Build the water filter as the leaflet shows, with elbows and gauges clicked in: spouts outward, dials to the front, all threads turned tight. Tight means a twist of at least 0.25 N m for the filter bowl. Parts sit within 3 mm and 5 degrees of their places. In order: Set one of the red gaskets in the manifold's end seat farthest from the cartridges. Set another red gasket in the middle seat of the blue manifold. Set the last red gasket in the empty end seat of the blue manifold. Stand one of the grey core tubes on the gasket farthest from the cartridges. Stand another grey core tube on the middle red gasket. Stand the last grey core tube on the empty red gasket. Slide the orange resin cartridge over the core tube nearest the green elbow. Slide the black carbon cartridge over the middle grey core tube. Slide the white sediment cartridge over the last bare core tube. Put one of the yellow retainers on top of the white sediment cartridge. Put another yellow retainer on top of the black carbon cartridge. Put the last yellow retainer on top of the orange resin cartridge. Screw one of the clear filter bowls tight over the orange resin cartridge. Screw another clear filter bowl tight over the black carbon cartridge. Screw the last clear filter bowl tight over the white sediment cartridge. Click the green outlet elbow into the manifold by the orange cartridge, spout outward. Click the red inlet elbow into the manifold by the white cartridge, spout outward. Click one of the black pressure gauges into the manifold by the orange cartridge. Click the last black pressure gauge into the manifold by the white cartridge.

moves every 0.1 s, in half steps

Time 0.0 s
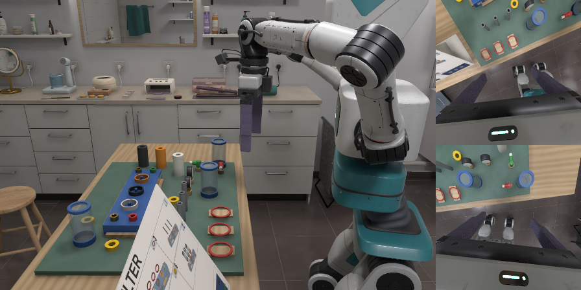C521 R527590545500600500529500596128e577535600 L520578462500600500529500596128e561518400

hold
R500494500 L500494500
R500480500e500482500 L500480500e500482500
R500464500e500464500 L500464500e500464500
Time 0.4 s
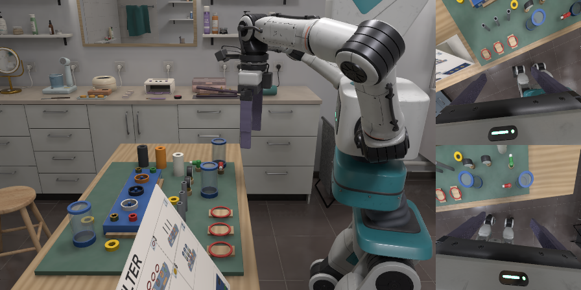C521 R527586545500600500529500596128e577533600 L520575462500600500529500596128e562516400

R500456500e500456500 L500458500e500456500
R500462500e500460500 L500460500e500458500
R500472500e499468501 L500470500e499466499
R500488500e499484501
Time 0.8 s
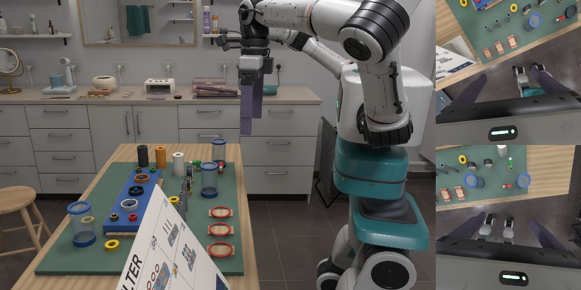C521 R527579545500600500529500596128e577524600 L520567462500600500529500596128e561507400

hold
hold
hold
hold
B496500496
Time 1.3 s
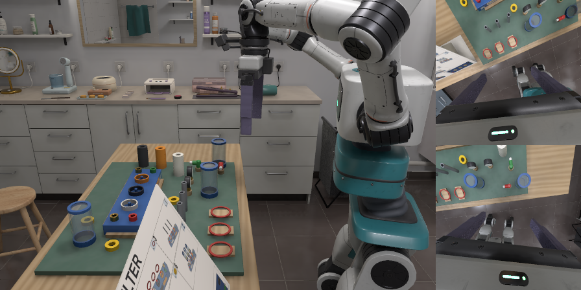C521 R527579545500600500529500596128e577524600 L520568462500600500529500596128e561507399

B484500485
B468501470
R508496500 L507496502 B455502458
B450502453
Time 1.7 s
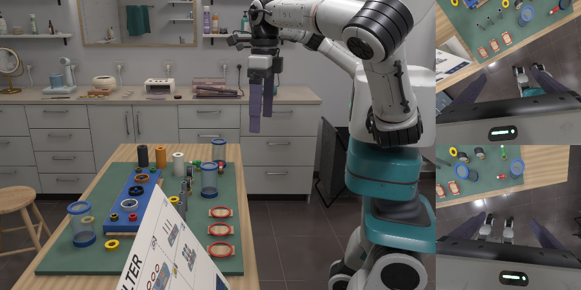C521 R543579550500600500537500593128e598524599 L529568467500600500537500593128e565507401

B453502455
B462501464
B476501477
B493500490
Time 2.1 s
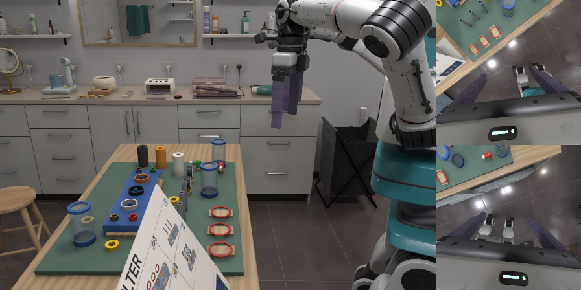C521 R566578552499600500547500588128e626524596 L544567472499600500547500588128e571506403

L494502500 B511500492
B526500482
B538499470
B547498460
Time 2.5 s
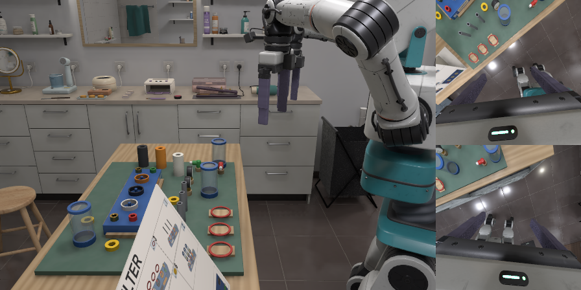C521 R561579562500600500552500586128e624524602 L534567482500600500552500586128e558507412

B554498454
B558497451
B557497452
B552498455
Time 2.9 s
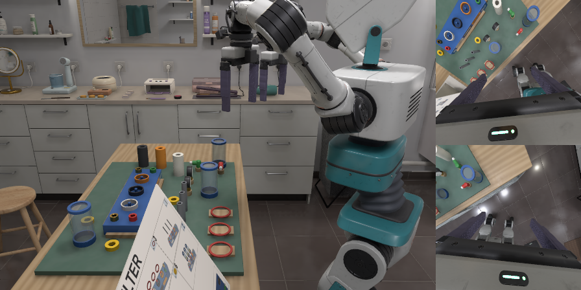C521 R552579588500600500564500577128e620524619 L513568514500600500564500577128e527507440

B543498462
B532499472
B519500484
R502498496
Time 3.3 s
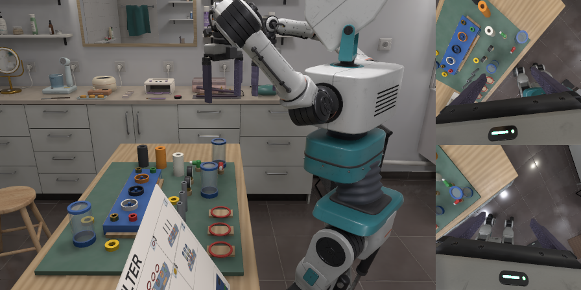C521 R548579605500600499571500571128e619524629 L503568535500600500570500571128e510506460

hold
hold
L500500500
hold
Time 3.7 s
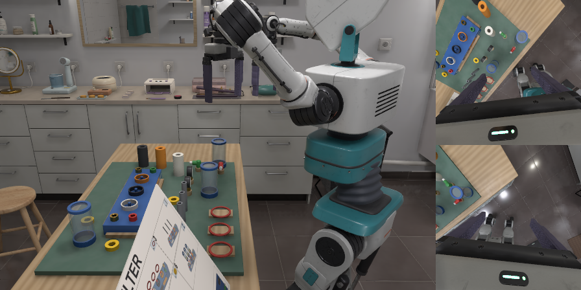C521 R549579604500600500570500571128e619524628 L504567534500600500570500571128e511507459

hold
hold
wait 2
L499500499
L495498494500498500500
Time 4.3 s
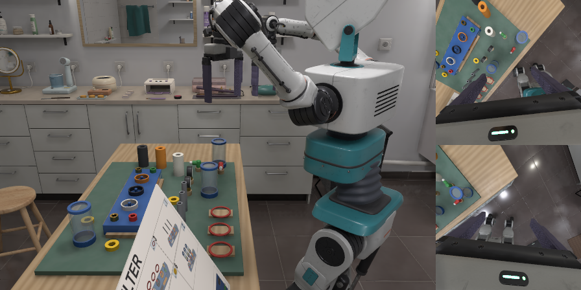C521 R549579604500600500570500571128e619524628 L504568534500600500570500571128e510507459

L489496488500494503500
L481496482500492506500e509498483
L476494474500490506500e512498478
L472492466500486506500e514500471
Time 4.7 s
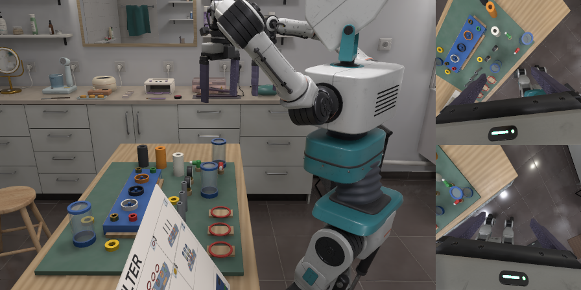C521 R549579604500600500570500571128e619524628 L500566530497600500566502575128e512507455

L465492459501484507500e517502465
L462490450501482507500e519506461
L461490443501478507500e521508458
L460492439501476507500e523510454
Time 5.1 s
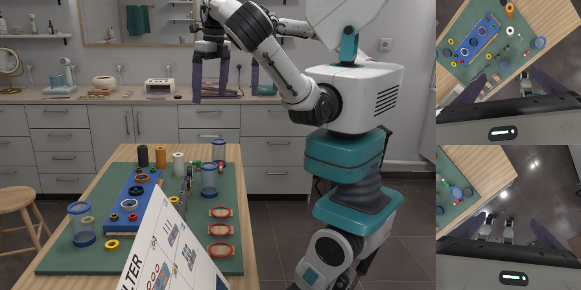C521 R549579604500600500571500571128e619524629 L492564519492600501554504584128e516508447

L460496433501476507500e523514451
L462500426501474507500e523520449
L466502422501474504500e523526449
L469508422503474503500e523530449
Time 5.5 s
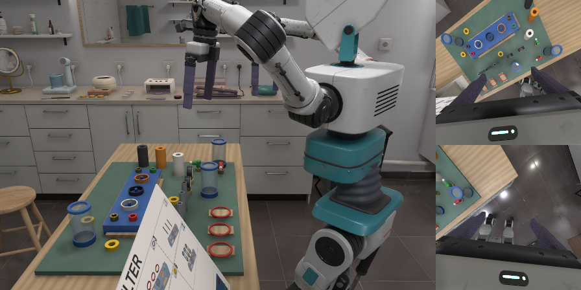C521 R549579604500600500570500571128e619524629 L483564503488599501537504593128e521513435

L473516424504474502500e522534450
L479522424503474500500e519540453
L483528429501476499500e516544458
L487534436503478497500e513548461
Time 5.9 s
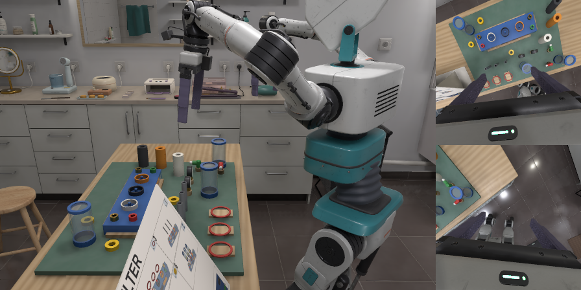C521 R549579604500600500571500571128e619524628 L478569486488599502518500598128e525523424

L491540443503480494500e508550465
L493544452502484493500e504552469
L496546460502486493500e498556474
L500548470502488493500e495554480
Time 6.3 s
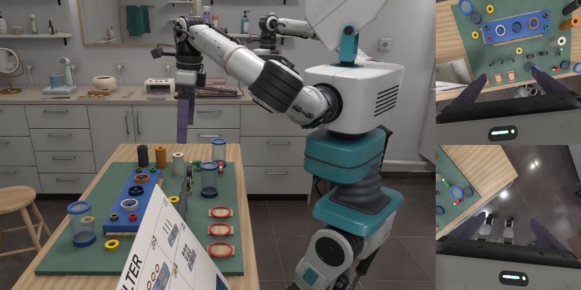C521 R549579604500600500570500571128e619524628 L477579475492600504504496600128e526535416

L499548479502492493500e492552486
L499546487500494494500e491550490
L500544494500494494500e485552495
L501540499499498493500e482544501
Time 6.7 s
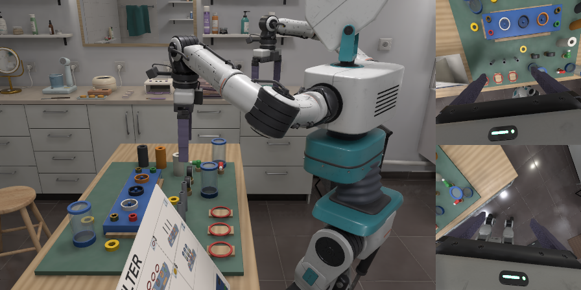C521 R549579604500600500571500571128e619524628 L477589472497600506498494600128e524547414

L500538503e483540502
L500534506497500497500e481536506
L501528510497500497500e480532508
L500524511496502498500e480530508
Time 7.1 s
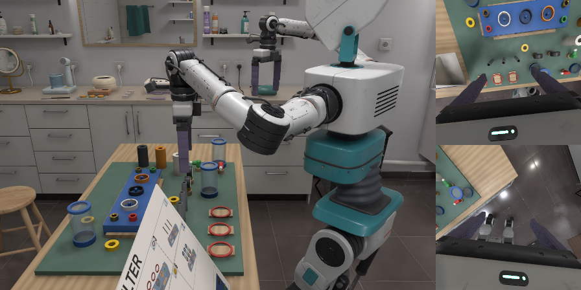C521 R549579604500600500570500571128e619524628 L477597473500600504499496600128e520555415

L497520511e483518511
L498518510497502500500e486516508
L500514508497502500500e486518508
L497508508497502500500e487512507
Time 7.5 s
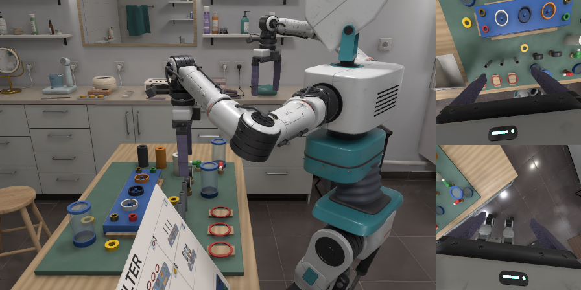C521 R549579604500600500571500571128e619524628 L476601476500600502500498600128e517559417

L498508507497502500500e490506507
L498506504e493504504
L500504503
hold
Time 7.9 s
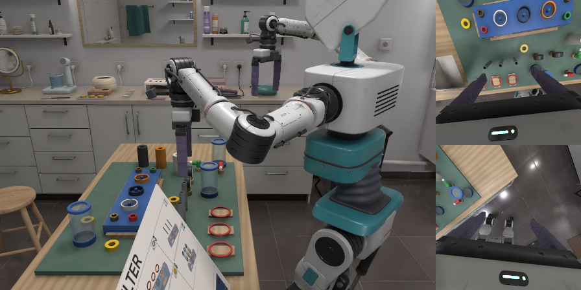C521 R549579604500600500570500571128e619524628 L476602477500600500501500600128e515560418

L500500500
hold
hold
R522500512 L513516488499500501460
R544500524 L531536474497500500460
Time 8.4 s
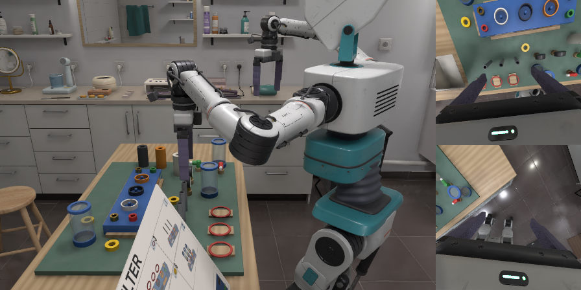C521 R552579606500600500571500571128e621524629 L478605475500600500501500600128e517560417

R553498528 L547550462500500500460
R548500526 L553560454500502500460e581506455
R531500515 L553566451500502500474e585508460
L553568454e588504465
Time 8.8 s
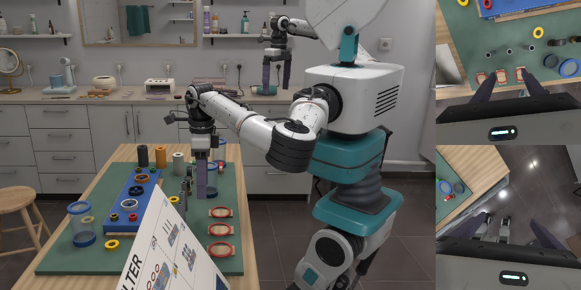C521 R560579611499600500570501571128e631526633 L490619465500600500502500600073e534561408

Re500498500 L551570455e587502474
L548570458e580500481
L538560468e560500488
L524546478e537500493
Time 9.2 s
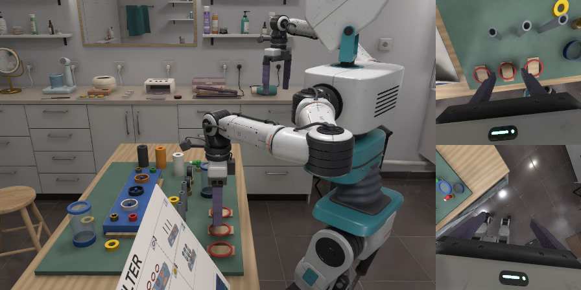C521 R560579610500600500570500571128e630526633 L499633457500600500502500600073e551562404

L510526491
hold
hold
hold
L499514499
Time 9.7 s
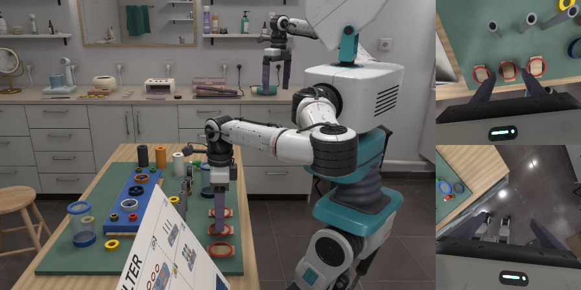C521 R560579610500600500570500571128e630526633 L500635456500600500502500600073e553561403

L499528499
L500530500
L500524500
L500512500
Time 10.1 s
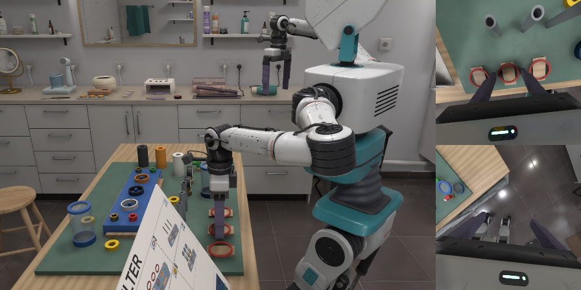C521 R560579610500600500570500571128e630526633 L500641456500600499502501600073e552561404

hold
hold
L500500500500500500476
hold
hold
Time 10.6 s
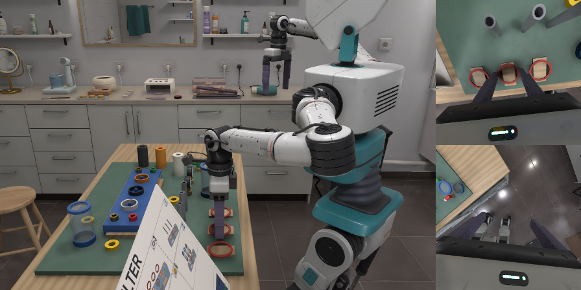C521 R560579610500600500571500571128e630526633 L500642456500600499502501600061e552561404

hold
hold
hold
L500486500
L499460501e504506499
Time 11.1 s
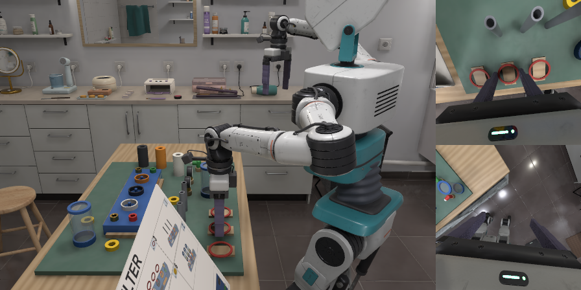C521 R560579610500600500570500571128e630526633 L500639456500600499502501600061e552561404

L491436502e497508500
Re500500500 L479418506e480500502
L461414511e453498505
L443424518
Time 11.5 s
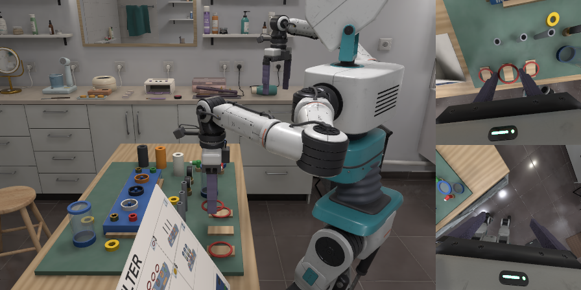C521 R560579610500600500570500571128e630526633 L493621458500600500502500600061e548562404

L424442524
L414460528
L407476529
L403490530
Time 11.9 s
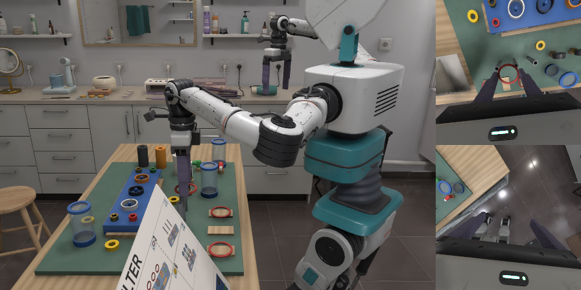C521 R560579610500600500570500571128e630526633 L474613464501600500502500600061e528560411

L403502530
L403510530
L404520529
L405528527
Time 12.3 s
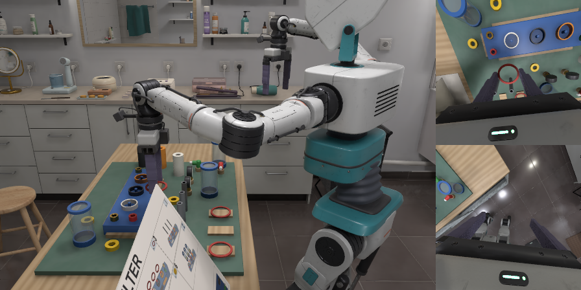C521 R560579610500600500570500571128e630526633 L453616471501600500502500600061e511560422

L407536526
L410544526
L427550521
L451550512
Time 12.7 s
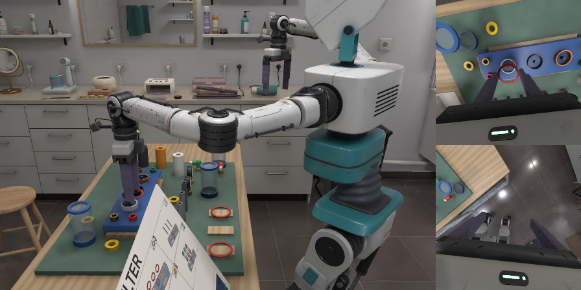C521 R560579611500600500570500571128e630526633 L436626476501600500502500600061e499562435

L474536505
L489516500
hold
hold
hold
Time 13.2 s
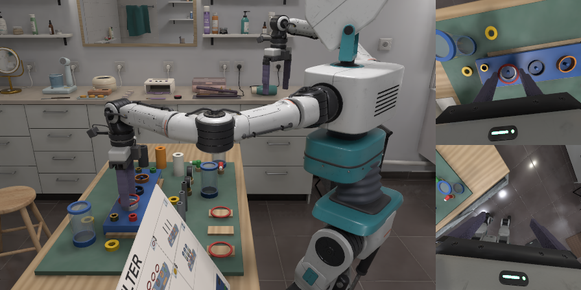C521 R560579610500600500570500571128e630526633 L433629476500600500502500600061e497563437

L501508499
L501516499
L500518500
L499518501
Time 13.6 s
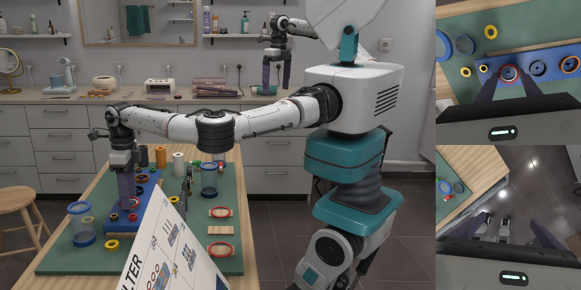C521 R560579610500600500570500571128e630526633 L433632476500600499502501600061e497563437

L500522500
L500530500
L500534500
L501536499
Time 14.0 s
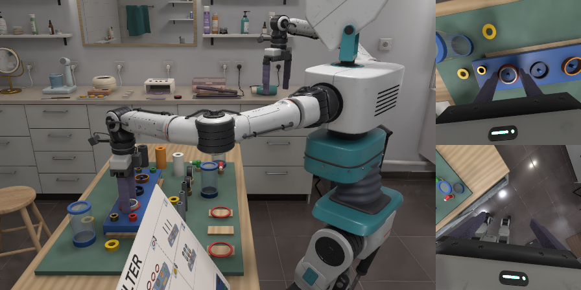C521 R560579610500600500570500571128e630526633 L433635476499600500502500600061e497564437

L501536499
hold
hold
hold
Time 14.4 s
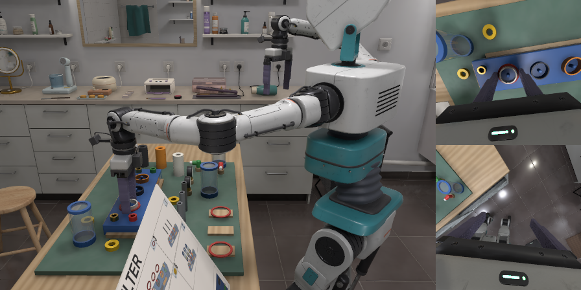C521 R561579611499600500570500571128e630526633 L433635476498600500502500600061e497564437

L501518499
L501504499499500496511
L501500499
hold
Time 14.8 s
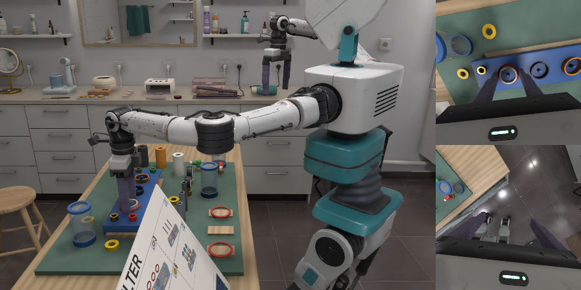C521 R560579610500600500571500571128e630526633 L433635476500600500502500600061e497564437

hold
hold
hold
L500496500
L501474499
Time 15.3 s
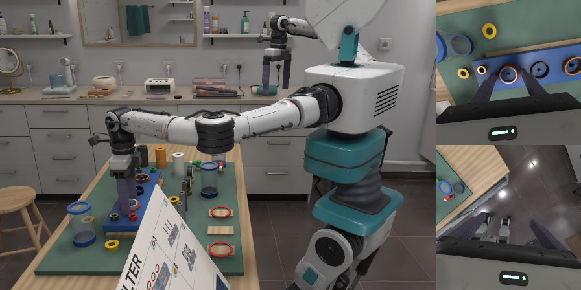C521 R560579610500600500570500571128e630526633 L433635476500600499502501600072e497564437

L509452495
L535448479
L561450463
L574456453
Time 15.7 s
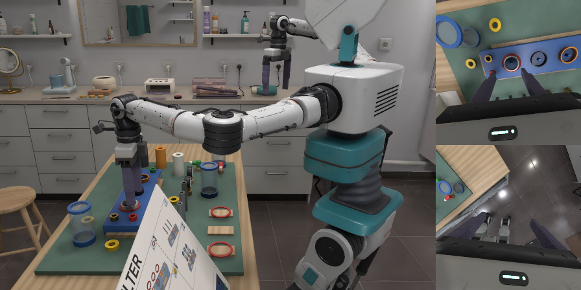C521 R560579610500600500570500571128e630526633 L441624472500600499502501600072e503561429

Re500500500 L577462451e565492437
L578468449e569496442
L580474451e570500446
L581478449
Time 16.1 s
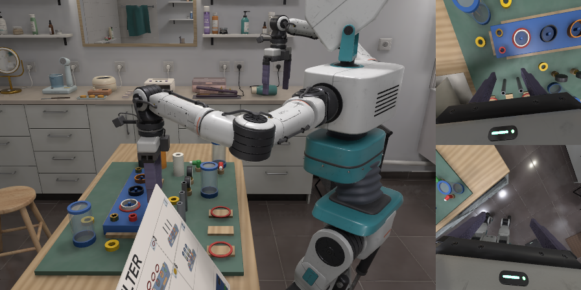C521 R560579610500600500571500571128e630526633 L458616460499600499502501600072e518560416

L581482449
L583488448
L583494448e591506463
L583502448e599496469
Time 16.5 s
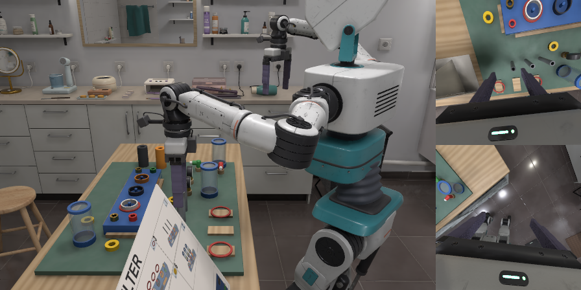C521 R560579610500600500570500571128e630526633 L476613449499600500502500600072e537560407

L581512449e603484476
L577526451
L571542453
L558562463
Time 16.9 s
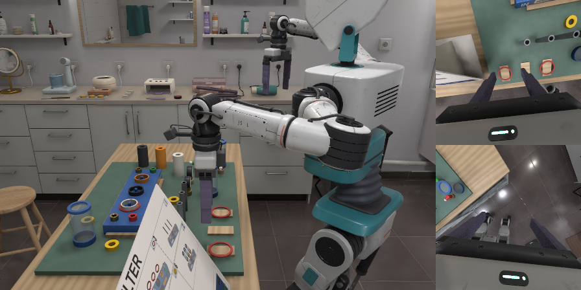C521 R560579610500600500570500571128e630526633 L494619438500600499502501600072e560558403

Re500500500 L542576475e558516501
L525570485e533520500
L509554495
L501530499
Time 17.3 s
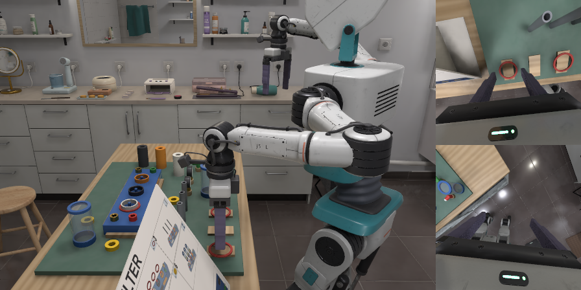C521 R560579610500600500570500571128e630526633 L500634434500600500502500600072e568561403

hold
hold
hold
L501514499501498501500
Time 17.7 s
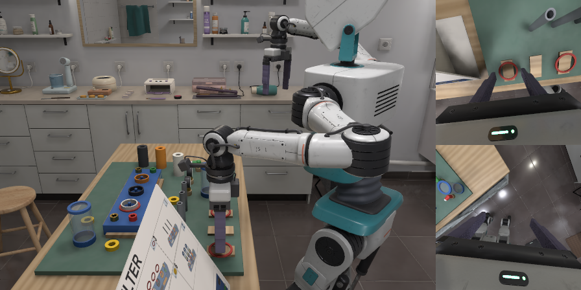C521 R560579610500600500571500571128e630526633 L500636434500600500502500600072e568561403

L501528499
L500528497
L499522499
L499512501
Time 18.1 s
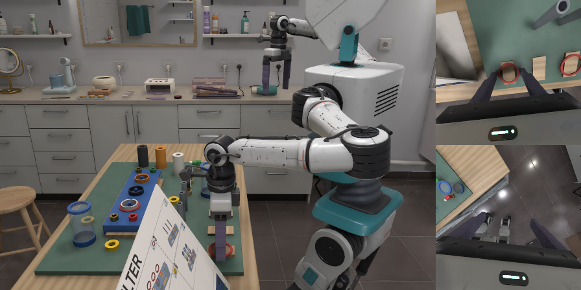C521 R560579610500600500570500571128e630526633 L500641434500600500501500600072e568562403

hold
hold
L501500499500500500477
hold
L500500500
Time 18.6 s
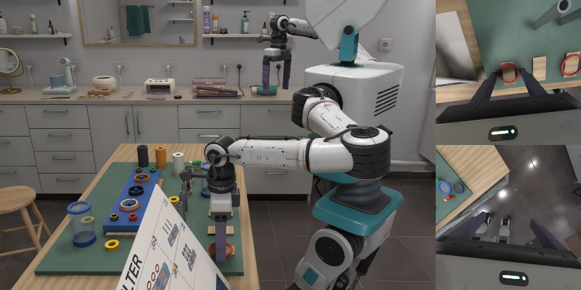C521 R560579610500600500570500571128e630526633 L500641434500600500501500600072e568562403

hold
hold
hold
L500496500
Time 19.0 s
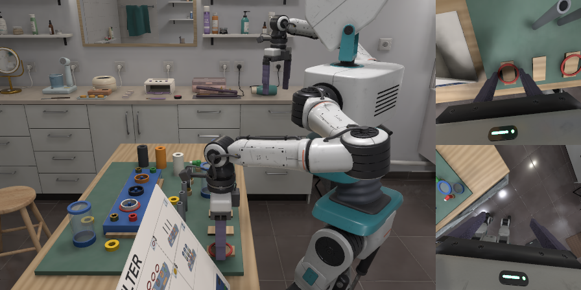C521 R560579610500600500570500571128e630526633 L500641434500600500501500600061e568562403

L499474501
L497448503e501494499
L488428514e486494497
Re503498500 L476418525e463486499
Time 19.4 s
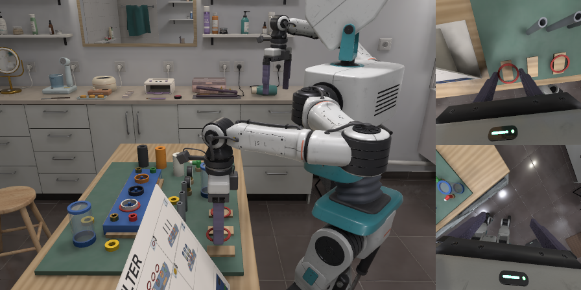C521 R560579610500600500570500571128e630525633 L498628436499600500501500600061e567561403

Re501500499 L460426537e436484499
L446438550e415486502
L438452560e403492507
L434466564
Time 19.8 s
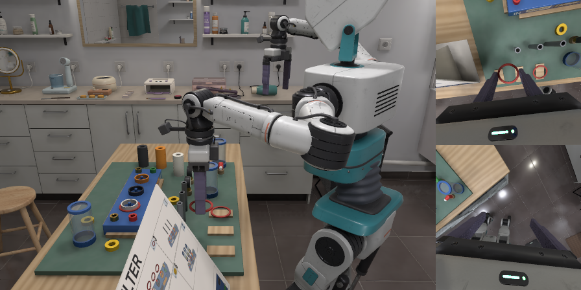C521 R560579610500600500570500571128e630525633 L486615447500600500501500600061e550558404

L431480567
L428488569
L428494569
L429500568
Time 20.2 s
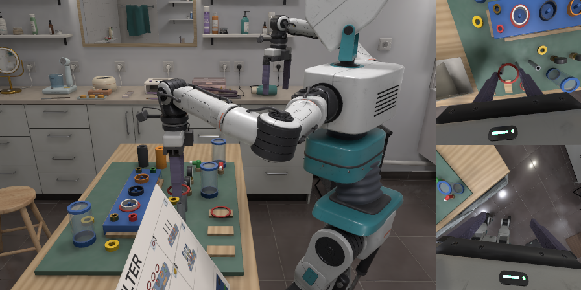C521 R560579610500600500570500571128e630525633 L470613463501600500501500600061e527557411

L429506568
L429510568
L429516568
L428518566
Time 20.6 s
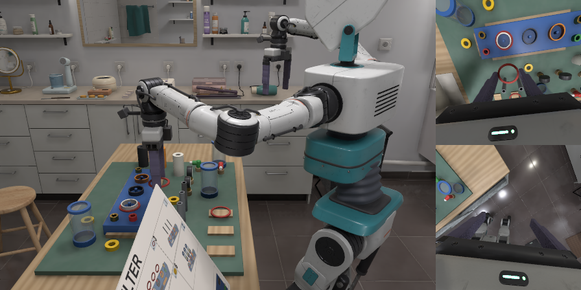C521 R560579610500600500570500571128e630525633 L454616478501600500501500600061e508559424

L429522565
L432528565
L432536562
L437540558e456512570
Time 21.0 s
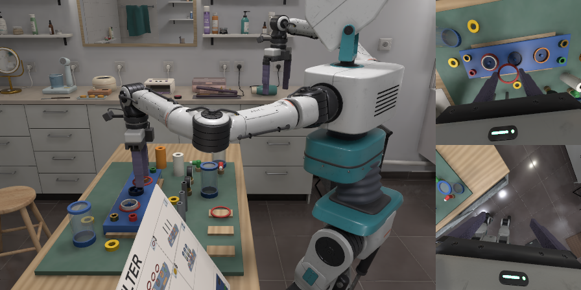C521 R560579610500600500570500571128e630525633 L440623493501600500501500600061e495564440

L452542542e471506551
L468538527
L485522511
L496508501
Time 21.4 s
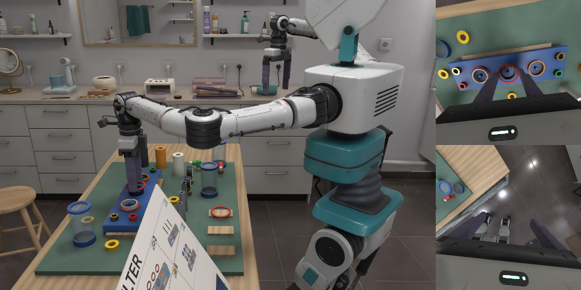C521 R560579610500600500570500571128e630525633 L434629498500600500501500600061e490565449

hold
hold
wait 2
L500506500
L500514500
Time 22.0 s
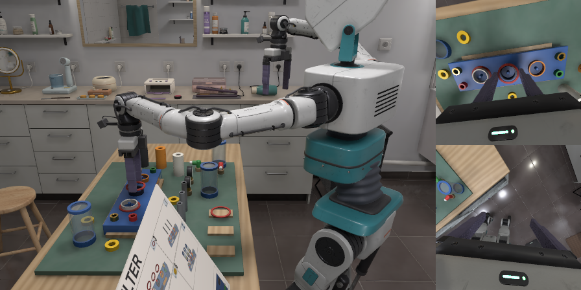C521 R560579610500600500570500571128e630525633 L434630498500600500501500600061e490565448

L501518499
L500518500
L500522500
L500530500
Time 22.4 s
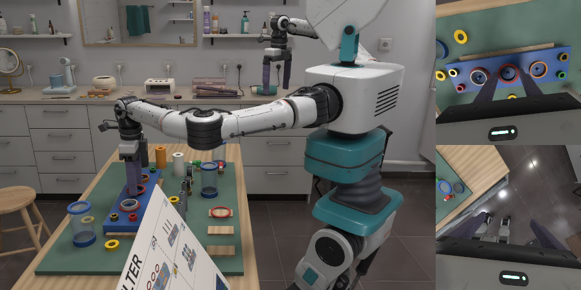C521 R560579610500600500570500571128e630525633 L434633498499600500501500600061e491566448

L500536497
L500538497
L500536497
hold
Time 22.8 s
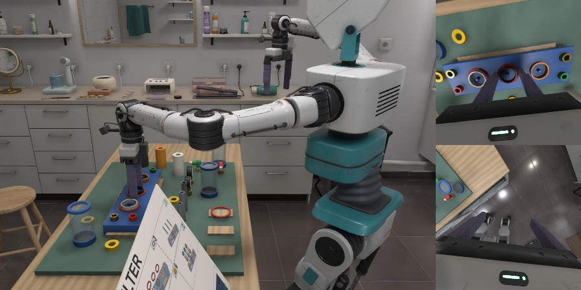C521 R561579610499600500570501571128e630525633 L434635498498600500501500600061e491567448

hold
L500518497
L500504497500500497511
L500500497
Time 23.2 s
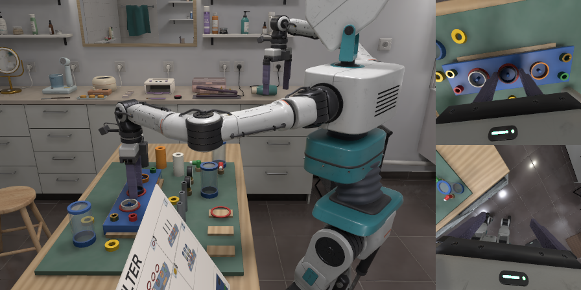C521 R560579611500600500571500571128e630526633 L434635498499600500501500600061e491567448

hold
hold
hold
hold
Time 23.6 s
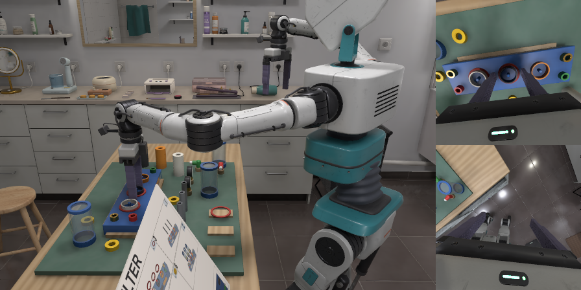C521 R560579610500600500570500571128e630525633 L434635498500600500501500600072e491567448

L501494501
L501472501
L504448499
L527436491
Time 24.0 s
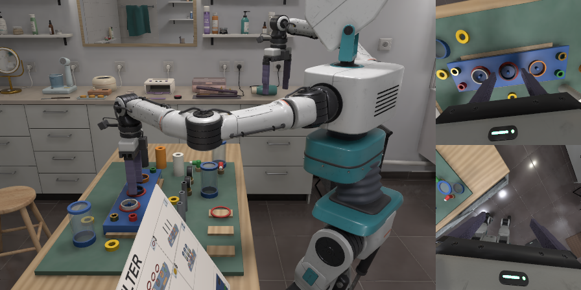C521 R560579610500600500570500571128e630525633 L434629498500600501501499600072e491565448

L553432484
L574442478
L587458477499500499500
L593474474
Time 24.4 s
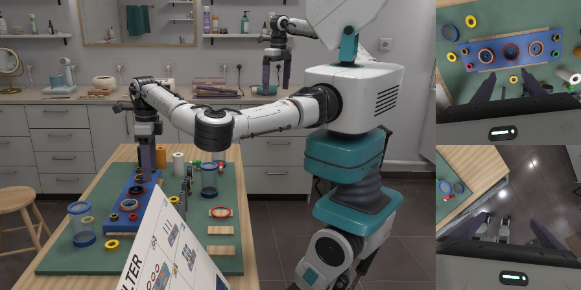C521 R560579610500600500570500571128e630525633 L449616493499600500501500600072e497562436

L596484474
L599492471
L599500471
L597510473e556492448
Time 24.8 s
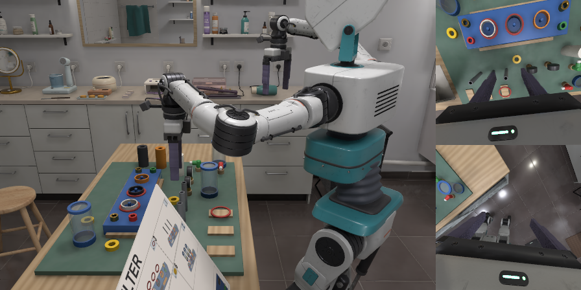C521 R560579610500600500570500571128e630525633 L471614487498600500501500600072e509559423

L596518474e559498451
L594528475
L590540474
L579558476
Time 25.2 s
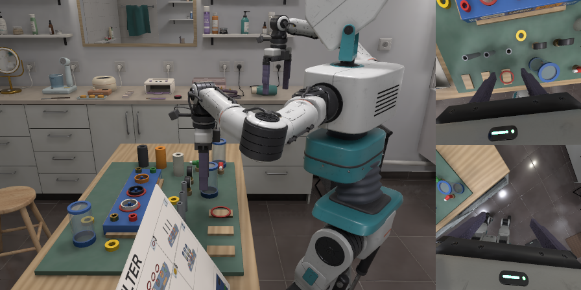C521 R560579610500600500570500571128e630525633 L491620481499600500501500600072e523558413

L563570483
L540566490
L519554496
L506530497
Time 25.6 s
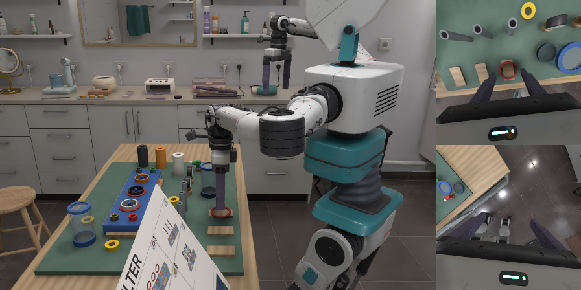C521 R560579610500600500571500571128e630525633 L501634479499600500501500600072e529555410

L501508499
L500500500
hold
L499502501
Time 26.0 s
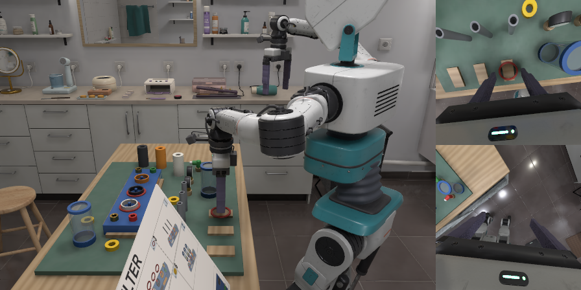C521 R560579610500600500570500571128e630525633 L501635478500600500501500600072e530555410

L500514500
L499528499e494504503
L499528499500502500500e494506503
L500522500
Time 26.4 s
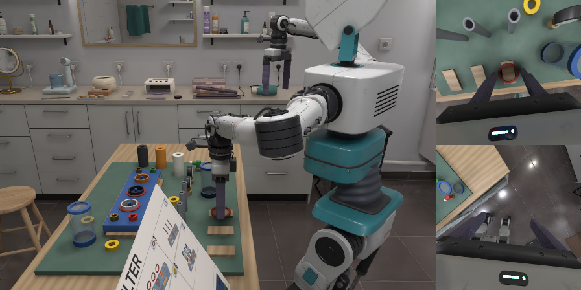C521 R560579610500600500571500571128e630525633 L501640478500600500502500600072e528556410

L500512500
L500504500
hold
L500500500500500500477
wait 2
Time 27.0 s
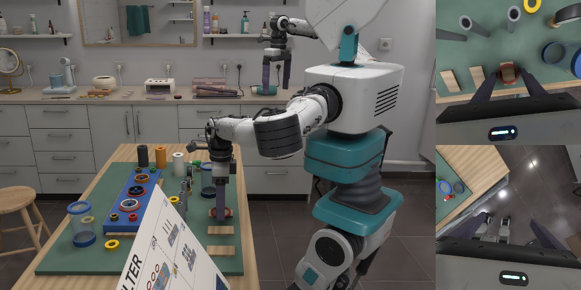C521 R560579610500600500570500571128e630525633 L501642478500600500502500600071e528555411

hold
hold
hold
L500496500
L499474501
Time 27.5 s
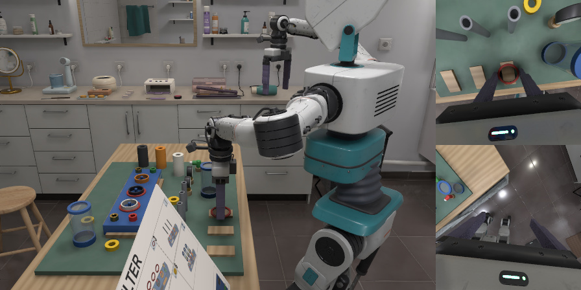C521 R560579610500600500570500571128e630525633 L501641478500600500502500600061e528555411

L497448503
L487428509
L474418516
L458422525
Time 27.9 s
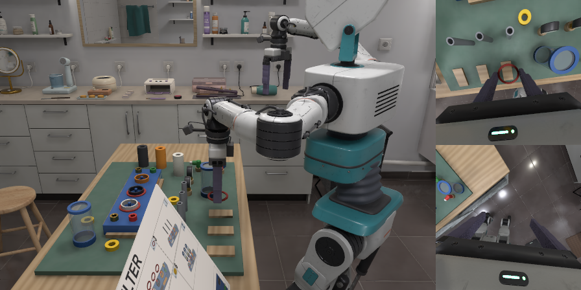C521 R560579610500600500571500571128e630525633 L498626480499600500502500600061e527556411

L443434536
L429450544
L422466548
L419480551
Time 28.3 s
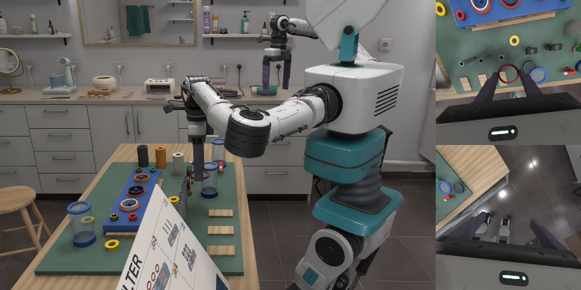C521 R560579610500600500570500571128e630525633 L483614489501600500502500600061e512559421

L417490552
L417500552
L416506550
Re500500500 L416512550e454506565
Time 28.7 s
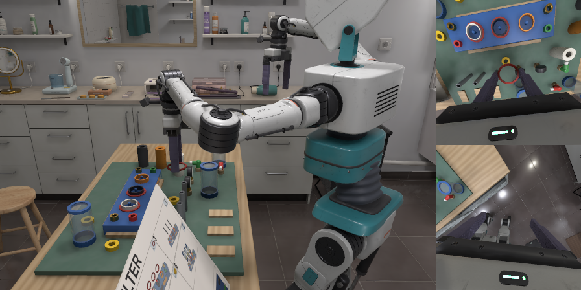C521 R560579610500600500570500571128e630525633 L465614501501600500502500600061e498562436

L416518550
L417524549
L420532549
L420538546
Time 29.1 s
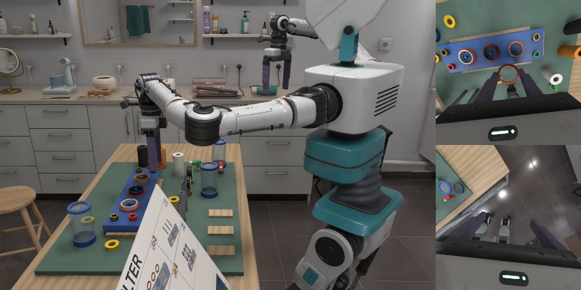C521 R560579610500600500570500571128e630525633 L447619512501600500502500600061e489564452

L428544542
L445548532
L465544518
L483526508
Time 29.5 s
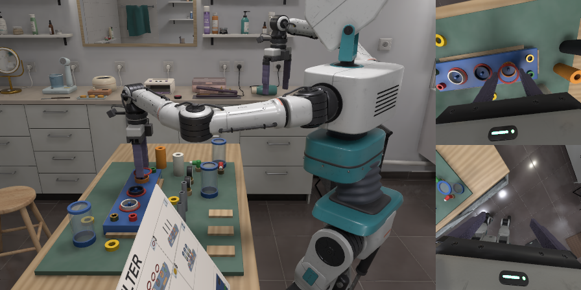C521 R560579611500600500570500571128e630525633 L435628519501600500502500600061e485567464

hold
hold
hold
L499508499
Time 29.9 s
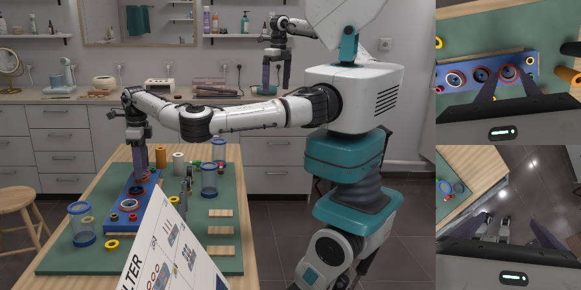C521 R560579610500600500570500571128e630525633 L434629519500600500502500600061e485567465

L499516496
L500518497
L500518500
L500520500
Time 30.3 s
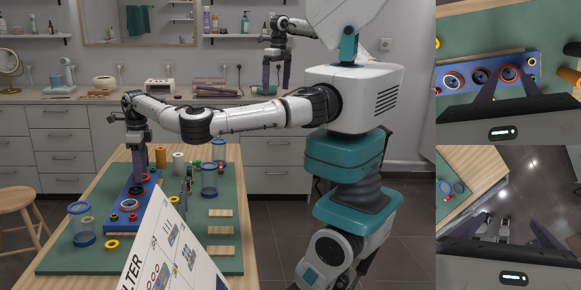C521 R560579610500600500570500571128e630525633 L434632519500600500502500600061e485568464

L500530500
L500538500
L499540499
L500534497
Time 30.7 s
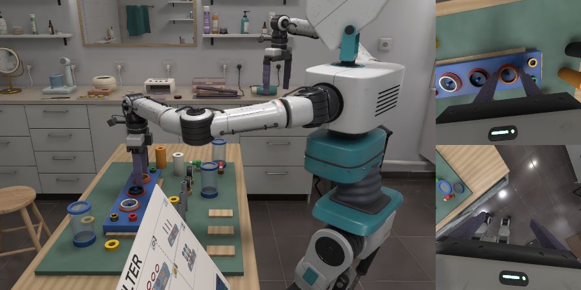C521 R561579610499600500570500571128e630525633 L434635519499600500502500600061e485570465

L500536497
hold
hold
L500518497
L500504497500500497511
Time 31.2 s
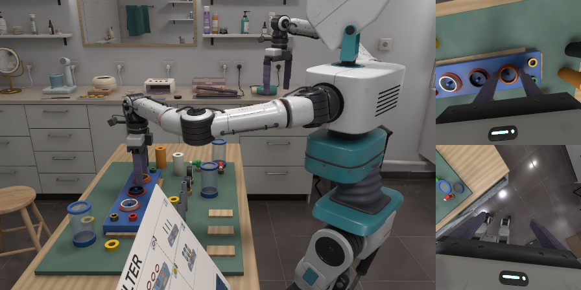C521 R561579610500600500571500571128e630525633 L434635519499600500502500600061e486570464

L500500497
hold
hold
L500494500
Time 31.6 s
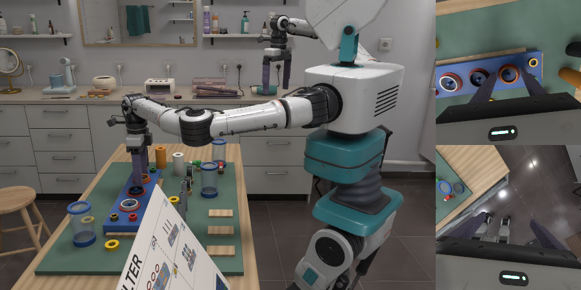C521 R560579610500600500570500571128e630525633 L434635519500600500502500600072e486570464

L500472500e499482499
L506448492500500500469
L527440467
L546444444
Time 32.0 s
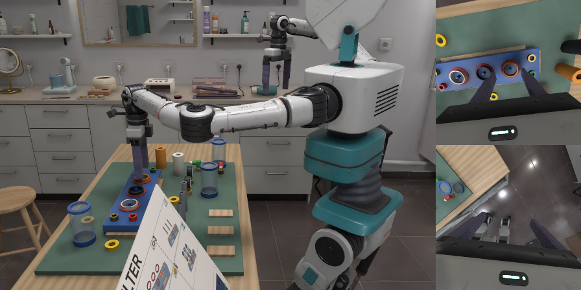C521 R560579611500600500570500571128e630525633 L436626516500600500502500600072e486566460

L558454427
L563464420
L566474418
L567480419
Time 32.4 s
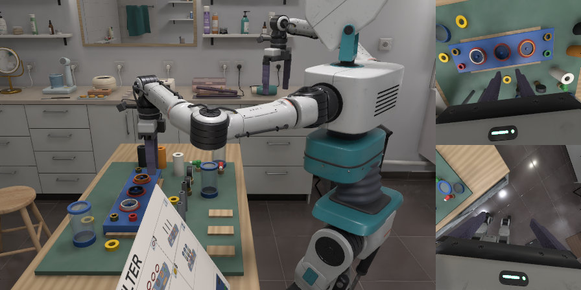C521 R560579610500600500570500571128e630525633 L450617499499600500502500600041e495562439

L568484418
L567488416
L567492416
L564498419e578492434
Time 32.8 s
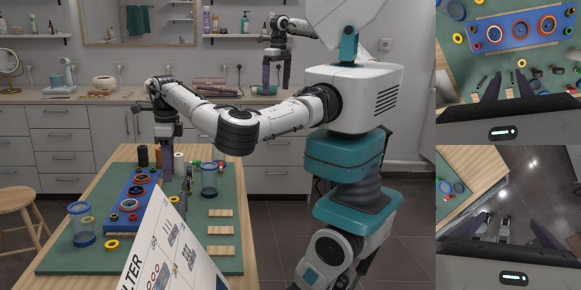C521 R560579610500600500571500571128e630525633 L465614480499600500502500600041e511558421

L554508434
L537514455
L519512477
hold
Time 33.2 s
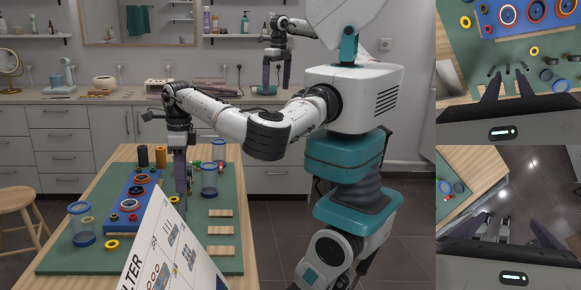C521 R560579610500600500571500571128e630525633 L473616470499600501502499600041e523558413

hold
hold
L499526499
L499552499
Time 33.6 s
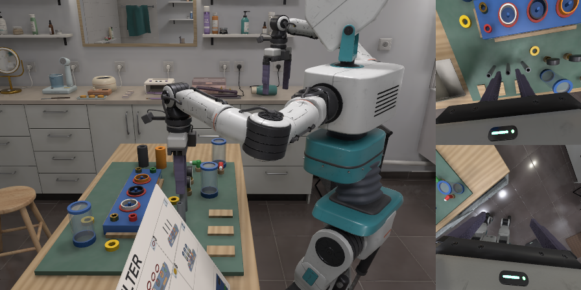C521 R560579610500600500570500571128e630525633 L473619470500600500502500600041e523557413

L500552497
L500540500
L500522500
hold
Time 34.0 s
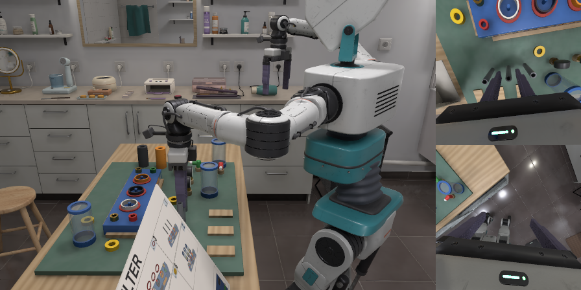C521 R560579610500600500570500571128e630525633 L473628469500600500502500600041e523557413

L500500500
L500500500500498500469
hold
hold
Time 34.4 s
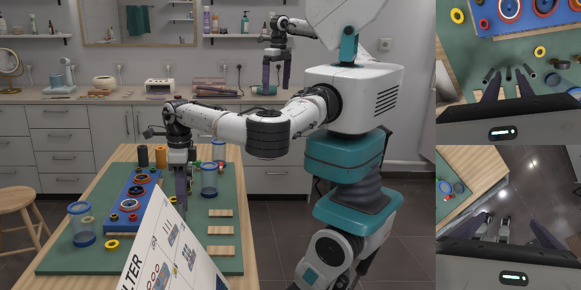C521 R560579610500600500570500571128e630525633 L473628469500600500501500600041e523557413

hold
hold
hold
L500496500
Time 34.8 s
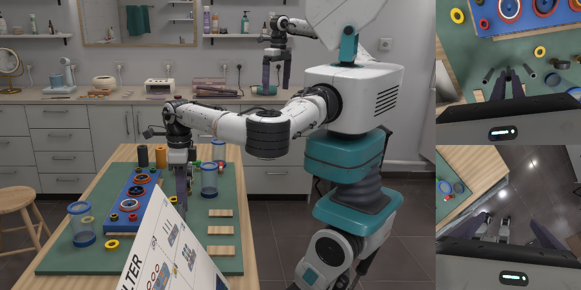C521 R560579610500600500570500571128e630525633 L473628469500600500501500600015e523557413

L500472500
L493446501
L460440507
L423448514
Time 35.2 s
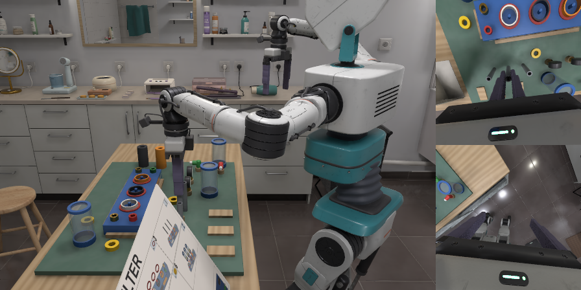C521 R560579610500600500570500571128e630525633 L469618470500600500501500600015e520557415

L403462519
L397472519
L393480517
L396490517
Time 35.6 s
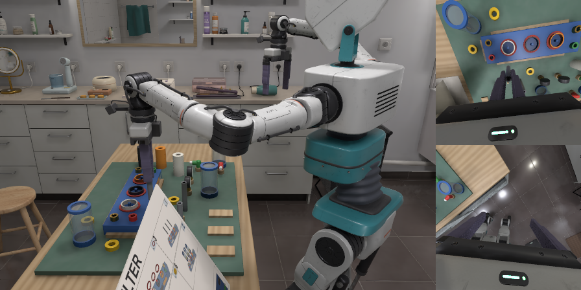C521 R560579610500600500570500571128e630525633 L447611474501600501501499600015e504560428

L415506514
L440514509
L469510504e485498519
L489504500e497496503
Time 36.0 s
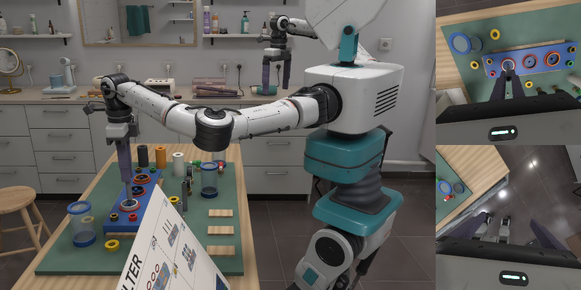C521 R560579610500600500570500571128e630525633 L434612476501600500501500600015e496562438

L499502499499502501500e500498497
Le499500499
L500500500500500500500
hold
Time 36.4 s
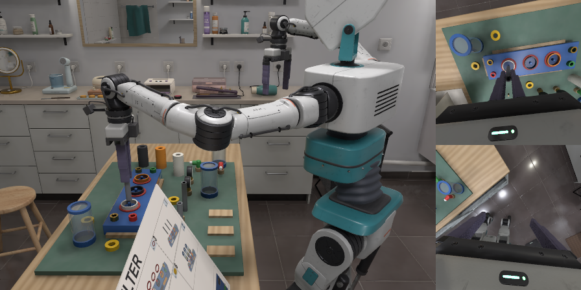C521 R560579610500600500571500571128e630525633 L433613476500600500501500600015e496562438

L500500500
L499508501
L499518501
L500522500
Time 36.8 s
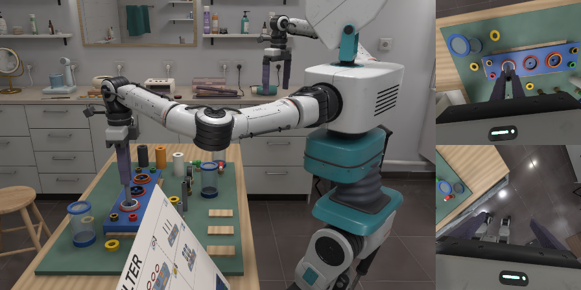C521 R560579610500600500571500571128e630525633 L433615476500600500501500600015e496562438

L500520500
L500518500
L500518500
L500512500
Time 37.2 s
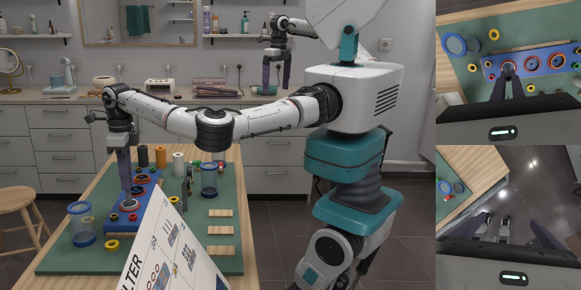C521 R560579610500600500570500571128e630525633 L433619476500600500501500600015e496562438

hold
hold
L500500500500500500515
hold
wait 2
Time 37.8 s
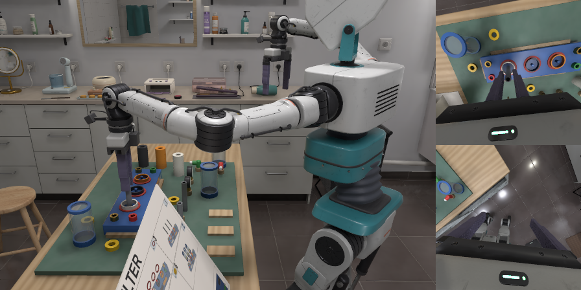C521 R560579610500600500570500571128e630525633 L433619476500600500501500600030e496563438

hold
hold
L500486500
L500462500
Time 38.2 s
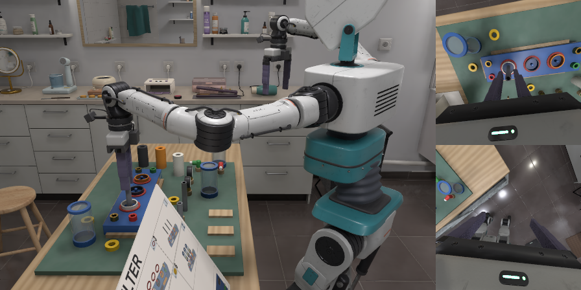C521 R560579610500600500570500571128e630525633 L433617476500600500501500600030e496562438

L500436500
L500416500
L519428491500500500510
L553464472
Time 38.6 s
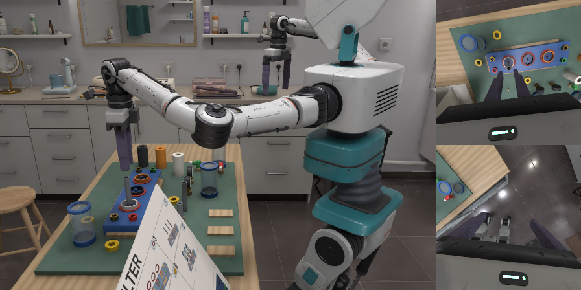C521 R560579611500600500571500571128e630525633 L436602475500600500501500600030e496560439

L577496456
L584514452
L584524455e569496428
L584532455e572504434
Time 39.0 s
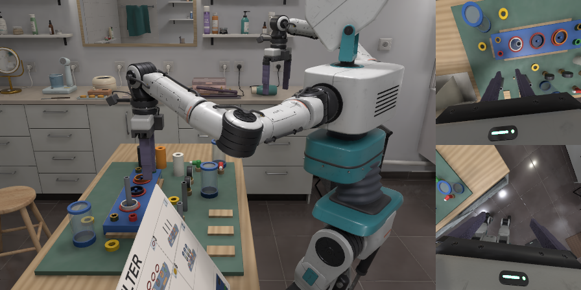C521 R560579610500600500571500571128e630526633 L455605464499600499501501600040e510559422

L582536457e579502441
L581540458
L569542463
L551540475
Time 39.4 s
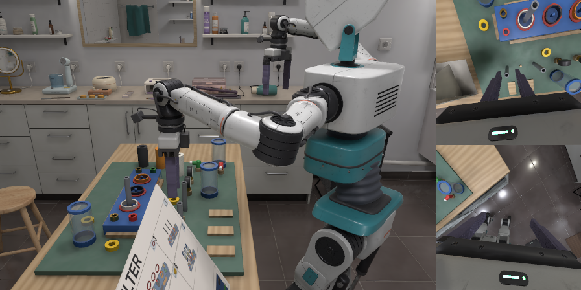C521 R560579610500600500570500571128e630525633 L471613456499600500501500600040e528559411

L529530484
hold
L501502499
hold
hold
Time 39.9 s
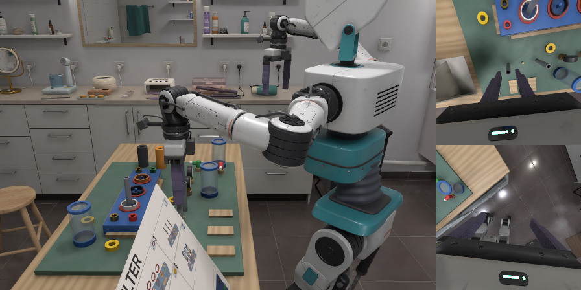C521 R560579610500600500571500571128e630525633 L473616455500600500501500600040e532558409

L499526501
L497552500
L499554499
L501542499
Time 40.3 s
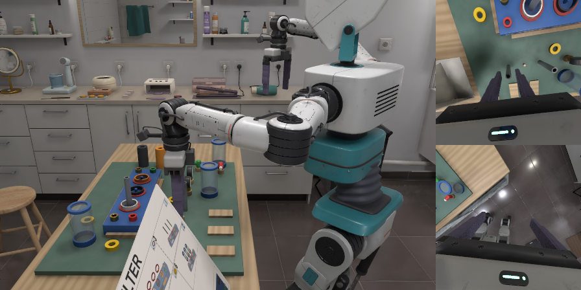C521 R560579610500600500570500571128e630525633 L473625455500600500501500600040e532558409

L501522499
hold
L500500503
L500500503500500500470
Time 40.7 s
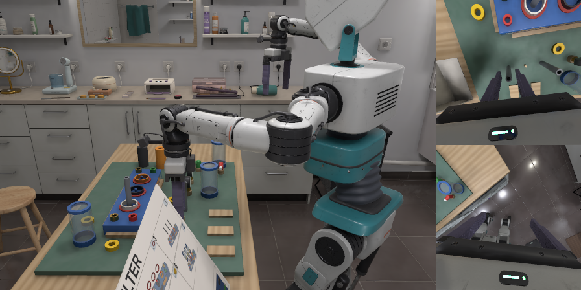C521 R560579610500600500570500571128e630525633 L473628454500600500501500600040e532558409

hold
hold
hold
hold
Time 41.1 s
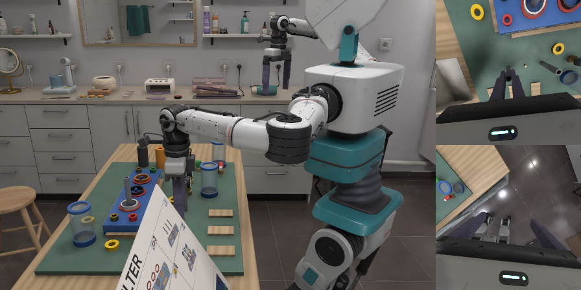C521 R560579610500600500570500571128e630525633 L473628455500600500501500600015e532558409

hold
L500496500500500500495
L500474500500500500504
L496452504e494504503
L476446525e461510517
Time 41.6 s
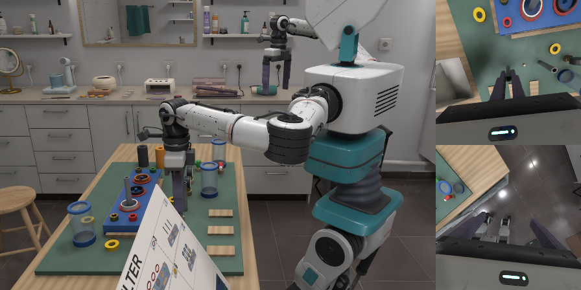C521 R560579610500600500571500571128e630526633 L473622455500600500501500600015e532558409

L454452551
L441466566
L436478570
L435482571
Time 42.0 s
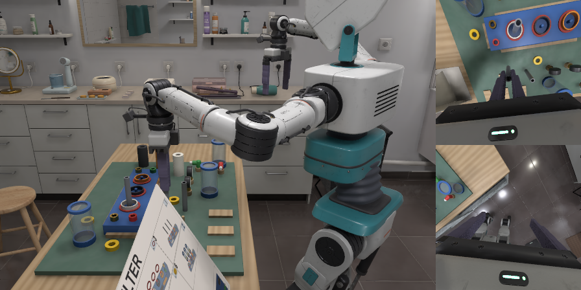C521 R560579610500600500570500571128e630525633 L461614468501600500501500600015e515559418

L433484572
L433488572
L433490572
L433494572
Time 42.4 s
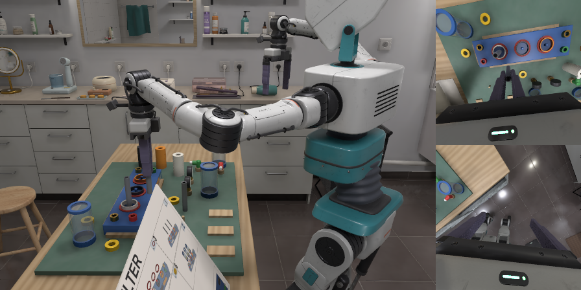C521 R560579610500600500570500571128e630525633 L446611484501600500501500600015e498561435

L436498570
L448508556e462498565
L463514540e477498543
L479510519e489500518
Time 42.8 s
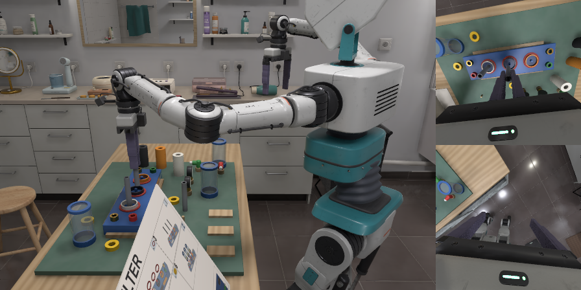C521 R560579611500600500571500571128e630525633 L434612497501600500501500600015e490561450

hold
hold
hold
L501510499
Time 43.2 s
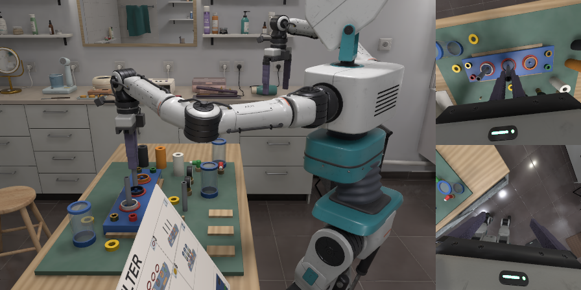C521 R560579610500600500570500571128e630525633 L434612498500600500501500600015e490561450

L500520497
L499522499
L500520500
L500520500
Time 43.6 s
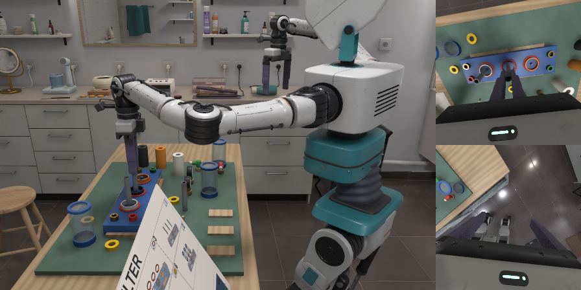C521 R560579610500600500570500571128e630525633 L434617498500600500501500600015e490563450

L500518500
L500510500
hold
hold
L500500500500500500515
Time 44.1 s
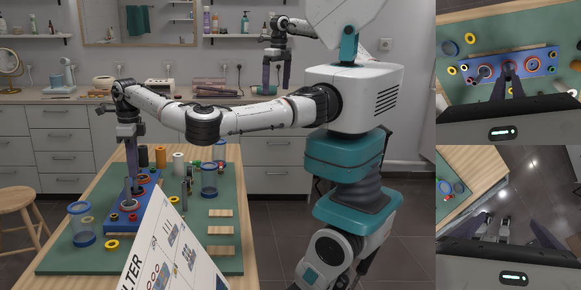C521 R560579610500600500570500571128e630525633 L434619498500600500501500600015e490563449

hold
hold
hold
hold
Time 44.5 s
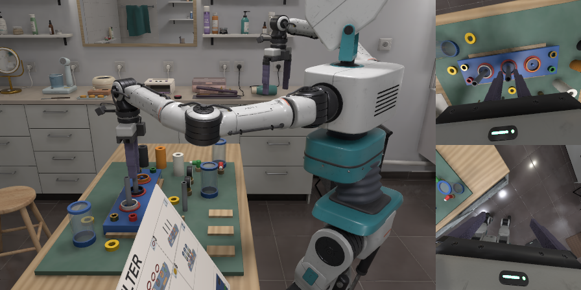C521 R560579610500600500570500571128e630525633 L434619498500600500501500600030e490563449

hold
L500488500
L500464500
L500438500
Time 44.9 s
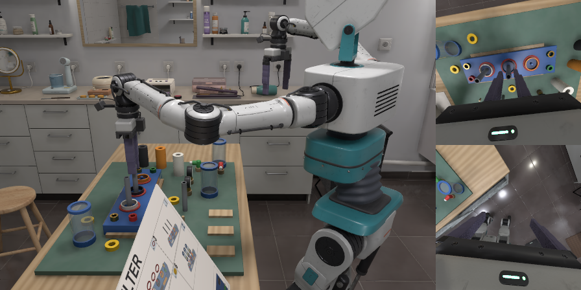C521 R560579610500600500570500571128e630525633 L434614497500600500501500600030e490562450

L500418500
L519428494500500500510
L549460485
L572490475
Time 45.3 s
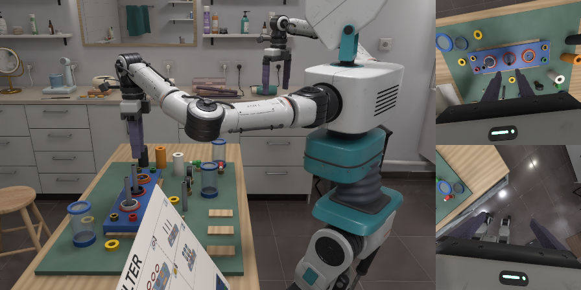C521 R560579611500600500570500571128e630525633 L441601495500600500501500600040e491560448

L583512472499500499500
L586524472
L586532472
L586536472
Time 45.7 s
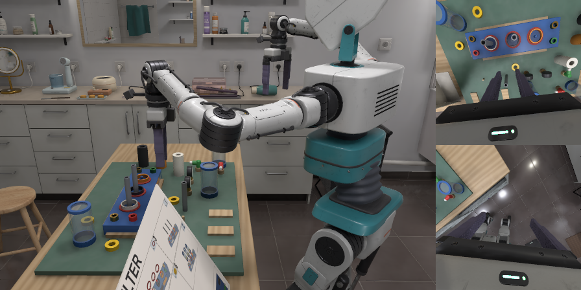C521 R560579610500600500570500571128e630525633 L459607489499600499501501600040e500560432

L583540472
L570542479
L552542485e534500466
L530530491e519506480
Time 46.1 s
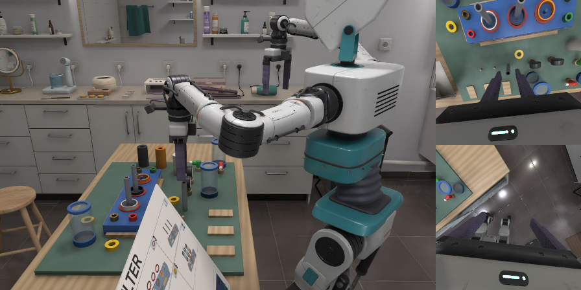C521 R560579610500600500571500571128e630525633 L473616485500600499501501600040e510559422

L510512496
hold
hold
hold
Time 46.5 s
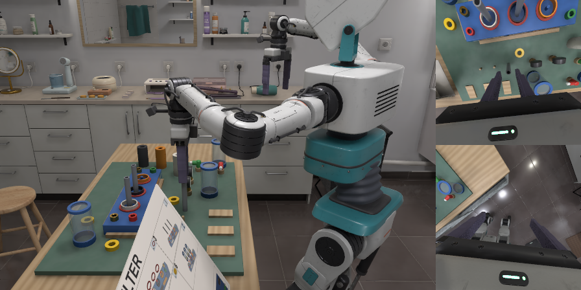C521 R560579610500600500570500571128e630525633 L474616484500600500501500600040e511560421

L500528500
L501554501
L500554500
L500540500
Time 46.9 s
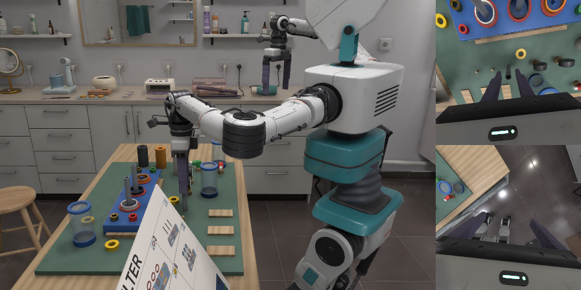C521 R560579610500600500570500571128e630525633 L474626484501600499501501600040e512560421

L500522500
hold
hold
L500500500501500501470
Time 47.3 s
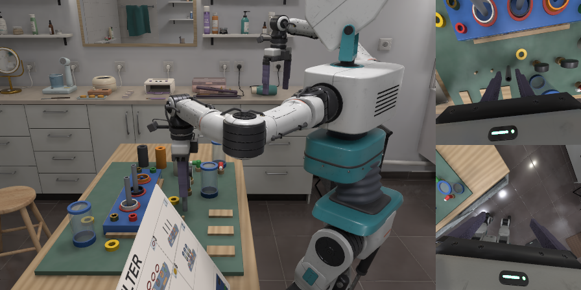C521 R560579610500600500570500571128e630525633 L474628485500600500501500600040e512560420

hold
hold
hold
hold
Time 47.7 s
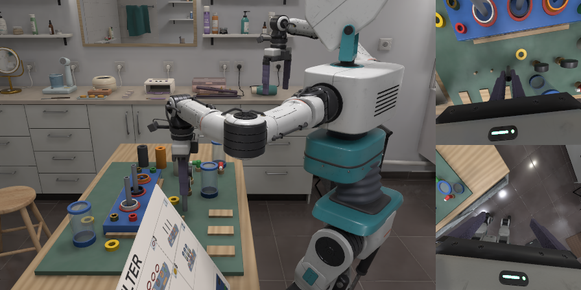C521 R560579610500600500570500571128e630525633 L474628485500600500501500600015e512559420

hold
L500496500
L500472500500500500495
L494448505500500500504
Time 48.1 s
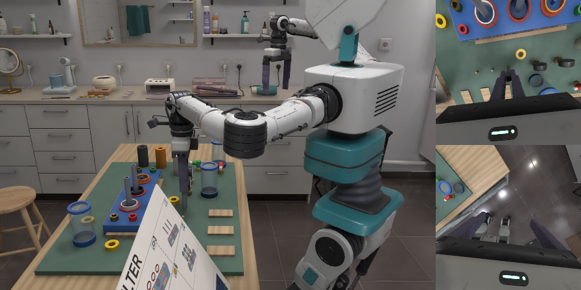C521 R560579610500600500570500571128e630525633 L473624485500600500501500600015e513559420

L469444528
L440452553
L425464566
L422472569
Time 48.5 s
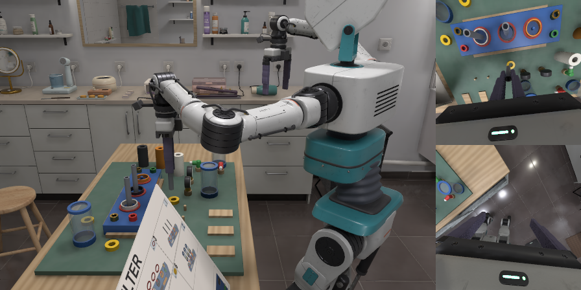C521 R560579610500600500571500571128e630525633 L460614496501600500501500600015e501561432

L421480570
L418484570e445498591
Re503496500 L416490572e455492596
L419498569500500503500e463492599
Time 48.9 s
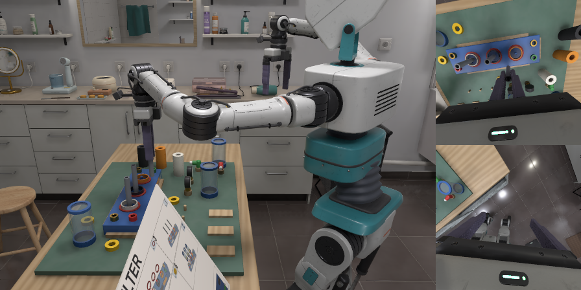C521 R560579610500600500571500571128e631525633 L442611512502600500501500600015e489561453

L434508555
L453514538
L475510517
hold
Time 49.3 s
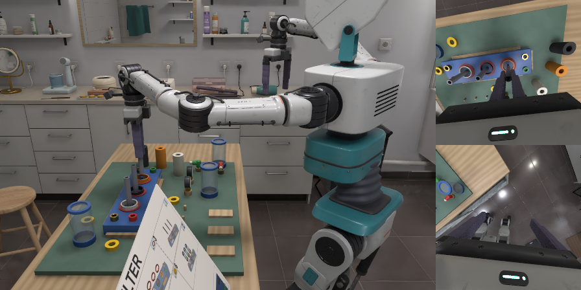C521 R560579610500600500570500571128e631525633 L434612519501600500501500600015e485561466

L497502500
hold
L500502500
L500510497
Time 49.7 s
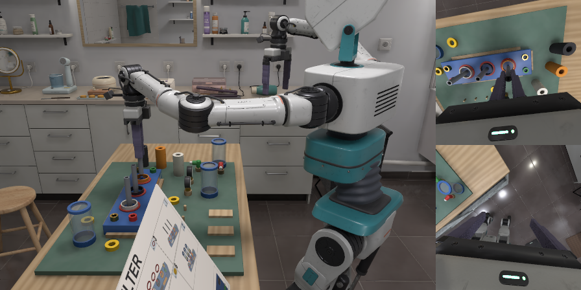C521 R560579610500600500570500571128e631525633 L434613519500600500501500600015e485561466

L500520497
L499522499
L500520500
L500520500
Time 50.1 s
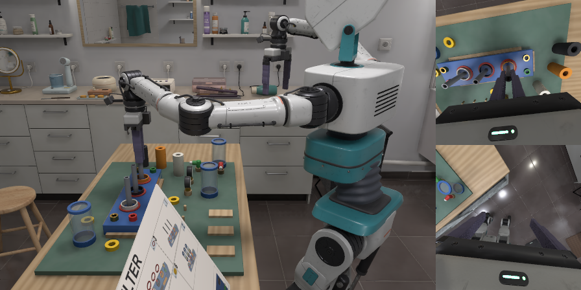C521 R560579610500600500570500571128e631525633 L434618519500600500501500600015e485562465

L500518500
L500510500
hold
L500502500
hold
L500502500500500500515
hold
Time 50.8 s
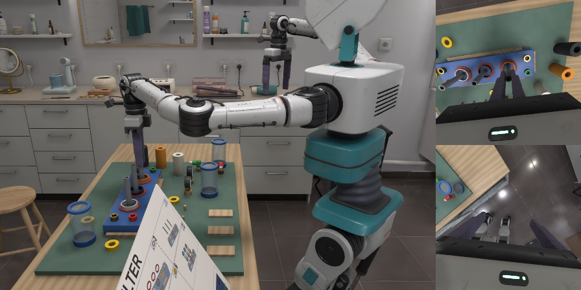C521 R560579610500600500570500571128e631525633 L434619519500600500501500600015e485563465

hold
hold
hold
hold
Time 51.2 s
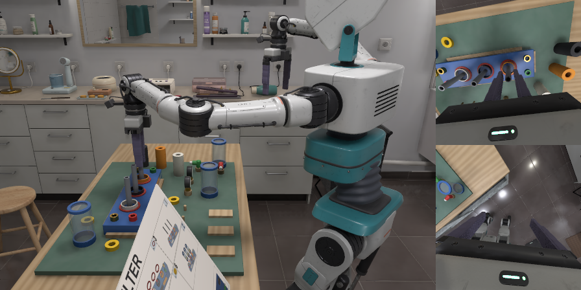C521 R560579610500600500570500571128e631525633 L434620519500600500501500600030e485563465

L500494500
L500474500
L500448500
L500422500
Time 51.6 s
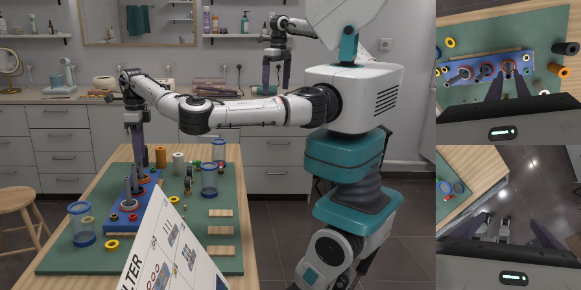C521 R560579610500600500571500571128e631525633 L434614519500600500501500600030e485561466

L501412510500500500532
L509446546e494470544
L517492580
L519520594
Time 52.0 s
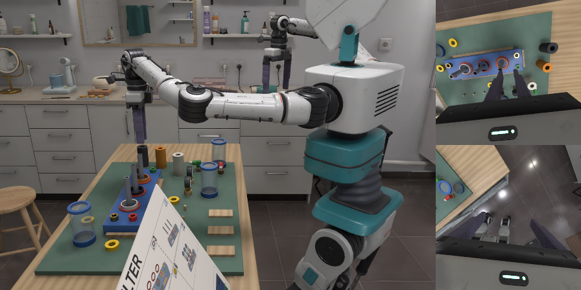C521 R560579610500600500570500571128e631525633 L436602528500600500501500600034e484556475

L520532596
L520536593
L519538591
L518544590
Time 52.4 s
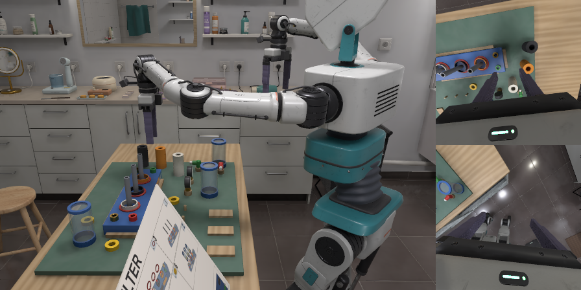C521 R560579610500600500570500571128e630525633 L440610549500600500501500600062e484559491

L518546584
L514544566
L508538541
L504522519
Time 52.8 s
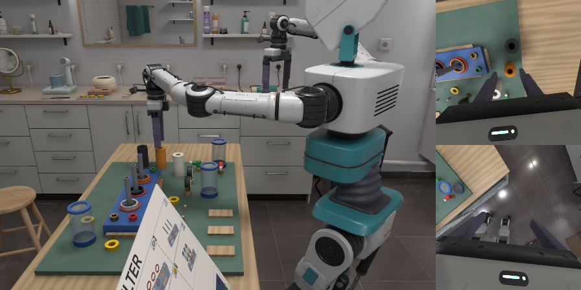C521 R560579611500600500570500571128e630525633 L443619564500600500501500600062e487562504

hold
hold
L500500500
L500506500
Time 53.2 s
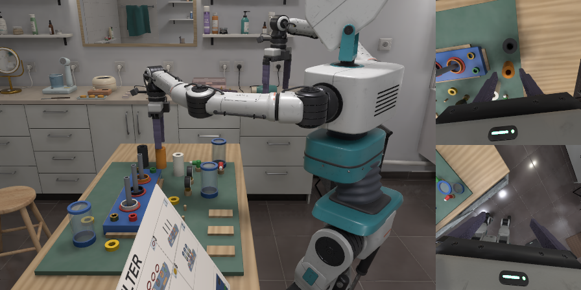C521 R560579610500600500570500571128e631525633 L444620565500600500501500600062e487563504

L500530500
L500556500e499520496
L500560500
L500548500
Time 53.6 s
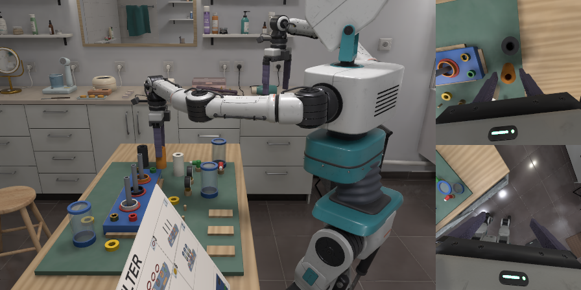C521 R560579610500600500571500571128e631525633 L444630565500600500501500600062e487566503

L500526500
hold
hold
L500500500500500500464
hold
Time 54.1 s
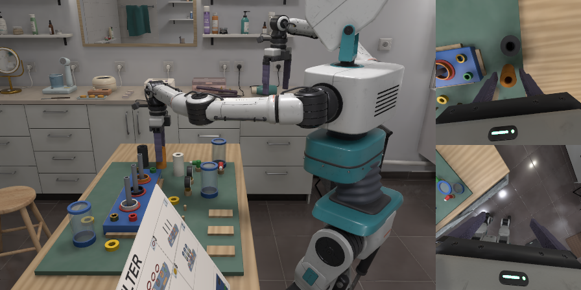C521 R560579610500600500571500571128e631525633 L444634565500600500501500600062e487568503

hold
hold
hold
hold
L500496500
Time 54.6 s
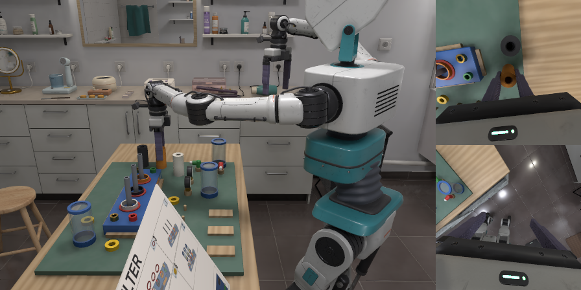C521 R560579610500600500570500571128e631525633 L444634565500600500501500600037e487568503

L500476497
L498452491
L493434471
L491426452
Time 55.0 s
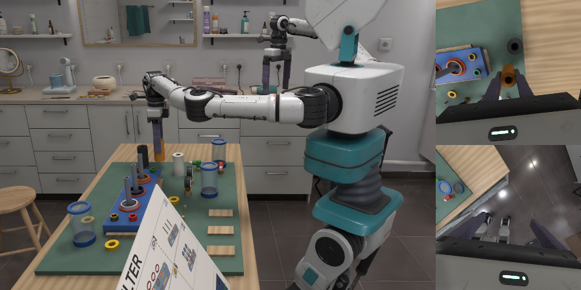C521 R560579611500600500570500571128e631525633 L443622560500600500501500600037e486564500

L487426439
L486432434
L487438430e492468450
L485440427
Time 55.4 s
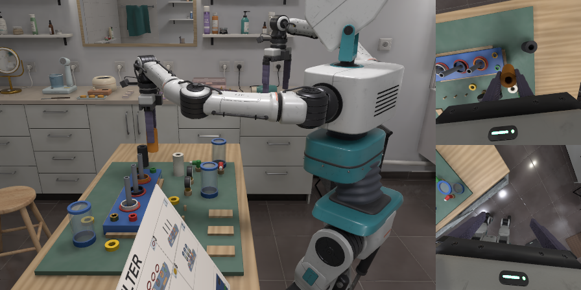C521 R560579610500600500570500571128e631525633 L439607545500600500501500600037e484558488

L483444423
L485450422
L482456419
L482466419
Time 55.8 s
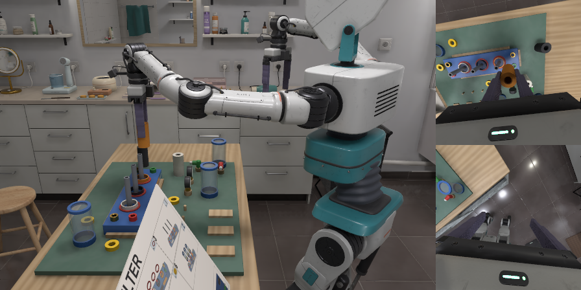C521 R560579610500600500570500571128e631525633 L436597527500600500501500600037e484554476

L487490436
L490512457
L495514480
L499504496
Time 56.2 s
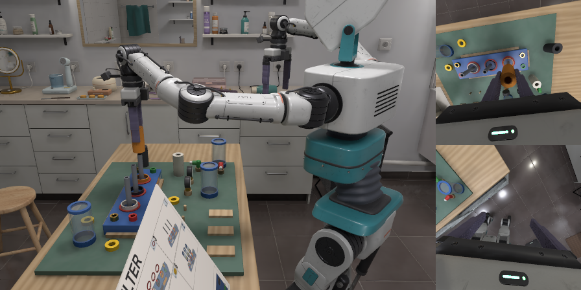C521 R560579610500600500571500571128e631525633 L434598519500600500501500600037e484555469

hold
hold
L501512499
L501524499
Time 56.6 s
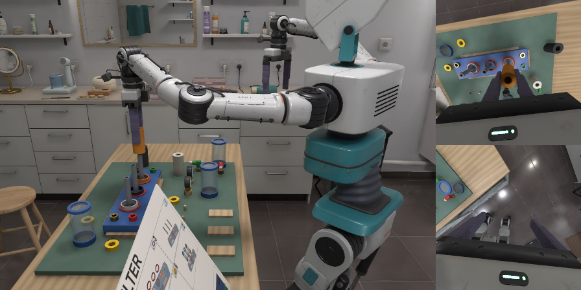C521 R560579610500600500570500571128e631525633 L434600519500600500501500600037e484556469

L500532500
L500536500
L501550501
L501562501
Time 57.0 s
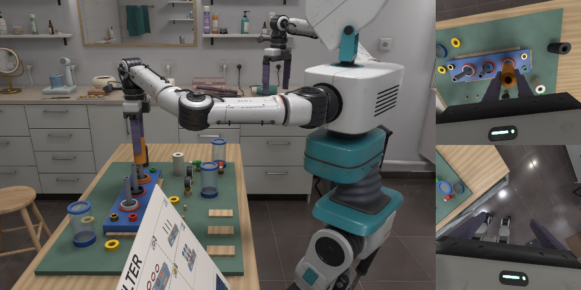C521 R560579610500600500570500571128e631525633 L434610519500600500501500600037e485559467

L500566500e501518486
L499562499
L500550500
L500538500
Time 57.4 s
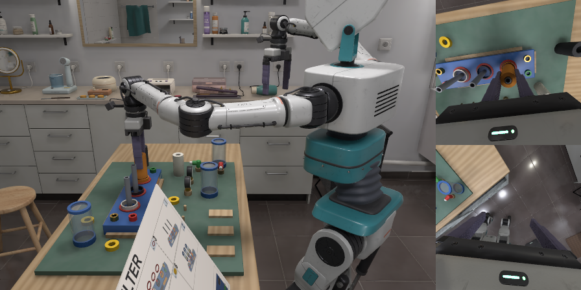C521 R560579610500600500570500571128e631525633 L434622519500600500501500600037e485564465

L501530499
L501528499
L500534497
L499534499
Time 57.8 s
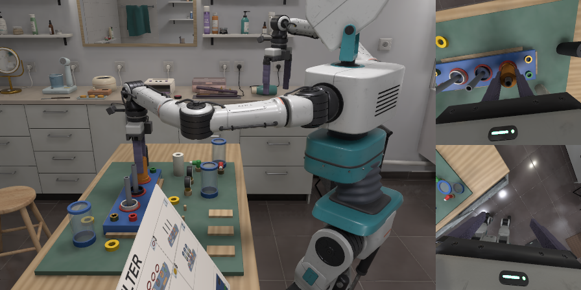C521 R561579610500600500570500571128e631525633 L434625519499600501501499600037e485565464

L500530497
hold
hold
L500516497
L500502497499500499518
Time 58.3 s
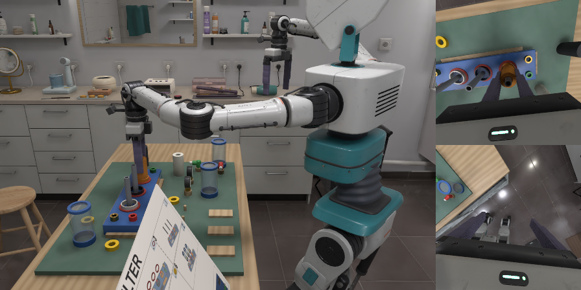C521 R560579610500600500571500571128e631525633 L434625519500600500501500600037e485565464

L500500497
hold
hold
hold
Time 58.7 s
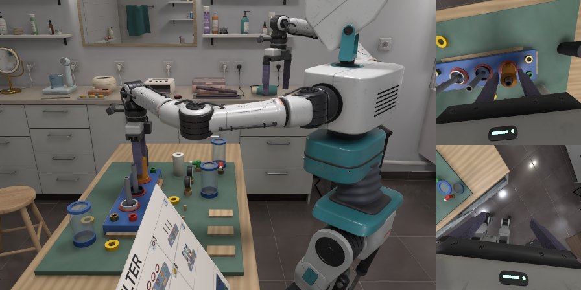C521 R560579610500600500570500571128e631525633 L434625519500600500501500600055e485565464

hold
L499494501
L499472501
L500444500
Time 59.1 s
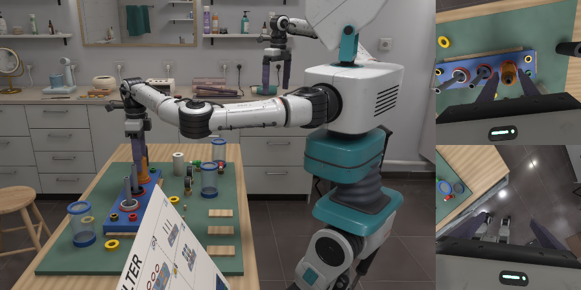C521 R560579610500600500570500571128e631525633 L434621519500600500501500600055e485564465

L500418503
L497410514500500503507e498464521
L489438551500500508500e492466548
L482476587500500511500
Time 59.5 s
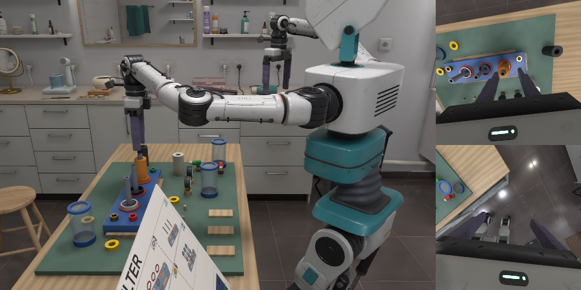C521 R560579610500600500570500571128e630525633 L433605527496600500501500600055e484558470

L480500605499500514500
L480510605499500517500
L477518602502500517500
L477524602502500517500
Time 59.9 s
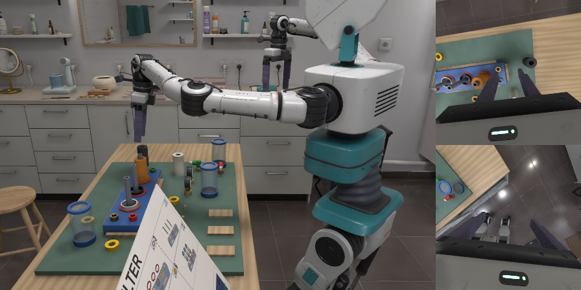C521 R560579610500600500570500571128e630525633 L428608550485599500501500600055e484557490

L479534598499500517500
L481542591501500516500
L485548566502502514500
L490546539502502511500
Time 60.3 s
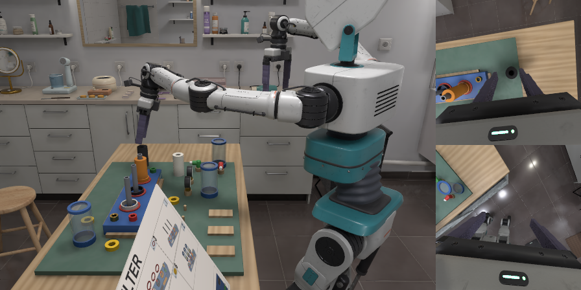C521 R560579611500600500570500571128e631525633 L425617567474597500502500600062e488560508

L494528517501500507500
hold
L499500501
hold
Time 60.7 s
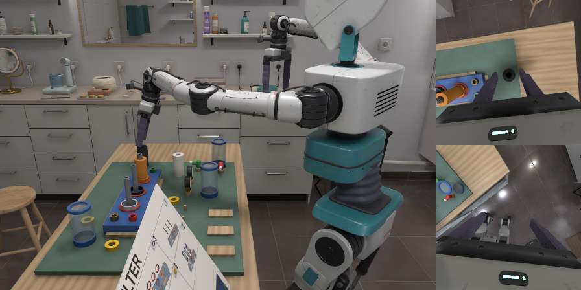C521 R560579610500600500570500571128e631525633 L424619569472596500501500600062e489561509

hold
L500534500
L500564500
L499566499
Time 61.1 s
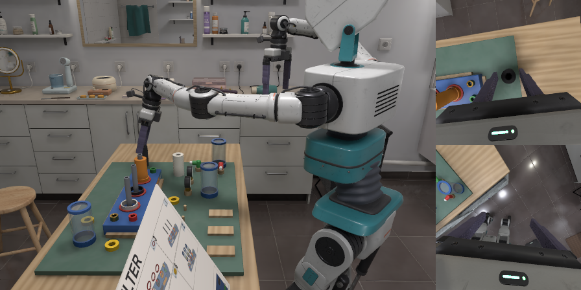C521 R560579610500600500571500571128e631525633 L424628569472596501502500600062e489565509

L499550501e501516504
L501528501
L500508500
hold
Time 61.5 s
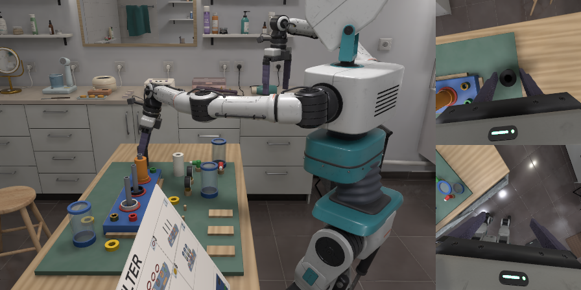C521 R560579610500600500571500571128e631525633 L424634569472596501502500600062e489567509

L500500500499500499465
hold
hold
hold
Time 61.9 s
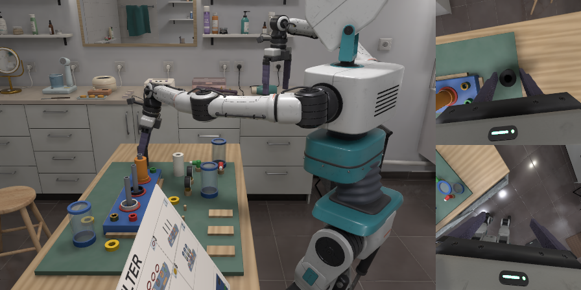C521 R560579610500600500570500571128e631525633 L424634569473596500502500600054e490567510

hold
hold
L500496500
L500474497
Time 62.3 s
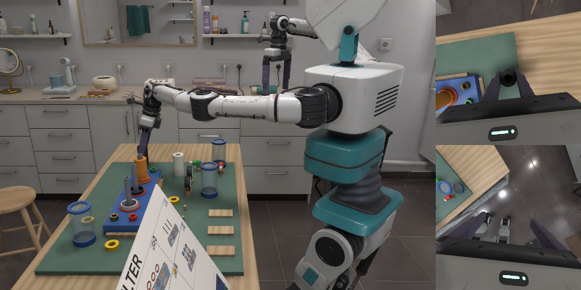C521 R560579610500600500570500571128e631525633 L424633569473596500502501600039e490567510

L502448490
L503428470
L505420449
L508426432
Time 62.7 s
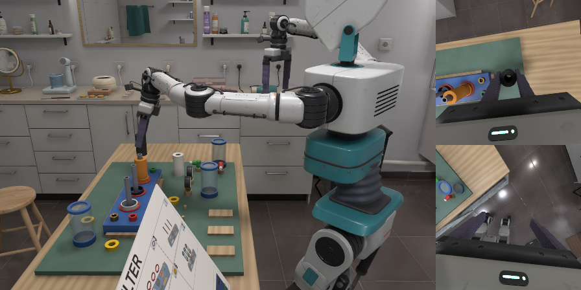C521 R560579610500600500570500571128e631525633 L425617560472596500502500600039e486562501

L509434424
L510440420e491474413
L512444416
L511448411
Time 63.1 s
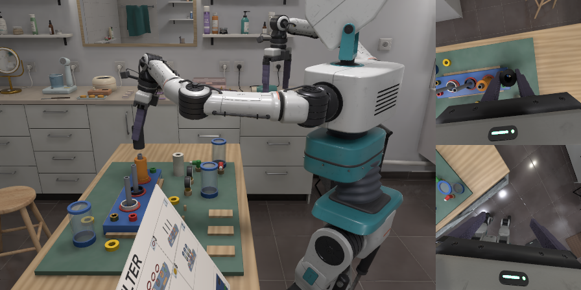C521 R560579610500600500570500571128e631525633 L427603542472596500502500600039e483557482

L511454411
L509458410
L509462407
L512468404
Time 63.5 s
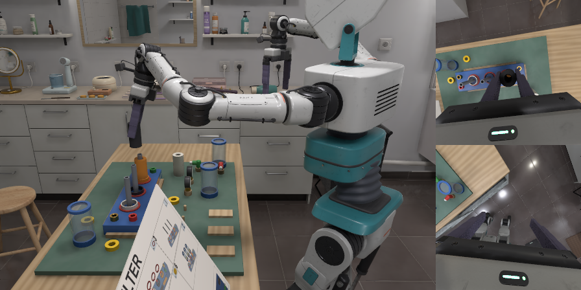C521 R560579610500600500571500571128e631525633 L429594521472596501502500600039e485555464

L512474404
L511488403
L511502408
L508522432
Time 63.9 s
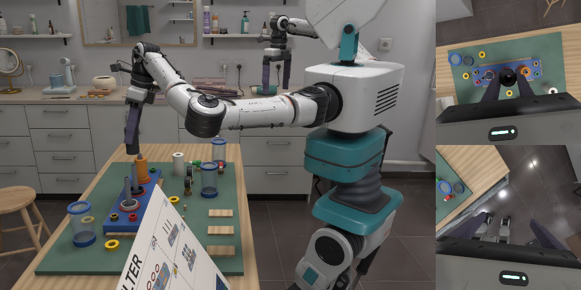C521 R560579610500600500570500571128e631525633 L432593501472596500502500600039e491557447

L504536461
L502526485
hold
hold
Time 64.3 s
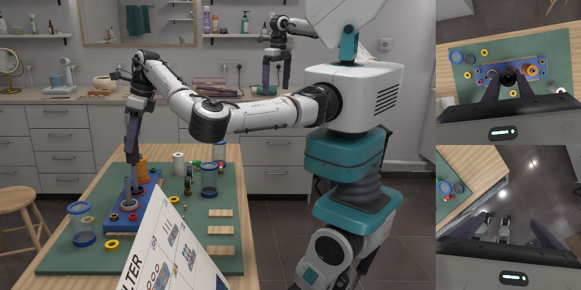C521 R560579610500600500571500571128e631525633 L432598498473596500502500600039e494558442

L500510503
L500524503
L500532500
L500536500
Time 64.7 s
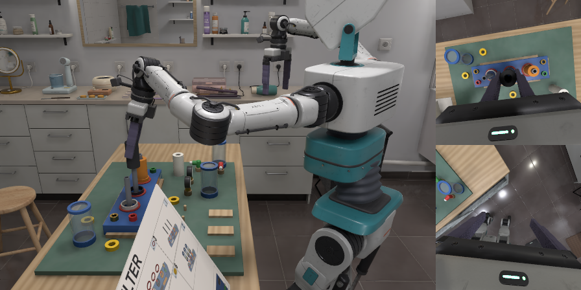C521 R560579610500600500570500571128e631525633 L432603498473596500501500600039e494559441

L500550500
L500562500
L500566500
L501564499
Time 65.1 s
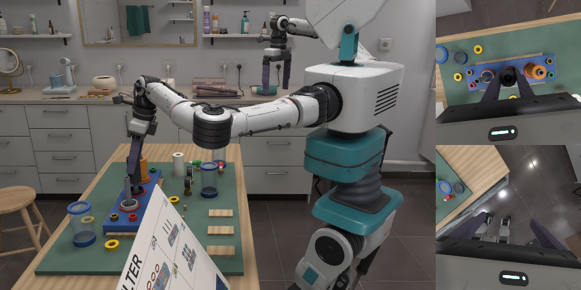C521 R560579610500600500570500571128e631525633 L432617498473596500501501600039e496561439

L500552500
L500538500
L501528501
L503526500
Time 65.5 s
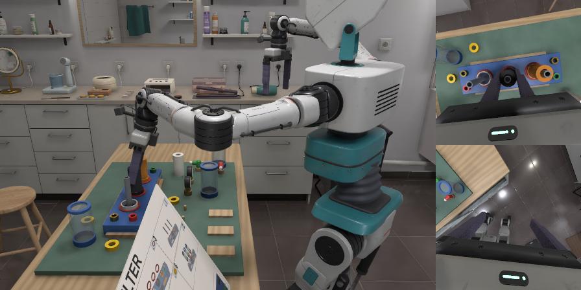C521 R560579610500600500570500571128e631525633 L432624498472596500501500600039e496562438

L501532499501500499500
L501530499
L501528499
hold
hold
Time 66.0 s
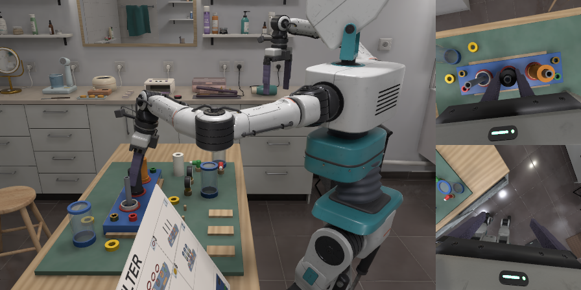C521 R561579610500600500570500571128e631525633 L432625498472596501501499600039e496563438

L501514499
L501504499499500499515
L501500499
hold
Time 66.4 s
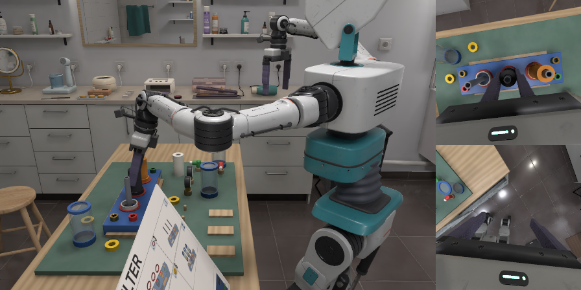C521 R560579611500600500571500571128e631525633 L432625498472596500501500600040e496563438

hold
hold
hold
L499494501
L499474501
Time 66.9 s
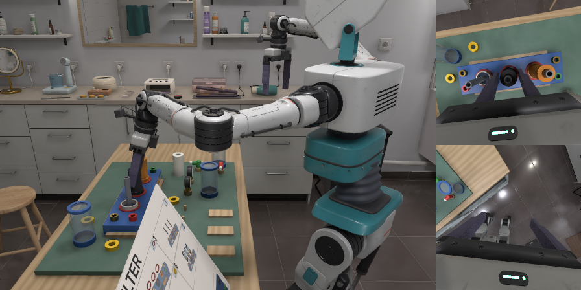C521 R560579610500600500570500571128e631525633 L432625498473596500501500600054e496563438

L500448500
L501422501
L504412507500500500508
Re501500499 L521438538500500497500e483484529
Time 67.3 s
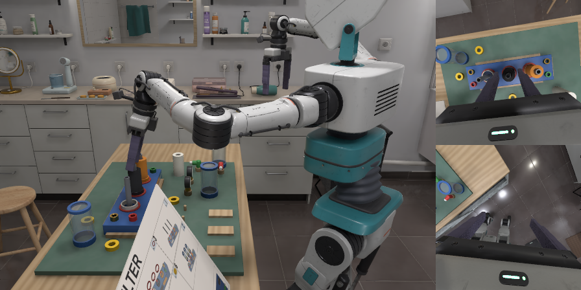C521 R560579610500600500570500571128e631525633 L433609498472596501501500600054e495561439

L540470570499500493500
L549490585499500493500
L550504587499500493500
L552512586499500493500
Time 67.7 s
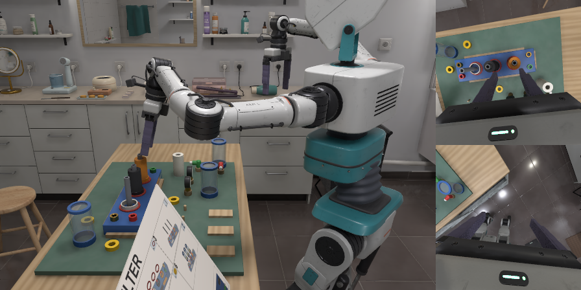C521 R560579610500600500570500571128e631525633 L442606516477597500501500600062e490559450

L550516587502500493500
L550520587502500493500e482498560
L549524585500500494500e483498564
L548532581500500494500e486504565
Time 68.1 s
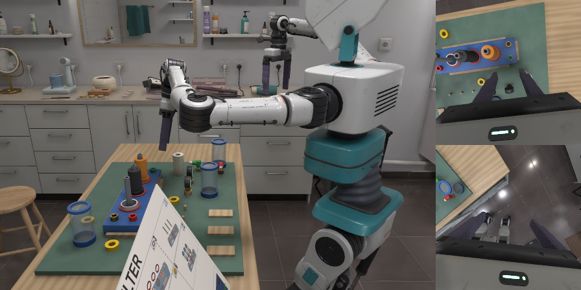C521 R560579610500600500571500571128e631525633 L454610535482598500501500600062e485559464

L545540575502500493500
L532542555502500493500
L519540532
L508526514
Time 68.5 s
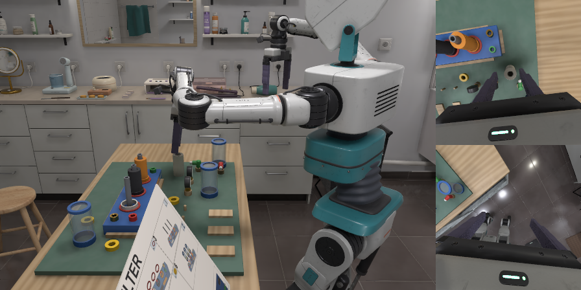C521 R560579610500600500570500571128e631525633 L461619548486599500501500600062e484562474

hold
hold
hold
hold
L503532500
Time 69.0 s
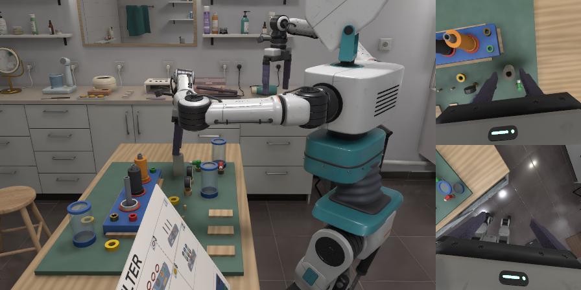C521 R560579610500600500570500571128e631525633 L461620548486599500501500600062e484563475

L503562500
L500564500
L500550500
L500528500
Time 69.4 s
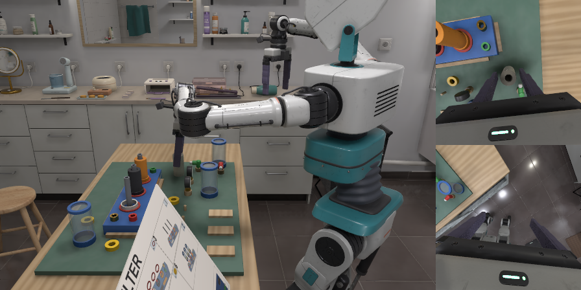C521 R560579610500600500570500571128e631525633 L462633548486599500501500600062e484568474

hold
hold
L500498500500502500464
hold
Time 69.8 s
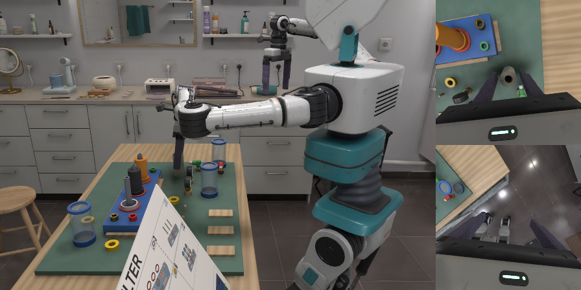C521 R560579610500600500571500571128e631525633 L462634548486599500502500600062e484568474

L500500500
hold
hold
hold
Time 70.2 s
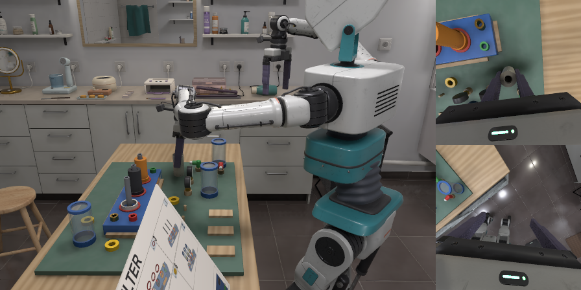C521 R560579610500600500571500571128e631525633 L462634548486599500502500600038e484568474

hold
hold
L500496500
L497474494
L495450486e499476490
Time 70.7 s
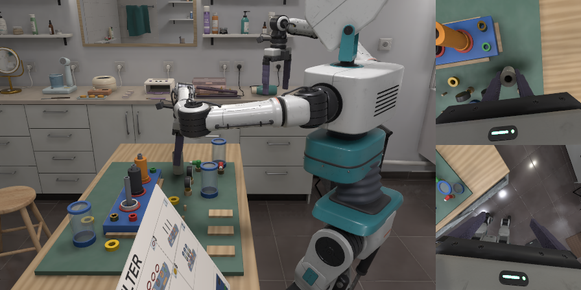C521 R560579610500600500571500571128e631525633 L461630547486599500502500600037e484567473

L485434463e503472468
L476430438e505472452
L469434425
L468440421
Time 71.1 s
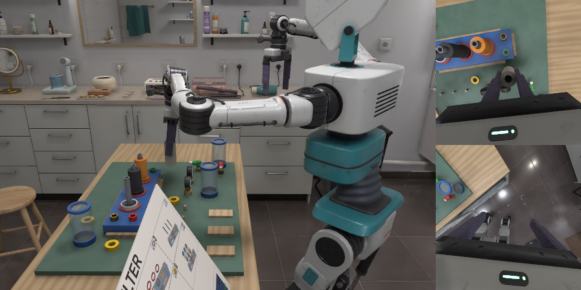C521 R560579610500600500570500571128e631525633 L456615533486599501502500600037e485561463

L468444418
L467448417
L465450415
L464454414
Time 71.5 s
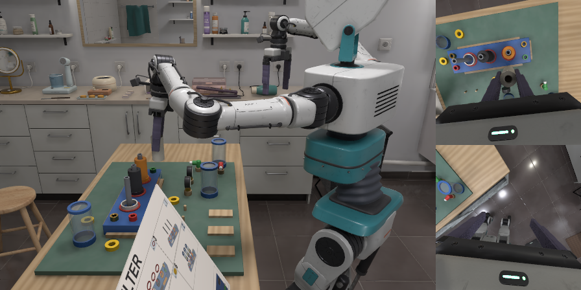C521 R560579610500600500570500571128e631525633 L448603514486599501502499600037e489559451

L464456414
L464460411
L463464409
L461470408
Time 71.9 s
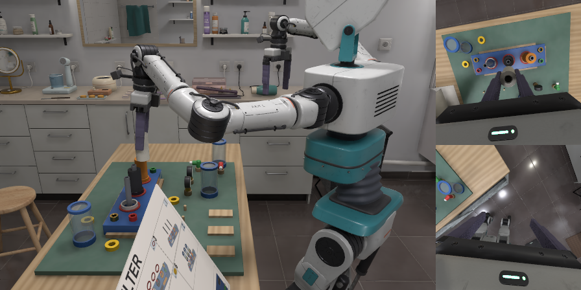C521 R560579610500600500570500571128e631525633 L440595494487599501502499600037e494558442

L461482408
L463496409
L473516432
L485532463
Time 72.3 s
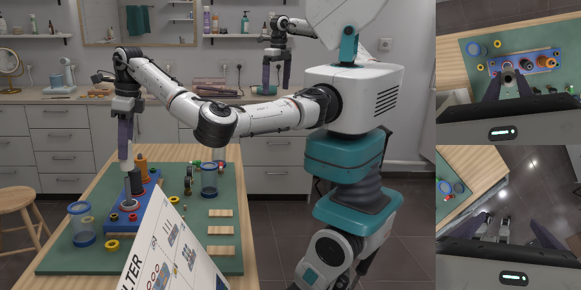C521 R560579610500600500570500571128e631525633 L433596477487599501502500600037e497559436

L494524484
L499508496
hold
hold
L500512503
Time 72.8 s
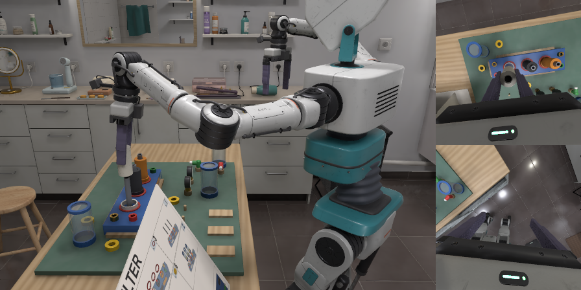C521 R560579610500600500571500571128e631525633 L433598476486599500502500600037e498559435

L500524503
L500530500
L499536501
L500550500
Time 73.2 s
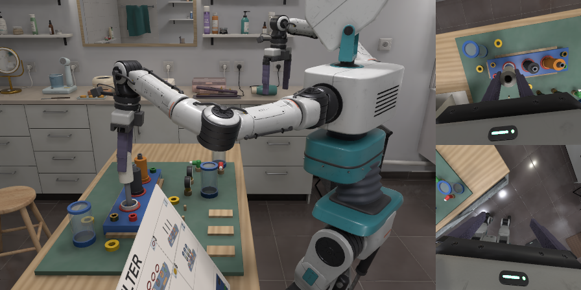C521 R560579610500600500570500571128e631525633 L432604476486599500502500600037e499560434

L500562500
L500566500
L500564500
L501552499
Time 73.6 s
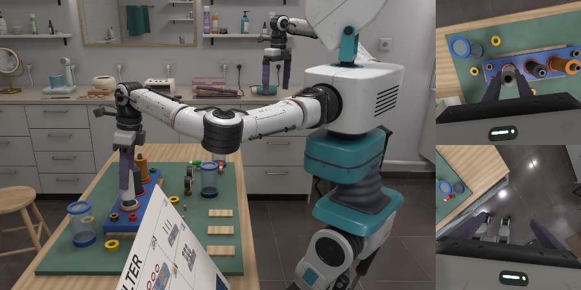C521 R560579610500600500570500571128e631525633 L432619476486599500502500600037e501561431

L500538500
L500530500
L500528500
L500528500
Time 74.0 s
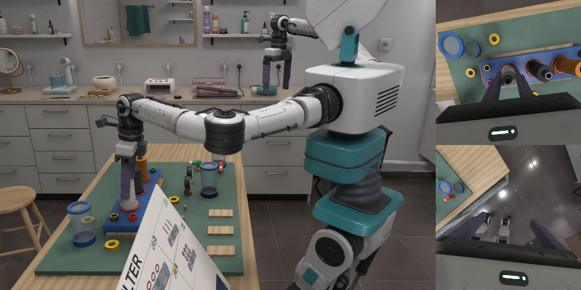C521 R560579610500600500570500571128e631525633 L433625476486599500502500600037e502562431

L500528500
L500530500
hold
hold
L500514500
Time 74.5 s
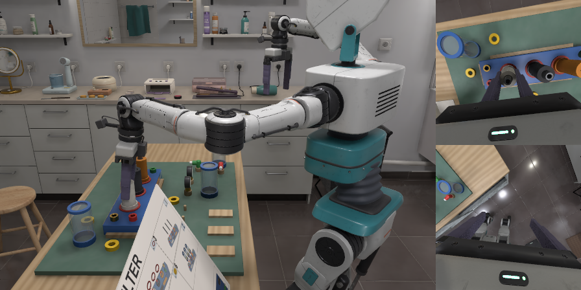C521 R561579611499600500570500571128e631525633 L432625476485599500501500600037e502562431

L500502500500500497517
L500500500
hold
hold
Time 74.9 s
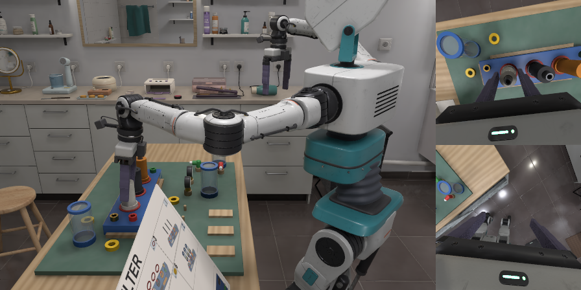C521 R560579610500600500571500571128e631525633 L432625476486599500501500600054e502562431

L500494500
L500472500
L499444501
L497420500
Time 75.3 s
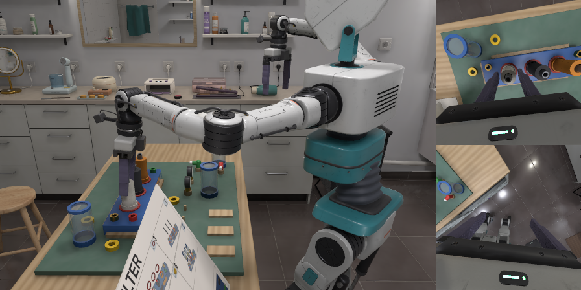C521 R560579610500600500570500571128e631525633 L432619476487599501501500600054e501561431

L489414497499500501503
L455464487500500506500e485492522
Re503496500 L424524480500500508500e482494525
Re499506501 L415560475498500510500
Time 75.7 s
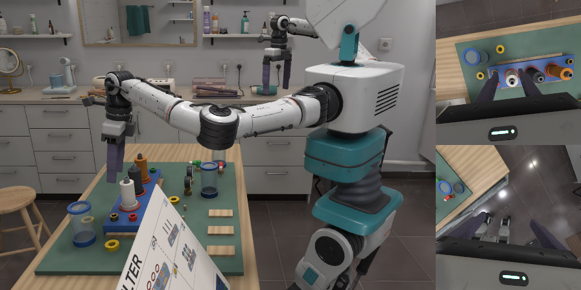C521 R560579610500600500571500571128e631524633 L423611474483599501502500600057e498560436

L417570478500500511500
L426578481500500511500
L434582482500500511500
L454576485500500511500
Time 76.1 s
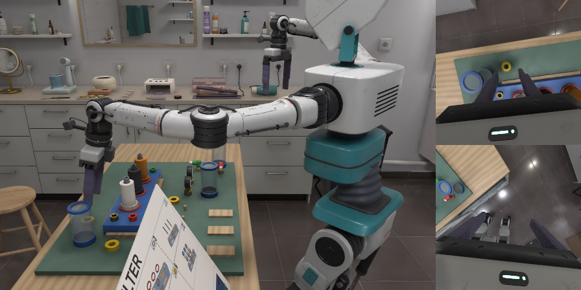C521 R560579610500600500571500571128e630525633 L407627470477597501502500600057e493563443

L475560491500500508500
L490534495
L497510500500500503500
hold
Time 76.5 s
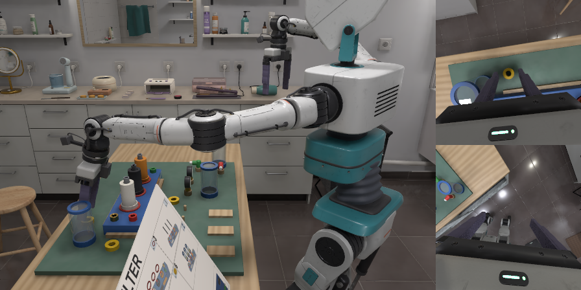C521 R560579610500600500570500571128e630525633 L404635469473596501502500600057e493565444

hold
L500502497
hold
hold
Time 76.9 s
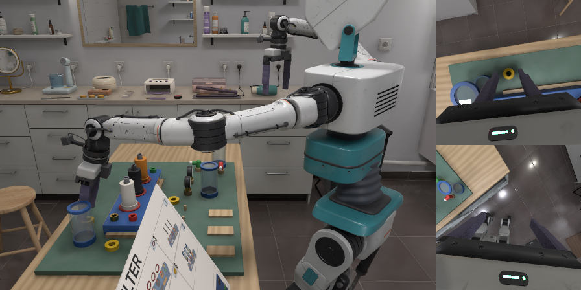C521 R560579610500600500570500571128e630525633 L404636468473596500502500600057e493565444

L500502497
hold
hold
hold
L500516500
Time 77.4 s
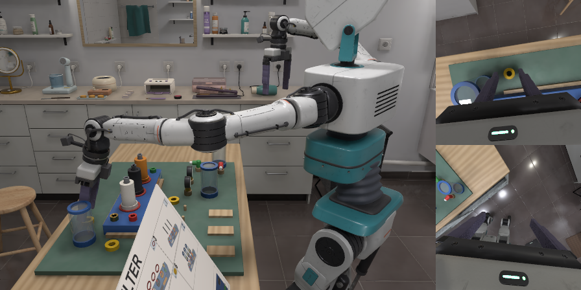C521 R560579610500600500570500571128e630525633 L404636468473596500502500600057e493565444

L500530503
L500532503
L500526500
hold
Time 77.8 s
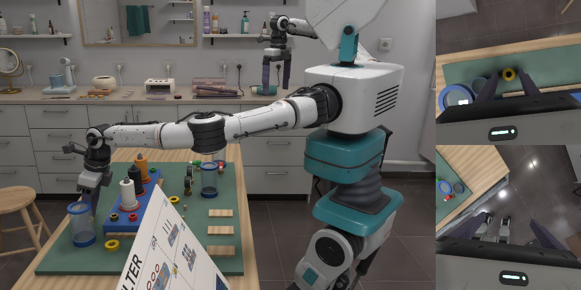C521 R560579610500600500570500571128e630525633 L403642468473596500502500600057e493567444

L500504500
hold
L500500500500500500472
hold
hold
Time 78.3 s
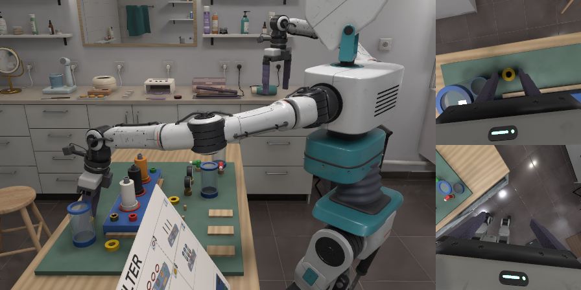C521 R560579610500600500570500571128e630525633 L404643468473596500502500600057e493567444

hold
hold
hold
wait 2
L501486501
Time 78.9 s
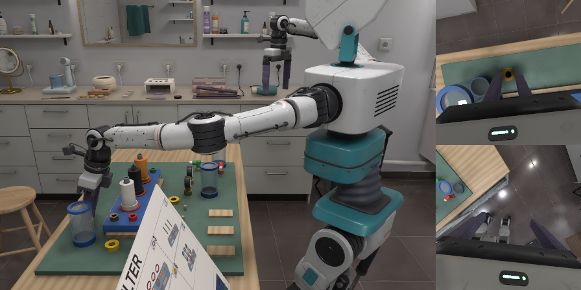C521 R560579610500600500570500571128e630525633 L404643468473596500502500600034e493567444

L504460502
L514436503
L528418507
L541412512
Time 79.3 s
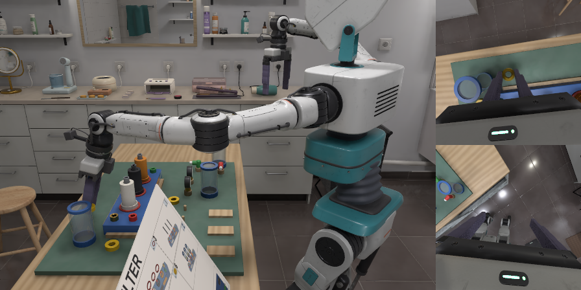C521 R560579610500600500570500571128e630525633 L407629469472596500502500600034e495564440

L549414512
L556418514
L560422515
L567430517
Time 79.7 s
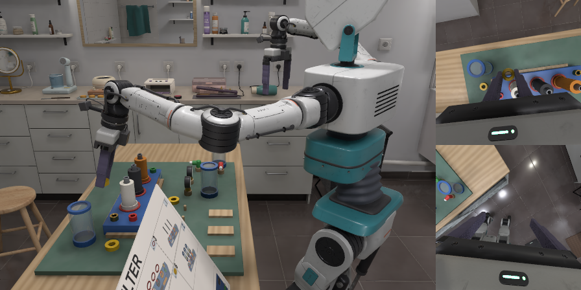C521 R560579610500600500570500571128e630525633 L419611472472596500502500600034e500561433

L576442520
L567472517
L543516512
L520534506
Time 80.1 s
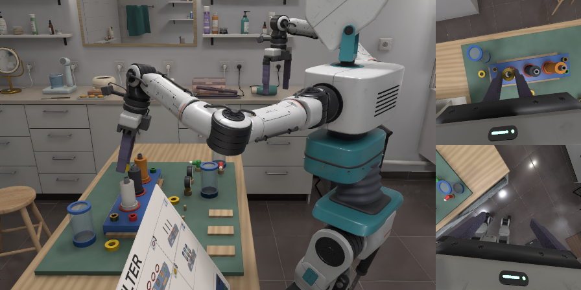C521 R560579610500600500570500571128e630525633 L432605475472596500501500600034e505560427

L506520503
hold
hold
hold
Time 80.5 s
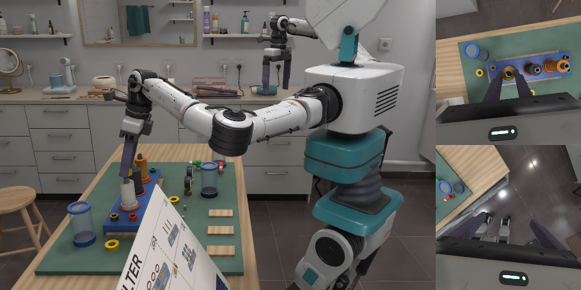C521 R560579610500600500570500571128e630525633 L433607476473596500502500600034e505560427

hold
hold
L500498503
hold
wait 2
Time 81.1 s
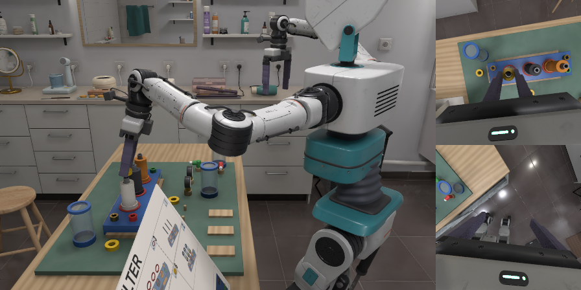C521 R560579610500600500570500571128e630525633 L433607476473596500502500600034e505560427

L500510500
L500520500
L500522500
L500520500
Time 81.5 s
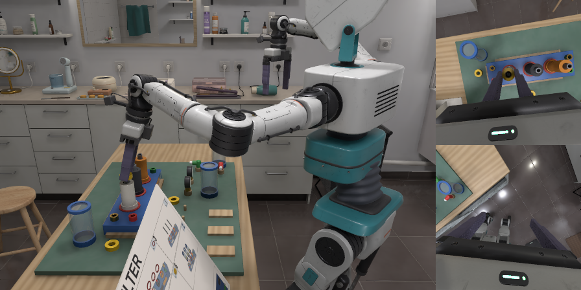C521 R560579610500600500570500571128e630525633 L433611476473596500502500600034e506560426

L500520500
L501518499
L500510500
hold
L500502500
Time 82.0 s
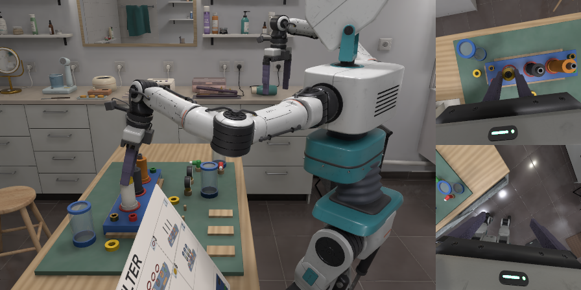C521 R560579610500600500570500571128e630525633 L433614476473596501502500600034e506560426

hold
L500502500500500500514
hold
hold
hold
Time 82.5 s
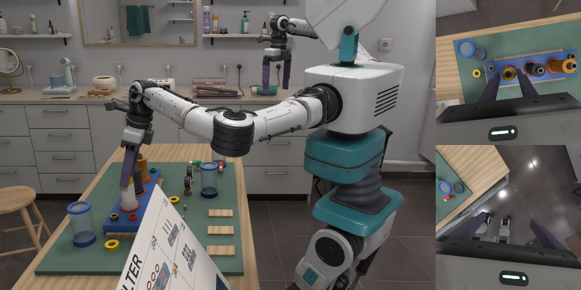C521 R560579610500600500570500571128e630525633 L433614476473596500502500600048e506560426

L500496500
L500474500500498500500
L499452499500492500500
L499440490500480497500
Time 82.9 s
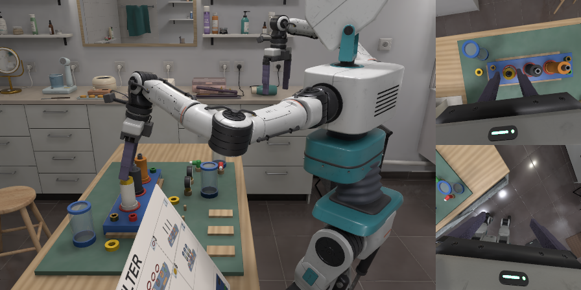C521 R560579610500600500571500571128e630525633 L433607476473596499497500600048e505560427

L499442479500470494508
L496468460500466494500
L492500442500466497500
L493526436500466497500
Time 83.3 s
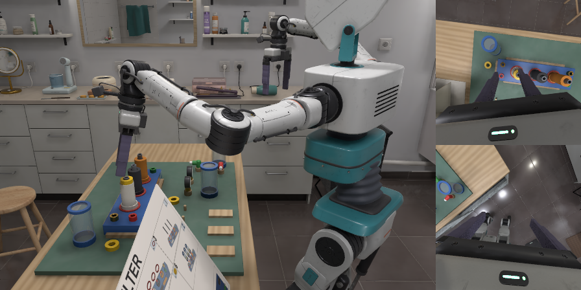C521 R560579610500600500570500571128e630525633 L432602466477597493471500596056e504560428

L494540440502466496500
L495548447502466496500
L493552452502464496500
L495554453502464496500
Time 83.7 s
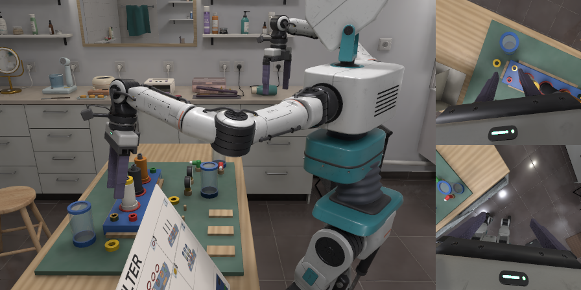C521 R560579610500600500570500571128e630525633 L431613454483598489446500584056e506560425

L496554455502466496500
L497556459503466497500
L496558460503466497500
L496558460503466497500
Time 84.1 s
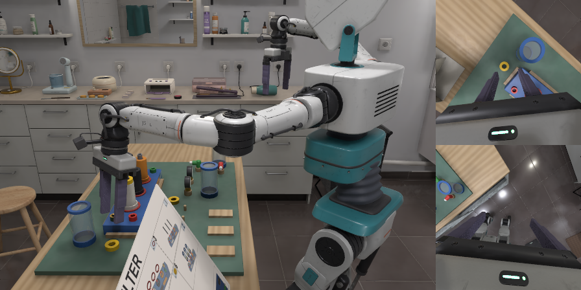C521 R560579610500600500570500571128e630525633 L430626444489599488426500567056e507560425

L497558467503466497500
L497548476501472499500
L499536484503480500500
L500520494
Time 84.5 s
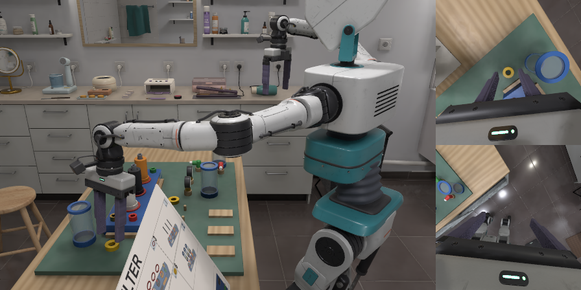C521 R560579610500600500570500571128e630525633 L429636439493599488414500551056e506561426

L500506497500498500500
hold
hold
L501516501
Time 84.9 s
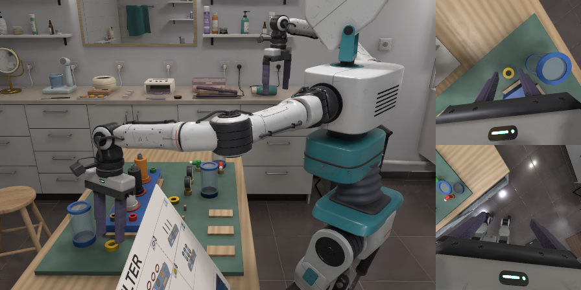C521 R560579610500600500570500571128e630525633 L429636439493599488414500551056e506561426

L501530501
L500532503
L501526501
L500514500
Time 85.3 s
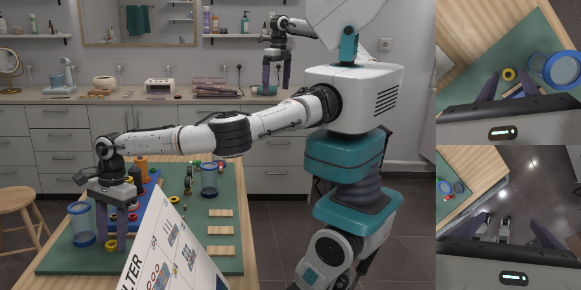C521 R560579610500600500570500571128e630525633 L430643440493599488414500551056e505562427

hold
L500500500
L500500500500500500473
hold
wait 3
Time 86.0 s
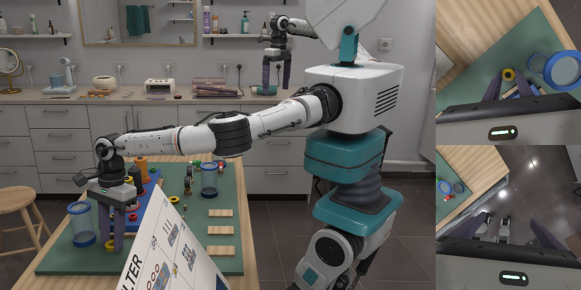C521 R560579610500600500570500571128e630525633 L430643440493599488414500551035e505562427

hold
L500496500
L501472501
L500446503
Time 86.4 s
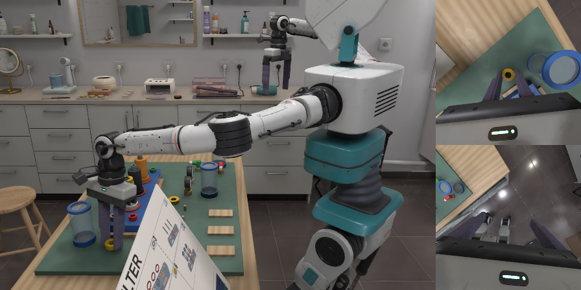C521 R560579610500600500570500571128e630525633 L429640440493599488414500551035e505561427

L501422513
L502410523
L503410538
L505416555
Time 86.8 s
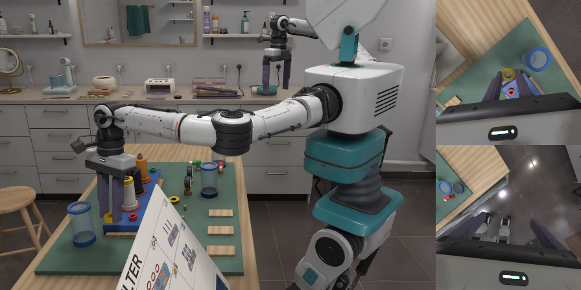C521 R560579610500600500570500571128e630525633 L430622445493599488414500551035e505560427

L504428570
L504440581
L506452589
L506464595
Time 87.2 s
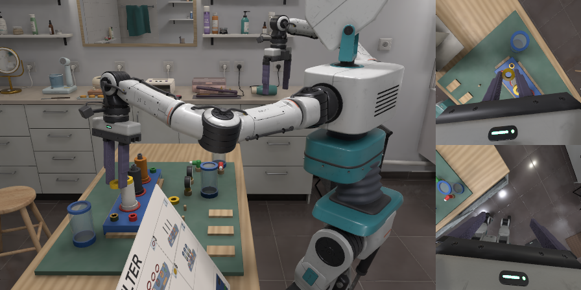C521 R560579610500600500570500571128e630525633 L431607462493599488414500551035e499561435

L506476598
L506486601
L507496602e470498553
L506506598e472496553
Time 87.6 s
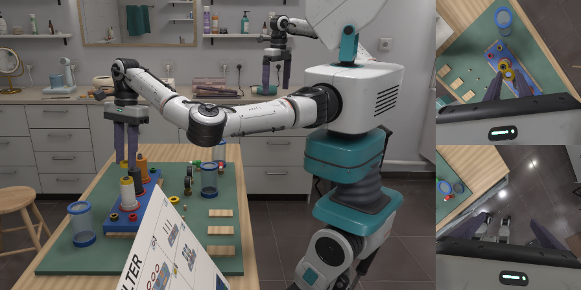C521 R560579610500600500570500571128e630525633 L433604485493599488414500551035e491561447

L504516578
L505522553
L502516526
L501506507
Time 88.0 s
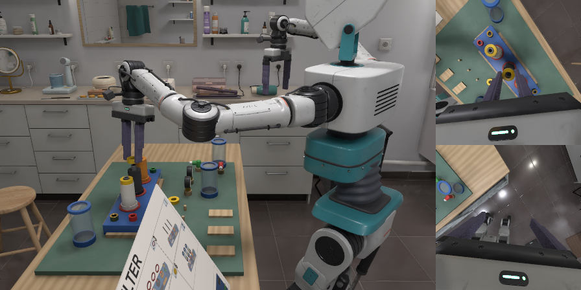C521 R560579610500600500570500571128e630525633 L433607497493599488414500551035e488562454

hold
hold
L499508501
L499518501
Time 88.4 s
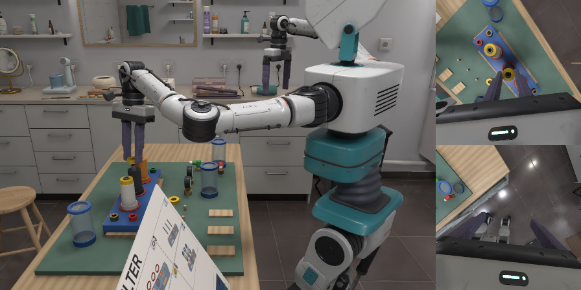C521 R560579610500600500571500571128e630525633 L433608498493599488414500551035e488562454

L499522501
L499520499
L500518500
L500518500
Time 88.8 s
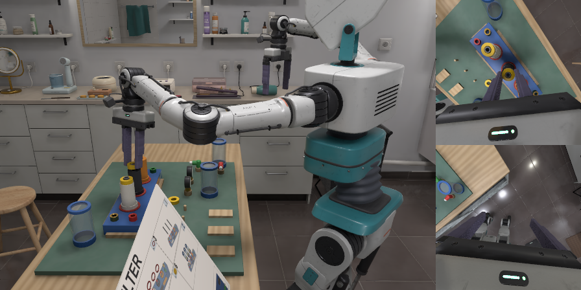C521 R560579610500600500570500571128e630525633 L433613498493599488414500551035e488564453

hold
hold
L500500500
hold
L500500500500500500513
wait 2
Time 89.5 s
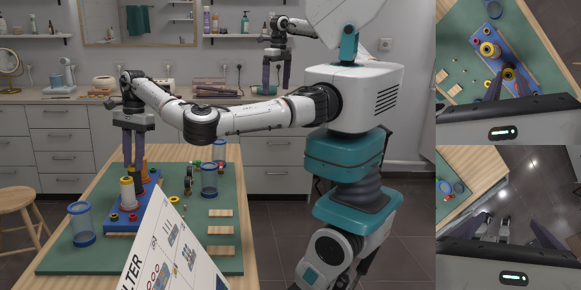C521 R560579610500600500571500571128e630525633 L433614498493599488414500551035e489564453

hold
hold
hold
L500496500
L500474500
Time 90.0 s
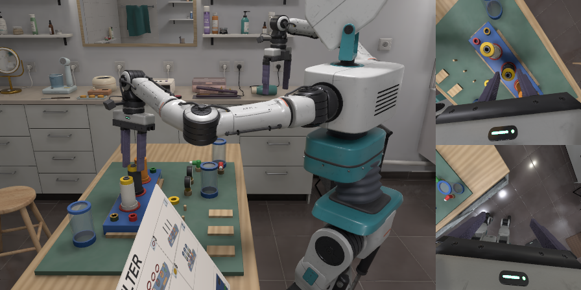C521 R560579610500600500570500571128e630525633 L433614498493599488414500551048e489564453

L508454500501502499508
L540456499504508499500
L571472497506512497500
L585508495506514495500
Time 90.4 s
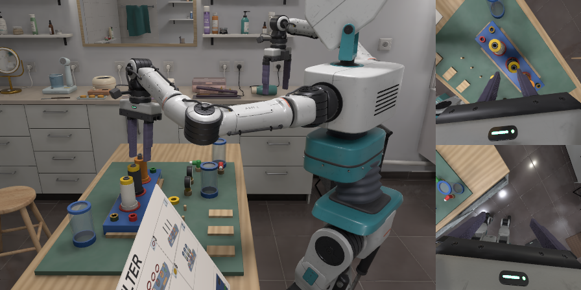C521 R560579610500600500570500571128e630525633 L441605498493599491417499556056e491562448

L585542498506514495500
L575566499506514495500
L564580498506514492500
L550590501506514492500
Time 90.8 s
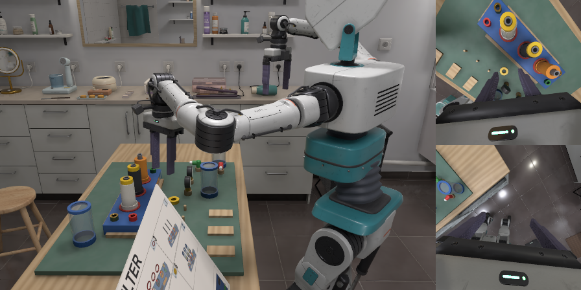C521 R560579610500600500570500571128e630525633 L458618497496600496424500565056e498563436

L534592501507514493500
L520578501506512495500
L510558499504508496500
L504532499
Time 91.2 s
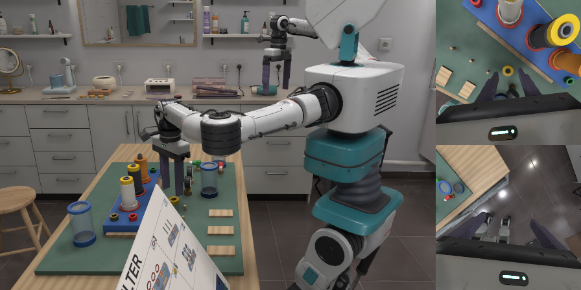C521 R560579610500600500570500571128e630525633 L463635497500600500430500571056e500563432

L500510500500502500500
hold
L500498500
L500500500
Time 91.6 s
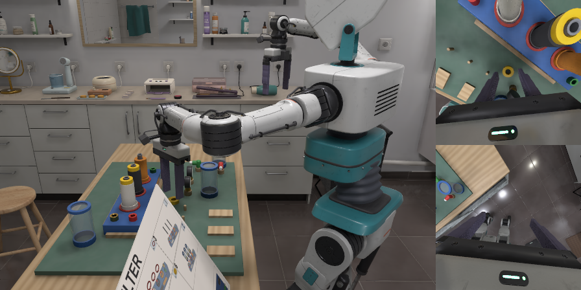C521 R560579610500600500570500571128e630525633 L463637497500600500430500572056e501563432

L500514500
L500530500
L500532500
L501526499
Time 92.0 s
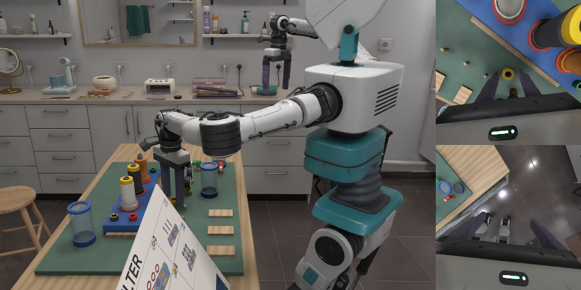C521 R560579610500600500570500571128e630525633 L463642497500600500430500572056e500564432

hold
L500504500
hold
L500500500500500497473
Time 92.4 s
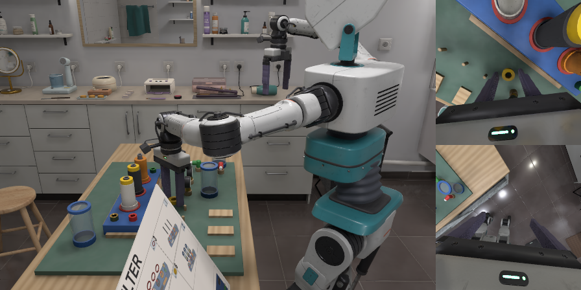C521 R560579610500600500570500571128e630525633 L463643497500600500430500572056e500564433

hold
L500498500500500500500
hold
L500500500
hold
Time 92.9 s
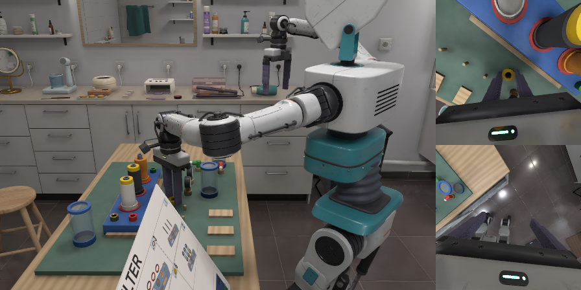C521 R560579610500600500570500571128e630525633 L463643497500600500430500572035e500564433

L499486501
L494458503
L485432511
L471416521
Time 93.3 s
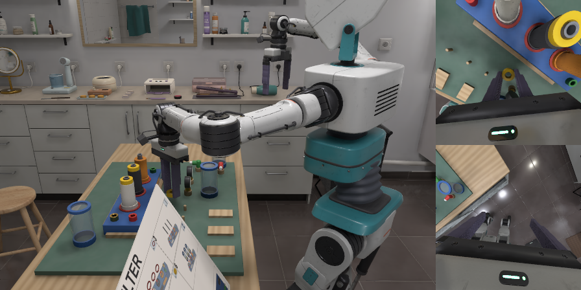C521 R560579610500600500570500571128e630525633 L462634498500600500430500572035e500564433

L456412532
L449414539e461500558
L444418543e461490566
L442420546e462488576
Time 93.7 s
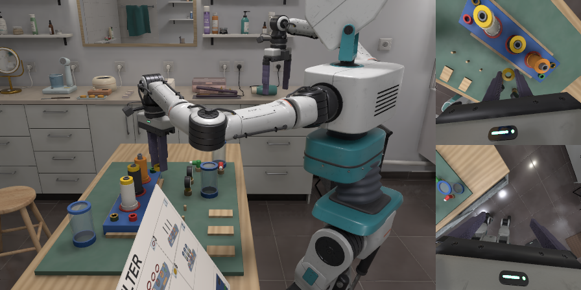C521 R560579610500600500571500571128e630525633 L451615506501600500430501572035e492564446

L436432548
L427446554
L436476548
L458518531
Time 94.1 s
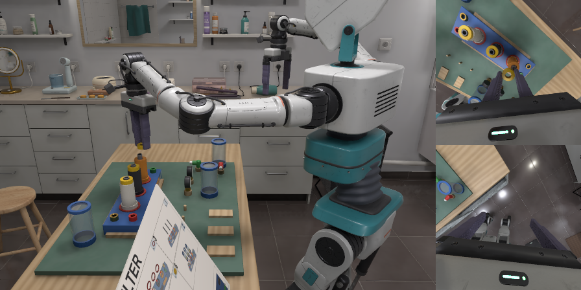C521 R560579611500600500570500571128e630525633 L437603517502600500430501572035e485560466

L480532513
L491520502
hold
hold
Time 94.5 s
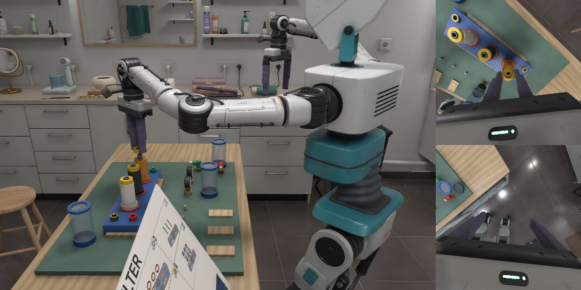C521 R560579610500600500570500571128e630525633 L434608519500600500430500572035e484562468

hold
L501510501
L503520500
L503522500
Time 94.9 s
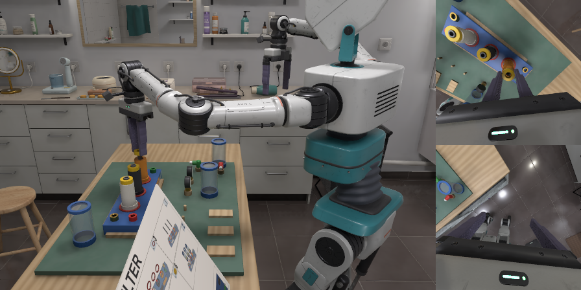C521 R560579610500600500570500571128e630525633 L434610519500600500430500572035e484563468

L500520500
L500520500
L500518500
L500510500
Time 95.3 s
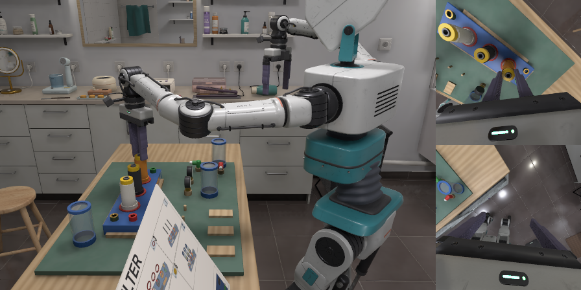C521 R560579610500600500570500571128e630525633 L434614519500600500430500572035e485564467

hold
hold
L500504500500500500513
hold
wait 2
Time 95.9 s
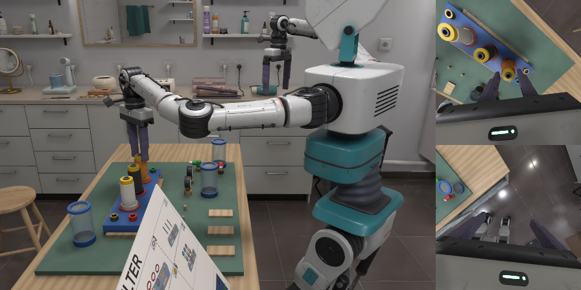C521 R560579610500600500570500571128e630525633 L434615519500600500430500572048e485565467

hold
hold
L501486501
L503464503
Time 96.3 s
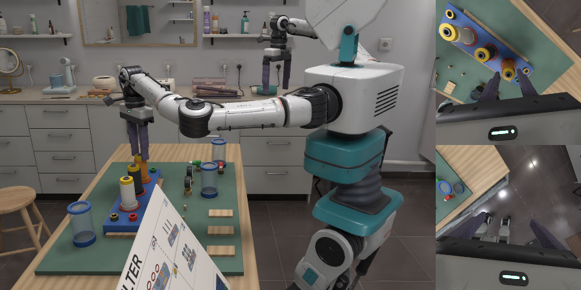C521 R560579610500600500571500571128e630525633 L434613520500600500430500572048e485564467

L522458518500506500532
L554470538500512500500
L573484552500516500500e500498500
L578494556500518500500e498498507
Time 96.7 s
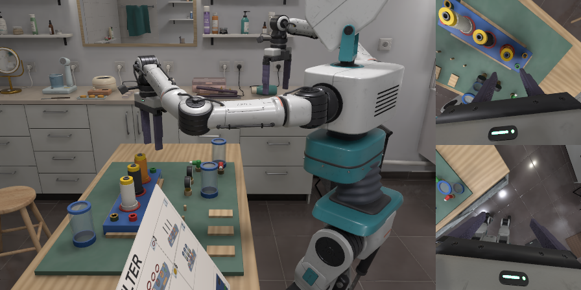C521 R560579610500600500570500571128e630525633 L446607528500600500438500578076e484563468

L578498556500518500500e498504513
L578502558500518497500e496496517
L577502557500518497500e496490522
L577502557500516500500e496494528
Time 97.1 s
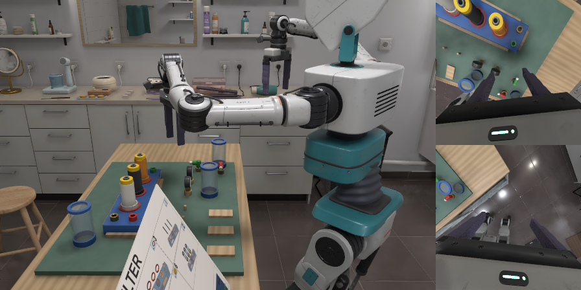C521 R560579610500600500570500571128e630525633 L464607541500600500449500586080e484562471

L578506556500516500500e494498535
Re500500500 L580508557500518497500e497488535
L577508557500518497500e498488540
L577508557501518499500e500496547
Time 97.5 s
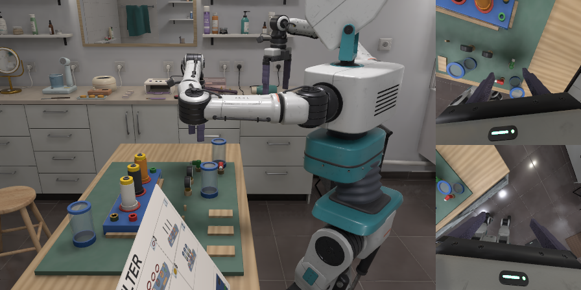C521 R560579610500600500570500571128e630525633 L482608554500600500461500592080e483560480

L578512556501518499500e502504552
L576516555501516499500e504508554
L566518548500514500500e506506554
L550522536500512500500e506504538
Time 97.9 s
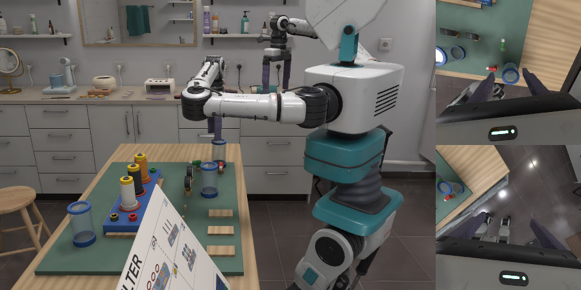C521 R560579610500600500571500571128e630525633 L497612565500600499473501596080e484561492

L530518521501508499500e502506523
L511508509
hold
L500500500
hold
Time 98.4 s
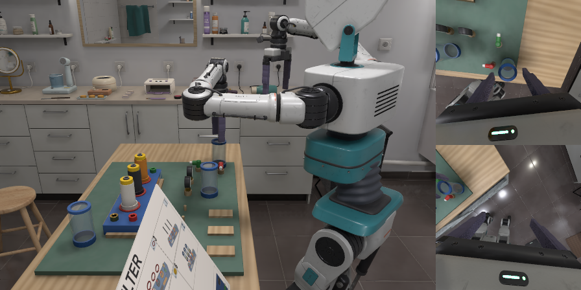C521 R560579610500600500570500571128e630525633 L500614567500600500475500597080e485562495

L501514499
L500538497500502500500
L500550497
L500544497
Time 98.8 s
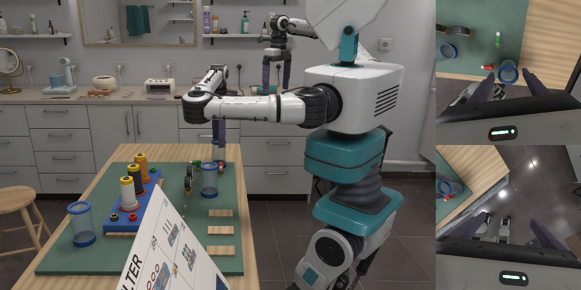C521 R560579610500600500570500571128e630525633 L500621567500600500476500597080e485565494

L501530499
L500514500
hold
hold
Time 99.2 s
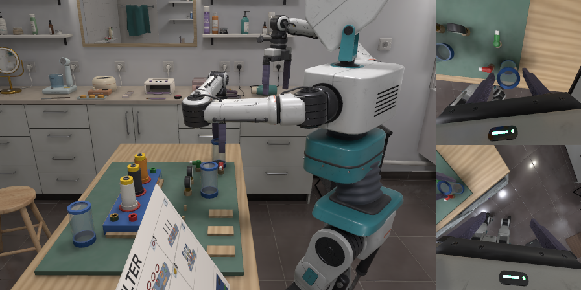C521 R560579610500600500570500571128e630525633 L500625567500600500476500597080e485567494

L500498500500500500470
hold
L500500500
hold
hold
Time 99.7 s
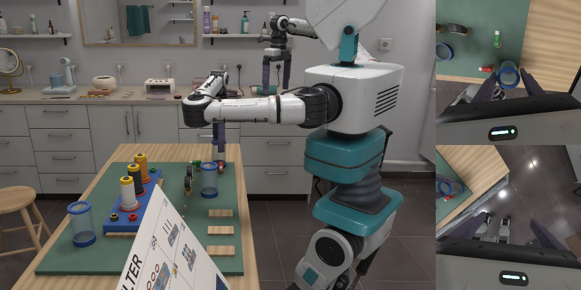C521 R560579610500600500570500571128e630525633 L500625567500600500476500597057e485567494

hold
hold
hold
L499486499500500500504
L494460497
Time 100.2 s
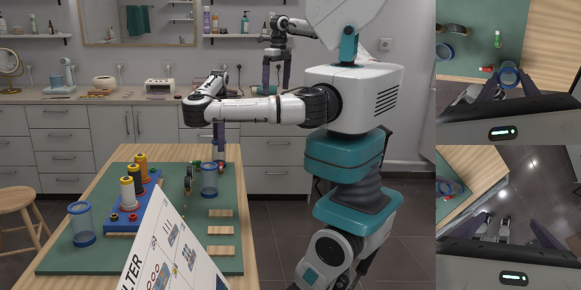C521 R560579610500600500570500571128e630525633 L500624566500600500476500597057e485566494

L479436486
L460424472
L442426458e496462463
L431436449e498452453
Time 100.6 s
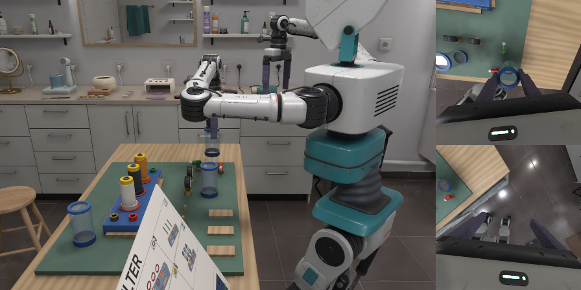C521 R560579610500600500570500571128e630525633 L492608561500600500476500597057e484559488

L426444446e499462449
L423450446e502468452
L422456444e505466455
L420458443e504476466
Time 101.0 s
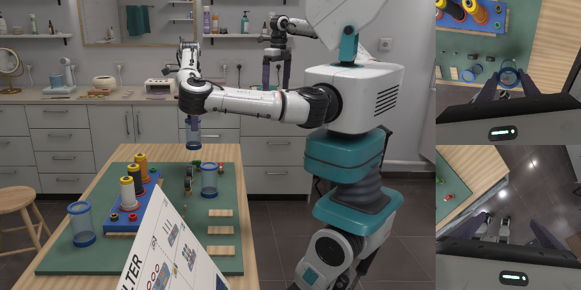C521 R560579610500600500570500571128e630525633 L475597548501600500476500597057e484551477

L420462443e506478468
L417466443e507476472
L416468441e505484482
L415472440e505488487
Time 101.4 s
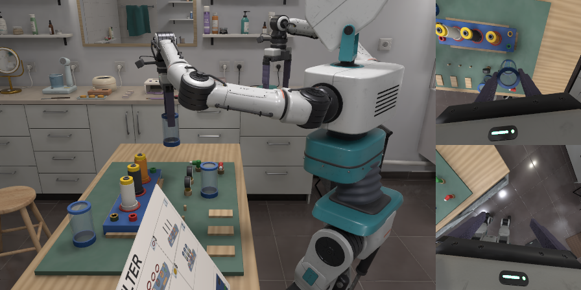C521 R560579610500600500571500571128e630525633 L456589535501600500476500597057e485547471

L415480440e503490494
L415486440e501492501
L426500446e498494507
L445516461
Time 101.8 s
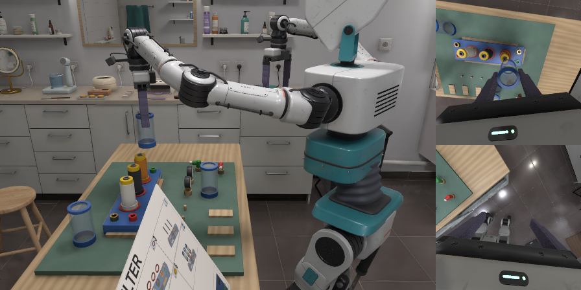C521 R560579610500600500570500571128e630525633 L438586522501600501476500597057e486545471

L467520479
L488512492
L497502500
hold
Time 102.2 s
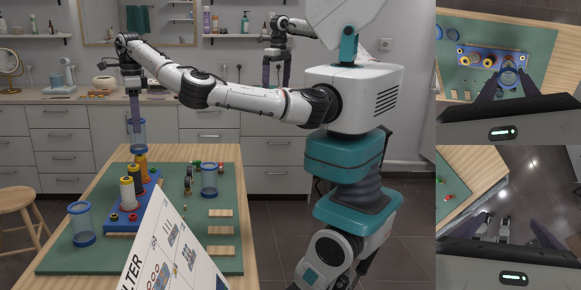C521 R560579610500600500570500571128e630525633 L434589519500600500476500597057e486546471

hold
hold
L501500501
L503500503
hold
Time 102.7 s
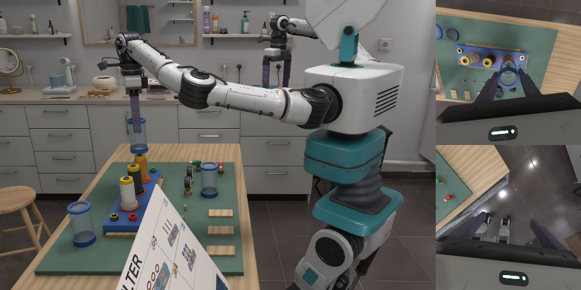C521 R560579610500600500570500571128e630525633 L434589519500600500476500597057e486546471

hold
hold
L501518499
L501540499
L500558497
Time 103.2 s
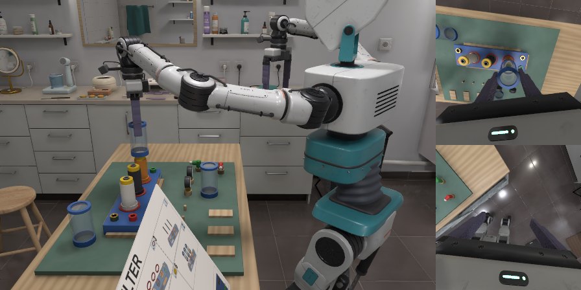C521 R560579610500600500570500571128e630525633 L434593519500600500476500597057e485548469

L499568499
L500570500
L500564500
L500550500
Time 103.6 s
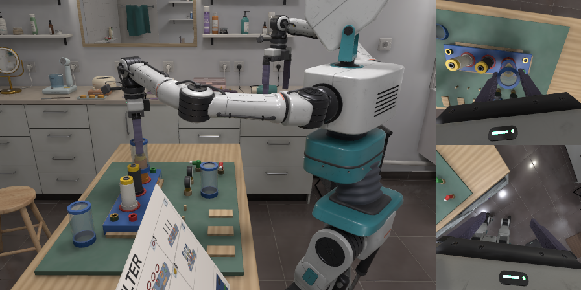C521 R560579610500600500570500571128e630525633 L434608519500600500476500597057e485555466

L500534500
L500516500
L500504500
hold
hold
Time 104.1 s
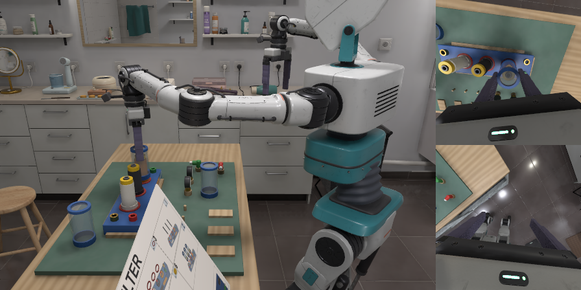C521 R560579610500600500570500571128e630525633 L434613519500600500476500597057e485556465

L501502501500544500500e500494500
L503502500500590500500
L503502500500604500500
L503502500500604500500
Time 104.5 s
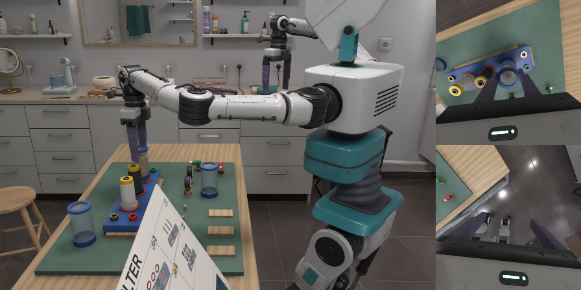C521 R560579610500600500570500571128e630525633 L434613519500600500529500596057e485556465

L503502500500604500500
L501502499500606500500e502496496
L501502499500606500500
L501502499500604500500
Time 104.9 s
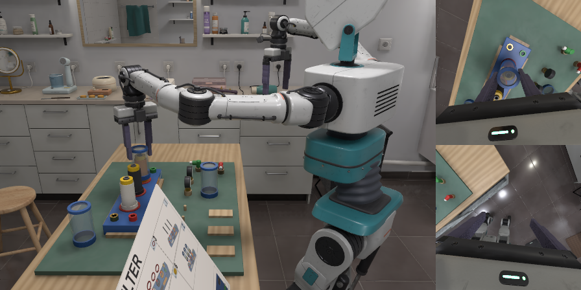C521 R560579610500600500571500571128e630525633 L434613519500600500589500546057e485556465

L501502499500604500500
L501502499500606500500
L501502499500606500500e502496496
L500502497500604500500
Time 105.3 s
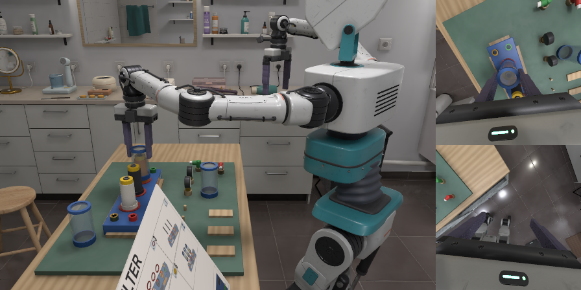C521 R560579610500600500570500571128e630525633 L434613519500600500595500468057e485556465

L500502497500604500500
L500502497500604500500
L499502499500604500500
L499502499500604500500e501496499
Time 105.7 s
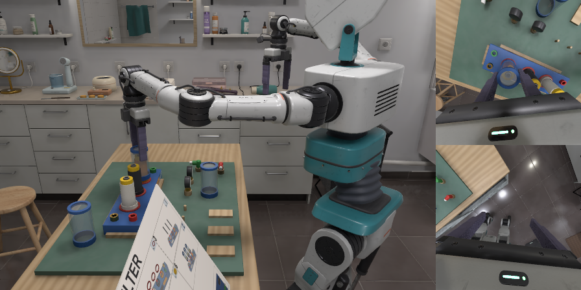C521 R560579610500600500571500571128e631525633 L434613519500600500542500409057e485557465

L499502499500604500500
L499502499500604500500
L499502499500604500500
L500502500500598500500
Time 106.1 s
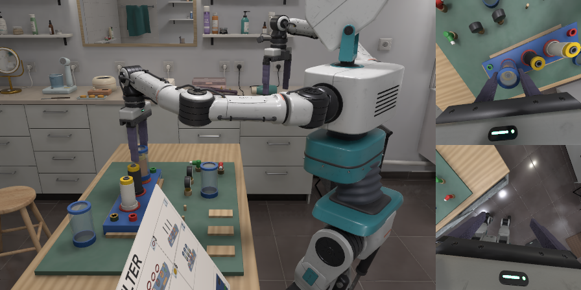C521 R560579610500600500570500571128e630525633 L434613519500600500464500407057e485557465

L500502500500560500500
L499502501500520500500
hold
hold
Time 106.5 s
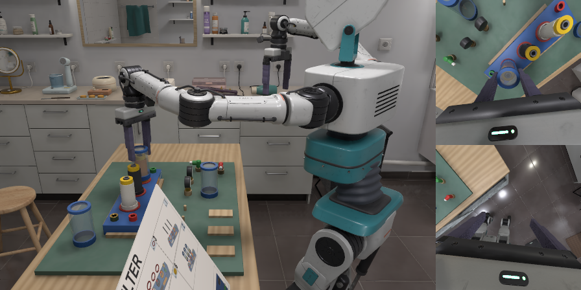C521 R560579610500600500570500571128e630525633 L434614519500600500441500420057e485557465

L500502500500500500511
hold
hold
hold
L500500500500492500500
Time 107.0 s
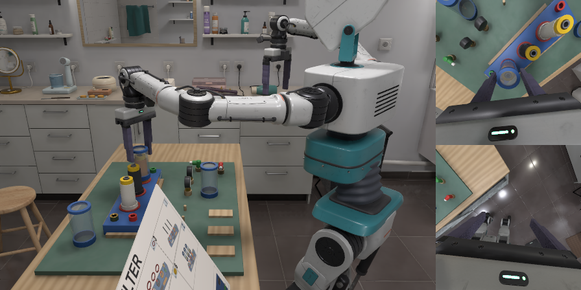C521 R560579610500600500570500571128e630525633 L434614519500600500440500420068e485557465

L499500501500454500500e500492503
L500500503500414500500
L500498503500396500500
L500500500500392500500
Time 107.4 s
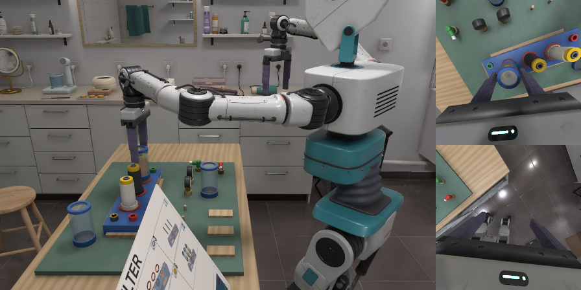C521 R560579610500600500571500571128e630526633 L434614519500600500492500400068e485556465

L500500500500392500500
L500500500500394500500e500494500
L500500500500394500500
L500500500500392500500
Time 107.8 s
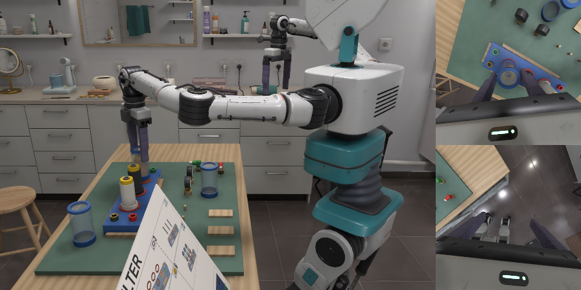C521 R560579610500600500570500571128e630525633 L434614519500600500568500426068e485556465

L500500500500392500500
L500500500500392500500
L500500500500394500500e500494500
L501500499500394500500
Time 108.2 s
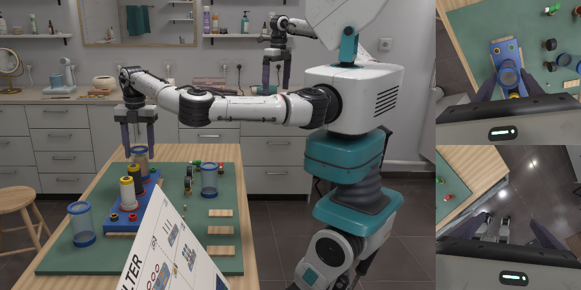C521 R560579610500600500570500571128e630525633 L434614519500600500600500500068e485556465

L500500500500392500500
L500502500499392499500
L500500500500394500500
L500498500500394500500e501492499
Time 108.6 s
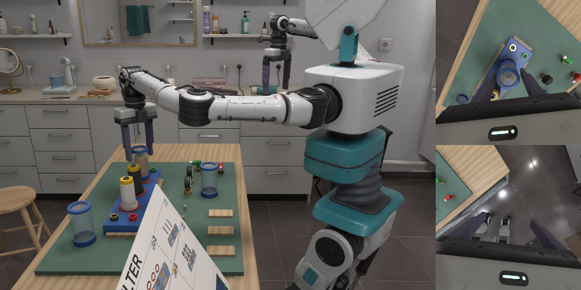C521 R560579610500600500570500571128e630525633 L434614519500600500568500574068e485557465

L500500500500392500500
L501500501500392500500
L500500500500394500500
L500500500500394500500
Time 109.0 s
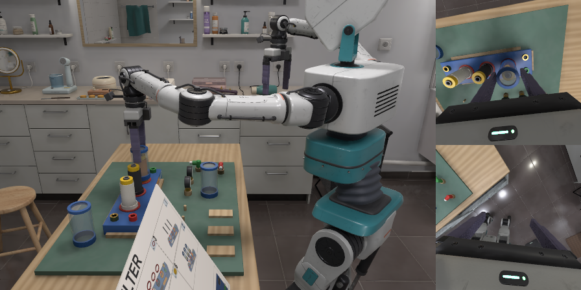C521 R560579610500600500570500571128e630525633 L434614519500600499491501600068e485556465

L500500500500392500500e501498499
L500500500500392500500
L500500500500394500500
L500500500500394500500
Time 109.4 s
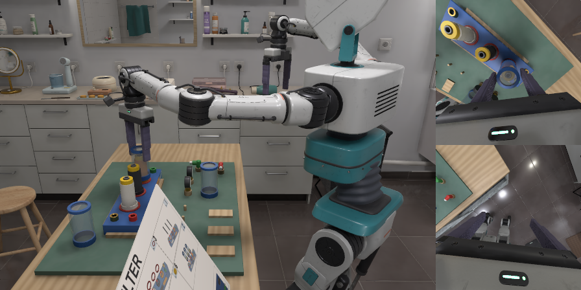C521 R560579610500600500570500571128e630525633 L434614519500600499421501561068e485556466

L501500501501392501500e500494497
L500500500501392501500
L500498500500392500500
L500500500500400500482
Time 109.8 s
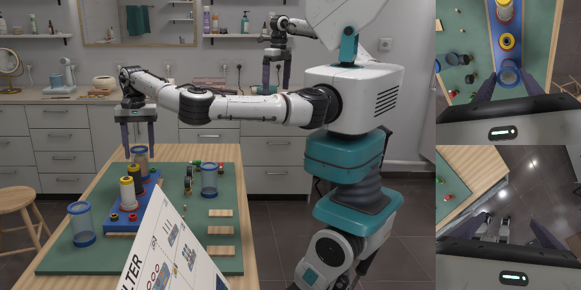C521 R560579610500600500571500571128e630525633 L434614519500600500402500482068e485556465

L500502500500440500500
L500502500500480500500
L500500500
hold
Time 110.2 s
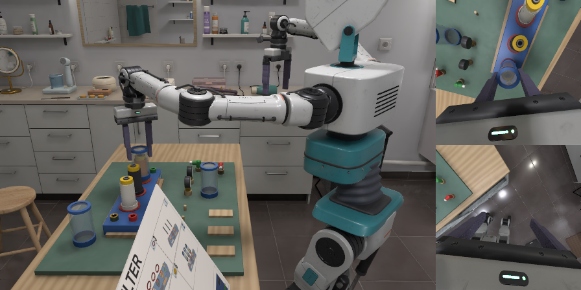C521 R560579610500600500570500571128e630525633 L434614519500600500410500456057e485556465

hold
L501500501500508500500
L501500501500546500500
L501500501500588500504e500496500
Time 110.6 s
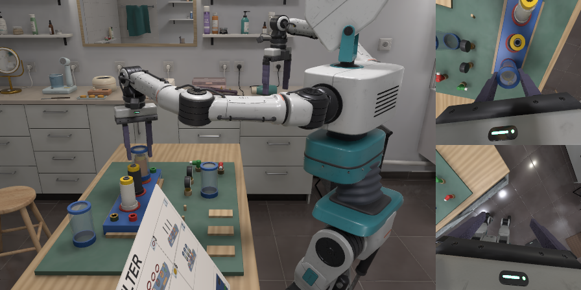C521 R560579610500600500570500571128e630525633 L434614519500600500404500471057e485557465

L500500500500604500500
L500500500500606500500
L500500500500608500500
L500500500500608500500e500496500
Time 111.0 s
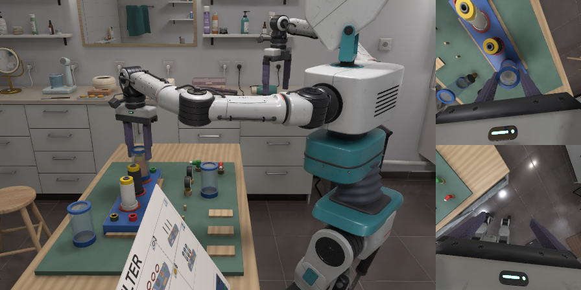C521 R560579610500600500570500571128e630525633 L434614519500600500413500550057e485557465

L500500500500608500500
L500500500500608500500
L500500500500606500500
L499500501500606500500
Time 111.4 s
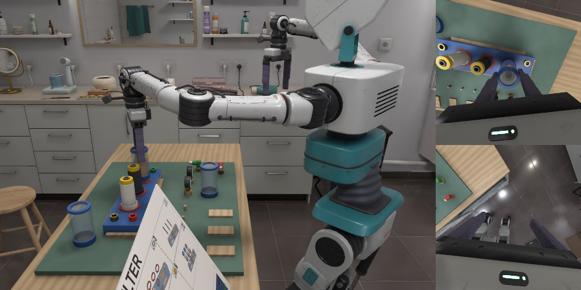C521 R560579610500600500570500571128e630525633 L434614519500600500478500597057e485557465

L499500501500608500500e498492504
L499500501500608500500
L499500501500608500500
L499500501500608500500
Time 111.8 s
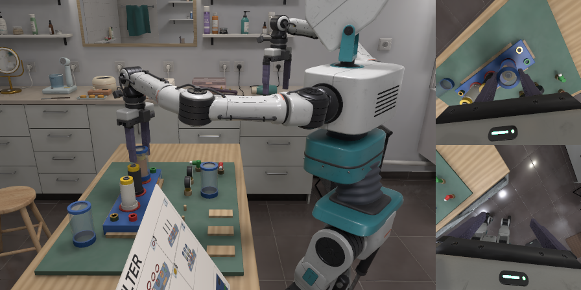C521 R560579610500600500570500571128e630525633 L434614519500600500557500582057e485556465

L500500503500606500500
L500500503500606500500
L500500503500608500500e498492504
L500500503500608500500
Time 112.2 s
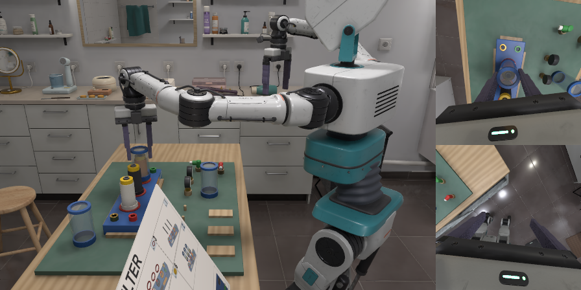C521 R560579610500600500570500571128e630525633 L434614519500600500599500514057e485556465

L500500503500608500500
L500500503500608500500
L500500503500608500500
L500500503500608500500e501498499
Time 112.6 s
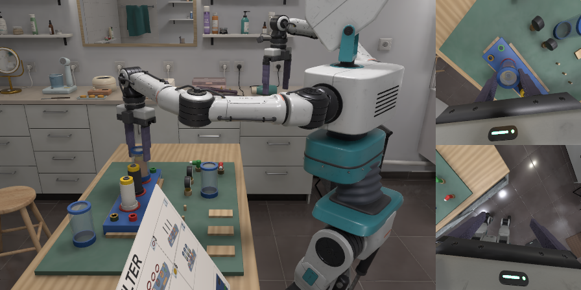C521 R560579610500600500570500571128e630525633 L434614519500600500577500436057e485557465

L501500504500608500500
L503500503500608500500
L501500501500608500500
L501500501500608500500e501496499
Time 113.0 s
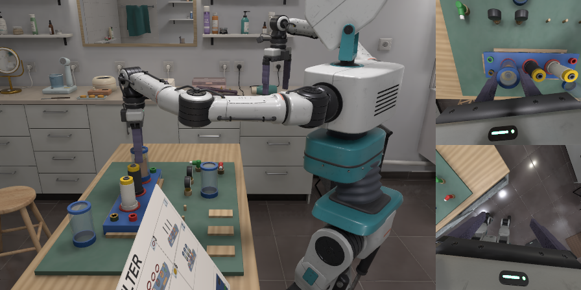C521 R560579610500600500570500571128e630525633 L434615519500600500505500400057e485557465

L501500501500606500500
L501500501500600500500
L501500501500562500500
L501500501500520500500
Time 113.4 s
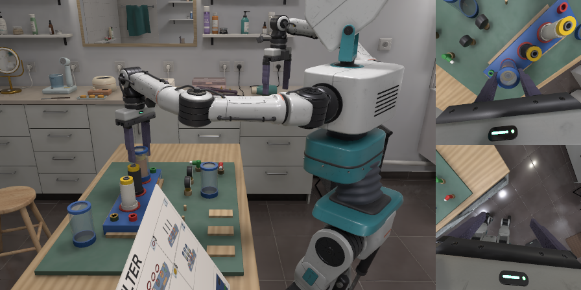C521 R560579610500600500570500571128e630525633 L434615519500600500442500419057e485557465

hold
hold
L501500501500500500512
hold
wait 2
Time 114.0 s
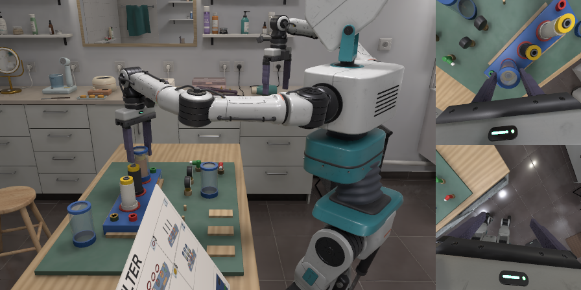C521 R560579610500600500570500571128e630525633 L434615520500600500440500420069e485557465

hold
hold
L499500499500476500500
L499500499500432500500
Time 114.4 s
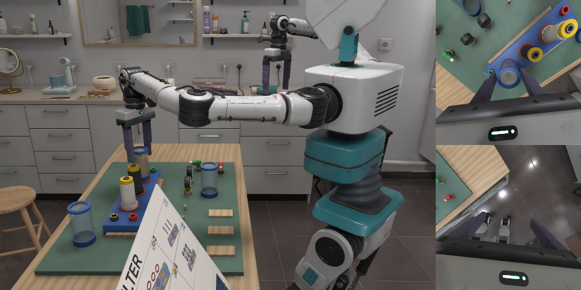C521 R560579610500600500570500571128e630525633 L434615519500600500453500412069e485557465

L500500500500402500500e500496500
L501500499500394500500
L500498500500392500500
L500500500500392500500
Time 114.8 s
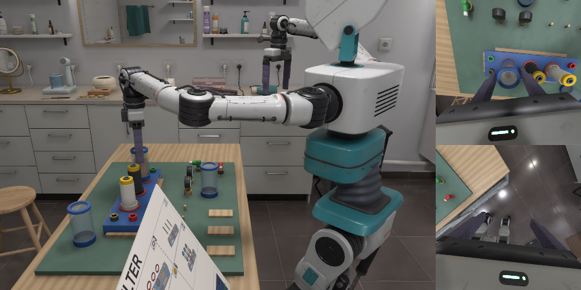C521 R560579610500600500570500571128e630525633 L434614519500600500532500405069e485557465

L500500500500392500500e500496500
L500500500500392500500
L500500500500394500500
L500500500500394500500
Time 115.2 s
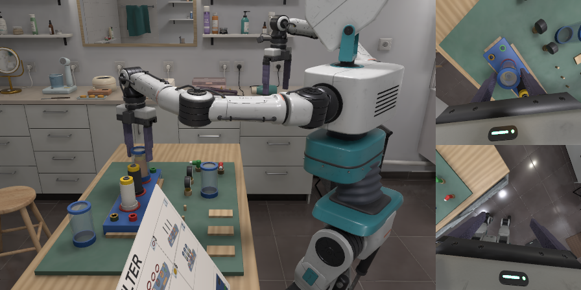C521 R560579610500600500571500571128e630525633 L434615519500600500591500460069e485557465

L500500500500392500500e500496500
L501500499499392499500
L500500500500394500500
L500500500500394500500
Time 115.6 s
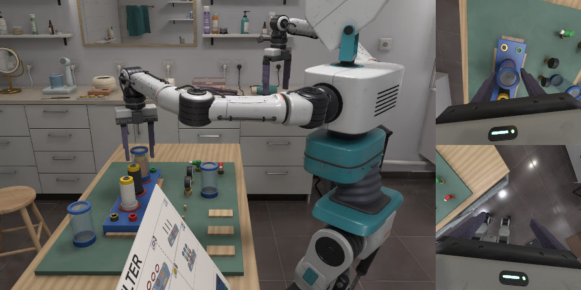C521 R560579610500600500570500571128e630525633 L434615519500600500592500540069e485557465

L500500500500392500500e501496499
L500500500500392500500
L500500500500394500500
L500500500500394500500
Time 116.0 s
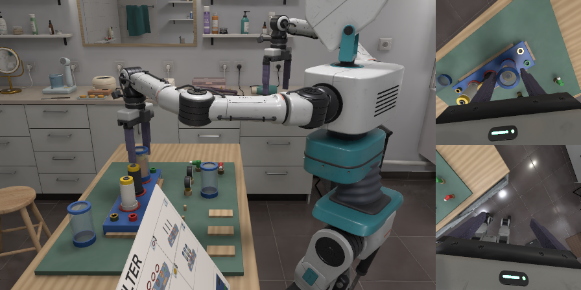C521 R560579610500600500571500571128e630525633 L434615519500600500532500595069e485557465

L500500500500392500500e501494499
L500500500500392500500
L500500500500392500500
L500500500501394499500
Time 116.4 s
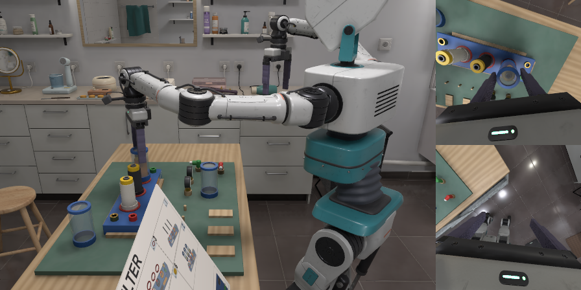C521 R560579610500600500570500571128e630525633 L434615519500600500452500588069e485556465

L500500500500394500500
L500500500500392500500
L501500501500392500500e500498500
L500500500500394500500
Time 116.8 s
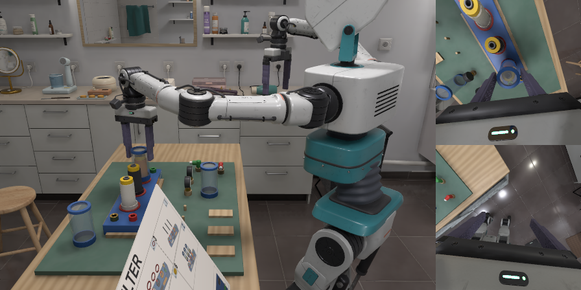C521 R560579610500600500570500571128e630525633 L434615519500600500403500524069e485557465

L500500500500394500500
L500500500500392500500e500496500
L500500500500418500481
L500500500501462501500
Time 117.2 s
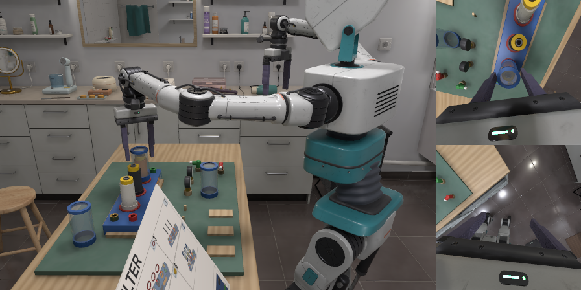C521 R560579610500600500571500571128e630525633 L434614519500600500409500458069e485556465

hold
hold
hold
hold
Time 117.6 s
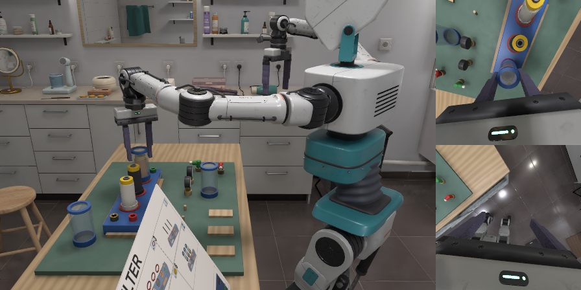C521 R560579610500600500570500571128e630525633 L434615519500600501410500457057e485556464

L501500501499524499500
L501500501499568499504
L501500501499598499500
L500500500499608499500e501498501
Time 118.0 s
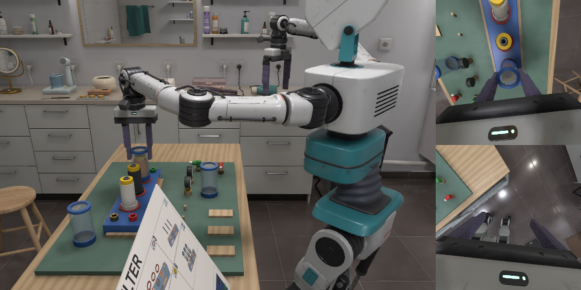C521 R560579610500600500570500571128e630525633 L434615519500600501401500511057e485557465

L500500500500608500500
L500500500500606500500
L500500500500608500500
L500500500500608500500e498496504
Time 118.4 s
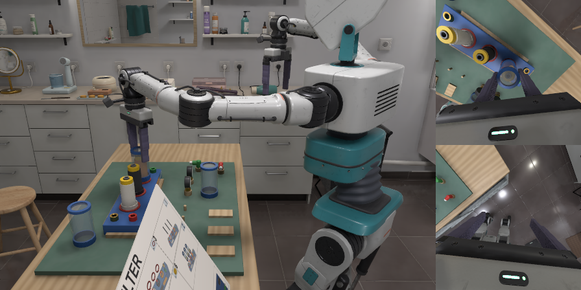C521 R560579610500600500571500571128e630525633 L434615519500600500441500581057e485557465

L500500500500608500500
L499500501500608500500
L499500501500606500500
L499500501500606500500e500494503
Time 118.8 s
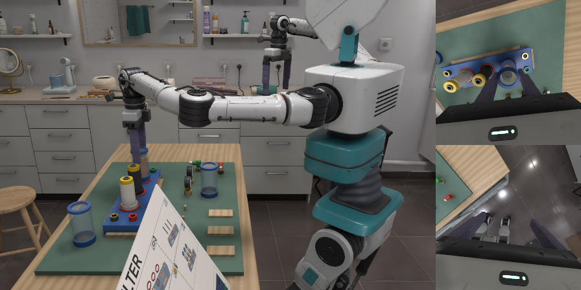C521 R560579610500600500570500571128e630525633 L434615519501600500519500598057e485557465

L499500501500608500500
L499500501500608500500
L500500503501608501500
L500500503501608501500
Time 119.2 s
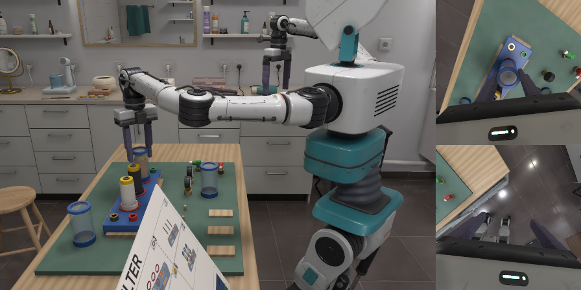C521 R560579610500600500570500571128e630525633 L434615519500600500585500552057e485557465

L500500503500608500500e503496497
L500500503500608500500
L500500503500608500500
L500500503500608500500
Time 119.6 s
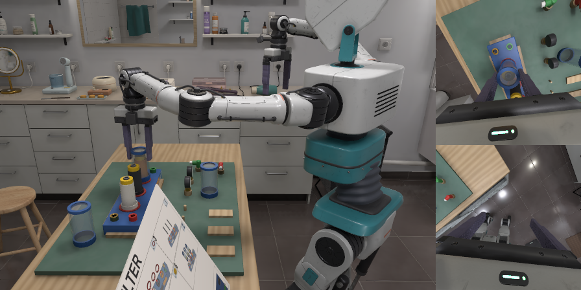C521 R560579610500600500570500571128e630525633 L434615519500600499596500472057e485557465

L500500503501608499500e501498499
L500500503501608499500
L501500501501606499500
L501500501501606499500
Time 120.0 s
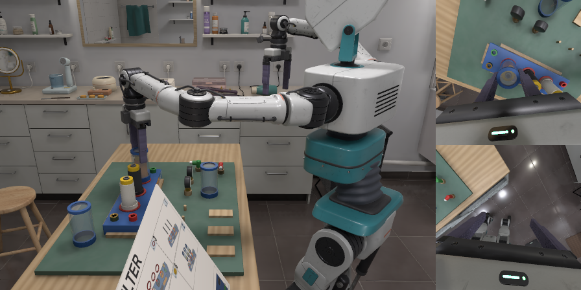C521 R560579610500600500570500571128e630525633 L434615519499600500545500411057e485557465

L501500501501608499500e500496500
L501500501501608499500
L501500501501608499500
L501500501500608500500
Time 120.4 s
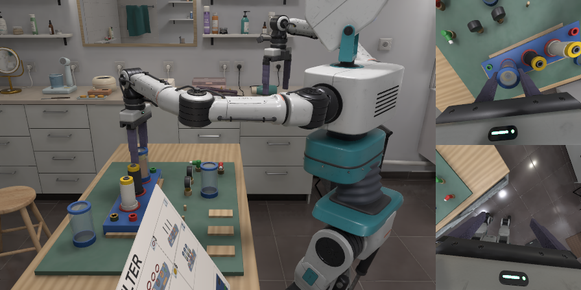C521 R560579610500600500570500571128e630525633 L434615519499600500464500407057e485557465

L501500501500582500500
L501500501499538499500
hold
hold
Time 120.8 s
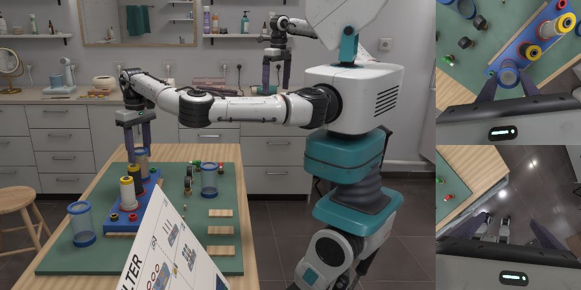C521 R560579610500600500570500571128e630525633 L434615519499600500440500420057e485557465

L501500501500500500512
hold
hold
hold
hold
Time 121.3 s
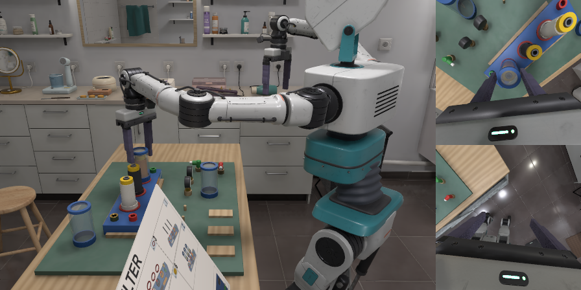C521 R560579610500600500571500571128e630525633 L434615520500600500440500420069e485557465

hold
L499500499500492500500
L499500499500454500500e500492500
L500500500500414500500
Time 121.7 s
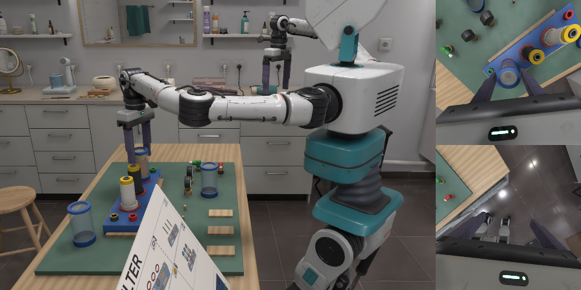C521 R560579610500600500570500571128e630525633 L434615519499600500461500408069e485557465

L501500499500398500500
L501500499500394500500
L500500500500394500500
L500500500500394500500e498494504
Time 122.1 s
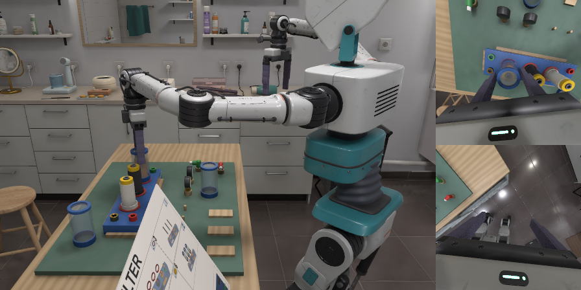C521 R560579610500600500571500571128e630525633 L434615519500600500540500408069e485557465

L500500500500394500500
L500498500501394499500
L500500500500394500500
L500500500500394500500
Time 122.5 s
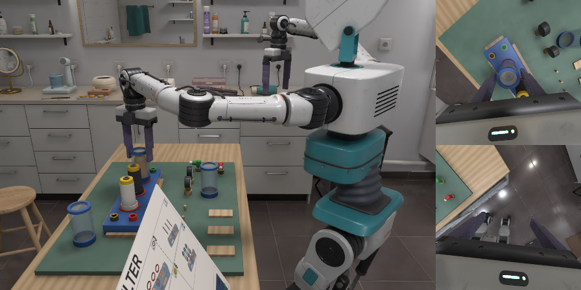C521 R560579610500600500570500571128e630525633 L434615519500600500594500467069e485557465

L500500500500396500500e501492499
L499500499500396500500
L500500500500394500500
L500502500499394499500
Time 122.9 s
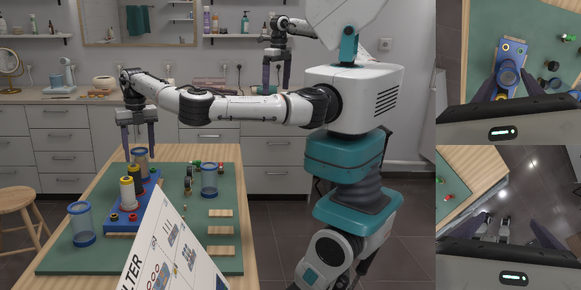C521 R560579610500600500570500571128e630525633 L434615519500600500589500546069e485556465

L500500500500394500500
L501500501500394500500
L501500501500394500500e501498499
L500500500500402500481
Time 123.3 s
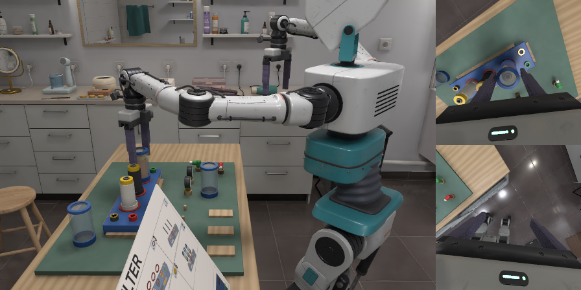C521 R560579610500600500570500571128e630525633 L434615519500600499528501596069e485557465

L500500500500440500500
hold
hold
hold
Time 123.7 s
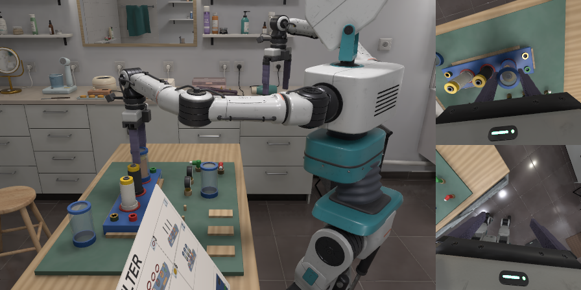C521 R560579610500600500570500571128e630525633 L434615519500600499511501599056e485557465

hold
L501500501501508499500
L501500501501548499500
L501500501501590499500e500496500
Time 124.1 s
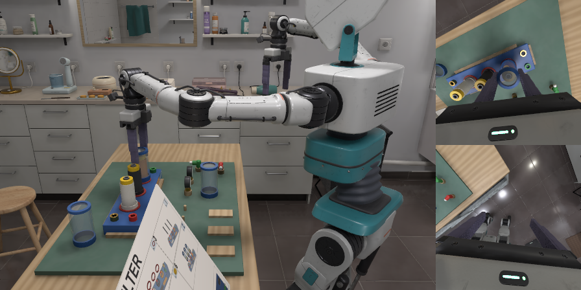C521 R560579610500600500570500571128e630525633 L434615519500600499536501593056e485557465

L501500501501608499500
L501500501501610499500
L501500501501610499500
L501500501501612499500e499498501
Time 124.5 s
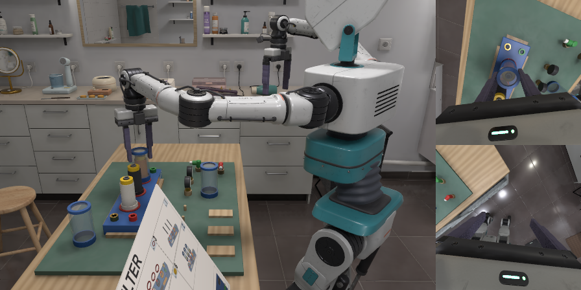C521 R560579610500600500570500571128e630525633 L434615519499600499594501535056e485557465

L501500501501612499500
L501500501501610499500
L501500501500610497500
L501500501499612499500e500496503
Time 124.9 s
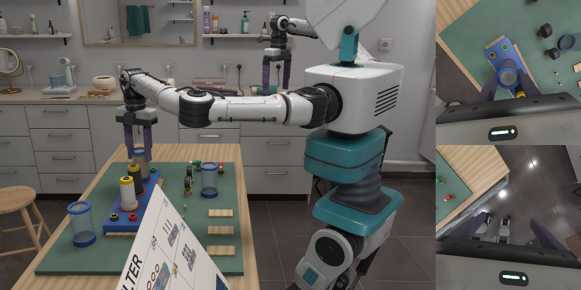C521 R560579610500600500570500571128e630525633 L434616519499600500588501452056e485557464

L501500501499612499500
L501500501499610499500
L501500501499610499500
L501500501499612499500e501498501
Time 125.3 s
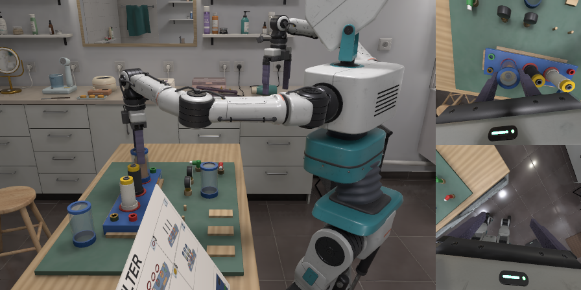C521 R560579610500600500570500571128e630525633 L434616519499600501521501402056e485557464

L501500501499612499500
L501500501499608499500
L501500501499592499500
L501500501499572501500
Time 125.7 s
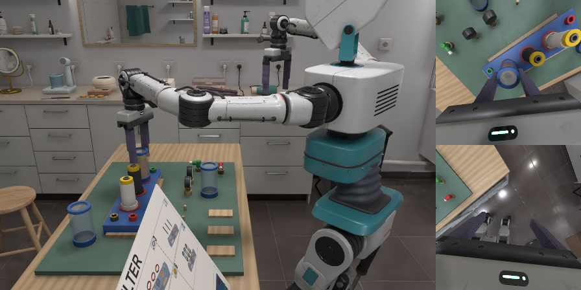C521 R560579611500600500571500571128e630525633 L434616519500600500453500412058e485557465

L501500501501548501500
Le500494500
hold
hold
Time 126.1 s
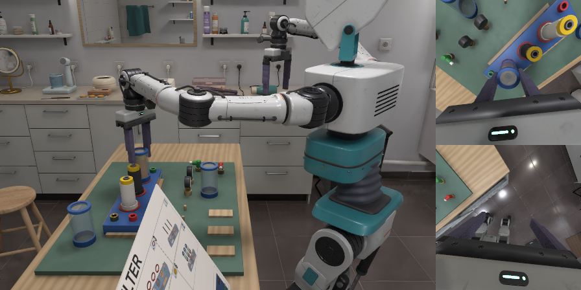C521 R560579610500600500571500571128e630525633 L434616519500600500442500418057e485557465

L500500503500506500511
hold
hold
hold
hold
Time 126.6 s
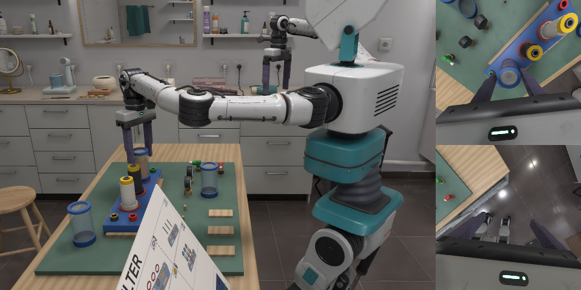C521 R560579610500600500571500571128e631525633 L434616520500600500441500419068e485557465

L500500497
L500496497
L499472499
L500448500500496500500
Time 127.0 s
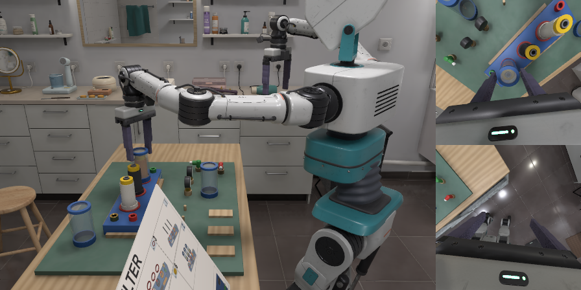C521 R560579610500600500570500571128e630525633 L434611519500600500440500420068e485556465

L506438500500470500500
L511440498500442500500
L523446495500430500500
L536456494500428500512e505484482
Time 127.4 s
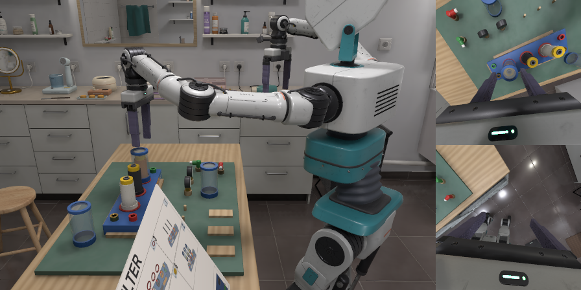C521 R560579610500600500571500571128e630525633 L438599519499600500480500402068e486552465

L547468492500428500500e508488471
L556480489499426499500e508498468
L558492490500426497500e508502468
L558500490501426499500
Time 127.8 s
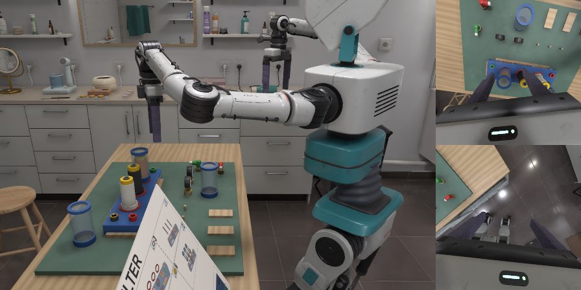C521 R560579610500600500571500571128e630525633 L450595517499600500536500407080e488551457

L560506491500426500500
L560510491499426499500
L557516491500426497500
L557518491500426497500
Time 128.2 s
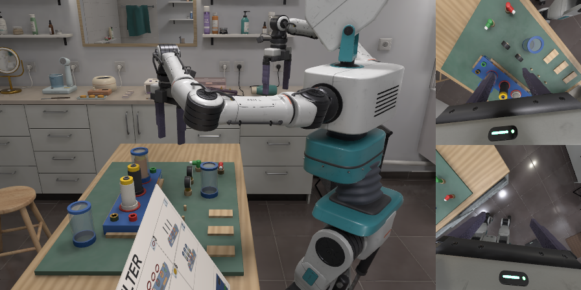C521 R560579610500600500570500571128e630525633 L463598515499600500580501441080e490554449

L557518491500428497500
L557520491501428499500
L556524489500426500500
L554526491499426499500e512502478
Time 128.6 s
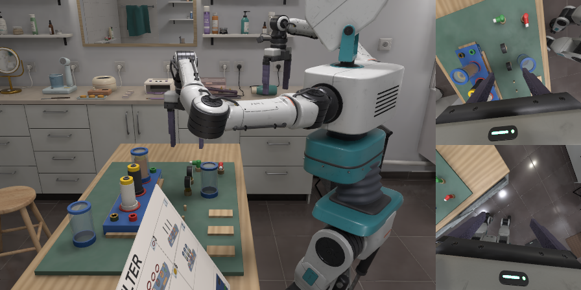C521 R560579610500600500570500571128e630525633 L476603512499600500600501493080e493556443

L553528492500426497500
L553528492500426497500
L551532491500426497500
L547532492501428499500
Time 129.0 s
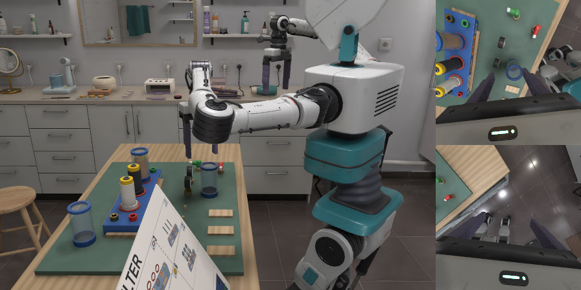C521 R560579610500600500570500571128e630525633 L487609511500600500588500548080e496557438

L536530494500440500500
L524526497500456500500
L511516498500478497500
L501504499500494497500
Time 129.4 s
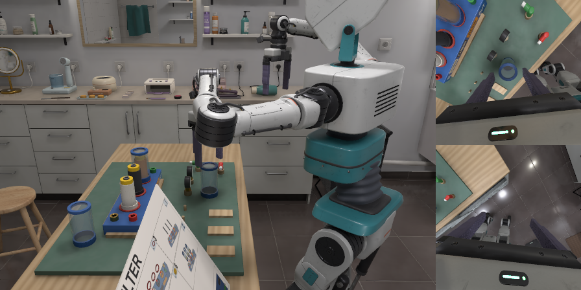C521 R560579610500600500571500571128e630525633 L492614510500600500572500569080e497559436

hold
hold
L499524501
L499548501501500501500
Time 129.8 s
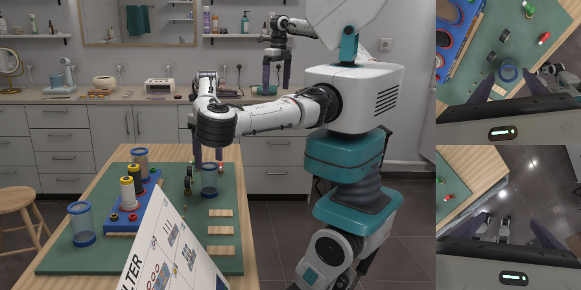C521 R560579610500600500571500571128e630525633 L492618510500600500572500570080e498559436

L499552499
L500540500
L500522500
L500506500
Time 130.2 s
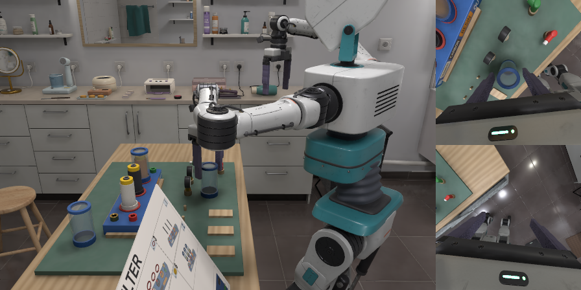C521 R560579610500600500570500571128e630525633 L492625510500600500572500570080e498561435

hold
L500498500500500500469
hold
L500500500
hold
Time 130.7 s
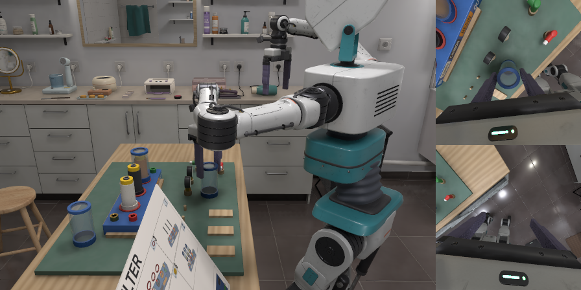C521 R560579610500600500570500571128e630525633 L492625510500600500572500570057e498561435

hold
hold
L500496500
L500474500
L497448500500498500504
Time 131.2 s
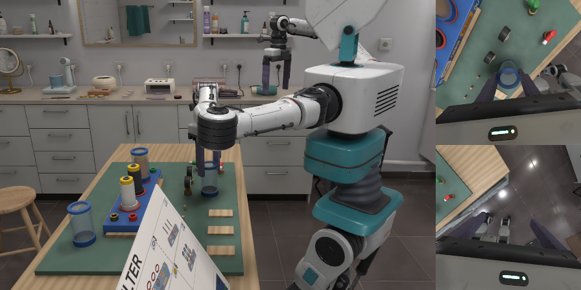C521 R560579610500600500570500571128e630525633 L492622510500600500572500570057e498560435

L489426500500490500500
L475414496500480500500
L452420490499472499500
L434434485499470499500
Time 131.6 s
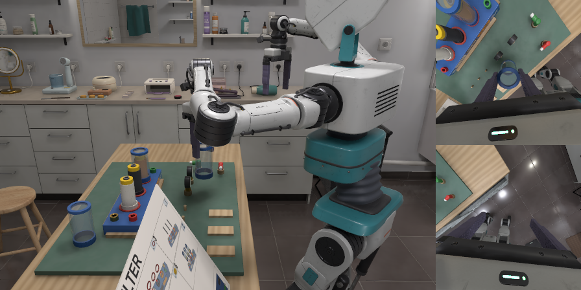C521 R560579610500600500570500571128e630525633 L485605509500600500561500579057e497558437

L421446483499468501500e494482514
L414452484500468503500
L411458484500468503500
L409466481499468501500
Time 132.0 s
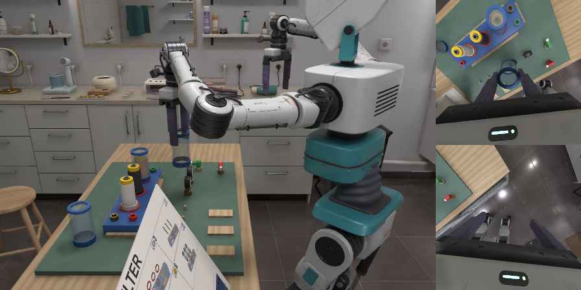C521 R560579610500600500570500571128e630525633 L467594505501600500540499592057e495555441

L406472481499468501500
L405476479500468503500
L403482481500468503500
L406488481498470504500
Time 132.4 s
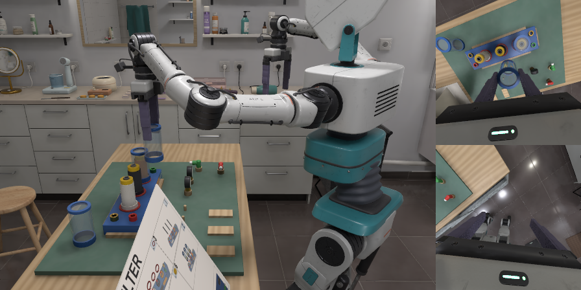C521 R560579610500600500570500571128e631525633 L446588500501600501516499599057e491551449

L423500484498476504500
L445510488497482503500e493488525
L469510493499490501500
hold
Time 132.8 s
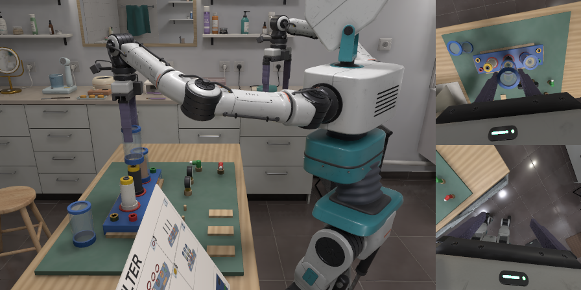C521 R560579610500600500571500571128e630525633 L434589498501600500502500600057e489549455

L499500501500500503500
L500500500
hold
hold
hold
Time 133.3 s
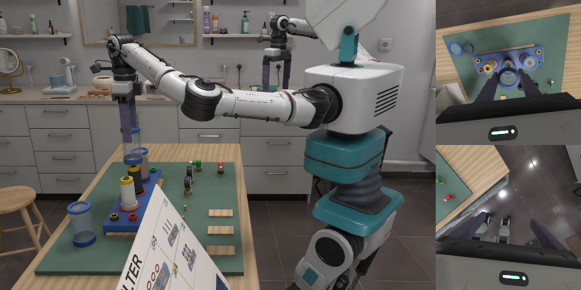C521 R560579610500600500570500571128e630525633 L434589498500600500502500600057e489549455

L500520500
L500540500
L500558500
L500570500
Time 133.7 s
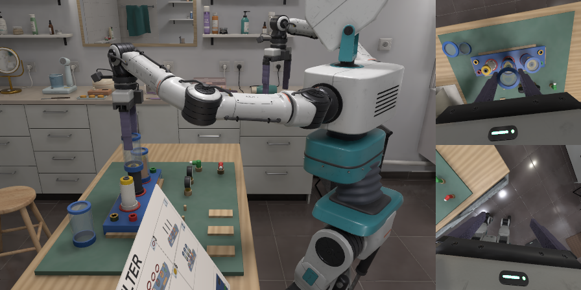C521 R560579610500600500570500571128e630525633 L434597498500600500502500600057e489552453

L500570500
L500564500
L500550500
L501534499
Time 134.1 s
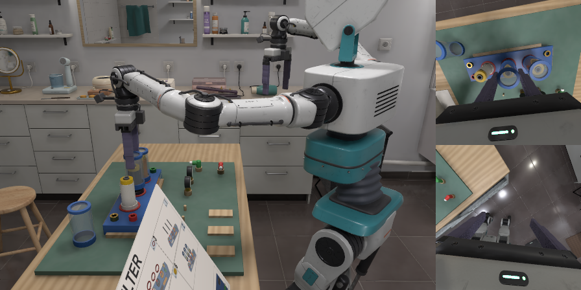C521 R560579610500600500570500571128e630525633 L434611498500600500502500600057e490557450

L500516500
L500504500
hold
hold
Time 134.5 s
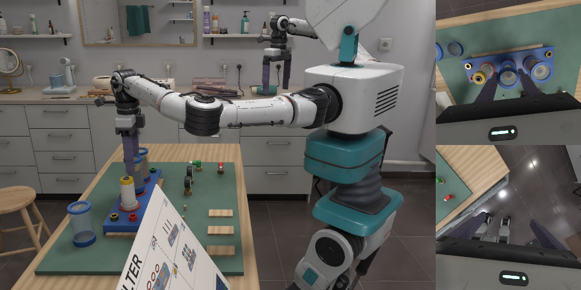C521 R560579610500600500570500571128e630525633 L433613498499600500501500600057e490557449

L501502501500546500500
L501502501500590500500e500496500
L501504501500604500500
L503504500500606500500
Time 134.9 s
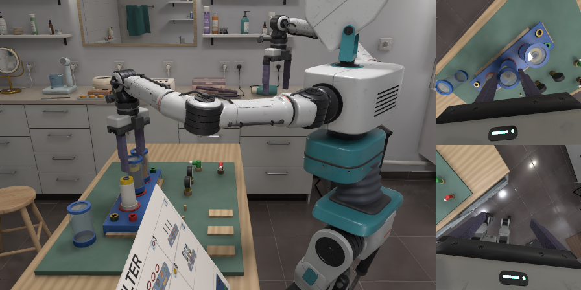C521 R560579610500600500570500571128e630525633 L433613498499600500561500579057e490557449

L503504500500606500500
L503504500500606500500
L503504500500608500500e499494501
L501504499500608500500
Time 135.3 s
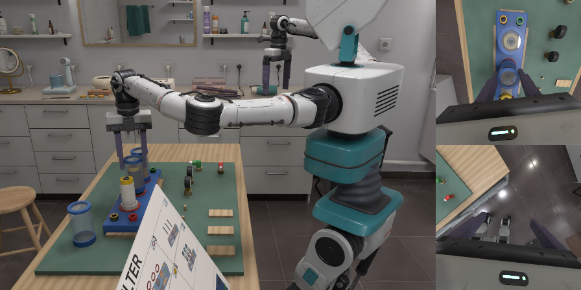C521 R560579610500600500570500571128e630525633 L434613498500600501600500510057e490557449

L501504499500606500500
L501504499500606500500
L501504499500606500500
L500504500500606500500
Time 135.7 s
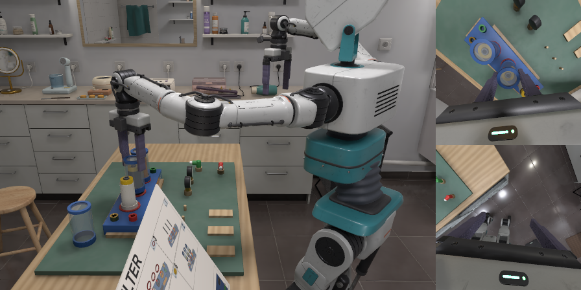C521 R560579610500600500570500571128e630525633 L434613498500600500576500434057e490557449

L500504500500606500500
L499504499500606500500e503498497
L499504499500606500500
L499504499500606500500
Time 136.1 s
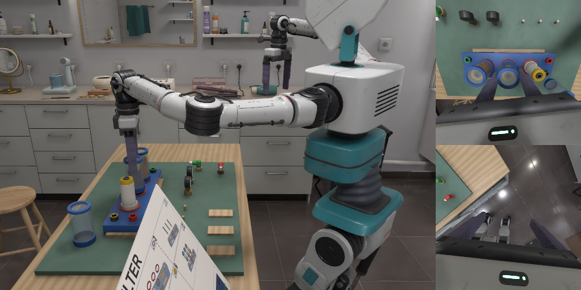C521 R560579610500600500570500571128e630525633 L434613498500600500504500400057e490557449

L499504499500606500500
L499502501500598500500
L499502501500562500500e503496497
hold
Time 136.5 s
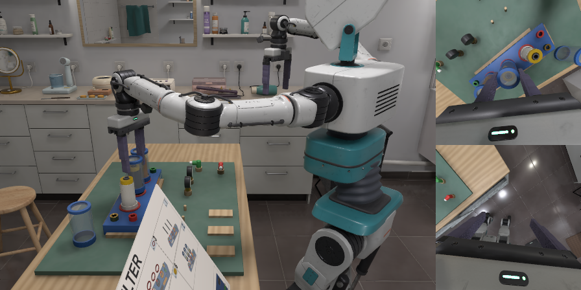C521 R560579610500600500570500571128e630525633 L434613497500600500449500414057e490557449

hold
hold
L500500500
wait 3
L499500501500500500511
hold
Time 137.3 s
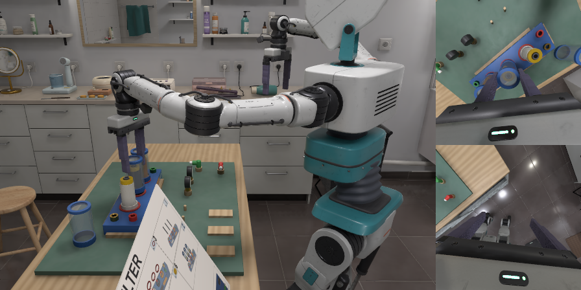C521 R560579610500600500571500571128e631525633 L434613497500600500449500414057e490557449

hold
hold
L500500500500498500500
L500502500500464500500
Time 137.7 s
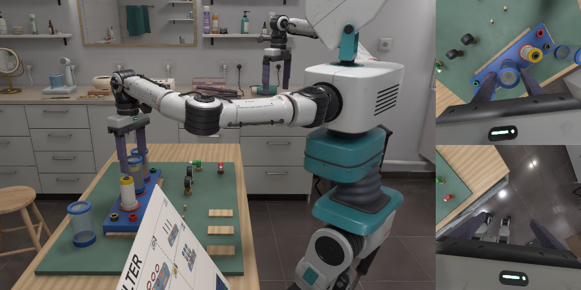C521 R560579610500600500571500571128e631525633 L434613498500600500453500412068e490557449

L500504500500420500500
L500502500500398500500
L500500500500392500500
L500500500500392500500
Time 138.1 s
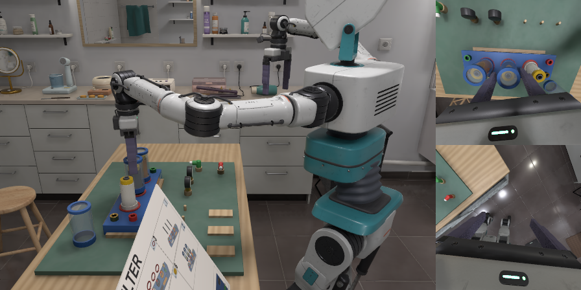C521 R560579610500600500570500571128e630525633 L434614498500600500529500404068e490558449

L500500500500392500500e501494499
L500500500500392500500
L500500500500394500500
L500500500500394500500
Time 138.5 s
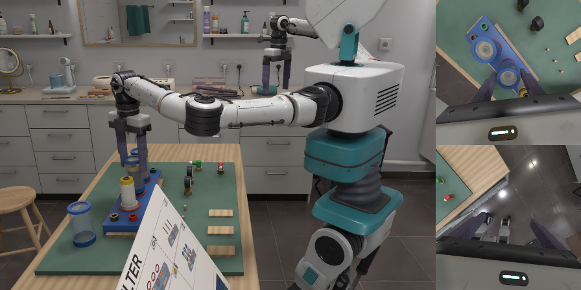C521 R560579610500600500570500571128e630525633 L434614498500600501590500456068e490557449

L500500500499392499500
L500500500499392499500
L500500500500394500500e501496499
L500500500500394500500
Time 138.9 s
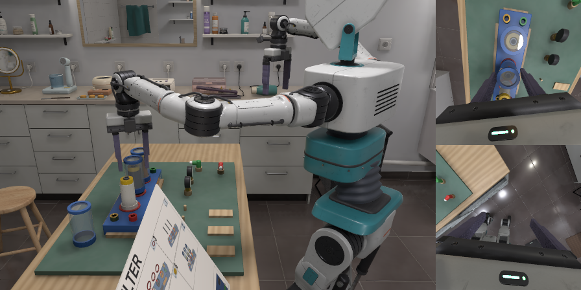C521 R560579610500600500570500571128e630525633 L434614498500600500593500536068e490558449

L500500500500392500500
L500500500500392500500
L500500500500394500500
L500500500500394500500e501496499
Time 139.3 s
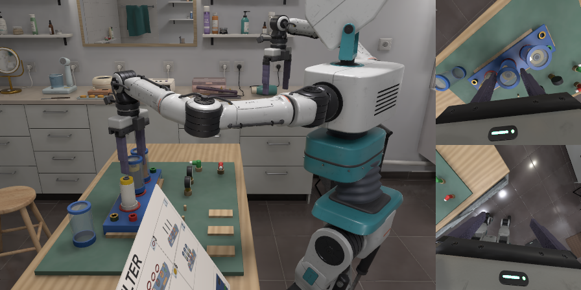C521 R560579610500600500570500571128e631525633 L434614498500600500536500593068e490558449

L500500500500392500500
L500500500500392500500
L500502500500394500500
L500500500500394500500
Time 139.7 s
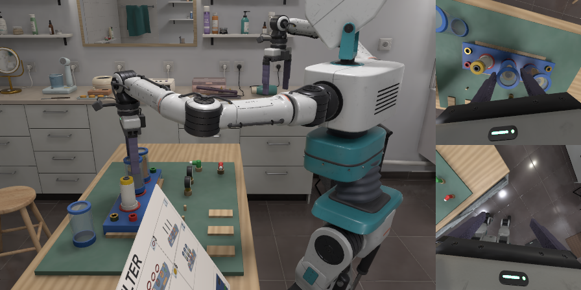C521 R560579610500600500571500571128e631524633 L434614498500600499456500590068e490558449

L500500500500392500500e503496500
L500500500500392500500
L500498500501394499500
L500500500500394500500
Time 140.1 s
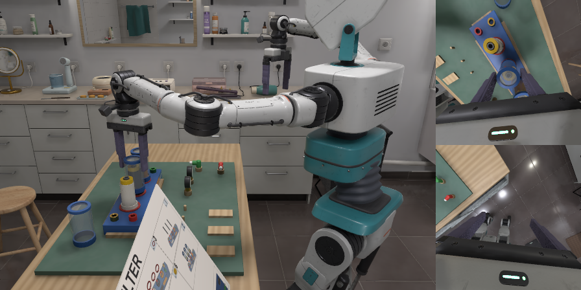C521 R560579610500600500570500571128e631525633 L434614498500600500404501528068e490558450

L500500500500392500500
L500500500500392500500e501498499
L500500500500396500482
L500500500500430500500
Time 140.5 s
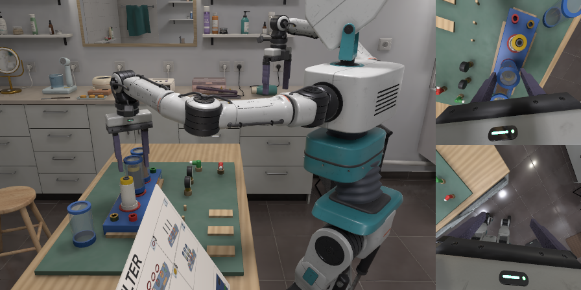C521 R560579610500600500570500571128e630525633 L434614498501600500412501453068e490558450

L500502500500474500500
hold
L500500500
hold
L500500500500502500500
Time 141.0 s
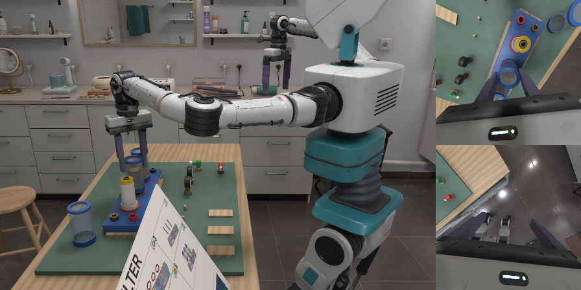C521 R560579610500600500570500571128e630525633 L434614498501600500415501448057e490558450

L500500500500536500500
L500500500500582500504
L500500500500602500500e503496497
L500500500501606501500
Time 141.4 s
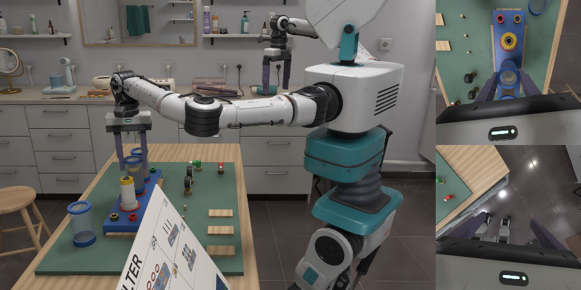C521 R560579610500600500570500571128e631525633 L434614498501600500400501496057e490558450

L500500500501608501500
L500500500500608500500
L500500500500608500500
L500500500501608501500e501494499
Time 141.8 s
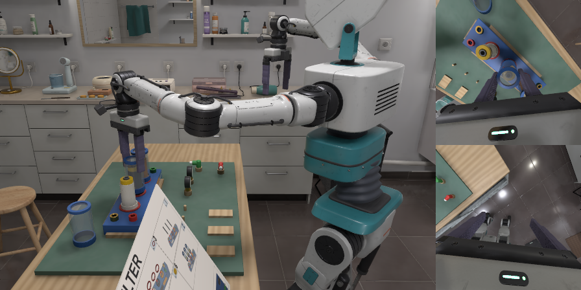C521 R560579610500600500571500571128e631524633 L434614498500600499430501571057e490558450

L500500500500606500500
L500500500500606500500
L500500500500608500500
L500500500501608499500
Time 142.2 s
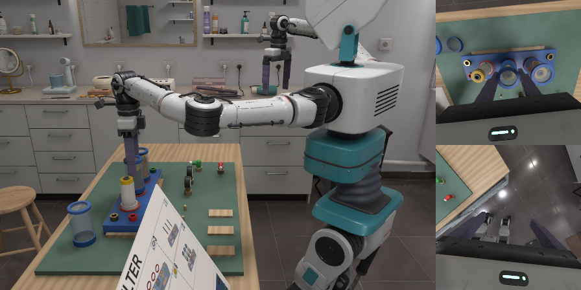C521 R560579610500600500570500571128e630525633 L434614498500600499505501600057e490558449

L499500501501608499500
L499500501501608499500e503496497
L499500501501608499500
L499500501501606499500
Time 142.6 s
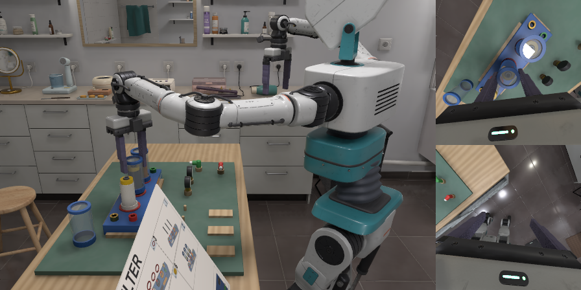C521 R560579610500600500570500571128e630524633 L434614498500600500577501564057e490557449

L500500503501606499500
L501500501501608499500
L501500501501608499500
L501500501500608500500e500494503
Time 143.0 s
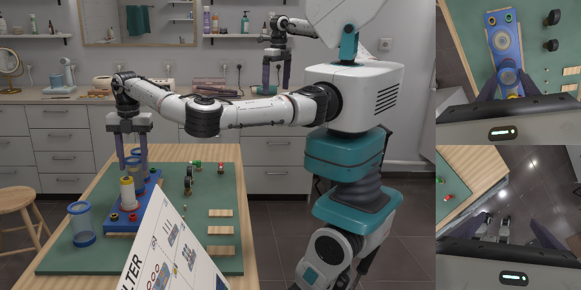C521 R560579610500600500570500571128e630525633 L434614498499600500599501487057e490558449

L501500501500608500500
L501500501499608499500
L501500501499608499500
L501500501499606499500
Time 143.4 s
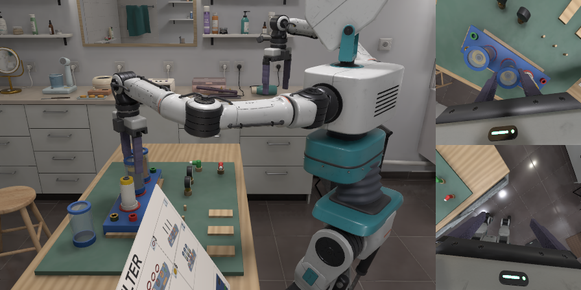C521 R560579610500600500570500571128e630525633 L434614498500600500557501418057e490558449

L501500501499606499500
L501500501500608500500e500496500
L501500501500608500500
L501500501500604500500
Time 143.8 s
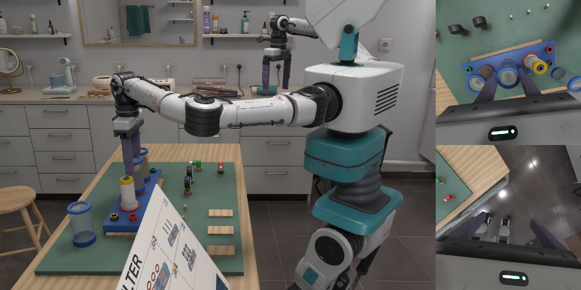C521 R560579610500600500570500571128e630525633 L434615498500600501478501402057e490558449

L501500501500570500500
L500500500500528500500
hold
hold
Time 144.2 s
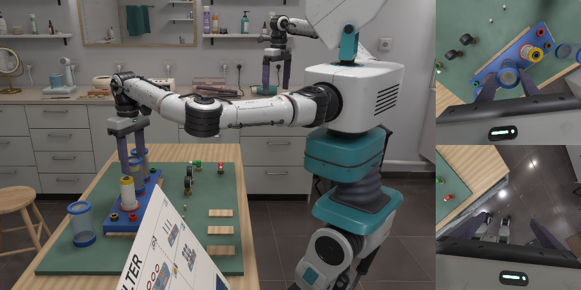C521 R560579610500600500571500571128e631525633 L434615498500600500449501414057e490558449

L501498499500500500511
hold
hold
hold
L500500500500496500500
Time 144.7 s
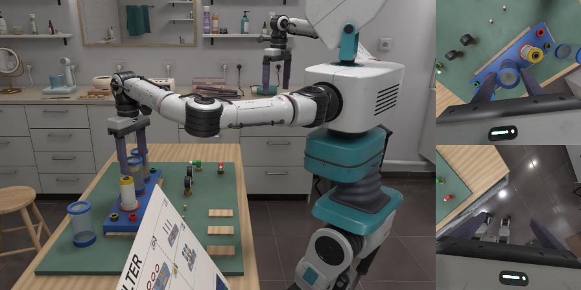C521 R560579610500600500571500571128e631525633 L434614498500600500448501414068e490558449

L499502501500462500500
L499502501500420500500e500492503
L500500500500398500500
L500498500500392500500
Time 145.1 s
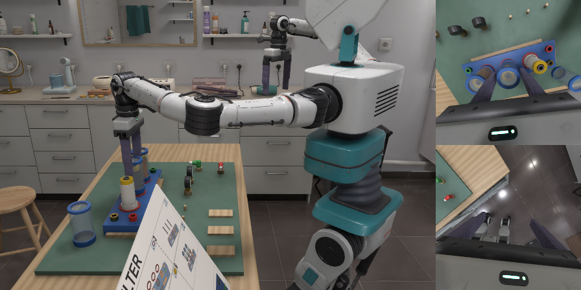C521 R560579610500600500570500571128e630525633 L434614498500600501497501400068e490557449

L501500499499392499500
L500500500500392500500
L500500500500392500500
L500500500500394500500
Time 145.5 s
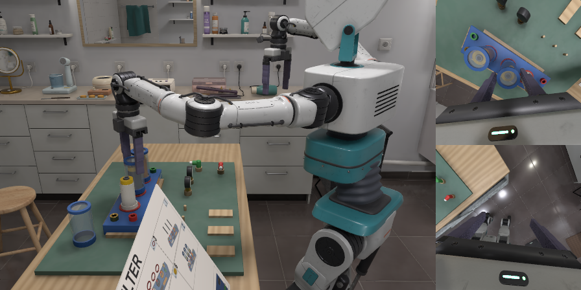C521 R560579610500600500570500571128e630525633 L434614498500600501572500431068e490558449

L500500500500394500500e499494501
L500500500500392500500
L500500500500392500500
L500502500500392500500
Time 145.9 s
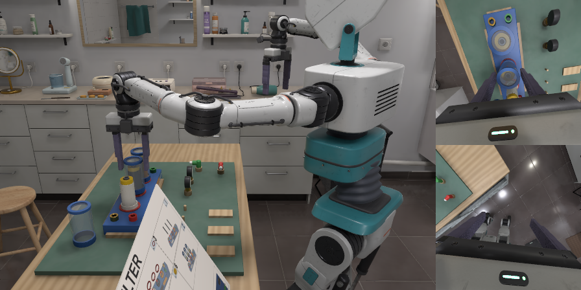C521 R560579610500600500571500571128e630525633 L434614498499600500600501506068e490558449

L500500500500392500500
L500500500500394500500
L500500500501394499500e500492503
L500500500501392499500
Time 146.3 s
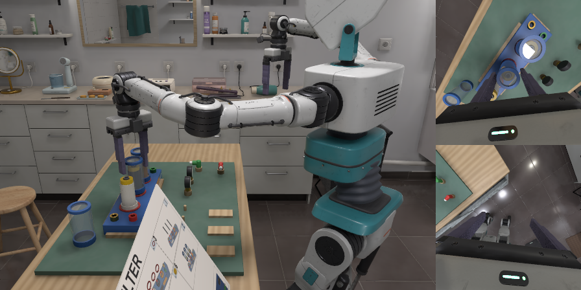C521 R560579610500600500571500571128e631525633 L434615498500600500563500578068e490557449

L500498500500392500500
L500500500499394499500
L500500500500394500500
L500500500500392500500
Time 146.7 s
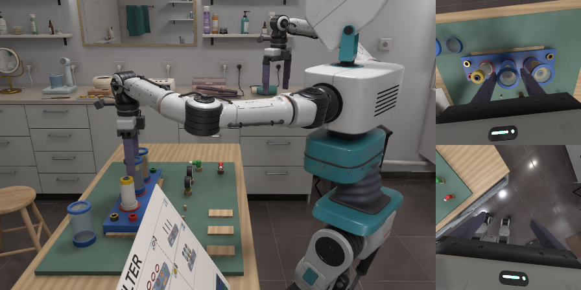C521 R560579610500600500570500571128e630525633 L434614498500600500485500599068e490558449

L501500499500392500500
L500500500500392500500
L500500500500392500500e501494499
L500500500500394500500
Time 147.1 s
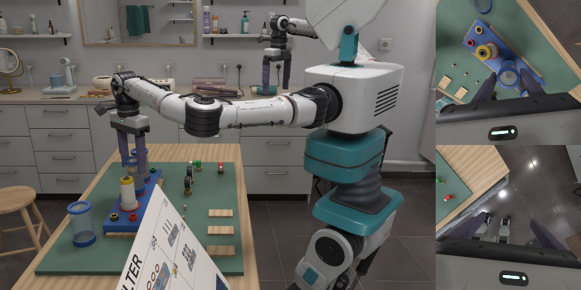C521 R560579610500600500570500571128e630525633 L434614498500600499417500555068e490558449

L500500500500394500500
L500502500500392500500
L500500500500392500500
L500500500500396500482
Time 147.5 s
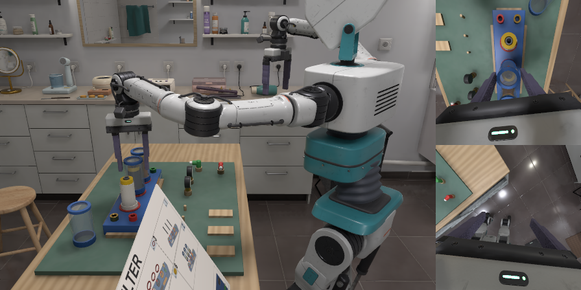C521 R560579610500600500570500571128e630525633 L434614498501600500403500476068e490558450

L500500500500430500500
L500500500500474500500
hold
L500500500500500500500
hold
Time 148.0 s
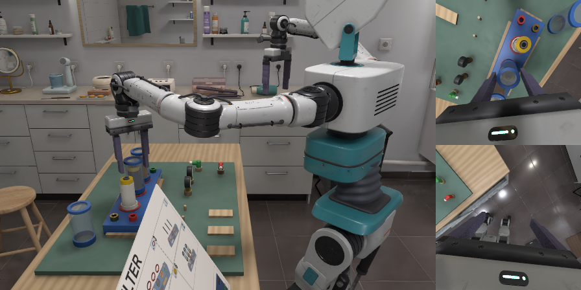C521 R560579610500600500571500571128e631525633 L434614498501600500415500447068e490558450

hold
hold
hold
hold
L500500500500502500500
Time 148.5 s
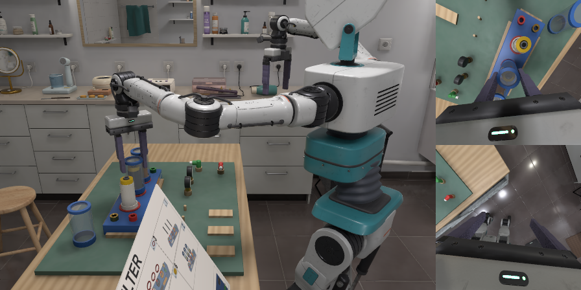C521 R560579610500600500570500571128e631525633 L434614498501600500415500447057e490558450

L500500500500538500500e503494497
L500500500501582501500
L500500500501602501500
L500500500500606500500
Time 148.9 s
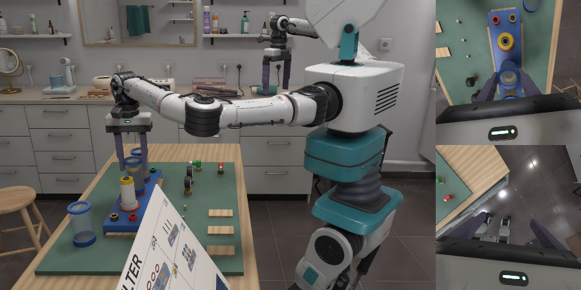C521 R560579610500600500571500571128e631524633 L434615498500600500400500506057e490558449

L500500500500608500500
Re501500499 L500500500500608500500e501494499
L500500500500606500500
L500500500500606500500
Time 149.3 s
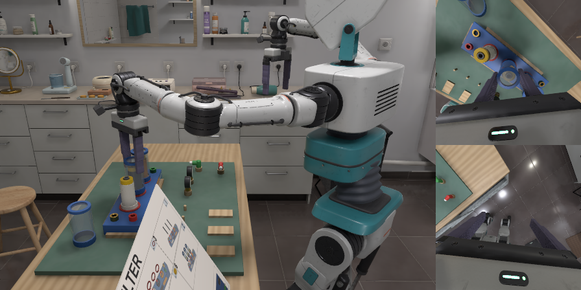C521 R560579610500600500570500571128e631524633 L434615498500600500437500577057e490557449

L500500500500608500500
L500500500500608500500
L500500500500608500500
L500500500500608500500e501496499
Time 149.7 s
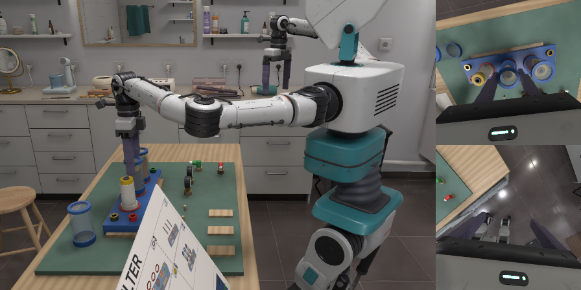C521 R560579610500600500570500571128e631524633 L434615498500600500515501599057e490558449

L501500501500608500500
L501500501500606500500
L500500500501606499500
L500500500501608499500
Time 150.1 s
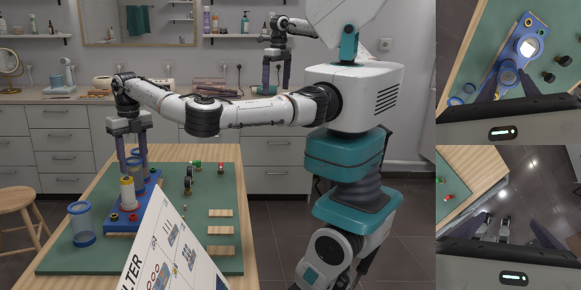C521 R560579610500600500570500571128e631524633 L434615498499600500583501556057e490558449

L500500500500608500500
L501500501500608500500e501496499
L500500500500608500500
L500500500500608500500
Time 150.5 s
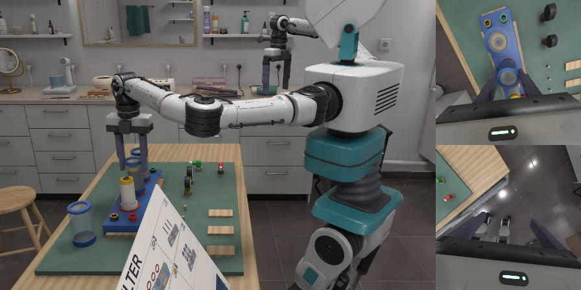C521 R560579610500600500570500571128e631524633 L434615498499600500597501477057e490558449

L500500500500606500500
L500500500500606500500
L500500500500608500500e500494503
L500500500500608500500
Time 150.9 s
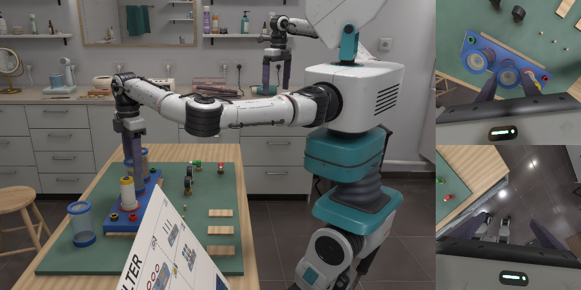C521 R560579610500600500571500571128e631524633 L434615498500600501549501413057e490558449

L500500500500608500500
L500500500500608500500
L500500500500606500500
L500500500500604500500
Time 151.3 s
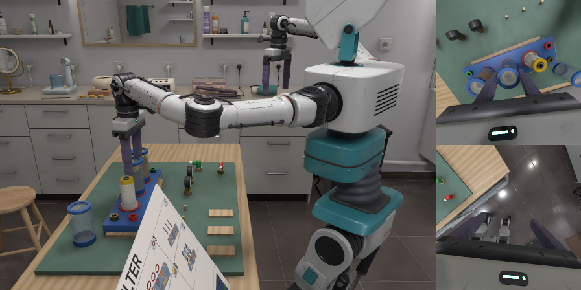C521 R560579610500600500570500571128e631525633 L434615498500600500469500405057e490558449

L500500500500570500500
L500500500500528500500e501494499
hold
hold
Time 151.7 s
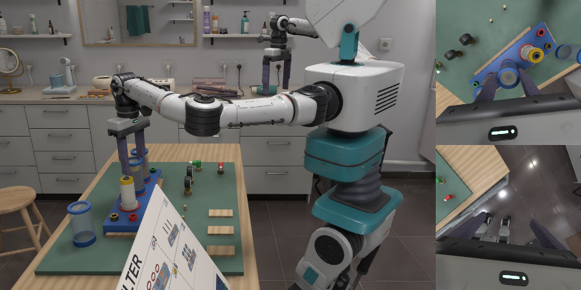C521 R560579610500600500570500571128e631524633 L434615498500600500449500414057e490558449

L500500500500498500511
hold
hold
hold
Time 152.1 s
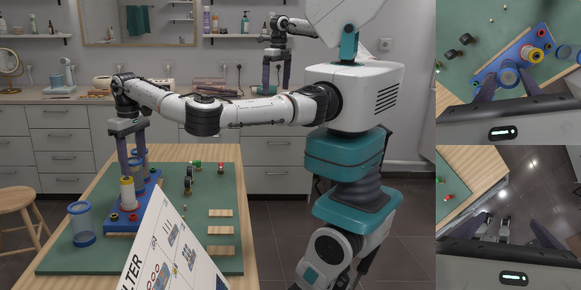C521 R560579610500600500571500571128e631524633 L434615498500600500450500414068e490558449

hold
hold
L500500500500498500500
L500500500500464500500
L500500500500422500500
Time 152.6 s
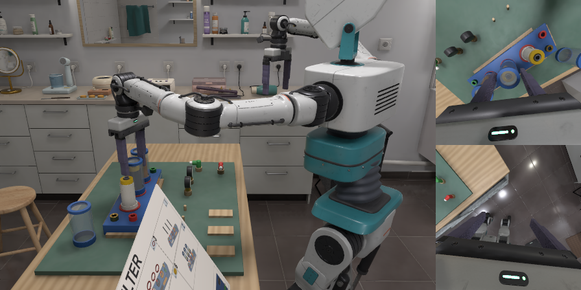C521 R560579610500600500571500571128e631524633 L434615498500600500460501408068e490558449

L500500500500400500500
L500500500499396499500
L500500500499396499500e501496501
L500500500500396500500
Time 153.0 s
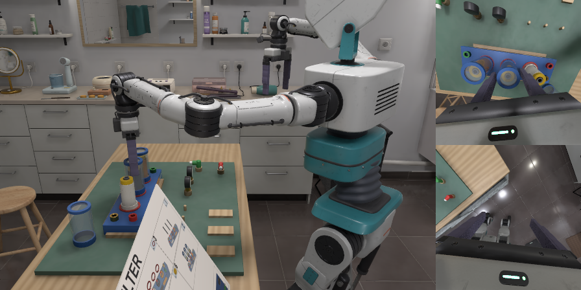C521 R560579610500600500571500571128e631524633 L434615498500600500536500407068e490558449

L500500500500396500500
L500502500500396500500
L500500500500394500500
L500500500500394500500e501494501
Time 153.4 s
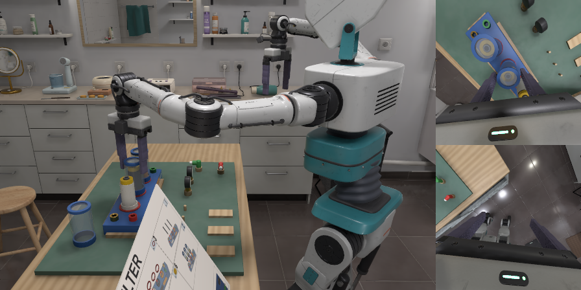C521 R560579610500600500570500571128e631524633 L434615498500600501593500462068e490558449

L500500500499396499500
L500498500500396500500
L501500501500396500500
L500500500500396500500
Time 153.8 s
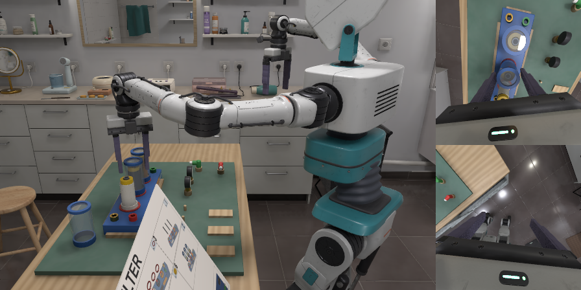C521 R560579610500600500570500571128e631525633 L434615498500600500591500541068e490558449

L500500500500396500500
L500500500500396500500
L500500500500394500500e501496499
L500500500500394500500
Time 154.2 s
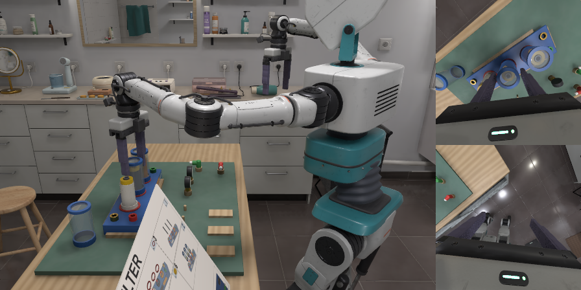C521 R560579610500600500570500571128e631524633 L434615498499600500533500594068e490558449

L500500500500396500500
L500502500500400500482
L500500500501432499500
L500500500501474499500
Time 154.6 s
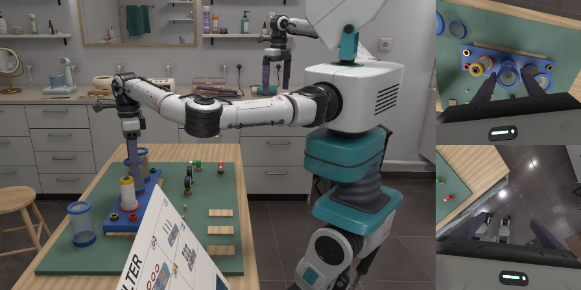C521 R560579610500600500571500571128e631524633 L434615498500600500466500594060e490558449

hold
L500500500500504500500
L500500500500538500500
L500500500500582500500e501494499
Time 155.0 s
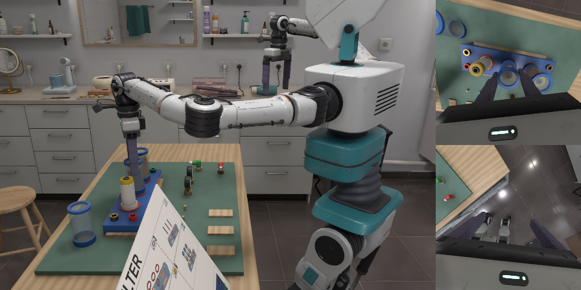C521 R560579610500600500571500571128e631524633 L434615498500600500475500597057e490558449

L500500500500604500500
L500500500500608500500
L500500500500610500500
L500500500500610500500
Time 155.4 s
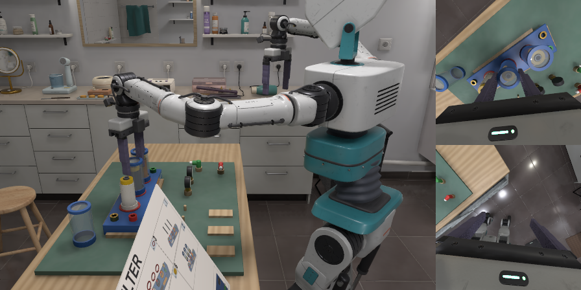C521 R560579610500600500571500571128e631524633 L434615498500600500554500584057e490558449

L500500500500608500500
Re501500499 L500500500500608500500e501494499
L500500500500610500500
L500500500500610500500
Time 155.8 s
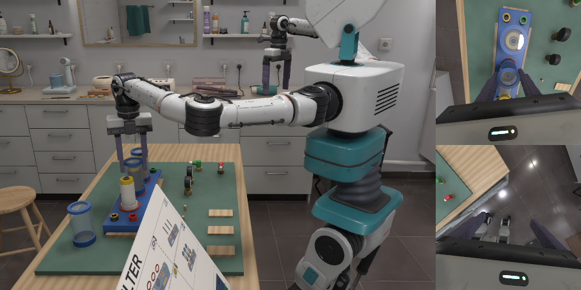C521 R560579610500600500571500571128e631524633 L434615498500600500599500516057e490558449

L500500500500610500500
L500500500500608500500
L500500500500608500500
L500500500500610500500e501494501
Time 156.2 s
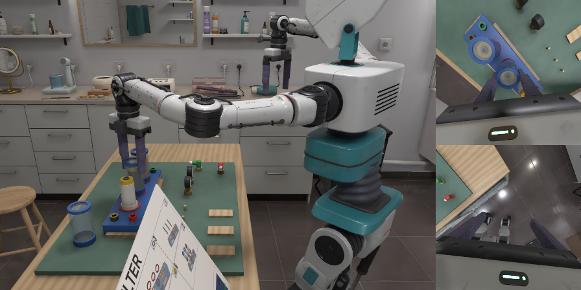C521 R560579610500600500571500571128e631524633 L434616498500600500578500437057e490558449

L500500500500610500500
L500500500500608500500
L500500500500608500500
L500500500500608500500
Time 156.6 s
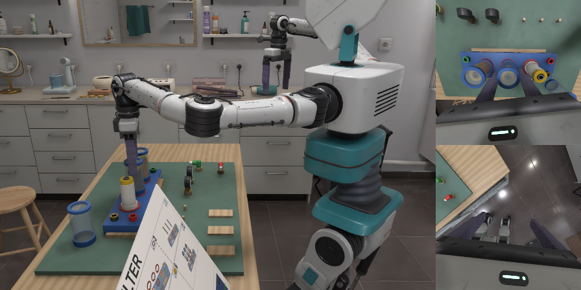C521 R560579610500600500570500571128e631525633 L434616498500600500505500400057e490558449

L500500500500594500500
L500500500500576500500
L503500500500550500504
L500500500500524500500
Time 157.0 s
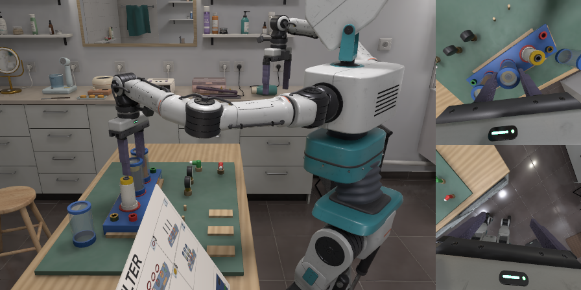C521 R560579610500600500570500571128e631525633 L434616498500600500454500411058e490559449

hold
hold
L500500500500506500500
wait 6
L500500500500506500511
hold
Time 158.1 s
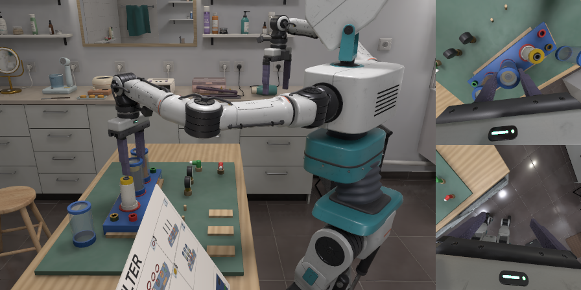C521 R560579610500600500570500571128e631525633 L434616498500600500451500413057e490559449

hold
hold
hold
hold
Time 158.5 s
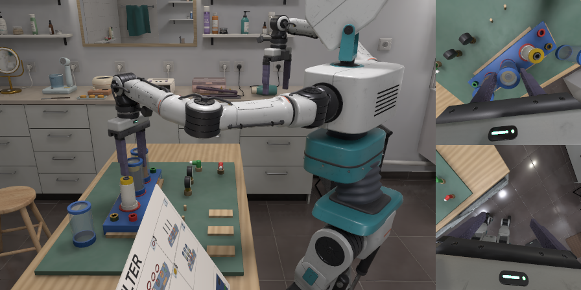C521 R560579610500600500571500571128e631525633 L434616498500600500450500414068e490559449

L500490500e500492500
L499464499e500486503
L499444499499488499500e498484510
L500444497499458496500e497482514
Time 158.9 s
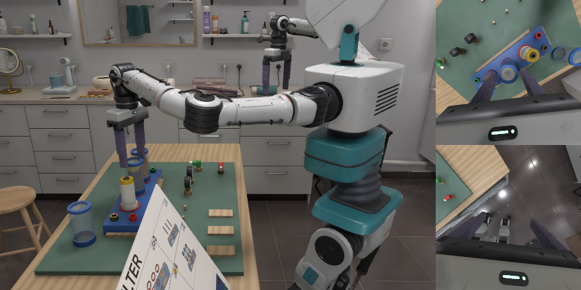C521 R560579610500600500571500571128e631524633 L434607497501600500457500410068e490556450

L498450491499434496500
L494456484497426494500
L490462477499426493512
L486468470500426494500
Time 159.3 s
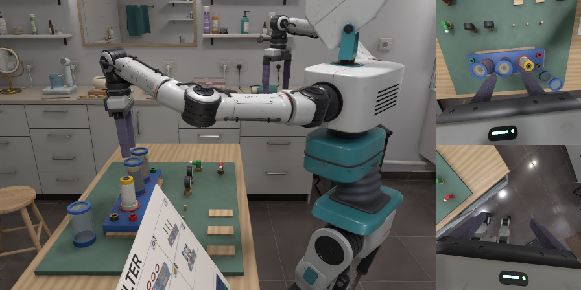C521 R560579611500600500571500571128e631524633 L432597493505600501512500401068e489553454

L483478464500426494500
L482488460502426496500
L479494457502426496500
L479498457502424496500
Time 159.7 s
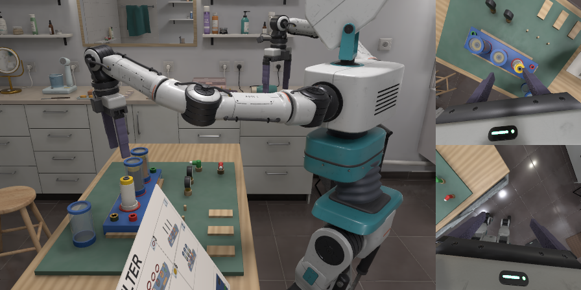C521 R560579610500600500570500571128e631524633 L428595484507600507565500424080e489552454

L479504460504424496500
L476508459506426497500e503498486
L475510458503426497500e506498486
L476512459504426499500e506502480
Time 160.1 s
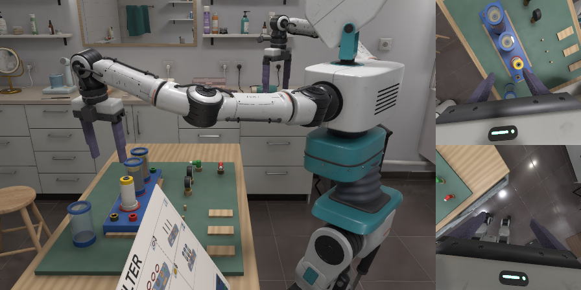C521 R560579610500600500570500571128e631524633 L422597475504599514596500472080e490552451

L478514458506426500500
L478516458506426500500
L476516459506426500500
L475518461504424502500
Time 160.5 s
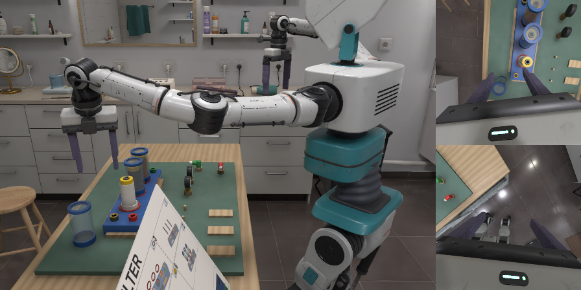C521 R560579610500600500570500571128e631524633 L417600466494598518596500530080e492554445

L476520459504424502500
L476522459506426503500
L476522459504426504500
L478524458504426504500
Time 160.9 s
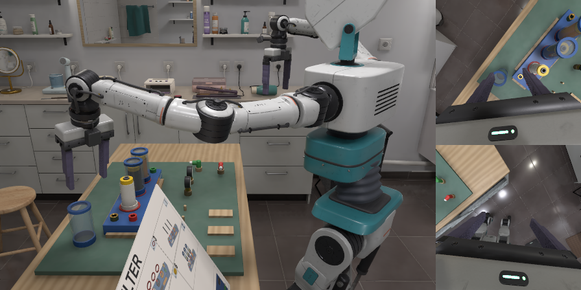C521 R560579610500600500570500571128e631524633 L412605456482597514564500577080e496557439

L478524458503424506500
L479528460503424506500
L482528465501432504500
L487526474501444504500
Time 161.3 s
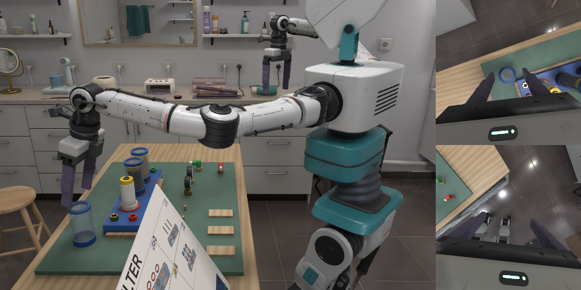C521 R560579610500600500570500571128e631524633 L408611448474596504514500599080e499559435

L492518486500462503500
L498508491501482501500
hold
L500500500500500500500
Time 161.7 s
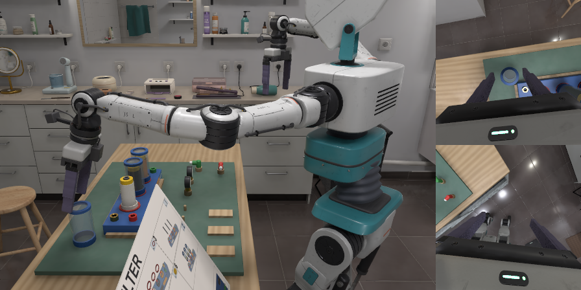C521 R560579610500600500570500571128e631524633 L407613447472596501502500600080e499559434

hold
L501510501
L501534501
L501552501
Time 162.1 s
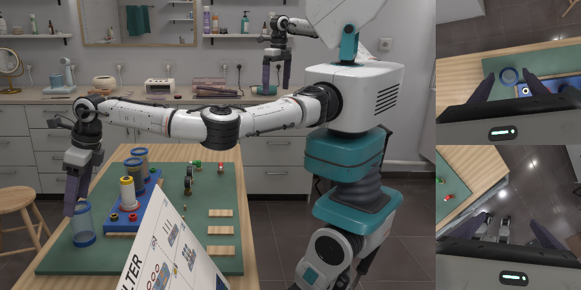C521 R560579610500600500570500571128e631524633 L407618447472596500502500600080e499560434

L501550501
L501536501500500500500
L500518500
hold
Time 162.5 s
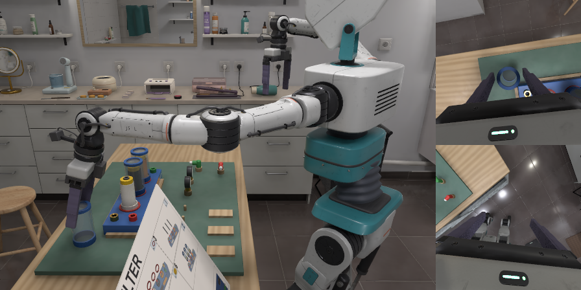C521 R560579610500600500570500571128e631524633 L407625447472596500502500600080e500561433

hold
L499498501500500500469
hold
L500500500
hold
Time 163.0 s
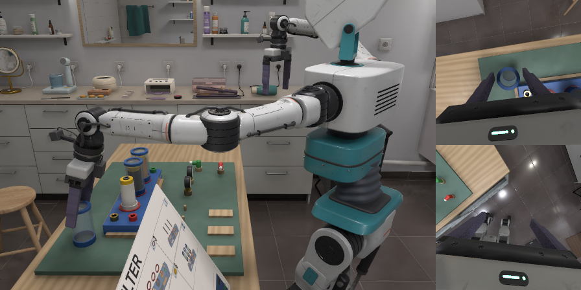C521 R560579610500600500571500571128e631524633 L407625447472596500502500600072e500561433

hold
hold
L500490500
L500468500
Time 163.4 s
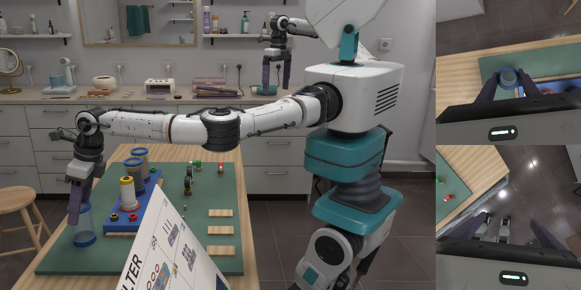C521 R560579610500600500570500571128e631524633 L407624447472596500502500600057e500561433

L504444504500498500500
L514426515500494500500
L522418526500492500500
L530422535500490500500
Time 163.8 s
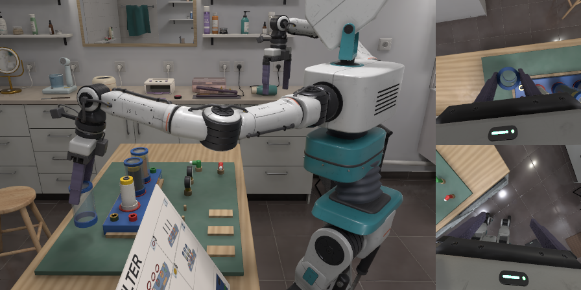C521 R560579610500600500570500571128e631524633 L410609450472596499498500600057e500559433

L537428543499488499500
L541432547499486499500
L543434553500486500500
L546438556501488499500
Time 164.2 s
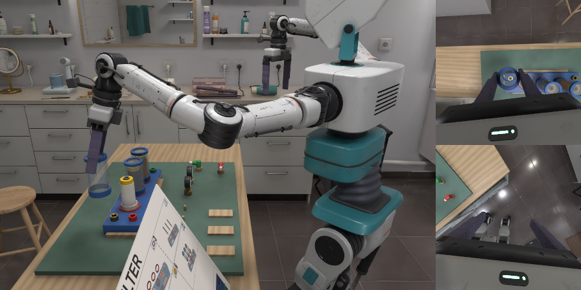C521 R560579610500600500570500571128e631524633 L419593460472596496487501599057e500558433

L549446559501488499500e492486512
Re499506501 L551462561501488499500e494486511
L547484557501490499500
L531514537500490497500
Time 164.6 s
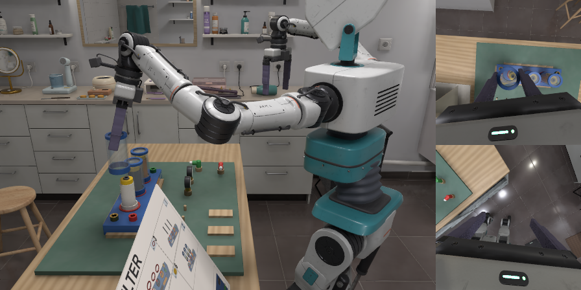C521 R560579611500600500571500571128e630525633 L429584473472596494479500598057e498556435

L516532518500494497500
L505522506
hold
hold
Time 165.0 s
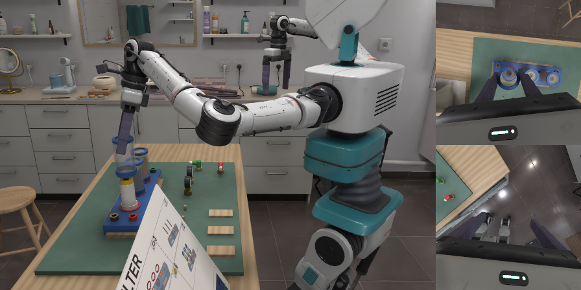C521 R560579610500600500570500571128e630525633 L432589476474596493476500597057e499557434

hold
hold
L499518499
L497540500
L500558500
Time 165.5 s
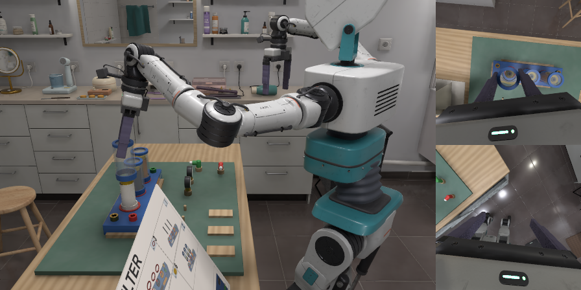C521 R560579610500600500570500571128e630525633 L431593476474596493476500597057e500558433

L501568499
L500572500
L500566500
L500550500
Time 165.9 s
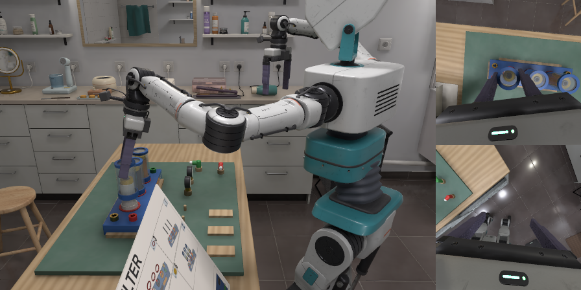C521 R560579610500600500570500571128e630525633 L431608476474596493476501597057e502560430

L500532500
L501516499
L500504500
hold
hold
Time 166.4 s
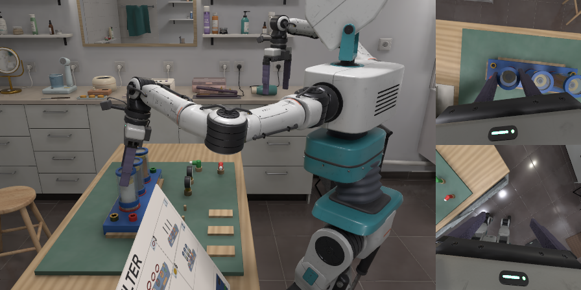C521 R560579610500600500571500571128e630525633 L431613476474596493476500597057e503560429

L500502500500500500511
hold
hold
hold
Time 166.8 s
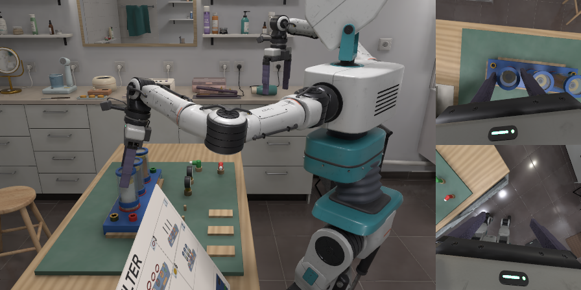C521 R560579610500600500570500571128e630525633 L431613476474596493476500597068e503560429

L503500500503498486500
L510502502509498459500
L513502505513484452500
L507502505511446474500
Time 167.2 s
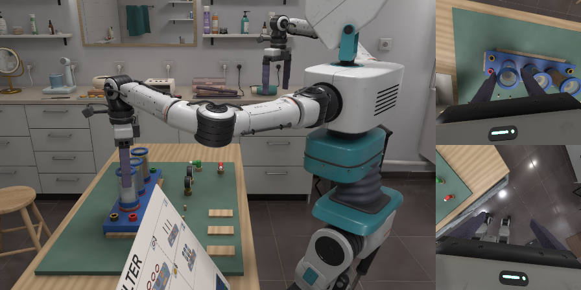C521 R560579611500600500570500571128e631525633 L433614476499600499465500594068e497559437

L503500500505412493500
L501498499500400500500
L500500500499400501500
L500500500499400501500e504496499
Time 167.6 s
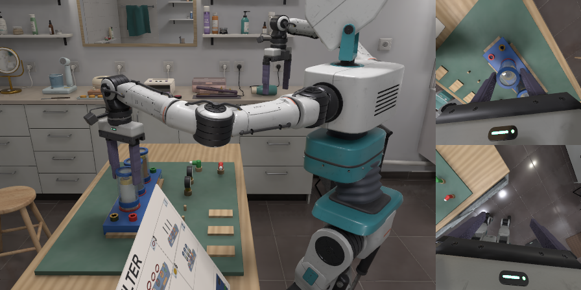C521 R560579610500600500570500571128e631525633 L433614476501600500410501544068e496559438

L499500499500400500500
L500500500500400500500
L500500500500400500500
L500500500500400500500
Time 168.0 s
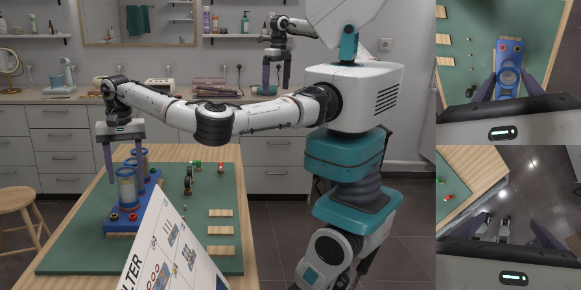C521 R560579610500600500571500571128e630525633 L433613476501600500405501469068e496559438

L500500500500416500482
L500500500500456500500
hold
hold
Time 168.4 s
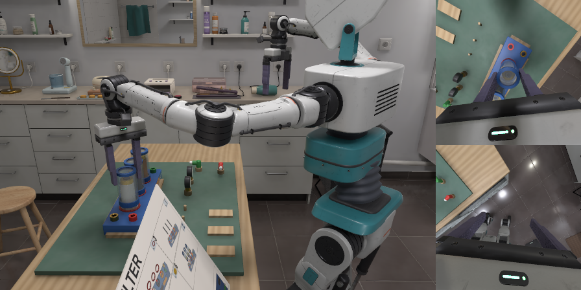C521 R560579610500600500571500571128e630525633 L433613476501600500418501443057e496559438

hold
hold
L500500500500518500500
L499500499500562500500
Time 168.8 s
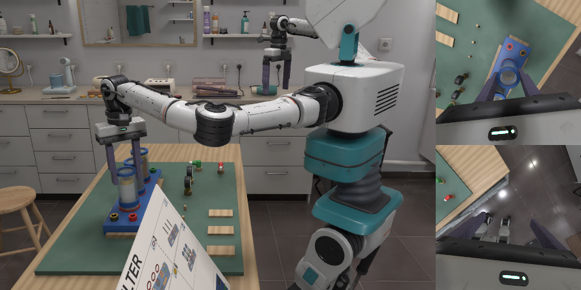C521 R560579610500600500571500571128e631525633 L433613476501600500412501453057e496559438

L499500499500600500500
Re500500500 L499500499500612500500e501494499
L499500499501612501500
L499500499501612501500
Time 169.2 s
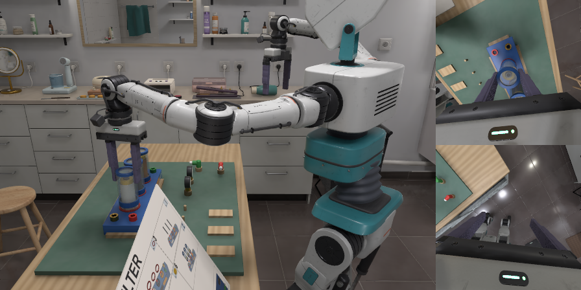C521 R560579611500600500571500571128e631525633 L434614476501600500407501536057e496559438

L499500499501614501500
L499500499500614500500
L497500500500614500500
L497500500500614500500
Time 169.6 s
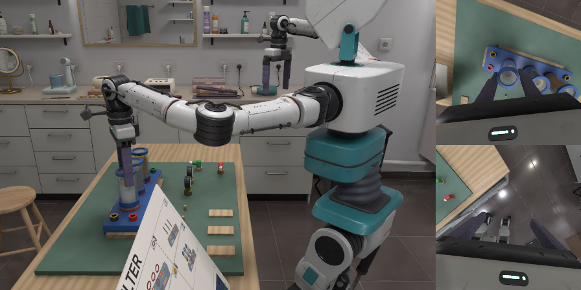C521 R560579610500600500570500571128e630525633 L434614476500600499468501595057e496559438

L497500500500614500500
L497500500501614499500
Re500500500 L497500500501614499500e501494499
L497500500501614499500
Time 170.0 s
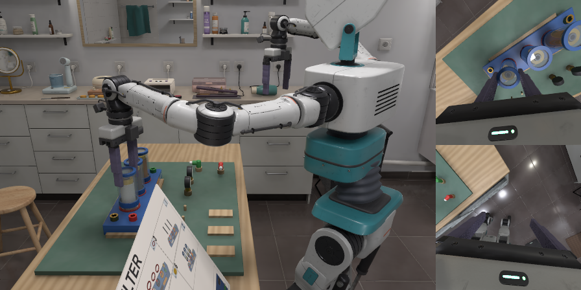C521 R560579610500600500570500571128e630525633 L434614476500600499552501585057e497559437

L499500501501614499500
L499500501501614499500
L499500501501614499500
L499500501500614500500
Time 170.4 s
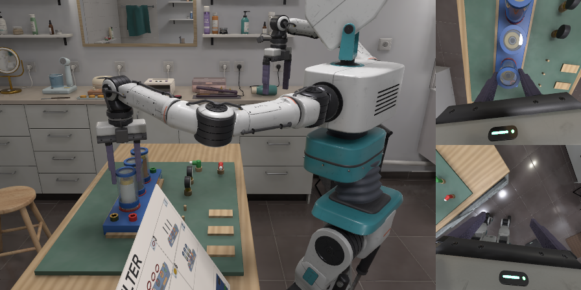C521 R560579610500600500570500571128e630525633 L433614476499600500599501514057e497559437

L499500501500612500500
L499500501500612500500
L499500501500614500500
L499500501499614499500
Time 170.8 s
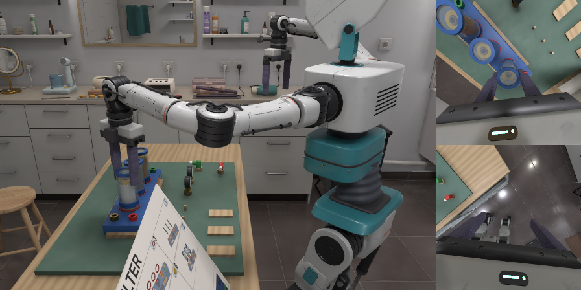C521 R560579610500600500570500571128e630525633 L433614476499600500575501433057e497559437

Re500502500 L499500501499614499500e499494501
L500500500500614500500
L500500500500614500500
L500500500500614500500
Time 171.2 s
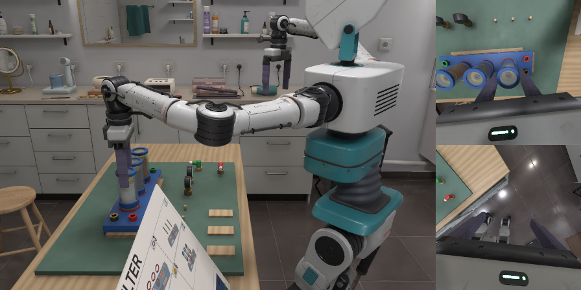C521 R560579610500600500571500571128e630525633 L433614476500600501496501400057e497559437

L500500500500596500500
L500500500500552500500
hold
hold
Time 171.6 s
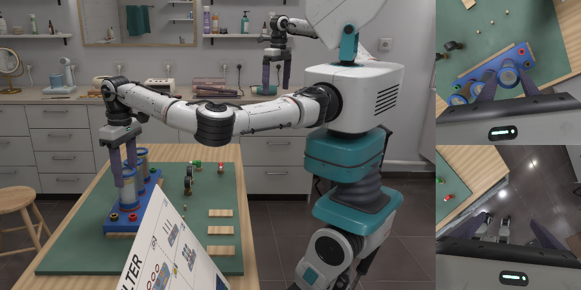C521 R560579610500600500571500571128e630525633 L433614476500600501463501407057e497559437

L500500500500500500512
hold
hold
hold
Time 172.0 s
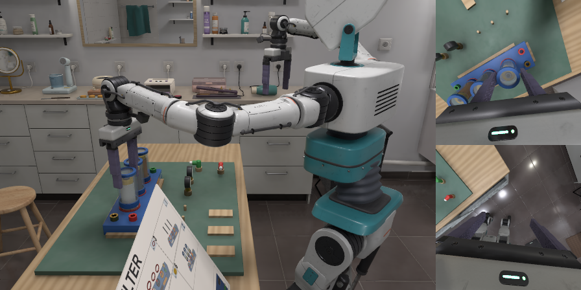C521 R560579610500600500570500571128e630525633 L433614476500600501463501407069e497559437

L500500500500496500500
L500500500500462500500
L500500500500420500500
L500500500500398500500
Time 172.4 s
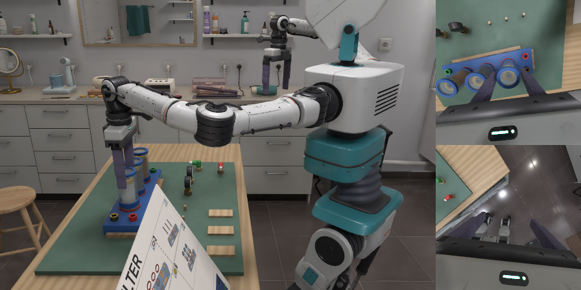C521 R560579610500600500570500571128e630525633 L433614476500600501503501400069e497559437

L500500500500392500500
L500500500499392499500
L500500500499394499500e501496501
L500500500500394500500
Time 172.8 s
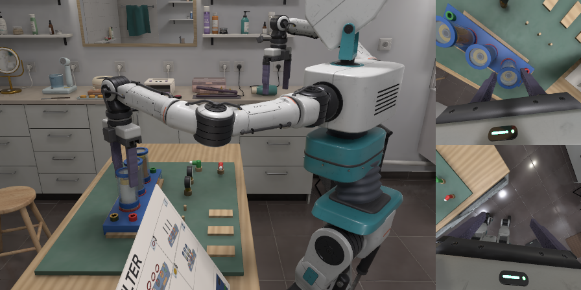C521 R560579610500600500570500571128e630525633 L433614476500600500576500435069e496559438

L500500500500392500500
L499500499500392500500
L500500500500392500500
L501500499500392500500
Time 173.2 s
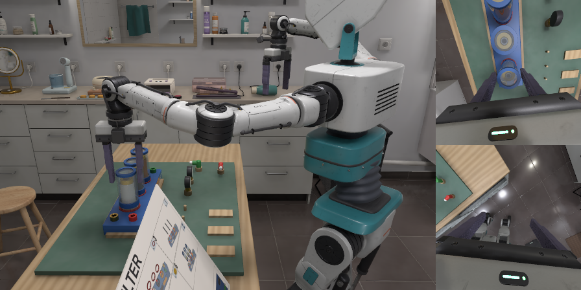C521 R560579610500600500571500571128e630525633 L433614476499600500599500513069e497559437

L500500500500392500500
L500500500500394500500
Re501500499 L500500500499394499500e499494501
L500500500499392499500
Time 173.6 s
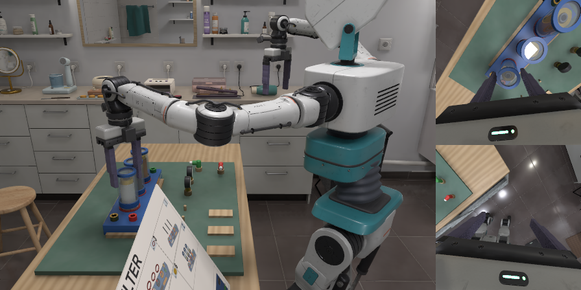C521 R560579610500600500570500571128e631525633 L433614476500600499558501581069e496559438

L500498500500392500500
L501502499500394500500
L500502500500394500500
L500500500500392500500
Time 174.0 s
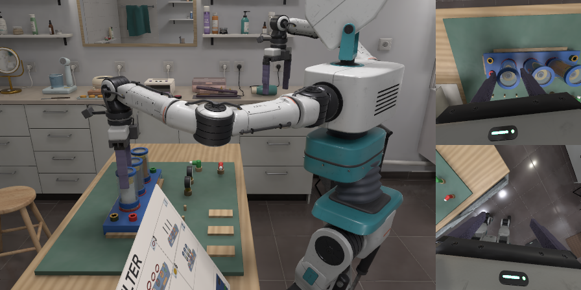C521 R560579610500600500570500571128e631525633 L433614476500600499479501598069e496559438

L500498500500392500500
L500500500500392500500
L500500500500392500500
Re500502500 L500500500500394500500e503494497
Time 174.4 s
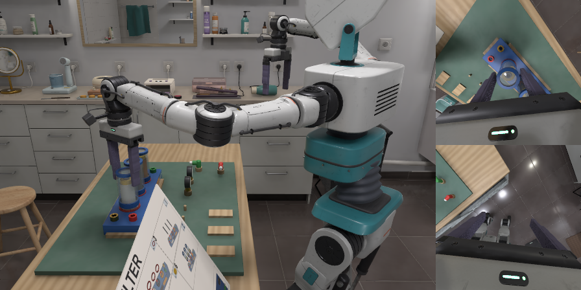C521 R560579610500600500570500571128e631525633 L433614476501600500414501550069e496559438

L500500500501394501500
L500498500501392501500
L501500501500392500500
L500502500500392500500
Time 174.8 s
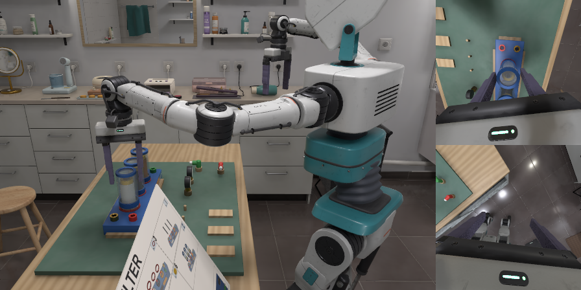C521 R560579610500600500570500571128e631525633 L433614476500600500405500470069e497559437

L500500500500396500481
L500500500500430500500
L500500500500474500500
hold
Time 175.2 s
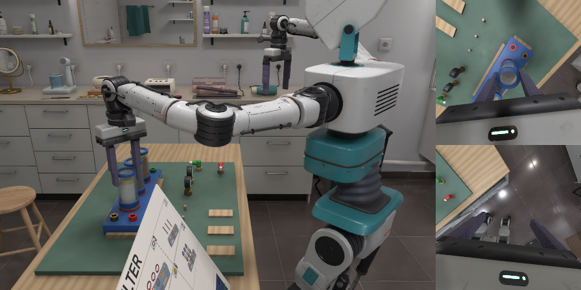C521 R560579610500600500570500571128e631525633 L433614476500600500425500434057e497559437

L500500500500504500500
L500500500500538500500
L500500500500580500500
L500500500500602500504
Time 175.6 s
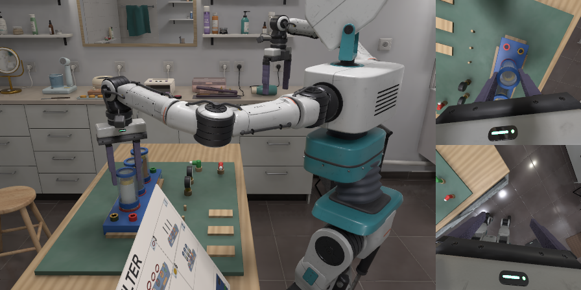C521 R560579610500600500570500571128e630525633 L433614476500600500405500469057e497559437

L500500500500608500500
L500500500500608500500e501496501
L500500500500606500500
L500500500500606500500
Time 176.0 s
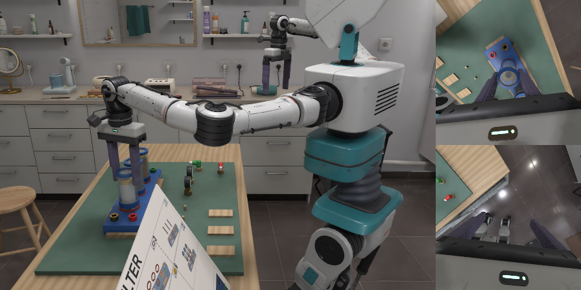C521 R560579610500600500570500571128e630524633 L433614476500600500413500549057e497559437

L500500500500608500500
L500500500500608500500
L499500501500608500500
L499500501500608500500
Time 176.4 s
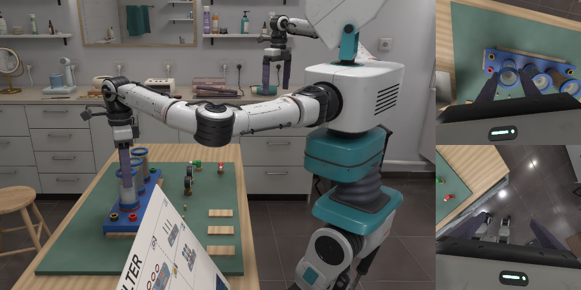C521 R560579610500600500570500571128e631525633 L433614476500600500478500598057e496559438

L500500500500608500500
Re499500499 L500500500500608500500e501494499
L500500500500606500500
L499500501500606500500
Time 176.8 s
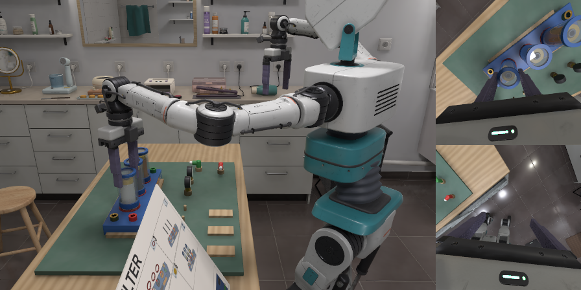C521 R560579610500600500570500571128e631525633 L433614476500600500557500582057e497559437

L499500501500608500500
L499500501500608500500
L499500501500608500500
L500500500500608500500
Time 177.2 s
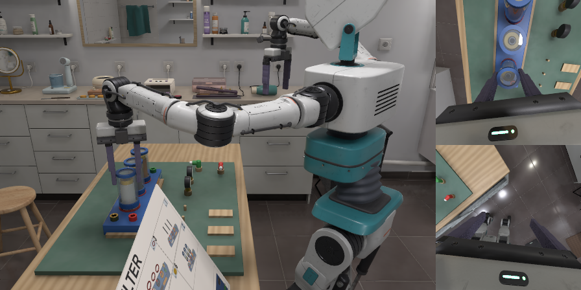C521 R560579610500600500570500571128e631525633 L433615476500600500599500514057e497559437

L500500500500606500500
L499500501500606500500
L499500501500608500500
Re500500500 L499500501500608500500e500494500
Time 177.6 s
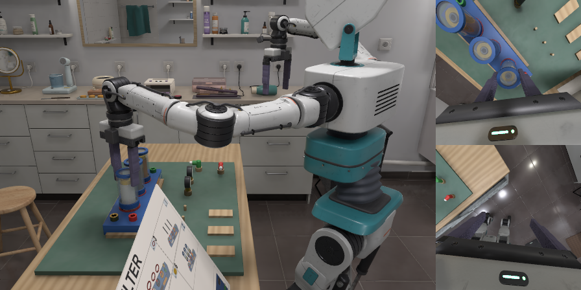C521 R560579610500600500570500571128e631525633 L433615476500600500577500436057e497560437

L500500500500608500500
L500500500500608500500
L500500500500608500500
L500500500500606500500
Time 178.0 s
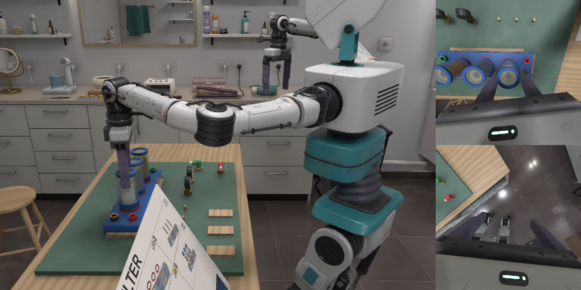C521 R560579610500600500571500571128e631525633 L433615476500600500505500400057e497559437

L499500501500604500500
L499500501500570500500
L500500500500528500500
hold
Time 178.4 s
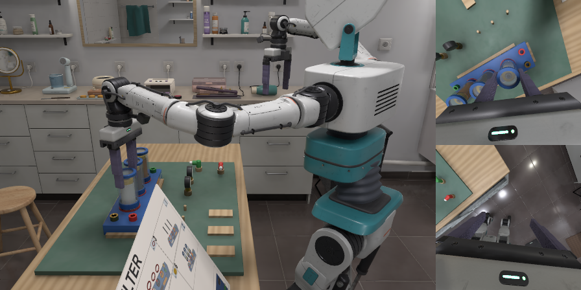C521 R560579610500600500570500571128e631525633 L433615476500600500463500407057e497559437

hold
L500500500500498500512
hold
hold
hold
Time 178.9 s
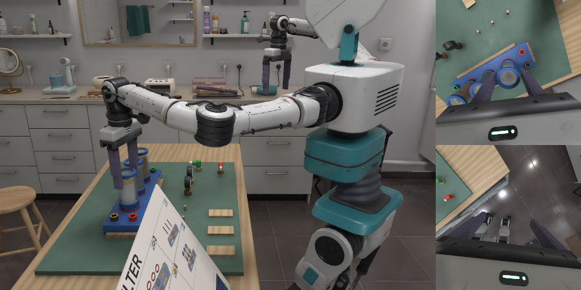C521 R560579610500600500571500571128e631525633 L433615476500600500464500407069e497559437

L500500500500498500500
L500500500500464500500
L500500500500420500500
L500500500500398500500
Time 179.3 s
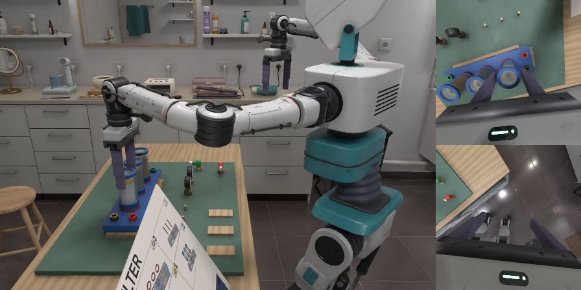C521 R560579610500600500570500571128e631525633 L433615476500600501494500400069e497559437

L499500499500392500500
L499500499500392500500e500494503
L500500500500392500500
L500500500500392500500
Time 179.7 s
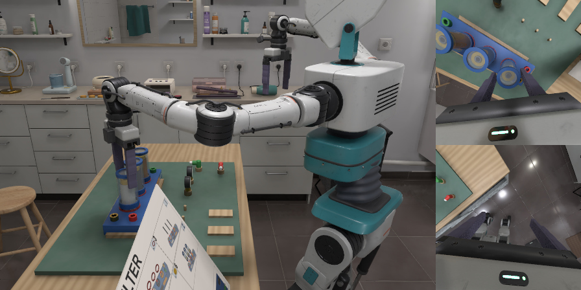C521 R560579610500600500570500571128e631524633 L433615476499600500569501428069e497559437

L500500500500394500500
L500500500500394500500
L500500500500392500500
L500500500500392500500
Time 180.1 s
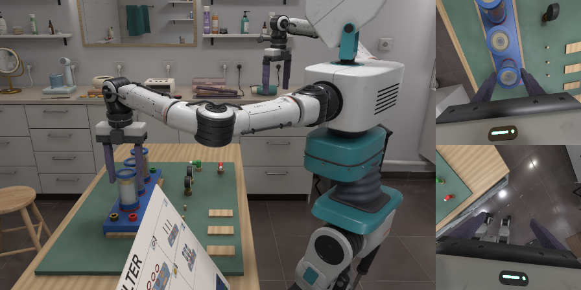C521 R560579610500600500571500571128e631524633 L433615476499600500600501503069e497559437

L500500500500394500500
L500500500500394500500
L501500501501392499500
Re501500499 L501500501501392499500e499494501
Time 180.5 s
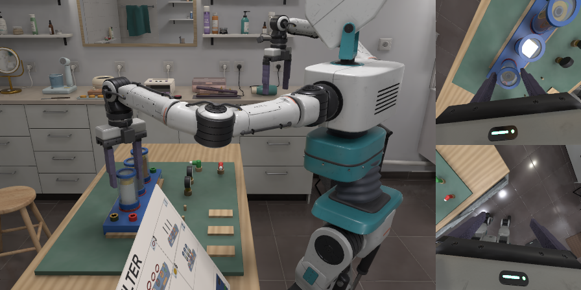C521 R560579610500600500571500571128e631524633 L433615476499600500566501575069e497560437

L500500500500394500500
L499498499500394500500
L501502499500392500500
L500500500500392500500
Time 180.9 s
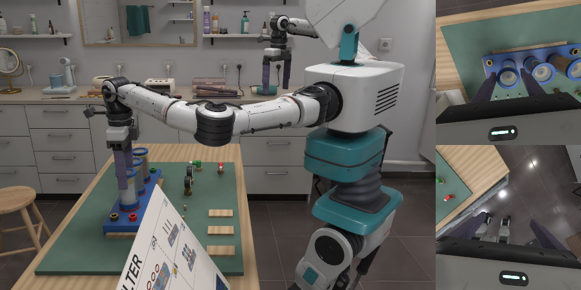C521 R560579610500600500570500571128e631524633 L433615476500600500489500599069e497559437

L500500500500392500500
L500500500500392500500
L500500500500394500500
L500500500500394500500
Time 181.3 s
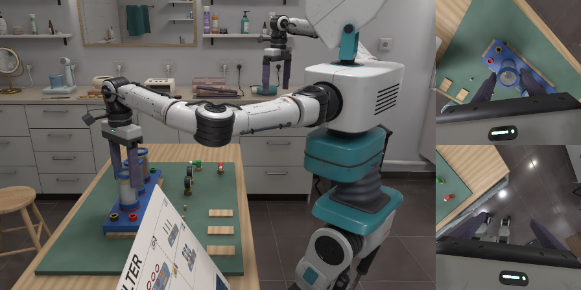C521 R560579610500600500570500571128e631524633 L433615476500600499419500559069e496559438

Re501500499 L500500500500392500500e501494499
L500500500500392500500
L500498500501394501500
L500502500500394500500
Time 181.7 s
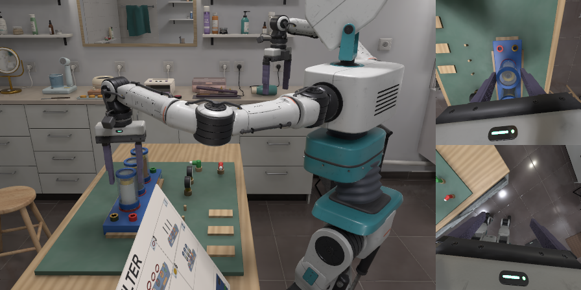C521 R560579610500600500570500571128e631524633 L433615476500600500402500481069e496559438

L500502500500396500481
L501500501500430500500
L500500500500472500500
hold
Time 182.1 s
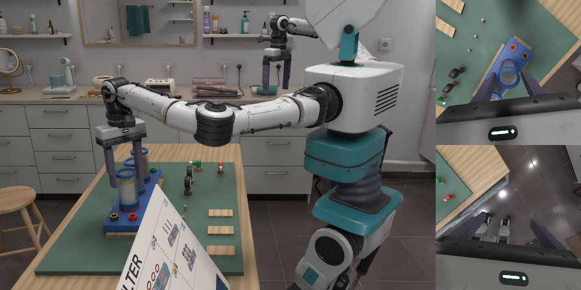C521 R560579610500600500570500571128e631524633 L433615476500600500425500434069e496559438

hold
hold
L500500500500504500500
L500500500500538500500
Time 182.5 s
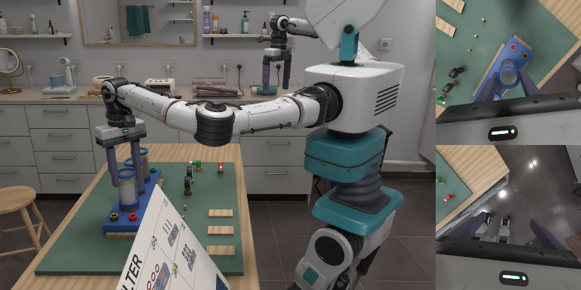C521 R560579610500600500570500571128e631524633 L433615476501600500424500435057e496559438

L500500500500582500504
L500500500500602500500
L499500499500606500500
L499500499500608500500
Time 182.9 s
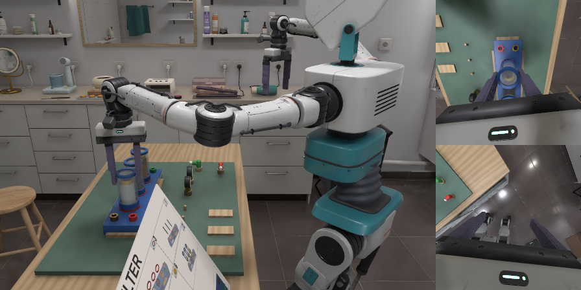C521 R560579610500600500570500571128e631524633 L433615476500600500400500500057e496559438

L499500499500608500500e501494499
Re497506503 L499500499500608500500
L499500499501606499500
L499500499501606499500e501498501
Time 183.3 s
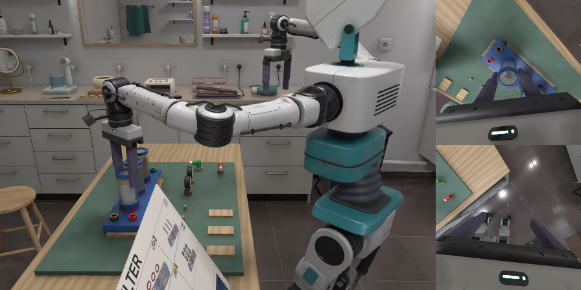C521 R560579611500600500571500571128e630525633 L434615476500600500432500574057e496560438

L499500499500608500500
L497500500500608500500
L497500500500606500500
L497500500500606500500
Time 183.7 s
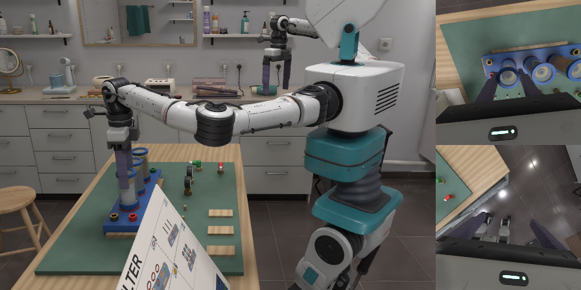C521 R560579610500600500571500571128e630525633 L434615476500600500508500600057e497559437

L497500500500608500500
L497500500500608500500
L497500500500608500500
L499500501500608500500
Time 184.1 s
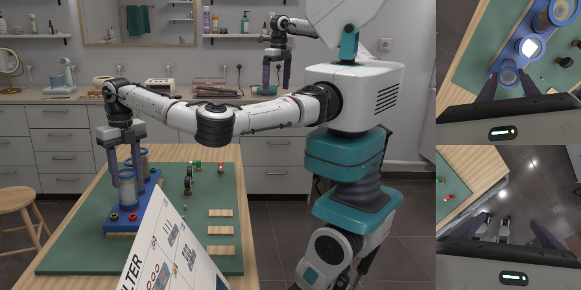C521 R560579610500600500571500571128e631525633 L434615476500600499579500561057e497559437

L499500501500608500500
Re501500499 L499500501500608500500e501492499
L499500501501606499500
L499500501501606499500
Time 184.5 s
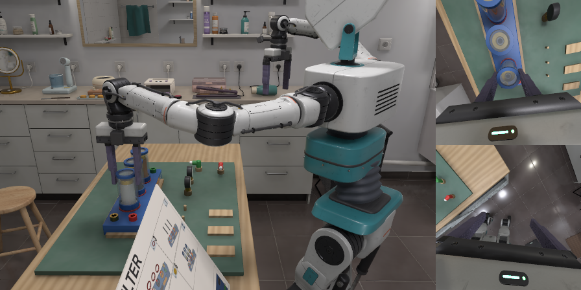C521 R560579610500600500570500571128e631525633 L433615476499600500599500483057e497559437

L499500501500608500500
L499500501500608500500
L499500501500608500500
L500500500500608500500
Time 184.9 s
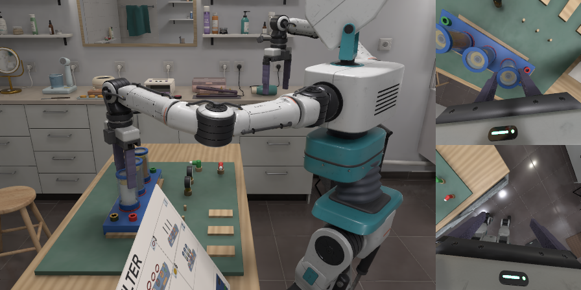C521 R560579610500600500570500571128e631524633 L433615476499600500554500416057e497559437

L500500500500608500500
L500500500500606500500
L500500500500604500500
L500500500500570500500
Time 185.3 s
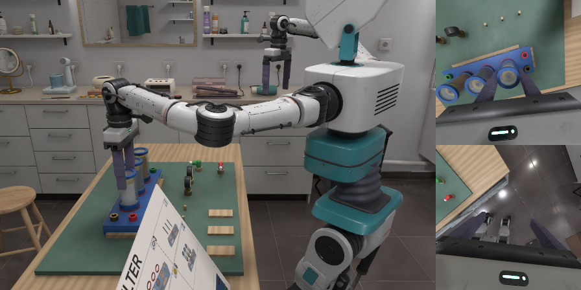C521 R560579610500600500570500571128e631524633 L433616476500600500475500403057e497559437

L500500500500528500500
hold
hold
L500500500500498500511
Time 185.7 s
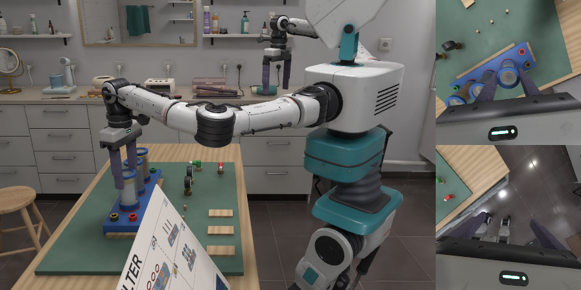C521 R560579610500600500570500571128e631524633 L433616476500600500464500407057e497559437

hold
hold
hold
L500500500500498500500
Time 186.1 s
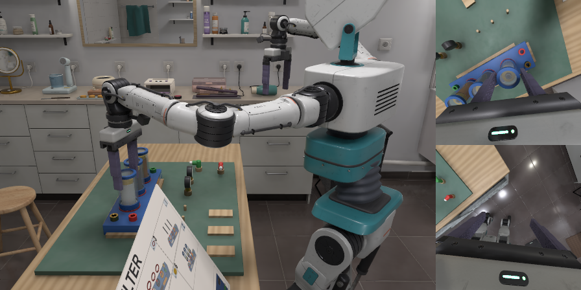C521 R560579610500600500570500571128e631524633 L433616476500600500464500407068e497559437

L500500500500464500500
L500500500500422500500
L500500500500402500500
L500500500500398500500
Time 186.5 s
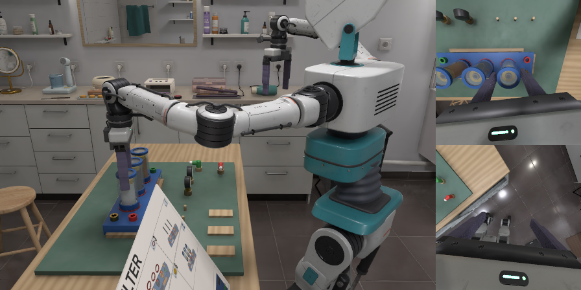C521 R560579610500600500570500571128e631525633 L433616476500600500522501403068e497560437

L500500500500396500500
L500500500500396500500
L500498500500396500500
L500500500500396500500
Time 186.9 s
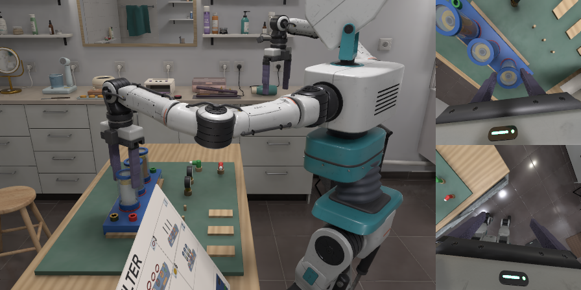C521 R560579610500600500570500571128e631524633 L433615476499600500586501448068e497560437

L500500500500398500500
L500500500500398500500
L500500500500396500500
L500500500500398500482e500494500
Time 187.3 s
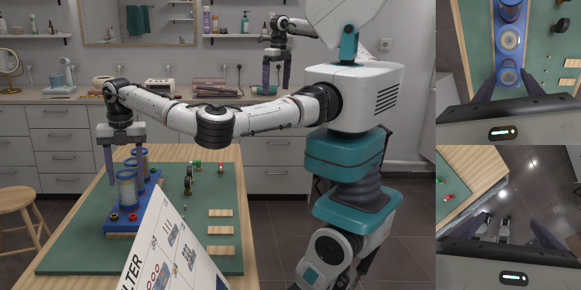C521 R560579610500600500570500571128e631524633 L433615476499600500597501525068e497560437

L500500500501432499500
hold
L500500500500496500500
hold
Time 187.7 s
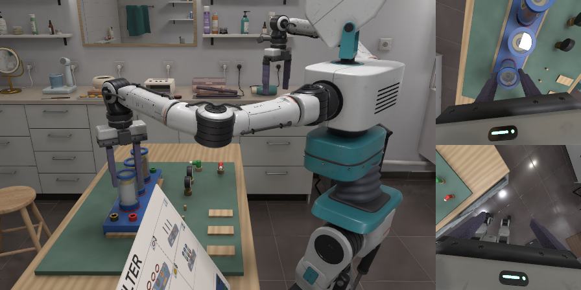C521 R560579610500600500571500571128e631524633 L433616476500600500590500545056e497560437

hold
L500500500500504500500
L500500500500540500500
L500500500500584500500
L500500500500606500500
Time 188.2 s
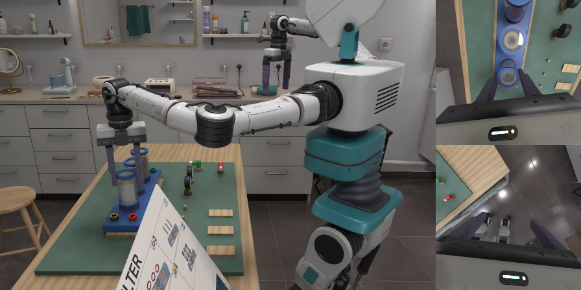C521 R560579610500600500571500571128e631524633 L433616476500600500599500514056e497560437

L500500500500610500500
L499500501500610500500
L499500501500612500500
L499500501500612500500
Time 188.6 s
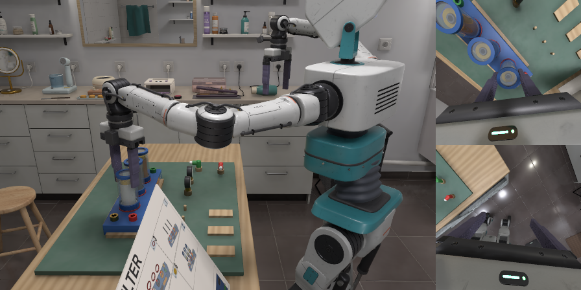C521 R560579610500600500570500571128e631524633 L433616476500600500575500434056e497560437

L500500500500612500500
L500500500500612500500
L499500501500610500500
L500500500500602500500
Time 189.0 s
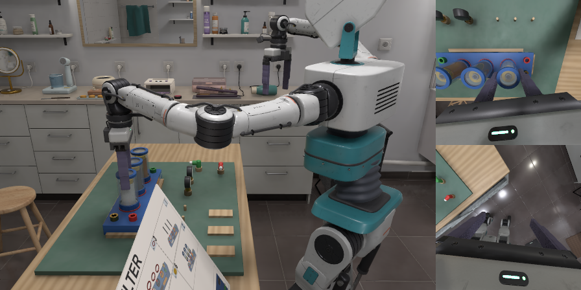C521 R560579610500600500570500571128e631524633 L433616476500600500503500400058e496560438

L500500500503582500500
L501500501500550500500
L500500500500522500500
Re501500499 Le500492500
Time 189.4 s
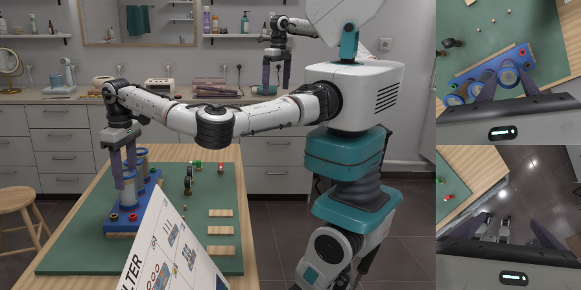C521 R560579610500600500570500571128e631524633 L433616476500600500467500406058e497560437

hold
hold
hold
L500500500500506500511
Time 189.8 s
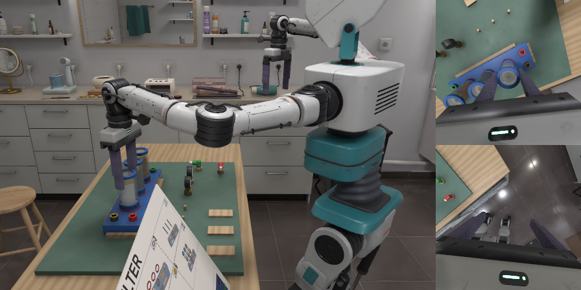C521 R560579610500600500570500571128e631524633 L433616476500600500466500406057e497559437

hold
hold
hold
L500498500
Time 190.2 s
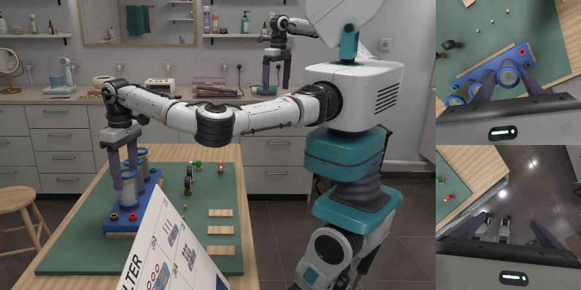C521 R560579610500600500570500571128e631524633 L433616476500600500464500407068e497559437

L501478499
L500452500
L503430503500476500500
L505416509500448500500
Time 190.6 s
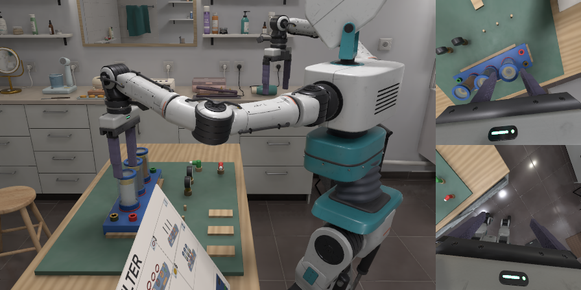C521 R560579610500600500570500571128e631524633 L434604477500600500477500403068e496558439

L509414519500434500500
L516420529500428500472e488476525
L527434544499428499500e492466521
L534448558499428499500e496462517
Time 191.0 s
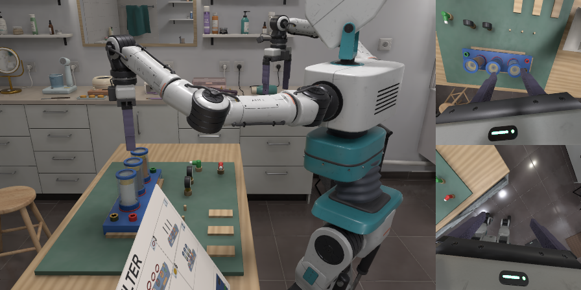C521 R560579610500600500570500571128e631524633 L438587485500600500531500405060e493553444

L541466568500428500500e496472517
L545484575501428499500e495482518
L545500575501428499500e492494518
L545512575501428499500e489496521
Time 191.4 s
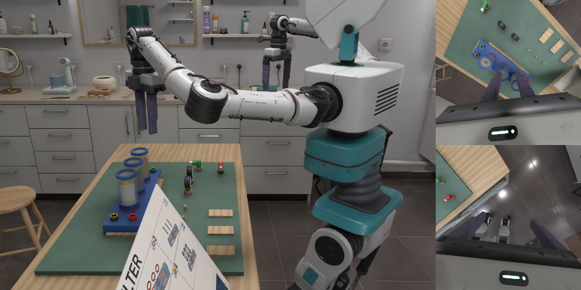C521 R560579610500600500570500571128e631524633 L448585501499600500576501435040e492548447

L545522575501426499500
L544528574501426499500
L544532571501428499500
L543534570500428500500
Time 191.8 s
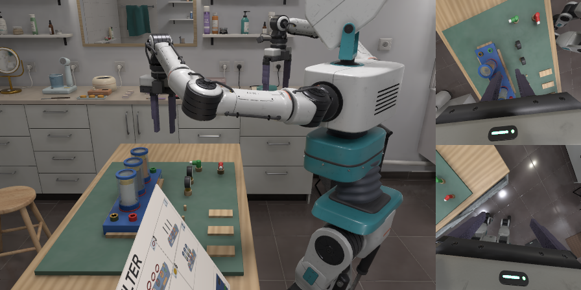C521 R560579610500600500571500571128e631524633 L458591517499600500599501485040e490548453

L541538571501426499500
L541544568501426499500e490496534
L538546565501428499500
L537546564501428499500
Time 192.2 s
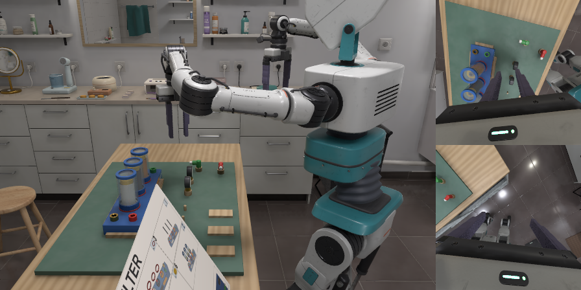C521 R560579610500600500570500571128e631524633 L467601533500600500592501540040e487548461

L539550562500426500500
L537554561500426500500
L536558559503428500500e493504542
L533560557503428500500
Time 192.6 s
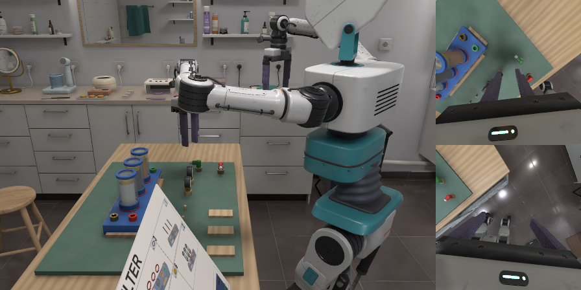C521 R560579610500600500570500571128e631524633 L475613546500600499556501583040e485550471

L529562552500428500500
L528568548500428500500
L521564535503438500500
L511552517503454500500
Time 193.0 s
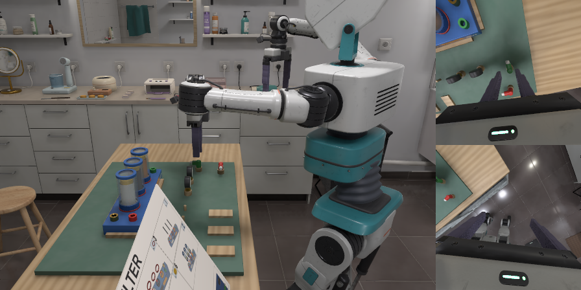C521 R560579611500600500570500571128e631524633 L480628555500600499510501600040e484554480

L504530507501474499500
L500510503500490500500
hold
hold
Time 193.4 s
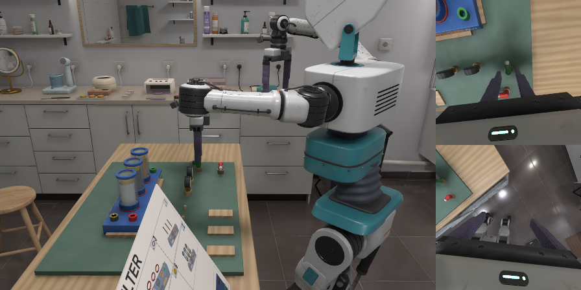C521 R560579610500600500570500571128e631524633 L481630556500600499501501600040e484555482

L500516500503500500500
L500534500
L501538499
L500528500500500500467
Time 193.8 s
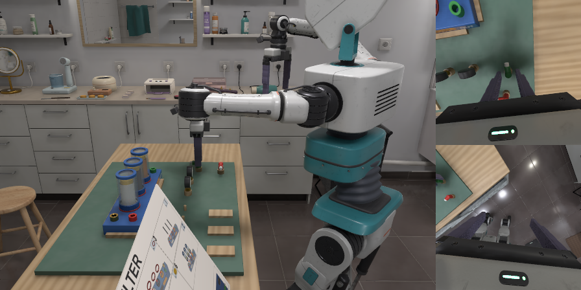C521 R560579610500600500570500571128e631524633 L481637556500600500501500600040e483558481

L501516499e500500503
hold
hold
hold
hold
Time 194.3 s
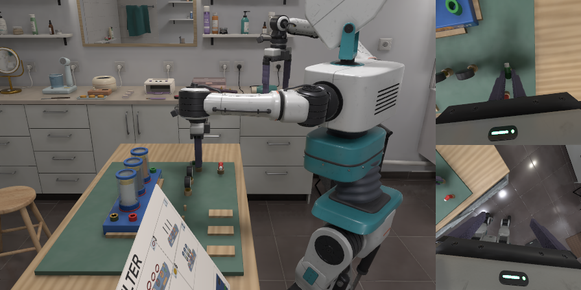C521 R560579610500600500571500571128e631524633 L481638556500600500501500600017e483558482

L499496501
L499472501
L496450498500506500500
L475448488500532500500
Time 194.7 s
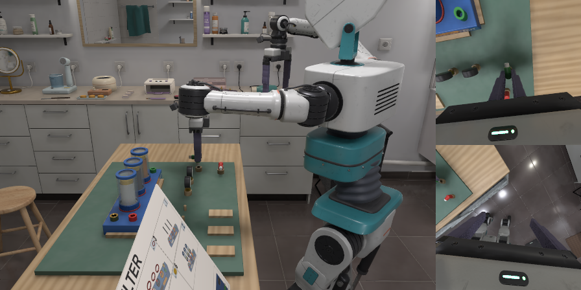C521 R560579610500600500571500571128e631524633 L480631555500600500507500600017e483556481

L454456477500560500500
L440468471500570500500
L435478468500572500500e502492476
L433484466500574500500e502492482
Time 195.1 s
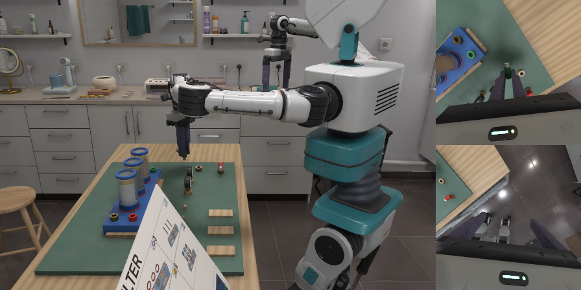C521 R560579610500600500571500571128e631524633 L466624549501600501557499582017e484554476

L432488465499574501500
L431490466500574503500
L432494468500574503500
L431498466499574501500
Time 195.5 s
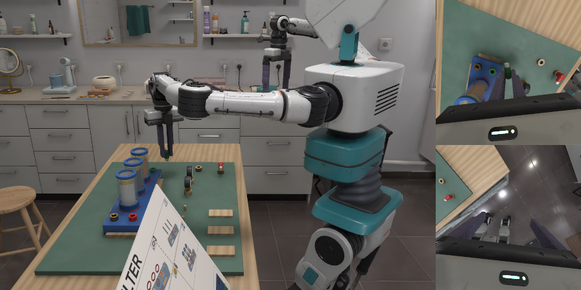C521 R560579610500600500570500571128e631524633 L451622541501600500592499539017e484554473

L435502468500570500500
L447510475501560501500e500498503
L462514483500544503500e501498501
L482510492500524503500e500504500
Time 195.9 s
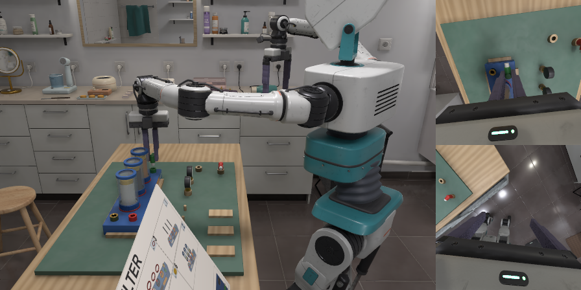C521 R560579610500600500570500571128e631524633 L441624536501600500600499500017e484555474

hold
hold
hold
L500508500
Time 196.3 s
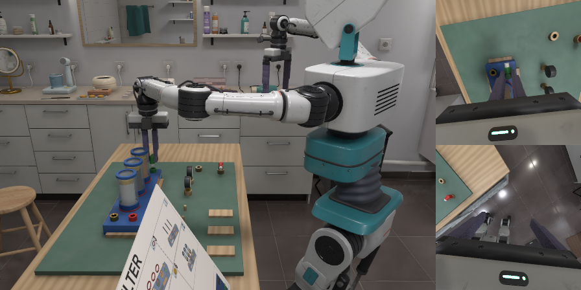C521 R560579610500600500570500571128e631524633 L441625536500600500600500499017e484555474

L501516499
L501522499
L500524500
L500528500
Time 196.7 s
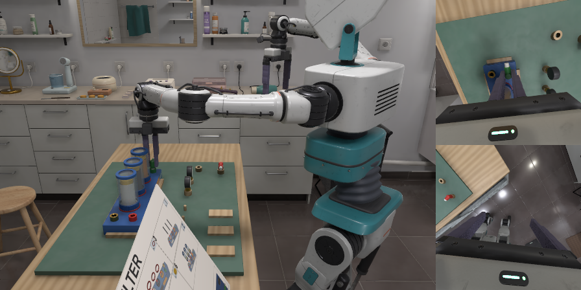C521 R560579610500600500570500571128e631524633 L441630536500600500600500499017e484557474

L500530500
L500538500
L500548500
L500550500
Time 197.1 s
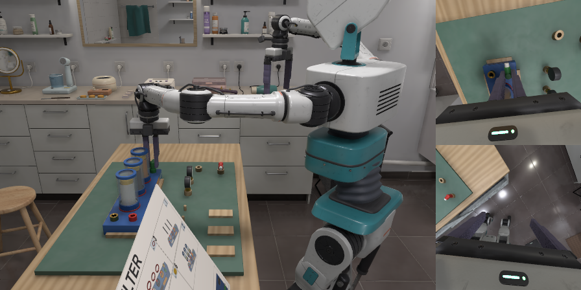C521 R561578610499600500570500571128e631524633 L441630536499600501600501499017e484558474

hold
hold
L500528500
L500510500
L500500500
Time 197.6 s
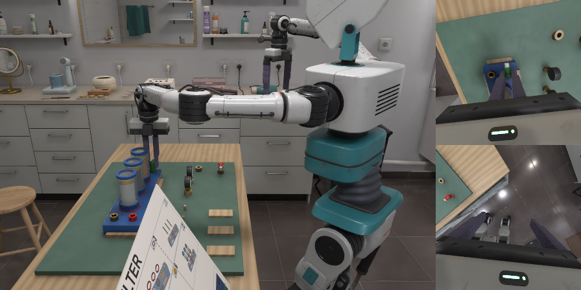C521 R560579610500600500571500571128e631524633 L441630536500600500600500499017e484558474

L501494501
hold
hold
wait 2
L500500500500500500500
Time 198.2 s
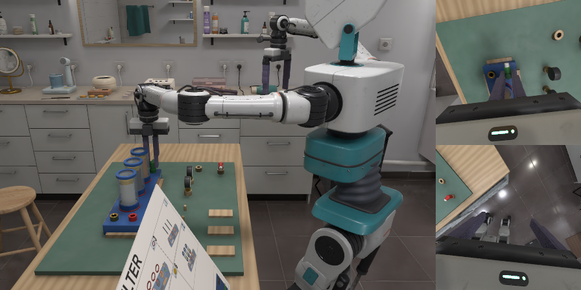C521 R560579610500600500570500571128e631524633 L441630536500600500600500499017e484558474

hold
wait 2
L500500500500500500513
hold
hold
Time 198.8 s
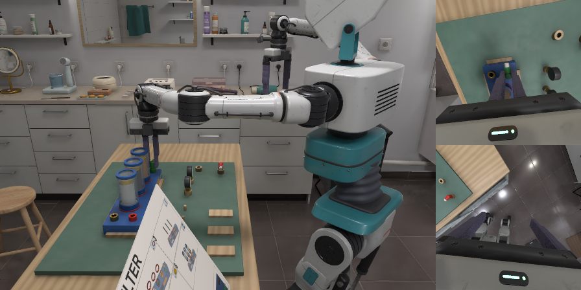C521 R560579610500600500570500571128e631524633 L441630536500600500600500499017e484558474

hold
hold
L501500499
L501488499
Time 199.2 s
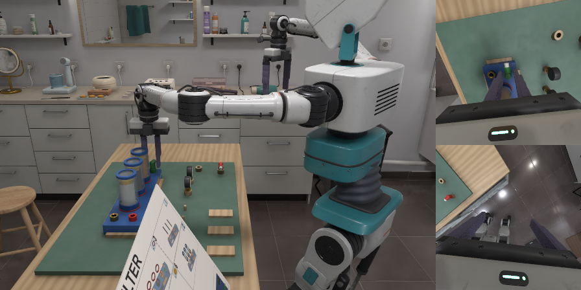C521 R560579610500600500571500571128e631524633 L441629536500600500600500499030e484558474

L501460501499500499500
L515440505499500499510
L549438512
L580452519
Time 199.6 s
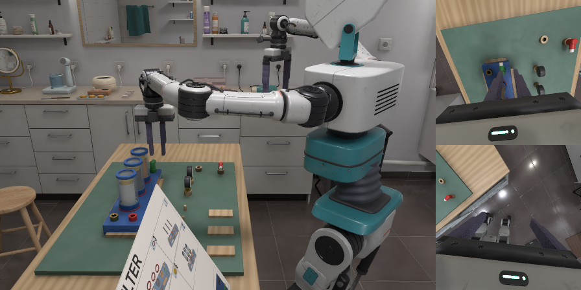C521 R560579610500600500571500571128e631524633 L448617538500600500600500499030e484554472

L598476524
L604498524e504492483
L605512525
L605520525
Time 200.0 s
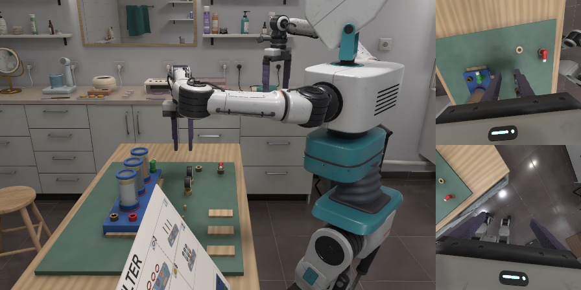C521 R560579610500600500570500571128e631524633 L471617543499600500600501499040e485553469

L605528525
L605534525
L602538525
L591540522e496508528
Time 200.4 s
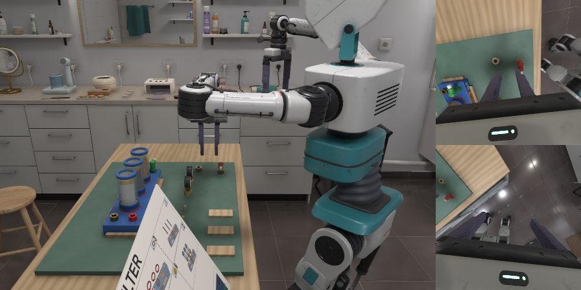C521 R560579610500600500570500571128e631524633 L494625549499600500600501499040e484555473

L569540515e498506527
L542532510e498506515
L518516505
hold
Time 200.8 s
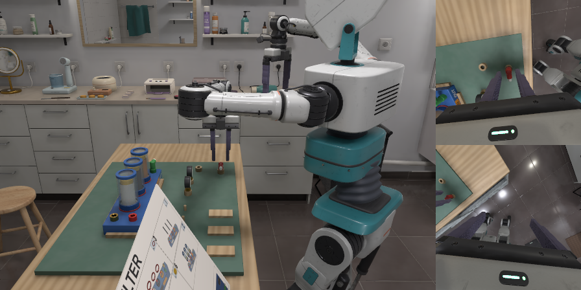C521 R560579610500600500570500571128e631524633 L502630551500600500600500499040e484556478

L500500500
hold
L500506500
L501522499500502500500
L501536499
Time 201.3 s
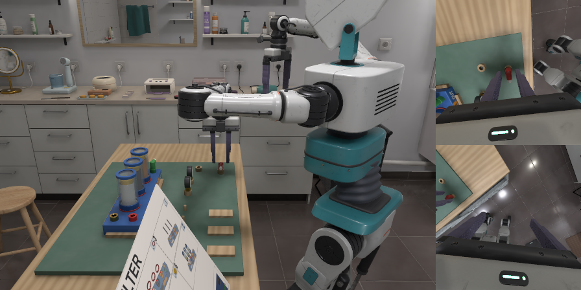C521 R560579610500600500570500571128e631524633 L502633550500600500600500498040e483557478

L500534500
L500524500
L500512500
L500504500
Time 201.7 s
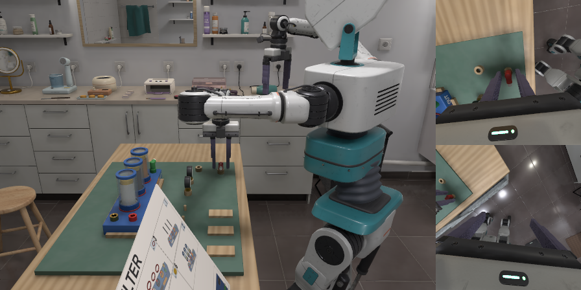C521 R560579610500600500571500571128e631524633 L502638550500600500600500498040e483560478

hold
L500500500500500500467
hold
hold
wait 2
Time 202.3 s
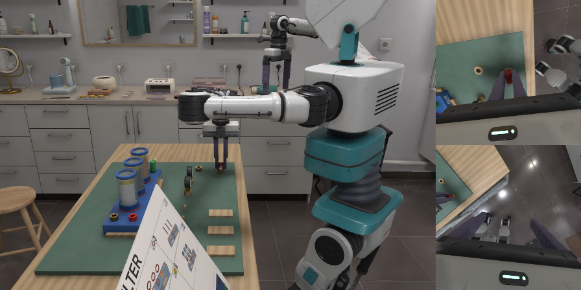C521 R560579610500600500571500571128e631524633 L502638550500600500600500498018e483560478

hold
L500490500
L500464500
L492444488
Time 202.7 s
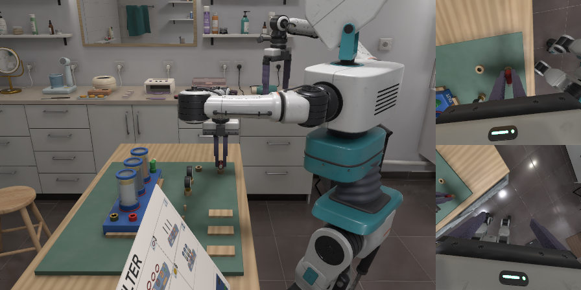C521 R560579610500600500570500571128e631524633 L502634550500600500600500498017e483558478

L470442459
L455448433
L448454423
L445460420
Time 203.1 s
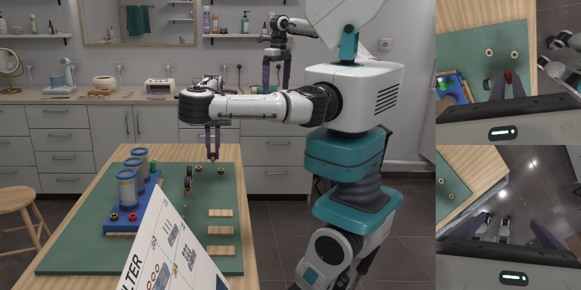C521 R560579610500600500570500571128e631524633 L493622538500600501600500498017e486556463

L445462420
L444464418
L442466417
L442470417
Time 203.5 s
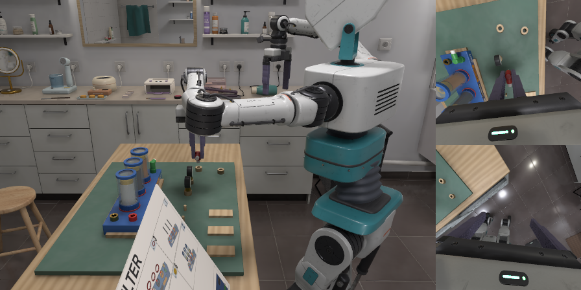C521 R560579610500600500570500571128e631524633 L481614519501600500600499498017e492556445

L442470420
L444470418
L442472417
L441474416
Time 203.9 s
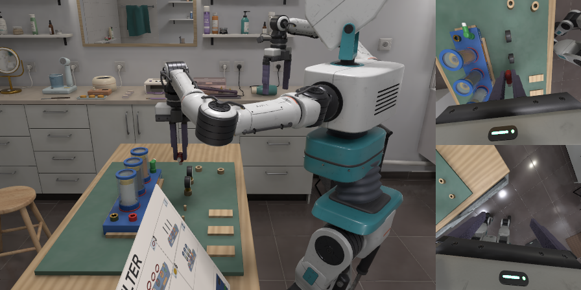C521 R560579610500600500570500571128e631524633 L468608501501600500600499498017e499558435

L441476416
L442478417
L441480416
L441484416
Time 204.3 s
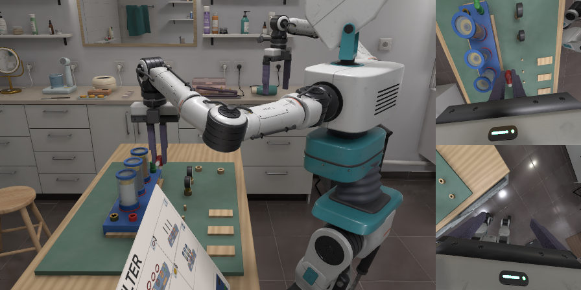C521 R560579610500600500571500571128e631524633 L455602482501600500600499498017e503559429

L440490414
L442502417
L446524424
L456550440
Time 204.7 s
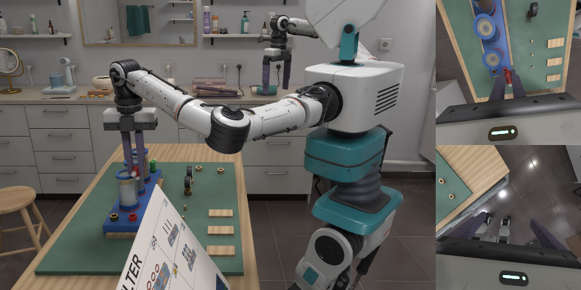C521 R560579610500600500570500571128e631524633 L442603463501600501600499498017e504559428

L476580468
L493592493
L499578501e510510491
L501554501e506508495
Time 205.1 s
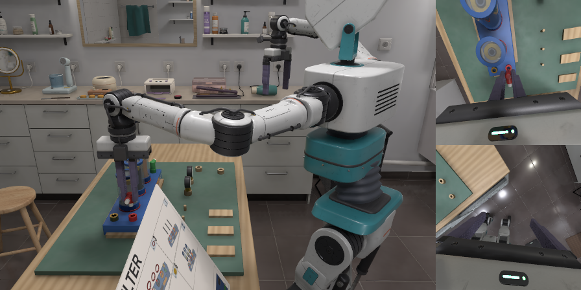C521 R560579610500600500571500571128e631524633 L439621459500600499600500498017e506561426

L501526501e503504497
Le501500499
hold
hold
hold
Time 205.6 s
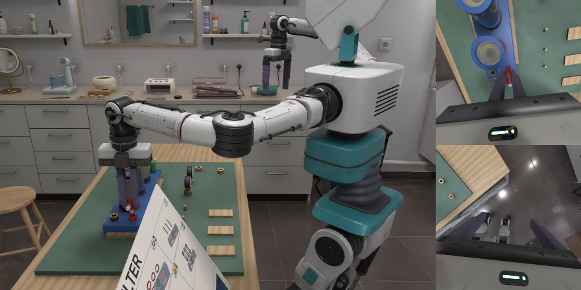C521 R560579610500600500570500571128e631525633 L439624459500600500600500498017e506561426

L500508500
L503518500
L503524500
L501524499
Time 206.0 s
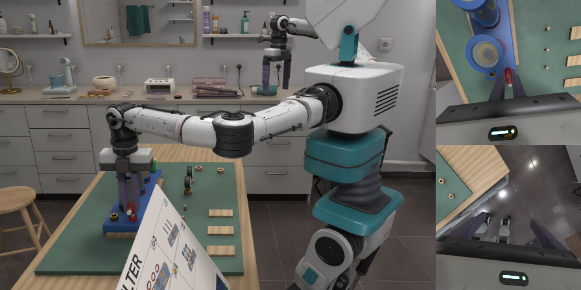C521 R560579610500600500570500571128e631525633 L440628459500600500600500498017e506561425

L500528500
L500530500
L500536500
L500546500501500499500
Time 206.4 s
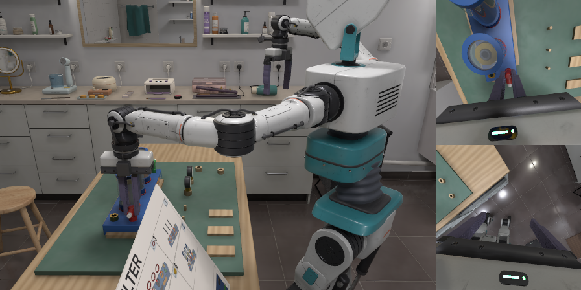C521 R561579611499600500570501571128e631525633 L440630459499600500600501498017e506561426

L500548500
hold
hold
hold
L500528500
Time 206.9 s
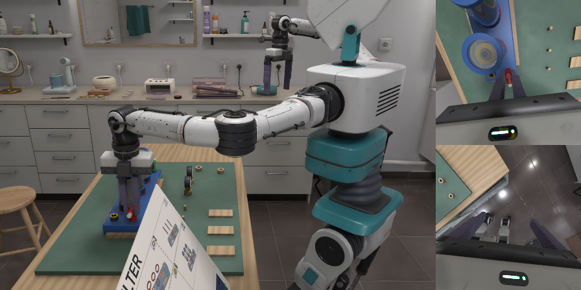C521 R561579611499600500571501571128e631525633 L440630459499600500600501498017e506561425

L500510500
L501500501
L501494501
hold
hold
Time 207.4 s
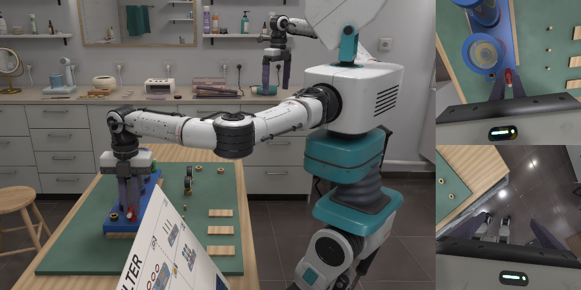C521 R560579610500600500571500571128e631525633 L440630459500600500600500498017e507561425

L500498500500500500500
hold
hold
hold
L500500500
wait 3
L500500500500500500513
hold
hold
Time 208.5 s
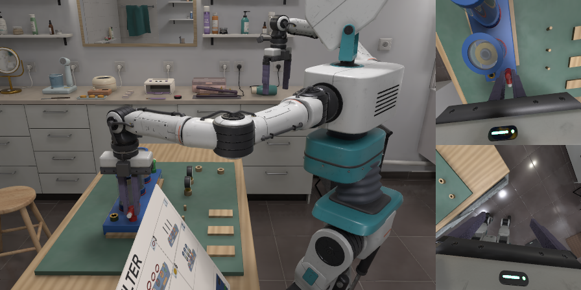C521 R560579610500600500570500571128e631525633 L440630459500600500600500498017e507561425

hold
hold
hold
hold
L500482500
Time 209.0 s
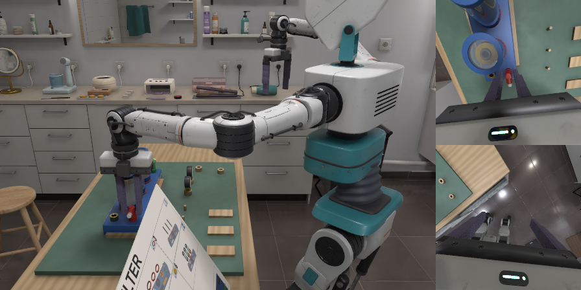C521 R560579610500600500570500571128e631525633 L440629459500600500600500498030e507561425

L500454500499500499500
L501428501
L503410506
L511406515
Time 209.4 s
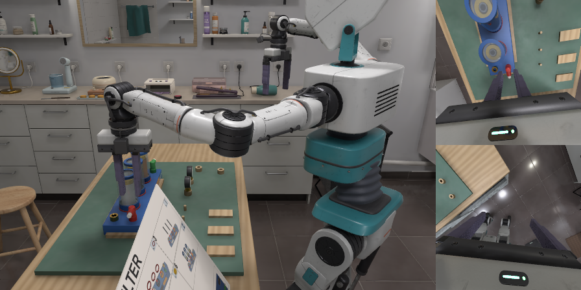C521 R560579610500600500571500571128e631525633 L440612460500600500600500498030e506561426

L520412531500500500510
L533434551
L547460568
L553488579
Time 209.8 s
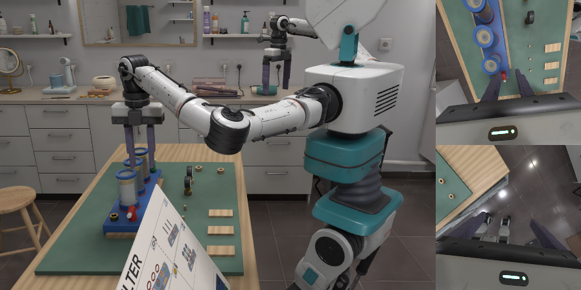C521 R560579610500600500570500571128e631525633 L449599473499600500600501498040e504560428

L556512582
L555528580
L553538579
L551546576
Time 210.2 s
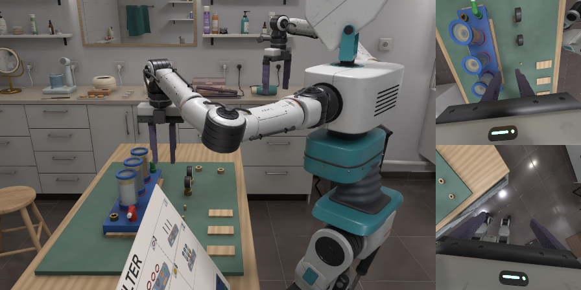C521 R560579610500600500570500571128e631525633 L461606490499600499600501498040e502560431

L549550574
L548554570
L545560567
L537558555
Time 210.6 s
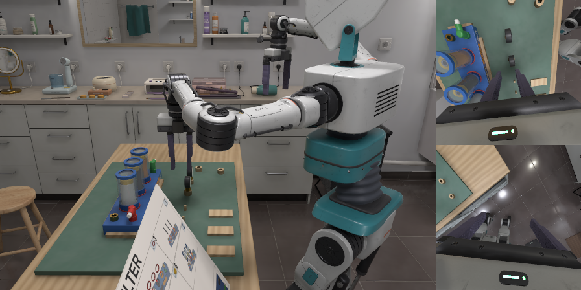C521 R560579610500600500570500571128e631525633 L471619506500600499600500498040e498561436

Re500500500 L528548539e488500517
L518532522
hold
L500502500501500499500
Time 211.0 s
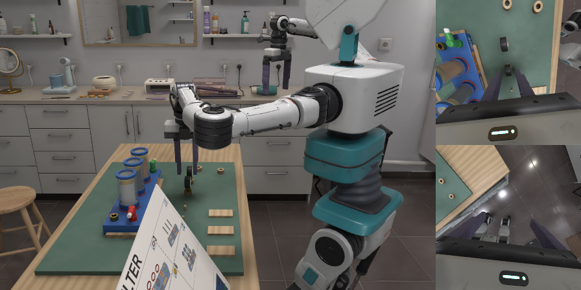C521 R560579610500600500570500571128e631525633 L474624510500600500600500498040e496561438

hold
hold
L500516500
L500540500
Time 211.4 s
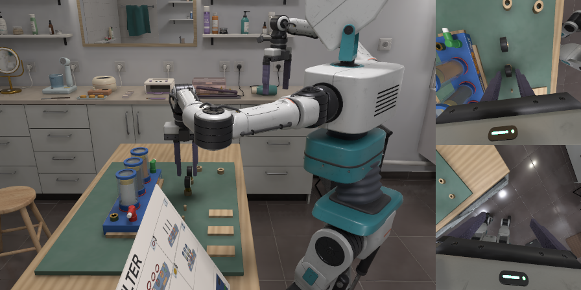C521 R560579610500600500570500571128e631525633 L474627510500600500600500498040e496561438

L500548500
L500544500
L500528500
L500510500
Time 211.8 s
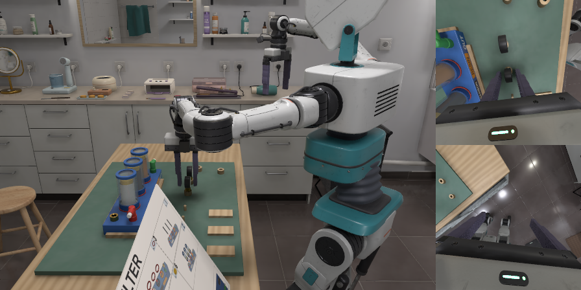C521 R560579610500600500570500571128e631525633 L474635510500600500600500498040e496563438

hold
L500500500500500500467
hold
hold
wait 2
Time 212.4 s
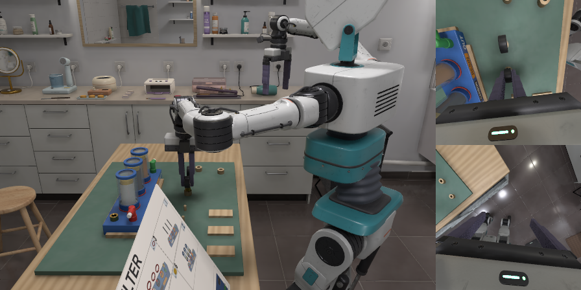C521 R560579610500600500571500571128e631525633 L474635510500600500600500498017e496563438

hold
hold
L500482500
L499456501
L491430505
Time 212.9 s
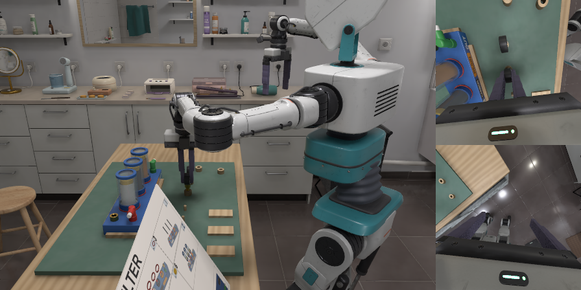C521 R560579610500600500570500571128e631525633 L474630510500600500600500498017e496562438

L478412512
L462408521
L448414529
L438424536e471476563
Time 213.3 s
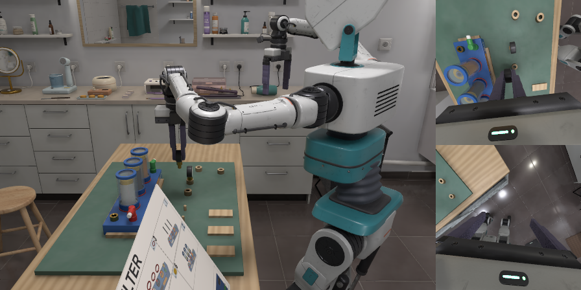C521 R560579610500600500570500571128e631525633 L466610514501600500600499498017e492560446

L433432540
L426440544
L419450545
L413466547
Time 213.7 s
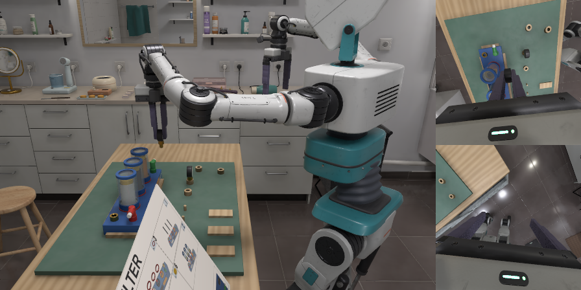C521 R560579610500600500570500571128e631525633 L450597524502600500600498498017e486554463

L409484552
L416516548
L428552540
L447582528
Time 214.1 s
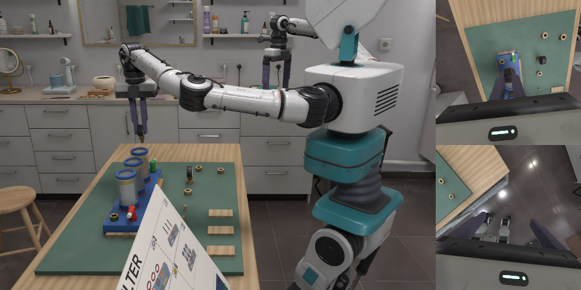C521 R560579611500600500570500571128e631525633 L432599534502600500600498498017e484552485

L468600516e499532517
L483594505
L494576500
L499548499
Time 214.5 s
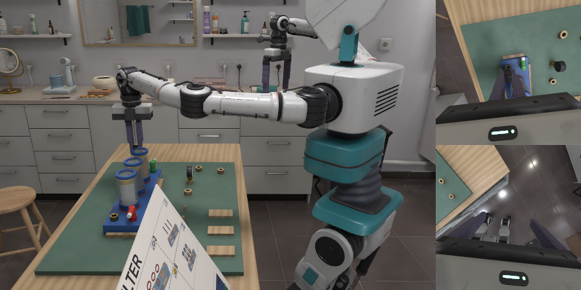C521 R560579610500600500570500571128e631525633 L428619536501600500600499498017e484559487

hold
L500502500
hold
hold
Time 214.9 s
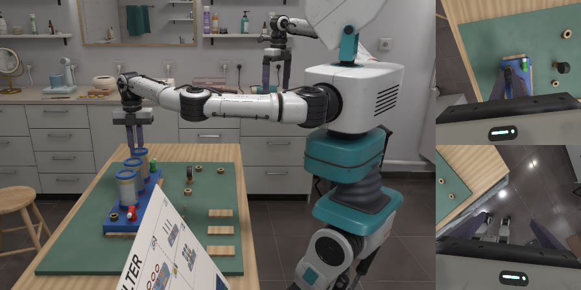C521 R560579610500600500571500571128e631525633 L428621536500600500600500498017e484560486

L499506499
L500514497
L501520499
L500524500
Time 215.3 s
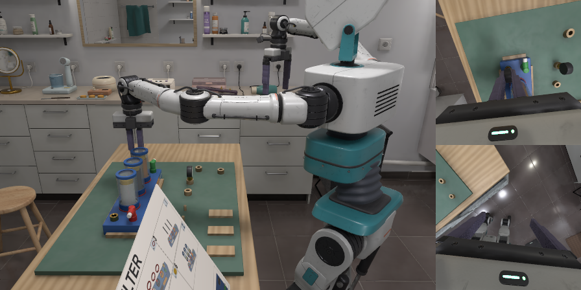C521 R560579610500600500570500571128e631525633 L428624536501600500600499498017e484561486

L500526500
L499530499
L499532499
L499542499
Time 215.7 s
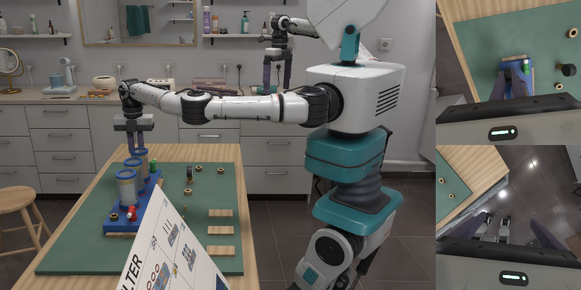C521 R561578610499600500570500571128e631525633 L428627536500600500600500498017e484563487

L499548499
hold
hold
L500528497
L499510499
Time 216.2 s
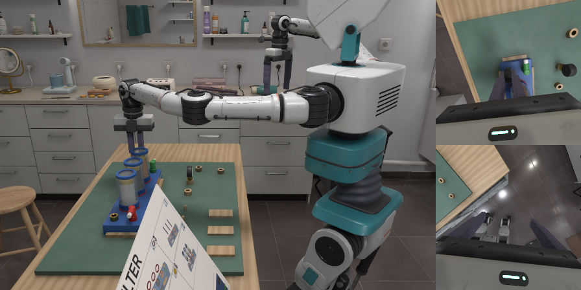C521 R561579610500600500570500571128e631525633 L428627536500600500600500498017e484563486

L499502499
L499494499
hold
hold
hold
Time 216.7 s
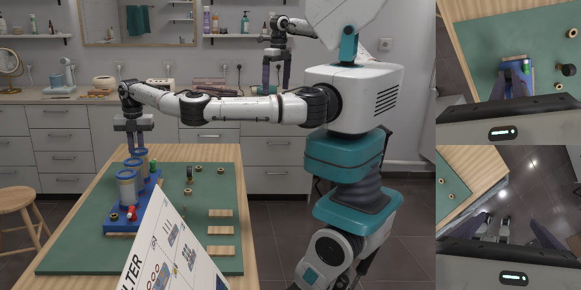C521 R560579610500600500571500571128e631525633 L428627536500600500600500498017e484563486

hold
L500500500500500500500
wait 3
L500500500500500500512
hold
hold
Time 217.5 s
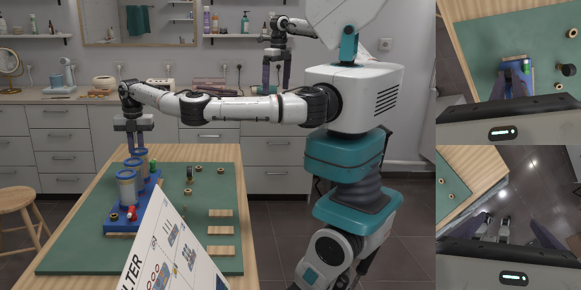C521 R560579610500600500570500571128e631525633 L428627536500600500600500498023e484563486

hold
hold
hold
L500488500
L499462499
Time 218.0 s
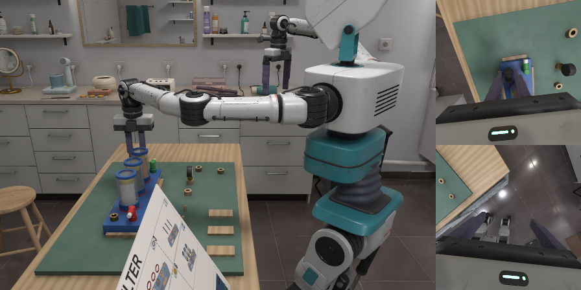C521 R560579610500600500570500571128e631525633 L428626536500600500600500498029e484563486

L499434499
L501414499
L513420499500500500511
L541458495503500500500
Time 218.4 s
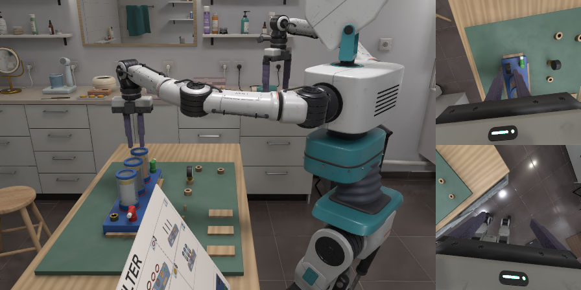C521 R560579611500600500571500571128e631525633 L429609536500600501600500498029e484556486

L565492491506500500500
L581510488509500498500e505518408
L592520488510500496500e511516408
L597530487509500498500e515520413
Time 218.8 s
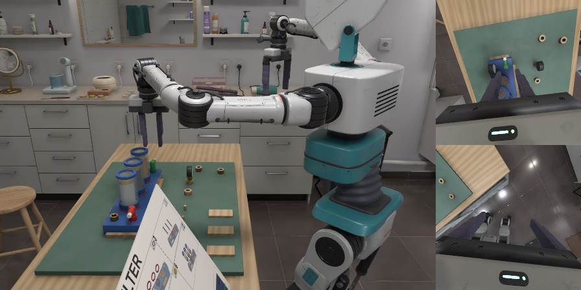C521 R560579610500600500571500571128e631525633 L446610534500600507600501498040e485559467

L597534487509500498500e519518423
L595538488510500496500e523512427
L594544490510500496500
L577544492509500498500
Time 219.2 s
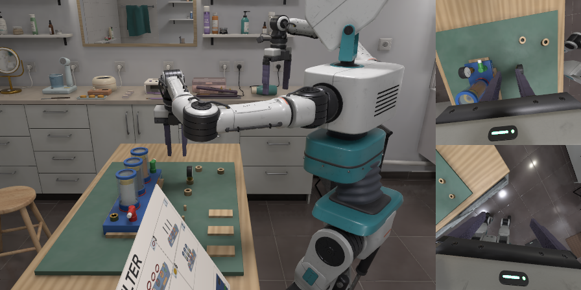C521 R560579610500600500570500571128e631525633 L466618531500599514600501498040e489562451

L554540494509500498500
L531528498
L511512500
hold
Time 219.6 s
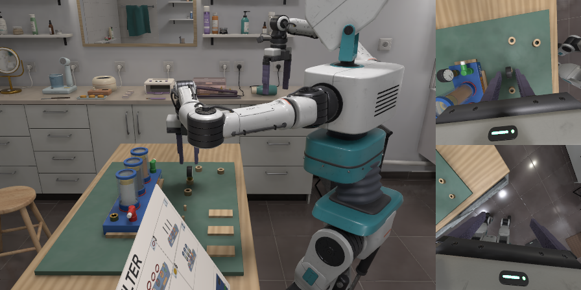C521 R560579610500600500571500571128e631525633 L474623530500598518600500498040e492563446

hold
L500526500
L501550499
L501552499
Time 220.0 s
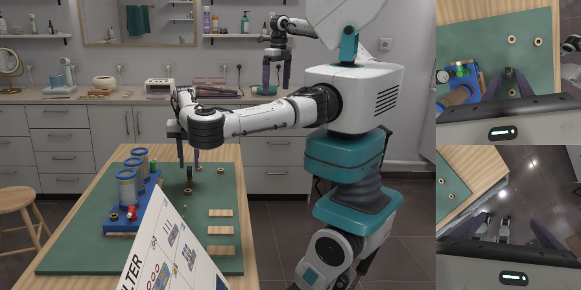C521 R560579610500600500570500571128e631525633 L474629530501598517600500498040e492565446

L500540500
L500522500
hold
L500502500
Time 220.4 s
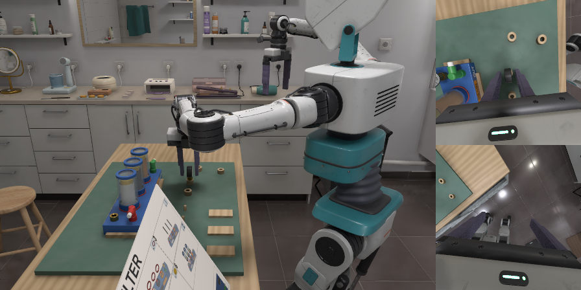C521 R560579610500600500570500571128e631525633 L474635530501598518600500498040e492566445

L500500500500500500467
hold
hold
hold
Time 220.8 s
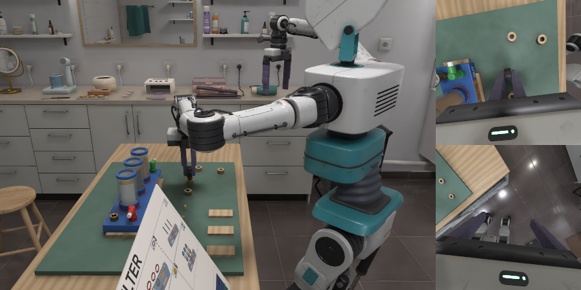C521 R560579610500600500570500571128e631525633 L474635530501598518600500498017e492566445

hold
L500500500
L500496500
L500474500
L497448497
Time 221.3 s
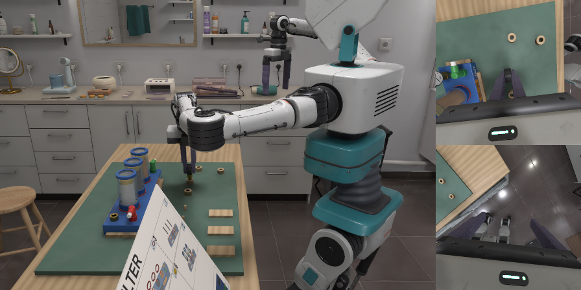C521 R560579610500600500570500571128e631525633 L474631530501598518600500498017e492565445

L487432480
L472426458
L461430443
L454440436
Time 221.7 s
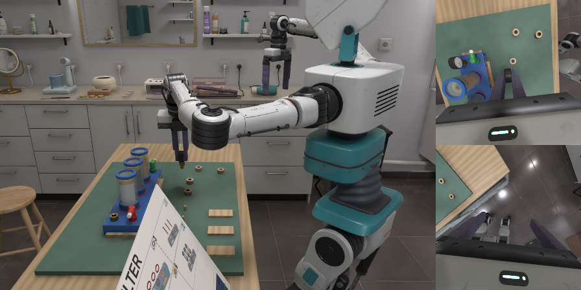C521 R560579610500600500570500571128e631525633 L467615520501598518600500498017e495562440

L452446430
L452450427
L451454426
L448456426
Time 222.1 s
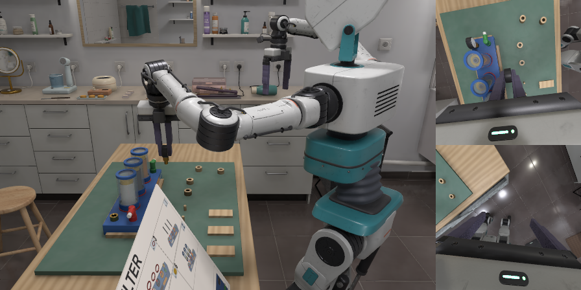C521 R560579610500600500570500571128e631525633 L456604504501598518600499498017e498560435

L448460426
L446464424
L447468421
L447470421
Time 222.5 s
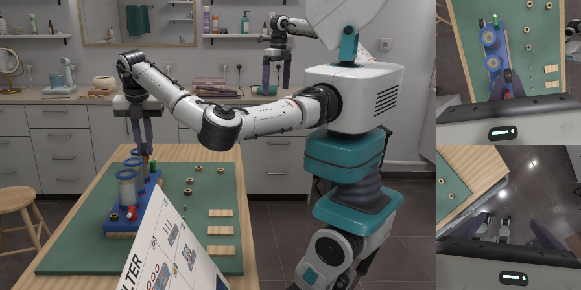C521 R560579610500600500570500571128e631525633 L445596486501598518600499498017e500560433

L445476420
L444484418
L444498418
L445514423e489490518
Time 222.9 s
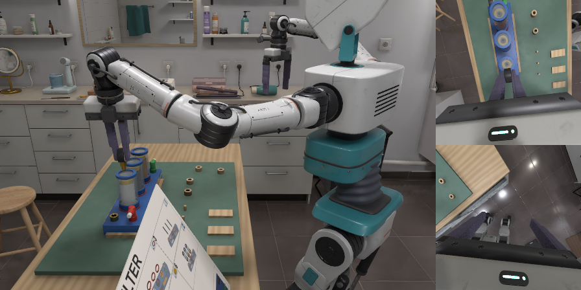C521 R560579610500600500570500571128e631525633 L433594468502598518600499498017e498559436

L453542437
L466570455
L483592475
L493596493
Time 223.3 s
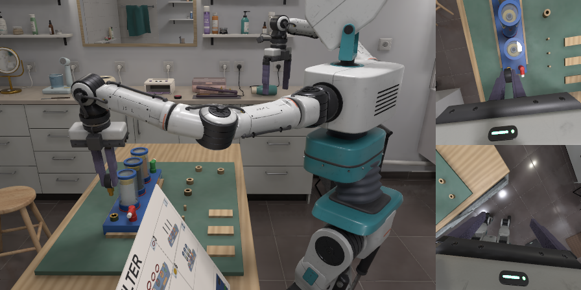C521 R560579610500600500571500571128e631524633 L427610460501598517600499498017e498560436

L500580500
L501558501
L500530500
hold
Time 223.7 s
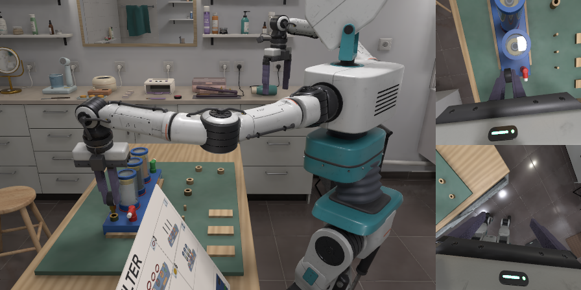C521 R560579610500600500571500571128e631524633 L427621460501598518600500498017e500561433

hold
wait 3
L500500503
hold
hold
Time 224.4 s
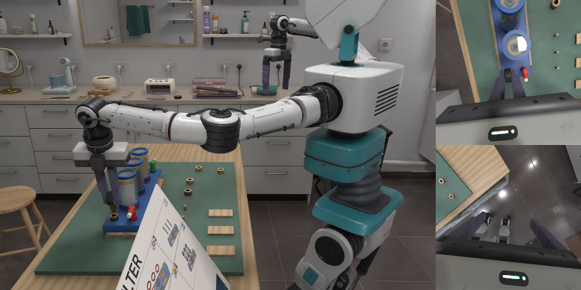C521 R560579610500600500570500571128e631524633 L427621460501598518600500498017e499561433

hold
L500508500
L501518499
L500522497
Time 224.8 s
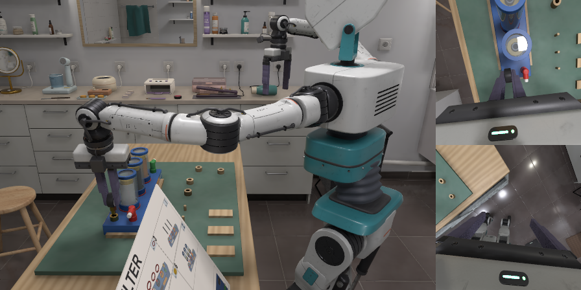C521 R560579610500600500570500571128e631524633 L427623460501598517600500498017e500562433

L500524497
L500526500
L500530500
L500536500
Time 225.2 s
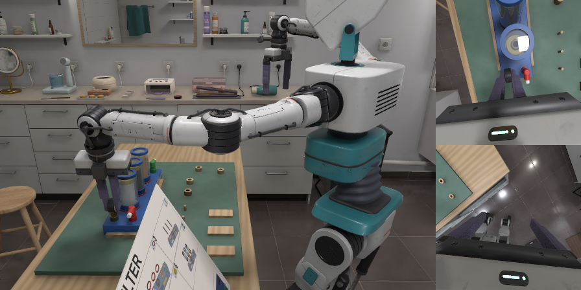C521 R561579611500600500570500571128e631524633 L427626460500598518600501499017e500562433

L500546500
L500548500
L500546497497500497500
hold
hold
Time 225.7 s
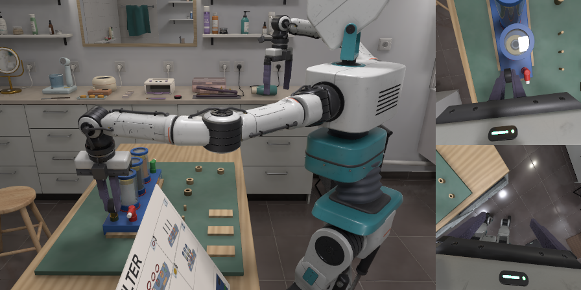C521 R561579611499600500571501571128e631524633 L427627460499598519600501499017e500562433

L499526499
L499510499
L500500500
L500494500
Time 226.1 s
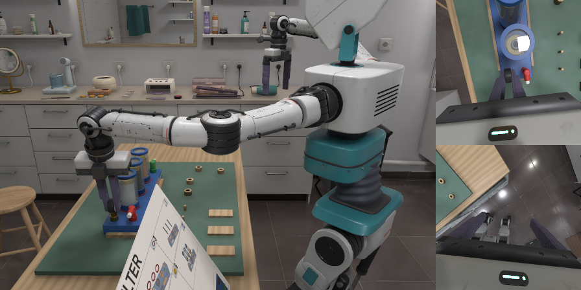C521 R560579610500600500570500571128e631525633 L427627460501598518600500499017e500562433

L500492500
hold
hold
L501498501500500500500
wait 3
L500500500
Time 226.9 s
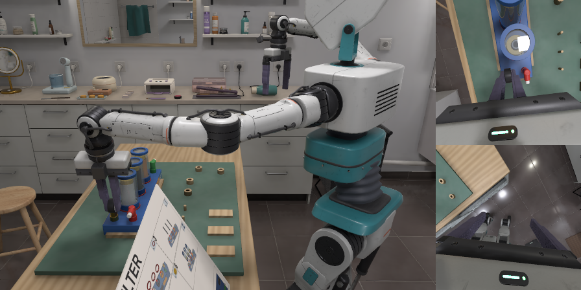C521 R560579610500600500570500571128e631524633 L427627460501598518600500499017e500562433

hold
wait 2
L500500500500500500512
hold
hold
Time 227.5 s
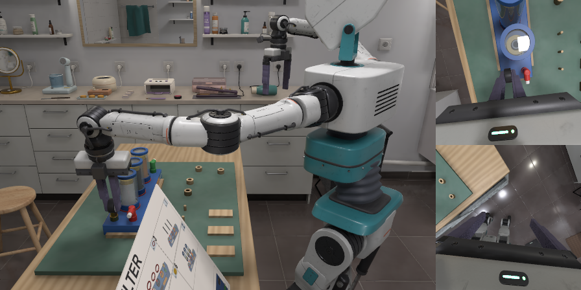C521 R560579610500600500570500571128e631524633 L427627460501598518600500499017e500562433

hold
L500494500
L500470500
L501442499497500500500
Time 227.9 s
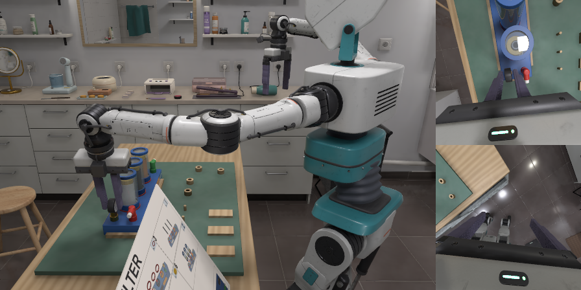C521 R560579610500600500571500571128e631524633 L427624460501598518600500499029e500562433

L504422499
L513414499494500500531
L535420497492500500500
L555428498492500500500
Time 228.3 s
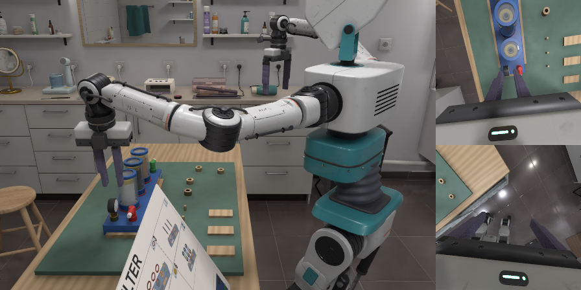C521 R560579611500600500571500571128e631524633 L430606460500599514600500499029e500560432

L570440496492500500500
L579452495493500498500
L586464496493500498500
L591472498492500497500
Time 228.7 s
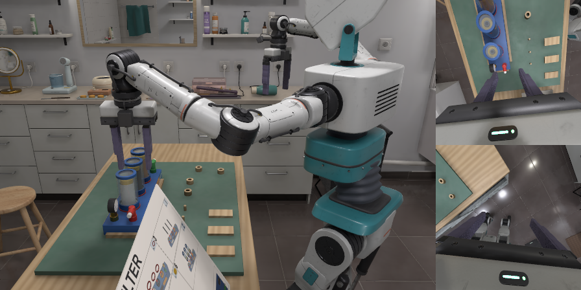C521 R560579610500600500570500571128e631524633 L447594459499600507600501499060e509558423

L593480498492500497500
L589492496493502498500
L572506496494502497500e549484468
L551514499496500496500e535480479
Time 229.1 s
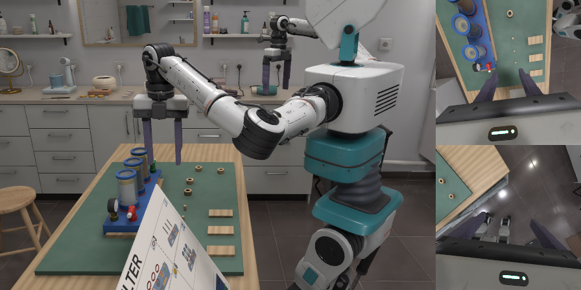C521 R560579610500600500571500571128e631525633 L466592458499600501600501499060e520556415

L525512501e516490491
Le506496497
L501502501
hold
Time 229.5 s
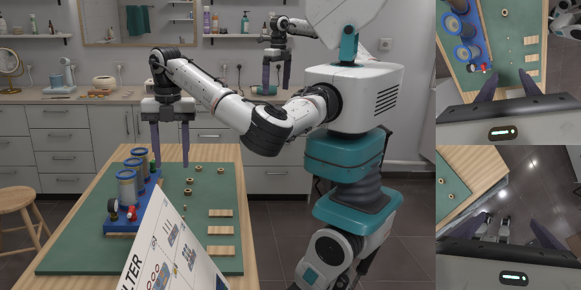C521 R560579610500600500571500571128e631525633 L469594458501600500600499499060e522555414

hold
hold
hold
hold
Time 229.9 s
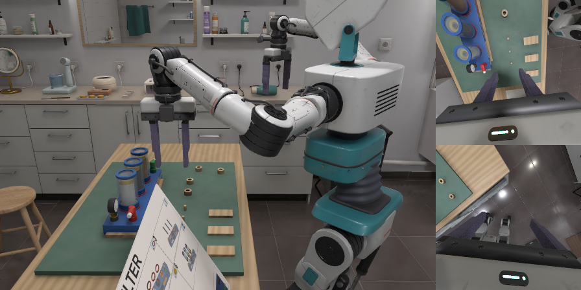C521 R560579610500600500570500571128e631525633 L469594458501600500600499499060e522555414

hold
hold
hold
hold
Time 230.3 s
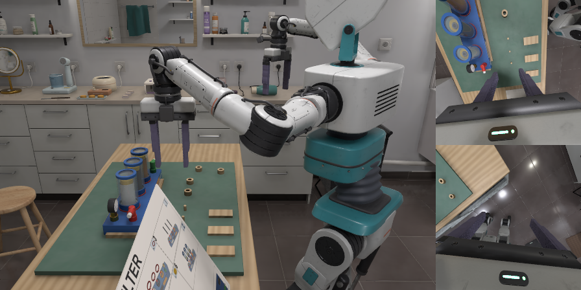C521 R560579610500600500570500571128e631525633 L469594458501600500600499499060e522555414

done
